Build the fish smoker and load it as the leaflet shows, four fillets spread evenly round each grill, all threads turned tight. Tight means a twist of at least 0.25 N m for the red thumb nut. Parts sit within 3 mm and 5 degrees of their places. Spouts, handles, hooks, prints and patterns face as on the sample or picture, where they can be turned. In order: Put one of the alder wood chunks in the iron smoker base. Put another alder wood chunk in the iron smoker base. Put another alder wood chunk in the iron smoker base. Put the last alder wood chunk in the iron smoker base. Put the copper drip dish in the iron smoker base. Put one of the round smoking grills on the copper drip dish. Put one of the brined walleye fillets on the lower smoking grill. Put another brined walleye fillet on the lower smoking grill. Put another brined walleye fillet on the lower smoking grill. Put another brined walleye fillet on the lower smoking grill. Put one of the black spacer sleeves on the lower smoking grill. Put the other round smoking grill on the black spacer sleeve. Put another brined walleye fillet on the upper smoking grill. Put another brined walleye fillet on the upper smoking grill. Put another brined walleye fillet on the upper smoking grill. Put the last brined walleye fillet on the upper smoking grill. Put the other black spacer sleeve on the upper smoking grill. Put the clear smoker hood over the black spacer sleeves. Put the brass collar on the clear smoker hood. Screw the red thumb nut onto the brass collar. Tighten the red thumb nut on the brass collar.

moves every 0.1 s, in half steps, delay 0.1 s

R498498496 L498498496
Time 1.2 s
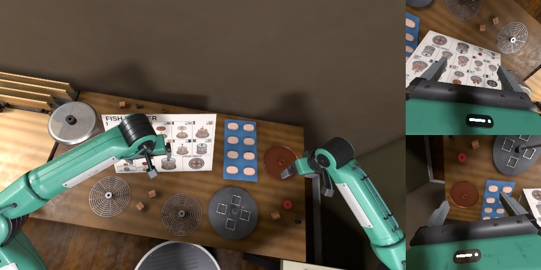C567 R596702301500600501402500482110e639669221 L470692310500600500402500482110e392651259

R498494496 L498494498
R498484498e498484502 L498486498e504490502
R498472498e498472502 L498474496e502476502
R498460496e498460502 L498462496e502464502
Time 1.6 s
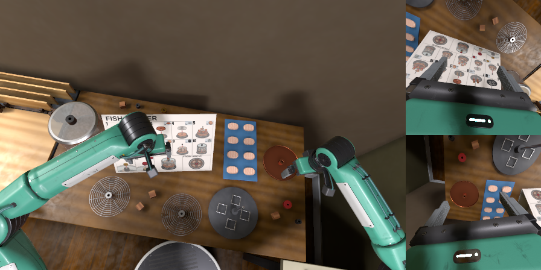C567 R596699301500600501402500482110e639666221 L469689310500600500402500482110e392648259

R498450496e498452502 L498450496e504460502
R500446496e496448502 L500446498e506458502
R500452498e498452502 L500452498e504460504
R498454498e498454502 L498456496e502458502
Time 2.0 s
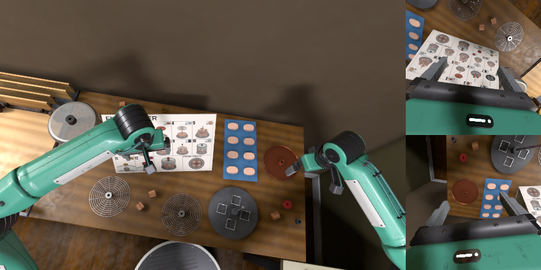C567 R596690301500600501402500482110e639659221 L470680310501600500402500482110e392641259

R498454498e498454502 L498456496e502458502
R498454496e498454502 L498454496e504460502
R498458496e498456502 L498456496e504462504
R498460496e500458502 L498460496e502462504
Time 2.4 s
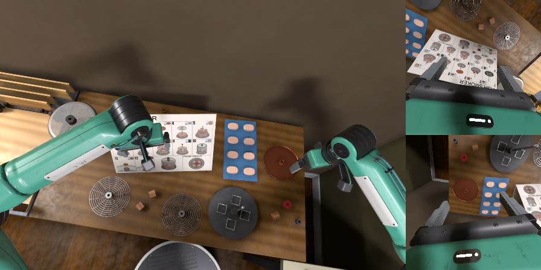C567 R596681301500600501402500482110e639650221 L470671310500600500402500482110e392632259

R498458496e500456502 L498458498e502460504
R498452498e498452502 L498452498e504456502
R498452498e498452502 L498454496e504458502
R498458496e498458502 L498460496e502462502
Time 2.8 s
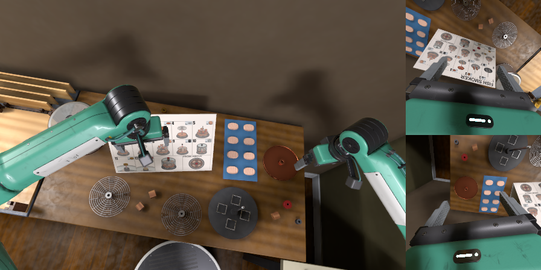C567 R596671301500600501402500482110e639638221 L470661310500600500402500482110e392621259

R500460496e500460502 L498462498e502462504
R500454496e498454502 L498456498e504458504
R498456496e498454502 L498456496e502458504
R498464496e500460504 L498464496e500462504
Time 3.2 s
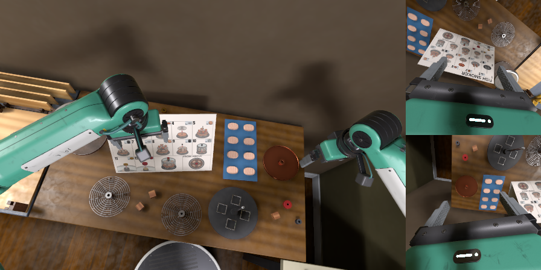C567 R596663301500600501402500482110e639630221 L470652310500600500402500482110e392612259

R498476496e500472504 L498476496e500472504
hold
hold
hold
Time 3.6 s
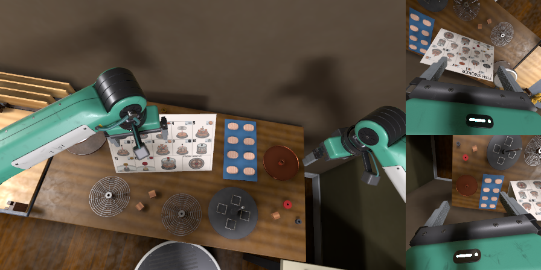C567 R596660301500600501402500482110e639627221 L470650310500600500402500482110e392609259

hold
hold
R498496496
R498500498
R500506504502502500500
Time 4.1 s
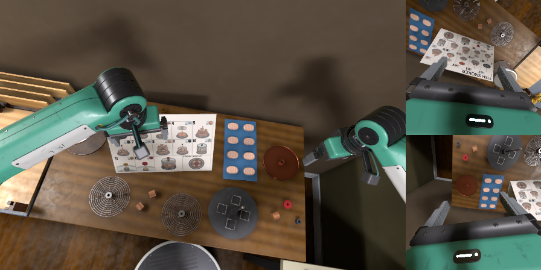C567 R596660301500600501402500482110e639627221 L470649310500600500402500482110e392608259

R501516510504502500500
R503528516508502499500e500504504
R503538522510504499500e500506506
R506546528510506499500e502508506
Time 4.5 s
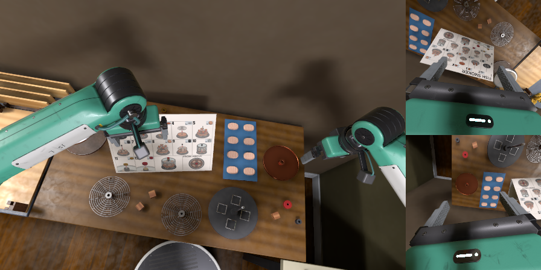C567 R597664304500600504401501483110e640628221 L470649310500600500402500482110e392608259

R508556534512506499500e502512508
R508564538516504499500e504518506
R506572540518502499500e504522508
R506578540520502499500e504522508
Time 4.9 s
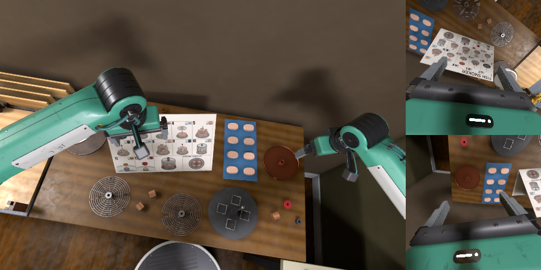C567 R598677313500599514401502487110e641632223 L469649310500600500402500482110e392608259

R506586540522502499500e506524504
R502592538524498498500e506528506
R498600536524494500500e506532508
R492602533526492502500e506536506
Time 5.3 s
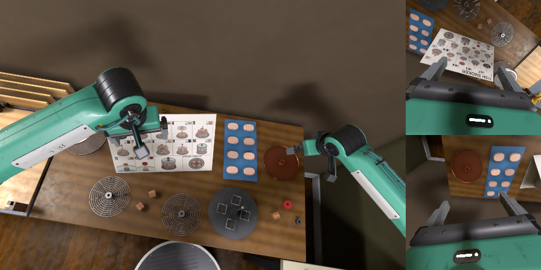C567 R599694321501596527401504488110e642636223 L470649310500600500402500482110e392608259

R484602527528490504500e508540501
R475602520528484504500e506544506
R465598512530480506500
R454592507533474508500
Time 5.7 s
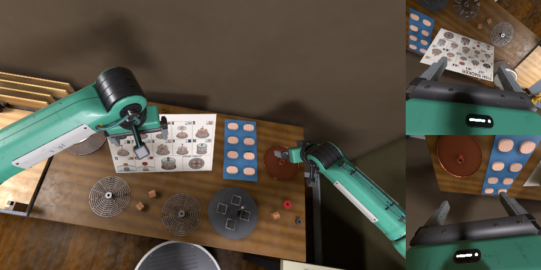C567 R595718328494589546402504479110e643646224 L470649310500600500402500482110e392608259

R444576505537466508500
R436558504542456505500e506556496
R434532508548450497500
R441500518551446485500
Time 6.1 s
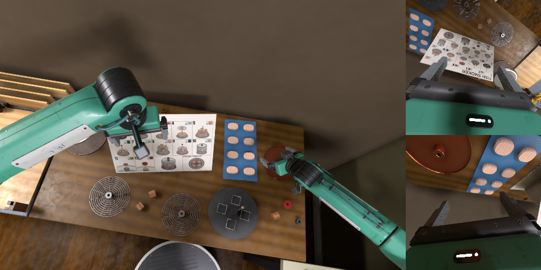C567 R583733329475572564411508455110e645655223 L470649310500600500402500482110e392609259

R451478525552444473500
R458464529556442464500
R457460525558442460500
R451464515557440456500
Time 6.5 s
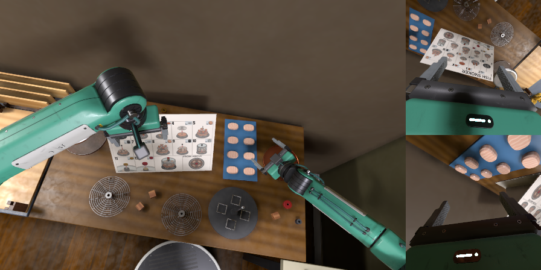C567 R575730335460554574435540436110e645660224 L469649310500600500402500482110e392609259

R446468505555440454500e497530512
R442478498553440455500e497522518
R439482490553438453500
R433496480557430444500
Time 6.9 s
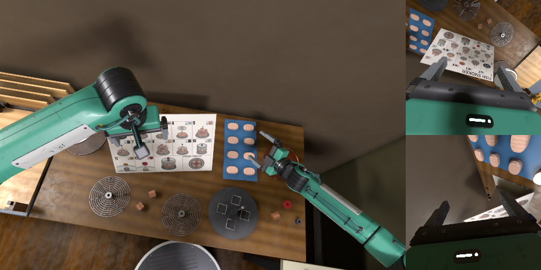C567 R565724337444539573477578441110e644665226 L470649310500600500402500482110e392608259

R440504476553432443500
R452516473545440447500
R460520472541442449500e494508524
R470526474539444449500e492502529
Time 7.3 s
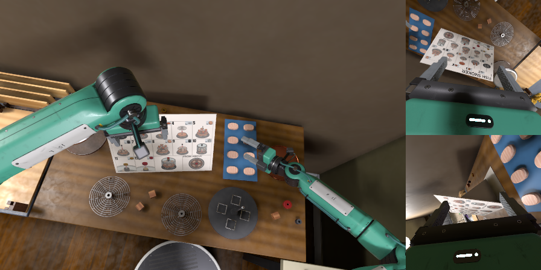C567 R553725333428539557532592477110e643668230 L469649310500600500402500482110e392608259

R479530477539446449500e490502531
R489536479535448450500e490504529
R499536484531450452500e492500527
R507534488529454452500e490496529
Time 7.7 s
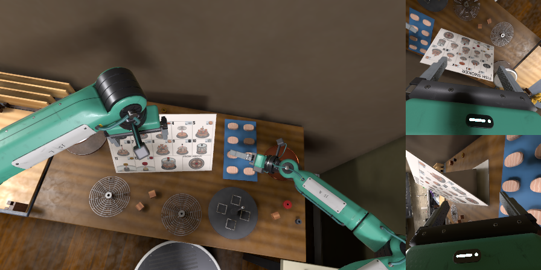C567 R548732328425552541563574521110e641668235 L470649310500600500402500482110e392608259

R513532491525458452500e492496525
R520528495523462454500e491496523
R524526498521464459500e491494523
R528522502520468461500e491490523
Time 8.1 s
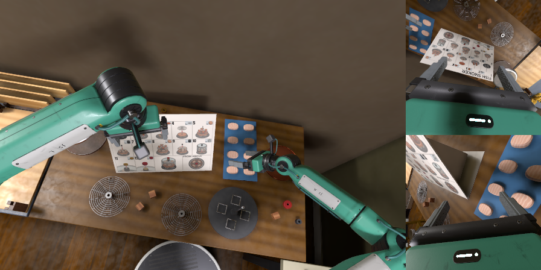C567 R551739327435569531572543555110e639667240 L470649310500600500402500482110e392608259

R528518504516472463500
R528512506514476467500
R526510506510480473500
R522506507508482475500e495494514
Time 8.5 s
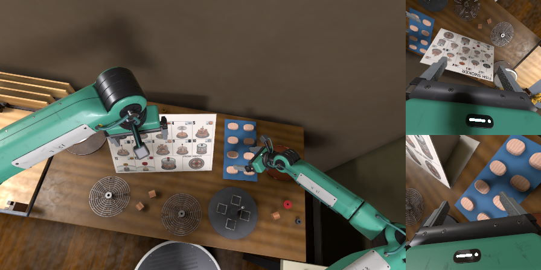C567 R557744328448581529566516573110e638666242 L469649310500600500402500482110e392608259

R518504505507486480500e495490514
R514502503507490486500
R510500501505494490500
R506500500
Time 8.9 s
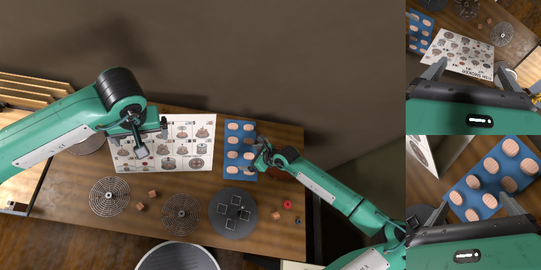C567 R562745330457586529559502581110e638664244 L469649310500600500402500482110e392608259

hold
hold
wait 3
R496494496
hold
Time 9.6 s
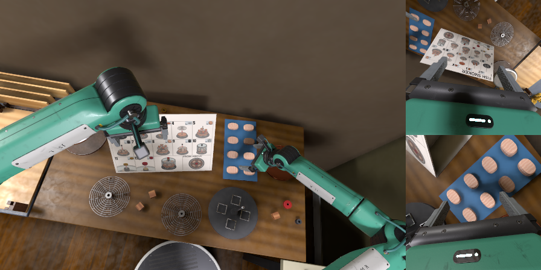C567 R563746330459586529558500581110e638664244 L470649310500600500402500482110e392608259

hold
R498496496
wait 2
B501502497
B503507489
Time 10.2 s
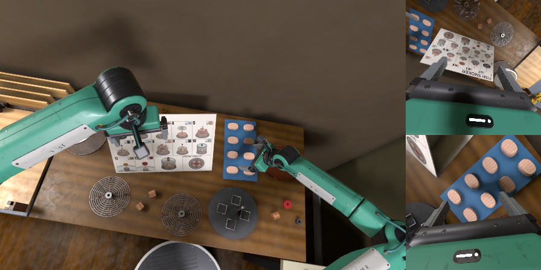C567 R562745330459586529558500581110e638664244 L470649310500600500402500482110e392608259

R498498498 B505513477
B508520464
B511526454
B514532444
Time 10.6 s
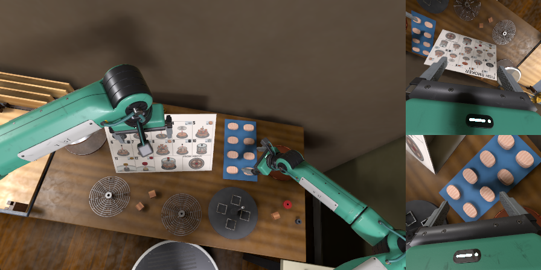C567 R567745326461586532563500578110e637664236 L473649312500600500401500488110e392609266

B516536436
B518540428
B519542425
B520544421
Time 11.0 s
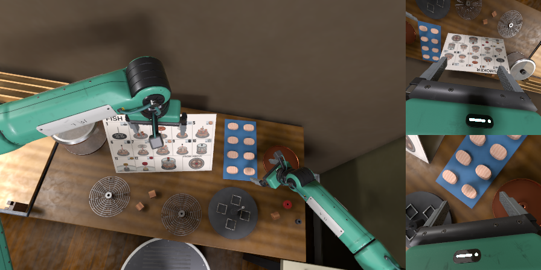C567 R578745314467586538576500565110e630664212 L482649317500600499400500506110e395609286

B521546418
B521545420
B520543423
B519541426
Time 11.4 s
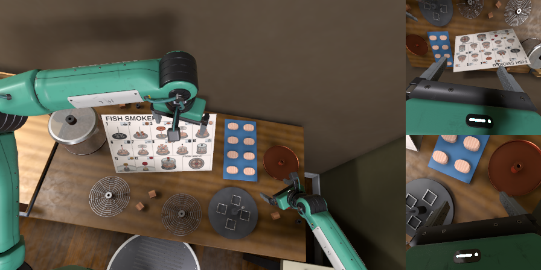C567 R589745293478586545590500543110e611664179 L497649321500600499405500531110e407608316

B517538431
B515534439
B512529449
B510523459
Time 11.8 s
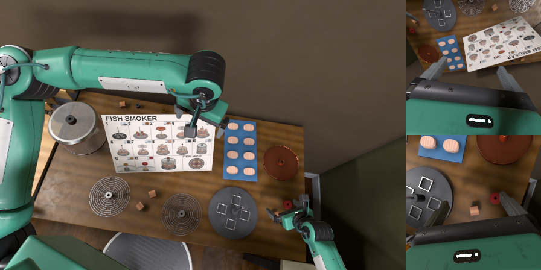C567 R594745276487586549597500525110e594664160 L509649321500600499413500549110e419608333

B507517470
B504510482
hold
hold
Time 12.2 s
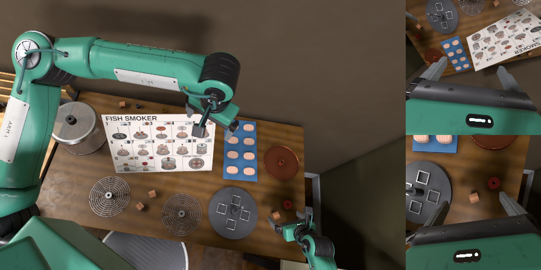C567 R595745270491586549598500518110e588664155 L514649320500600499417500555110e423608338

hold
hold
hold
R496504504500500498460
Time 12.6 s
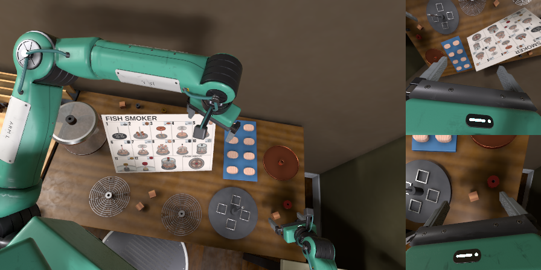C567 R595745269491586550598500517110e588664155 L514649320500600499417500556110e423608338

R494514506500498498460
R495524510500498500460
R493530514500498500462
R493528514502498500500
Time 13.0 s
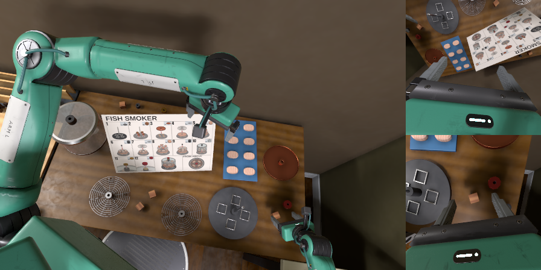C567 R594748271491586549598500518070e589665157 L514649320500600499417500556110e423608338

R495518510
R496508504500498500500
hold
hold
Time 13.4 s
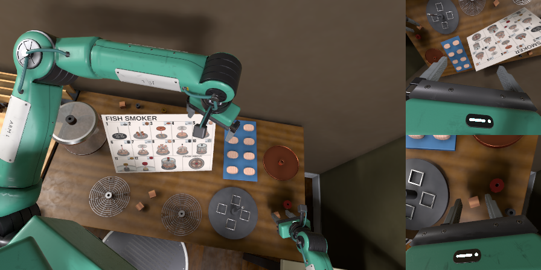C567 R594753273490586550598500520051e590667161 L514649320500600499417500556110e423608338

hold
R496502500500496500500
R496510500500492500500
R496518498500486500500
R496526498500484500500
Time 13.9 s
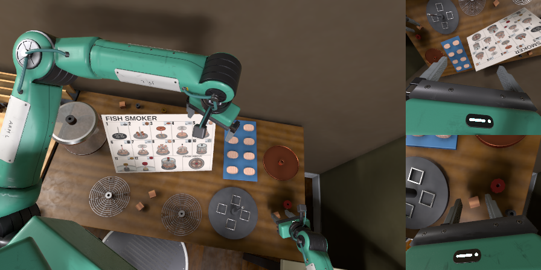C567 R594754273489586549597500523051e590667162 L514649320500600499417500556110e423608338

R496534498500486500500
R496536500
R496530498500496498500 L496498498
R498518500
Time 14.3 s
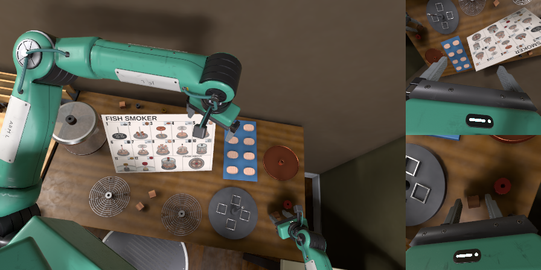C567 R593762273484586548595500531051e591670165 L514649320500600499417500556110e423608338

R498508498
hold
hold
R496496500500500500460
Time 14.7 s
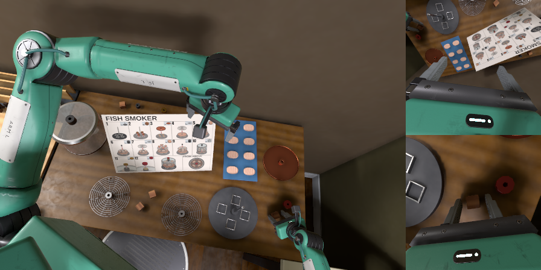C567 R593764273484586548595499532051e591671165 L514649320500600499417500556110e423608338

R496496500500500500460
R496498500500500500460
R498498500500500500473
hold
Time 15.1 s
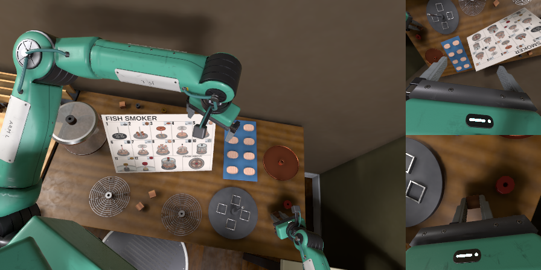C567 R593764273484586548595500532026e591671165 L514649320500600499417500556110e423608338

hold
R498486500
R496474500
R492458499500502500500
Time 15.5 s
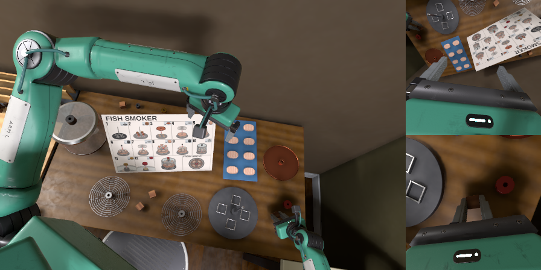C567 R593763273484586548595500532026e591670165 L514649320500600499417500556110e423608338

R486452499500506500500
R474456500502512500500
R462472502500520500500
R446486501500526500500e500492498
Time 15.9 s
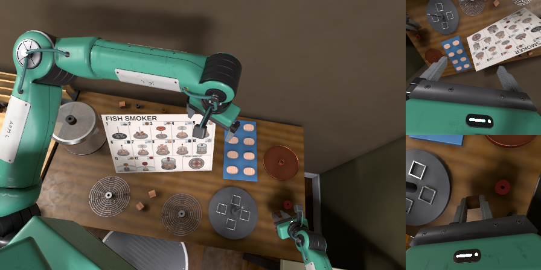C567 R590754273487586549597500526026e590667161 L514649320500600499417500556110e423608338

R438490502500530500500e500496502
R432492500500534500500e500502504
R430494500500534500500e503506512
R430494500500534500500
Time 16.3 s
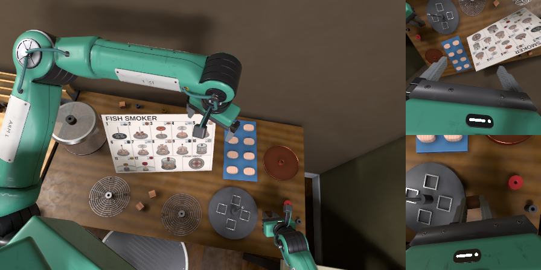C567 R579753273496586551600500507026e590667160 L514649320500600499417500556110e423608338

R434492500500534500500
R442494500500532500500
R450494501500526500500
R464496500500518500500
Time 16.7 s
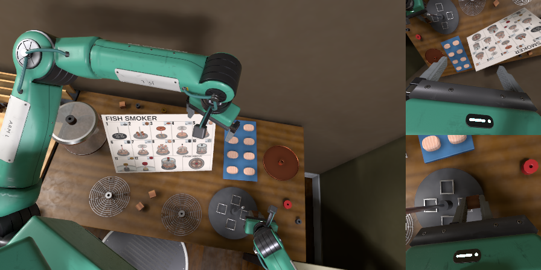C567 R565752273510586550598500481026e591670165 L514649320500600499417500556110e423608338

R474496500500512500500
R486498499
R494496500500502500500
hold
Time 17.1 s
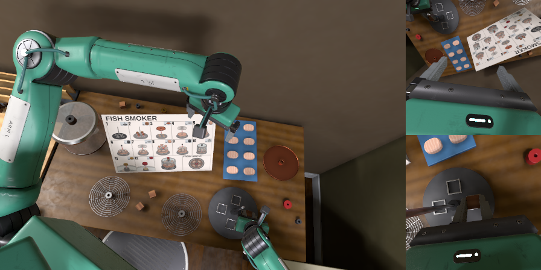C567 R561751273513586549597500474026e591672167 L514649320500600499417500556110e423608338

hold
R496512498
R496526498
R496534498
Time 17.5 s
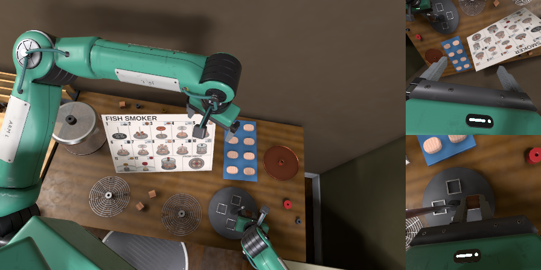C567 R561754273513586549596500474026e591673167 L514649320500600499417500556110e423608338

R496534500
R496526500
R496516498
R498506498
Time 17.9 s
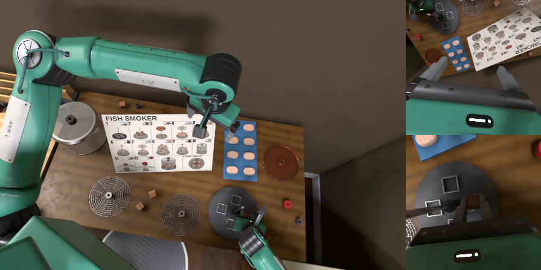C567 R560759273513586549596500474026e591675169 L514649320500600499417500556110e423608338

hold
hold
hold
R498500500500500500511
hold
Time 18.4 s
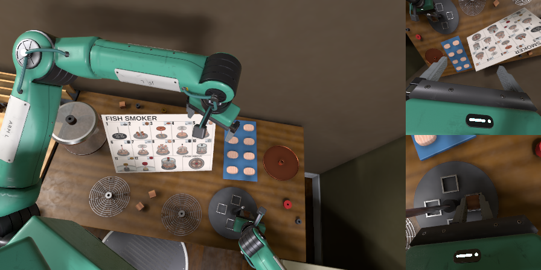C567 R560760273513586549596500474026e591676169 L514649320500600499417500556110e423608338

hold
hold
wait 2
R496486492
R493472486e501482486
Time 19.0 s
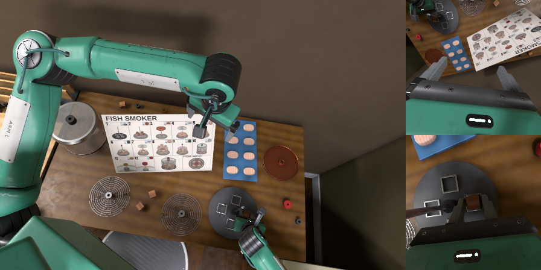C567 R561760273513586549596501474037e591676169 L514649320500600499417500556110e423608338

R493456480e499476478
R495442478500500500514e496472468
R505428482500498500500
R515418489500494500500
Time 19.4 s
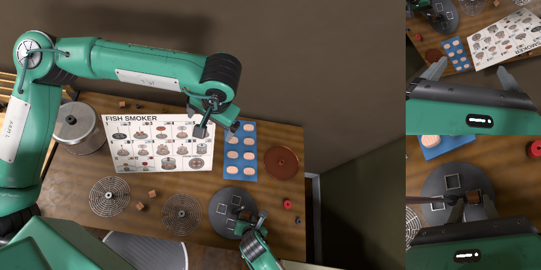C567 R560750269513586549597500474051e590670161 L514649320500600499417500556110e423608338

R524408493500492500500
R530398496500490500500
R532394498500490500500
R532394498500490500500
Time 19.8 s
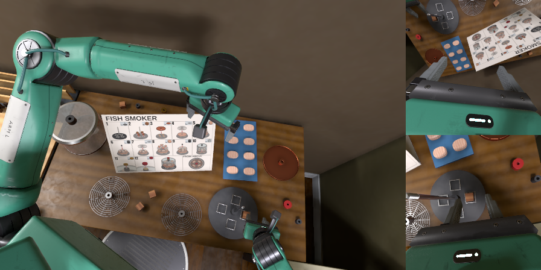C567 R565733267511586550598500479051e588665154 L514649320500600499417500556110e423608338

R522396503500488500500
R507400510500486500500
R479418519500482500500
R452442529500480500500e516484537 Le504504500
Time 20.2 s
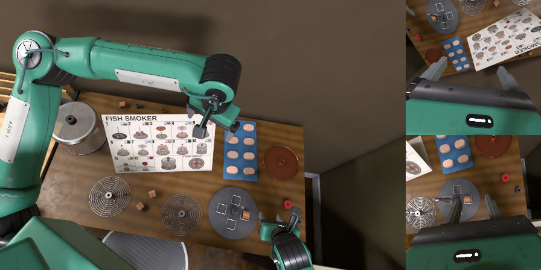C567 R570710268506586551599500489051e586660150 L514649320500600499417500556110e423608338

R422470539500478498500e524484559
R403492544500478498500
R394512543500480500500
R394524543500482500500
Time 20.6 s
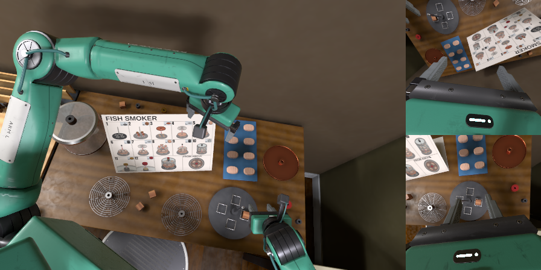C567 R556705275499586551600499503051e590658160 L514649320500600499417500556110e423609338

R396530541500484500500e520504601
R396536539500484502500e515508607
R400538536502486500500e509514608
R398540532502486500500
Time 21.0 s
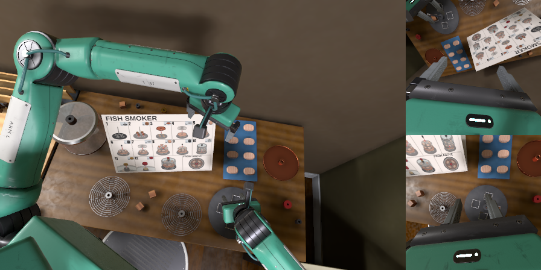C567 R532712284492586550599500517051e594659187 L514649320500600499417500556110e423608338

R398542528500486500500
R398544528500488500500
R399548524500490500500e479540614
R399550520500490500500e473540610
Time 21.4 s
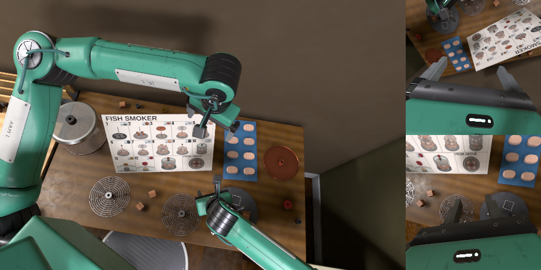C567 R514720290488586549597499525051e593665205 L514649320500600499417500556110e423609338

R399550516500490500500e466546604
R399554514500492500500e460558599
R402556510500494500500e452562591
R404558506500494500500e445564584
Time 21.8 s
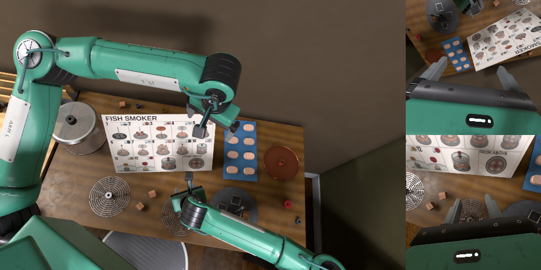C567 R493731293484586548595500531051e585675227 L514649320500600499417500556110e423608338

R404560502e441566578
R406560500502496500500e436568568
R418554497e441562552
R430548494e446554539
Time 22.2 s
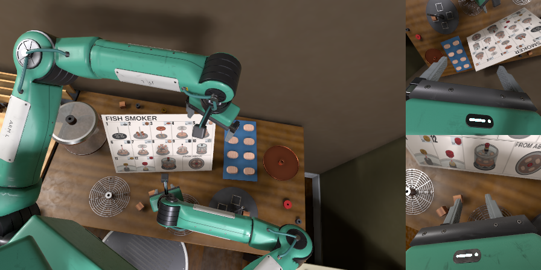C567 R474744294483586548594500534051e572689244 L514649320500600499417500556110e423608338

R450536495
R468522496
R484510497
R494502496
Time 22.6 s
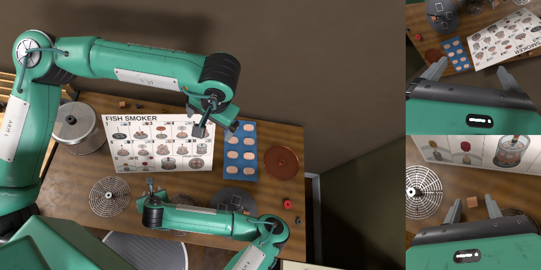C567 R463752294483586548594500534051e563698251 L514649320500600499417500556110e423608338

hold
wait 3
R500498498
R502500498
hold
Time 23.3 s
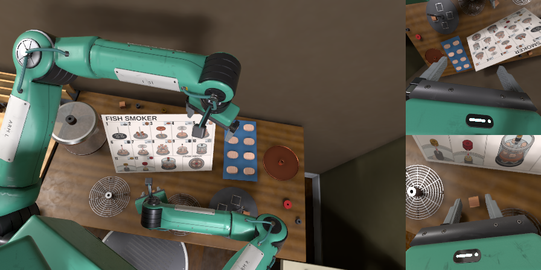C567 R462752294482586548594500534051e562698251 L514649320500600499417500556110e423608338

hold
hold
R498512498
R498526498498498502500
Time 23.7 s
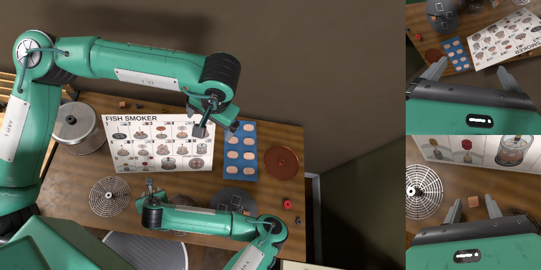C567 R462753294482586548594500534051e563698250 L514649320500600499417500556110e423608338

R498542496498496502500
R498548498500496500500e497520490
R496540498e496516494
R496524498e498510496
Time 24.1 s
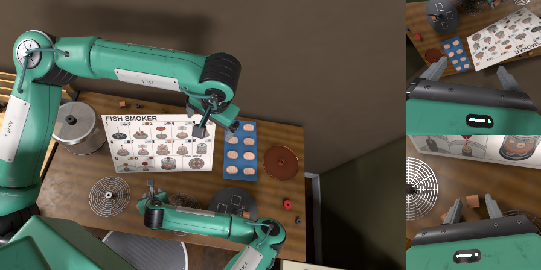C567 R462762294481586547593501536051e562703248 L514649320500600499417500556110e423608338

R498510496
hold
hold
R498498500500500500460
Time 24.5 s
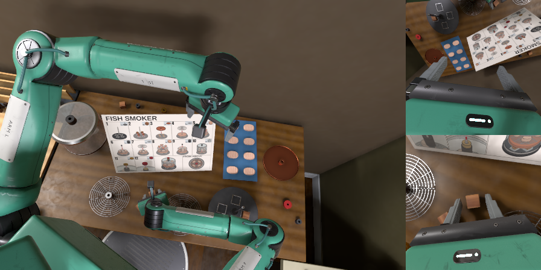C567 R462764293481586547593501536051e562704248 L514649320500600499417500556110e423608338

R498498500500500500460
R498498500500500500462
hold
R500498498
hold
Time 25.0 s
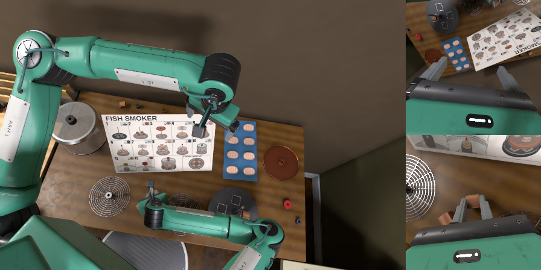C567 R462764293481586547593501536026e562704248 L514649320500600499417500556110e423608338

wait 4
R498486498
R500472500
R506456502500498500500
R514450503500494500500
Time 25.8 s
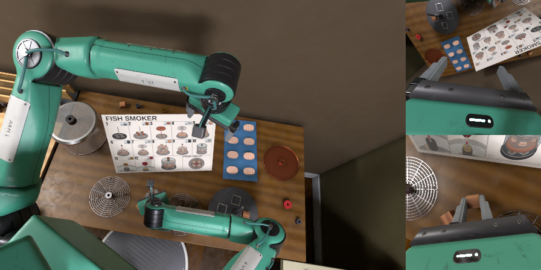C567 R462759294480586547593501537026e563701248 L514649320500600499417500556110e423608338

R528462506500488500500e536448492
R547476509500482500500e549440475
R569482514500480500500e559432456
R585478517500478500500e566424442
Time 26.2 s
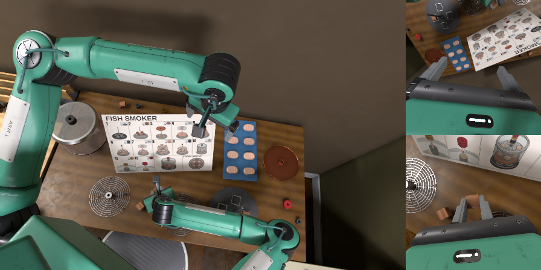C567 R469753295476586545589501546026e569693246 L514649320500600499417500556110e423609338

R595474518500478500500e564418436
R599472516500480500500e556418434
R601470518500480500500e548412437
R601470518500480500500e538412441
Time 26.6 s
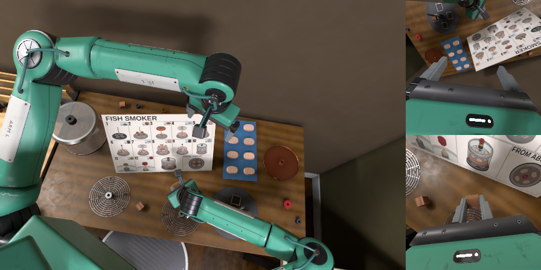C567 R490748299470586541581500559026e582677234 L514649320500600499417500556110e423608338

R599470518500482500500e529424446
R599470518500482498500e523438450
R601470518500480498500e517452451 Le504504502
R599470516500480500500e513468453
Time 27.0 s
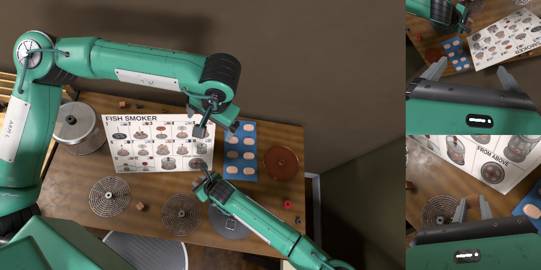C567 R514741304464586536571500571026e589659219 L514649320500600499417500556110e423608338

R601472514500480500500e513490453 Le504502500
R599474510500480500500e511504455
R600480504500476500500
R600486496500472498500
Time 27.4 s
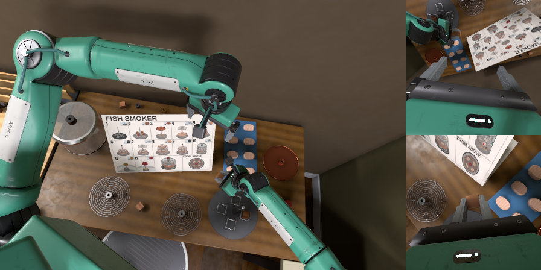C567 R533737307460586531561500579026e592657211 L514649320500600499417500556110e423608338

R593500482500470498500
R578514467500470500500
R549534449500470500500
R524550434500470500500
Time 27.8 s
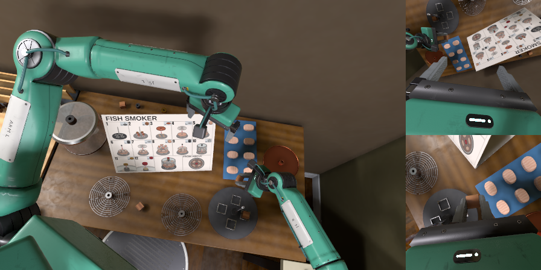C567 R552738303454586522544500590026e593662204 L514649320500600499417500556110e423608338

R500554432500476498500
R486550439500482498500e501518478
R483536457500488500500e501508484
R484524471500492500500
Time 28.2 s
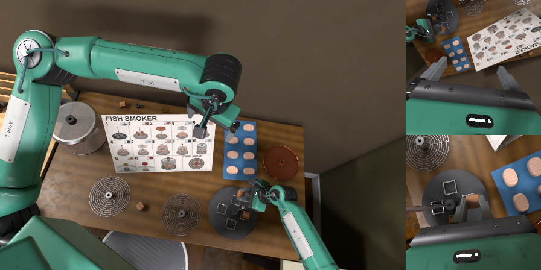C567 R552750289452586515528499596026e594667196 L514649320500600499417500556110e423608338

R491510487
R496502494
hold
hold
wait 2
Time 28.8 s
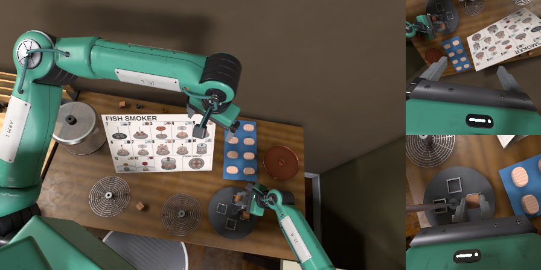C567 R551752287452586514526499596026e594667195 L514649320500600499417500556110e423608338

R496498500
R494498500
hold
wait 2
R498510500
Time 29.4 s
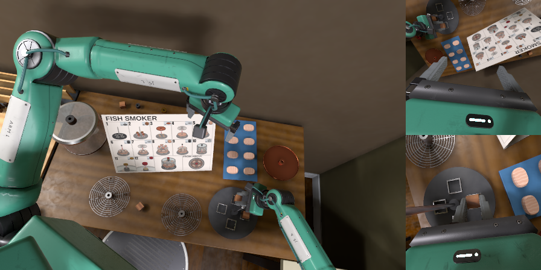C567 R551752287452586514526499596026e594667195 L514649320500600499417500556110e423608338

R498524500
R498534500
R498534500
R496526498
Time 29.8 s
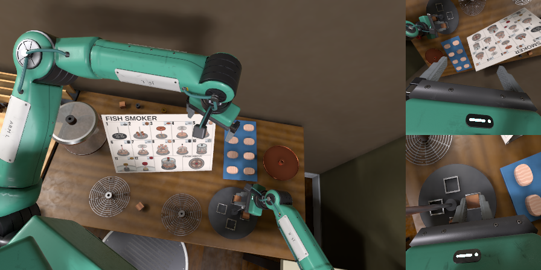C567 R551758287451586514526500596026e593671197 L514649320500600499417500556110e423608338

R496514498
hold
R498500500
R498498500
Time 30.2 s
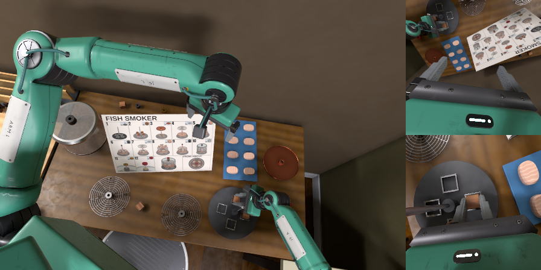C567 R551760287451586514526499596026e593672197 L514649320500600499417500556110e423608338

hold
R498498500500500500511
hold
hold
hold
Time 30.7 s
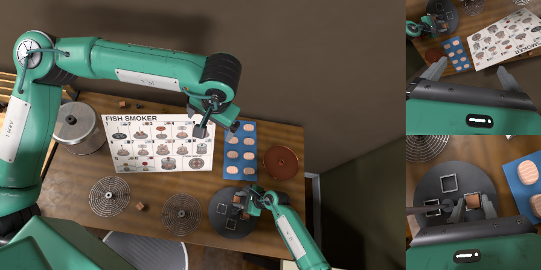C567 R551760288451586514526499596037e593672197 L514649320500600499417500556110e423608338

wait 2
R502486496
R508474496
R514460497
R516454501500498500514
R507458518500494500500
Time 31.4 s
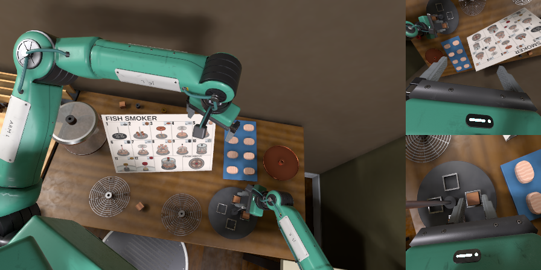C567 R553755287451586514526499596037e594669194 L514649320500600499417500556110e423608338

R492470537500490500500e497492546
R478482562500484500500e493494575
R467488578500480500500
R457494579500476500500
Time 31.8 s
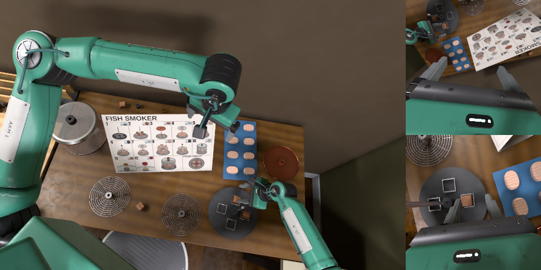C567 R552749296450586510518499598051e592668208 L514649320500600499417500556110e423609338

R446494568502476498500
R425496543502474498500
R403496518500472500500
R392500499500470500500e478504560
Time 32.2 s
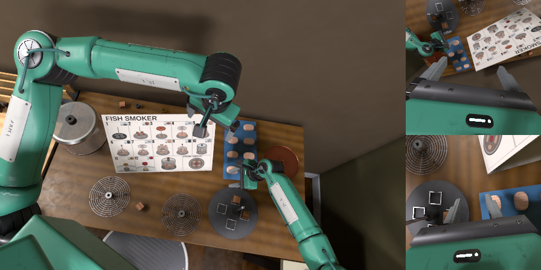C567 R541749308450586502502499600051e589669221 L514649320500600499417500556110e423608338

R391500489500470500500e477498556
R395502481500472500500
R394502475500474500500
R396504470500476500500
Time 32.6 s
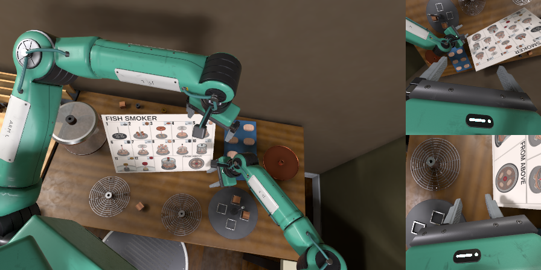C567 R519749306451586491480499598051e584669232 L514649320500600499417500556110e423608338

R396502468500476500500
R396502464500476500500
R396502464500476500500
R398504464500476500500e463508554
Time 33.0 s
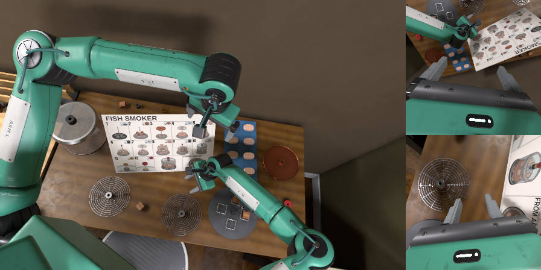C567 R498750299453587482463499593051e579671241 L514649320500600499417500556110e423608338

R399504462500476502500e459504557
R399502460500476502500e455506557
R399502460500476500500e451510557
R399504460502478500500
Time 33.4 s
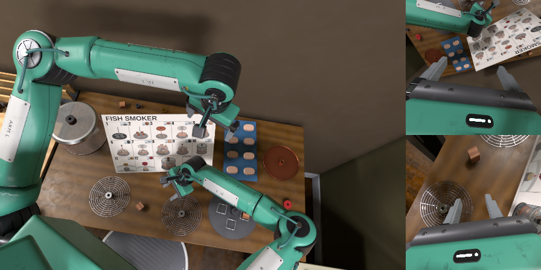C567 R477751291457586474448499585051e571672252 L514649320500600499417500556110e423608338

R401504458500478500500
R413504461500480500500
R426502467500484500500
R446500477500488500500
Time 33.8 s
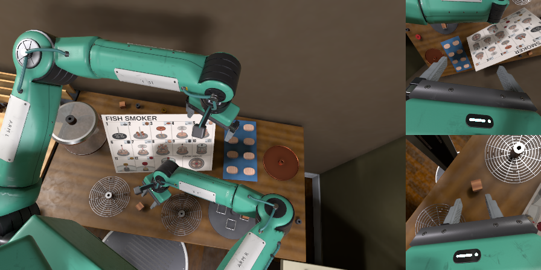C567 R457752282462587468435499576051e559675264 L514649320500600499417500556110e423608338

R465500484500492500500
R483500491
hold
hold
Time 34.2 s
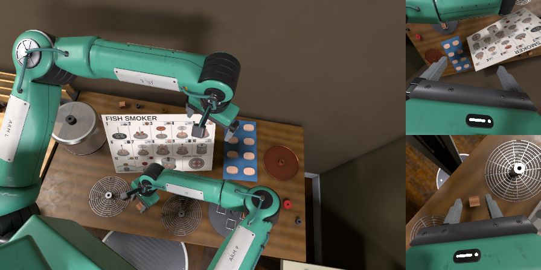C567 R449753279464587466430499572051e552676268 L514649320500600499417500556110e423608338

hold
hold
hold
R502500498
hold
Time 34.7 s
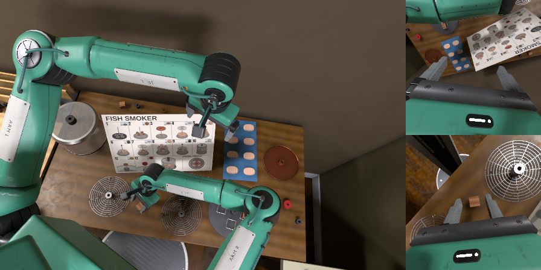C567 R449753279464587466430499572051e552676268 L514649320500600499417500556110e423608338

hold
hold
R498512498
R498526498
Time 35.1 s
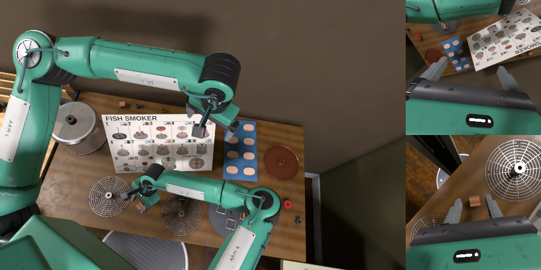C567 R450753279464587466430499572051e553676268 L514649320500600499417500556110e423608338

R498542496
R500548498
R500540498e494522498
R500524498e496510500
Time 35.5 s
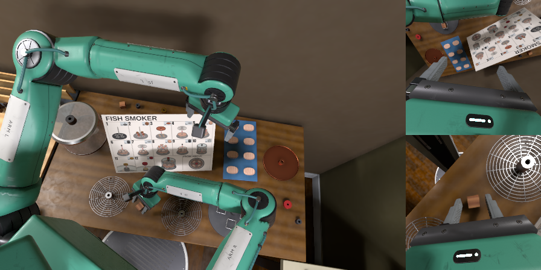C567 R449762279463586465430499572051e551682268 L514649320500600499417500556110e423608338

R500510498
hold
hold
R500498498500500500460
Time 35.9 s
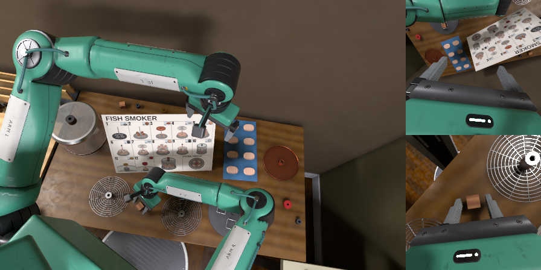C567 R449764279463587466430499572051e551683268 L514649320500600499417500556110e423608338

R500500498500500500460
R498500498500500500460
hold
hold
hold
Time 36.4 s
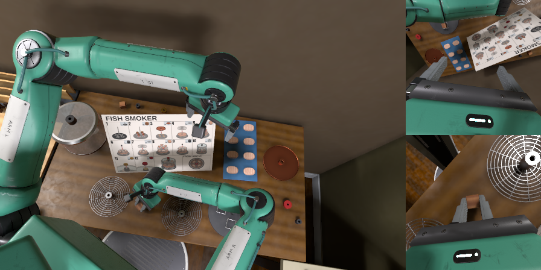C567 R449764279464586465430499572026e551683268 L514649320500600499417500556110e423608338

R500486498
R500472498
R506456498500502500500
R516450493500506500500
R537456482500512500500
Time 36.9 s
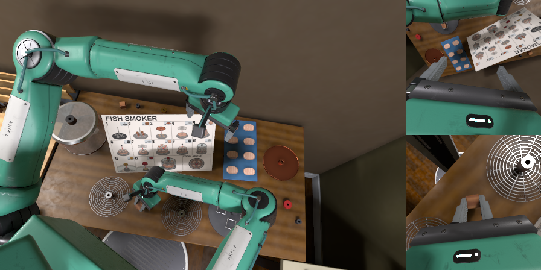C567 R450759279463587466431499572026e552680268 L514649320500600499417500556110e423608338

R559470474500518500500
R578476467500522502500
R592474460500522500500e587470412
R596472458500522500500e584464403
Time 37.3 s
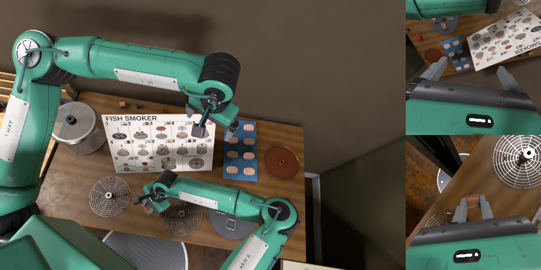C567 R464751274458586472442499581027e570672253 L514649320500600499417501556110e423608338

R596472458500522500500e578462395
R596472460498520500500
R596470460498520498500
R598470460500520498500
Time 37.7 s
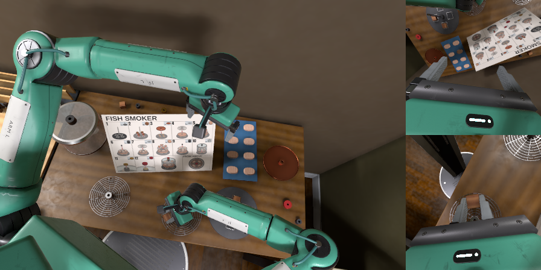C567 R485746266455586478455499589026e586665229 L514649320500600499417500556110e423609338

R594472460500518500500
R596470460500518500500e534474368
R596470460498518500500e524476368
R596472462498520498500e514480365
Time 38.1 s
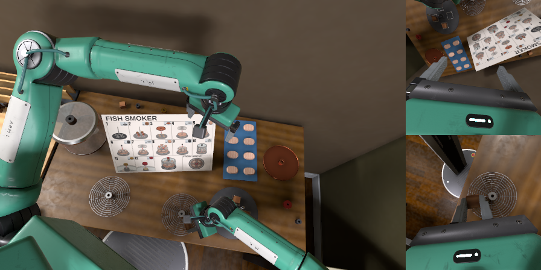C567 R503740259452586484466498594026e592661208 L514649320500600499417500556110e423608338

R598476464500522498500e502486370
R600480468500524498500
R601486476498528500500
R595500488498532500500
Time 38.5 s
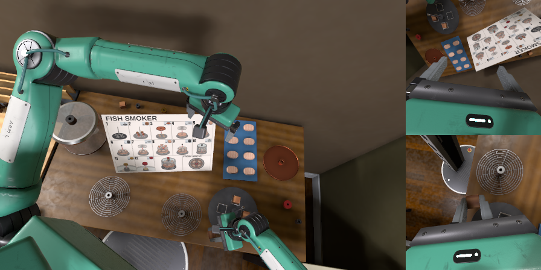C567 R524735252451587492482498598026e594658179 L514649320500600499417500556110e423608338

R586516501500534498500
R565534518500534498500
R544548535500534498500
R521558547500530498500e510508537
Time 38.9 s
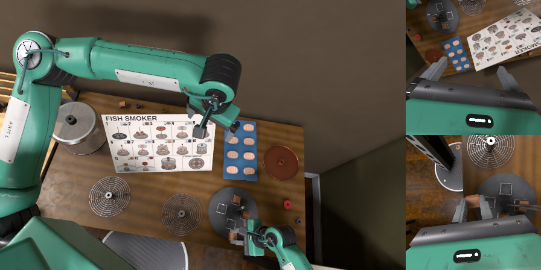C567 R542738252450586504506499600026e591660165 L514649320500600499417500556110e423608338

R505558548500526500500e511508549
R494544538500518500500
R492528525502510498500
R493512510502504498500
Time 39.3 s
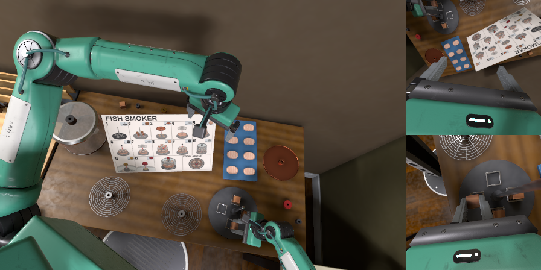C567 R545750261451586512524500597026e593662173 L514650320500600499417500556110e423609338

R496502502
hold
hold
hold
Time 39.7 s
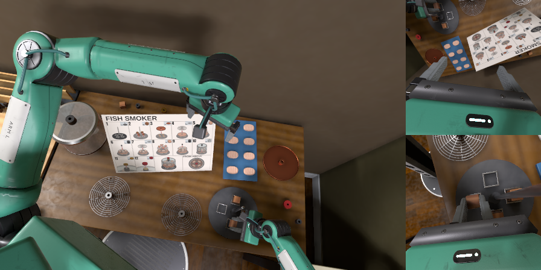C567 R544752263452586514526499597026e593662175 L514649320500600499417500556110e423609338

hold
R496496500
hold
hold
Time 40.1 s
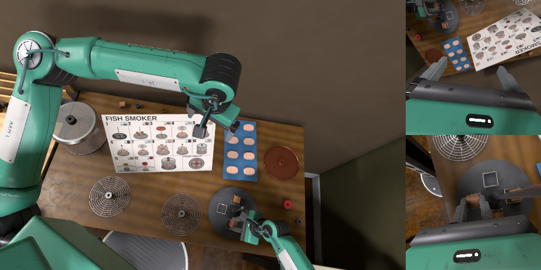C567 R544752263452586514526499597026e593662175 L514649320500600499417500556110e423609338

R496498500
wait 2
R498512498
R498524498
R496534500
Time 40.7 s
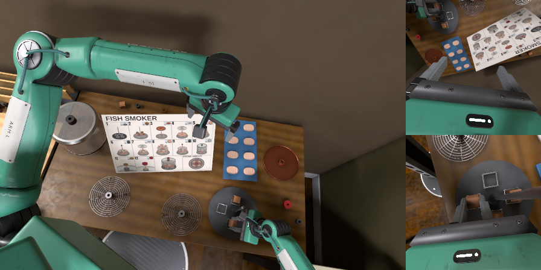C567 R544752263452586514526499597026e593663175 L514649320500600499417500556110e423609338

R496534500
R498526498
R498516500
hold
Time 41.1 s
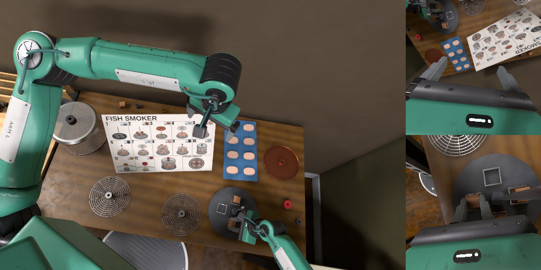C567 R544759263451586514526499597026e593665178 L514649320500600499417500556110e423609338

hold
hold
R498500498500500500511
hold
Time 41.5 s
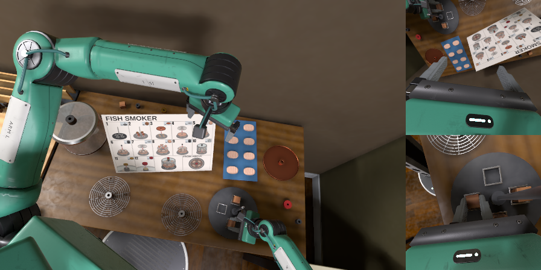C567 R544760263451586514526499597026e593666178 L514649320500600499417500556110e423609338

hold
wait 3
R502488498 L492498502500496500460
R508476498 L488498505498490500460
R516462497 L481500509498482500460
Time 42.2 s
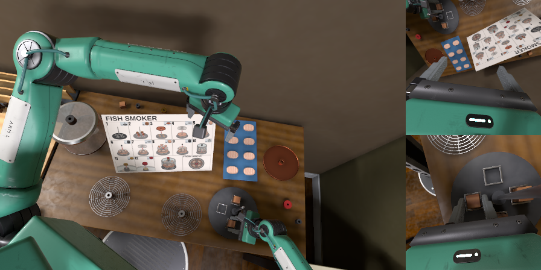C567 R544760263451586514526499597037e593666178 L514649320500600499416500555106e423609338

R522454501500502500514 L475502514498476500467
R531460514500506502500 L467502516498468500500
R538474530500510502500e502488508 L465502518496464502500
R547488549502516504500e504496530 L463502522496462502500
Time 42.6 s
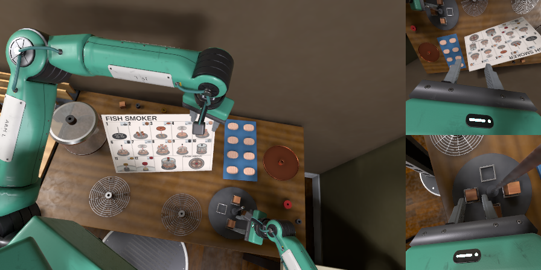C567 R550752265451586515529499596037e593663174 L509650323500600498407501537051e416608340

R552496563502520506500 L465504522496462500500
R554502569502522506500 L465506520496462500500
R554500569502520504500 L465506520496462500500e466498508
R556500569502520504500 L465506520496462500500e466498506
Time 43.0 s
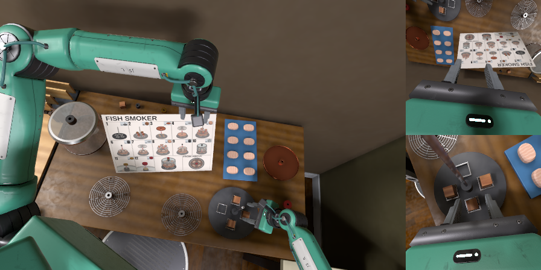C567 R560751276450584522540500592051e594664180 L503651327500600495401501513051e411608342

R554500569504520504500 L463506520496462500500e464502508
R552502565504520504500 L463506520496462500500e464504508
R546502555504518504500 L465508522496462498500e464504508
R535500542502514502500 L465510522496462498500
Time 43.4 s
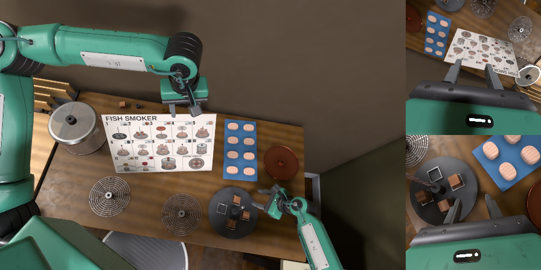C567 R572752290451581531553500585051e594666189 L496653332501600492401500485051e402608343

R520498527502508500500 L465510520496464498500
R509496511502504500500 L465510520496462498500
L465510520496462498500
R498498498 L467510522496462498500
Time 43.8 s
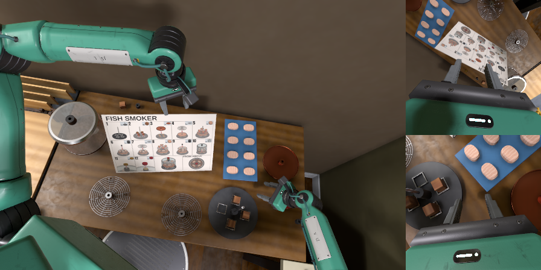C567 R577752297452580535558500581051e594668193 L490655336505599490409500459051e393609345

L467512522496464498500e464504502
L467514522498462498500
L467516522498462498500
L467516522498462496500
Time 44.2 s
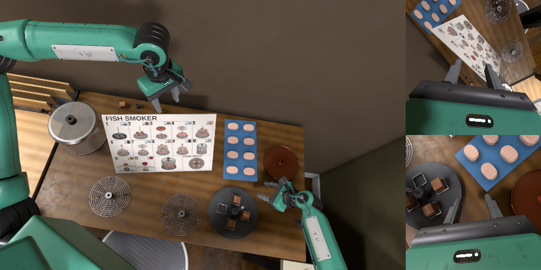C567 R577752297452580535558499581051e594668193 L483658341509599489424500435051e384610345

L467516524498464496500
L467516524498464496500
L467518524498462496500e464508498
L467520524498462496500e464506496
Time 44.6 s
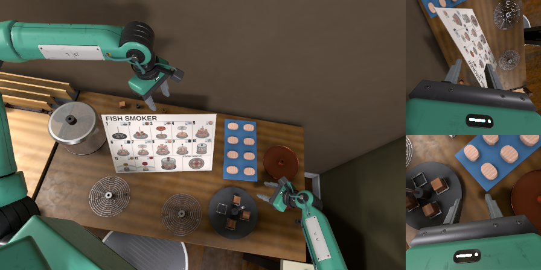C567 R577752297452580535558499581051e594668193 L476662347515598491447500415051e373613345

L467520524498462496500
L467522524498462496500
L467522524500462496500
L468524526500462496500
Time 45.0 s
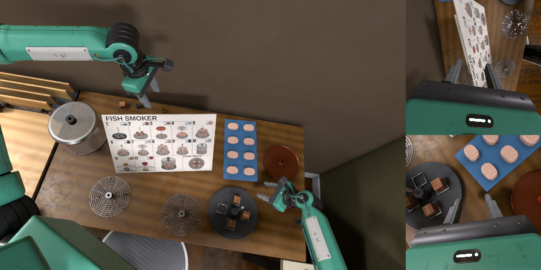C567 R577752297452580535558499581051e594668193 L470667352520598494472500404051e365615344

L468526526500462496500
L468526526500462496500
L469528524500462496500e472508494
L468528526500462496500
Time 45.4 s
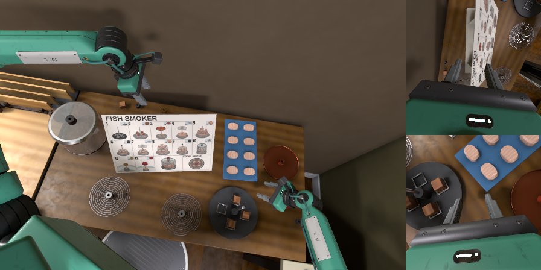C567 R577752297452580535558499581051e594668193 L464672357523597499496500400051e359617344

L468530526502464496500
L468532526502464496500
L468534526502462498500
L468534528502462496500
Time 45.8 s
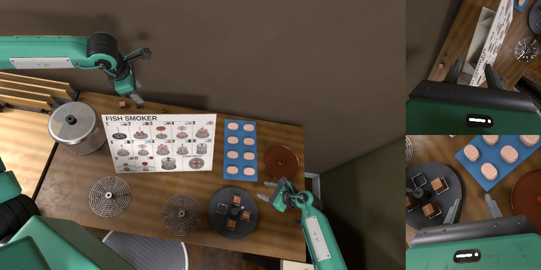C567 R577752297452580535558499581051e594668193 L457680364526596507527500404051e351621342

L468536528502462496500
L468538528502462496500e480532503
L468540528502462498500e482534505
L468542528502462498500e482544507
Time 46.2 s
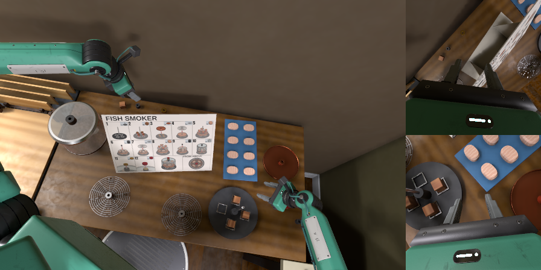C567 R577752297452580535558499581051e594668193 L451687369525596514549500413051e346625341

L468544528504462498500e480540505
L466546528504462496500e488530503
L466548528504462496500e490522501
L466550528504462498500e490534505
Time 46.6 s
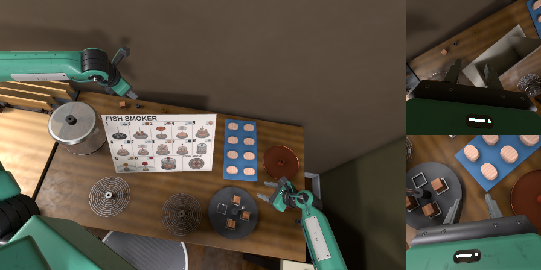C567 R577752297452580535558499581051e594668193 L444698376522595523574499432051e341634342

L468552530504462498500e492538506
L468556530504462498500
L466558530504462498500
L466560530504462500500
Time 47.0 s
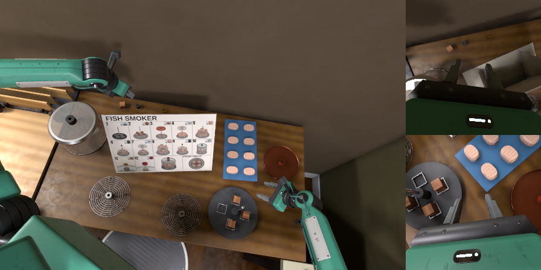C567 R577752297452580535558499581051e594668193 L438708382517594530588500452051e339640342

L466562530506462500500e505534510
L468566530506462500500
L466570530504462498500
L468572530504462498500
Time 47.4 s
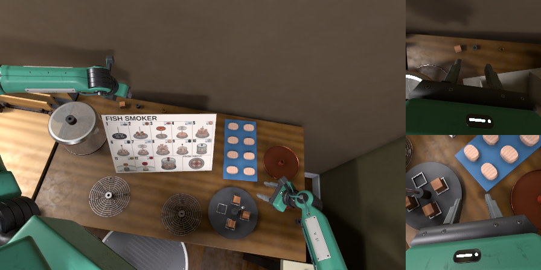C567 R577752297452580535558499581051e594668193 L431721388508593536598500478051e340646344

L466578530504462500500
L466582530506464502500
L468584530506464500500e529540518
L472578528504466500500e527540516
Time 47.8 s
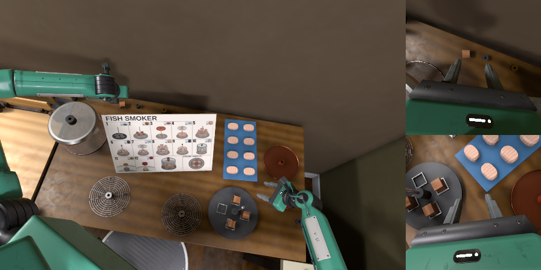C567 R577752297452580535558499581051e594668193 L424738395498592539600500505051e343652346

L475570524504472500500
L481550517504480500500
L487532509502486500500
L494514502
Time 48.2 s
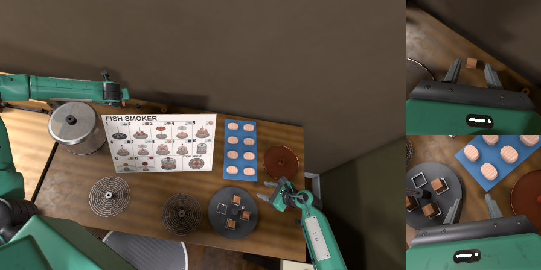C567 R577752297452580535558499581051e594668193 L419753401489591540597500526051e347659349

L498504500
hold
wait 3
R500498498 L500496496
hold
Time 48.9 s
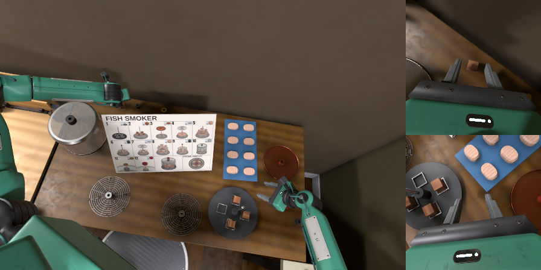C567 R577752297452580535558499581051e594668193 L418755401488591540596500528051e348660349

hold
hold
L500504498500502500500
L500512498500506500500
L500526498500510500500
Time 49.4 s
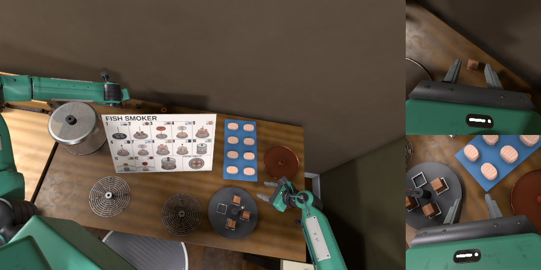C567 R577752297452580535558499581051e594668193 L418756401489591540596500527051e348660349

L500536498500512500500
L500538498
L498534498
L498524498
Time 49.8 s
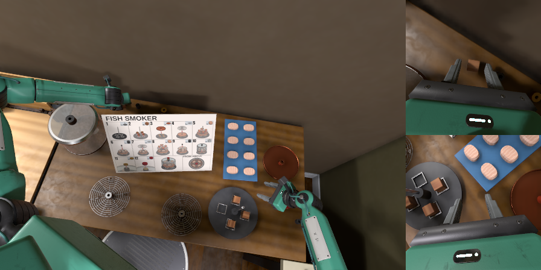C567 R577752297452580535558499581051e594668193 L419762401491591541598500521051e349662350

L498514496
L500506498
hold
hold
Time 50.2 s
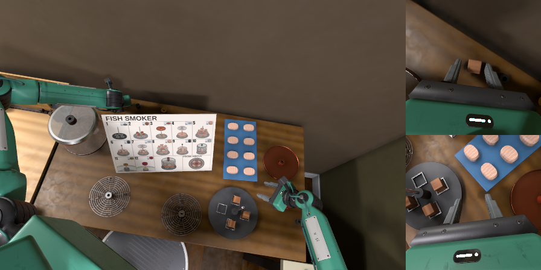C567 R577752297452580535558499581051e594668193 L418766401491591541598500522051e351664350

L500498498500500500460
L500498498500500500460
L498498498500500500464
hold
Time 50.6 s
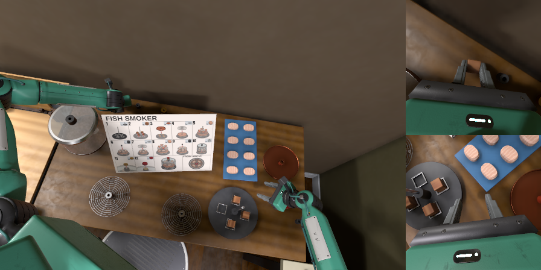C567 R577752297452580535558499581051e594668193 L419766401491591541598500522026e351664350

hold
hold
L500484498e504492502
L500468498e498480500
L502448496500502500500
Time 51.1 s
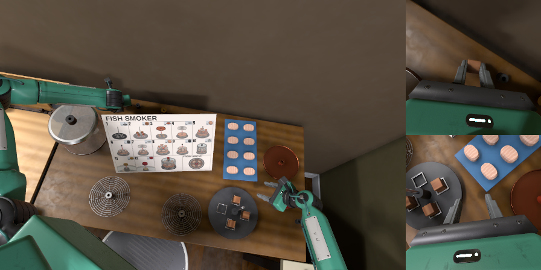C567 R577752297452580535558499581051e594668193 L419763401491591541598500522026e350662350

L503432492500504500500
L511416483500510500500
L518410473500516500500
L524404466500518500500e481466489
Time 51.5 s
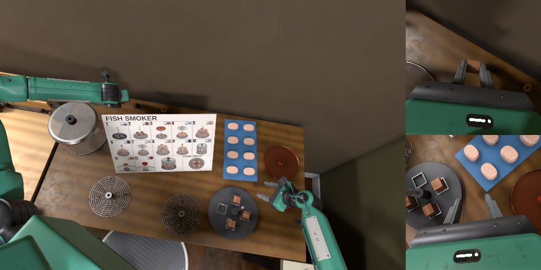C567 R577752297452580535558499581051e594668193 L420750399493591541599500516027e346659348

L528398464500520500500
L530396462500522502500
R500500498 L528398462500522500500
L528398462500522500500e489470491
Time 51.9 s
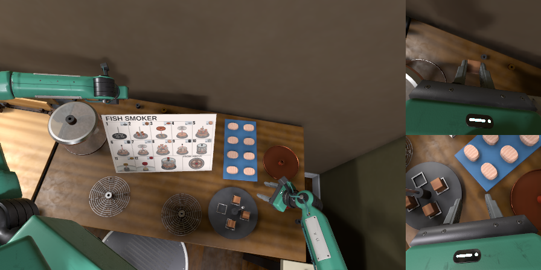C567 R577752297452580535558499581051e594668193 L427729391499591542600500501026e341652345

L530400460500522500500e498466494
L535400456500522500500e506464498
L539404451500524500500
L545412445500528500500
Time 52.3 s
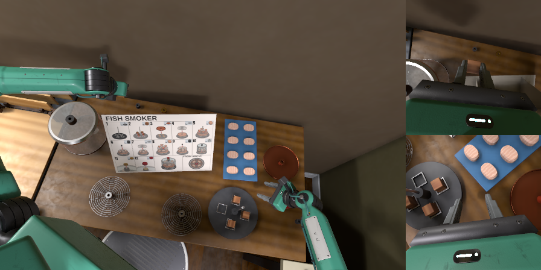C567 R577752297452580535558499581051e594668193 L434706382507591542599500483026e339644343

L550420439500530500500
L556434430500530500500
L563448422500532500500e541466513
L569470416498534500500e549466517
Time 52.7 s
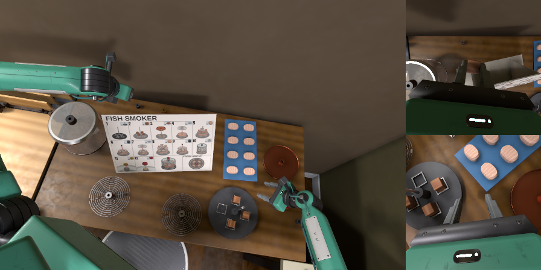C567 R577752297452580535558499581051e594668193 L446692368516591539592500461026e344638345

L573488413498534500500e559472520
L573506413500532500500e566480524
L573518415500532498500e574486523
L573528417500532498500e578490523
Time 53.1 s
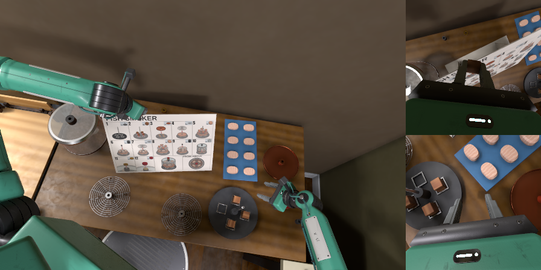C567 R577752297452580535558499581051e594668193 L460692352523591535582501443026e353634348

L573534419498532498500e586496523
L573540421498532500500e590506524
L571546425500530500500e594512522
L570552430500530498500e595516516
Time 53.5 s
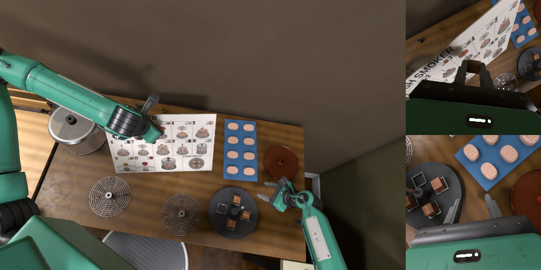C567 R577752297452580535558499581051e594668193 L476700336531591528567500426026e371632353

L568556432500530498500e595520512
L568560434500530498500e595528510
L566562436500530498500e593534506
L566562436500530500500e590542504
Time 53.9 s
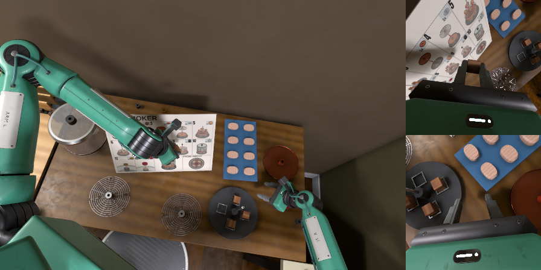C567 R578752297452580535558499581051e594668193 L491712322536591521550500413026e391636356

L566562436500532500500e590540498
L566562434500532498500e590542492
L566562434500532498500e589544486
L564560434500532500500e583544485
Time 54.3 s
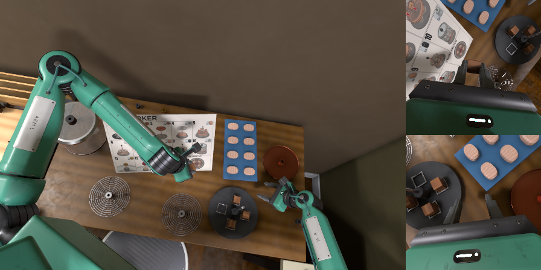C567 R578752297452580535558499581051e594668193 L506725309540591512529500404026e411644355

L564560434500534500500e585544477
L564556434500534498500e580542473
L564556432498534498500e578542469
L564556432498534498500
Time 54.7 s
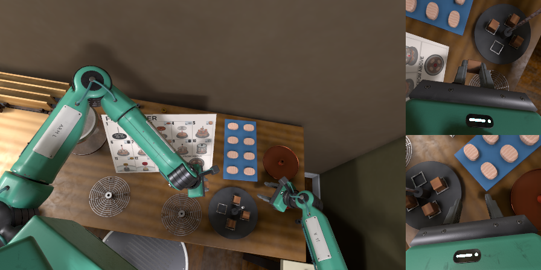C567 R578752297452580535558499581051e594668193 L522740293542591500501500400026e433655349

L562556434500534500500
L556548438500530500500
L549540447500526498500
L534530462500520498500e540522471
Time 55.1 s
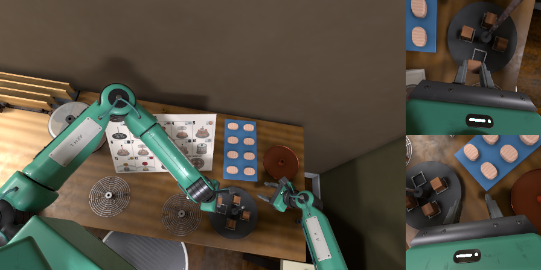C567 R578752297452580535558499581051e594668193 L535751280541591491479499402026e447663341

L520518475500512498500
L509506487500506500500
hold
hold
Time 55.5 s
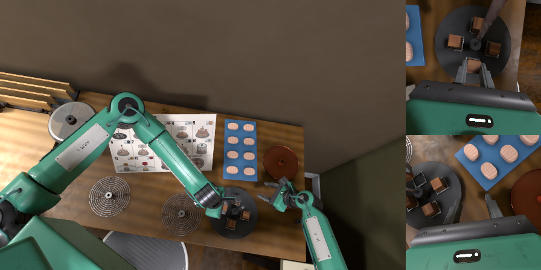C567 R578752297452580535558499581051e594668193 L538753277540591488473499404026e451665338

L496498502
hold
hold
L496500500
L494500500
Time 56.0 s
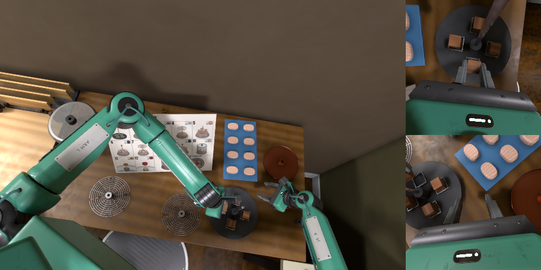C567 R578752297452580535558499581051e594668193 L538753277540591488473499404026e451665338

hold
hold
hold
L496510500
L496524500
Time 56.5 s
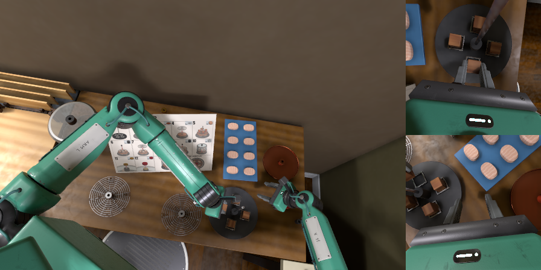C567 R578752297452580535558499581051e594668193 L537754277540591488473499404026e450665339

L496534498
L498536498
L498528500
L498514500
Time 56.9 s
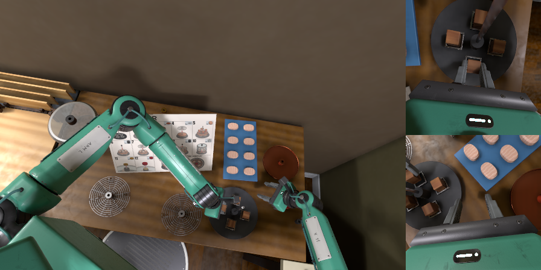C567 R578752297452580535558499581051e594668193 L537760277540591488473499404026e451670338

L496504500
L496500498
hold
hold
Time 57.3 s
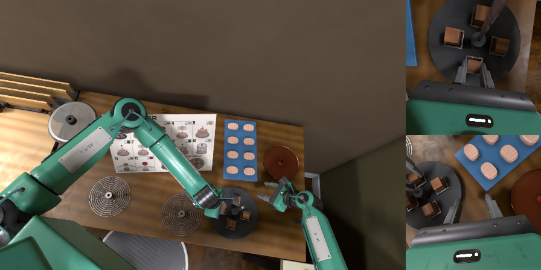C567 R578752297452580535558499581051e594668193 L537762277540591488473499404026e451671338

hold
L498498500500500500511
hold
hold
hold
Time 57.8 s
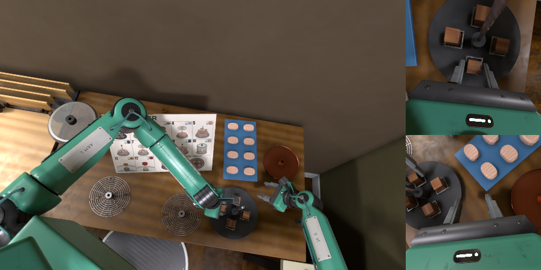C567 R578752297452580535558499581051e594668193 L537762277540591488473499404037e451671338

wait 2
R504498508500504500500 L492488501
R515498521500508502500 L488476501e493480508
R528498538502512502500 L480460503500502498500e485468515
R541500554502516502500 L470454504500504498514e481462517
R556500567504520504500 L456462501500512498500e469470524
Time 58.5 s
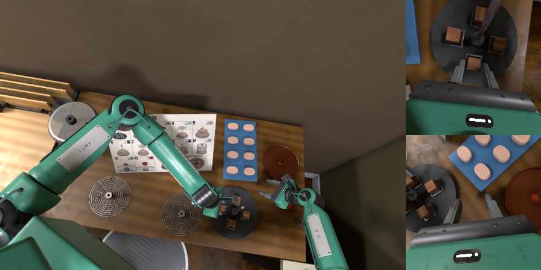C567 R581752301453579538562500578051e594669196 L535758278541591488473499404037e449668339

R565500576504524506500 L446480495500518498500e465484524
R569502582506526504500 L433494490498526496500
R567500584506524504500 L425500489498532496500
R561502572506522502500 L419506487498534496500e454488527
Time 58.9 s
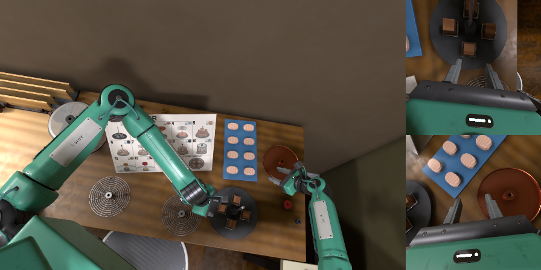C567 R594753317456576547574500567051e591674209 L525753277541590483461500408051e442663345

R550500561504520502500 L419506487498534496500e455484525
R539498544504516502500 L419504485496536496500e459482523
R524498529504510500500 L419506485496534496500e461482518
R511496513 L427502489498530496500e467482514
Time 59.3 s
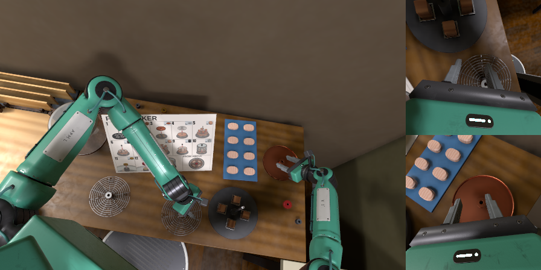C567 R606753331461574556583501556051e586680223 L507754274537588469437499422051e430660351

L439504488498526498500e479480509
R498496498 L455502491498518500500
L470502494498512500500
L484500497
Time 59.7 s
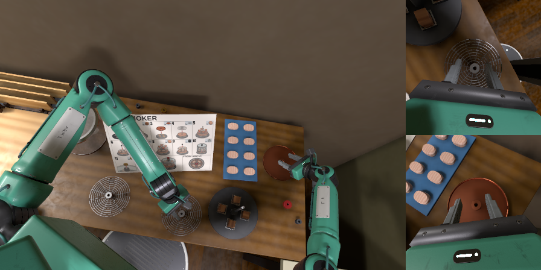C567 R607753332463573557583500555051e586680224 L496755272533587462425500433051e426657352

hold
hold
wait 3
R494496500
L498498498
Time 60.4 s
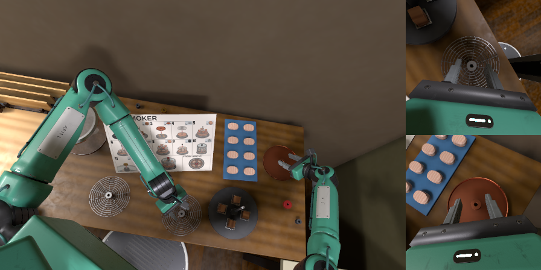C567 R607753332463573557583500555051e586680224 L495755272533586461424499435051e426657352

R496496498
hold
hold
R496510500
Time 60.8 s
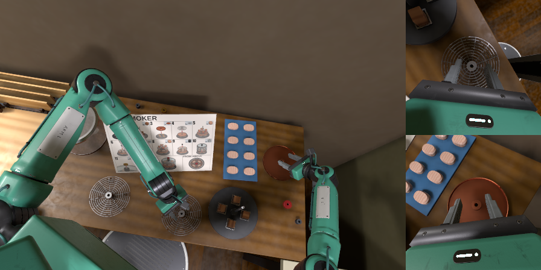C567 R607753332463573557583500555051e586680223 L495755272533586461424499435051e426657352

R496524500
R498540500
R500546500
R496538500
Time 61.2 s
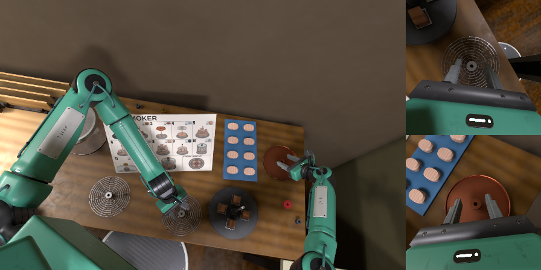C567 R607758333463573557583500555051e584683225 L495755272533586461424499435051e426657352

R496524500
hold
R496500498
hold
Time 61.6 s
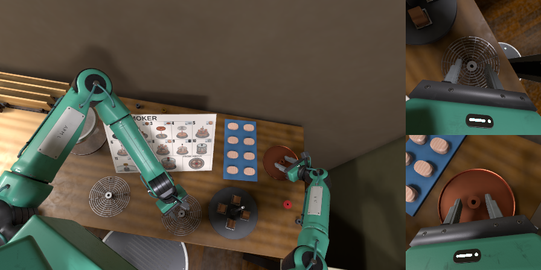C567 R607765333462573557583500555051e582688228 L495755272533586461424499435051e426657352

R498496498500500500460
R498496498500500500460
R496496498500500500460
R496496498500500500470
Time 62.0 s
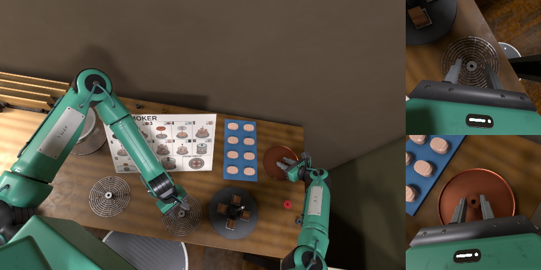C567 R607765333462573557583500555027e582688228 L495755272533586461424499435051e426657352

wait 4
R498484500
R496470498
R494446494
R485430485e528450470
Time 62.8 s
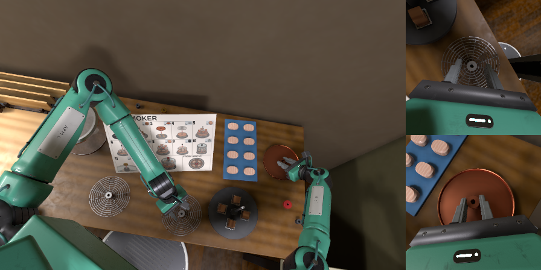C567 R607762333462573557583500555027e582686227 L495755272533586461424499435051e426657352

R470420470500498500500e535440450
R455420455500496500500
R446420445500494500500
R444420441500492500500
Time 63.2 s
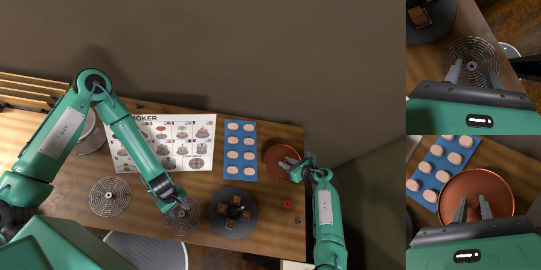C567 R602748327462574556583500556027e590674215 L495755272533586461424499435051e426657352

R442422441500492502500
R442424441500492502500
R442422441500492500500
R442420441500492500500e502458438
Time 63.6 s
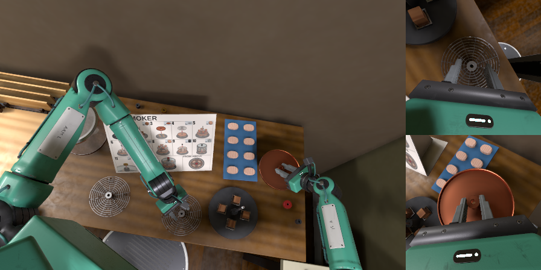C567 R591732315459574554580500560027e594663198 L495755272533586461424499435051e426657352

R442422441500494500500e500462440
R444424443500494500500e496466438
R449430449500494500500
R455440455500494500500
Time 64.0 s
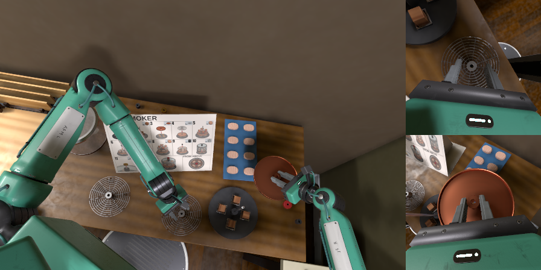C567 R580717302458574552577499564027e594654183 L495755272533586461424499435051e426657352

R468454468500494500500
R479472479
R489484491
hold
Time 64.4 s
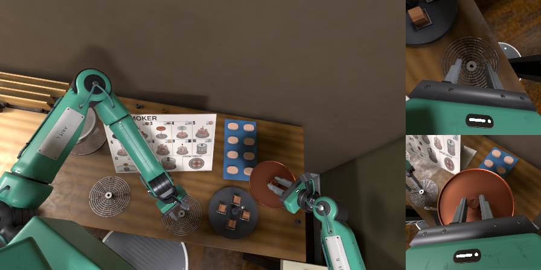C567 R573708295456574551575499566027e593652175 L495755272533586462424499435051e426657352

hold
hold
R485496491
R473496482500498500500
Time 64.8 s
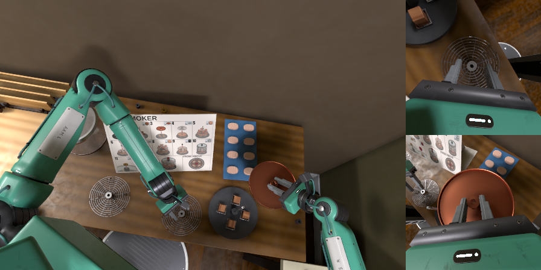C567 R573708295456574551575499566027e593652174 L495755272533586461424499435051e426657352

R454494469
R441494460500496502500
R431494454500494500500
R429494450500494500500e492500462
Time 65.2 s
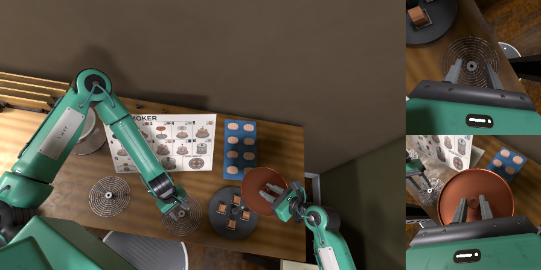C567 R564707288455574550574500568027e592653169 L495755272533586461424499435051e426657352

R427496450500496500500e490498467
R433498454500496502500
R446504463
R464512474500496500500
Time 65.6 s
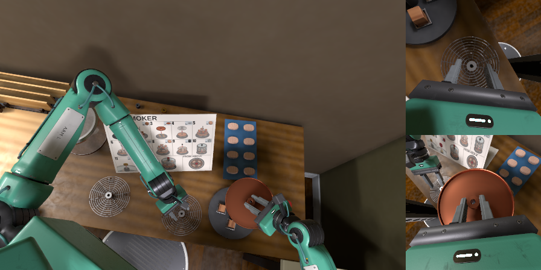C567 R549708277453574549571499570027e589654159 L495755272533586461424499435051e426657352

R479520487
R492520497
R496516500
R498510498
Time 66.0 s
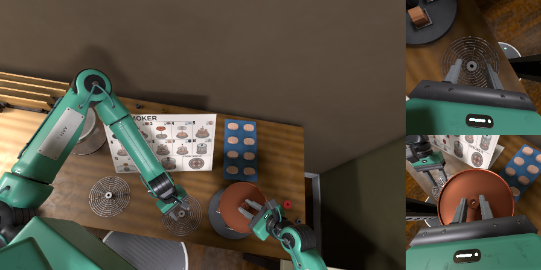C567 R547712276453574548570500571027e589655159 L495755272533586461424499435051e426657352

R498504498
hold
hold
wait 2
R496512500
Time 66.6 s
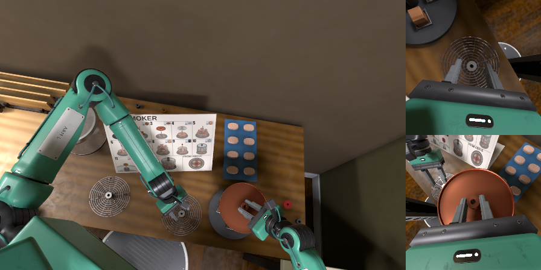C567 R547713275453574548571499571027e589655159 L495755272533586461424499435051e426657352

R498524500
R498520498
R498506498
hold
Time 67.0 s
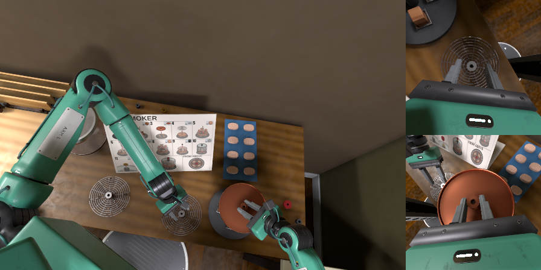C567 R547716276452574548570499571027e590656159 L495755272533586462424499435051e426657352

hold
R496498498
R496492498
R496488500
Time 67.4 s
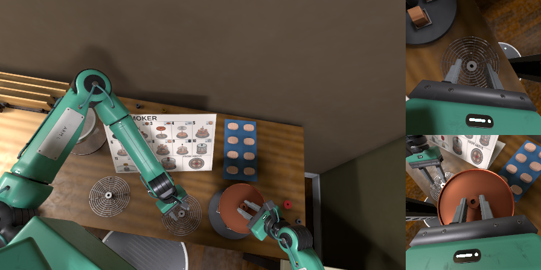C567 R547716275453574548571500571027e590656159 L495755272532586461424499435051e426657352

L496498498
hold
hold
hold
hold
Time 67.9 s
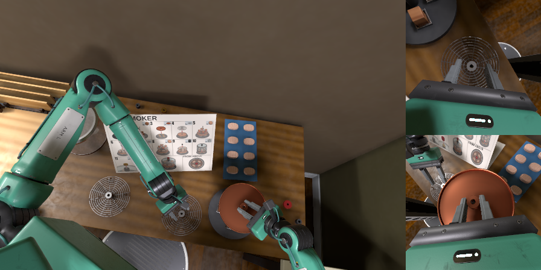C567 R547715275453574548571499571027e590656159 L495755272533586461424499435051e426657352

hold
R496504498
R496510498
hold
R498500500
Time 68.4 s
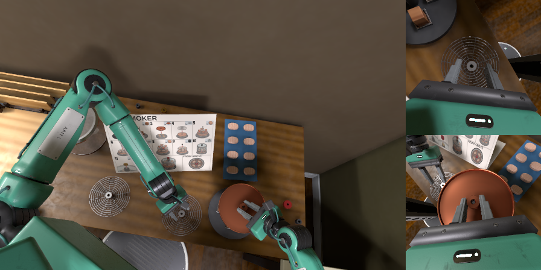C567 R547717275453574548571499571027e590656159 L495755272533586461424499435051e426657352

hold
hold
R496510498
R496524498
R498546498e505504518
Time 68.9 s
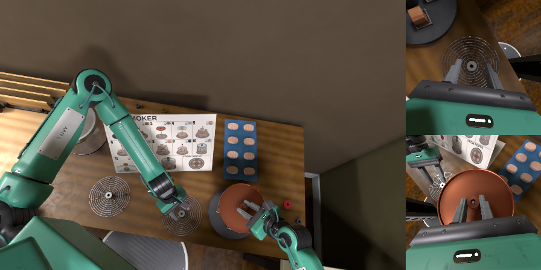C567 R547718276453574548571499571027e590656160 L495755272533586461424499435051e426657352

R498562500e507506524
R496574498
R496578498
R498578498
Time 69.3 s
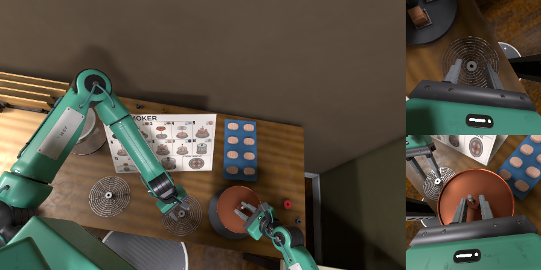C567 R547730276452574548570500571027e591658163 L495755272532586461424499435051e426657352

R498576498
R496566500
R498554500
R498534498e503510522
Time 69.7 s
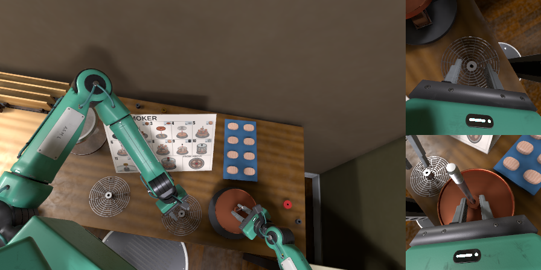C567 R547747276452574548571500571027e592663169 L495755272533586461424499435051e426657352

R498518498
R496506500
R496500500500500500510
hold
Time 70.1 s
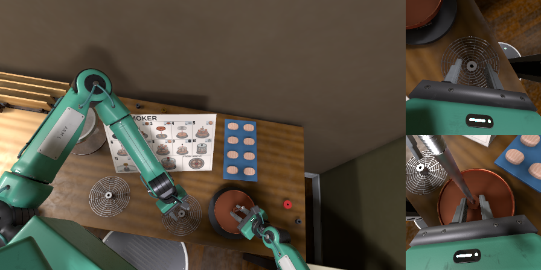C567 R547752276452574548571500571027e593665171 L495755272533586461424499435051e426657352

hold
hold
hold
hold
R503488492
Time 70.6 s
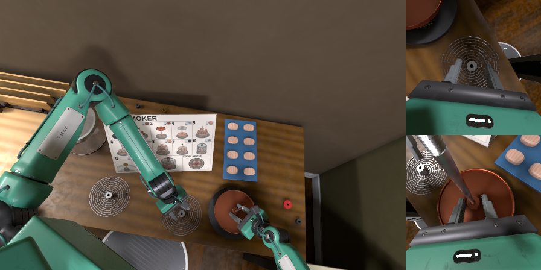C567 R547752276452573548571500571037e593665171 L495755272533586461424499435051e426657352

R511476485
R523460477
R532452472500500500531
R549458481
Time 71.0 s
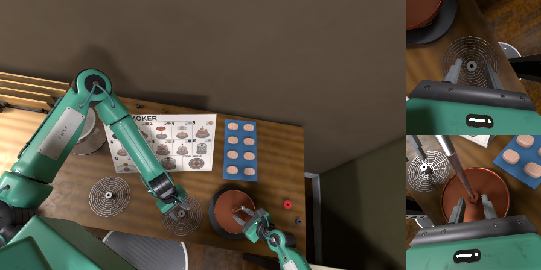C567 R551747273452574548571500571037e592664166 L495755272533586461424499435051e426657352

R564472498
R581484517
R596492528
R604494532e510500539
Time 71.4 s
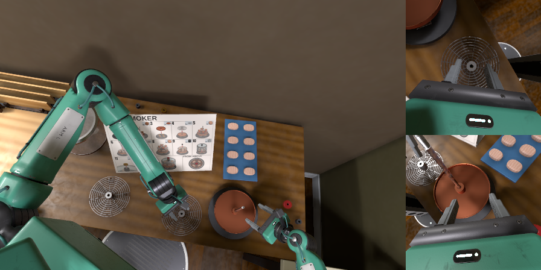C567 R566742274452573548571500571068e590663161 L495755272533586462424499435051e426657352

R602494530e511500543
R594494528e511500547
R580494523
R557494518
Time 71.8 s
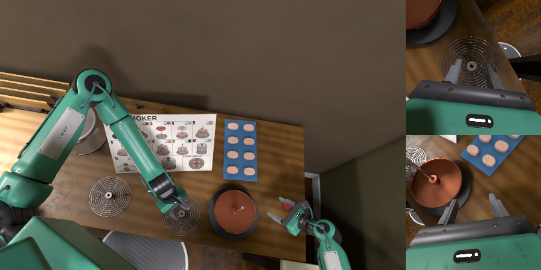C567 R587741280452573548570500571068e592663169 L495755272533586461424499435051e426657352

R535496510500502498500
R516498505
hold
hold
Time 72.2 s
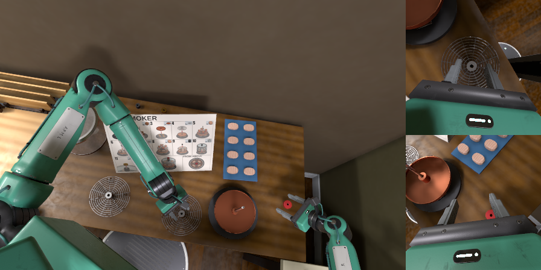C567 R594741282452574548571500571068e593664174 L495755272533586461424499435051e426657352

hold
hold
L498512498
L498528498
L498542498
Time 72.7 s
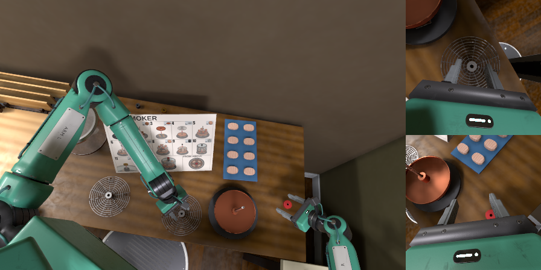C567 R594741282453574548571500570068e593664174 L495758272532586461424499435051e426660352

L498546498e510536495
L498538498
L498524498
L498510498
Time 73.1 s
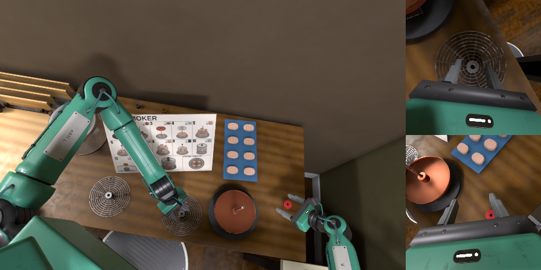C567 R594741282453574548571500570068e593664174 L495766272533586461424499435051e427666352

hold
hold
L498498500500500500460
L498500500500500500460
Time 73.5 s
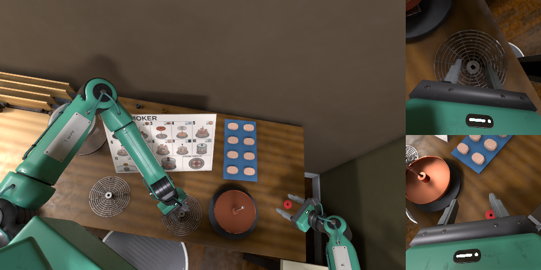C567 R594741282453574548571500570068e593664174 L495767271533586461424499435050e427667352

L498500498500500500460
L496500498
hold
hold
L496486498
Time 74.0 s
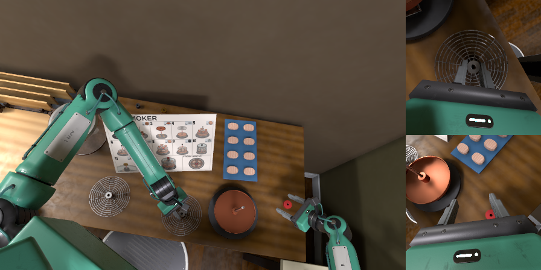C567 R594741282453574548571500570068e593664174 L495767272532586461424499435026e427667352

L498470498
L502444500e504446502
L508424503e504428498
L520406507e509410491
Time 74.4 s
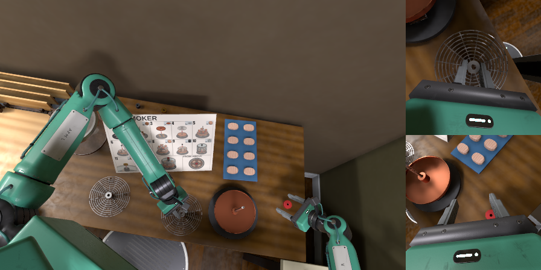C567 R594741283453574548571500570068e593663174 L496757272532586462424499434026e427658352

L533400508e507406490
L543394509500498498500e509412483
L545400509
L547398509
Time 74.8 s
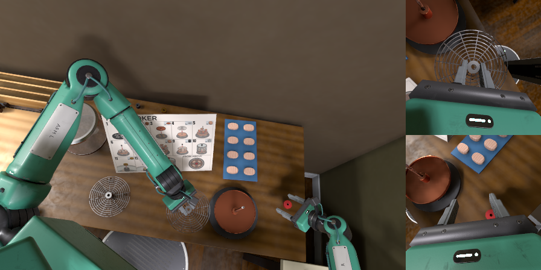C567 R594741282453574548571500570068e593663174 L505736274533586462425500434026e428640349

L547400507500498500500
L542410503
L536424502
L526444500500498498500
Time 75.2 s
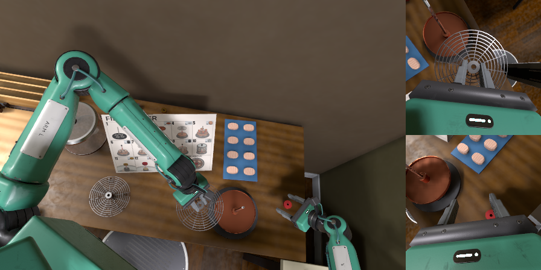C567 R594741282453574548571500570068e593663174 L514718275533587462426499433026e427633348

L518462501
L506480500
L500492500
hold
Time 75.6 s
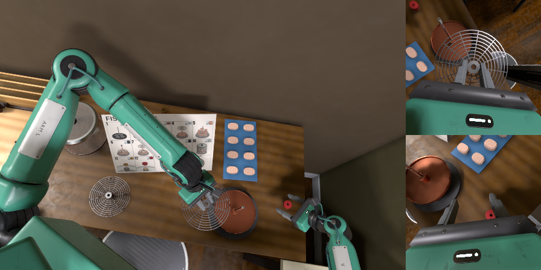C567 R594741282453574548571500570068e593663174 L517713275534586463426500432026e428631347

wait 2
L506488500
L518478501
L538466502500498500500
L556460502
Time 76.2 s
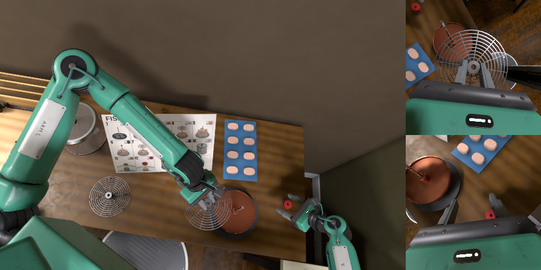C567 R594741282453574548571500570068e593663174 L519711276534586463426500432026e428631347

L578462499500498500500e553504475
L592476494e566512468
L593500488500496498500
L583520485
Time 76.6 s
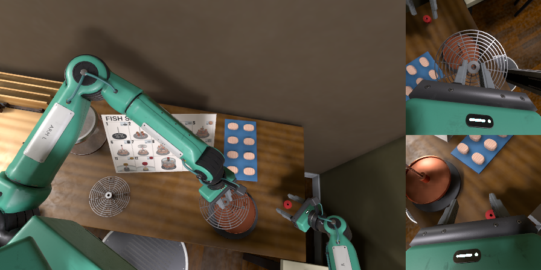C567 R594741282453574548571500570068e593663174 L535705276534587463427499432026e438632342

L561530488500496498500
L540532492
L518528497
L502522498
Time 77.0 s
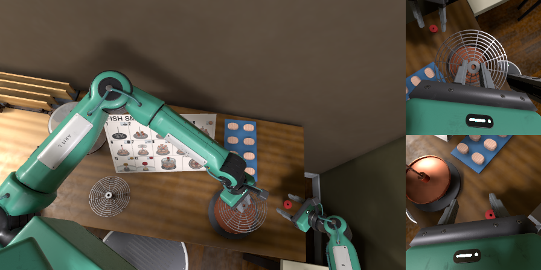C567 R594741282453574548571500570068e593663174 L549710274535586464429499430026e450638336

L496516500
L496512498
hold
hold
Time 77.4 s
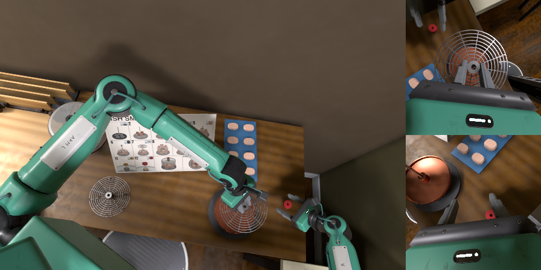C567 R594741282453574548571500570068e593663174 L550715273535586464429500430026e451641336

L496496500
hold
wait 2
L496512498
L496526498
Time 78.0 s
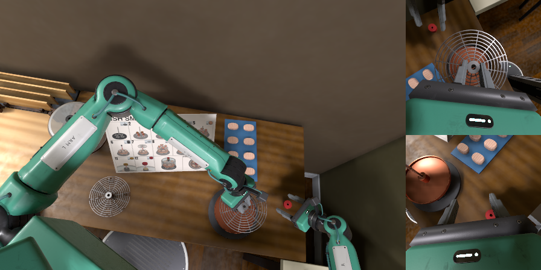C567 R594741282453574548571500570068e593663174 L550715273535586464429500430026e451641336

L496522498
hold
L496498500
R496496498
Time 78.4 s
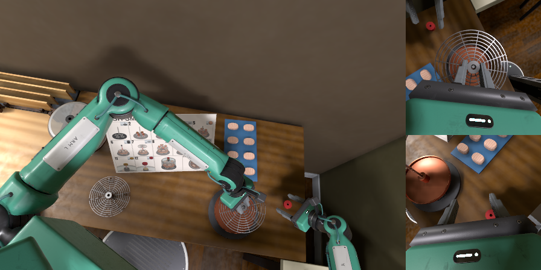C567 R594741282453574548571500570068e593663174 L550719273535586464429500430026e452643336

hold
hold
L496496500
L496494500
hold
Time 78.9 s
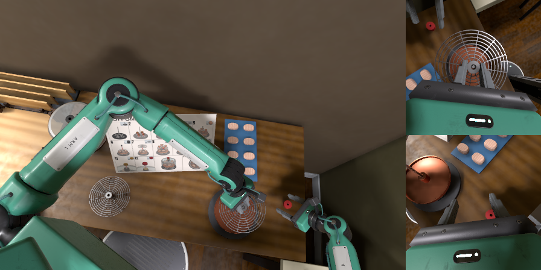C567 R594741282453574548571500570068e593663174 L550719273535586464429500430026e452643336

hold
hold
L494508500
L494520500
L494538500
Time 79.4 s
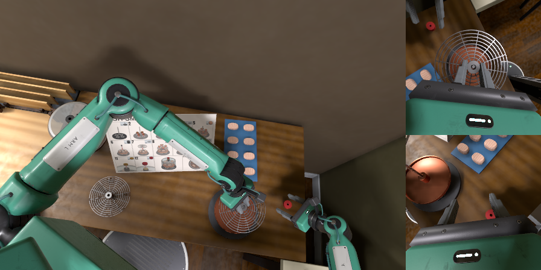C567 R594741282453574548571500570068e593663174 L550721273536586464429500430026e452644336

L496552500
L496564500e516538493
L496568500e516544493
L494568500e512546495
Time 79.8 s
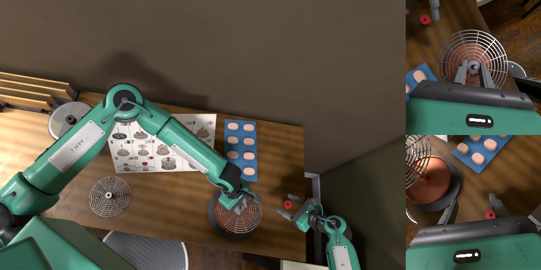C567 R594741282453574548571500570068e593663174 L550732273536586464429500430026e454649335

L494566500e515546491
L494556500e513540491
L494544500e510532493
L494526500
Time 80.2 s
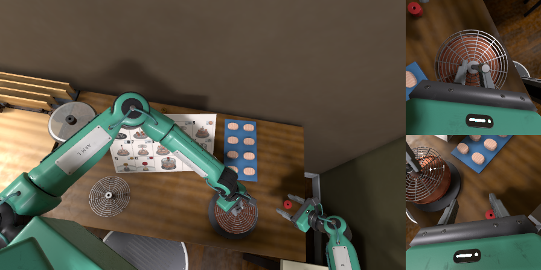C567 R594741282453574548571500570068e593663174 L550746273536586464429500430026e456658334

L494516500
hold
L496500500500500502511
hold
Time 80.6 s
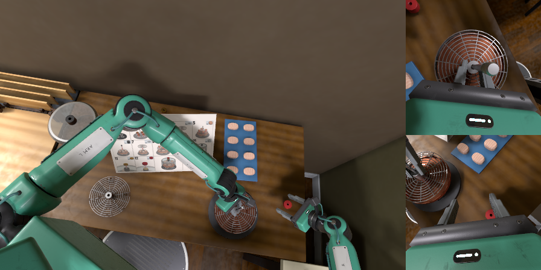C567 R594741282453574548571500570068e593663174 L550749273535586464429500430034e457660334

hold
hold
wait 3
L490488505
L485478511500500498500
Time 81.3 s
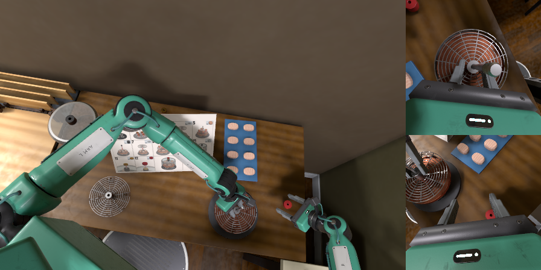C567 R594741282453574548571500570068e593663174 L550749274535587464429499430037e457660334

L477464521
L474456530500498500514
L481458543498494498500
L491470555498488498500
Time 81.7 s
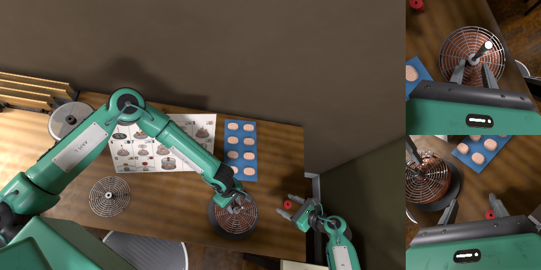C567 R594741282453574548571500570068e593663174 L546743278536586464429500429041e452655337

L508484570496478496500
L525492579496472494500
L535502584496468492500
L539510582496466492500e498514502
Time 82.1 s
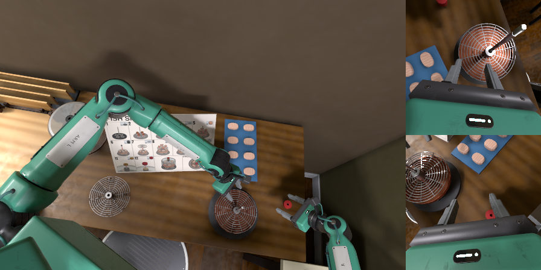C567 R594741282453574548571500570068e593663174 L548739291543584467440500420051e445654342

L545522573496466492500e512518493
L548530563496466492500
L554538555497466490500
L555542549499466490500
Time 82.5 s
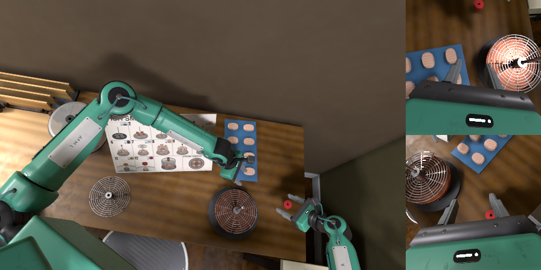C567 R594741282453574548571500570068e593663174 L558743307554581476461499408051e446657342

L553542539499470492500
L544538529500474494500
L531528520500482494500
L519516511500488496500
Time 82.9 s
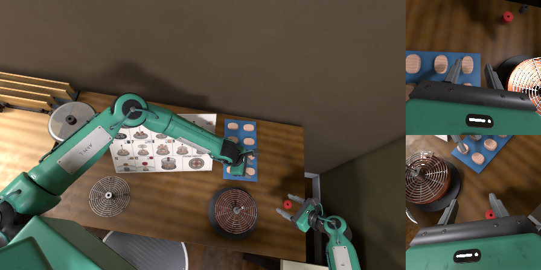C567 R594741282453574548571500570068e593663174 L569752316562578488481499402051e454662336

L508506505
hold
hold
L496498498
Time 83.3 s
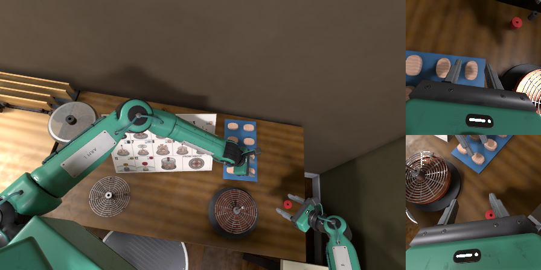C567 R594741282453574548571500570068e593663174 L572754318564577491487499401051e457664333

hold
hold
hold
L496498496
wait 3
L496506498
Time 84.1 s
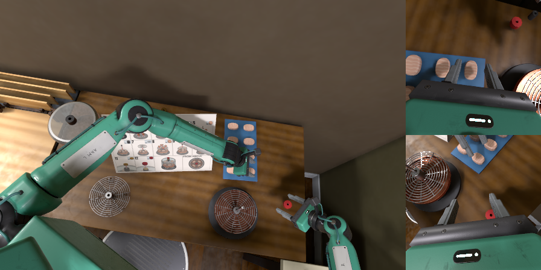C567 R594741282453574548571500570068e593663174 L572755318564577491487500401051e457664333

L498518498
L498532498
L498538498
L496534500
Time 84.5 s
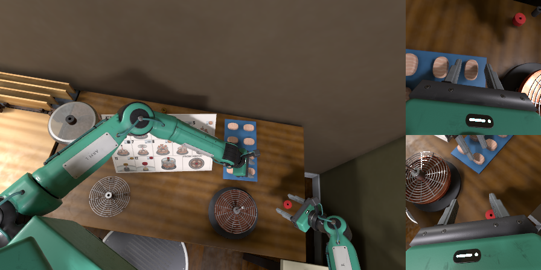C567 R594741282453574548571500570068e593663174 L572761318564577491487499401051e458669332

L496524498500500500497
L496516498500500498496
L496512498
L496506498502500500497
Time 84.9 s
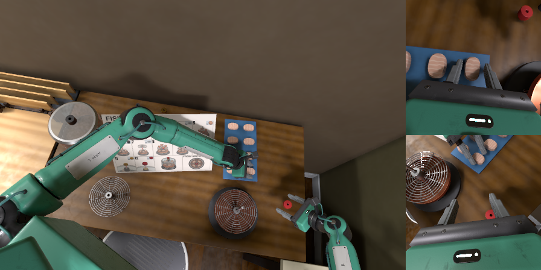C567 R594741282453574548571500570068e593663174 L572765318564576491486499401047e458672332

hold
L498496498500500500497
hold
L496498498500500500497
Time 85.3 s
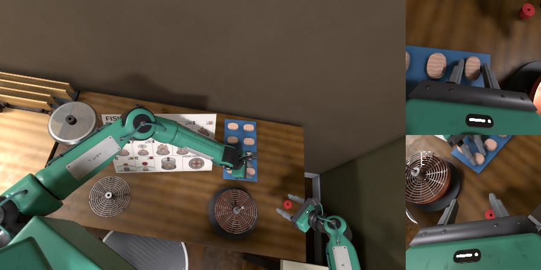C567 R594741282453574548571500570068e593663174 L572766318564576491486500401041e458673331

hold
L496496498500500500497
hold
L496496498500500498497
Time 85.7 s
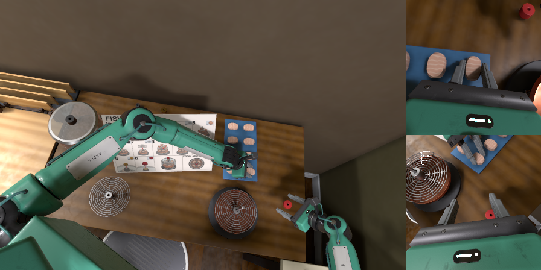C567 R594741282453574548571500570068e593663174 L572766318564577491486500401035e458673331

L496498498
hold
L496494498500500500496
L496484498500500500509
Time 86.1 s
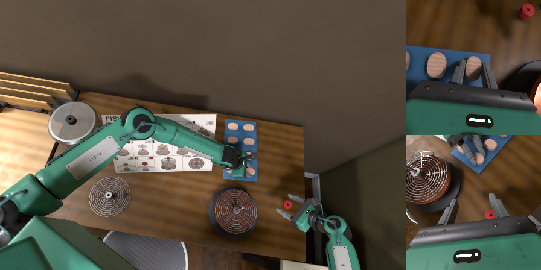C567 R594741282453574548571500570068e593663174 L572766318564576491486500401035e458673331

L496472498
L492454499
L486440499500502500500
L472440496500510500500
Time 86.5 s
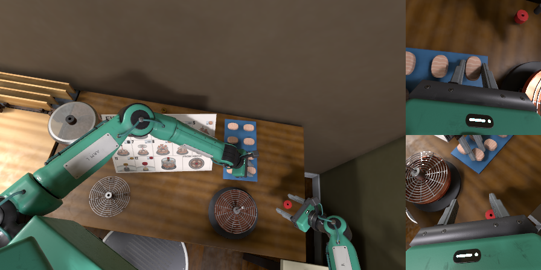C567 R594741282453574548571500570068e593663174 L571757318564576491486500401035e457666334

L455454489500516500500
L437464480500524500500
L426462467500530500500
L415466457500534500500
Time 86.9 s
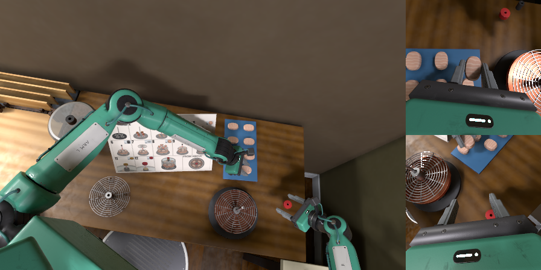C567 R594741282453574548571500570068e593663174 L562750315562576483473500404035e449661339

L413466451500536500500
L419468447498538500500
L428472440498538500500e451518525
L442478434500538500500
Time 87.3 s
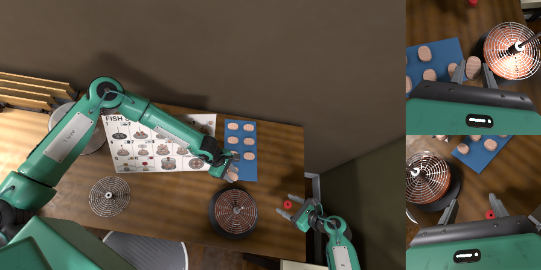C567 R594741282453574548571500570068e593663174 L546743305556576468450500413035e435661348

L455482427500538500500
L469486418500538500500
L479492413498538500500
L488494411498536500500
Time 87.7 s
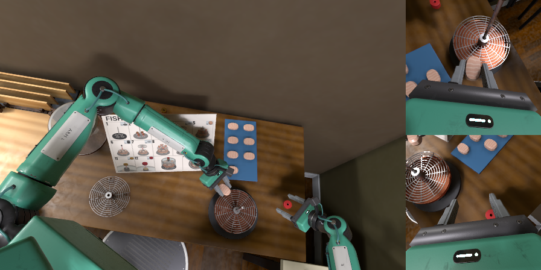C567 R594741282453574548571500570068e593664174 L537740287544576452426500433035e433665349

L495496414500534500500
L501496420500530500500
L503498428500526500500
L505498448500518500500
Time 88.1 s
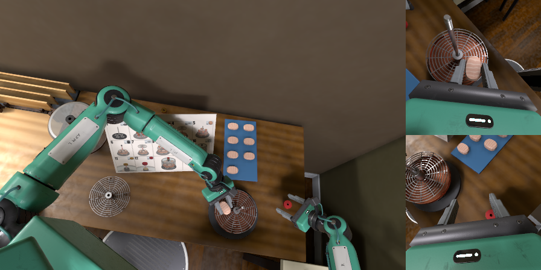C567 R594741282453574548571500570068e593664174 L538740271532576444413500451035e442670344

L502500466500512500500
L499500482
L498498494500502498500
hold
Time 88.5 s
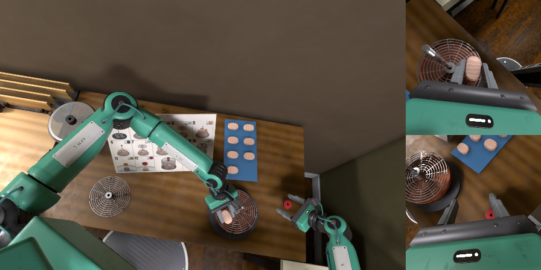C567 R594741282453574548571500570068e593664174 L539740266529576442410500456035e445671342

hold
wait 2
L500498500
hold
hold
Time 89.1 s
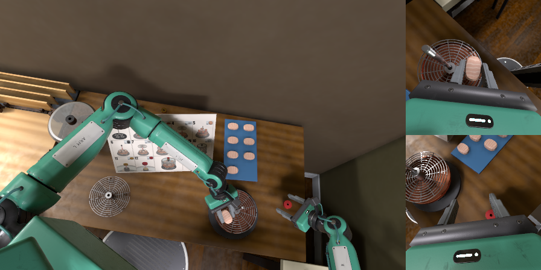C567 R594741282453574548571500570068e593664174 L539740266529576442410500456035e445671342

hold
L496510500
L498524500
L498534498
L498536498e505520492
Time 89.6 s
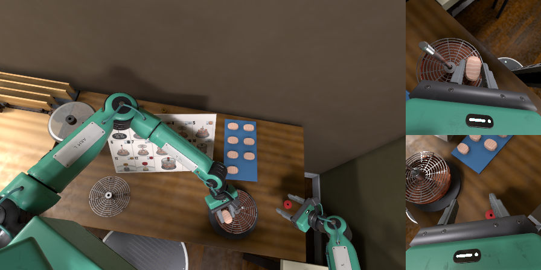C567 R594741282453574548571500570068e593664174 L539742266529576442410500456035e445673342

L496528498
L496516500
hold
L498500500500500500511
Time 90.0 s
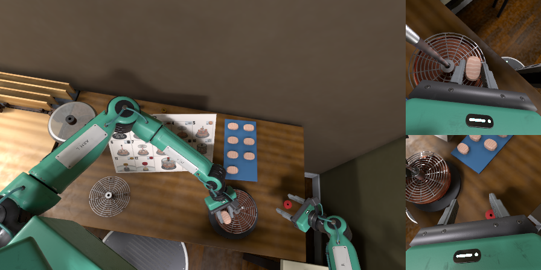C567 R594741282453574548571500570068e593663174 L539749266529576442410500456035e445676341

hold
hold
hold
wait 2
R493498512500502498500 L492488506
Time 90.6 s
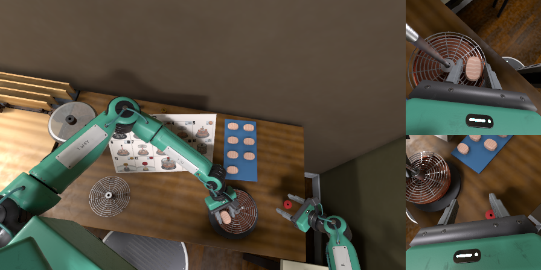C567 R594741282453574548571500570068e593663174 L539749266529576442410500456046e445676341

R486500527498506498500 L489478513
R475504548498512498500 L485464523
R468506568496516496500 L480458527500500500505
R463508584496520496500 L466460528500504500500
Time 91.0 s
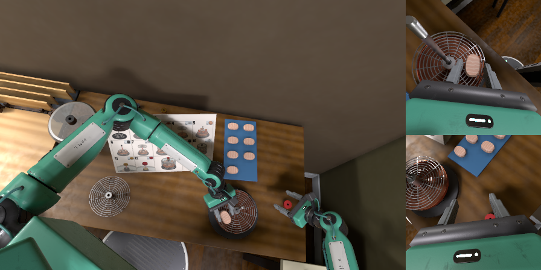C567 R591742289456575550575500566068e594663180 L537744269529576442410500455046e441673344

R458508597494524496500 L447470523500508500500
R456510599494526494500 L425484519502514502500
R454508601494526494500 L407494516502518502500
R454508599494526496500e485470613 L397500512502520500500
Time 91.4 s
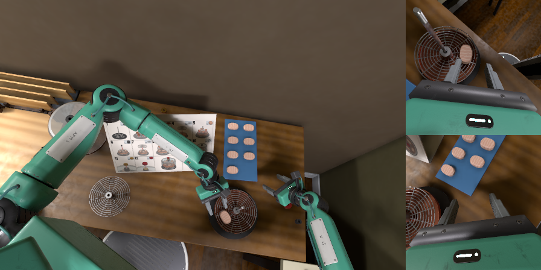C567 R584744307466578552584501554068e594661194 L528739274525577441408500460051e434670348

R456508599494526496500e478462624 L393500513500520500500
R456508599494526494500e468462626 L391500513500520502500
R454510599494526496500e461480621 L391500515502520502500
R454510599494526496500e459504609 L393500515502522500500
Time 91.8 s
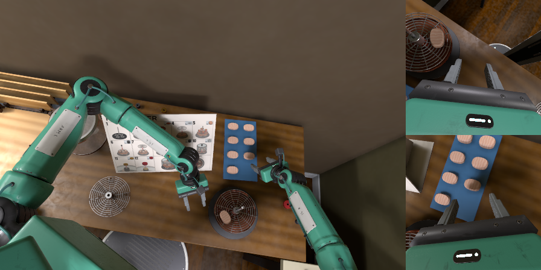C567 R574747328477581554593501538068e590654218 L506739277517577439404500473051e419670354

R456512597494526498500e454520603 L397500514502522500500e427490517
R456510597494528498500e448524603 L407500512502518502500
R456510597492528499500e440530604 L422500509502514502500
R454512595492526499500 L442500506500512502500
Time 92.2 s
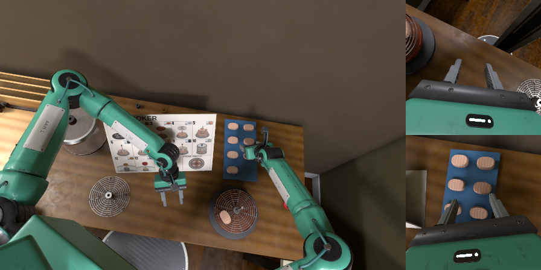C567 R565750349488584553598501520068e580655240 L485739280508578438401501487051e403667358

R456510595494526498500 L462500504500508500500
R461508587494524498500 L482498501500504500500
R466506572494520498500
R475504552496514500500
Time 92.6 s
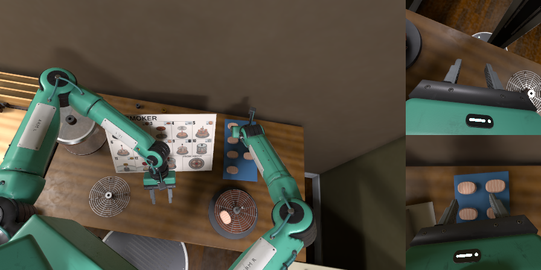C567 R555753370499588548600501500068e561661263 L476739281504578438400500494051e397667358

R486500531498510500500
R495500512
hold
hold
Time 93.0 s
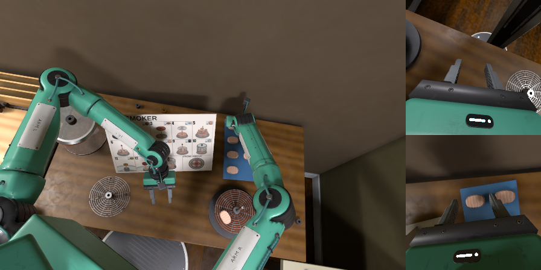C567 R552754377502589546600501494068e556663267 L476739281504578438400500494051e397667358

R498496496
hold
hold
R502498496
L502500498
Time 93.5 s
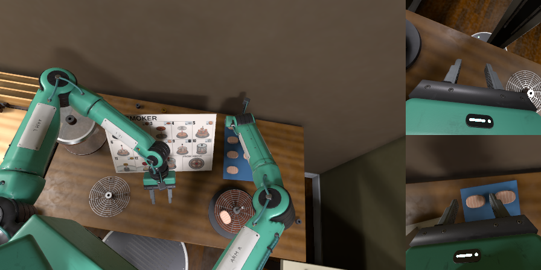C567 R552754377502589547600501494068e556663267 L476739281504578438400500494051e397667358

hold
hold
L498498496
hold
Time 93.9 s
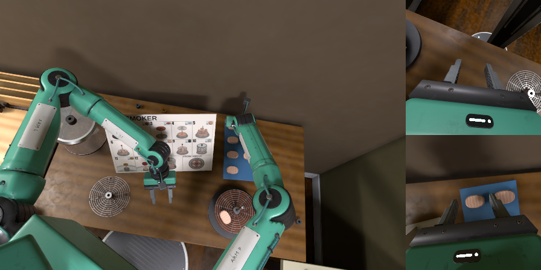C567 R552754377502588547600501494068e557663267 L477739281504578438400500494051e397667358

R500502496
R500510496
R500524498
R498534498502502500500
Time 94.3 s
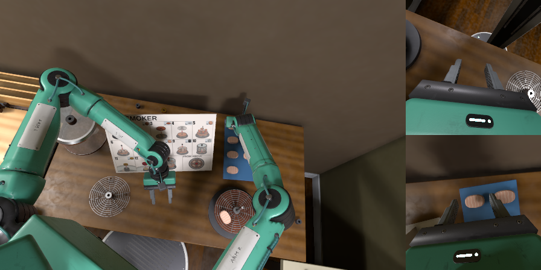C567 R553755377502589547600501494068e556666267 L476739281504578438400500494051e397667358

R498538498
R500530496
R500520496500500500497
R500514496500500500496
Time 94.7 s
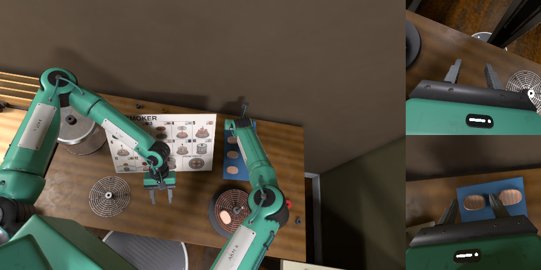C567 R552762377502588547600501493068e555670268 L476739281504578438400500494051e397667358

R498508498
R498502498500500500497
hold
R500498496500500500497
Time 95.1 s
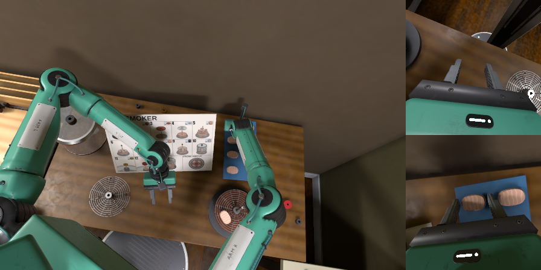C567 R553765377502588547600501493061e554672268 L476739281504578438400500494051e397667358

hold
R500498496502500498497
hold
R498496496500500500497
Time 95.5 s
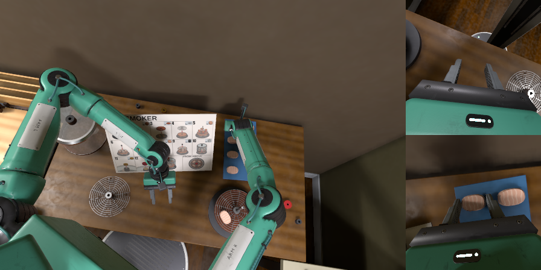C567 R553765377502588547600501493055e554672268 L476739281504578438400500494051e397667358

hold
hold
hold
R500484498
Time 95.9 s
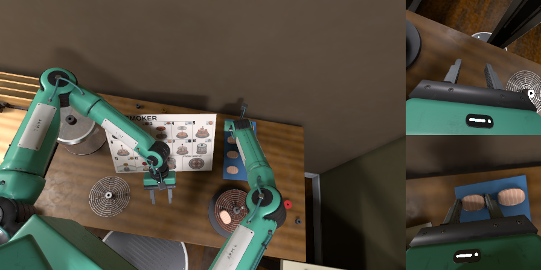C567 R553765377502588547600501493052e554672268 L476739281504578438400500494051e397667358

R500470496
R499456492500496500500
R497450484500492500500
R498456474500484500500
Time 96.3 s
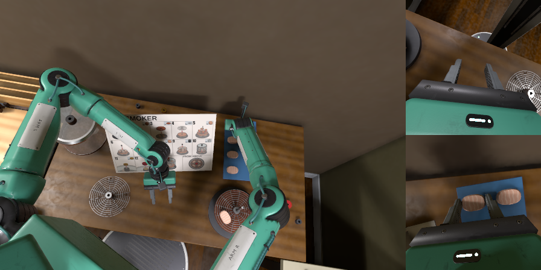C567 R553760376502588547600501494052e556668267 L476739281504578438400500494051e397667358

R500470464500478500500
R501482452500470500500
R501486446500466500500
R498490442500462500500
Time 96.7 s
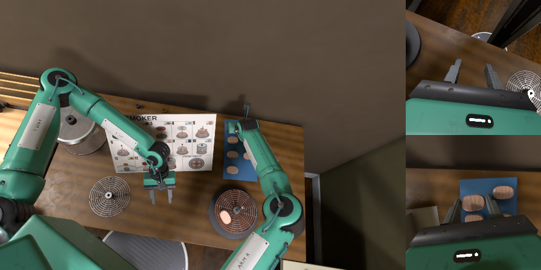C567 R553753370495588547600500510052e564663260 L476739281504578438400500494051e397667358

R498490440500462502500
R498488440500462502500
R498488442500462500500
R498488442500462500500e529510456
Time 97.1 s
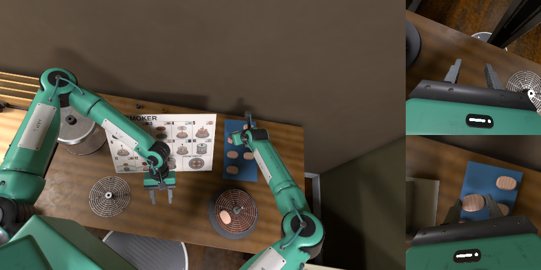C567 R553751357481588544592500539052e576664246 L476739281504578438400500493051e397667358

R498488442500464500500e526508460
R500488440500462500500
R498490440500462500500
R500490440500462500500
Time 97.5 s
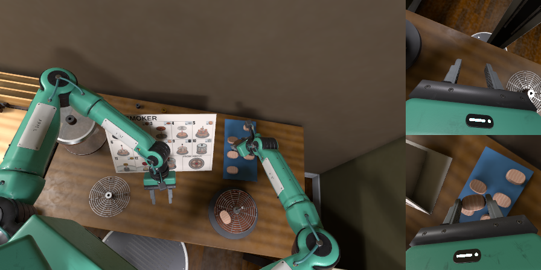C567 R553749346472588539580499560052e580664239 L476739281504578438400500493051e397667358

R500488442500464500500
R498488440500462502500
R498490440498462500500
R500490440498462500500
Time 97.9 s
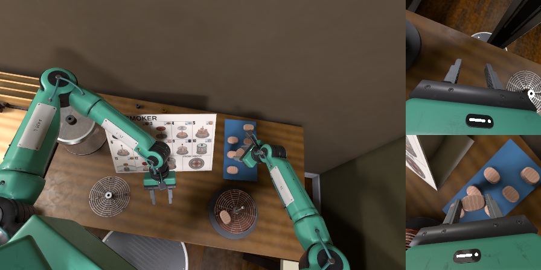C567 R554747334463588530561499579052e585666230 L477739281504578438400500494051e397667358

R502488440500462500500
R500488440500462500500
R500488440500464500500
R500490440498464500500
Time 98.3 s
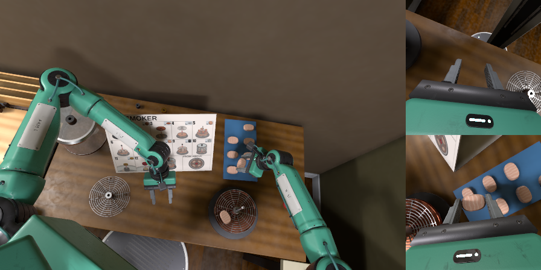C567 R555745320456588517534499594052e589667221 L477739281504578438400500494051e397667358

R500490440498464500500e507494480
R502488440500462500500e507492480
R502488440500462500500
R502488440500464500500
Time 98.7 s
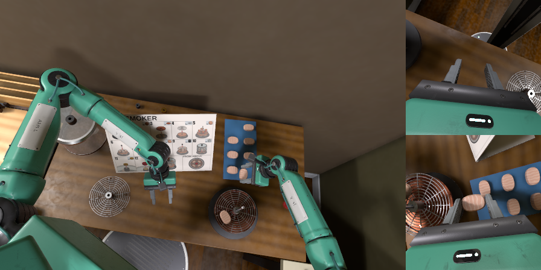C567 R556743308453588505508499600052e590665215 L477739281504578438400500494051e397667358

R500488442500464500500
R502488444498464500500
R502490442498464500500
R504490442500464500500
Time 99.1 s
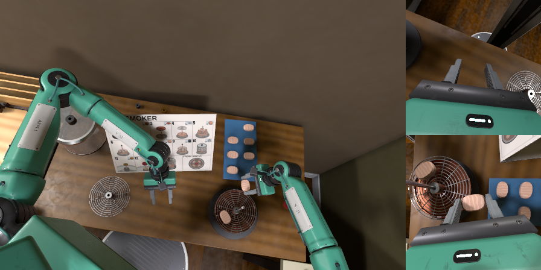C567 R556741297454588494485499599052e591664211 L477739281504578438400500494051e397667358

R504488442500464500500
R503488446500466500500
R501492454500472500500e501492492
R500494468498480500500
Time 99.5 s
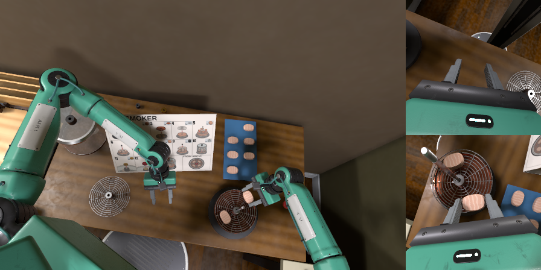C567 R558739285457589483460499592052e593663206 L477739281504578438400500494051e397667358

R501496478498488500500
R499498488500494500500
hold
hold
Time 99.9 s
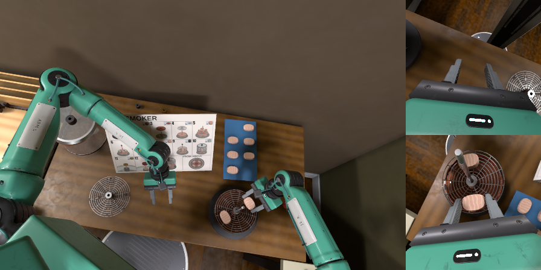C567 R559739280459588478451499587052e593662204 L477739281504578438400500493051e397667358

hold
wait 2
R496500502
hold
R496498500
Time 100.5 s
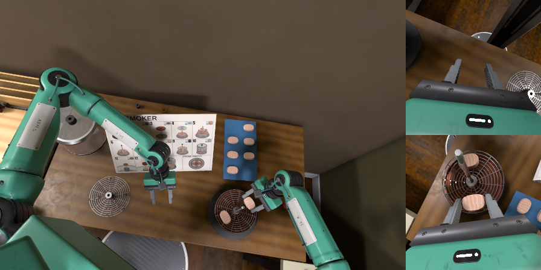C567 R558739281459588478451499587052e593662204 L477739281504578438400500494051e397667358

hold
hold
R498512498
R498526498
R498534498
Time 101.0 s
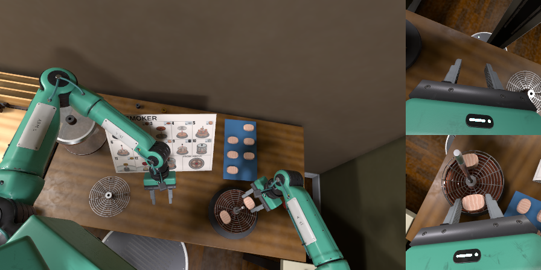C567 R558740281459588478451499587052e593662204 L477739281504578438400500494051e397667358

R498534500
R496526498
R498514498
R498504498
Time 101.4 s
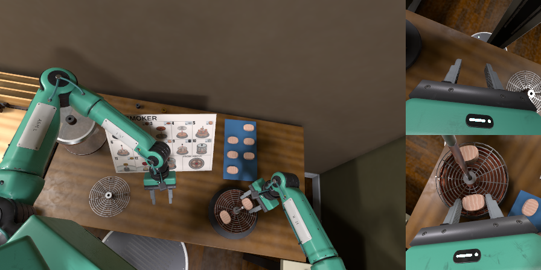C567 R558747281459588478451499587052e592666206 L477739281504578438400500493051e397667358

R498500500500500498511
hold
hold
R498498498
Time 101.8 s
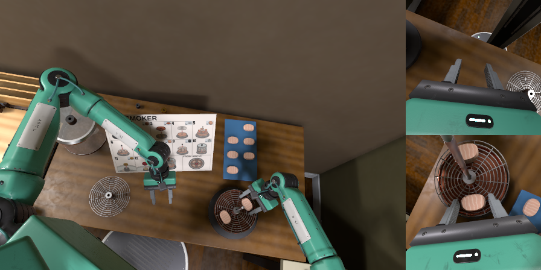C567 R558747281459589478451499587063e592666206 L477739281504578438400500494051e397667358

hold
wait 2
R502486502
R508472505500500500497
R515460513
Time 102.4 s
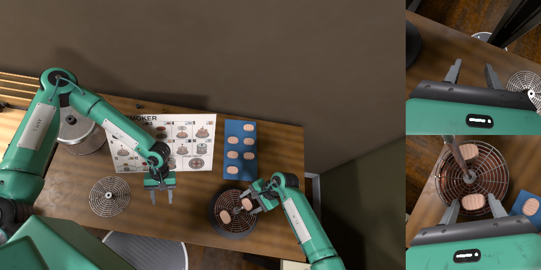C567 R559746281459589478451499587063e592666206 L477739281504578438400500494051e397667358

R517456521500504500500
R517470541500512502497
R512494561498520502500e489500553
R509514584498528502497
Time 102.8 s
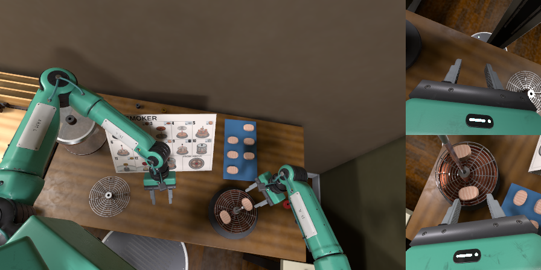C567 R563740289457588481458499591057e592664211 L477739280504578438400500493051e397667358

R510524600498532502500
R511530608500536504497
R511530612500538504500
R511530610500538504500
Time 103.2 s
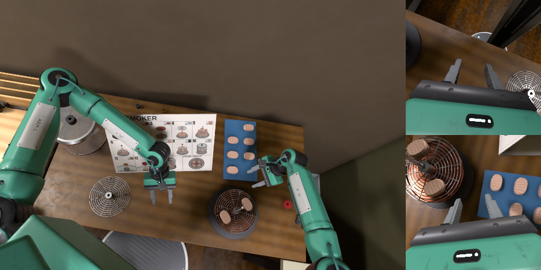C567 R565745312450586491481500598051e586670227 L477739281504578438400500494051e397667358

R511528608500538502500
R510528598502536502500
R509524586502530502500
R508516562502522500500
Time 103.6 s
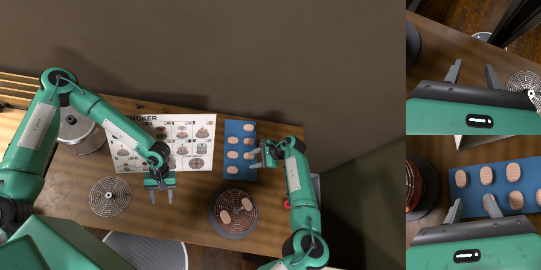C567 R567751333447585503506500600051e576677243 L477739281504578438400500494051e397667358

R504510540502514500500
R503504518502508500500
hold
hold
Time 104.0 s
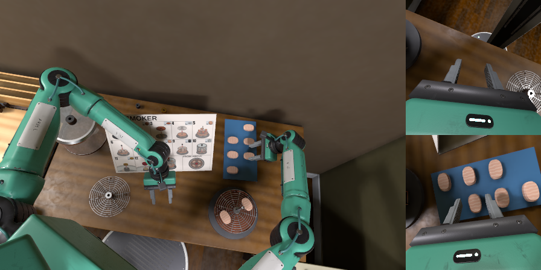C567 R568753338447584507513499599051e572679248 L476739281504578438400500494051e397667358

hold
hold
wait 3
R498506496
R498518496
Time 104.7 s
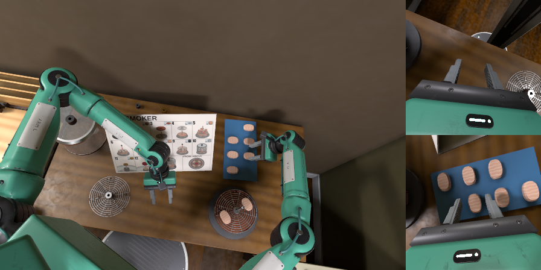C567 R568753338447584508513499599051e572679247 L476739281504578438400500493051e397667358

R498532498500502500500
R498538498
R498534498500502500500
R498524496500502498497
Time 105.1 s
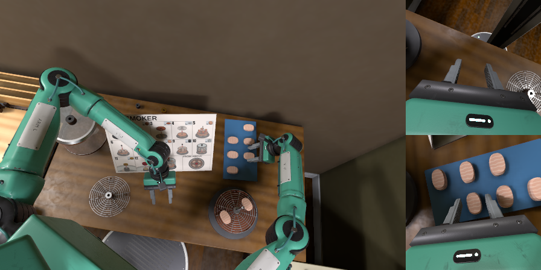C567 R568761338447584508514499599051e570684249 L477739281504578438400500494051e397667358

R498516498
R498512496500500500497
R498506498
R498500498500500500497
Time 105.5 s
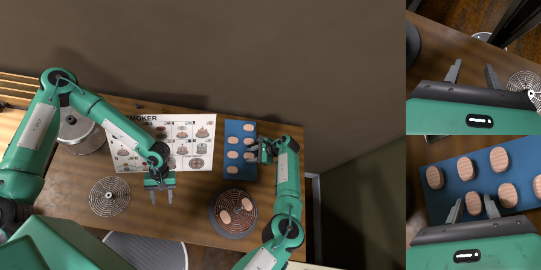C567 R568764338447584508514499599045e569686250 L476739281504578438400500494051e397667358

hold
R498498496500500500497
hold
R498498496500500500497
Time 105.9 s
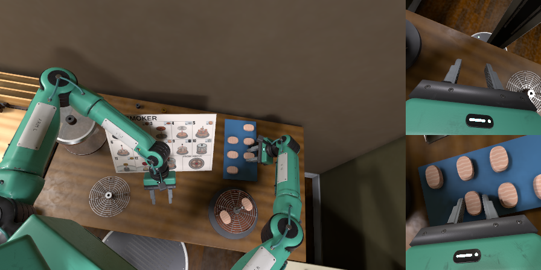C567 R568764338447584508514499599039e568686250 L476739281504578438400500494051e397667358

hold
R498496496500500500497
hold
hold
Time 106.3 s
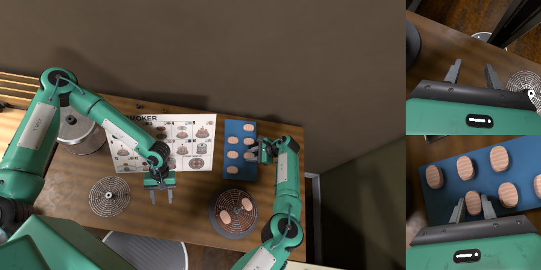C567 R568764338447584508514500599035e568686250 L477739281504578438400500494051e397667358

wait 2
R498486498
R498472496
R496454492500498498500e515470491
R491446485500496498500e525462482
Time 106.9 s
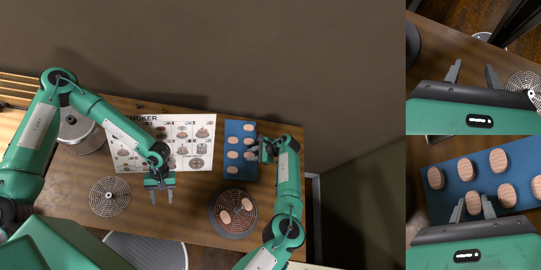C567 R568762338447584508514500599035e569685249 L477739281504578438400500494051e397667358

R480450465500490500500e532464468
R468462444500482502500
R459468426500476502500
R451470415500472500500
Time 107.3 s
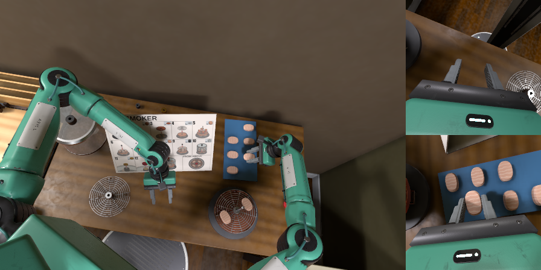C567 R565752332447585504507499600035e577676241 L476739281504578438400500494051e397666358

R448470407500470500500
R448470407500468500500
R450472409500468502500e523478454
R453474417498470502500e518476461
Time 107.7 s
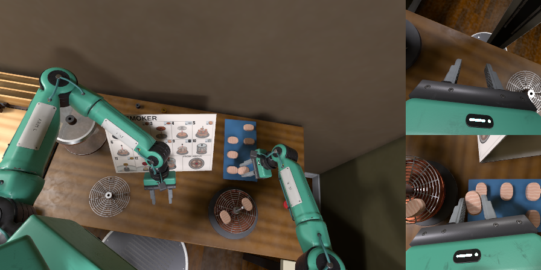C567 R554746311448585492483499599035e587670224 L477739281504578438400500493051e397667358

R455474421498474500500
R455474423500474500500
R459476426500476500500
R464480434498478502500
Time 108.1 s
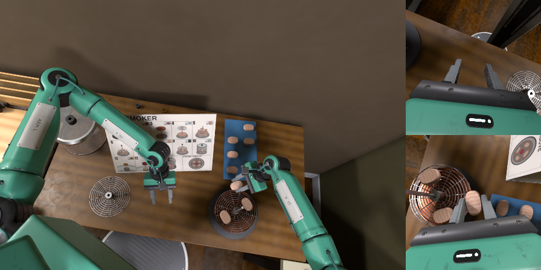C567 R546742296450585484467499594035e590666217 L477739281504578438400500494051e397667358

R473484452498482502500
R482488469500488500500
R489494485
hold
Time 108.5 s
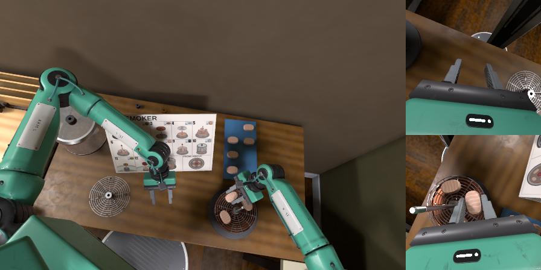C567 R541739286453585477455499589035e591665212 L477739281504578438400500493051e397667358

hold
R498498498
R498500498
R498510498
R498524498e497506512
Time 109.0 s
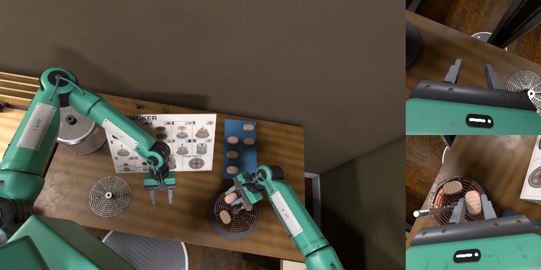C567 R540739285453585477455499589035e591665211 L477739281504578438400500494051e397667358

R498534498
R498534500500498500500
R498526500
R498516500
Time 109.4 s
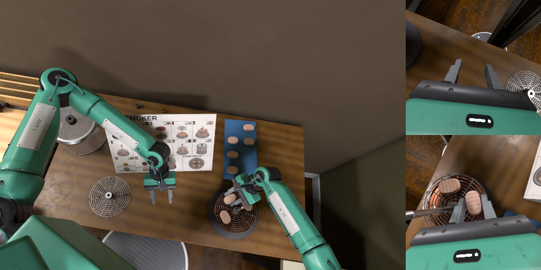C567 R540746285453585476454499589035e591668214 L477739281504578438400500494051e397667358

hold
R500500498500500500511
hold
hold
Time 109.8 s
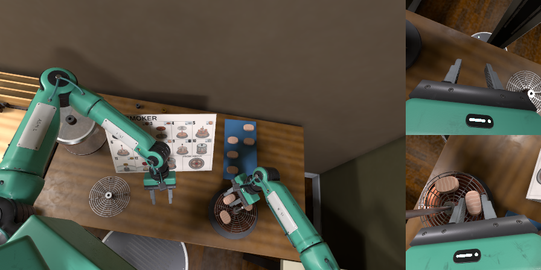C567 R540747285453585476454499589046e591668214 L477739281504578438400500494051e397667358

hold
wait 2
R502488500
R508476503
R515462511500502500500
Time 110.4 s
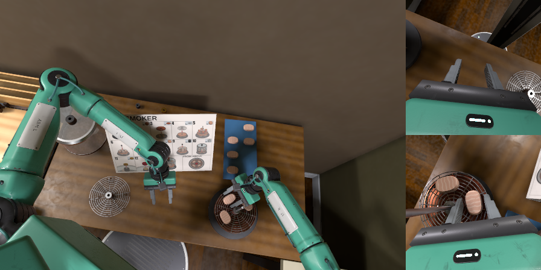C567 R541746285453585476454499589046e591667213 L477739281504578438400500494051e397667358

R519458517500502500505
R518466531500506498500
R515482547502510498500
R510502569502516496500
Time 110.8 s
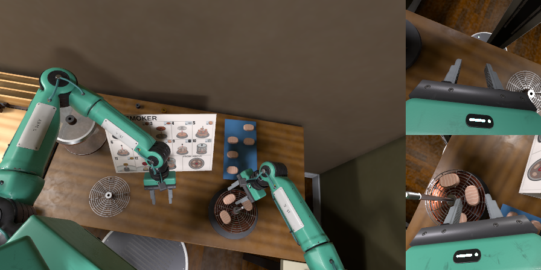C567 R545739291452585478457499590051e590665216 L477739281504578438400500494051e397667358

R506514588502522496500e478510566
R504520598502524494500e471512578
R506522602502526494500e467514578
R506522602502526494500
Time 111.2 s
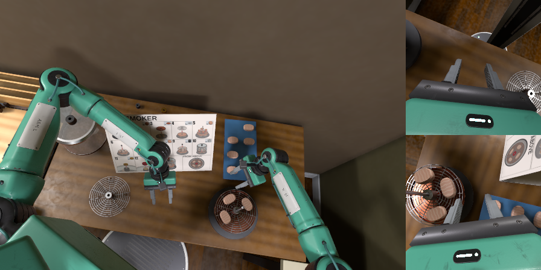C567 R547741306452586485469500595051e587667226 L477739281504578438400500494051e397666358

R508524602502526494500
R509522604504526494500
R509522604504528494500
R506522602502528494500
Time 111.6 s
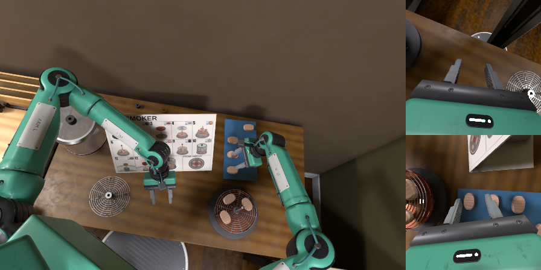C567 R548746328453588494487500599051e578671242 L477739281504578438400500494051e397667358

R506522598500526494500
R508520588502522494500
R507516574502518494500
R505510552502514496500
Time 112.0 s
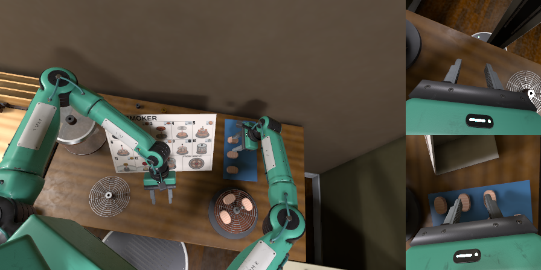C567 R550752351456590503507500600051e561677261 L476739281504578438400500494051e397667358

R502506532500510496500
R501504512
hold
R500498496502500500500
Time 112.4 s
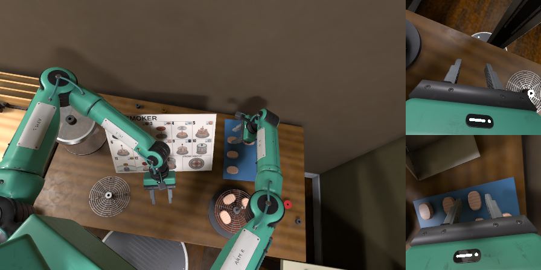C567 R550753358458590505513500599051e554679266 L476739281504578438400500494051e397666358

hold
hold
R498506496
R498516496
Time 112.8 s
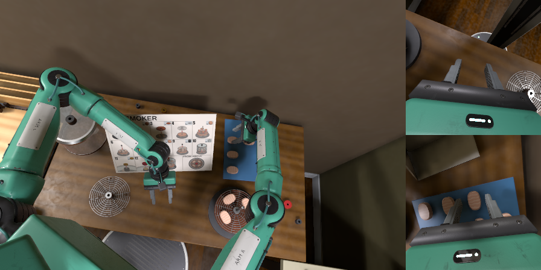C567 R550753358458590506513500599051e554679266 L476739281504578438400500494051e397667358

R498530496
R500538496
R498536494500498500500
R498524494500498500497
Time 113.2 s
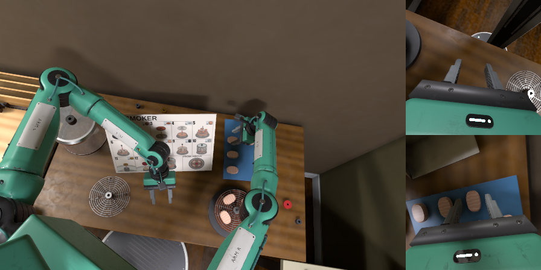C567 R551760358457590506513500599051e550683268 L476739281504578438400500493051e397667358

R496516494
R498510492
R498504492
R498500492500500500497
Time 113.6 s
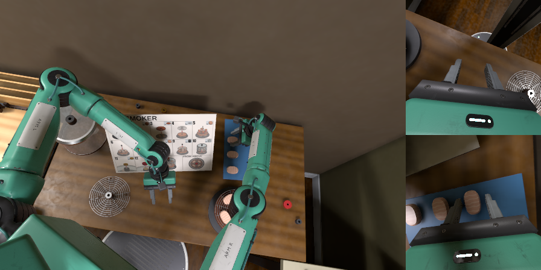C567 R551764358457590505512500599048e544687271 L476739281504578438400500494051e397667358

hold
R496496492500500500497
hold
R496494492502500500497
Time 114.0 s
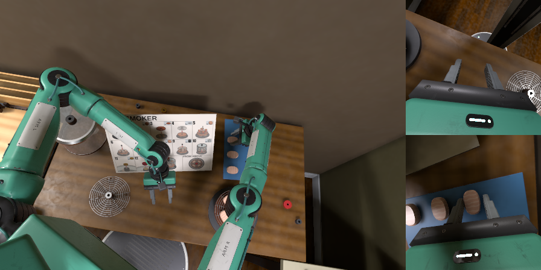C567 R551765359457590505512500599042e541687272 L476739281504578438400500494051e397667358

hold
R499496490500500498497
hold
R496496492500500500497
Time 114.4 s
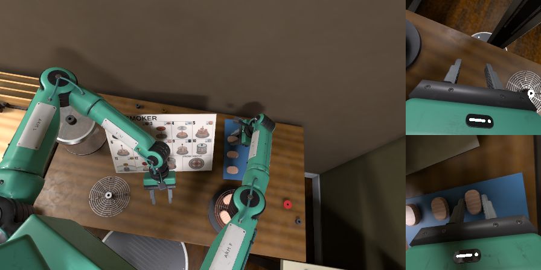C567 R551765358457590505512500599036e544687271 L476739281504578438400500494051e397667358

hold
hold
R498484492
R498468492
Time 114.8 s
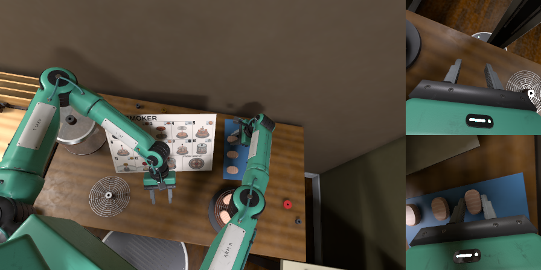C567 R551765358457590505512500599035e544687271 L476739281504578438400500494051e397667358

R501450486
R502442476500498500500
R509446453500494500500
R514456431500488500500e576460441
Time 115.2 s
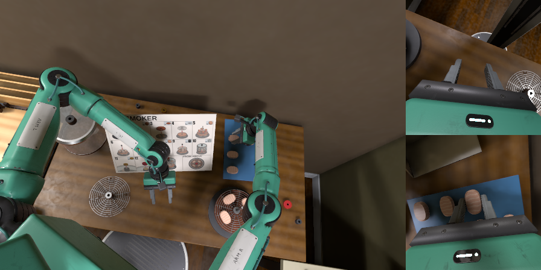C567 R551755355458590505511500599035e560678262 L476739281504578438400500494051e397667358

R520462411500484500500e579460425
R522464398500484502500e575462421
R523464394500482502500e567470418
R521464394500482502500
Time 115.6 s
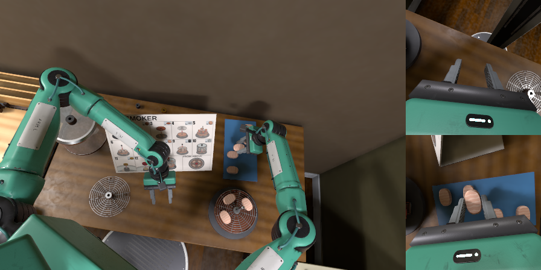C567 R555747337458591501500499600035e577669244 L476739281504578438400500493051e397666358

R519466393500482500500
R517466391498480500500
R515470391498480500500
R511472391498480500500
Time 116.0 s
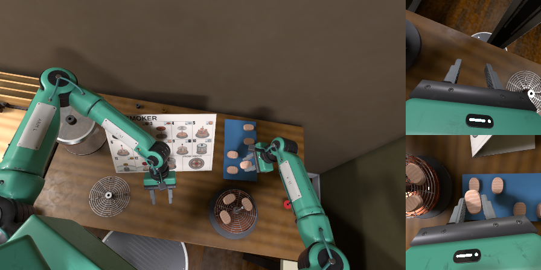C567 R559741318458591496488499599035e585665230 L477739281504578438400500493051e397667358

R507474389498478502500
R505474391500478502500e523478416
R501478390500478500500
R495482390498478500500
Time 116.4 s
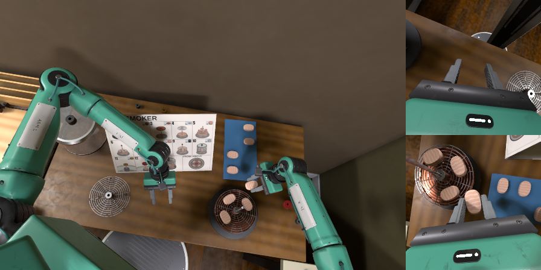C567 R562736295459591490474498597035e592661210 L477739281504578438400500494051e397667358

R487490393498480500500
R480498401498482500500
R471510416498484500500e503500446
R466518434498488500500e500502464
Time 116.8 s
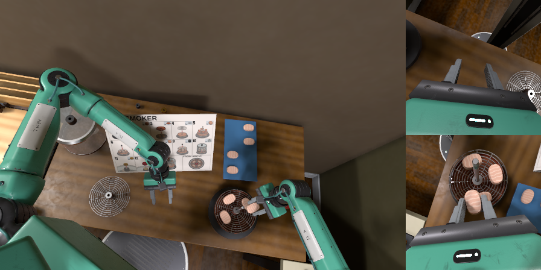C567 R560735271462591484459499591035e594659190 L477739280504578438400500494051e397667358

R467520456e499508482
R475516478500496500500e500508496 L498500500
R485508491
hold
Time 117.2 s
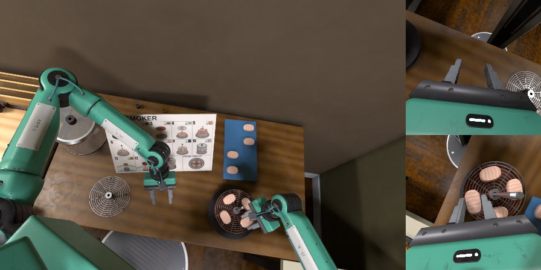C567 R554738263463591482455499589035e594660186 L477739281504578438400500493051e397667358

hold
hold
R498512500
R498526500
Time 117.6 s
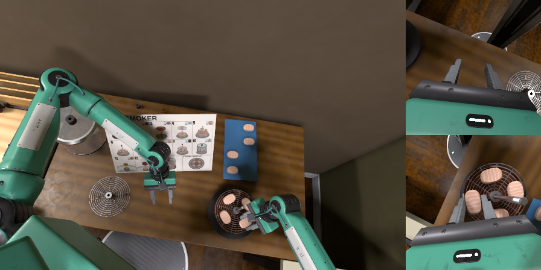C567 R554739263463591482455499589035e594660186 L477739281504578438400500494051e397667358

R496534500
R496534500
R496526498
R498516498
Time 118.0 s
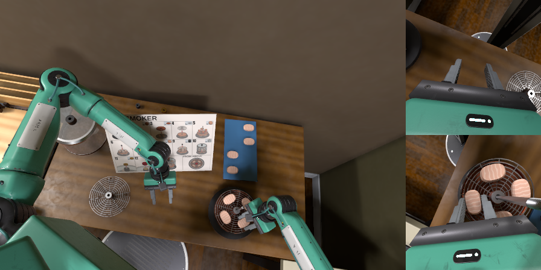C567 R554747263462591482455499589035e594663188 L477739281504578438400500494051e397667358

R498506500500502500500
R498500500500502500511
hold
hold
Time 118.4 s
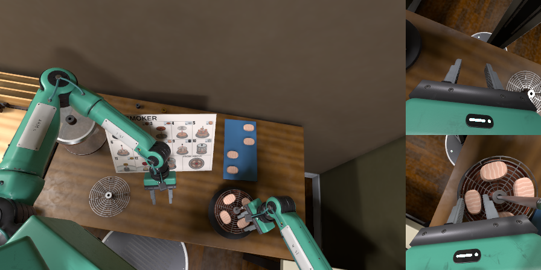C567 R554748263462591482456499590046e594663188 L477739281504578438400500494051e397667358

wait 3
R502488500
R506474504
R516460507
R526456506
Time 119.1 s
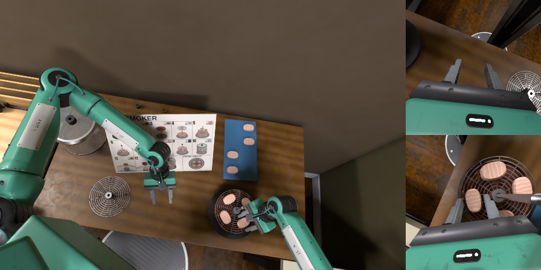C567 R555744264462591482456499590046e594662187 L477739281504578438400500494051e397667358

R540470505500500502500e500486504
R556490502498500502500
R574508499498500502500
R586522497498500502500
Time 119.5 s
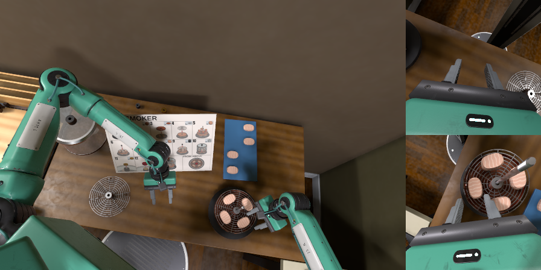C567 R563740265461590482456499590046e594660187 L477739281504578438400500494051e397667358

R596526498498500504500
R598526498498500504500
R600528498498500502500
R600528498498500502500e499516544
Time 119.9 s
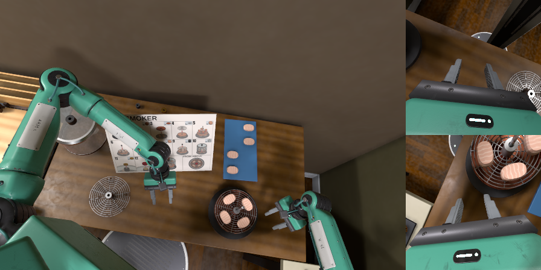C567 R586746265458589480456499590046e594664190 L477739281504578438400500493051e397667358

R598526498498500502500e497516550
R598526498498500502500e493522555
R586524499e494528561
R572520499498500500500
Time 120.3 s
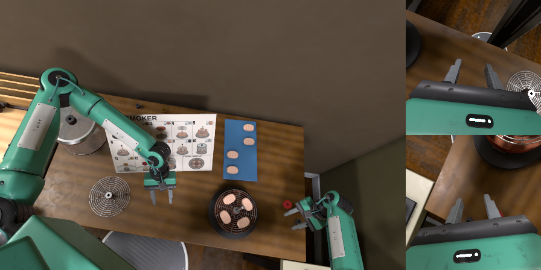C567 R607752265455587479456499590046e593668200 L477739281504578438400500494051e397667358

R550512499
R532508500500500500500
R514502499
hold
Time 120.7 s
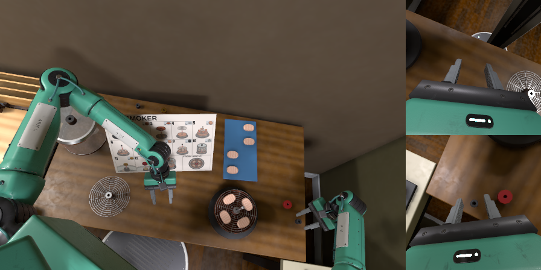C567 R617755266454586479456499590046e592671206 L477739281504578438400500494051e397667358

R498496498
hold
hold
hold
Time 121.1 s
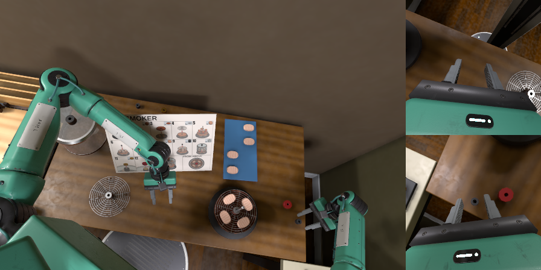C567 R618755266455587479456499590046e592671206 L477739281504578438400500494051e397667358

hold
R496496500
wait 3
R498512500
R498526500
R496540500
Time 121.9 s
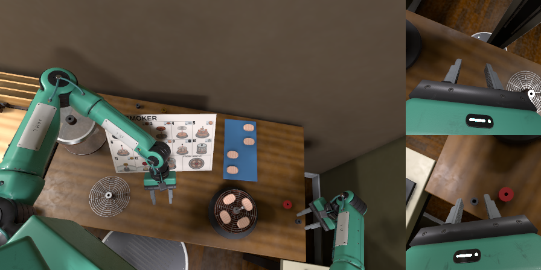C567 R618757266454586479456499590046e592672207 L477739281504578438400500494051e397667358

R496544500
R496538498
R498522498
R496508498
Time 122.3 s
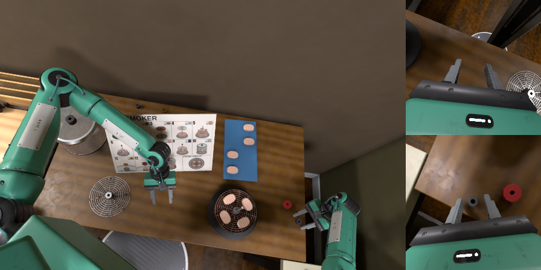C567 R618766266454586479456499590046e590677210 L477739281504578438400500494051e397667358

hold
hold
R498496500500500500460
R498496500500500500460
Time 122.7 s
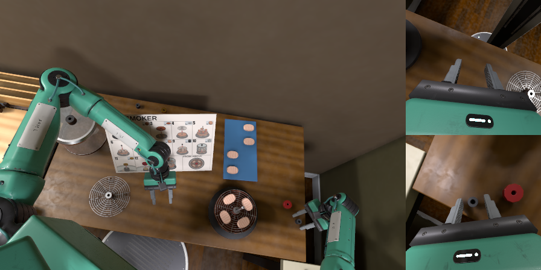C567 R618766266454586479456499590046e590678211 L477739281504578438400500494051e397667358

R496498498500500498461
R496498498
hold
hold
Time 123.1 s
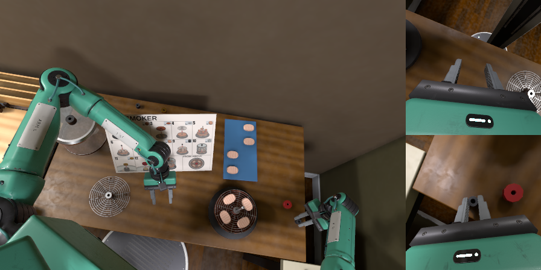C567 R618766266455587479456499590020e590678211 L477739281504578438400500494051e397667358

hold
R498486498
R496472498
R492452501
R482440501
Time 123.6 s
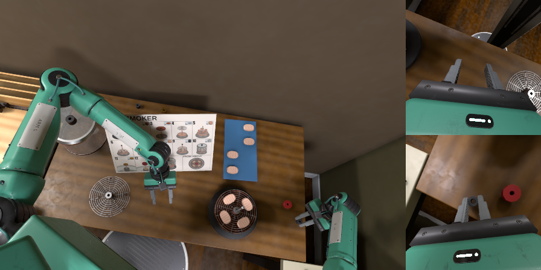C567 R617763266455587479456499590020e590677209 L477739281504578438400500494051e397667358

R462436504
R440438508500502502500e510460471
R425440511
R415440511
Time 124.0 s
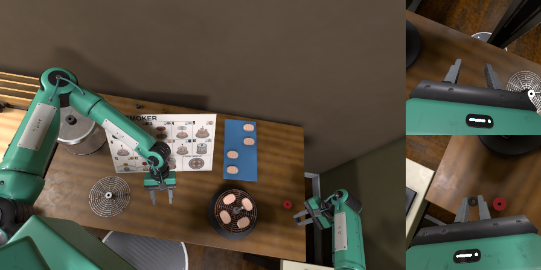C567 R609750267455587479457499590020e593669202 L477739281504578438400500494051e397667358

R411440512
R411438512
R411440514
R411440514
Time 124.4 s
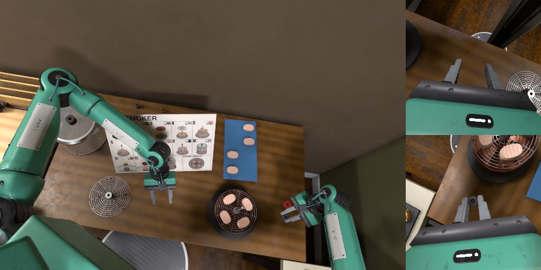C567 R591738269455587479457499590020e594662194 L477739281504578438400500494051e397667358

R411440514498502500500e502476496
R411440512e500474500 Le502500500
R411440512e500478502
R415442511e498482506 Le500502500
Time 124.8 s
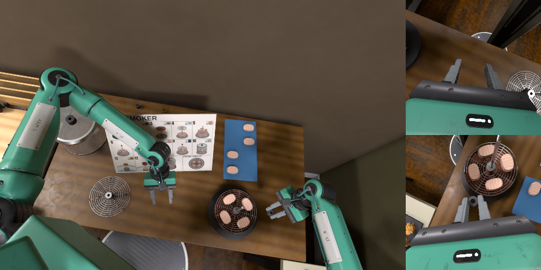C567 R571725271456587479458500591020e594656191 L477739281504578438400500494051e398666358

R425448511e499484514
R434458508e499490514
R452466507e499488514
R470478504
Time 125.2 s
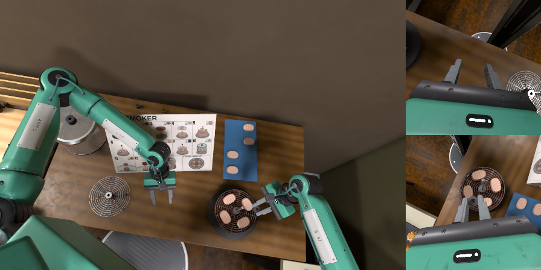C567 R557716273456587479457500591020e594652193 L477739281504578438400500494051e397666358

R484490501
hold
hold
hold
R490490501
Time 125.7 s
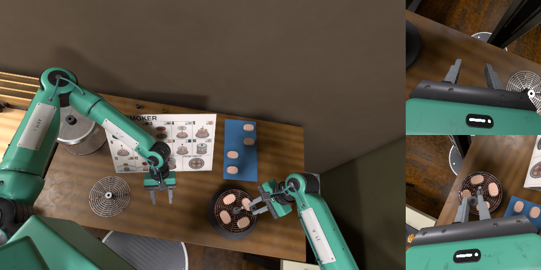C567 R556715273455587479457500591020e594652193 L477739281504578438400500494051e397666358

R480482501
R468472504
R462472504500502500500
R468484504
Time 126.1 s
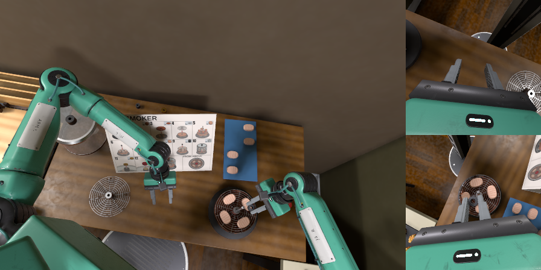C567 R553712273455587479458500591020e594651194 L477739281504578438400500494051e397666358

R476502502
R488514501
R494516500
R498514500
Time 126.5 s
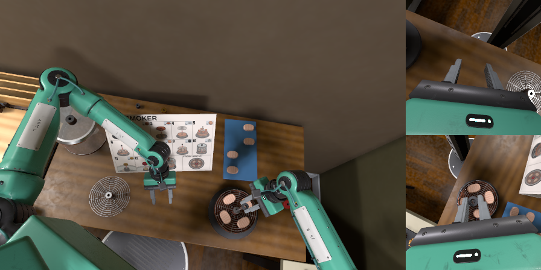C567 R548712274455587479458500591020e594651195 L477739281504578438400500494051e397666358

R498510498
hold
R498500498
hold
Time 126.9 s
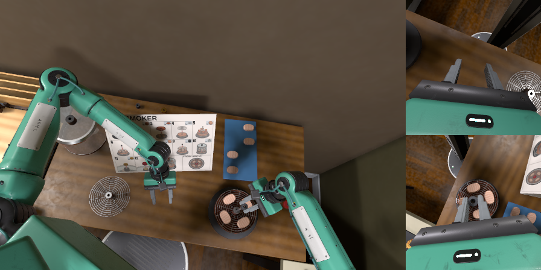C567 R548714274455587479458500591020e594652195 L477739281504578438400500494051e397666358

hold
R498514498
R498526498e500506506
R498522500e500504506
Re500502506
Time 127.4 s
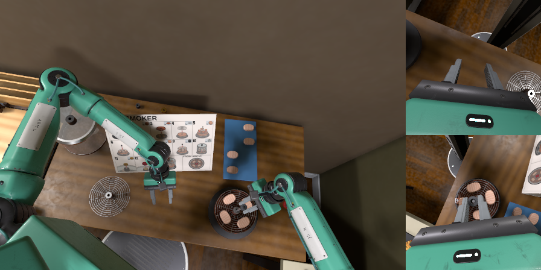C567 R548717274455587479458500591020e594653196 L477739281504578438400500494051e397666358

hold
hold
R498510498
R498522498
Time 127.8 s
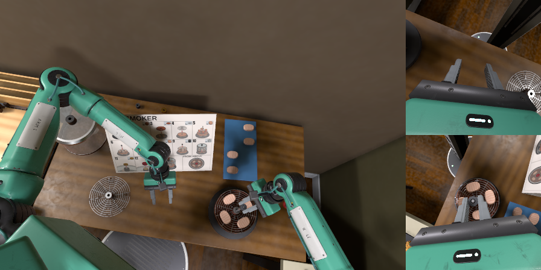C567 R548718274455587479458500591020e594653196 L477739281504578438400500494051e398666358

R498542498
R496556500
R496568500e501526518
R498570500502500500500e499522516
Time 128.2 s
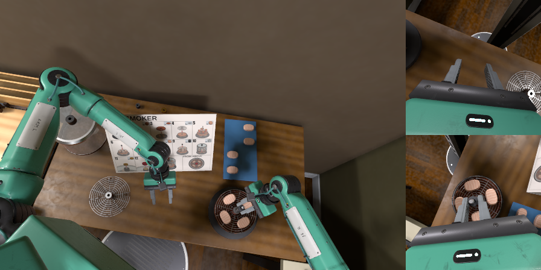C567 R548730275455587479458500591020e594658198 L477739281504578438400500494051e398666358

R498560498
R498546498
R498530498
R498518498
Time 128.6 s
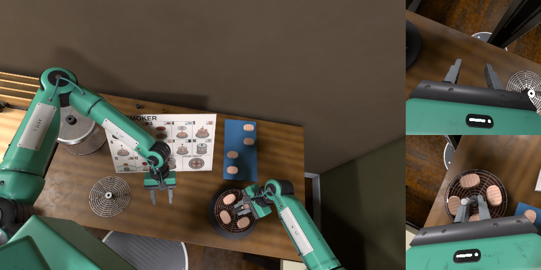C567 R548741274454587480458499591020e594662200 L477739281504578438400500494051e397666358

R498506500
R498502500500500500512
hold
hold
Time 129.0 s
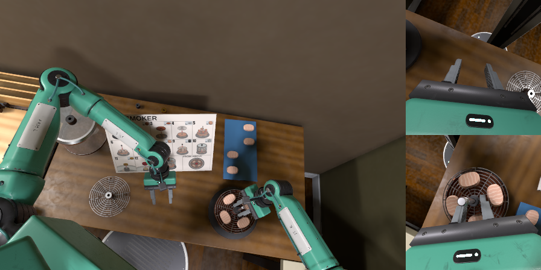C567 R548742275454587480458499591032e593663200 L477739281504578438400500494051e397666358

hold
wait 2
R504488502 L484502501500502500500
R514476507 L468506504500504500500
R527462512 L444514507502506500500
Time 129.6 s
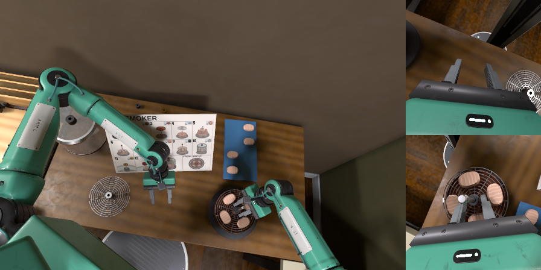C567 R549741275454587480458499591032e593662200 L475740281503578438400500494051e397667358

R539456514500500500536 L425518511502510500500
R553466511 L405522514502512500500
R565484506 L393528515502514500500e414498495
R582504501 L387530517502514500500
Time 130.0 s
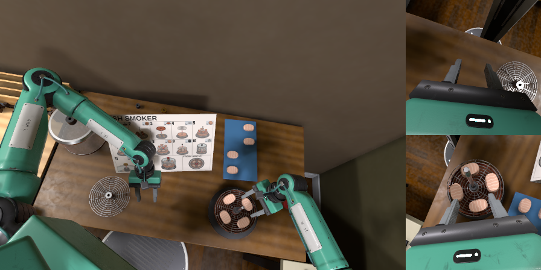C567 R558734278454587480458499591068e594660199 L459744283499579439400500501051e384668358

R596518496 L387528517502516500500
R602526492 L387530517502516502500
R600524494e497508516 L391528515502514502500
R592524494 L399526514502514500500
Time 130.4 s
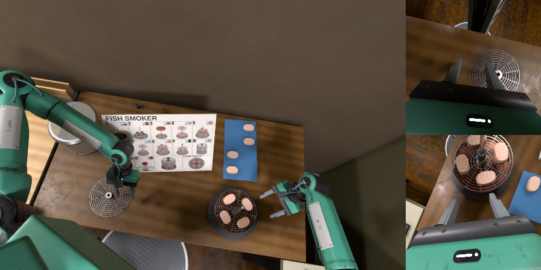C567 R578738278454586480459499591068e594662199 L435750287493580440401500512051e364668355

R576520495 L413522511502512500500
R554514495 L435516510502508502500
R536508498 L458508507502506502500
R518502499 L480504501
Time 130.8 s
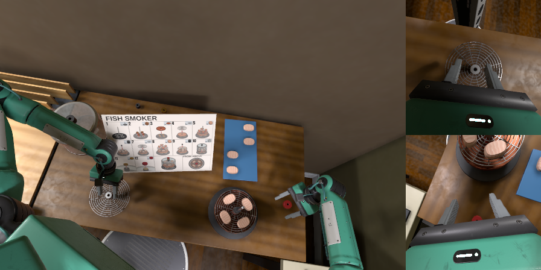C567 R594742277454586480459499591068e593664203 L418755289488581442402500520051e347667348

L494500498500502500500
R500498498
L498498500
hold
L500502498
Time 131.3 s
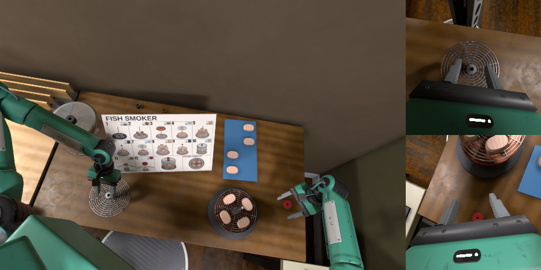C567 R595742277454586480459499591068e593664204 L417755289488580442402500521051e346667348

L500514498
L498526498
L498540498
L498548498
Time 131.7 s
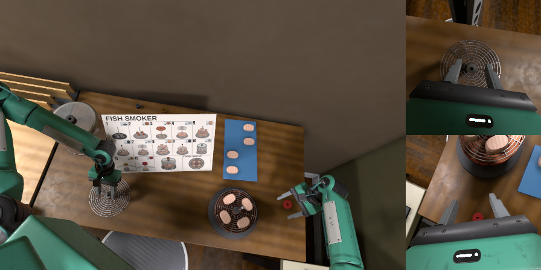C567 R595742277454587480459499591068e593664204 L417758289488581442402500521051e347668348

L498540498
L498526500
R498498498
hold
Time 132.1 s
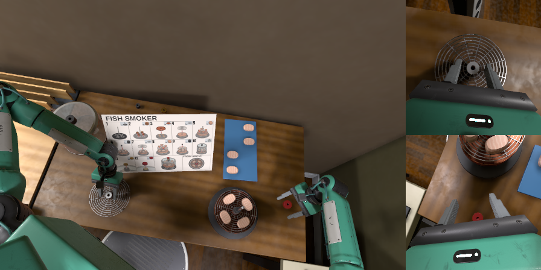C567 R595742278454587480459499591068e593664204 L417766289488580442402500521051e350672349

hold
L498500498500500500460
L498500498500500500460
L498500498500500500460
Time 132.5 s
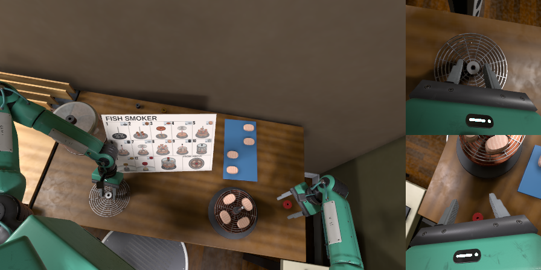C567 R595742277454587480459499591068e593664204 L417766289488580442402500521034e350673349

L500498498500500500474
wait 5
L498498500
hold
hold
hold
L498484498
L500470498
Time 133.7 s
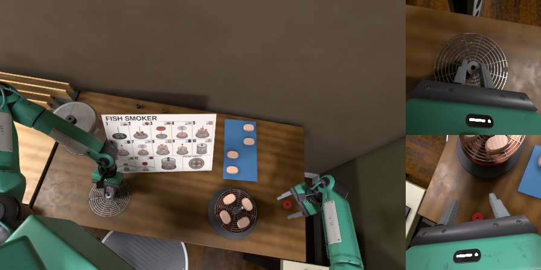C567 R595742277454587480459499591068e593664204 L417766289488580442402500521026e350673349

L506452498e492478501
L516440497500498500500e498472504
L540438494500494500500e521476513
L563442490500492500500e547486521
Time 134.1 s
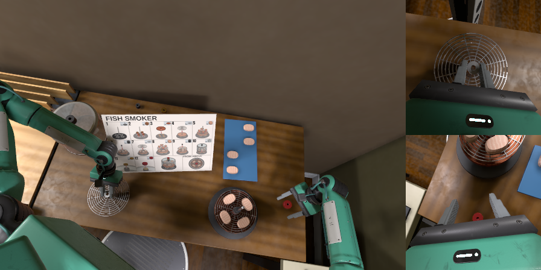C567 R595742277454587480459499591068e593664204 L419758289488581442402500520026e348669349

L583444487500490500500e568488528
L591444486500488500500e576488527
L591444486500488500500e576484525
L591444486500488498500e577482521
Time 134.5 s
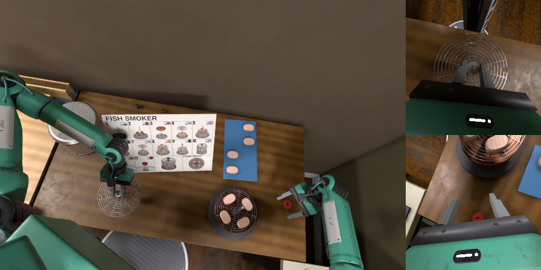C567 R595742278454587480459499591068e593664204 L435746287492581441401499513026e360666354

L593444486500488498500e581484517
L591444486500488500500e577482515
L591444486500486500500e577476511
L591446486500486498500e578480505
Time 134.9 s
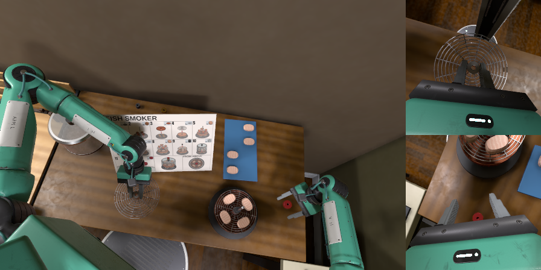C567 R595742277454587480459499591068e593664204 L457733285497581441400499503026e381660358

L593442486500488498500e578476505
L591444486500488500500e580476499
L591442488500488498500e576476495
L591444488500488498500e572474494
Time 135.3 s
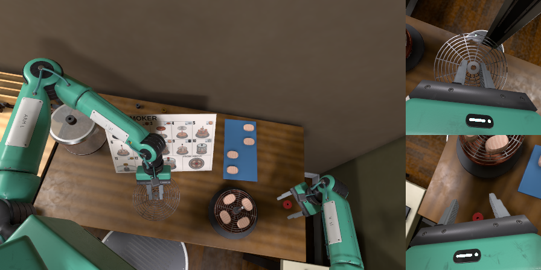C567 R595742277454587480459499591068e593664204 L475723283502581441400499495026e394656359

L591444488500488498500
L589444486500488500500
L579452487500488500500
L567456490500490498500
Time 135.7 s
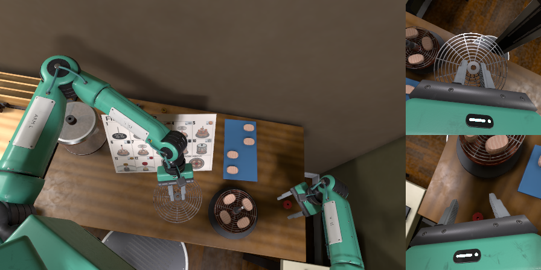C567 R595742277454587480459499591068e593664204 L497711280508581442401499486026e413649356

L548468495500494498500
L528480496498496498500
L510488497
L500494500500498500500
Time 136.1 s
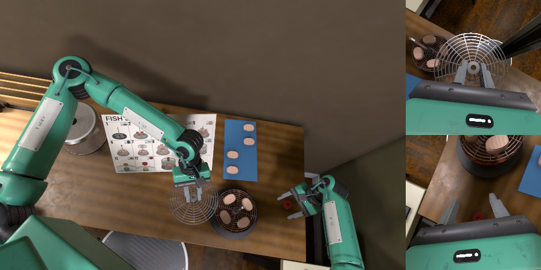C567 R595742277454587480459499591068e593664204 L506705279510581442402500482026e418648354

hold
hold
hold
hold
hold
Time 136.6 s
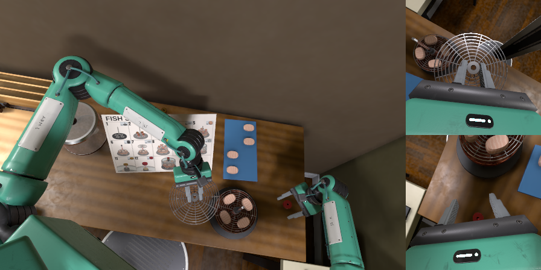C567 R595742277454587480459499591068e593664204 L506705279511581442402499481026e419648354

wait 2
L508500498e508498498
L522500495500498498500
L546502491500494500500
L565502490500490500500
L583506485500490500500
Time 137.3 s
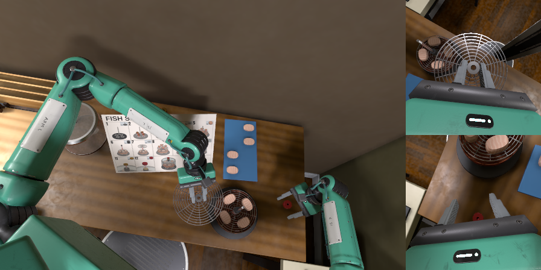C567 R595742277454587480459499591068e593664203 L513706278512581442402499478026e426648352

L595506484500488498500
L599506482500486498500e578506461
L599506484500486498500
L591504484500488498500
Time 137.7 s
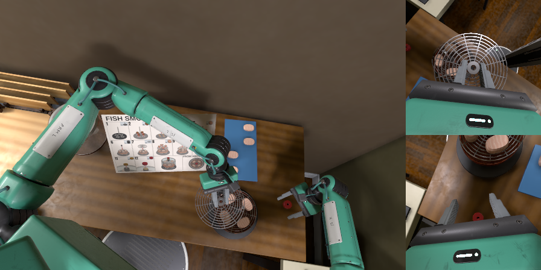C567 R595742277454587480459499591068e593664203 L534707275517580443405500470026e442649344

L575506487500490500500
L554512493502492500500
L530520494502494498500
L512522497
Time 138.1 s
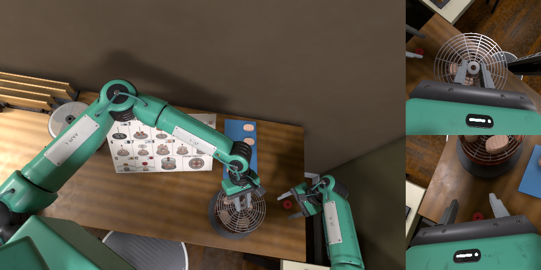C567 R595742277454587480459499591068e593664204 L549710273521581445407499464026e452652338

L500518500
L496512500
L496510498
hold
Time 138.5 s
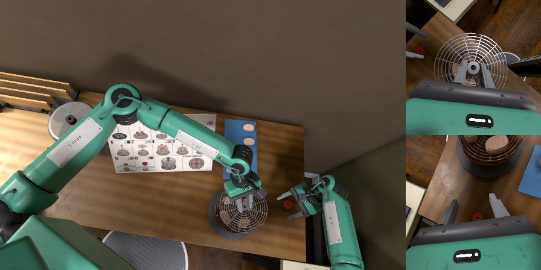C567 R595742277454587480459499591068e593664203 L550714273522581445407501463026e452654337

hold
L496496500
hold
L496500500
L496512500
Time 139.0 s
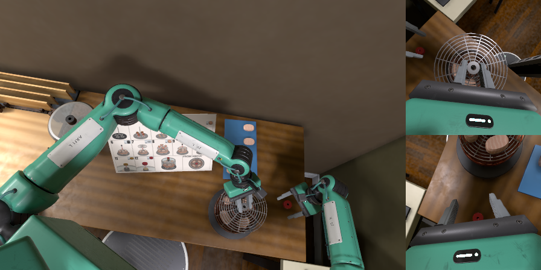C567 R595742277454587480459499591068e593664203 L550715272522581445407500463026e452654337

L496524500
L496520498
hold
hold
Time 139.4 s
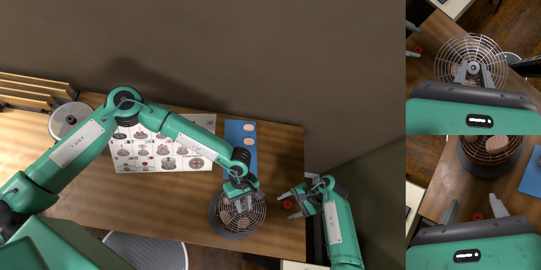C567 R595742277454587480459499591068e593664203 L550719272522581445407500463026e452657337

hold
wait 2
L496510500
L496524500
L496548500
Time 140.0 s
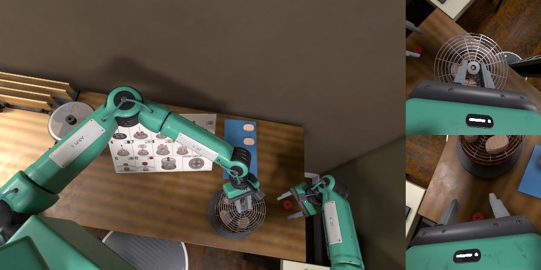C567 R595742277454587480459499591068e593664203 L550720273522581445407501463026e452657337

L496562498
L496564498e505542492
L496554500e505534492
L494536500e506522494
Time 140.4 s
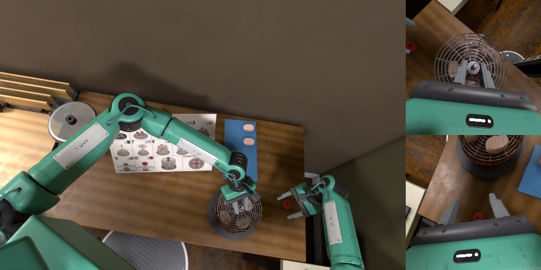C567 R595742277454587480459499591068e593664204 L550733272522581445407500463026e453666336

L496520498
hold
L496500500500500500511
hold
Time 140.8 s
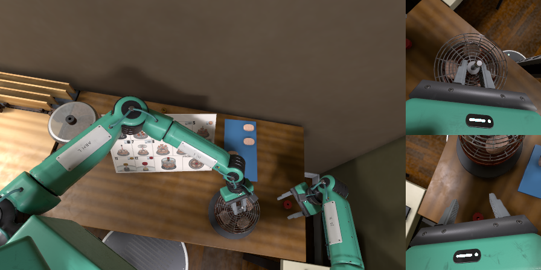C567 R595742277454587480459499591068e593664203 L550737272522581445407500463026e454667335

hold
L496498498
hold
hold
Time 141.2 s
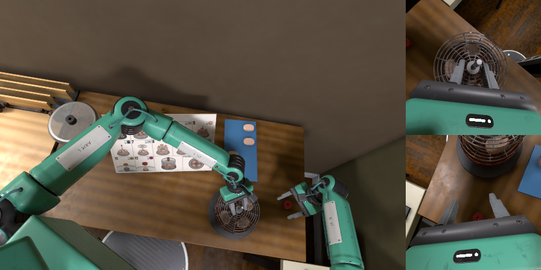C567 R595742277454587480459499591068e593664203 L550738272522581445407500463037e454667336

hold
L495488508
L491476519
L486460533500498500500
L485452543500496500513
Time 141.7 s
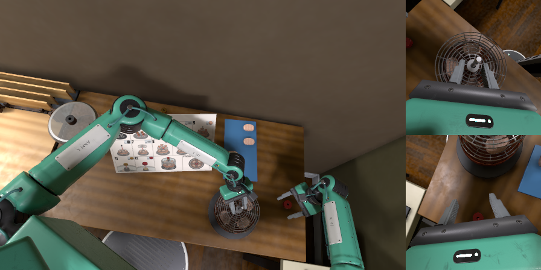C567 R595742277454587480459499591068e593664203 L549736274522581445407500463037e453666337

L489458555500488500500
L496476560500480500500
L502492568502472502500
L508500572502466502500
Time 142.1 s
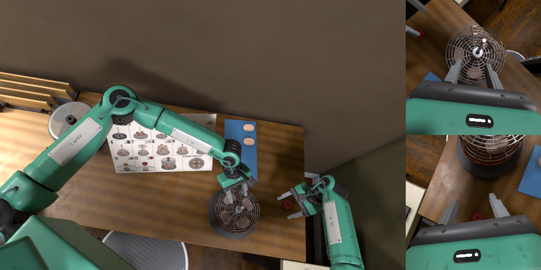C567 R595742277454587480459499591068e593664203 L548728285526581447410500456050e446661342

L511502575502462502500
L509506574502462502500e483482511
L506512568502462502500
L506518560502462500500
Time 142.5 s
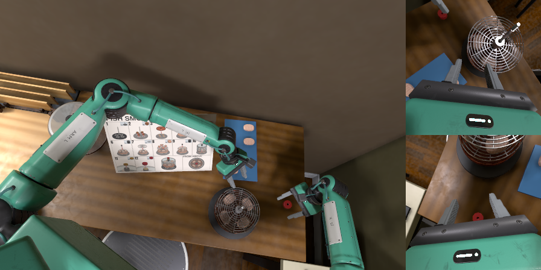C567 R595742277454587480459499591068e593664203 L550729301537582457425499434050e441658345

L505526552502464500500
L505532544502464502500
L504542536502462502500
L502548530502462502500
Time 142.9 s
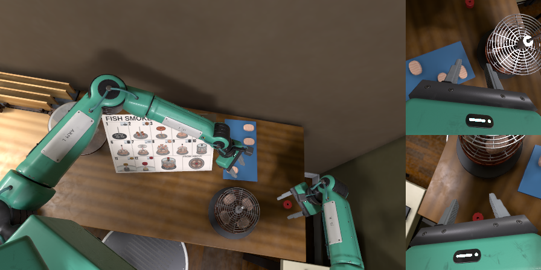C567 R595742277454587480459499591068e593664203 L551735312546583469445499416050e440655346

L500552526502462502500
L499554520502462502500e540480473
L499554512502466502500e546478467
L499550508502470502500e542492469
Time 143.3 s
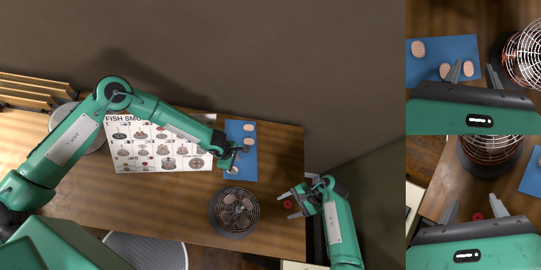C567 R595742277454587480459499591068e593664203 L552746318552584483470500405050e445651342

L498538504500478502500e527508480
L496522502500486500500e513514491
L494510502e506514498
L496502500500498500500
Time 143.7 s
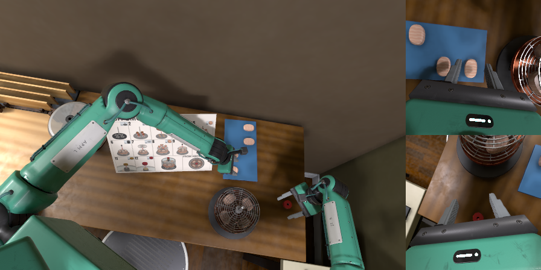C567 R595742277454587480459499591068e593664203 L553754320553585492486500401050e451649338

hold
hold
hold
hold
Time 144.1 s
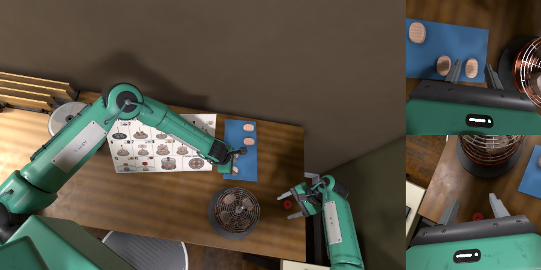C567 R595742277454587480459499591068e593664204 L553755320553585492487500401050e451650338

hold
L496498496
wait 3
L498506498
L496516498e498532504
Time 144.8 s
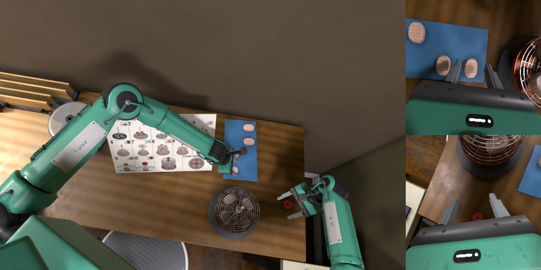C567 R595742277454587480459499591068e593664203 L552755319553585492487500401050e451649338

L496532498e493552508
Re499502510 L496540500e489566511
L496536500500502500500e490560507
L496526498502502500497e490548505
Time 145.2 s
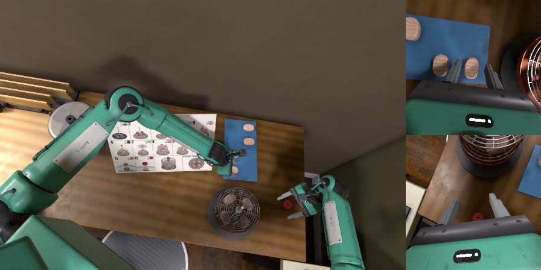C567 R595742277454587480459499591068e593664204 L553761319553585492486499401050e450657339

L498516496e496532500
L496512498500500500497e502522498
L498504498e500512498
L498500498500500500497
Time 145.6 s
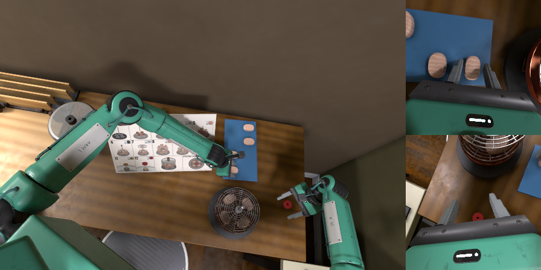C567 R595742277454587480459499591068e593664203 L552766319552585492485500401045e449664339

hold
L496498498500500498497
hold
L496498498500500500497
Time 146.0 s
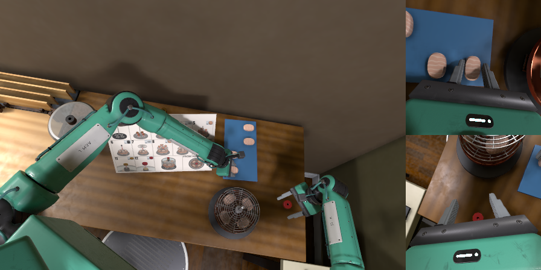C567 R595742277454587480459499591068e593664204 L553766319552585492485500401039e449664339

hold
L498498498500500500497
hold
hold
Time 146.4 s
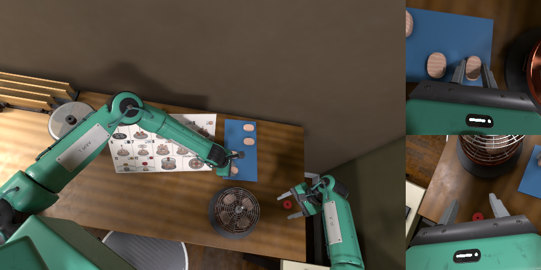C567 R595742277454587480459499591068e593664204 L553766319552585492485500401035e449664339

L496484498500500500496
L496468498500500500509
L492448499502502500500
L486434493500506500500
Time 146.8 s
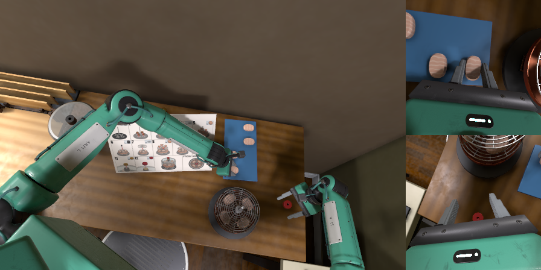C567 R595742277454587480459499591068e593664204 L553763319552585492485500401035e449662340

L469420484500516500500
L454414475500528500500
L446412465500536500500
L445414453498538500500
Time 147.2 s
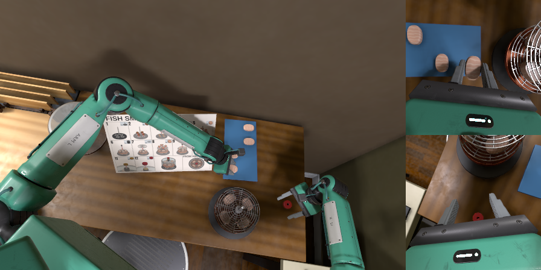C567 R595742277454586480459499591068e593664204 L547748316551585487475500403035e442652344

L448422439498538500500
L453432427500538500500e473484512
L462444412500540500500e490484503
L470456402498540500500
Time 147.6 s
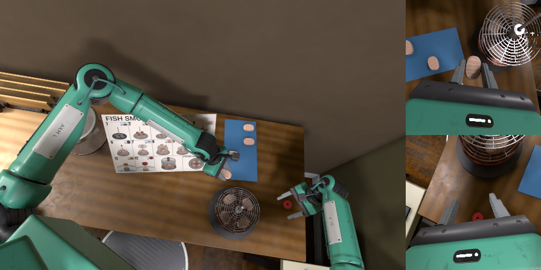C567 R595742277454587480459499591068e593664204 L537732305546585474450500413035e432646349

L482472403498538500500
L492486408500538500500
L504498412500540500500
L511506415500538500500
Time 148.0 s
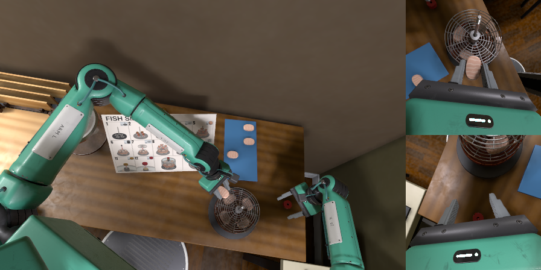C567 R595742277454587480459499591068e593664204 L534726285537585462428500431035e436646347

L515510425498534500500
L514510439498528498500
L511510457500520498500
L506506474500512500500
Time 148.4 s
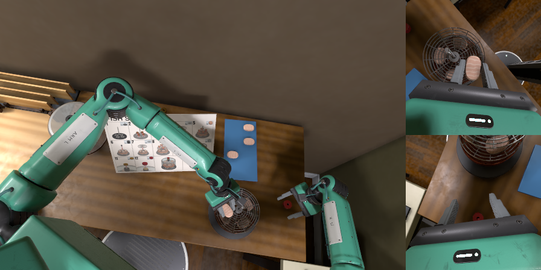C567 R595742277454587480459499591068e593664204 L537728270526584453413499451035e446654342

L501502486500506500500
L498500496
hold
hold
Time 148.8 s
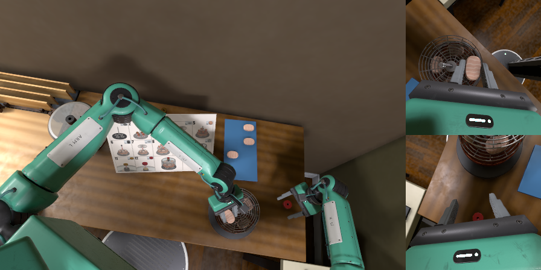C567 R595742277454587480459499591068e593664204 L539729266523585452410500456035e449656340

hold
hold
hold
L498498502
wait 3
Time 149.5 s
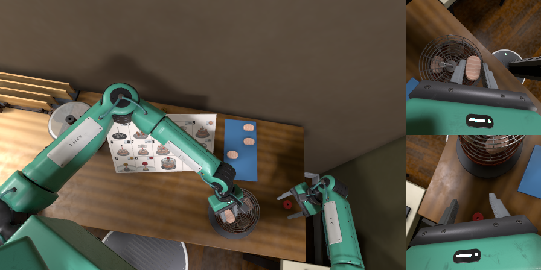C567 R595742277454587480459499591068e593664204 L539729266523585452410500456035e449656340

L496510498500502500500
L496524498
L496536500
L498536500
L498528500
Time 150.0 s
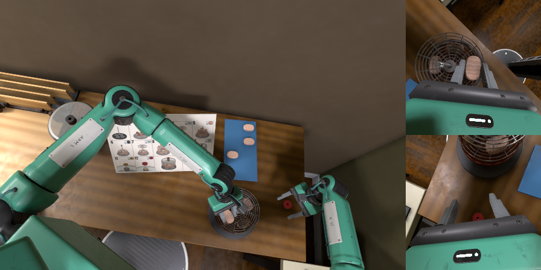C567 R595742277454587480459499591068e593664204 L539735266523585452410499457035e450660339

L498514500
hold
L496500498500502500511
hold
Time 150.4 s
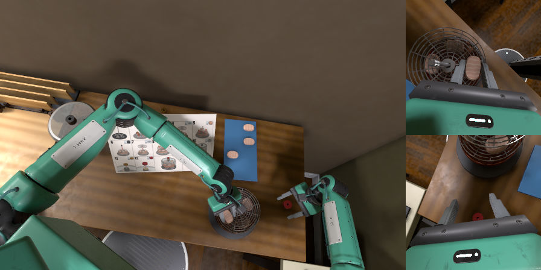C567 R595742277454587480459499591068e593664204 L539738266523585452410500457035e450662339

L498498498500500500500
hold
hold
hold
R494498506500504498500 L494488504
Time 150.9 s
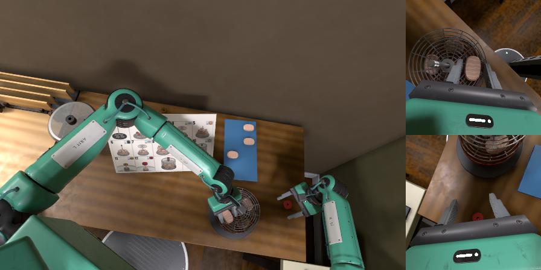C567 R595742277454587480459499591068e593664204 L539738266522585452410499457046e450662339

R493500512500510498500 L491476511
R488500525500516500500 L485462521
R486502533500524500500e495508516 L480452529500496500500e473468520
R483502543500532500500 L467456542500488500500e460460527
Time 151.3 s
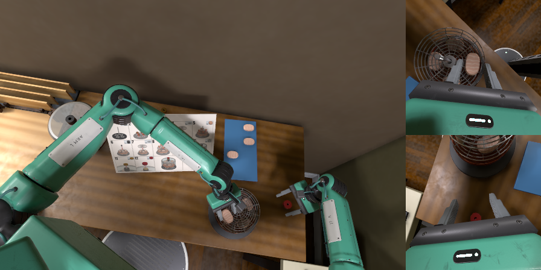C567 R593743282452587485469499595068e593664205 L537731270523585452410499456046e446657342

R479504547500536498500 L453468553500480500500
R477506552500538498500e495508520 L438482566500472500500
R479502553502538500500 L433484574500468498500
R481506551502538500500 L425490577500464500500
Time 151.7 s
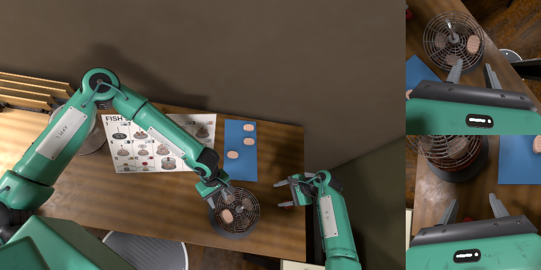C567 R589744293450587498495499600068e592666208 L526726283532584457420500440046e431648350

R481506551500538498500 L425490577500464500500
R483504553500538498500 L427488577500464500500
R481504551500538498500 L427488577500464500500
R483504551500538500500 L427490577500464502500e409464512
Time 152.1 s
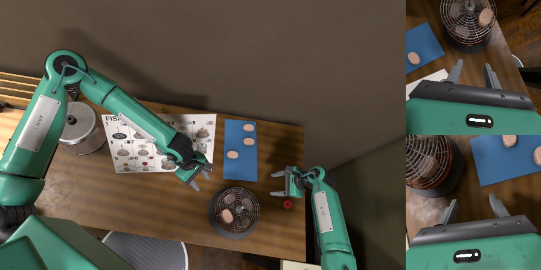C567 R586746304452587511523500597068e591667211 L510724300542584467438500421046e410640355

R483504551502536500500 L425490577500464502500e404470508
R483504551502536498500 L427490577502464500500e404478504
R481504551500538498500 L427490575502466500500e406486500
R483504551500538498500 L434490568500468500500
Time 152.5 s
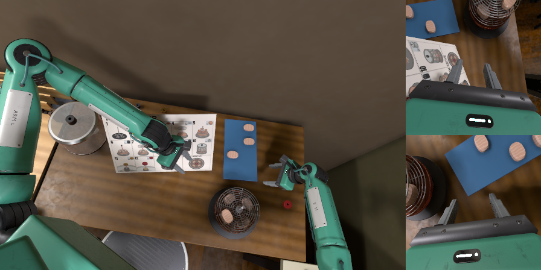C567 R582747315457587524548500588068e590668214 L495722316549585479461500408046e389634356

R485506549500538500500 L443492558500474502500
R485504551500538500500 L460494541500482502500
R485504549500538498500e490488537 L474496526500488500500
R485504549500538498500 L487498511500494500500
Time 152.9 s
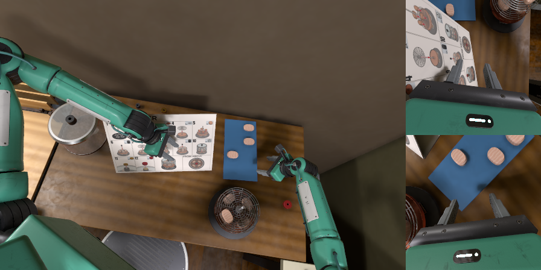C567 R579748326465587534570500571068e589667220 L486721326551585486475499403046e376634355

R485504549502538498500
R487506549502538500500
R489504549500538500500
R487504549500538498500
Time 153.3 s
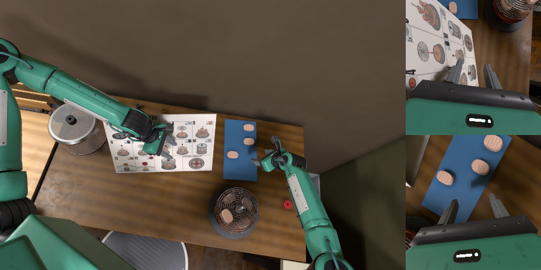C567 R577750335474587542585500552068e587665225 L486721326551585486476499403046e376634355

R485504549500538498500
R485504547500538500500
R487502547500538500500
R487506545498538500500
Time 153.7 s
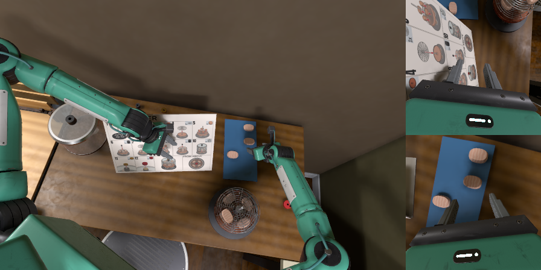C567 R574751345486588546596501527068e583661235 L486721326551585486475499403046e376634355

R487504545498538498500
R489504541500534498500
R490500535502528500500e471504542
R493502522500522500500e480516527
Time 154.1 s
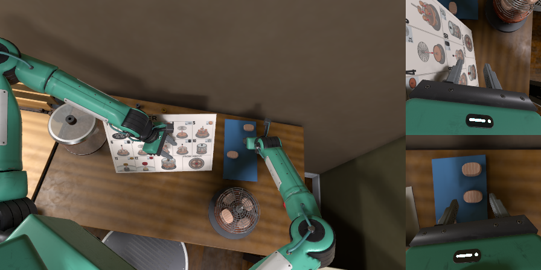C567 R572753355499588547600500503068e576657247 L485721326551585486475499403046e376634355

R495502512500514500500e485512519
hold
R500496500500502500500
hold
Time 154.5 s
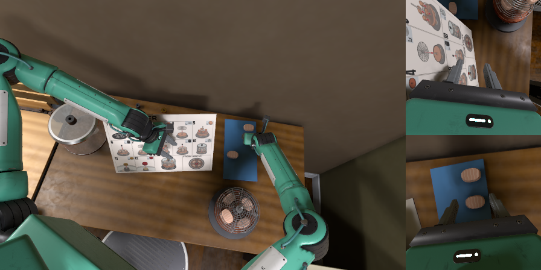C567 R571753358502588547600501494068e573658250 L486721326551585486475499403046e375634355

hold
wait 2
R498500496
R500500494 L502498496
hold
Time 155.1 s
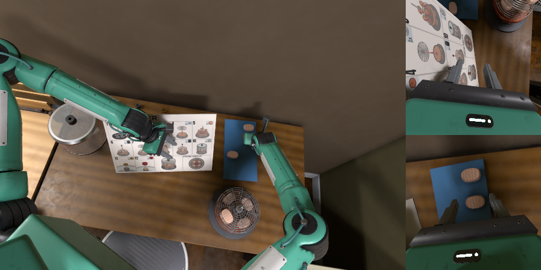C567 R571753358502588547600501494068e573658251 L486721326551585486475499403046e375634355

hold
hold
R498506498
R498516498
R498532498500502500500
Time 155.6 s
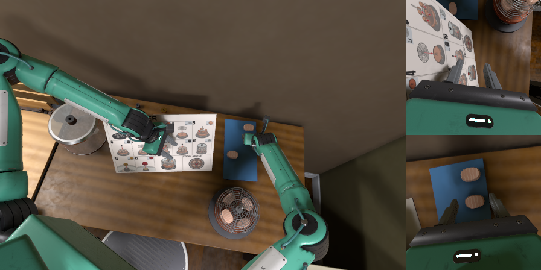C567 R571754357502588547600501494068e573658250 L486721326551585486475499403046e376634355

R500538498
R500534498
R498524498502502500497
R498516498502502500496
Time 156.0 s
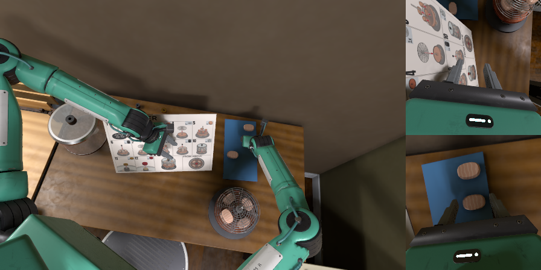C567 R571762358503588547600501493067e571664252 L486721326551585486475499403046e376634355

R500512496
R500506496500500500497
hold
R498498498500500500497
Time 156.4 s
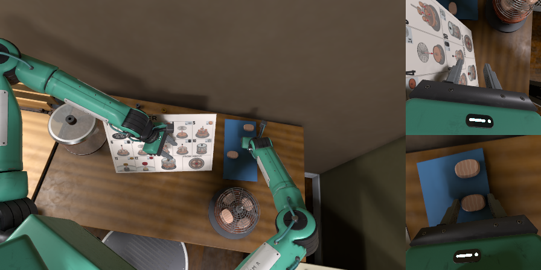C567 R571765357503588547600501492061e571665252 L486721326551585486475499403046e376634355

hold
R498496498500500498497
hold
R498498496500500500497
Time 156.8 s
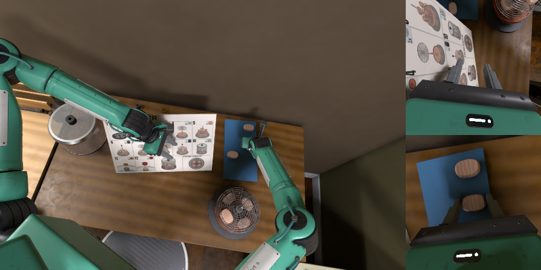C567 R571765358503588547600500492055e571665253 L486721326551585486475499403046e376634355

R500498496
hold
hold
R498486498
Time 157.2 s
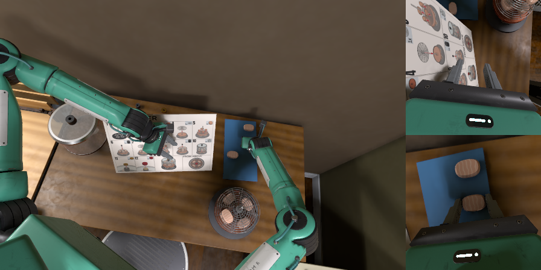C567 R571765357503588547600501492053e571665253 L486721326551585486475499403046e376634355

R498472496e509502485
R499452490500498500500
R500444476500496500500
R499448454500490500500
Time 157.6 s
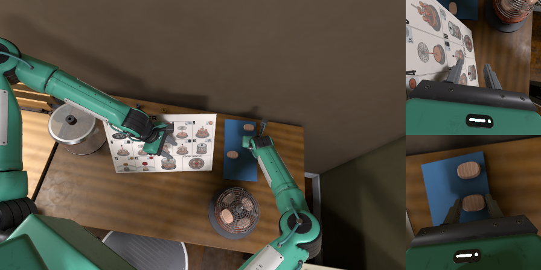C567 R571760357503588547600501492053e573664250 L486721326551585486475499403046e376634355

R499464428500486500500
R502468408500484500500
R503466396500484500500
R505462393500486502500e547484393
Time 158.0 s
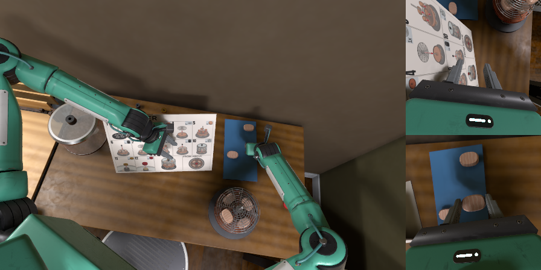C567 R572750341499588547600500503053e584653232 L486721326551585486475499403046e376634355

R507460393500488502500e543494387
R507458395500490500500e533486392
R508456397500492500500
R507456395498492500500 L498500498
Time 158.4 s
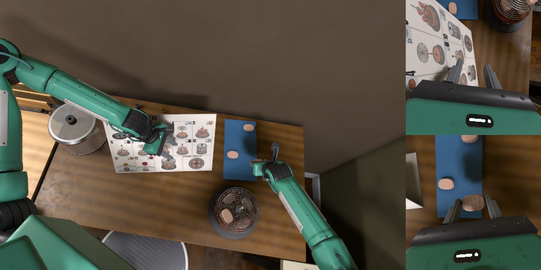C567 R574741320495588548599500511052e592649209 L486721326551585486475499403046e376634355

R505456395498492500500e515506383
R499458396498490500500
R491462392500488500500
R475466395500484500500
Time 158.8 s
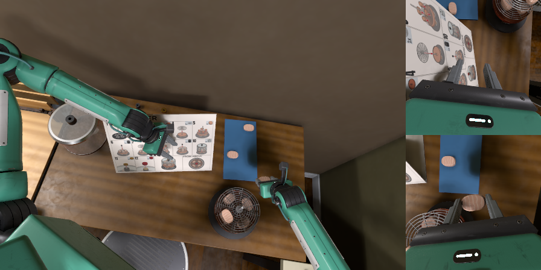C567 R575733298492588547599499517052e594649183 L486721326551585486475499403046e376634355

R460472398500480502500
R444478403498474502500
R434486410498472500500e481510423
R433492424500472500500e484506441 Le502498500
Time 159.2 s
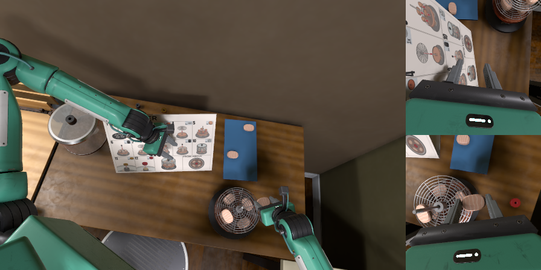C567 R568728279486588546596499530052e591651166 L486721326551585486475499403046e376634355

R434498438500474500500
R449500459498480500500
R464502474498486500500
R481500487
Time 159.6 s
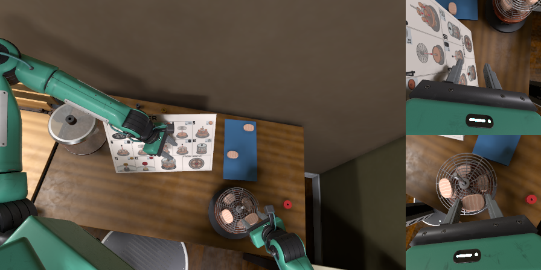C567 R556727266479588543589499546052e588653155 L486721326551585486475499403046e376634355

hold
hold
hold
R498498500
hold
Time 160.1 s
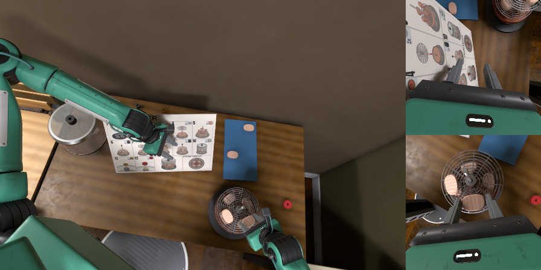C567 R554727264478588542587499548052e588653154 L486721326551585486475499403046e376634355

R498498502
hold
hold
R496498500
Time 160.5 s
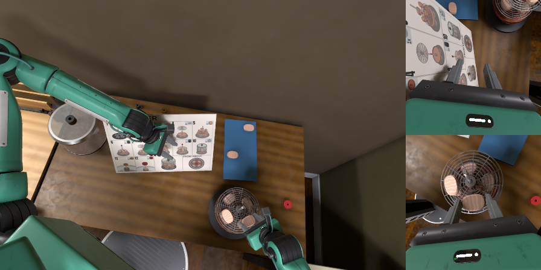C567 R554727265478588542588499548052e588653155 L486721326551585486475499403046e376634355

hold
R498500500
R498510498500498500500
R498524498
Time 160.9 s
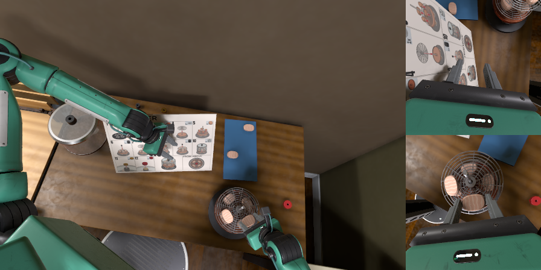C567 R554728265478588542587499548052e588653155 L486721326551585486475499403046e376634355

R498532498500496500500e505516514
R498534498
R496526498
R496516498
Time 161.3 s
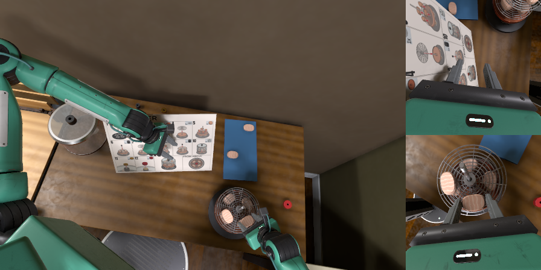C567 R554734265477588541586499550052e589656157 L486721326551585486475499403046e376634355

R498506500
R498500500500500500511
R498498498
hold
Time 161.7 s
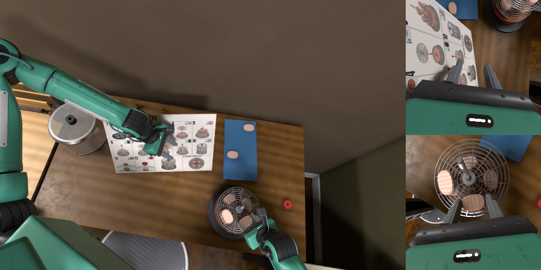C567 R554736265477588541586499550063e589656158 L486721326551585486475499403046e376634355

hold
hold
hold
R500486496
R503472490500500500505
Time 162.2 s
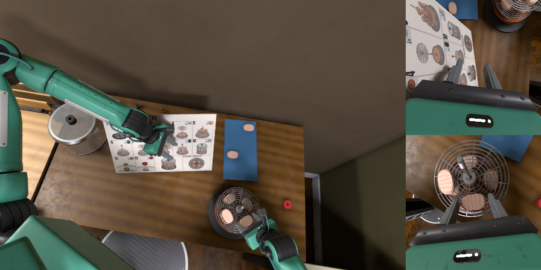C567 R554736265476588541586500550063e589656157 L486721326551585486475499403046e376634355

R511458487
R517452489500502500500
R527460508500506500500
R538474534500510500500
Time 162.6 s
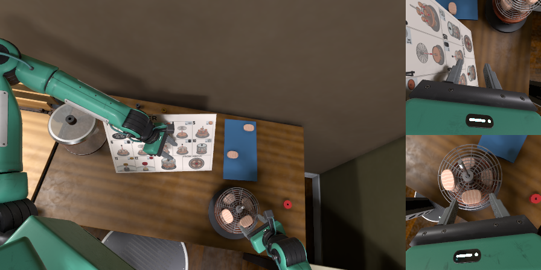C567 R557728263477588541587500549068e587656152 L486721326551585486475499403046e376634355

R554488559500516500500
R565494576500518500500e523482575
R564498588500520498500e524478591
R554502595502522498500e522480595
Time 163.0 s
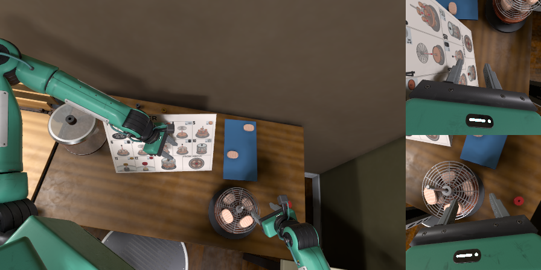C567 R569726276481588543592500539068e590653161 L486721326551585486475499403046e376634355

R538508600502522498500
R527514605500520500500
R513520609500518500500
R503524610502518498500e502502620
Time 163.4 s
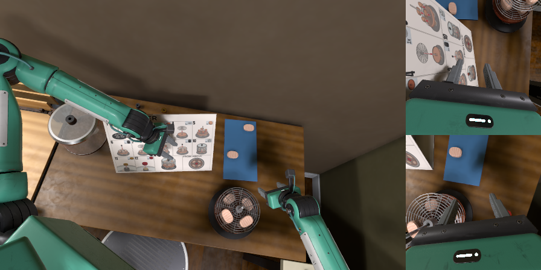C567 R577728298487588545597501525068e594650181 L486721326551585487475499403046e376634355

R493526609502518498500e494500621
R489528607502516500500
R485530605500516500500
R484530603500516498500
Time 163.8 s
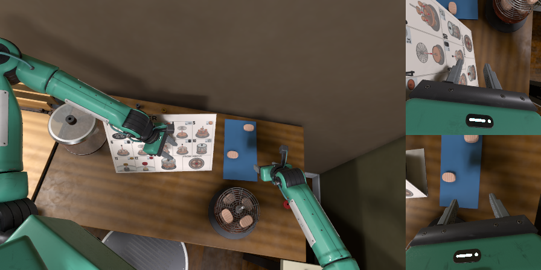C567 R576734321493588547599501514068e593651206 L486721326551585486475499403046e376634355

R486532603502514498500
R489534605502512500500
R491534605500512500500
R491536605500512498500e443538612
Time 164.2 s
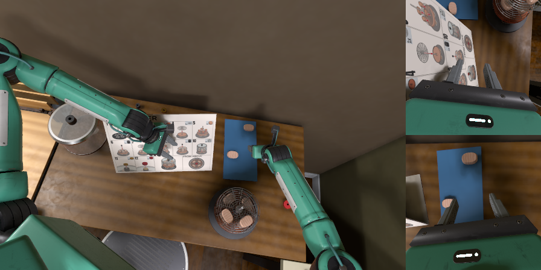C567 R573741343497588547600501504068e586656228 L486721326551585486475499403046e376634355

R493536605502510498500
R494536603502510498500
R500532590502508500500
R501528576500506500500
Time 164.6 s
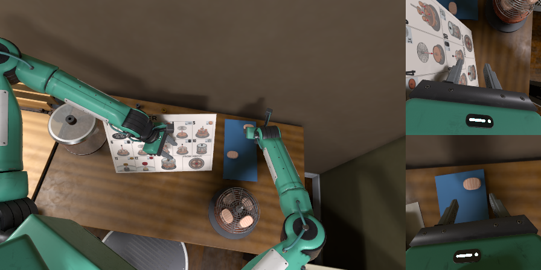C567 R572750367501588547600501496068e570668253 L486721326551585486475499403046e376634355

R501520554
R498514534502504498500
R501506514502502498500
hold
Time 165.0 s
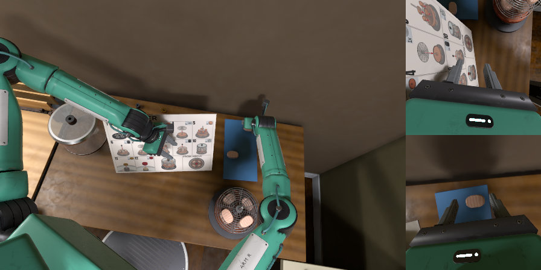C567 R572753376502588547600501494068e561674261 L486721326551585486475499403046e376634355

R500498496
hold
hold
hold
R500496494
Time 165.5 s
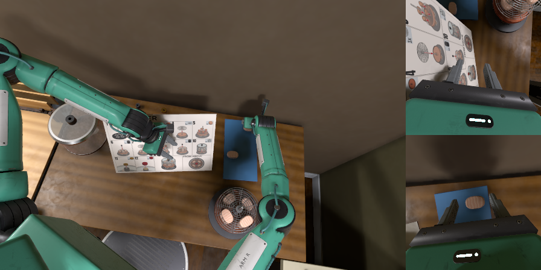C567 R572753376502588547600501494068e560674262 L486721326551585486475499403046e376634355

hold
hold
hold
R498506496
R498518496
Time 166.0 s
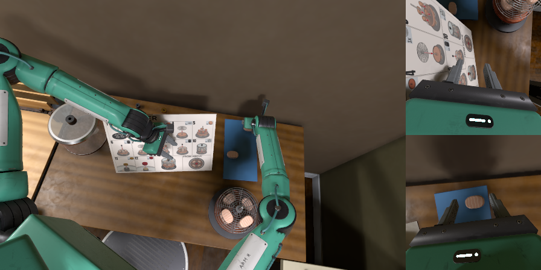C567 R572753376502588547600501494068e561674262 L486721326551585486475499403046e376634355

R498532496
R500538496
R500534496
R500526494500500500497
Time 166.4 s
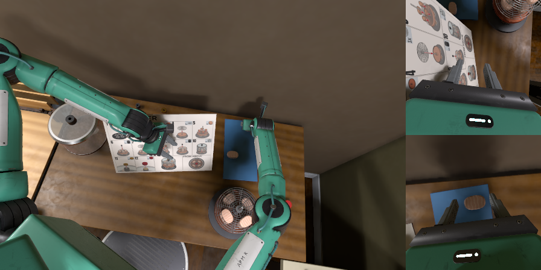C567 R572759376502588547600501494068e558679263 L486721326551585486475499403046e376634355

R498516496500500500496
R498512496
R498504496502500500497
hold
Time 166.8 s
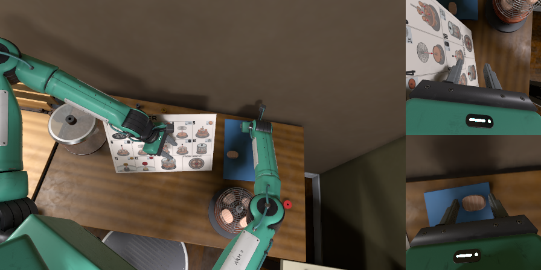C567 R572764376502588547600501494064e556682264 L486721326551585486475499403046e376634355

R500496496500500500497
R500496496
R498496496500500500497
hold
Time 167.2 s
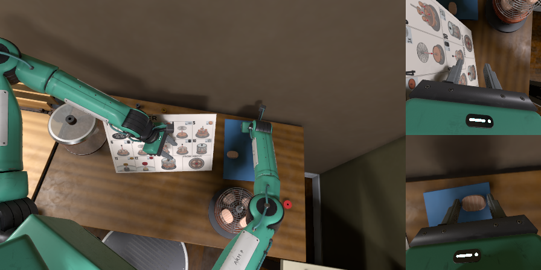C567 R572765376502588547600501494055e556682264 L486721326551585486475499403046e376634355

R500496496500500500497
hold
hold
hold
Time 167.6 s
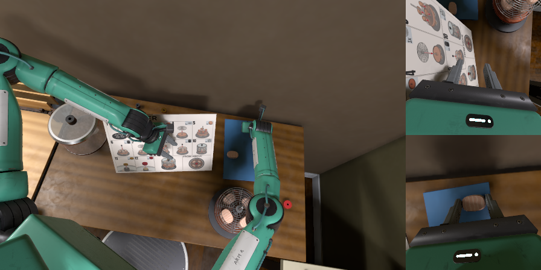C567 R572764376502588547600501494053e555683264 L486721326551585486475499403046e376634355

hold
R498496494
hold
hold
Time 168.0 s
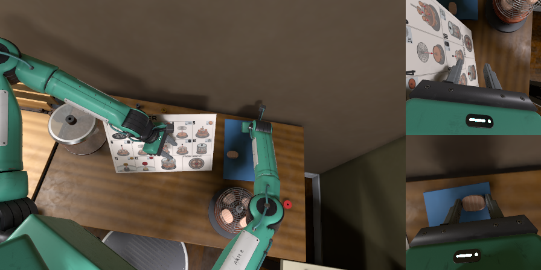C567 R572764376502588547600501494053e556682264 L486721326551585486475499403046e376634355

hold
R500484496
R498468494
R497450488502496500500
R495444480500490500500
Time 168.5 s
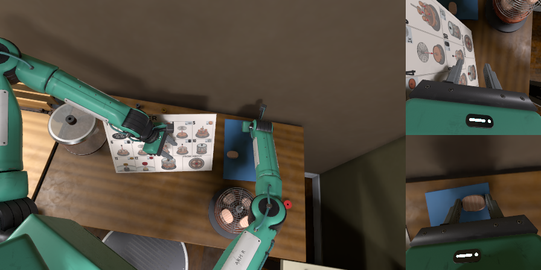C567 R572762376502588547600501494053e558680263 L486721326551585486475499403046e376634355

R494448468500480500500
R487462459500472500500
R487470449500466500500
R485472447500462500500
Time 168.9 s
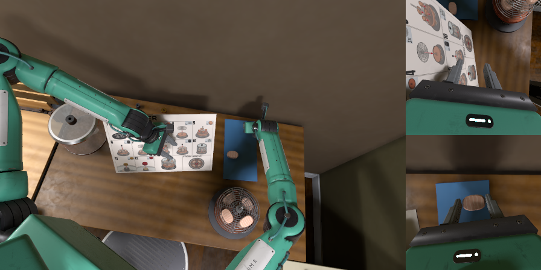C567 R570751369495588547600500510052e570672253 L486721326551585486475499403046e376634355

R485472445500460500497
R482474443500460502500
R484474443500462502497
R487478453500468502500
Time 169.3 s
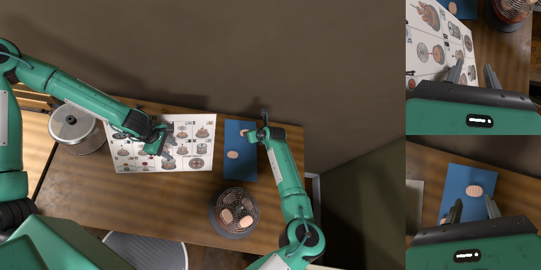C567 R568746359484588545594500534049e576670245 L486721326551585486475499403046e376634355

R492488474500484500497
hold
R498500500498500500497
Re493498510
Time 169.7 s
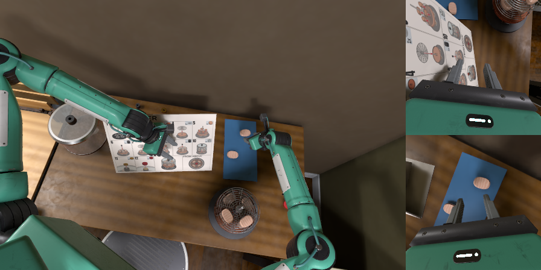C567 R567744353478588543588500547043e579670239 L486721326551585486475499403046e376634355

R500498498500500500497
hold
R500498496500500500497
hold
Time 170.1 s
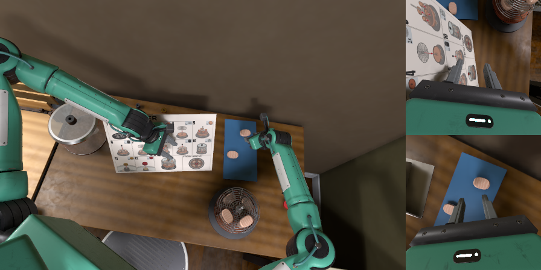C567 R567744354477588542588500547034e579669240 L486721326551585486475499403046e376634355

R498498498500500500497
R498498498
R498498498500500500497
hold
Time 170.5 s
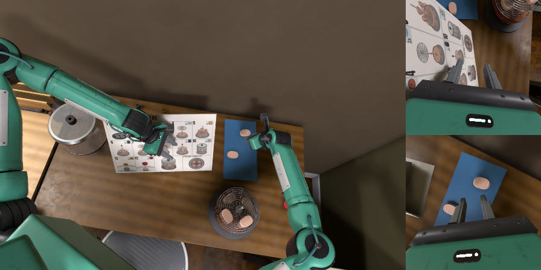C567 R567744354477588542588500547031e579669240 L486721326551585486475499403046e376634355

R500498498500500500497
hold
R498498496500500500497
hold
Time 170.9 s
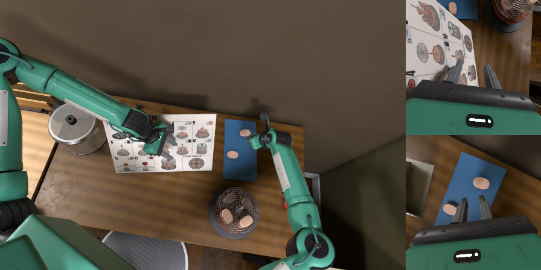C567 R567744354477588542588500547025e579669240 L486721326551585486475499403046e376634355

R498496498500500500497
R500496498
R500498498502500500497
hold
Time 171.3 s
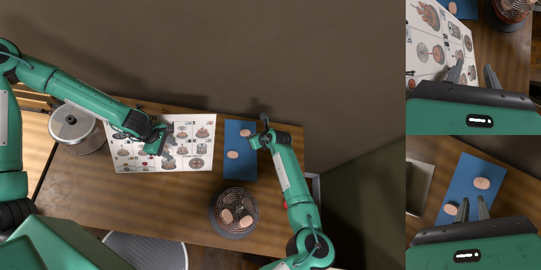C567 R567744354477588542588500547019e579669240 L486721326551585486475499403046e376634355

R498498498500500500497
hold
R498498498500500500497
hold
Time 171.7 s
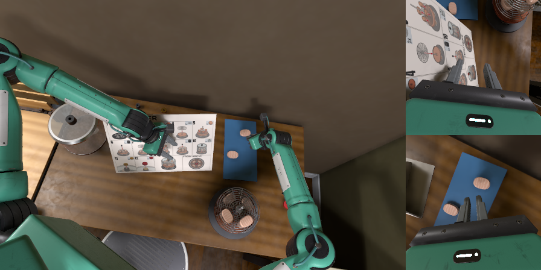C567 R567744354477588542588500547013e579669240 L486721326551585486475499403046e376634355

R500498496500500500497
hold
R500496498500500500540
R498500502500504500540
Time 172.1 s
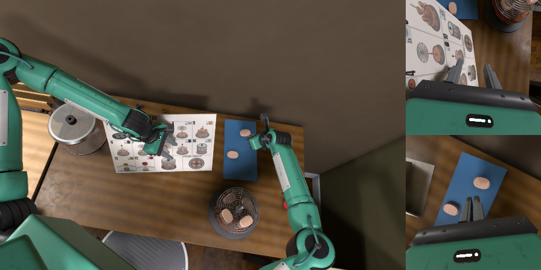C567 R567744353477588542588500547005e579669240 L486721326551585486475499403046e376634355

R499502508500508500540
R499508516500514500531
R500514526500522500500
R500522534500530500500
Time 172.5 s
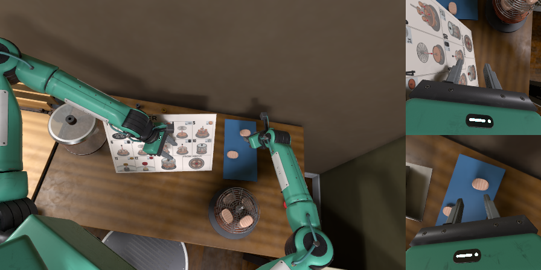C567 R567745356480588543591501541055e577670243 L486721326551585486475499403046e376634355

R501524540500536498500
R501524540502536498500
R498518538502532500500
R500516528500524500500
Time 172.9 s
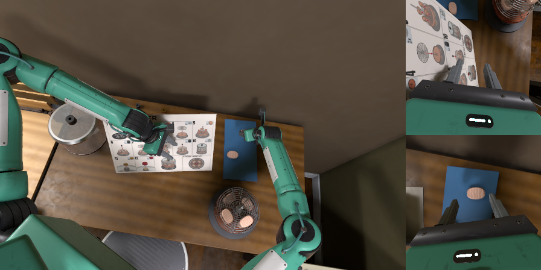C567 R567750364490588546598501520068e573671249 L486721326551585486475499403046e376634355

R501510518500518500500
R500504506
R500500500502504498500
hold
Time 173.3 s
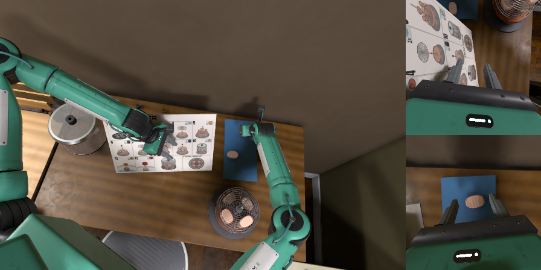C567 R567753369496588547600501507068e568672254 L486721326551585486475499403046e376634355

R500496498
hold
hold
hold
R500498498
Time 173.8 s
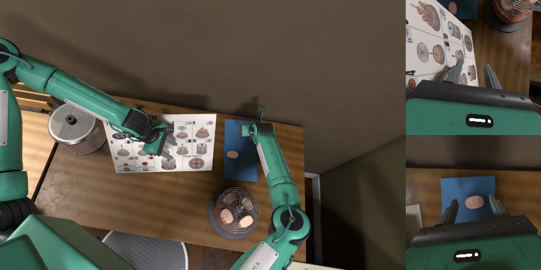C567 R567753369497588548600500506068e568672255 L486721326551585486475499403046e376634355

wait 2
R498500498
R498508498
R498516496500500502500
R498528496500498502500
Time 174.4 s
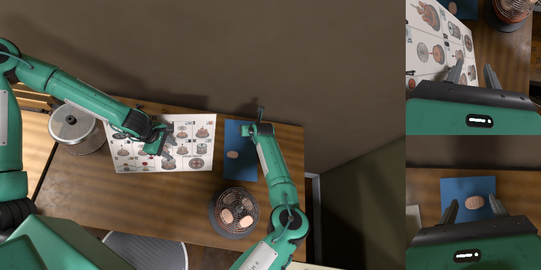C567 R567755369496588548600501506068e568673255 L486721326551585486475499403046e376634355

R498536496
R498536496498498500500
R498524496500498500497
R500518496
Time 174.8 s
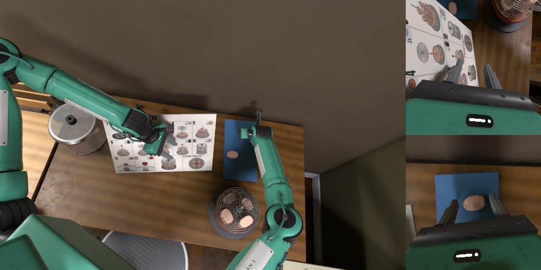C567 R567762369495588547600502508068e566677256 L486721326551585486475499403046e376634355

R502512496
R500506496500500500497
hold
R498498498500500500497
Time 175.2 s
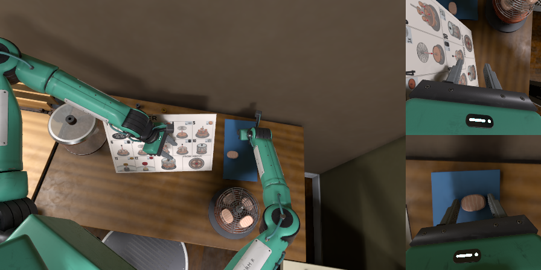C567 R567764369495588547600502508062e565680256 L486721326551585486475499403046e376634355

R498496498
R498496496500500500497
hold
R500498496500500500497
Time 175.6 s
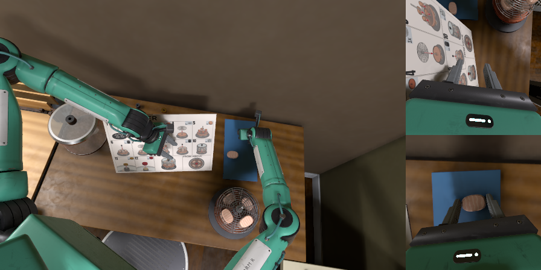C567 R567764369495588547600502508056e565680256 L486721326551585486475499403046e376634355

hold
R498498498500500500497
hold
R498494496
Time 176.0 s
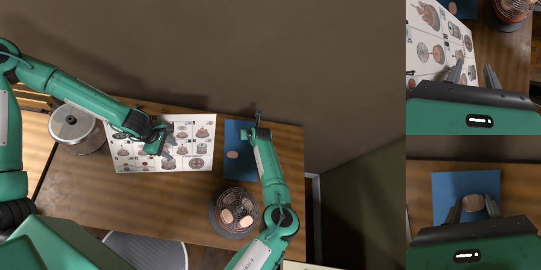C567 R567764369495588547600502508050e565680256 L486721326551585486475499403046e376634355

R500482496
R500468496
R499452490500496498500
R497442482500490500500
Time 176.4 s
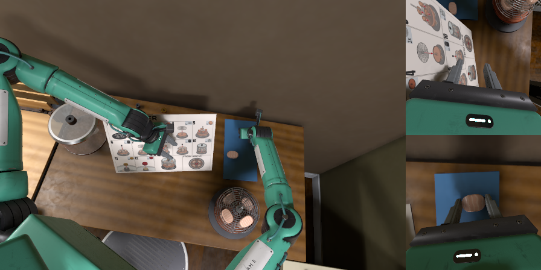C567 R567760369495588547600501508050e566678256 L486721326551585486475499403046e376634355

R494446468500480500500
R493456456500472500500
R491466446500466500500
R490466442500462502500
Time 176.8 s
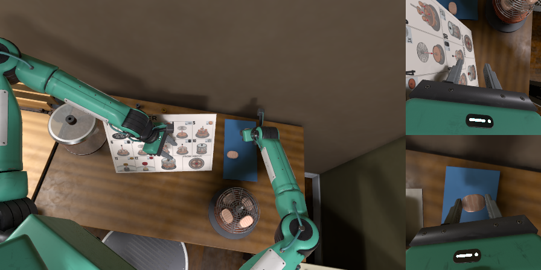C567 R566750362488588546597501524050e573672249 L486721326551585486475499403046e376634355

R490468440500460502500
R490468442500460500500
R488468443500460500500e522492465
R488468441500460502500
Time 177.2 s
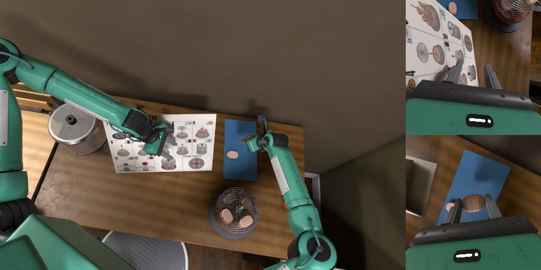C567 R564743349475588540584500554050e582669236 L486721326551585486475499403046e376634355

R490468440500462502500
R490468438500462500500
R490468440500460500500
R490468440500460500500
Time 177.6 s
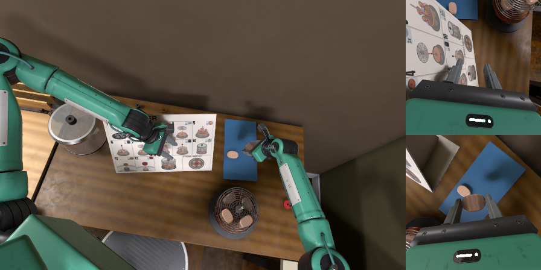C567 R562738338466588533569500572050e585668229 L486721326551585486475499403046e376634355

R492470440500462502500
R492470440500462502500
R490474438498460500500
R490474438498460500500
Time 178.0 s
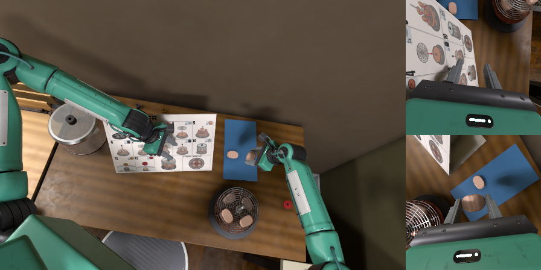C567 R561732325458588522546499589050e588666221 L486721326551585486475499403046e376634355

R492476440500462500500
R492480438500460500500e507492478
R492482436500460500500e507488480
R492484436498460500500
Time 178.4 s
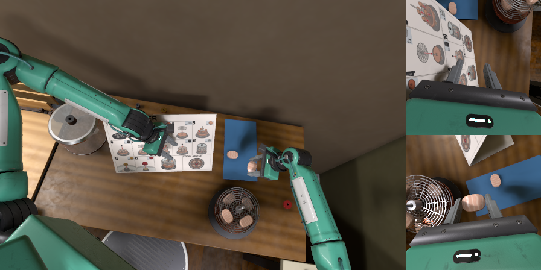C567 R560727313454588510519499598050e590664215 L486721326551585486475499403046e376634355

R492486438498462500500
R492488438500462500500
R494492438500462500500
R494496436500460500500
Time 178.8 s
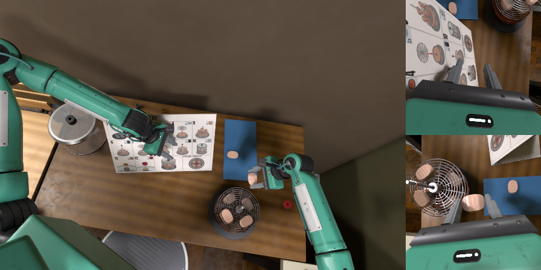C567 R559725300453588496491499600050e592663210 L486721326551585486475499403046e376634355

R494500438500460502500
R496502438498462500500
R494504442498466500500
R495506450500470500500e501498490
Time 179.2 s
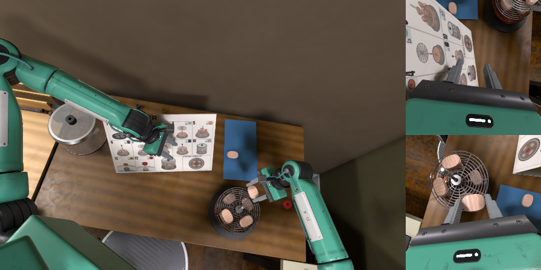C567 R559726287456588483464500593050e593663205 L486721326551585486475499403046e376634355

R496508464500478500500e501494492
R497506476500486500500e500496500
R497502488498492500500e500502500
hold
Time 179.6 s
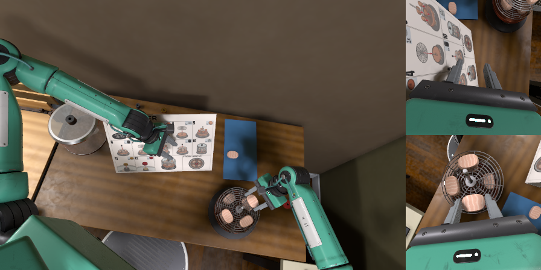C567 R558727280459588477451499587050e593662202 L486721326551585486475499403046e376634355

R498500498
hold
R498500498
R498510498
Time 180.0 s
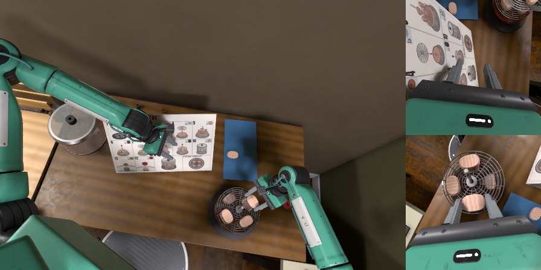C567 R558727280459588476450500586050e593662202 L486721326551585486475499403046e376634355

R498524500
R498534500502502500500
R498536498
R500526498
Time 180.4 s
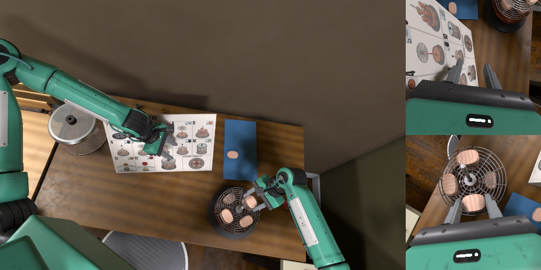C567 R558733281459588477450499587050e593664202 L486721326551585486475499403046e376634355

R500516498
hold
R498500498500500500513
hold
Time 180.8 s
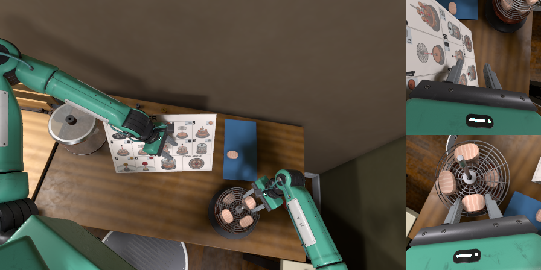C567 R558736280459588477451499587050e593666202 L486721326551585486475499403046e376634355

hold
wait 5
R496498500
hold
hold
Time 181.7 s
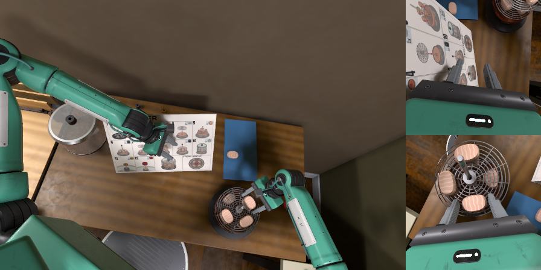C567 R558736281459588477451499587063e593666202 L486721326551585486475499403046e376634355

hold
R502486502
R508474505500500498497
R515458513
R517450523500502500497
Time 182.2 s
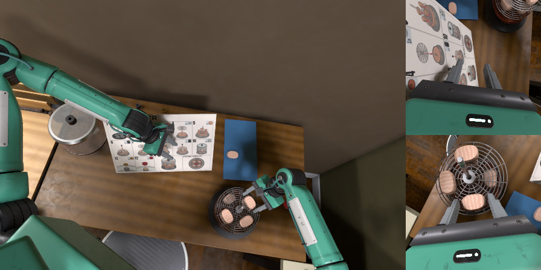C567 R560733282459589477451500587060e593664203 L486721326551585486475499403046e376634355

R513454543500508502500
R506470564500514502497
R499490580498520502500e485496573
R492506589498522502497e479504579
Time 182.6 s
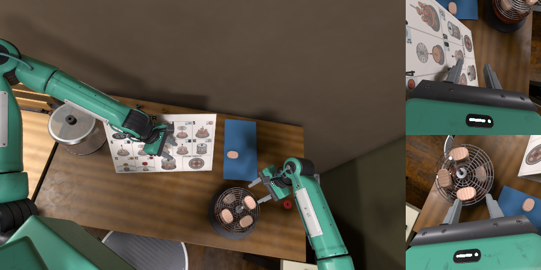C567 R562725292457588480457499590054e591663213 L486721326551585486475499403046e376634355

R482526593500528502500
R476546594500532502500
R474556592500534502500
R472560590500534502500
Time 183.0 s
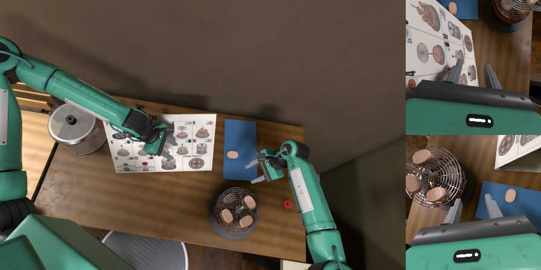C567 R559730310452587487473500596051e587666224 L486721326551585486475499403046e377633355

R469564586500534502500
R469566584502534502500
R473562574502530502500
R476554562502526502500
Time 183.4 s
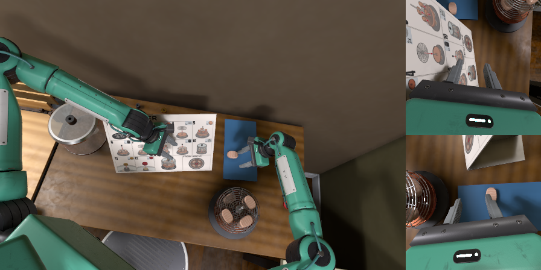C567 R553743328448585498497500600051e580675238 L486721326551585486475499403046e376633355

R483538543502520502500
R490524527502512500500
R495512512502506500500
hold
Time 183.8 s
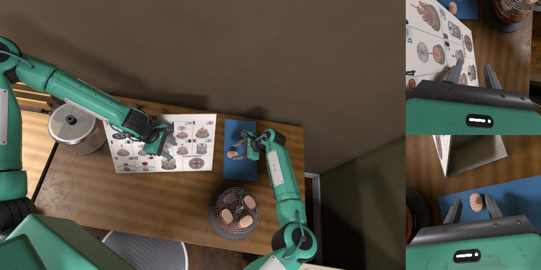C567 R549752339447585507512500599051e573681245 L486721326551585486475499403046e376633355

hold
hold
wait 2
R502498496
hold
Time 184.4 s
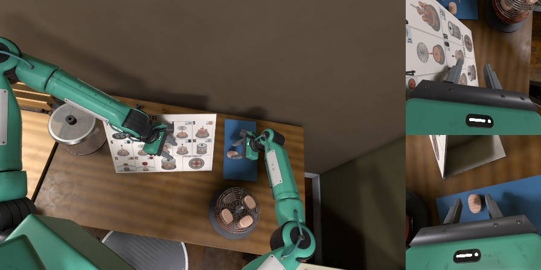C567 R549753340447584507512499599051e573681245 L486721326551585486475499403046e376633355

hold
hold
R498506498
R498518498
R498532498500502500500
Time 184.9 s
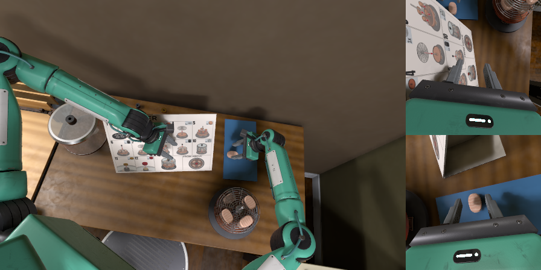C567 R549753339447584507512499599051e573681245 L486721326551585486475499403046e376633355

R500538498
R500534496
R498524496500502500497
R498518498500500500496
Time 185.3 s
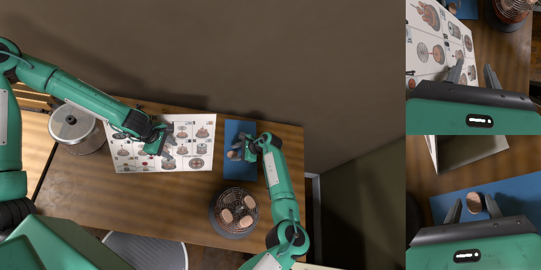C567 R549761340447584508513499599051e571686246 L486721326551585486475499403046e376633355

R500514498
R498506498500500500497
hold
R500498498500500498497
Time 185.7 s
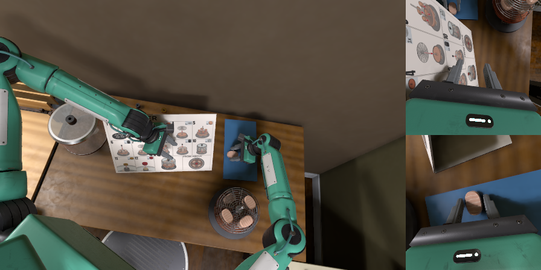C567 R549764340447584508513500599044e570687247 L486721326551585486475499403046e376633355

hold
R500496498500500500497
hold
R500498496500500500497
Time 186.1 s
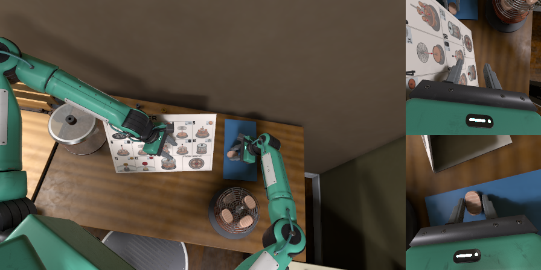C567 R549764340447585507513500599038e570687247 L486721326551585486475499403046e376633355

hold
R498498496500500500497
hold
hold
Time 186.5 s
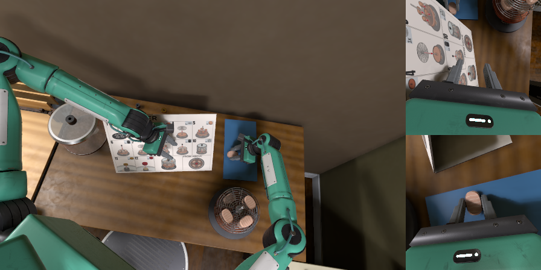C567 R549764340447584507513500599035e570687247 L486721326551585486475499403046e376633355

R500498498500500500496
R500492498500500500509
R500478498
R498456492e516474495
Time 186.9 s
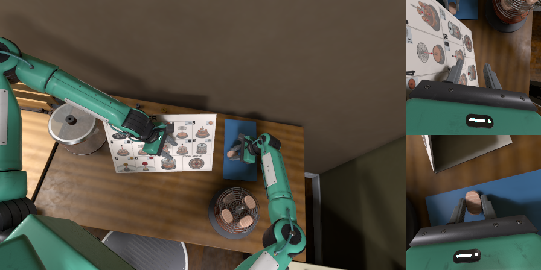C567 R549763340447584507513500599035e570687247 L486721326551585486475499403046e376633355

R497436484500496500500
R494424464500490500500
R488422439500480500500
R485424419500474500500
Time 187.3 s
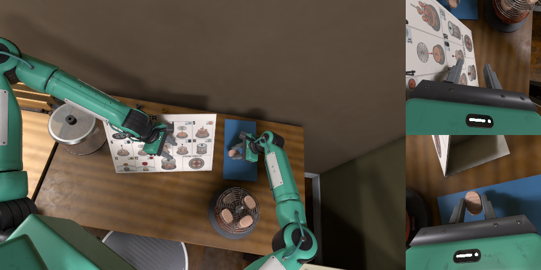C567 R548752336447585506510500599035e576680242 L486721326551585486475499403046e376634355

R484424411500472502500
R482424409500472502500
R482428405498470502500e530460442
R482434401498468500500e527460444
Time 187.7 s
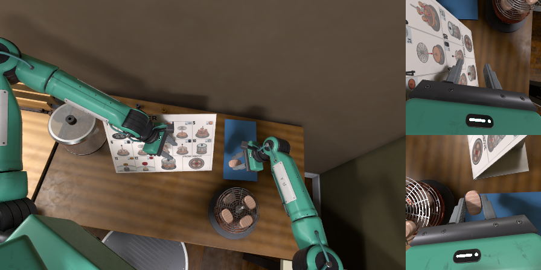C567 R545735316448585495489499599035e586669226 L486721326551585486475499403046e376634355

R479444395498466500500
R479464395498468500500
R482484401498470502500
R487502421498476502500
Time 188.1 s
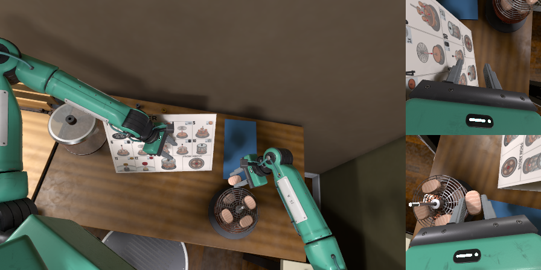C567 R542726298450585485469499595035e590664216 L486721326551585486475499403046e376634355

R491510446500484500500
R494510470500490500500
R495504486
hold
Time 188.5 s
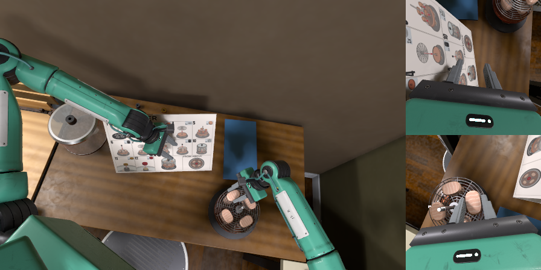C567 R541727286452585478457499590035e592665209 L486721326551585486475499403046e376634355

hold
hold
R500512498500496500500
R500526498500494500500
R500536498500494500500e495510518
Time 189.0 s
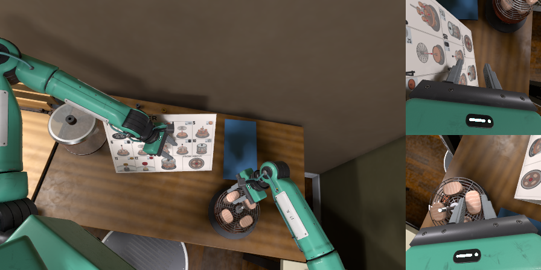C567 R541728285453585477456499590035e592666209 L486721326551585486475499403046e376634355

R498536500500496500500
R498526498
R498516498
hold
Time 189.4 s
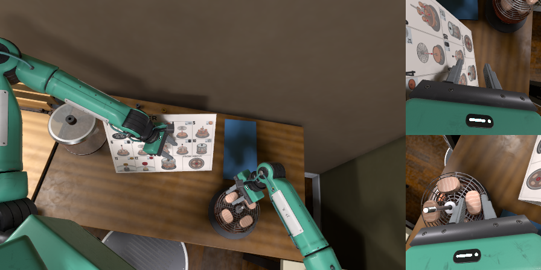C567 R540735285453585475453500588035e591668211 L486721326551585486475499403046e376634355

R498500498500500500511
hold
hold
hold
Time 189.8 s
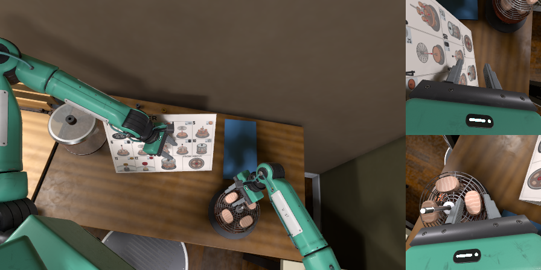C567 R540736285453585475453500588046e591668211 L486721326551585486475499403046e376634355

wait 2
R504488502 L496488502500498500500
R510476503 L493474508500494500500
R518462507 L485454519500488498500
R527456508502498498513 L480440529500482498500
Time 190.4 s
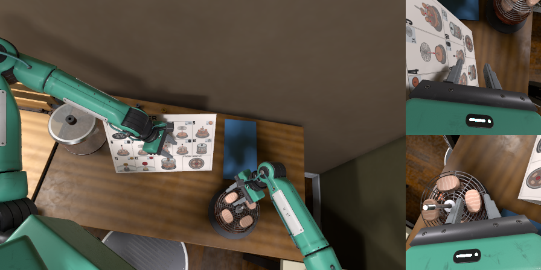C567 R542733286453585475453500588046e591667211 L485718327552585488478499402046e372632354

R543462511504496494500 L473426542500478498500e447470479
R559474510505492492500 L467420552500474500500e440474478
R581490509507488488500 L462422563500472500500e436482476
R595500508509484483500 L458432571500472498500e436492476
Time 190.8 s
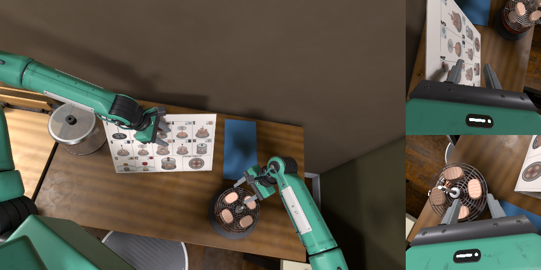C567 R551727288457587476451499587059e592664210 L480704335554584495492499400046e363628350

R603510506511480481500 L453446579500472498500e436500476
R604520503513480481500 L447462587502472498500e440510478
R602534496515478479500 L444484592502472500500e447518481
R597544488515478479500 L444502590500474500500e455536489
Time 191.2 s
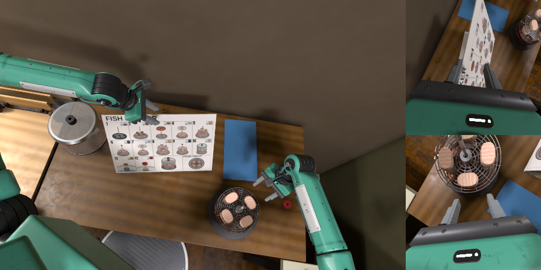C567 R571729290470593479440499580059e592662210 L471693352555583506513499401046e349628345

R593554482517478479500 L445524588500476500500e460550495
R587560481517478481500 L447542583502476498500e472546496
R579564479519478483500 L451558575502476498500
R577566477519480483500 L454568569502474498500e484544499
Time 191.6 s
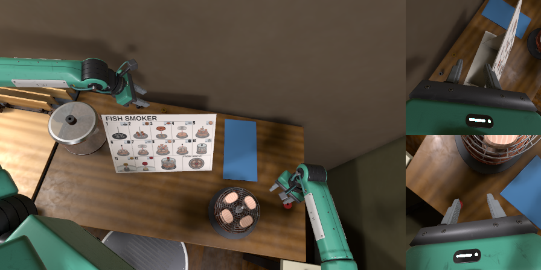C567 R593741288488598488426500568059e593665203 L458699373553583518532499405046e338638342

R567560478517482485500 L460576563502470500500e492546504
R553550481515486487500 L463582556502470500500e502536508
R535536486511490491500 L465588550502470498500e511522509
R523524489508492494500 L467592546502470498500e513534511
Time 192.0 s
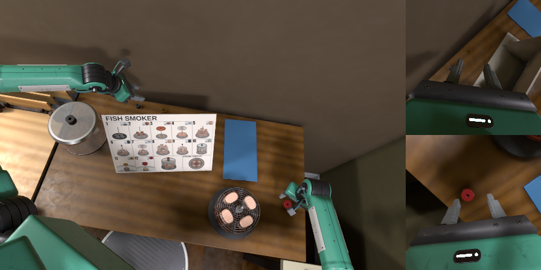C567 R605752285497600498419499559059e593668198 L451713384549583527549500413046e336645342

R510510493 L469592542502470498500e511546511
L468594540502470498500
L472594536502470498500
L476594532502472500500
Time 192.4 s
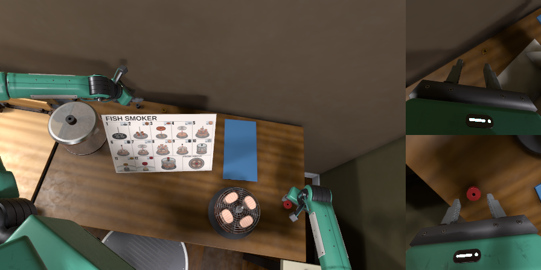C567 R608756284500600501417499556059e593670195 L444733394544582538566499425046e338653344

L478586525502474500500
L483572521502478500500e527530514
L487552515502482500500e525520512
L490534507502488500500
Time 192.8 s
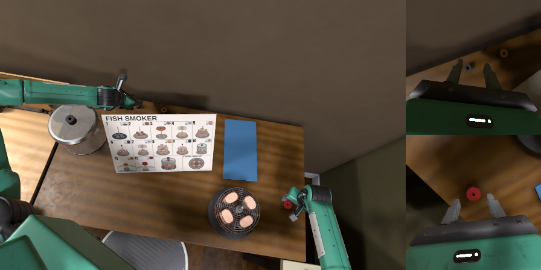C567 R608756284500600501417499556059e593669195 L439753400535581546580500440046e344661347

L494514502
hold
hold
hold
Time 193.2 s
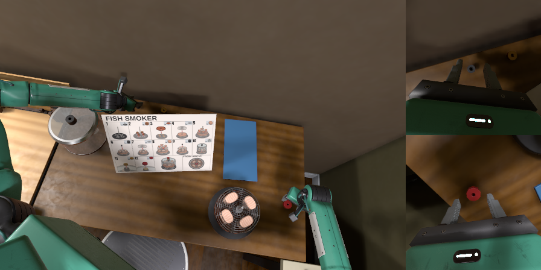C567 R608756283500600501417499556059e593669195 L438756401533581548582500443046e345663347

hold
L498512498
L498526498
L498542498
L498546498
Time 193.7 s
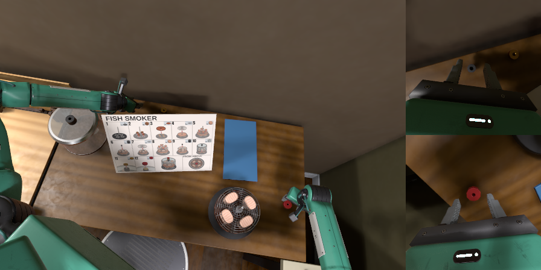C567 R608756283500600501417499556059e593669196 L438760401534581548582500443046e346665348

L498538496
L498524498
hold
hold
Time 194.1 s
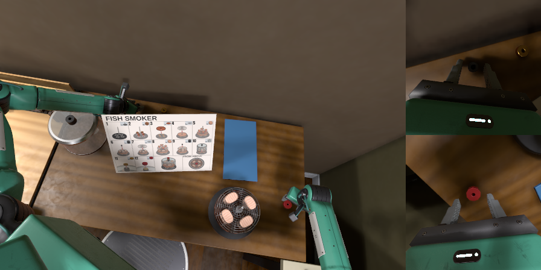C567 R608756284500600501417499556059e593669196 L438767401533581548582500443046e347668348

hold
L498498498500500500460
L498500498500500500460
L500498498500500500460
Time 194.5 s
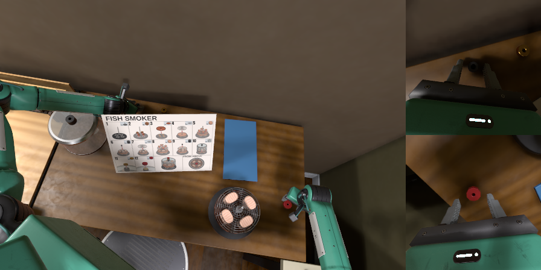C567 R608756283500600501417499556059e593669195 L438768401533581548582500443022e348669348

L500498498500500498478
hold
L498498498500500500500
hold
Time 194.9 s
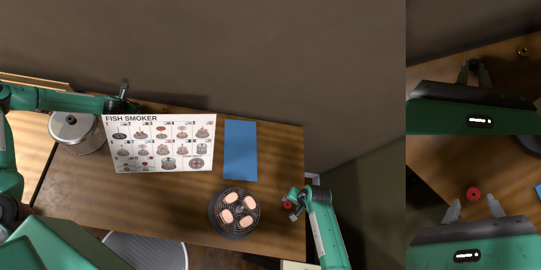C567 R608756283500600501417499556059e593669196 L438768401534581548582500443019e347669348

L500498498
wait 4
L498498500
hold
hold
hold
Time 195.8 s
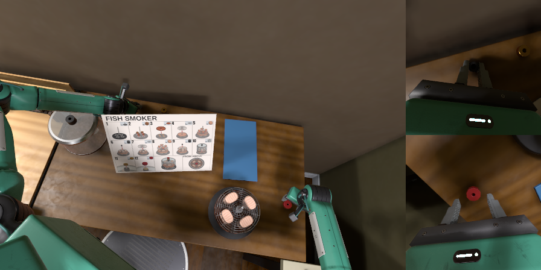C567 R608756284500600501417499556059e593669196 L438768401534581548582500443019e347669348

L498484498
L500466498e498476502
L500442496
L502422496500502500500
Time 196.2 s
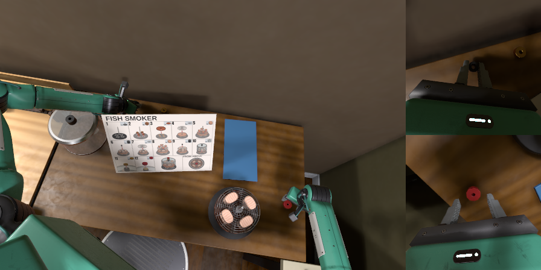C567 R608756284500600501417499556059e593669195 L438763401534581548582500443019e347667348

L506406496500504500500
L510398493500506500500e482458493
Re498500506 L510394493500508500500e483454491
L511392491500508500500
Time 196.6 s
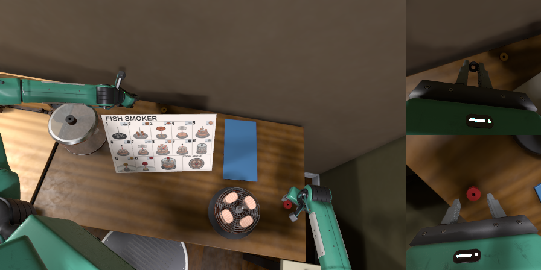C567 R608756283500600501417499556059e593669195 L439744400535581547580500440019e342659346

L513390489500508500500
L519392483500510500500
L528394472500512500500e498466496
L539402455500512500500e508466501
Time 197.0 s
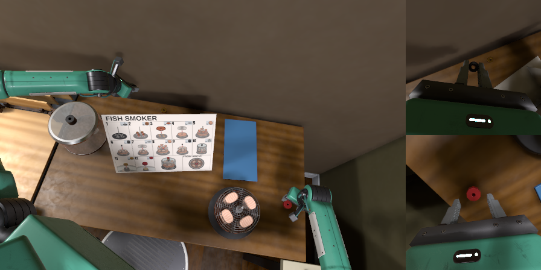C567 R608756283500600501417499556059e593669196 L443722398539581544576500435019e337652343

L550414441500512500500e523470509
L558428430500512500500e527472512
L563440424500514500500e539472518
L565450418500514500500e545470519
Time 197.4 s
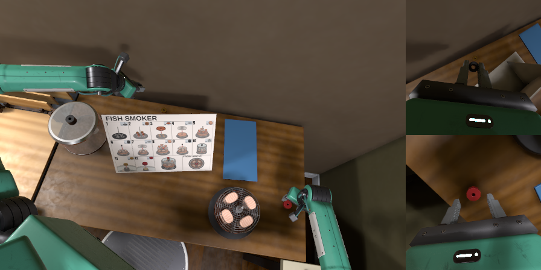C567 R608756283500600501417499556059e593670195 L456703384543581540569500427019e341643345

L567458414500514500500e551470521
L569462412498512500500e558470522
L569470412498512500500e566474524
L570474409500512500500e572472524
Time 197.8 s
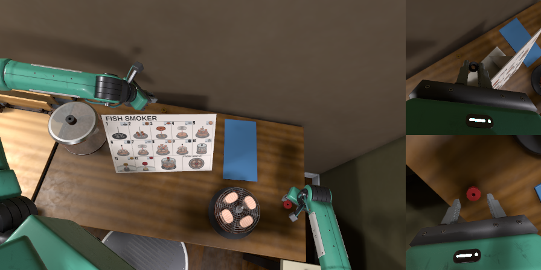C567 R608756283500600501417499556059e593670195 L471696366546581536562499421019e353637349

L568478410500512500500e577472521
L568480408500512498500e583472517
L570484407500512498500e589472514
L570488407500514500500e597476512
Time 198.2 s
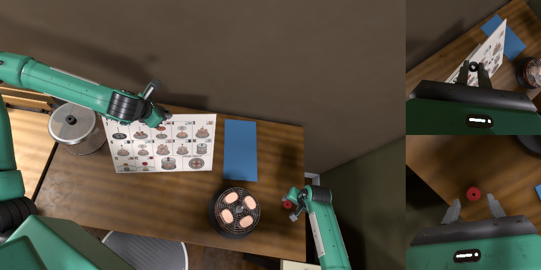C567 R608756283500600501417499556059e593670195 L484692349549581532556499417019e365633352

L568492408500514500500e599480508
L568496408500512500500e604482503
L568500408500512498500e606486499
L570502407500512498500e608490495
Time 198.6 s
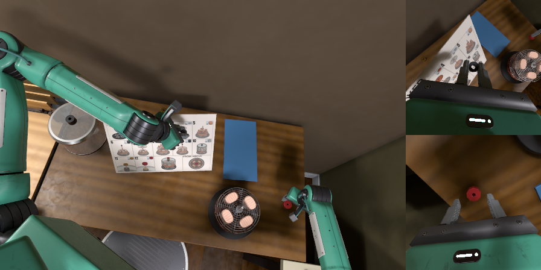C567 R608756283500600501417499556059e593670195 L499691330551581528548500412019e385627354

L568508408500512500500e612496489
L568512410500512500500e609504485
L568516410500512498500e607506479
L567520412498512498500e605510473
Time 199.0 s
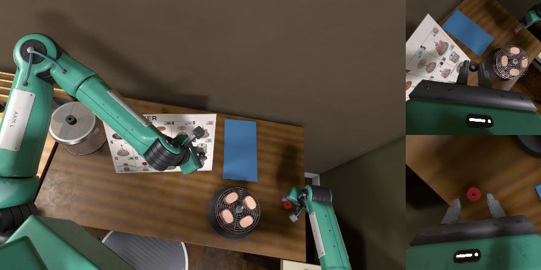C567 R609756283500600501417499556059e593670195 L514693311553581524541500409019e409626352

L565526412498512500500e604516469
L565532412500512500500e602522466
L565536414500512498500e598528462
L563540418500512498500e592536460
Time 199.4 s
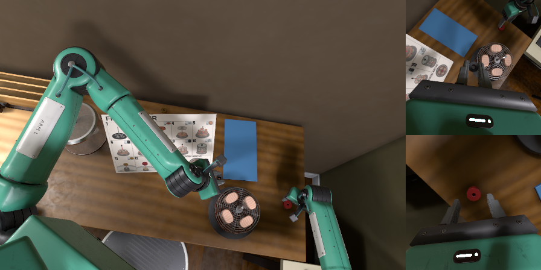C567 R609756283500600501417499556059e593670195 L529700293555582519533500405019e431628345

L556540426500512498500e580534461
L546538437500510500500
L531528456500506500500
L518518471500504498500
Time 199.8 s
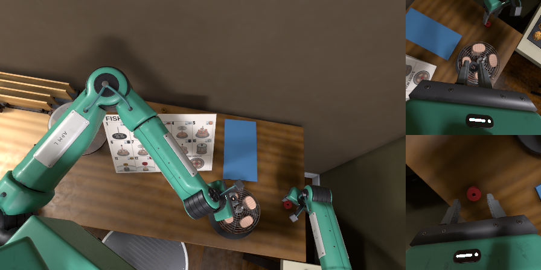C567 R609756283500600501417499556059e593670195 L542709278556582514525500403019e451636335

L505508488500502498500
L500502496
hold
hold
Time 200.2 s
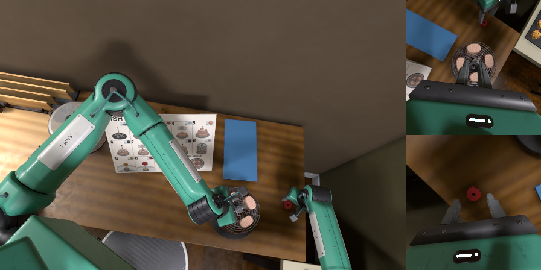C567 R609756283500600501417499556059e593670195 L543710276557581514524499403019e452637335

hold
hold
hold
L494498500
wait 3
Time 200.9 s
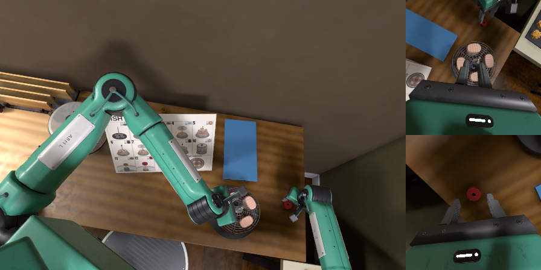C567 R609756283500600501417499556059e593670195 L542710276557581514524499403019e452637335

L510500495
L522502493
L531506488
L533508488
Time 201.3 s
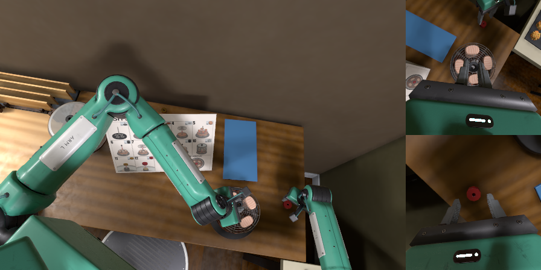C567 R609756283500600501417499556059e593670195 L546711275557581514524500403019e454638334

L522514493e521508483
L506518498e510508493
L498516500e506514498
L496512498
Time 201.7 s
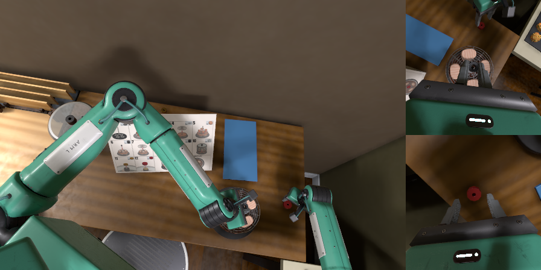C567 R609756283500600501417499556059e593670195 L550715274557581514524500403019e458640331

hold
hold
hold
L496512500
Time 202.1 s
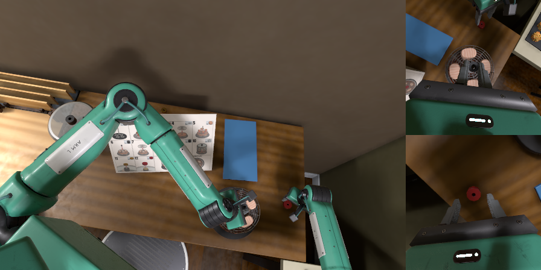C567 R609756283500600501417499556059e593670195 L550716274557581514524499403019e458641331

L496526500
L496522500
hold
hold
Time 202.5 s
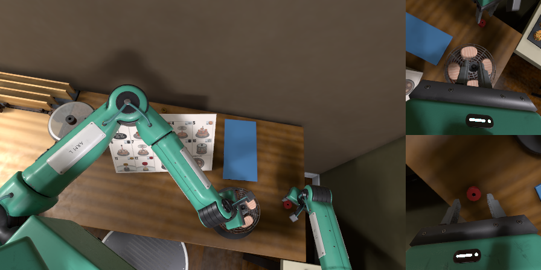C567 R609756283500600501417499556059e593670195 L550720274557581514524499403019e458644331

L496498498
hold
L496506498
L496518498
L496534498
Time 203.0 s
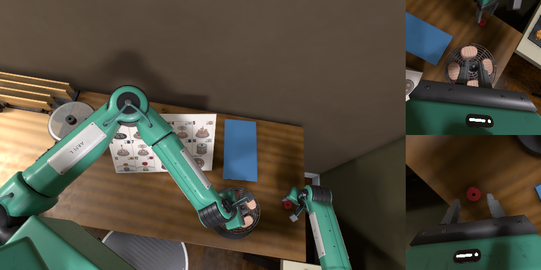C567 R609756283500600501417499556059e593670195 L550722274557581514524500403019e459645331

L496544500e510530495
L496544500e508524496
L496534500e506520496
Re501500508 L496524498e504522500
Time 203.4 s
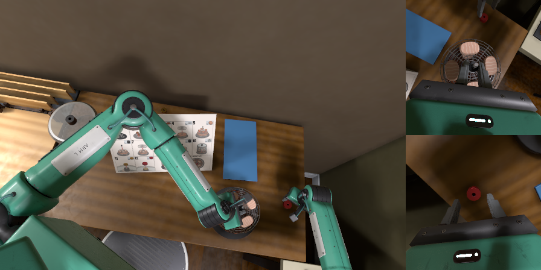C567 R609756283500600501417499556059e593669195 L550730274557581514524500403019e460649330

L496512498e502514500
L496504500
L496502500500500500512
hold
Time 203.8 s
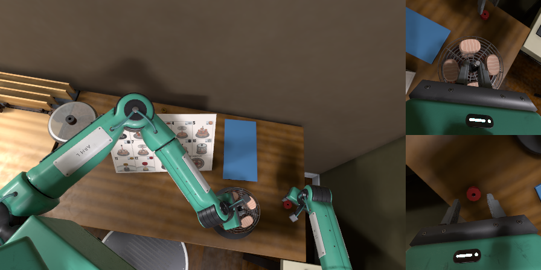C567 R608756283500600501417499556059e593669196 L550733274557581514524500403019e460652330

R498496500
hold
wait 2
L488488497
L478476495
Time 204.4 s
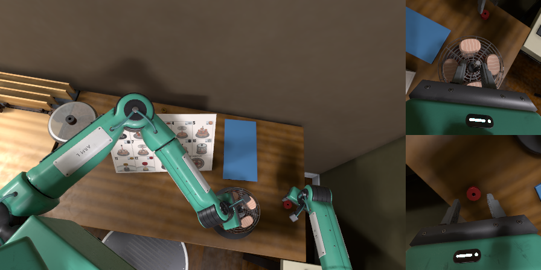C567 R609756283500600501417499556059e593669196 L550733274557581514524500403031e460652330

L463460492
L452450495500500500529
L439452512500502502500e460462531
L430458532e444458540
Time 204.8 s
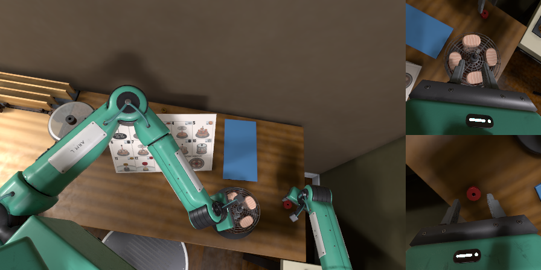C567 R609756283500600501417499556059e593669196 L542724273557581514524499403048e457647333

L421466551498502504500e425462551
L416472561498504506500e413468554
L412472568499504508500e403468552
L410472568498504506500e393464549
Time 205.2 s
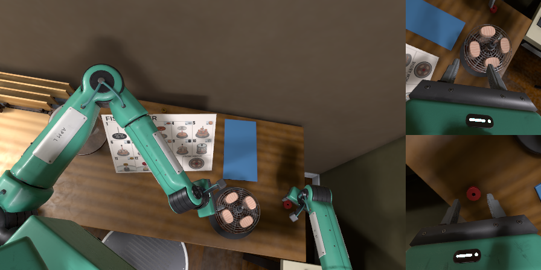C567 R609756284500600501417499556059e593669196 L526718284554583512522499402060e442639342

L412472566498504506500e390468541
L414474566498506506500e384468535
L412474568501504508500
L412472566501504508500
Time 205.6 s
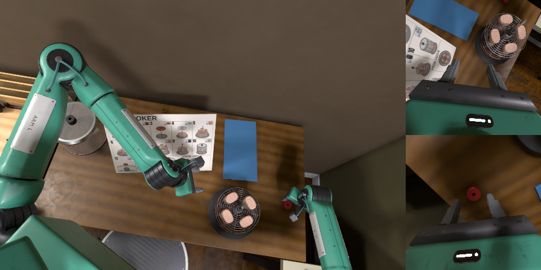C567 R609756283500600501417499556059e593669196 L506711300551586509518499402060e413630352

L412472566498504506500e373478514
L410472564498504506500e368480506
L408472562498504506500e370486496
L408472560501504508500e369492490
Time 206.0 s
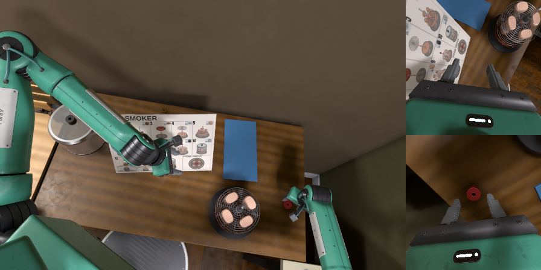C567 R609756284500600501417499556059e593669196 L490706312548588507516499401060e392627354

L409470558500504506500e371500482
L405470556500504506500e368512476
L405470554498504506500e374516468
L403472552499504508500
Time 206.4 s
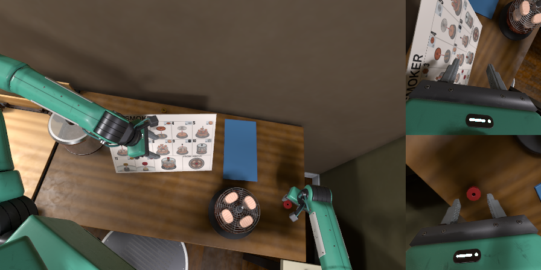C567 R608756284500600501417499556059e593669196 L468699325544590505512499401060e356628348

L403472548501504508500
L401470546501504508500
L398472542500504506500
L398476542500504506500
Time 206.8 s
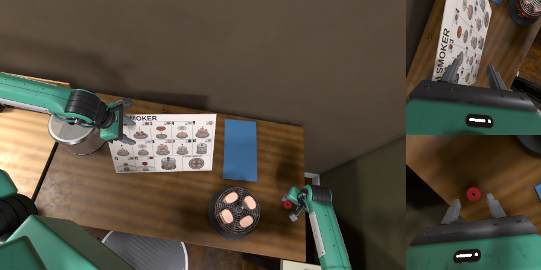C567 R608756284500600501417499556059e593669196 L448693335541591503509499400060e332637337

L396488541501504508500
L394498541
L396512541500502506500
L398522540500502506500
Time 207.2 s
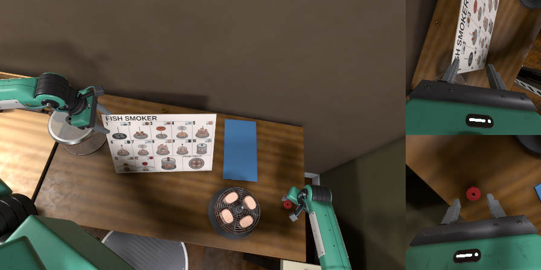C567 R608756284500600501417499556059e593669196 L426693343538593502507499400060e314652323

L400534540
L402540540500500504500e458566435
L404546538e466562438
L406552536500502504500
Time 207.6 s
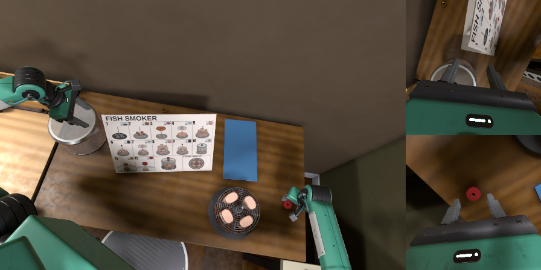C567 R608756284500600501417499556059e593669196 L408700351536593501506499400060e306663312

L408558534
L414558533
L424554529e485530457
L435548524e490524467
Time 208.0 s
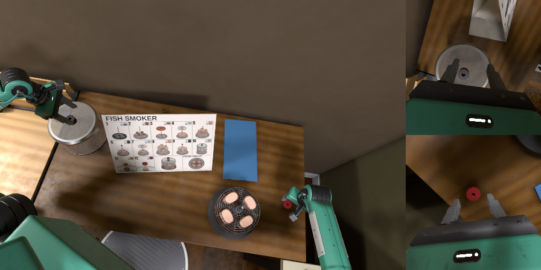C567 R608756284500600501417499556059e593669196 L388713359535594501505499400060e299675296

L455534517e495516480
L471522510
L486510503
hold
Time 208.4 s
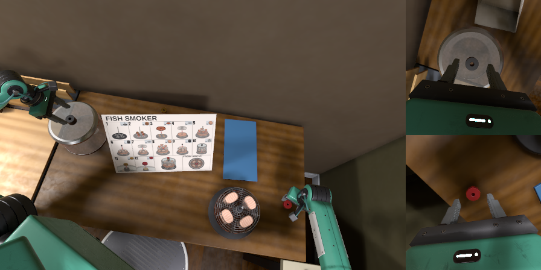C567 R608756284500600501417499556059e593669196 L381719361535594501505499400060e298677292

L500498498
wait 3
L502496496
hold
L502498498
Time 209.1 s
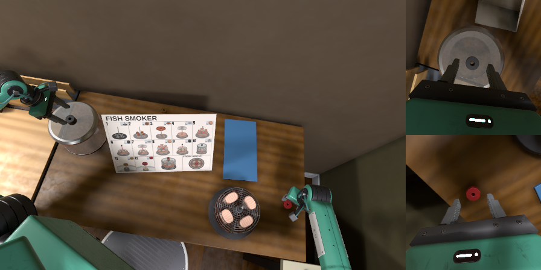C567 R608756284500600501417499556059e593669196 L381719361535594501505499400060e298677293

hold
hold
hold
L500510496
L500526498
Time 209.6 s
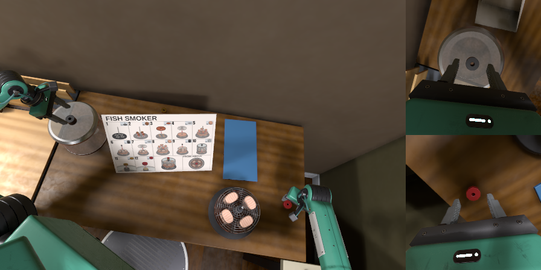C567 R608756284500600501417499556059e593669196 L381720361535594501505499400060e298677293

L500542498
L500548498
L500538498e498484504
L498524498e498484504
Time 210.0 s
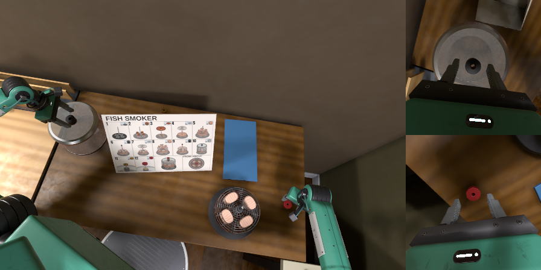C567 R608756284500600501417499556059e593669196 L381729361535594501505499400060e298675293

Le500488506
L500502498
hold
L500498498500500500460
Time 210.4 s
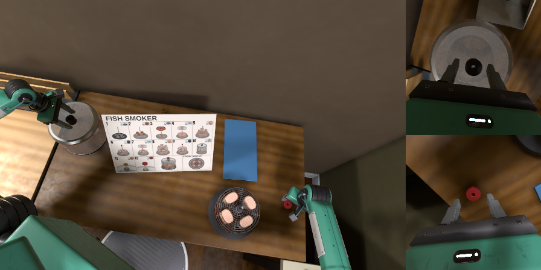C567 R608756284500600501417499556059e593669196 L381730361535594501505499400060e298674293

L500498496500500500460
L500498496502500500460
L498498498502500500490
L498498498500500500490
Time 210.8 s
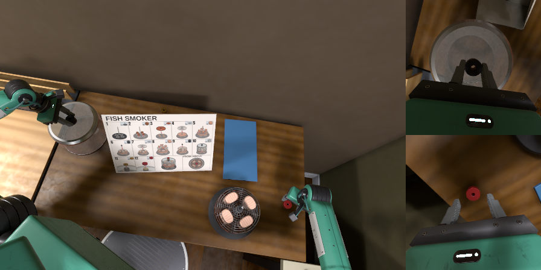C567 R608756284500600501417499556059e593669196 L381730361535594502505500400033e298674293

L500498498500500500490
L500498498
hold
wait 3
L500484498
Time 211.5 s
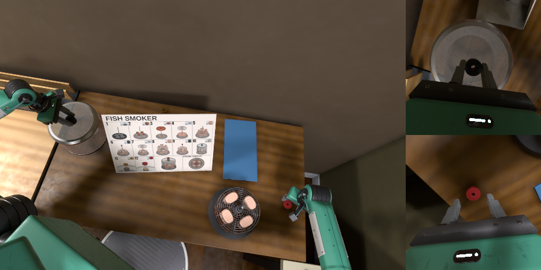C567 R608756284500600501417499556059e593669196 L381730361535594501505499400033e298674293

L500468498
L498442498
L496420498500502500500e504504508
L494400500500504500500e505504512
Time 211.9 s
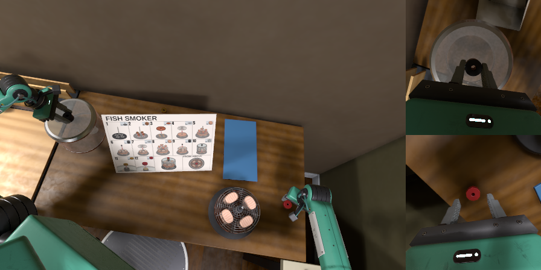C567 R608756284500600501417499556059e593669196 L381722362535594501505499400033e298674293

L492390502502506500500e507496520
L488384505500508500500e508490526
L488384505500508500500e510484531
L488384505500508500500e514478539
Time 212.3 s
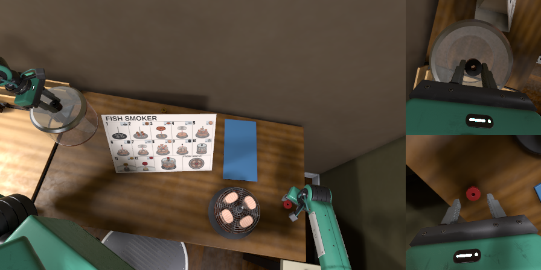C567 R608755284500600501417499556059e593669196 L379697363535594499500499400033e299673297

L490386503500508500500e512476537
L496384500502508500500e517470543
L504384494502508500500e519464545
L521390483500510500500e525458553
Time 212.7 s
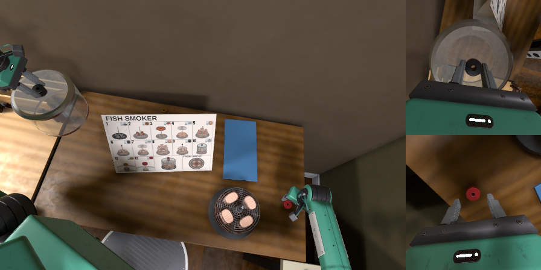C567 R608756284500600501417500556059e593669196 L377676363534594498495500400033e301669303

L538398472500512500500
L560418458500514500500
L577438447500514500500
L588460438500512500500
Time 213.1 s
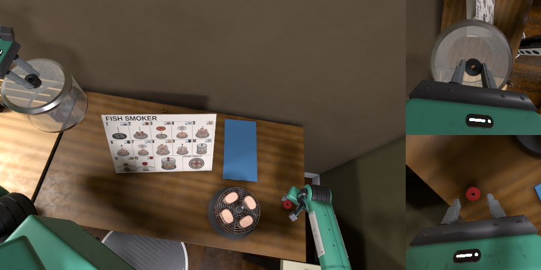C567 R608756284500600501417500556059e593669196 L387657357534594494486499401033e306660313

L592476436500512500500
L594492436500512498500
L594502436500510498500
L592510436500508500500e536454536
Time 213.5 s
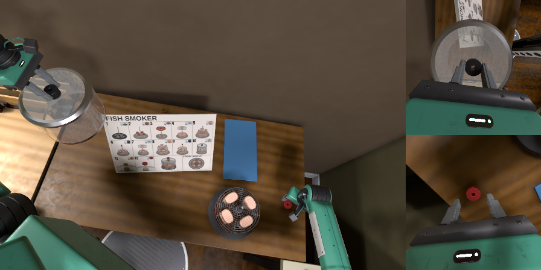C567 R608756284500600501417499556059e593669196 L407653344533594492477499403033e312651321

L592514436500510500500e538450536
L592518432500510498500
L590520430500508498500
L588520428500508498500
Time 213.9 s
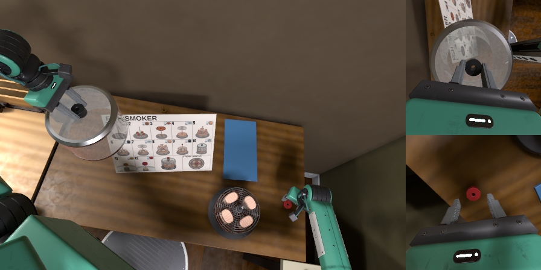C567 R608756284500600501417499556059e593669196 L428657329533594489470499404033e323639330

L584520429500510500500e569446542
L582520427500510500500e577442539
L581522423500510498500e584442537
L581522421500510498500e592444534
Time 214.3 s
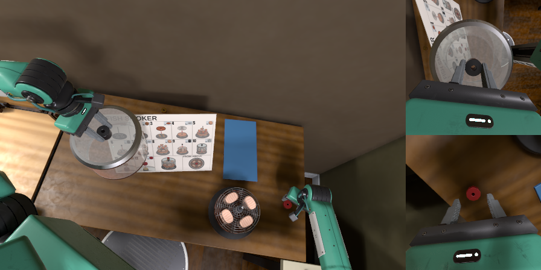C567 R608756284500600501417499556059e593669196 L444661316531594487465499406033e334630337

L579524421500510498500e602446532
L577524421500510500500e610448529
L577524419500510498500e618450523
L577526417500510498500e623452516
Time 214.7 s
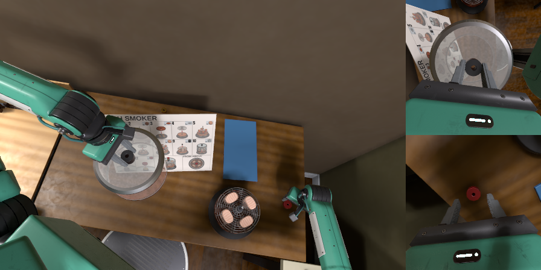C567 R608756284500600501417499556059e593669196 L461667300530594485458499409033e355618343

L575526417500510498500e629456508
L573526417500510500500e632462502
L573526415500508498500e634466492
L571526415498508498500e631472484
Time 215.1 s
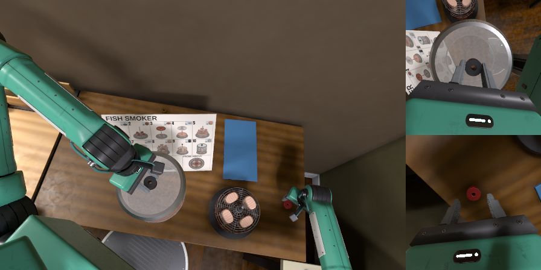C567 R609756284500600501417499556059e593669196 L479673281529594483451499413033e389606344

L569526416498510498500e631478474
L569526416500510498500e630484468
L567528414500510498500e626490460
L559524422500508498500e610496459
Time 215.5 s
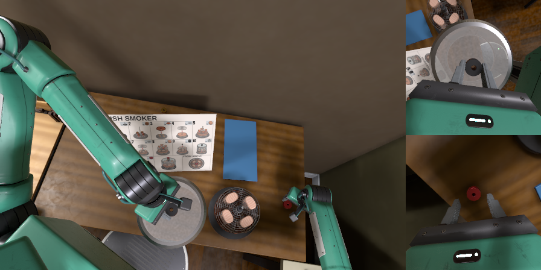C567 R609756283500600501417499556059e593669196 L493679263528594481445499416033e416601338

L550520435500508498500e590500462
L537514452
L522508469498504498500
L509502485
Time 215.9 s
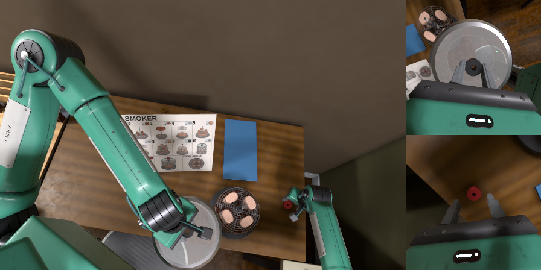C567 R609756283500600501417499556059e593669196 L502683252527594479442499418033e430601331

hold
hold
hold
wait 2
L496498500
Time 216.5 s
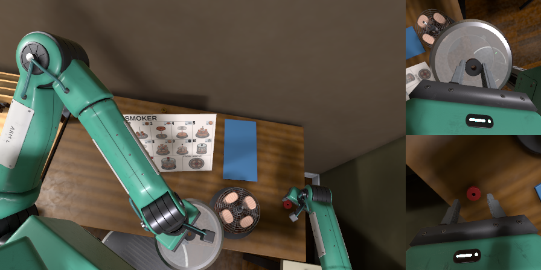C567 R609756283500600501417499556059e593669196 L503683252528594479442499419033e431601331

L494498500
L494498500
hold
hold
L506490502
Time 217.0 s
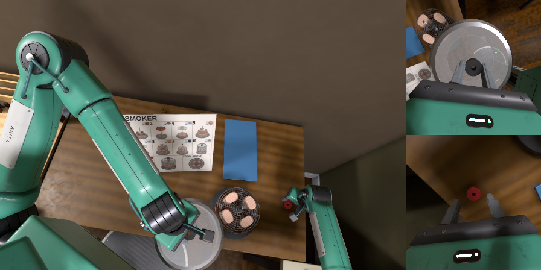C567 R609756283500600501417499556059e593669196 L502683252528594479442499419033e431601331

L516482507
L533470512
L549458519
L566450524
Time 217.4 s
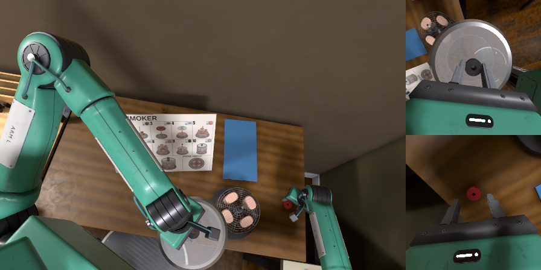C567 R609756283500600501417499556059e593669196 L508679254527594479442499419033e432603331

L576446529
L584450531
L588456535
L587474539
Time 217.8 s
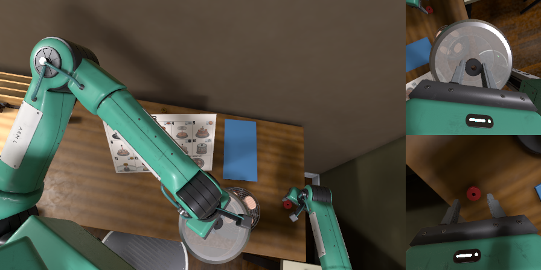C567 R609756283500600501417499556059e593669196 L522670259527594479442499419033e436605330

L585492541e547526483
L577516539
L568532538
L554540533
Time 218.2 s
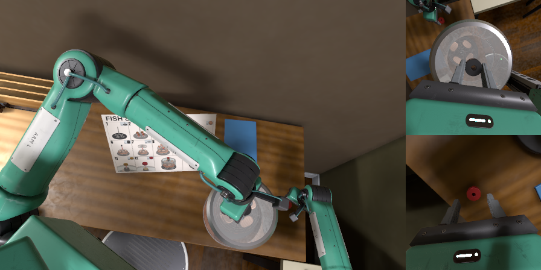C567 R609756283500600501417499556059e593669196 L543670269527594479442499419033e447612327

L540540524
L519546513
L504558504502500500500
L496566498
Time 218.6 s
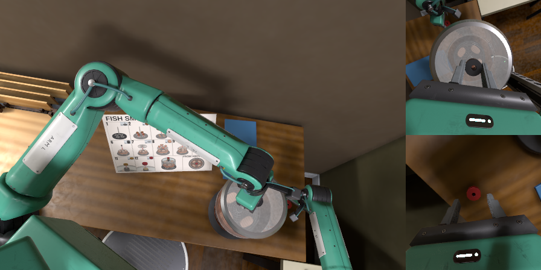C567 R609756284500600501417499556059e593669196 L550678274528594479442499419033e451617327

L496568498
L496568500
L496568500
L494568498
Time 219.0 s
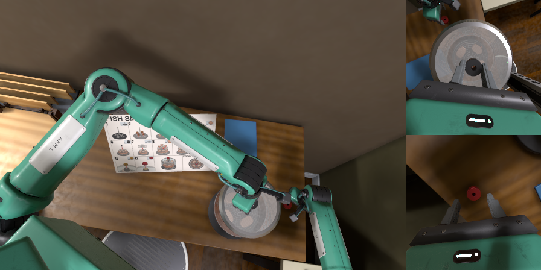C567 R609756283500600501417499556059e593669196 L550693273528594480442500419033e454624328

L496566498e514528499
L496562498e514530499
L496554498e514532499
L496540500e508526501
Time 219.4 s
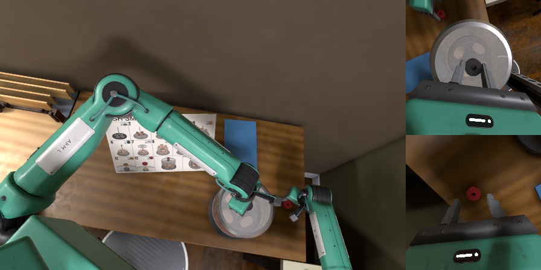C567 R609756283500600501417499556059e593669196 L550707273528594480442500419033e456630329

L496526500
L496512500
L496508498
L496504498
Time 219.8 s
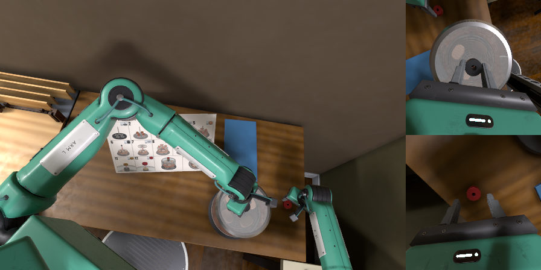C567 R609756284500600501417499556059e593669196 L550714273528594480442500419033e457633329

hold
hold
hold
L496512500
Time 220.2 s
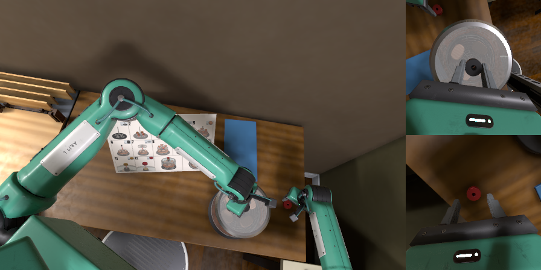C567 R609756283500600501417499556059e593669196 L550715273527594480442500419033e458634329

L496526500
L496520500
hold
hold
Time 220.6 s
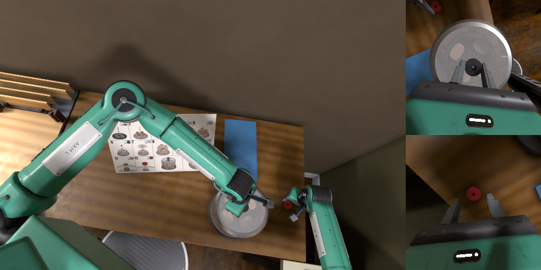C567 R609756283500600501417499556059e593669196 L550719274527594480442500419033e458636329

L496496498
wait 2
L498506500
L498516500
L496526498
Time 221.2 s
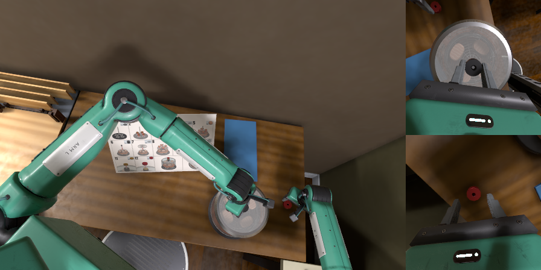C567 R609756283500600501417499556059e593669196 L550721273527594480441500419033e459637329

L496528498
L496522498
L496512500
L496504500
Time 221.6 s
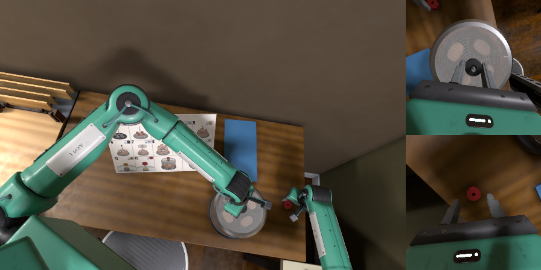C567 R609756283500600501417499556059e593669196 L550726273528594480442500419033e460639329

L496500500500500500511
hold
hold
hold
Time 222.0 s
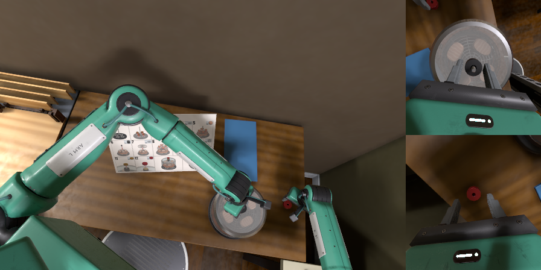C567 R609756283500600501417499556059e593669196 L550726273527594480442499419044e460640329

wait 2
L494486500
L490470505
L487450509
L481436515500498498497
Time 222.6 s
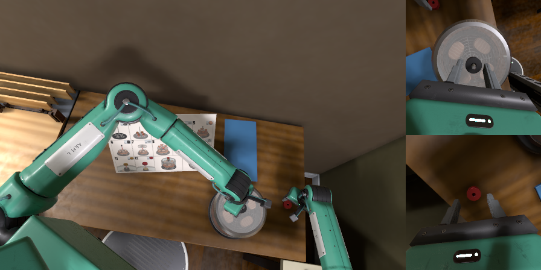C567 R609756283500600501417499556059e593669196 L549723274527594480442500419044e459638329

L472430536498498498500
L466430558498496498500
L459432575498496498500
L457434581498494498500e430474540
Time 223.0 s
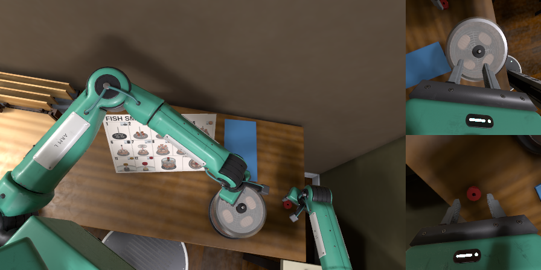C567 R609756283500600501417499556059e593669196 L544709283529593480444500417041e450632335

L455438583498494498500e424476539
L453440583498492496500
L449448585498490494500
L445456590496488494500
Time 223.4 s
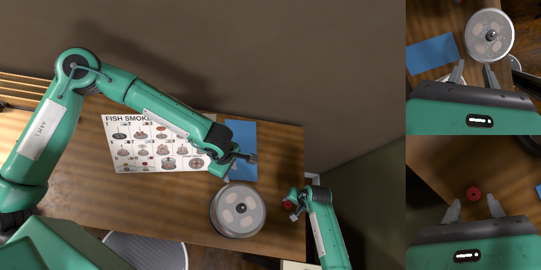C567 R609756283500600501417499556059e593669196 L535696301533592480448500415041e433626343

L442468592496486494500
L440478590496482492500
L438486590495480490500e406512528
L436492590495480490500e403512522
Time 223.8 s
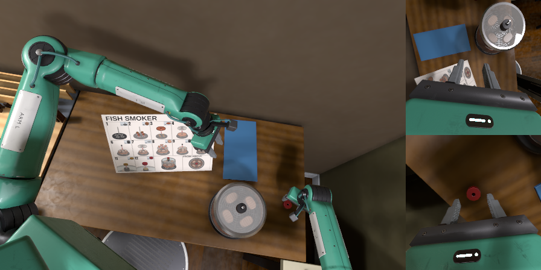C567 R609756284500600501417499556059e593669196 L523690320540590481458499409041e413626351

L434496590495480488500
L432500590497478488500
L432506590497476488500
L433510588497476486500
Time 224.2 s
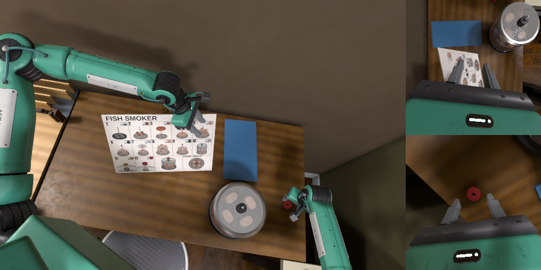C567 R608756284500600501417499556059e593669196 L507690341551585486475500403041e386631355

L432514590497476486500e410530500
L431516588497476486500e416528495
L433520586499474486500e423532493
L437530582499474486500e429536490
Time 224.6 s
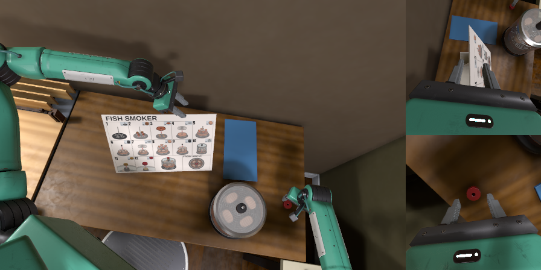C567 R608756284500600501417499556059e593669196 L493694360561579495492500400041e367637354

L441540578499474486500e439538490
L445546576501476486500e445538489
L448556573501476486500e457536491
L450568571503474486500
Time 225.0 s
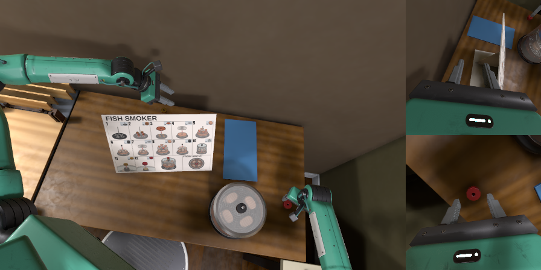C567 R608756284500600501417499556059e593669196 L483702375568573505508500400041e357643352

L456582563503476486500
L463586554503478488500
L471594546503478488500
L476594540503480490500
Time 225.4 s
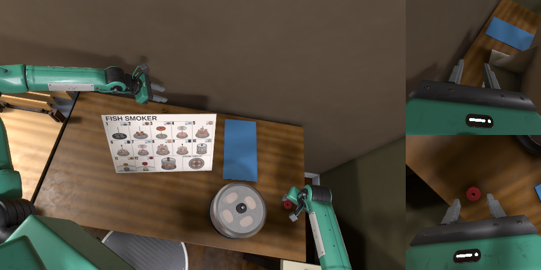C567 R608756284500600501417499556059e593669196 L474719388573566518525500403041e350651350

L482594529503482490500
L487584523503486492500
L491578515502488494500
L495570512502490496500
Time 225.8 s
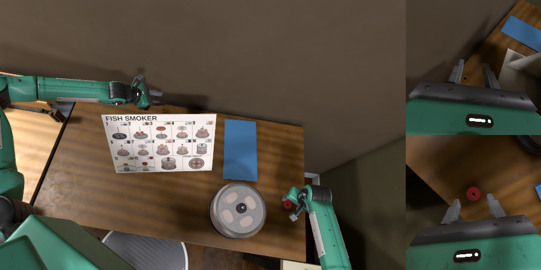C567 R608756284500600501417499556059e593669196 L471741394574560528536499407041e351666350

L497566508504490496500
L496560506504492496500
L498548504502494496500
L500532504502496496500
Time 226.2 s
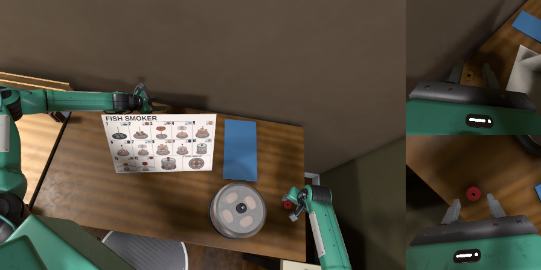C567 R608756284500600501417499556059e593669196 L470753396574558533541499409041e350678348

L500518500
hold
hold
hold
hold
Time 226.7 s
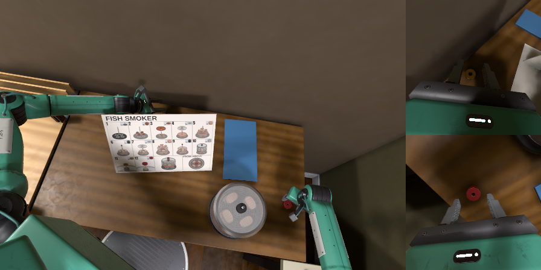C567 R608756284500600501417499556059e593669196 L471756396575557534542499409041e351684347

hold
L502496496
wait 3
L498512498
L498526500
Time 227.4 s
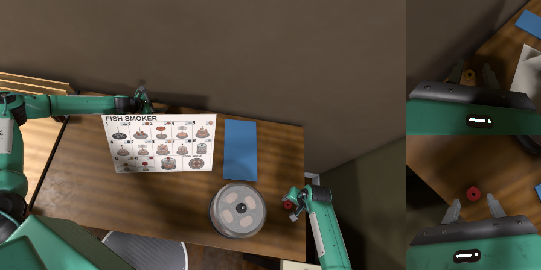C567 R608756284500600501417499556059e593669196 L471756396575557534542499409041e351684347

L500542500
L500548500500498500500
L498540498
L498524498
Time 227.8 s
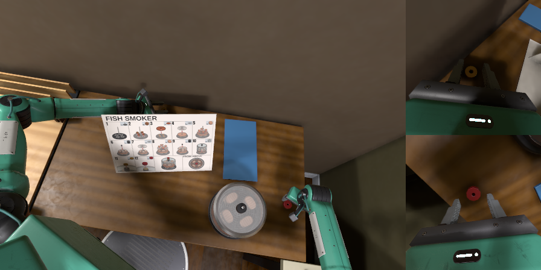C567 R608756284500600501417499556059e593669196 L471764396574557534542499409041e353689346

L498508498
hold
hold
L500496500500500500460
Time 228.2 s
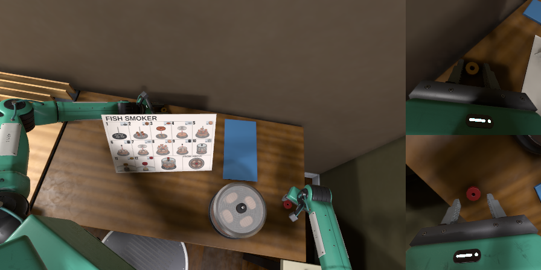C567 R608756284500600501417499556059e593669196 L471767396574557535543499410041e353692345

hold
hold
L498500496
Le506494506
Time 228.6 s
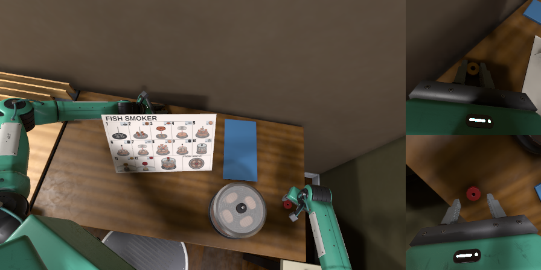C567 R608756284500600501417499556059e593669196 L471767396574557535543499410026e354692345

hold
hold
hold
L500486498
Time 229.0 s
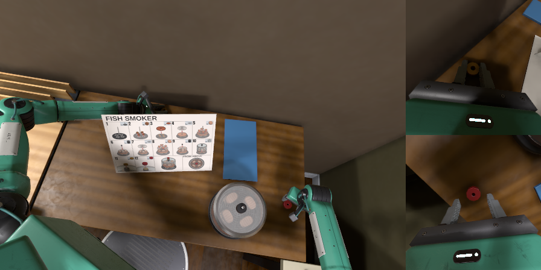C567 R608756284500600501417499556059e593669196 L471767396574557535543499410026e354691346

L500470498
L498448498
L498434494500502500500
L496424494500506500500
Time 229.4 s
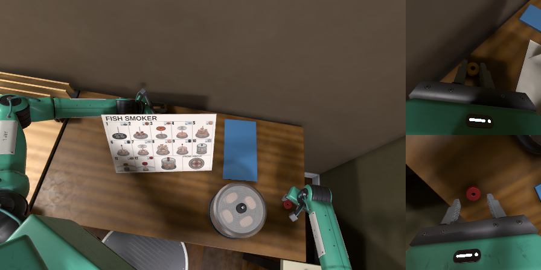C567 R608756284500600501417499556059e593669196 L471758396574557534542499409026e351685347

L496420492500508500500e495416518
L493414490500510500500e499406518
L495408488500512500500e501392516
L493408486500512500500e503390512
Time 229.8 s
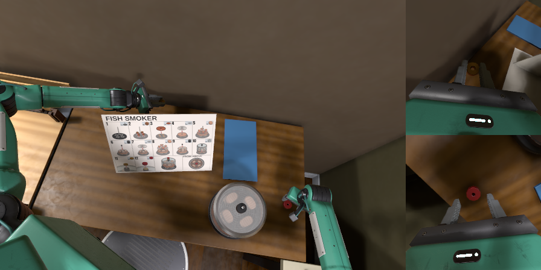C567 R608756284500600501417499556059e593669196 L470741395577557529536499407026e349667349

Re498502504 L491406487500512500500e500402504
L497402482500512500500e486438493
L504396474500516500500e475476488
L517396457500520500500
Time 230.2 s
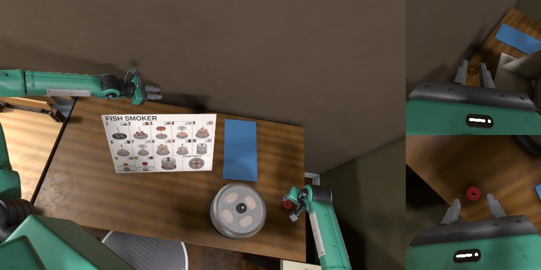C567 R608756284500600501417499556059e593669196 L469724393578557524530500404026e347653349

L529400444500522500500
L544416431500524500500
L553428423500524500500
L561442416500524498500
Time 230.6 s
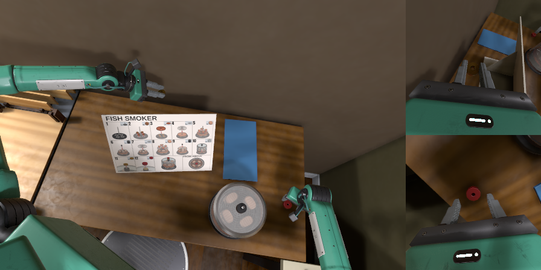C567 R608756284500600501417499556059e593669196 L478703379581558509512500401026e345650348

L565452414500524498500e547480519
L567462412500524500500e560480522
L569468412500524500500e562480522
L569474412500524500500
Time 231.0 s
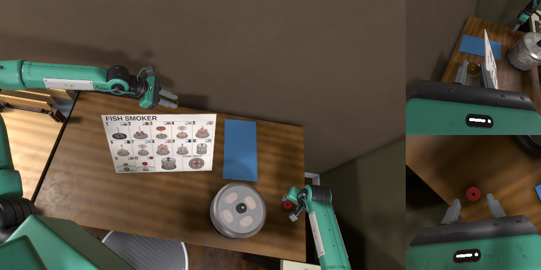C567 R608756284500600501417499556059e593670195 L490695364582558497497500400026e352647351

L568478410500522500500
L568484410500522500500
L570488407500520498500
L570492407500520498500e587492515
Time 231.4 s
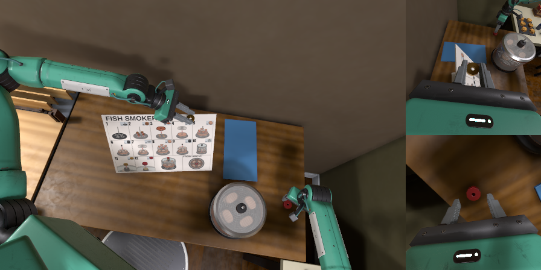C567 R608756284500600501417499556059e593670195 L507692343580558482479500402026e371643356

L568496408500520500500e593490510
L566500408500520500500e595494506
L564506406500518498500
L562510406500518498500
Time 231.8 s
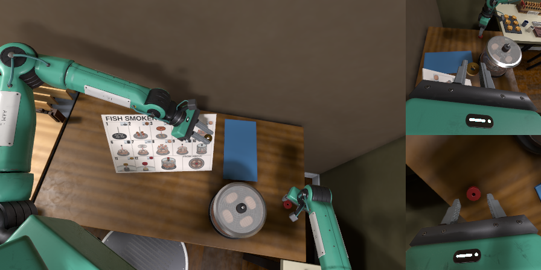C567 R609756284500600501417499556059e593670195 L520692326577558472467500406026e385640357

L562514406500516500500
L562518408500516500500
L560522408500514500500
L558526406498514498500e597508480
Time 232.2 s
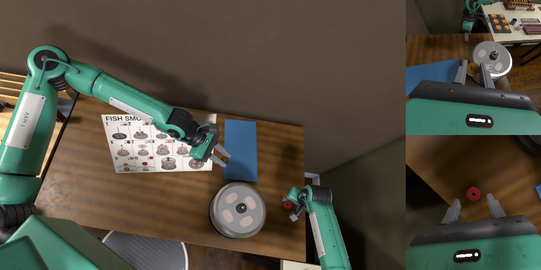C567 R609756283500600501417499556059e593670195 L534695307573558463455500411026e405640356

L554528408500514498500e599514474
L554532408500512500500
L553536411500510500500
L547536417500510500500
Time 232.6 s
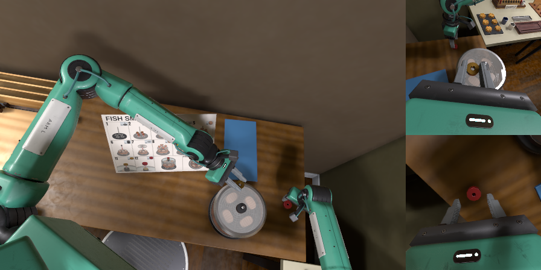C567 R609756283500600501417499556059e593670195 L547702288569557456447499415026e426642351

L542532427500510498500
L529524444500506498500
L518516463
L507508480500502500500
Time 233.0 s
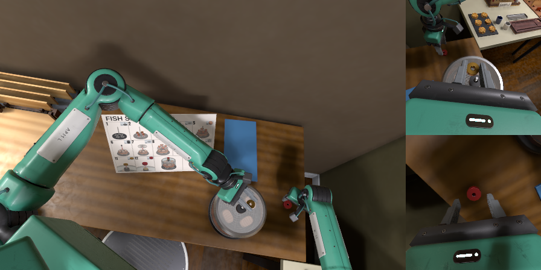C567 R609756283500600501417499556059e593670195 L556709274567557452442499418026e441646344

hold
hold
hold
hold
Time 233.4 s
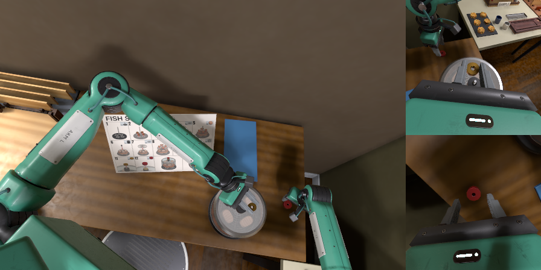C567 R609756284500600501417499556059e593670195 L557710273566557452442499419026e444647343

hold
hold
L492498499
hold
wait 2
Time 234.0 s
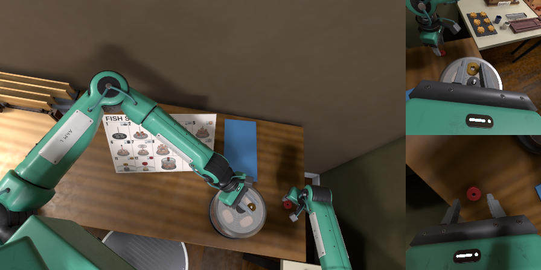C567 R609756283500600501417499556059e593670195 L556710272566557452442499419026e443647343

L486500501
L476502502
L470508502
L470514500
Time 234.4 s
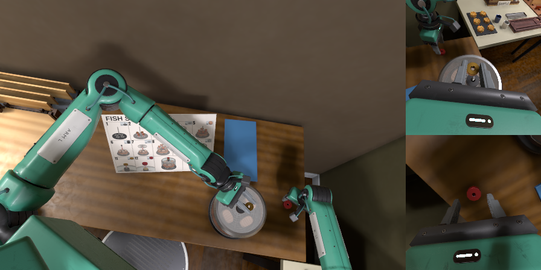C567 R609756283500600501417499556059e593670195 L553711273566557452442499419026e441645344

L480516499
L490516497
L496512496
L496510498
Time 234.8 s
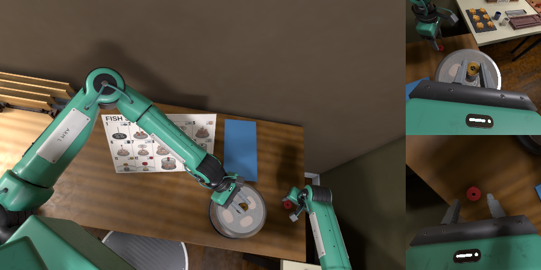C567 R609756283500600501417499556059e593670195 L551714273566557452442499419026e441645344

hold
hold
hold
hold
L496514496
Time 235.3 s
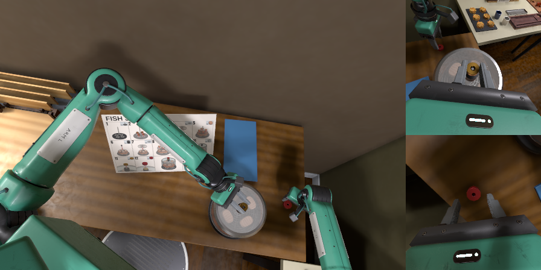C567 R609756283500600501417499556059e593670195 L551715273566557452442499419026e441645344

L496528496
L496522496e510512495
L496506498e508504496
L496498498e504504498
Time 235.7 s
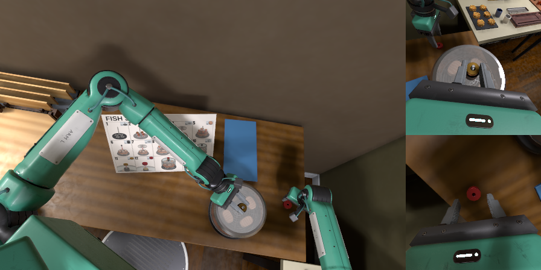C567 R609756284500600501417499556059e593670195 L551719273566557452441499419026e442646343

Le496512504
hold
hold
L496500498e496514504
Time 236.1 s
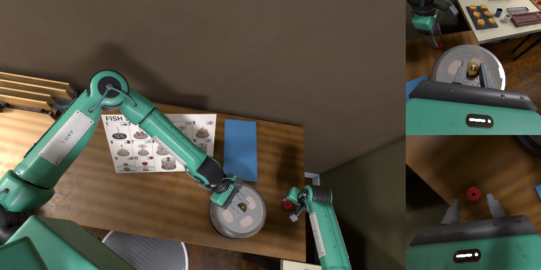C567 R609756283500600501417499556059e593670195 L551719273566557452442499419026e443645343

L496502498e500516502
Le500516502
L496500496500500500513e500516502
Le500516502
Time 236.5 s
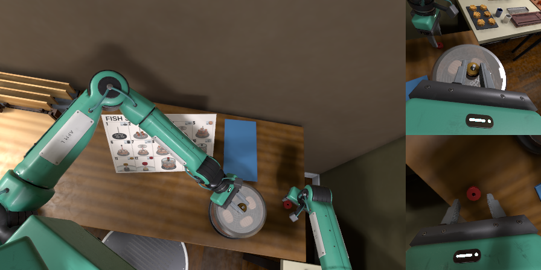C567 R609756283500600501417499556059e593669195 L551720273566557452442499419026e443646343

Le502512500
Le498510502
Le496514504
Le500516502
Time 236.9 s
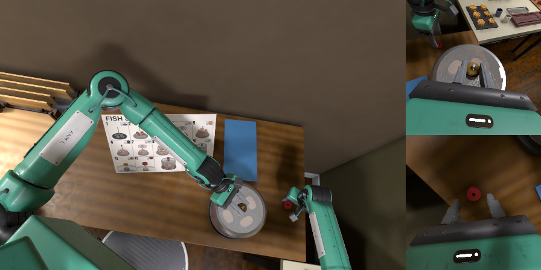C567 R609756283500600501417499556059e593670195 L551720273566557452442499419030e443645343

Le496512504
Le496514504
Le496512504
Le496514504
Le496512504
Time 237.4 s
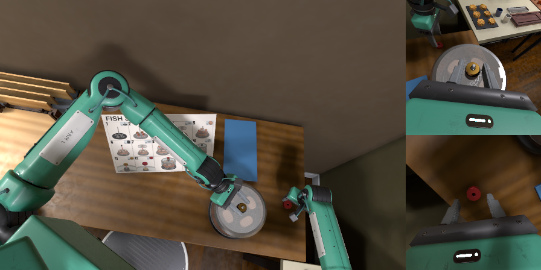C567 R609756283500600501417499556059e593670195 L551720273566557452441499419039e443646343

Le496514504
Le496512504
Le496512504
Le496512504
L494496498
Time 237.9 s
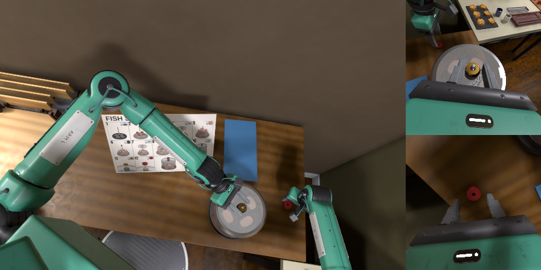C567 R609756283500600501417499556059e593669195 L551720273566557452441499419039e443646343

L490490501
L482480507
L471464516
L459452525500500500503
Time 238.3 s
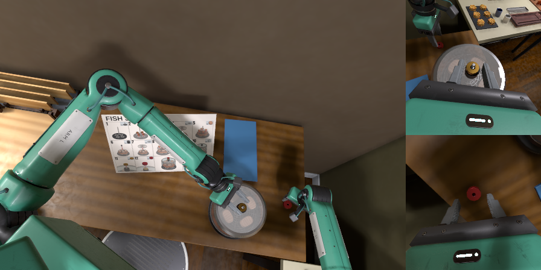C567 R609756283500600501417499556059e593670195 L549717275566557452442499419039e439644345

L442452538
L429460551
L422470559
L418476561500500498500
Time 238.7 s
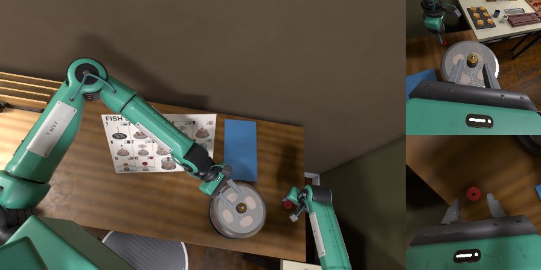C567 R609756283500600501417499556059e593670196 L539709282566557452442499419042e426644351

L418478561
L418480561
L418480561
L416480563
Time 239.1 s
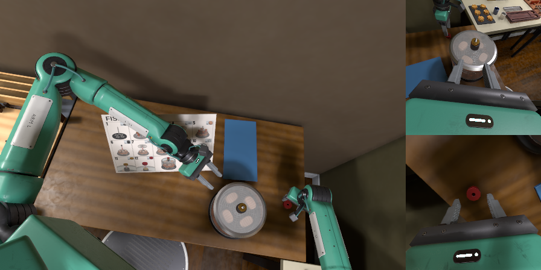C567 R609756284500600501417499556059e593670195 L522705295567557452442500419042e402649358

L418480563e396524501
L418480563
L420478561
L420480561
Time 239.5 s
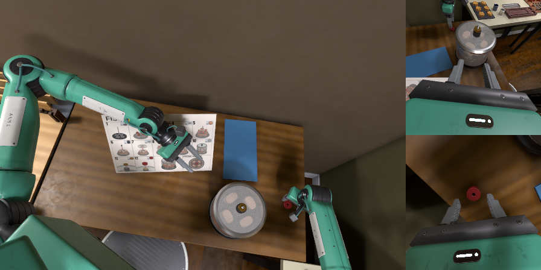C567 R609756284500600501417499556059e593670195 L503700310567557452442500419042e373655357

L429482555
L441486546
L458490533
L471492522
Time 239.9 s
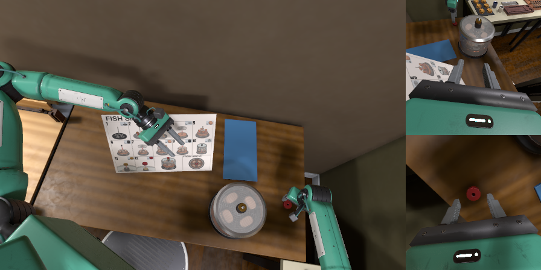C567 R608756284500600501417499556059e593670195 L490697320567557452442500419042e361658354

L487494509
hold
hold
hold
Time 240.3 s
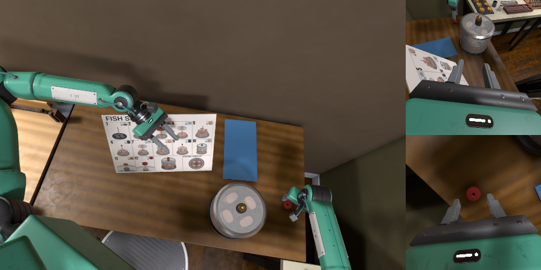C567 R608756284500600501417499556059e593670196 L487696323567557452442499419042e357658353

hold
L498500500
L500500500
hold
hold
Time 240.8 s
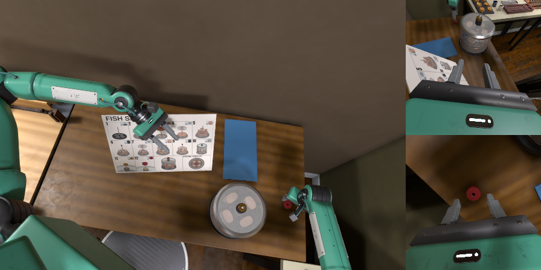C567 R608756284500600501417499556059e593670196 L487697324567557452442499419042e357658353

hold
R498510498
R498526498
R498542498
R498546500
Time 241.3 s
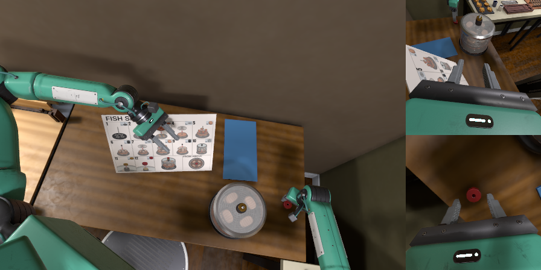C567 R608758283500600501417499556059e593671196 L487697323567557452442499419042e357658353

R498538500
R498522500
R498510498
hold
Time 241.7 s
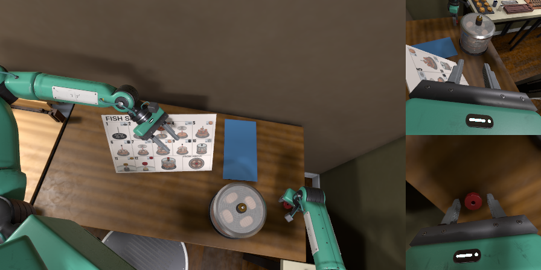C567 R608766284500600501417499556059e592674198 L487697324567557452442499419042e357658353

hold
R498496498500500500460
R498498500500500500460
R498498500500500500460
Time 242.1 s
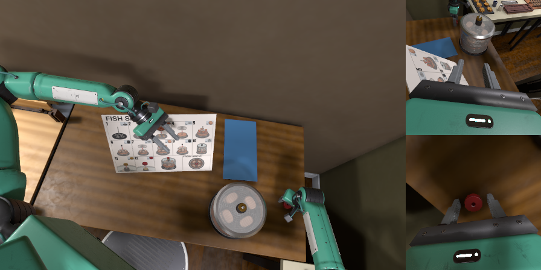C567 R608767284500600501417499556055e592675198 L487697323567557452442499419042e357658353

R498498498500500500464
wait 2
R498486498
R498470498
R496444500500498500500
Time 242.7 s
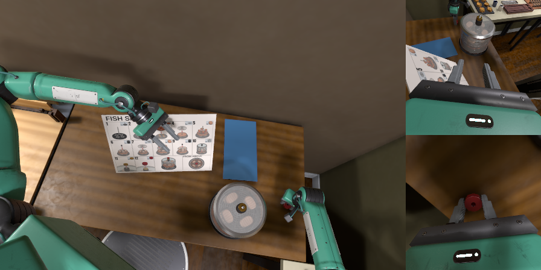C567 R608765284500600501417499556036e592674198 L487697324567557452442499419042e357658353

R492424499500494500500
R482406499500488500500
R470398498500482500500
R466392496500478500500e505454486
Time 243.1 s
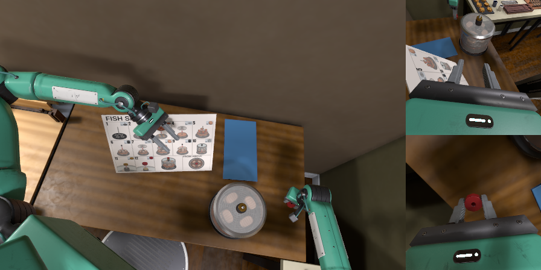C567 R607752284500600501415499553036e593669194 L487697323567557452442499419042e357658353

R462394496500476500500 Le506492504
R454398497498474500500
R442406498498474500500
R426420497498472502500
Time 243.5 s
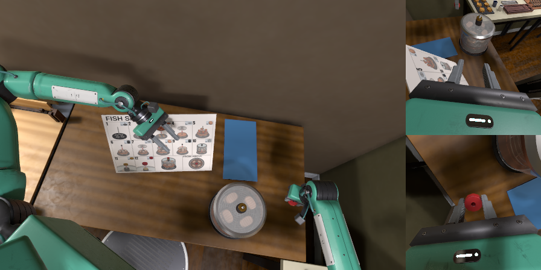C567 R597728283501600501406500535036e594658189 L487696324567557452442499419042e357657353

R412432496500472502500
R402446496500472500500
R397458494500472500500
R391466495500472502500
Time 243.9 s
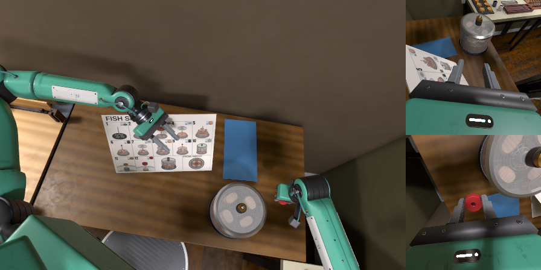C567 R582716281501600501402501518036e594655188 L487697324567557452442499419042e357657353

R391474495500474502500
R402484496500478500500
R416490495500482500500e498492534
R438494496500486502500e498488526
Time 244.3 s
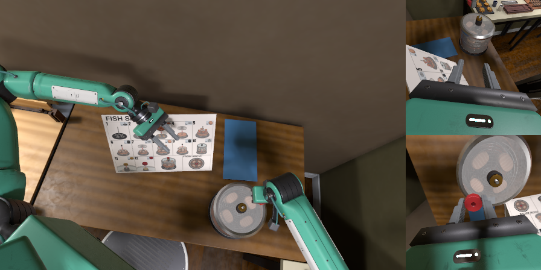C567 R558710280501600501400501498036e594653194 L487697324567557452442499419042e357657353

R458494497500492502500e497494522
R480496497500496500500
hold
hold
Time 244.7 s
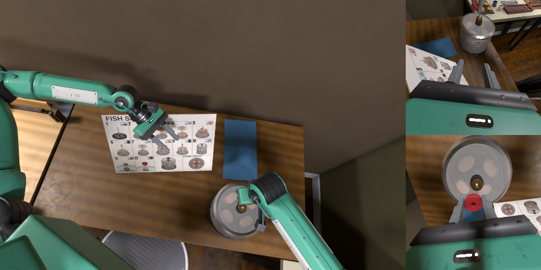C567 R551710280501600501400501492036e594652196 L487696324567557452442499419042e357657353

hold
R493500488
R489504481
R486508475
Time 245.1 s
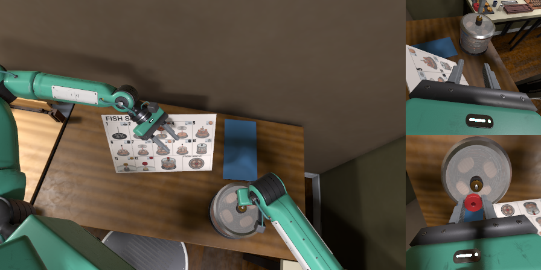C567 R550710278501600501400501492036e594652196 L487697324567557452442499419042e357657353

R486514475
R491516483
R498518492
R500516498
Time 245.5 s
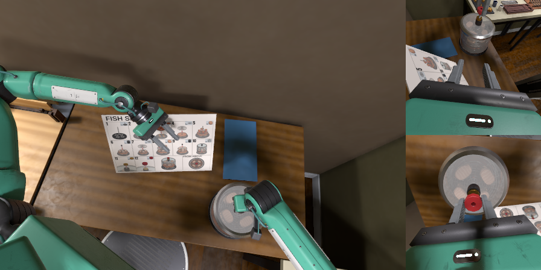C567 R548714275501600501400501492036e594654193 L487696324567557452442499419042e357657353

R498514498
R498510498
R498508498500500500500
hold
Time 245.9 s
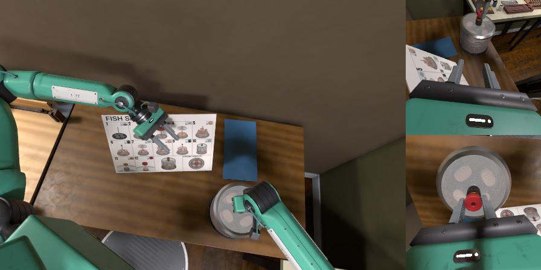C567 R548716274501600501400501492036e594655193 L487697324567557452442499419042e357657353

hold
hold
R500502500500544500500
R500500498500588500500e500502502
R500500498500608500500
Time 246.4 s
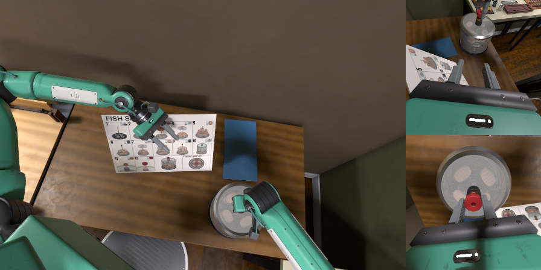C567 R548716274500600501400500503036e594655193 L487697324567557452442499419042e357657353

R500500498500608500500
R500500498500608500500e500498502 Le504502504
R500500498500608500500
R500500498500610500500
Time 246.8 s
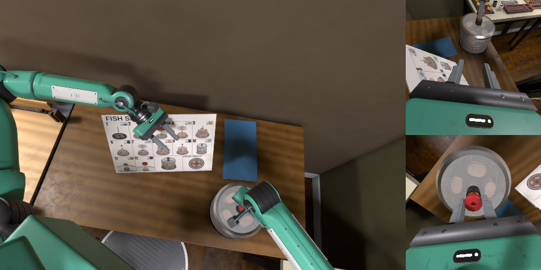C567 R548716274500600501431500572036e594655193 L487697324567557452442499419042e357657353

R500500498500610500500
R500500498500610500500e500500502
R500500498500608500500
R500500496500610500500
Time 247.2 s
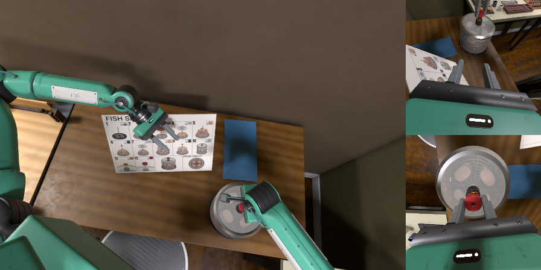C567 R548716275500600501502499600036e594656193 L487696324567557452442499419042e357657353

R500500496500610500500e500500502 Le504502504
R500500496500608500500
R500500496500608500500
R500500496500608500500
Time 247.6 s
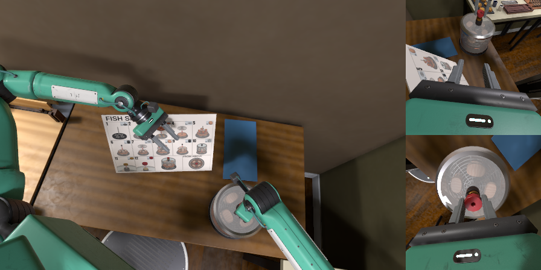C567 R548716275500600501572499569036e594656192 L487697324567557452442499419042e357657353

R500500496500610500500e500498504 Le504502504
R500500496500610500500
R498500496500610500500
R498500496500608500500
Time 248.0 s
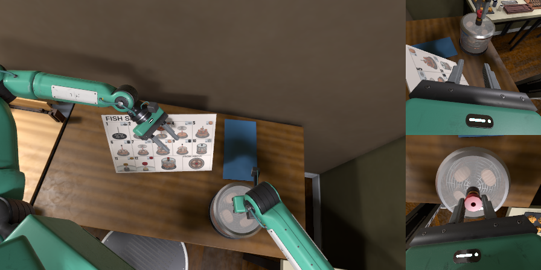C567 R548716275500600501599500488036e594656192 L487697324567557452442499419042e357657353

R498500496500608500500e500498506 Le504502504
R498500496500610500500
R498500496500608500500
R498500496500608500500
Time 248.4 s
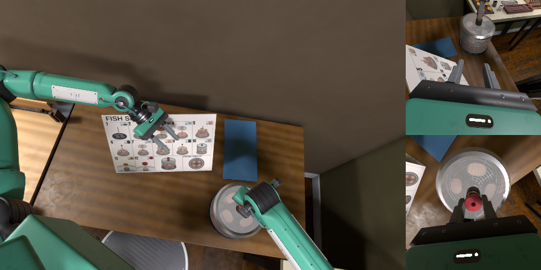C567 R548716275501600501569501428036e594656192 L487697324567557452442499419042e357657353

R498500498500610500500e500500506 Le504502504
R498500498500608500500
R498500498500608500500
R498500498500610500500e500500504 Le504502504
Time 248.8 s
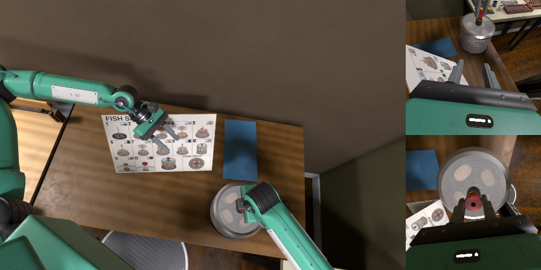C567 R548716275501600501488501401036e594657193 L487697324567557452442499419042e357657353

R498500498500602500500
R498500498500564500500
R498500498500526500500
hold
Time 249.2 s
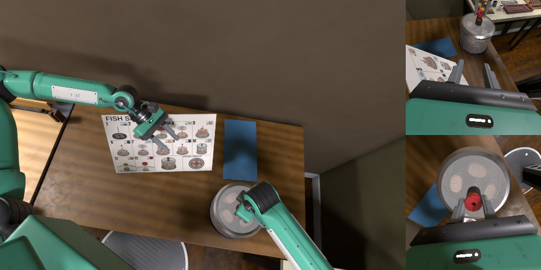C567 R548716275501600501436501424036e594656193 L487697324567557452442499419042e357657353

hold
R498500498500498500510
hold
hold
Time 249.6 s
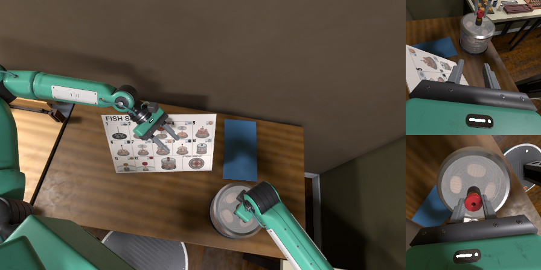C567 R548717274501600501435501424044e594657193 L487697324567557452442499419042e357657353

hold
R498498498500492500500
R500496498500456500500
R500496498500418500500
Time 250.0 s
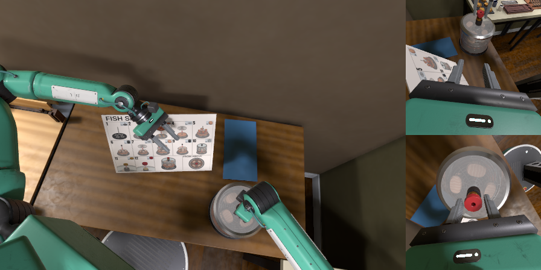C567 R548717274501600501437501423046e594657193 L487697324567557452442499419042e357657353

R500498498500396500500e498494502
R500500498500392500500
R498498498500390500500
R498498498500392500500
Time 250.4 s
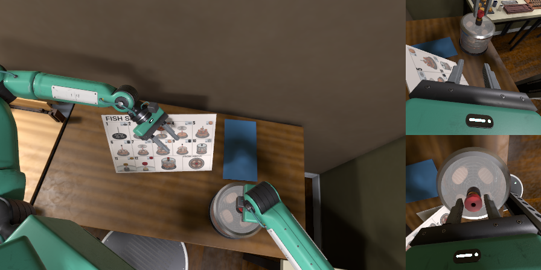C567 R548717275501600501509501400046e594656193 L487697324567557452442499419042e357657353

R498498498500392500500e500496502
R500498498500392500500
R500498498500392500500
R498498498500390500500
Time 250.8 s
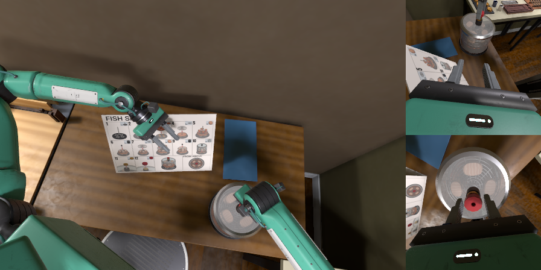C567 R548716274501600501569500428046e594656193 L487697324567557452442499419042e357657353

R498498498500392500500e500500504
R498498498500392500500 Le504504502
R500498498500392502500e500494500
R498500498500392502500
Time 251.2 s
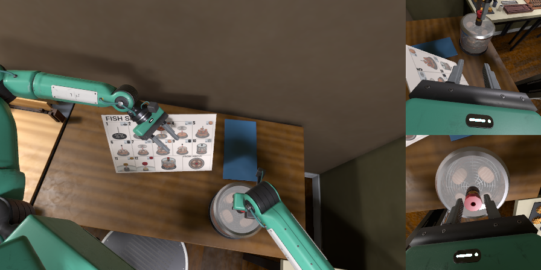C567 R548716274501600501600499499046e594656193 L487696324567557452442499419042e357657353

R500496500500390500500
R498500498500392500500
R500500498500392500500e500498502
R498500498500392500500
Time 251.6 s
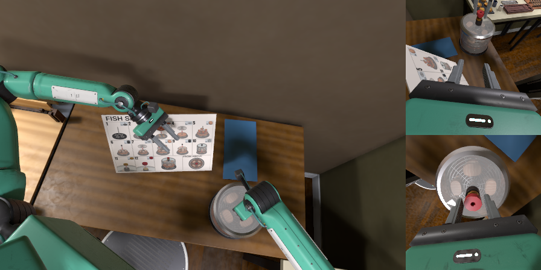C567 R548716275500600501572499570046e594656193 L487697324567557452442499419042e357657353

R498498498500390500500
R498496498500392500500e500498504
R500498498500392500500
R500498498500390500500
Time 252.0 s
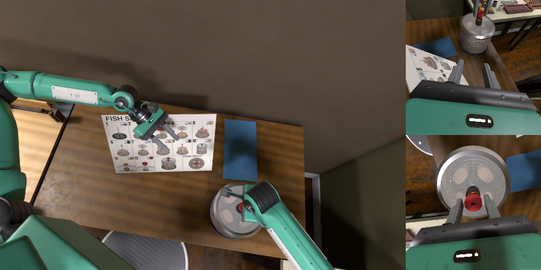C567 R548716275501600501492499600046e594655193 L487696324567557452442499419042e357657353

R498500496500390502500e500500502 Le504504504
R498498498500392502500
R498498498500392500500
R500498498500392500500
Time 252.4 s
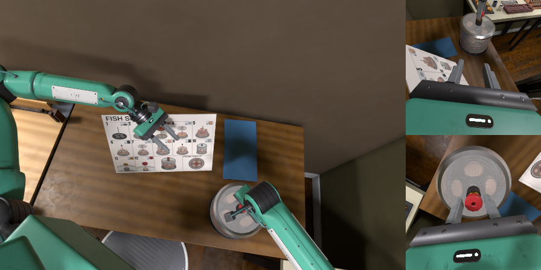C567 R548716274500600501423499564046e594655193 L487697324567557452442499419042e357657353

R500498498500392500500e500498502
R498498498500398500500
R498498498500434500500
R498498498500474500500
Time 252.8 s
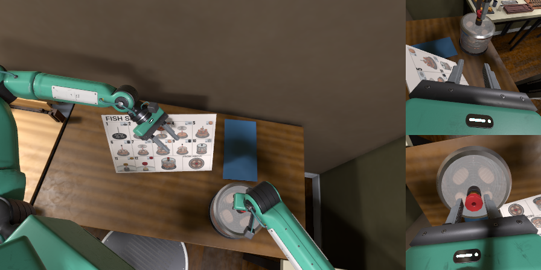C567 R548716274500600501400500503046e594655193 L487697324567557452442499419042e357657353

hold
R498500498500500500460
R500500498500502500460
R500498498500502500464
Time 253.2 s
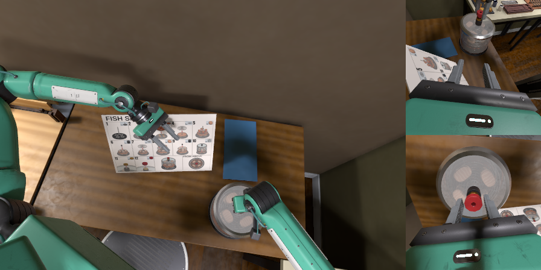C567 R548716274500600501400500491037e594655193 L487697324567557452442499419042e357657353

hold
R500498498500508500500
R500500498500544498500
R500500498500582498500e500498504
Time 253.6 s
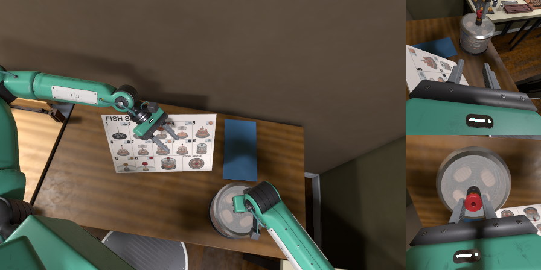C567 R548716274500600501400500494036e594655193 L487697324567557452442499419042e357657353

R500500498500604500500
R500500498500608498500
R500500498500610498500e500500504 Le504502504
R500500498500608498500
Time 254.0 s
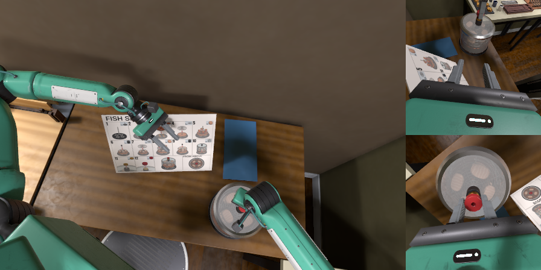C567 R548716274500600501418500557036e594656193 L487697324567557452442499419042e357657353

R500500498500610498500
R500500498500610498500e500502504
R500500498500610498500
R500500498500608500500e498498506
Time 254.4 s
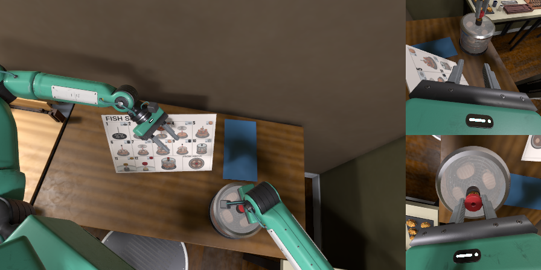C567 R548716274500600501483499598036e594656193 L487697324567557452442499419042e357657353

R500500498498608500500
R500500498498610500500
R500500498498610500500
R500500496498608500500e498496506
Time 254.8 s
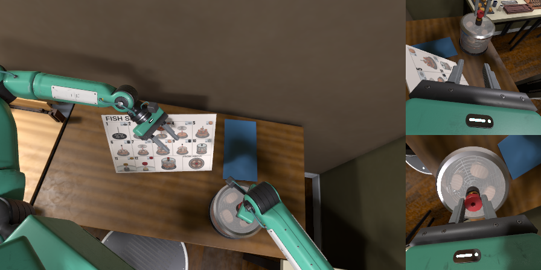C567 R548717275500600502557499582036e594656193 L487697324567557452442499419042e357657353

R500500496498610500500
R500500496498610500500
R500500496500610500500
R500500496500608500500
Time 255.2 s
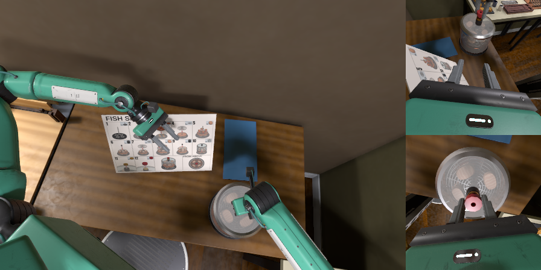C567 R548717275501600502599499517036e594656193 L487697324567557452442499419042e357658353

R500500496498608500500e500500506
R500500496500608500500
R500500496500608500500
R498500496500608500500e500500504 Le504504504
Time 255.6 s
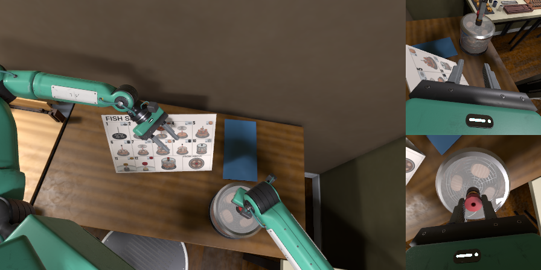C567 R548717275501600501576500435036e594657193 L487697324567557452442499419042e357657353

R498500496500608500500
R498500498500608502500
R498500498500610500500e500500502
R498500498500608500500
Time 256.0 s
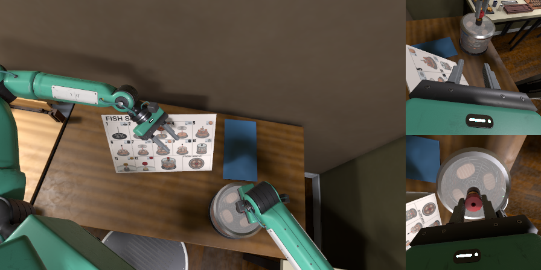C567 R548717275501600501508501400036e594657193 L487697324567557452442499419042e357657353

R498500498500610500500
R498500498500602500500
R498500498500564500500
R498500498500526500500
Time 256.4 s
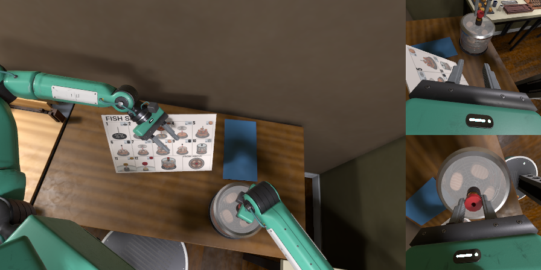C567 R548717274501600501444501417036e594657193 L487697324567557452442499419042e357657353

hold
hold
R498500498500500500510
hold
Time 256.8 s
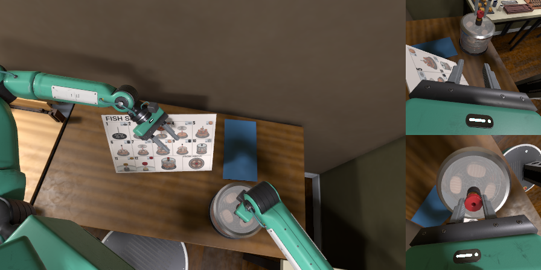C567 R548717274501600501435501424036e594657193 L487697324567557452442499419042e357657353

hold
hold
R500498498500492500500
R500498498500456500500e502494502
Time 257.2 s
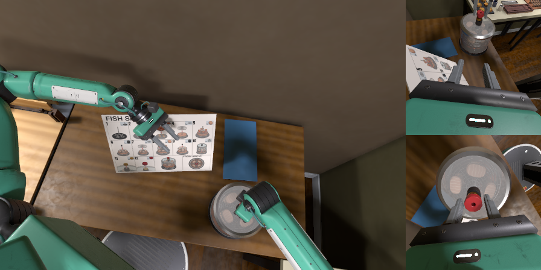C567 R548717274500600501435501424046e594657193 L487697324567557452442499419042e357657353

R500498498502416500500
R498496498502396500500
R498498498500390500500e500498504 Le504502504
R498498498500390500500
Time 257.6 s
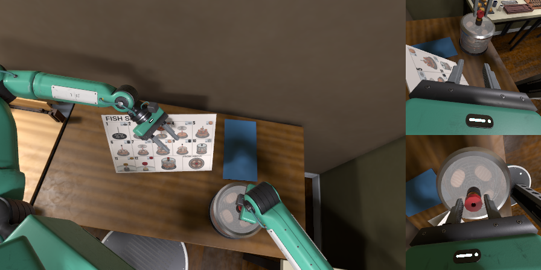C567 R548717274500600501478501402046e594657192 L487697324567557452442499419042e357657353

R500498498500392500500
R500498498500392500500
R500498498500392500500e500496504 Le504502504
R498498498500390500500
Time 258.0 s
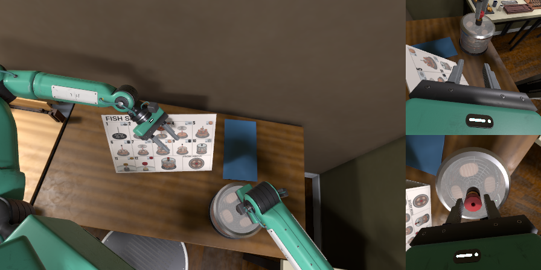C567 R549717274500600501554501416046e594657193 L487697324567557452442499419042e357657353

R498498498500392500500
R498498498500392500500
R498498500502392500500e498496502
R498498498500390500500
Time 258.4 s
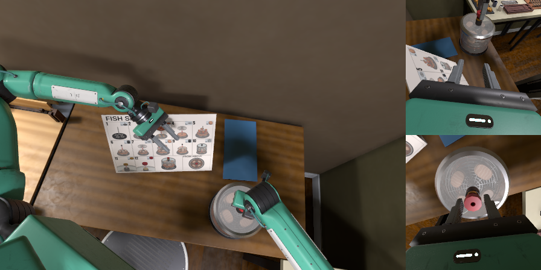C567 R548717274501600501598500479046e594657193 L487697324567557452442499419042e357657353

R500498498500392500500
R500498498500390500500e500498502
R500500498500392500500
R498498498500390500500
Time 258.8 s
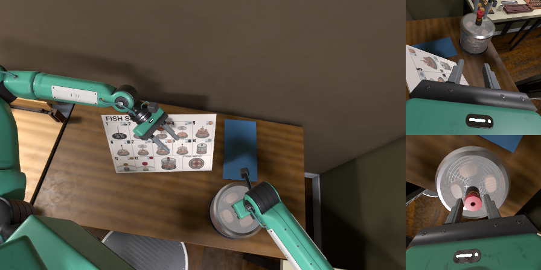C567 R549717274501600501584499554046e594656193 L487696324567557452442499419042e357657353

R498500498500392502500
R498498498500392500500e500498502
R500498498500390500500
R498498498500390500500
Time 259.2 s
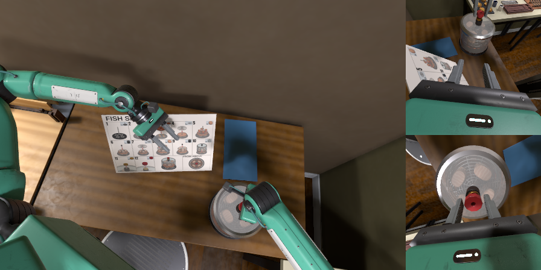C567 R548717274500600501521499598046e594656193 L487697324567557452442499419042e357657353

R498500498500390500500e498496506
R498498498500392500500
R500496498500392500500
R500496498500392500500
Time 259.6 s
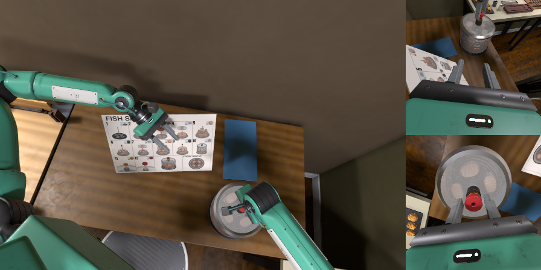C567 R548717274500600501445499584046e594655193 L487697324567557452442499419042e357657353

R500500498500390500500e500500504
R498500498500392500500
R498500498500398500500
R498500498500434500500
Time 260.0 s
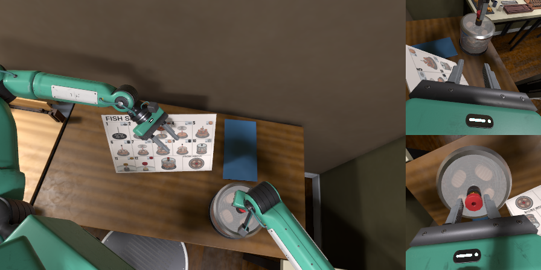C567 R548717274500600501401500512046e594656193 L487696324567557452442499419042e357657353

hold
R498498498500496500500
R498498498500500500460
R498498498500500500460
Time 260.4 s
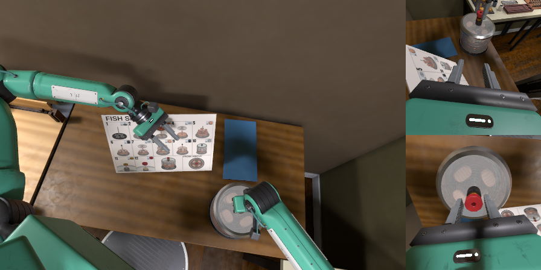C567 R548717274500600501400500492046e594656193 L487697324567557452442499419042e357657353

R500498498500500500463
hold
R500498498500508500500
R500498498500544500500e500494504 Le504502504
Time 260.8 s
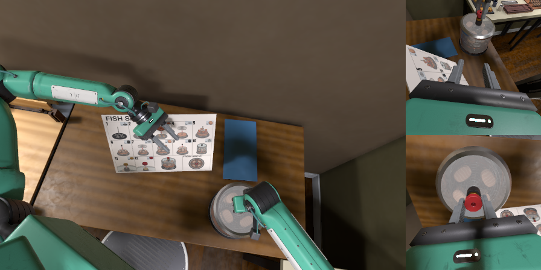C567 R548717274500600501400500492036e594656193 L487697324567557452442499419042e357657353

R500500498500584498500
R500500498500606498500
R500500498500608500500
R500500498500608498500e500500502
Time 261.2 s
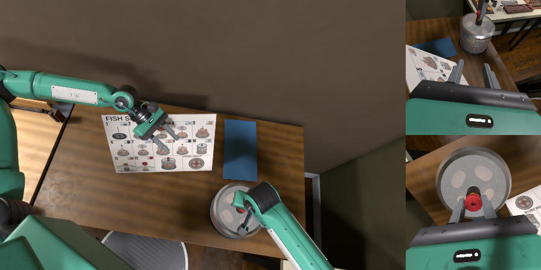C567 R548717274500600501413499549036e594656193 L487697324567557452442499419042e357657353

R500500498500610498500
R500500498500610500500
R500500498500610500500e498500506
R500500498500608500500
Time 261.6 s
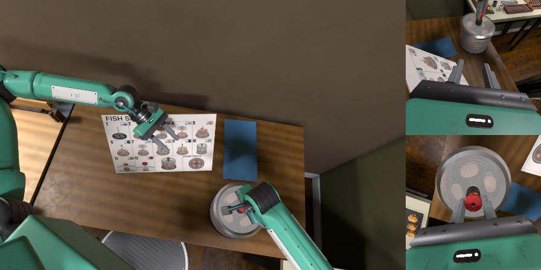C567 R548717275500600501473499596036e594656192 L487697324567557452442499419042e357657353

R500500498498608500500
R500500498498610500500e498500506
R500500498498608500500
R500500498498610500500
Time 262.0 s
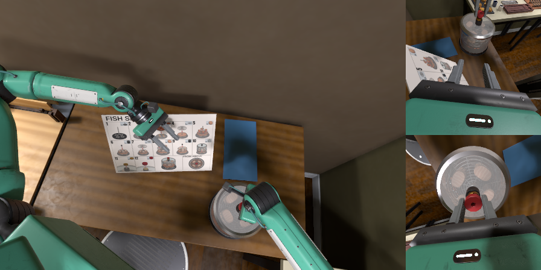C567 R548717275500600502540499592036e594656193 L487697324567557452442499419042e357657353

R500500498498610500500
R500500496498608500500e500496504
R500500496498610500500
R500500496500610500500
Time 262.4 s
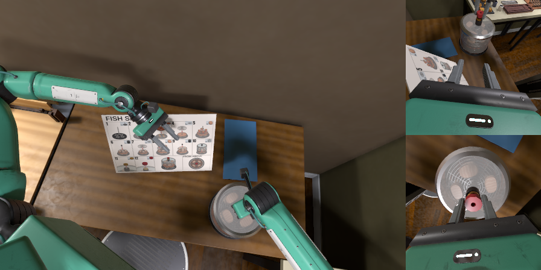C567 R548717275501600502593499536036e594656193 L487696324567557452442499419042e357657353

R500500496500610500500
R500500496500608500500
R500500496500608500500e500500502
R500500498500610500500
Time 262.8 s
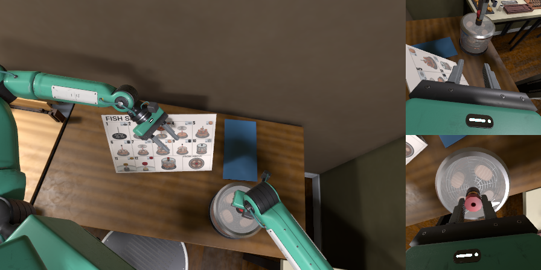C567 R548717275501600501587500451036e594657193 L487697324567557452442499419042e357657353

R500500498500608500500
R500500498500608500500e498500502
R500500498500608500500
R500500498500608500500
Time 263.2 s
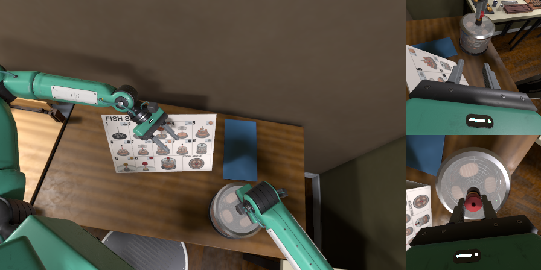C567 R548717275501600501536501407036e594657193 L487697324567557452442499419042e357657353

R500500498500610500500e500502502 Le504504502
R500500498500610500500
R500500498500602500500
R500500498500566500500
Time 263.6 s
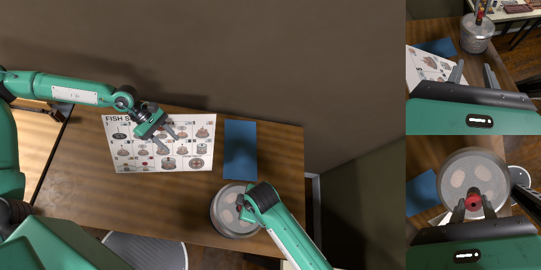C567 R548717274501600501460501409036e594657193 L487697324567557452442499419042e357657353

hold
hold
hold
R500500498500500500510
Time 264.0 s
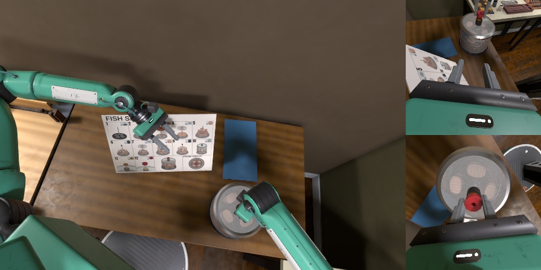C567 R548717274500600501435501424036e594658193 L487697324567557452442499419042e357657353

hold
hold
R498498498
R498496498500476500500
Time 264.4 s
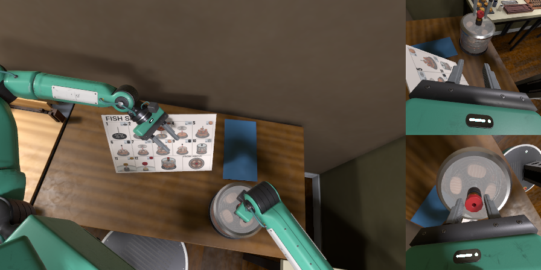C567 R549717274500600501435501424046e594658193 L487697324567557452442499419042e357657353

R498496498500434500500e500494504
R498498498500404500500
R498498498502394500500
R498498498500390500500
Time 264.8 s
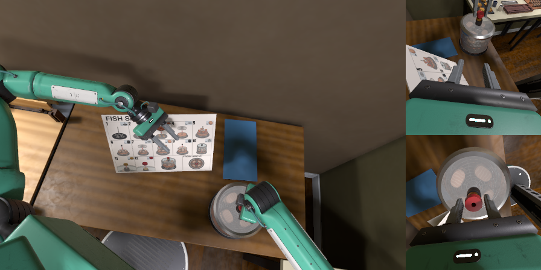C567 R548717274500600501489501401046e594657193 L487697324567557452442499419042e357657353

R498498498500390500500e500494504 Le504502504
R498498500500392500500
R498498498500392500500
R500498498500392500500
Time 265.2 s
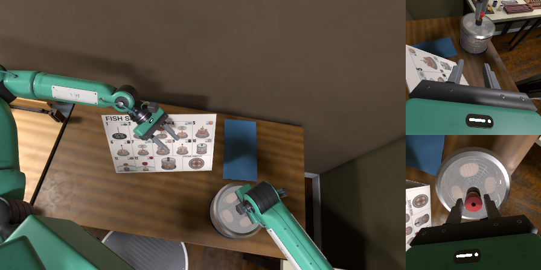C567 R548717275501600501554500416046e594656193 L487697324567557452442499419042e357657353

R500498498500390500500e498498502
R500498498500390502500
R498498498500392502500
R498498498500392500500e500500504
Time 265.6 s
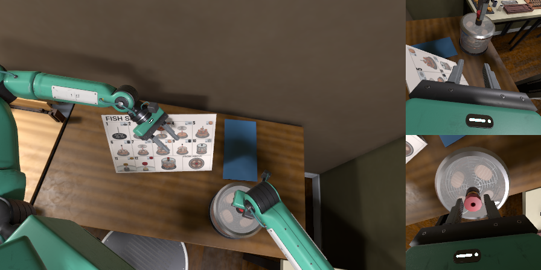C567 R549717274500600501598500479046e594656193 L487697324567557452442499419042e357657353

R498498498502392500500
R498498498502390500500e498494502
R500500498500390500500
R500498498500390500500
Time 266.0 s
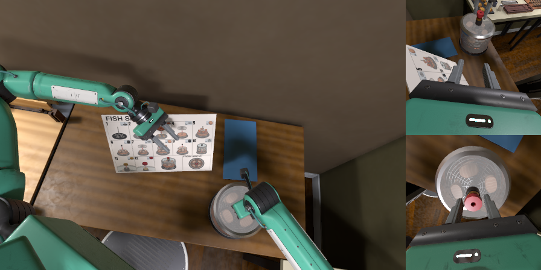C567 R548717274500600501584499554046e594656193 L487697324567557452442499419042e357657353

R498498498500392500500
R498498498500392500500e500496502
R498498498500390500500
R500498498500392500500
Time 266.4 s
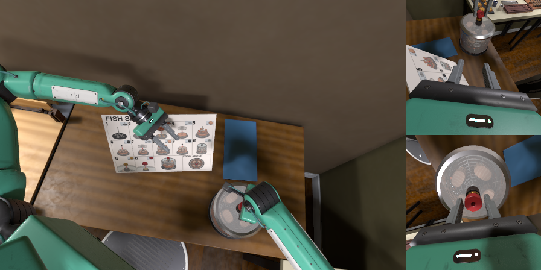C567 R548717274500600501521499598046e594656193 L487697324567557452442499419042e357657353

R500498498500392500500
R500500498500392500500e500496504
R498500498500392500500
R498498498500390500500
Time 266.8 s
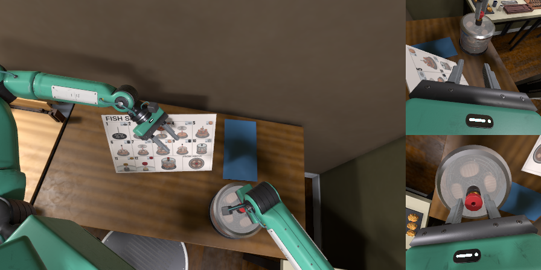C567 R549717275500600501438499578046e594655193 L487696324567557452442499419042e357657353

R498500498500392500500
R498498498500392500500e498498506
R498498498500390500500
R498498498500414500500
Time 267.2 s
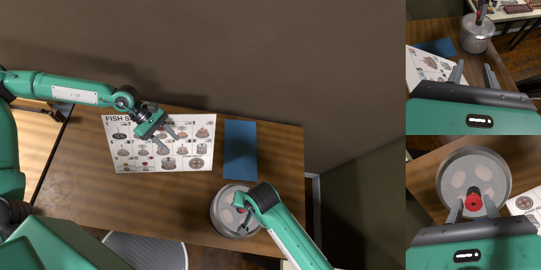C567 R548717274500600501402500521046e594656193 L487697324567557452442499419042e357657353

R500496498500456500500
R500498498
hold
R498500498500500500460
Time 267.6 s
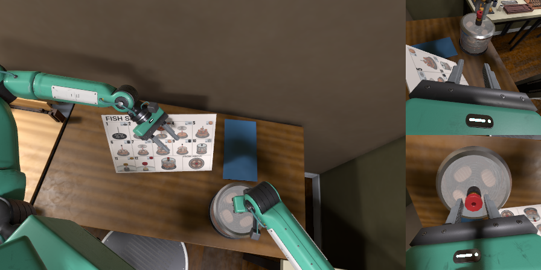C567 R548717274500600501400500492046e594656193 L487697324567557452442499419042e357657353

R498498498500500500460
R500498498500500500464
hold
R500498498500524498500
R500500498500564498500e500496504
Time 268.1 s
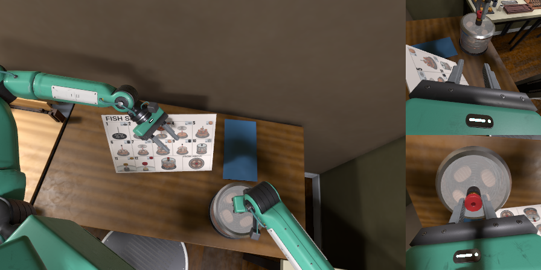C567 R548717274500600501400500492036e594656193 L487697324567557452442499419042e357657353

R500500498500594498500
R500500498500604498500
R500500498500606498500
R500500498500606498500e500498504
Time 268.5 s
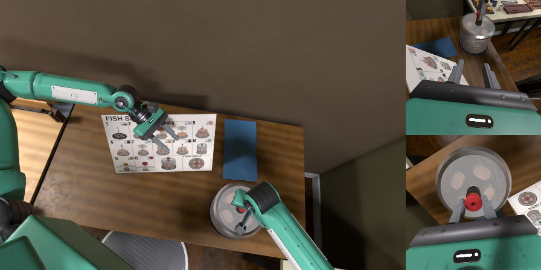C567 R548717274500600501412499548036e594656193 L487697324567557452442499419042e357657353

R500500498500606498500
R500500498500606498500
R500500498500606500500
R500500498498606500500e499498508
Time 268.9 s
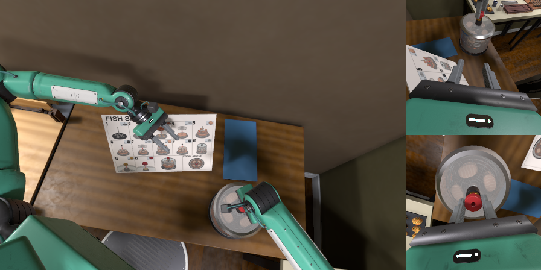C567 R548717275500600501470499595036e594656192 L487697324567557452442499419042e357657353

R500500498498606500500
R500500498498606500500
R500500498498606500500
R500500498498606500500e499498508
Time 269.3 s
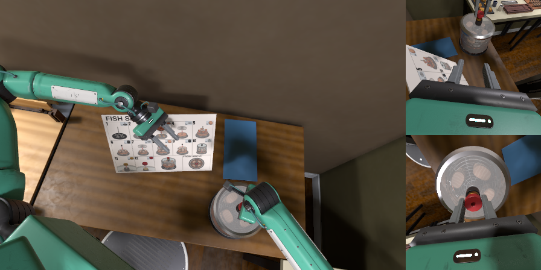C567 R548717275500600502552498585036e594657192 L487697324567557452442499419042e357657353

R500500498498606500500
R500500498498606500500
R500500498498606500500
R500500498500608500500e500502502
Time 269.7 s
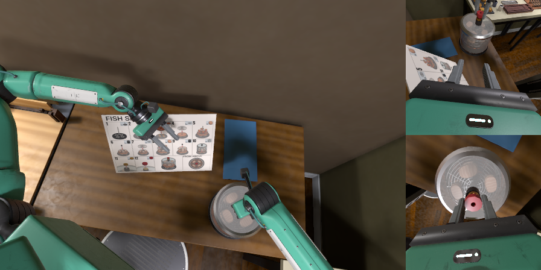C567 R548717275501600502594499535036e594656193 L487697324567557452442499419042e357657353

R500500498500606500500
R500500498500606500500
R500500498500606500500e502500504
R500500498500606500500
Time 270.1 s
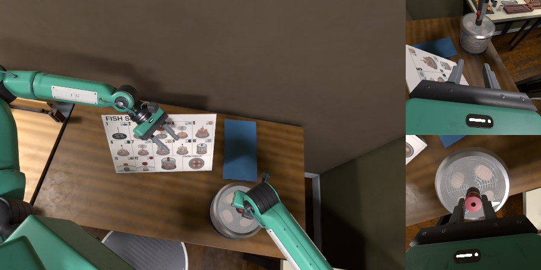C567 R548717275501600501592500460036e594657193 L487697324567557452442499419042e357657353

R500500498500606500500
R500500498500608500500e500502504
R500500498500608500500
R500500498500606500500
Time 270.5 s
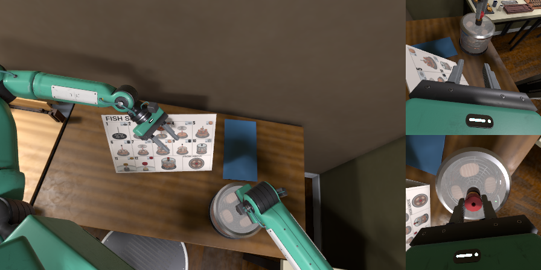C567 R548717275501600501538501407036e594657193 L487697324567557452442499419042e357657353

R500500498500584500500
R500500498500544500500e500498504
hold
hold
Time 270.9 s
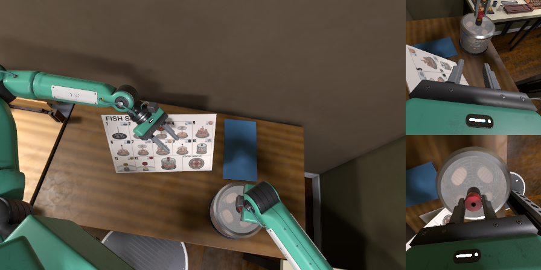C567 R548717275501600501482501402036e594657193 L487697324567557452442499419042e357657353

hold
R500500498500528500500
R498500498500558500500
R500500498500572500500
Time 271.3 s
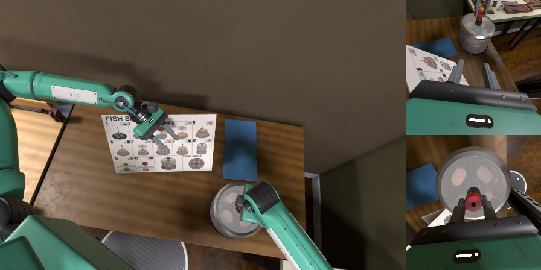C567 R548717275501600501469501405036e594657193 L487697324567557452442499419042e357657353

R500500498500566500500
R500500498500542500500e500498504
R500500498500518500500
hold
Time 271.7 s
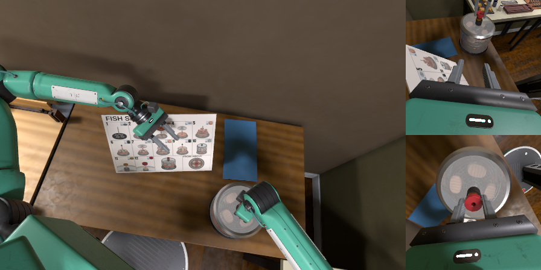C567 R548717274500600501436501423036e594658193 L487697324567557452442499419042e357657353

hold
R500500498500498500510
hold
hold
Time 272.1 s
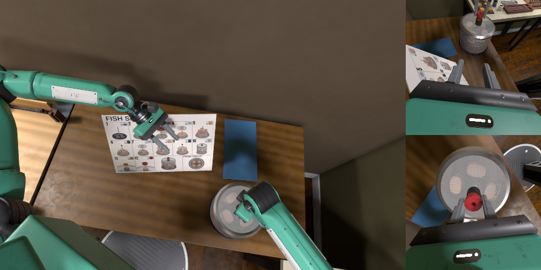C567 R548717274500600501435501424036e594657193 L487697324567557452442499419042e357657353

hold
R498498498500494500500
R498498498502458500500
R498496498502416500500
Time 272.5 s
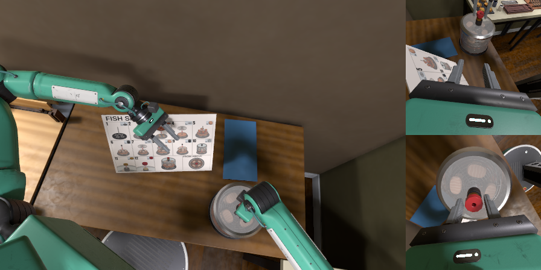C567 R549717274500600501436501423046e594657193 L487697324567557452442499419042e357657353

R498498498500394500500e502498504
R498498498500392500500
R498498500500390500500
R498498498500392500500e500496504
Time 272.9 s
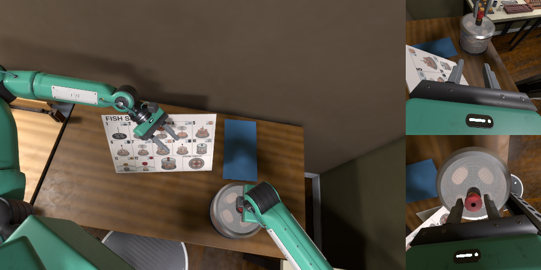C567 R548717275500600501499501400046e594657193 L487696324567557452442499419042e357657353

R500498498500392500500
R500498498500392500500
R498500498500392500500
R498498498502390500500e500498504
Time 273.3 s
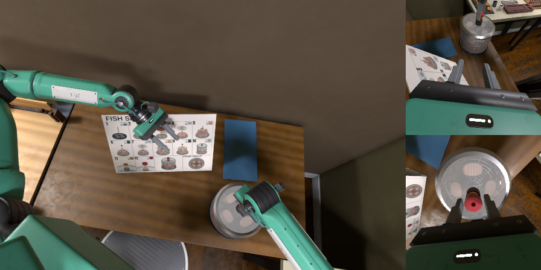C567 R549717275500600501569500428046e594657193 L487697324567557452442499419042e357657353

R498498498502390500500
R500498498500392500500
R500498498500392500500e500496504 Le504502504
R498498498500392500500
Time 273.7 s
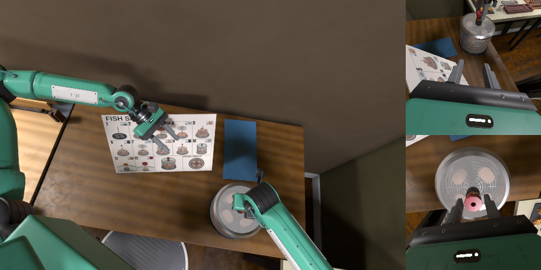C567 R548717275501600501600500499046e594657193 L487697324567557452442499419042e357657353

R498498498500390500500
R498498498500392500500
R500498498500392500500e498496502
R500498498500392500500
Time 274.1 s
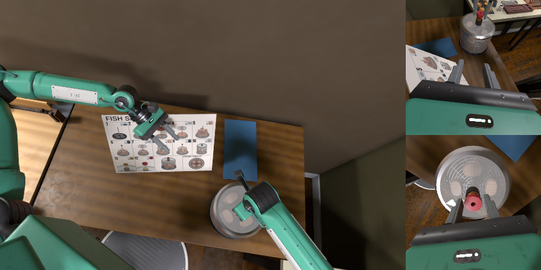C567 R548717275501600501572499570046e594657193 L487697324567557452442499419042e357657353

R498498498500390500500
R498500498500390500500
R498500498500390500500e500498502
R500498498500392500500
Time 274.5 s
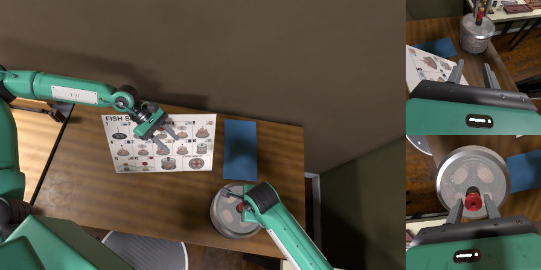C567 R548717274501600501501499600046e594656193 L487697324567557452442499419042e357657353

R498498498500392500500
R498498498500400500500
R500498498500434500500
R500498498500474500500
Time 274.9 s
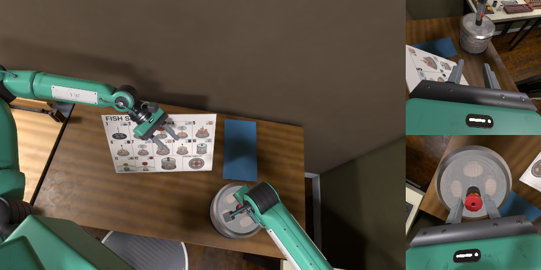C567 R548717274500600501427499569046e594656193 L487697324567557452442499419042e357657353

hold
R498498498500500500460
R498498498500500500460
R498498498500500500460
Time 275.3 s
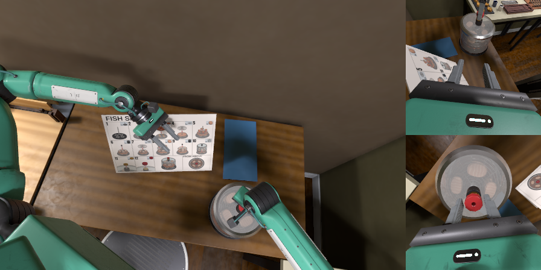C567 R548717275500600501424499565036e594656193 L487697324567557452442499419042e357657353

R500498498500500500490
R500498498500506500490e500492506 Le504502504
R500500498500540500490
R500500498500574500500
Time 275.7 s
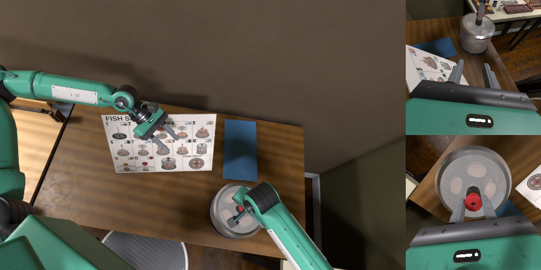C567 R548717275500600501425499566036e594656193 L487697324567557452442499419042e357657353

R500500498500592500500
R500500498500598500500
R500500498500598500500e500498506 Le504502504
R500500498500590500500
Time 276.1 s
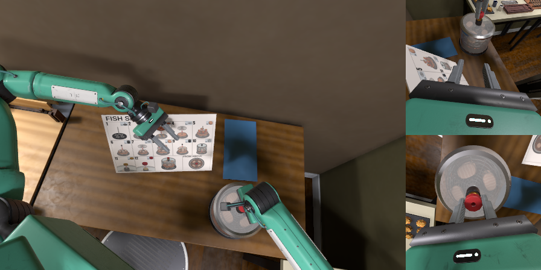C567 R548717275500600501484499599036e594656193 L487697324567557452442499419042e357657353

R500500498500558500500
hold
R500500498500504500500
hold
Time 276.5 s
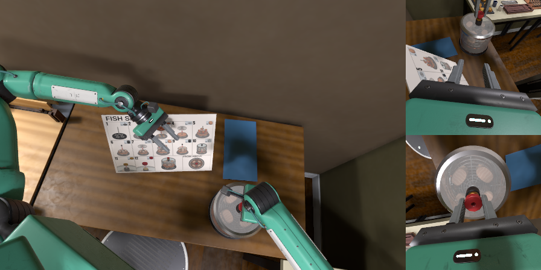C567 R548717275500600501518499598036e594656193 L487697324567557452442499419042e357657353

hold
R500500498500538500500
R500500498500578500500
R500500498500596500500e500500506 Le504502504
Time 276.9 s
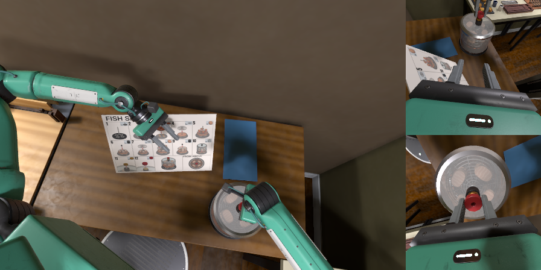C567 R548717275500600501535499594036e594656193 L487697324567557452442499419042e357657353

R500500498500596500500
R500500498500596500500
R500500498500590500500
R500500498500558500500
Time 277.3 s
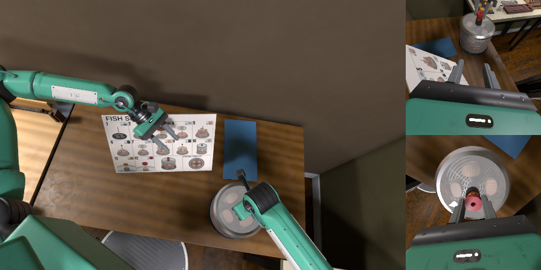C567 R548717275501600501587499549036e594657193 L487697324567557452442499419042e357657353

hold
R500500498500504500500
hold
hold
R500500498500538500500e500496506
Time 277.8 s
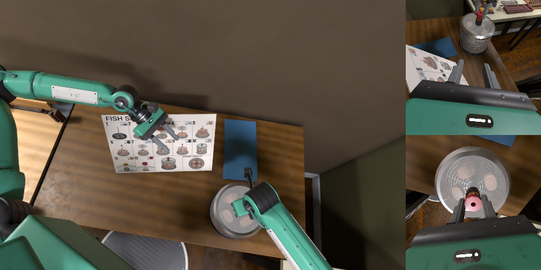C567 R548717275501600501594499533036e594657193 L487697324567557452442499419042e357657353

R500500498500578500500
R500500498500596500500
R500500498500596500500e500500504
R500500498500596500500
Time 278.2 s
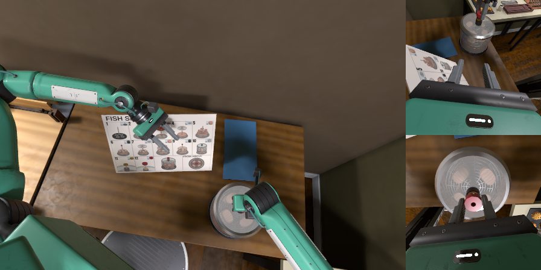C567 R548717275501600501598500481036e594657193 L487697324567557452442499419042e357657353

R500500498500590500500
R500500498500558500500
hold
hold
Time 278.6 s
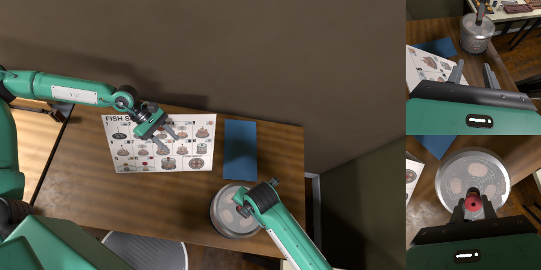C567 R548717275501600501576500435036e594657193 L487697324567557452442499419042e357657353

hold
R500500498500538500500
R500500498500578500500e500498504
R500500498500596500500
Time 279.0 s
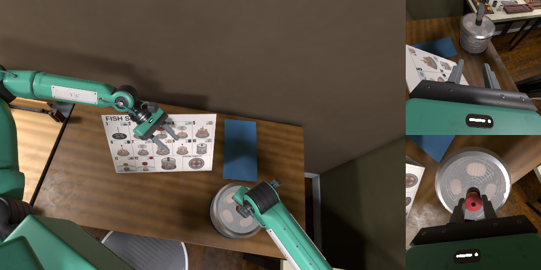C567 R548717275501600501570500428036e594657193 L487697324567557452442499419042e357657353

R500500498500598500500
R500500498500596500500
R500500498500590500500e500500504
R500500498500560500500
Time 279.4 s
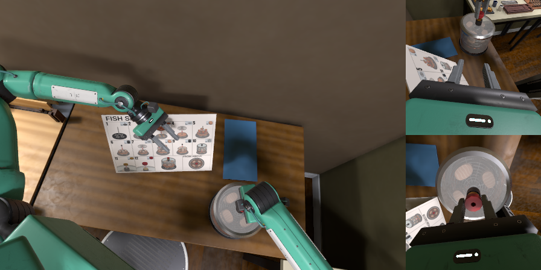C567 R548717275500600501508501400036e594658193 L487697324567557452442499419042e357657353

hold
hold
hold
R500500498500526500500
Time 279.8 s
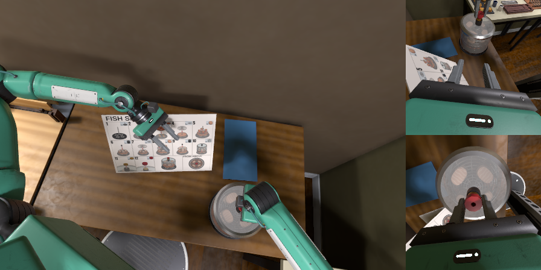C567 R548717275500600501483501401036e594657193 L487696324567557452442499419042e357657353

R500500498500546500500
R500500498500538500500
hold
hold
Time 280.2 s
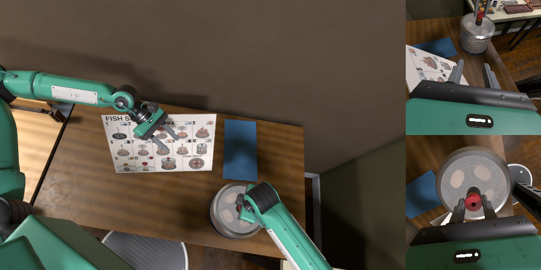C567 R548717275500600501464501407036e594658193 L487697324567557452442499419042e357657353

hold
R500500498500504500511
hold
hold
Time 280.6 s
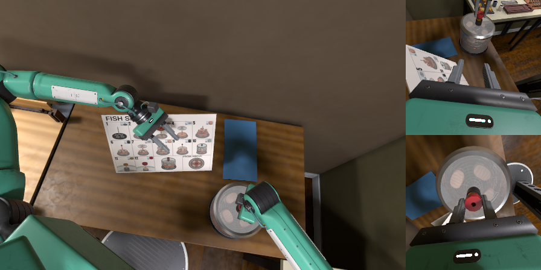C567 R548718275500600501463501407045e594658193 L487697324567557452442499419042e357657353

hold
hold
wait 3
R498498500
hold
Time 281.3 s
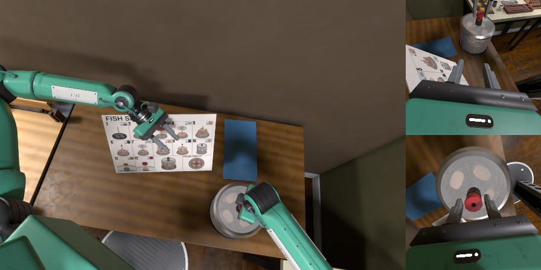C567 R549718275500600501462501408047e594658193 L487697324567557452442499419042e357657353

hold
R498500498
hold
R498498498
R498488498
R498474498500500500510
R500458494
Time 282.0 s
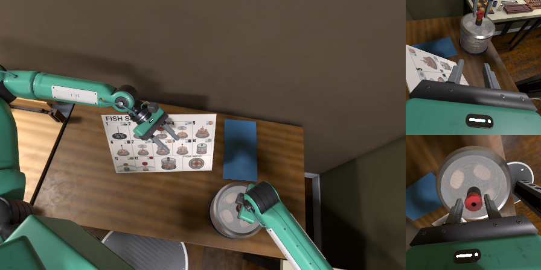C567 R548717275500600501462501407047e594658193 L487697324567557452442499419042e357657353

R503448488
R514446471e500478468
R525450454e499478446
R534454436
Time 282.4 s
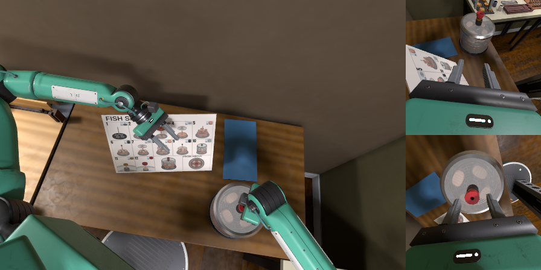C567 R550708272500600501462501408057e594654189 L487697324567557452442499419042e357657353

R536456428
R534460432
R529468444
R520478461
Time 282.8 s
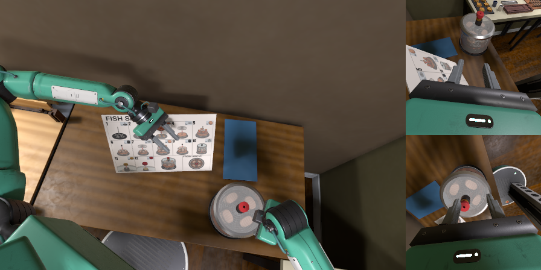C567 R558698257501600501462501408057e592652169 L487696323567557452442499419042e357657353

R512484475
R505492488
hold
hold
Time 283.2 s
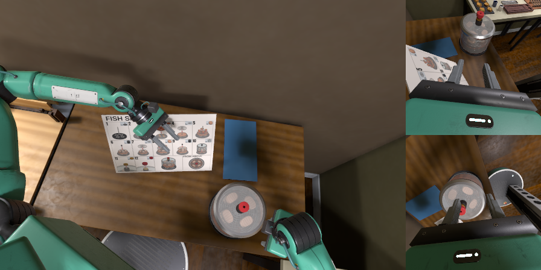C567 R561696253501600501462501407057e591652165 L487697324567557452442499419042e357657353

R498498498
hold
hold
hold
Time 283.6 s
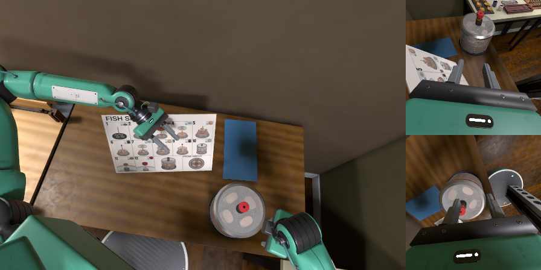C567 R561696253501600501462501408057e591652165 L487697324567557452442499419042e357657353

hold
hold
hold
hold
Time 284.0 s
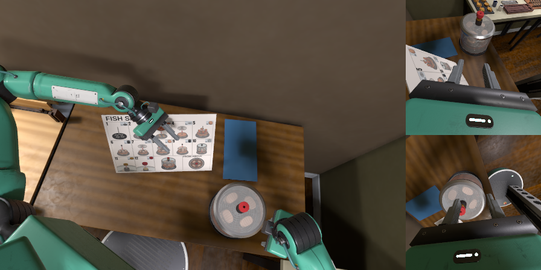C567 R561696253501600501462501408057e591652165 L487697324567557452442499419042e357657353

done
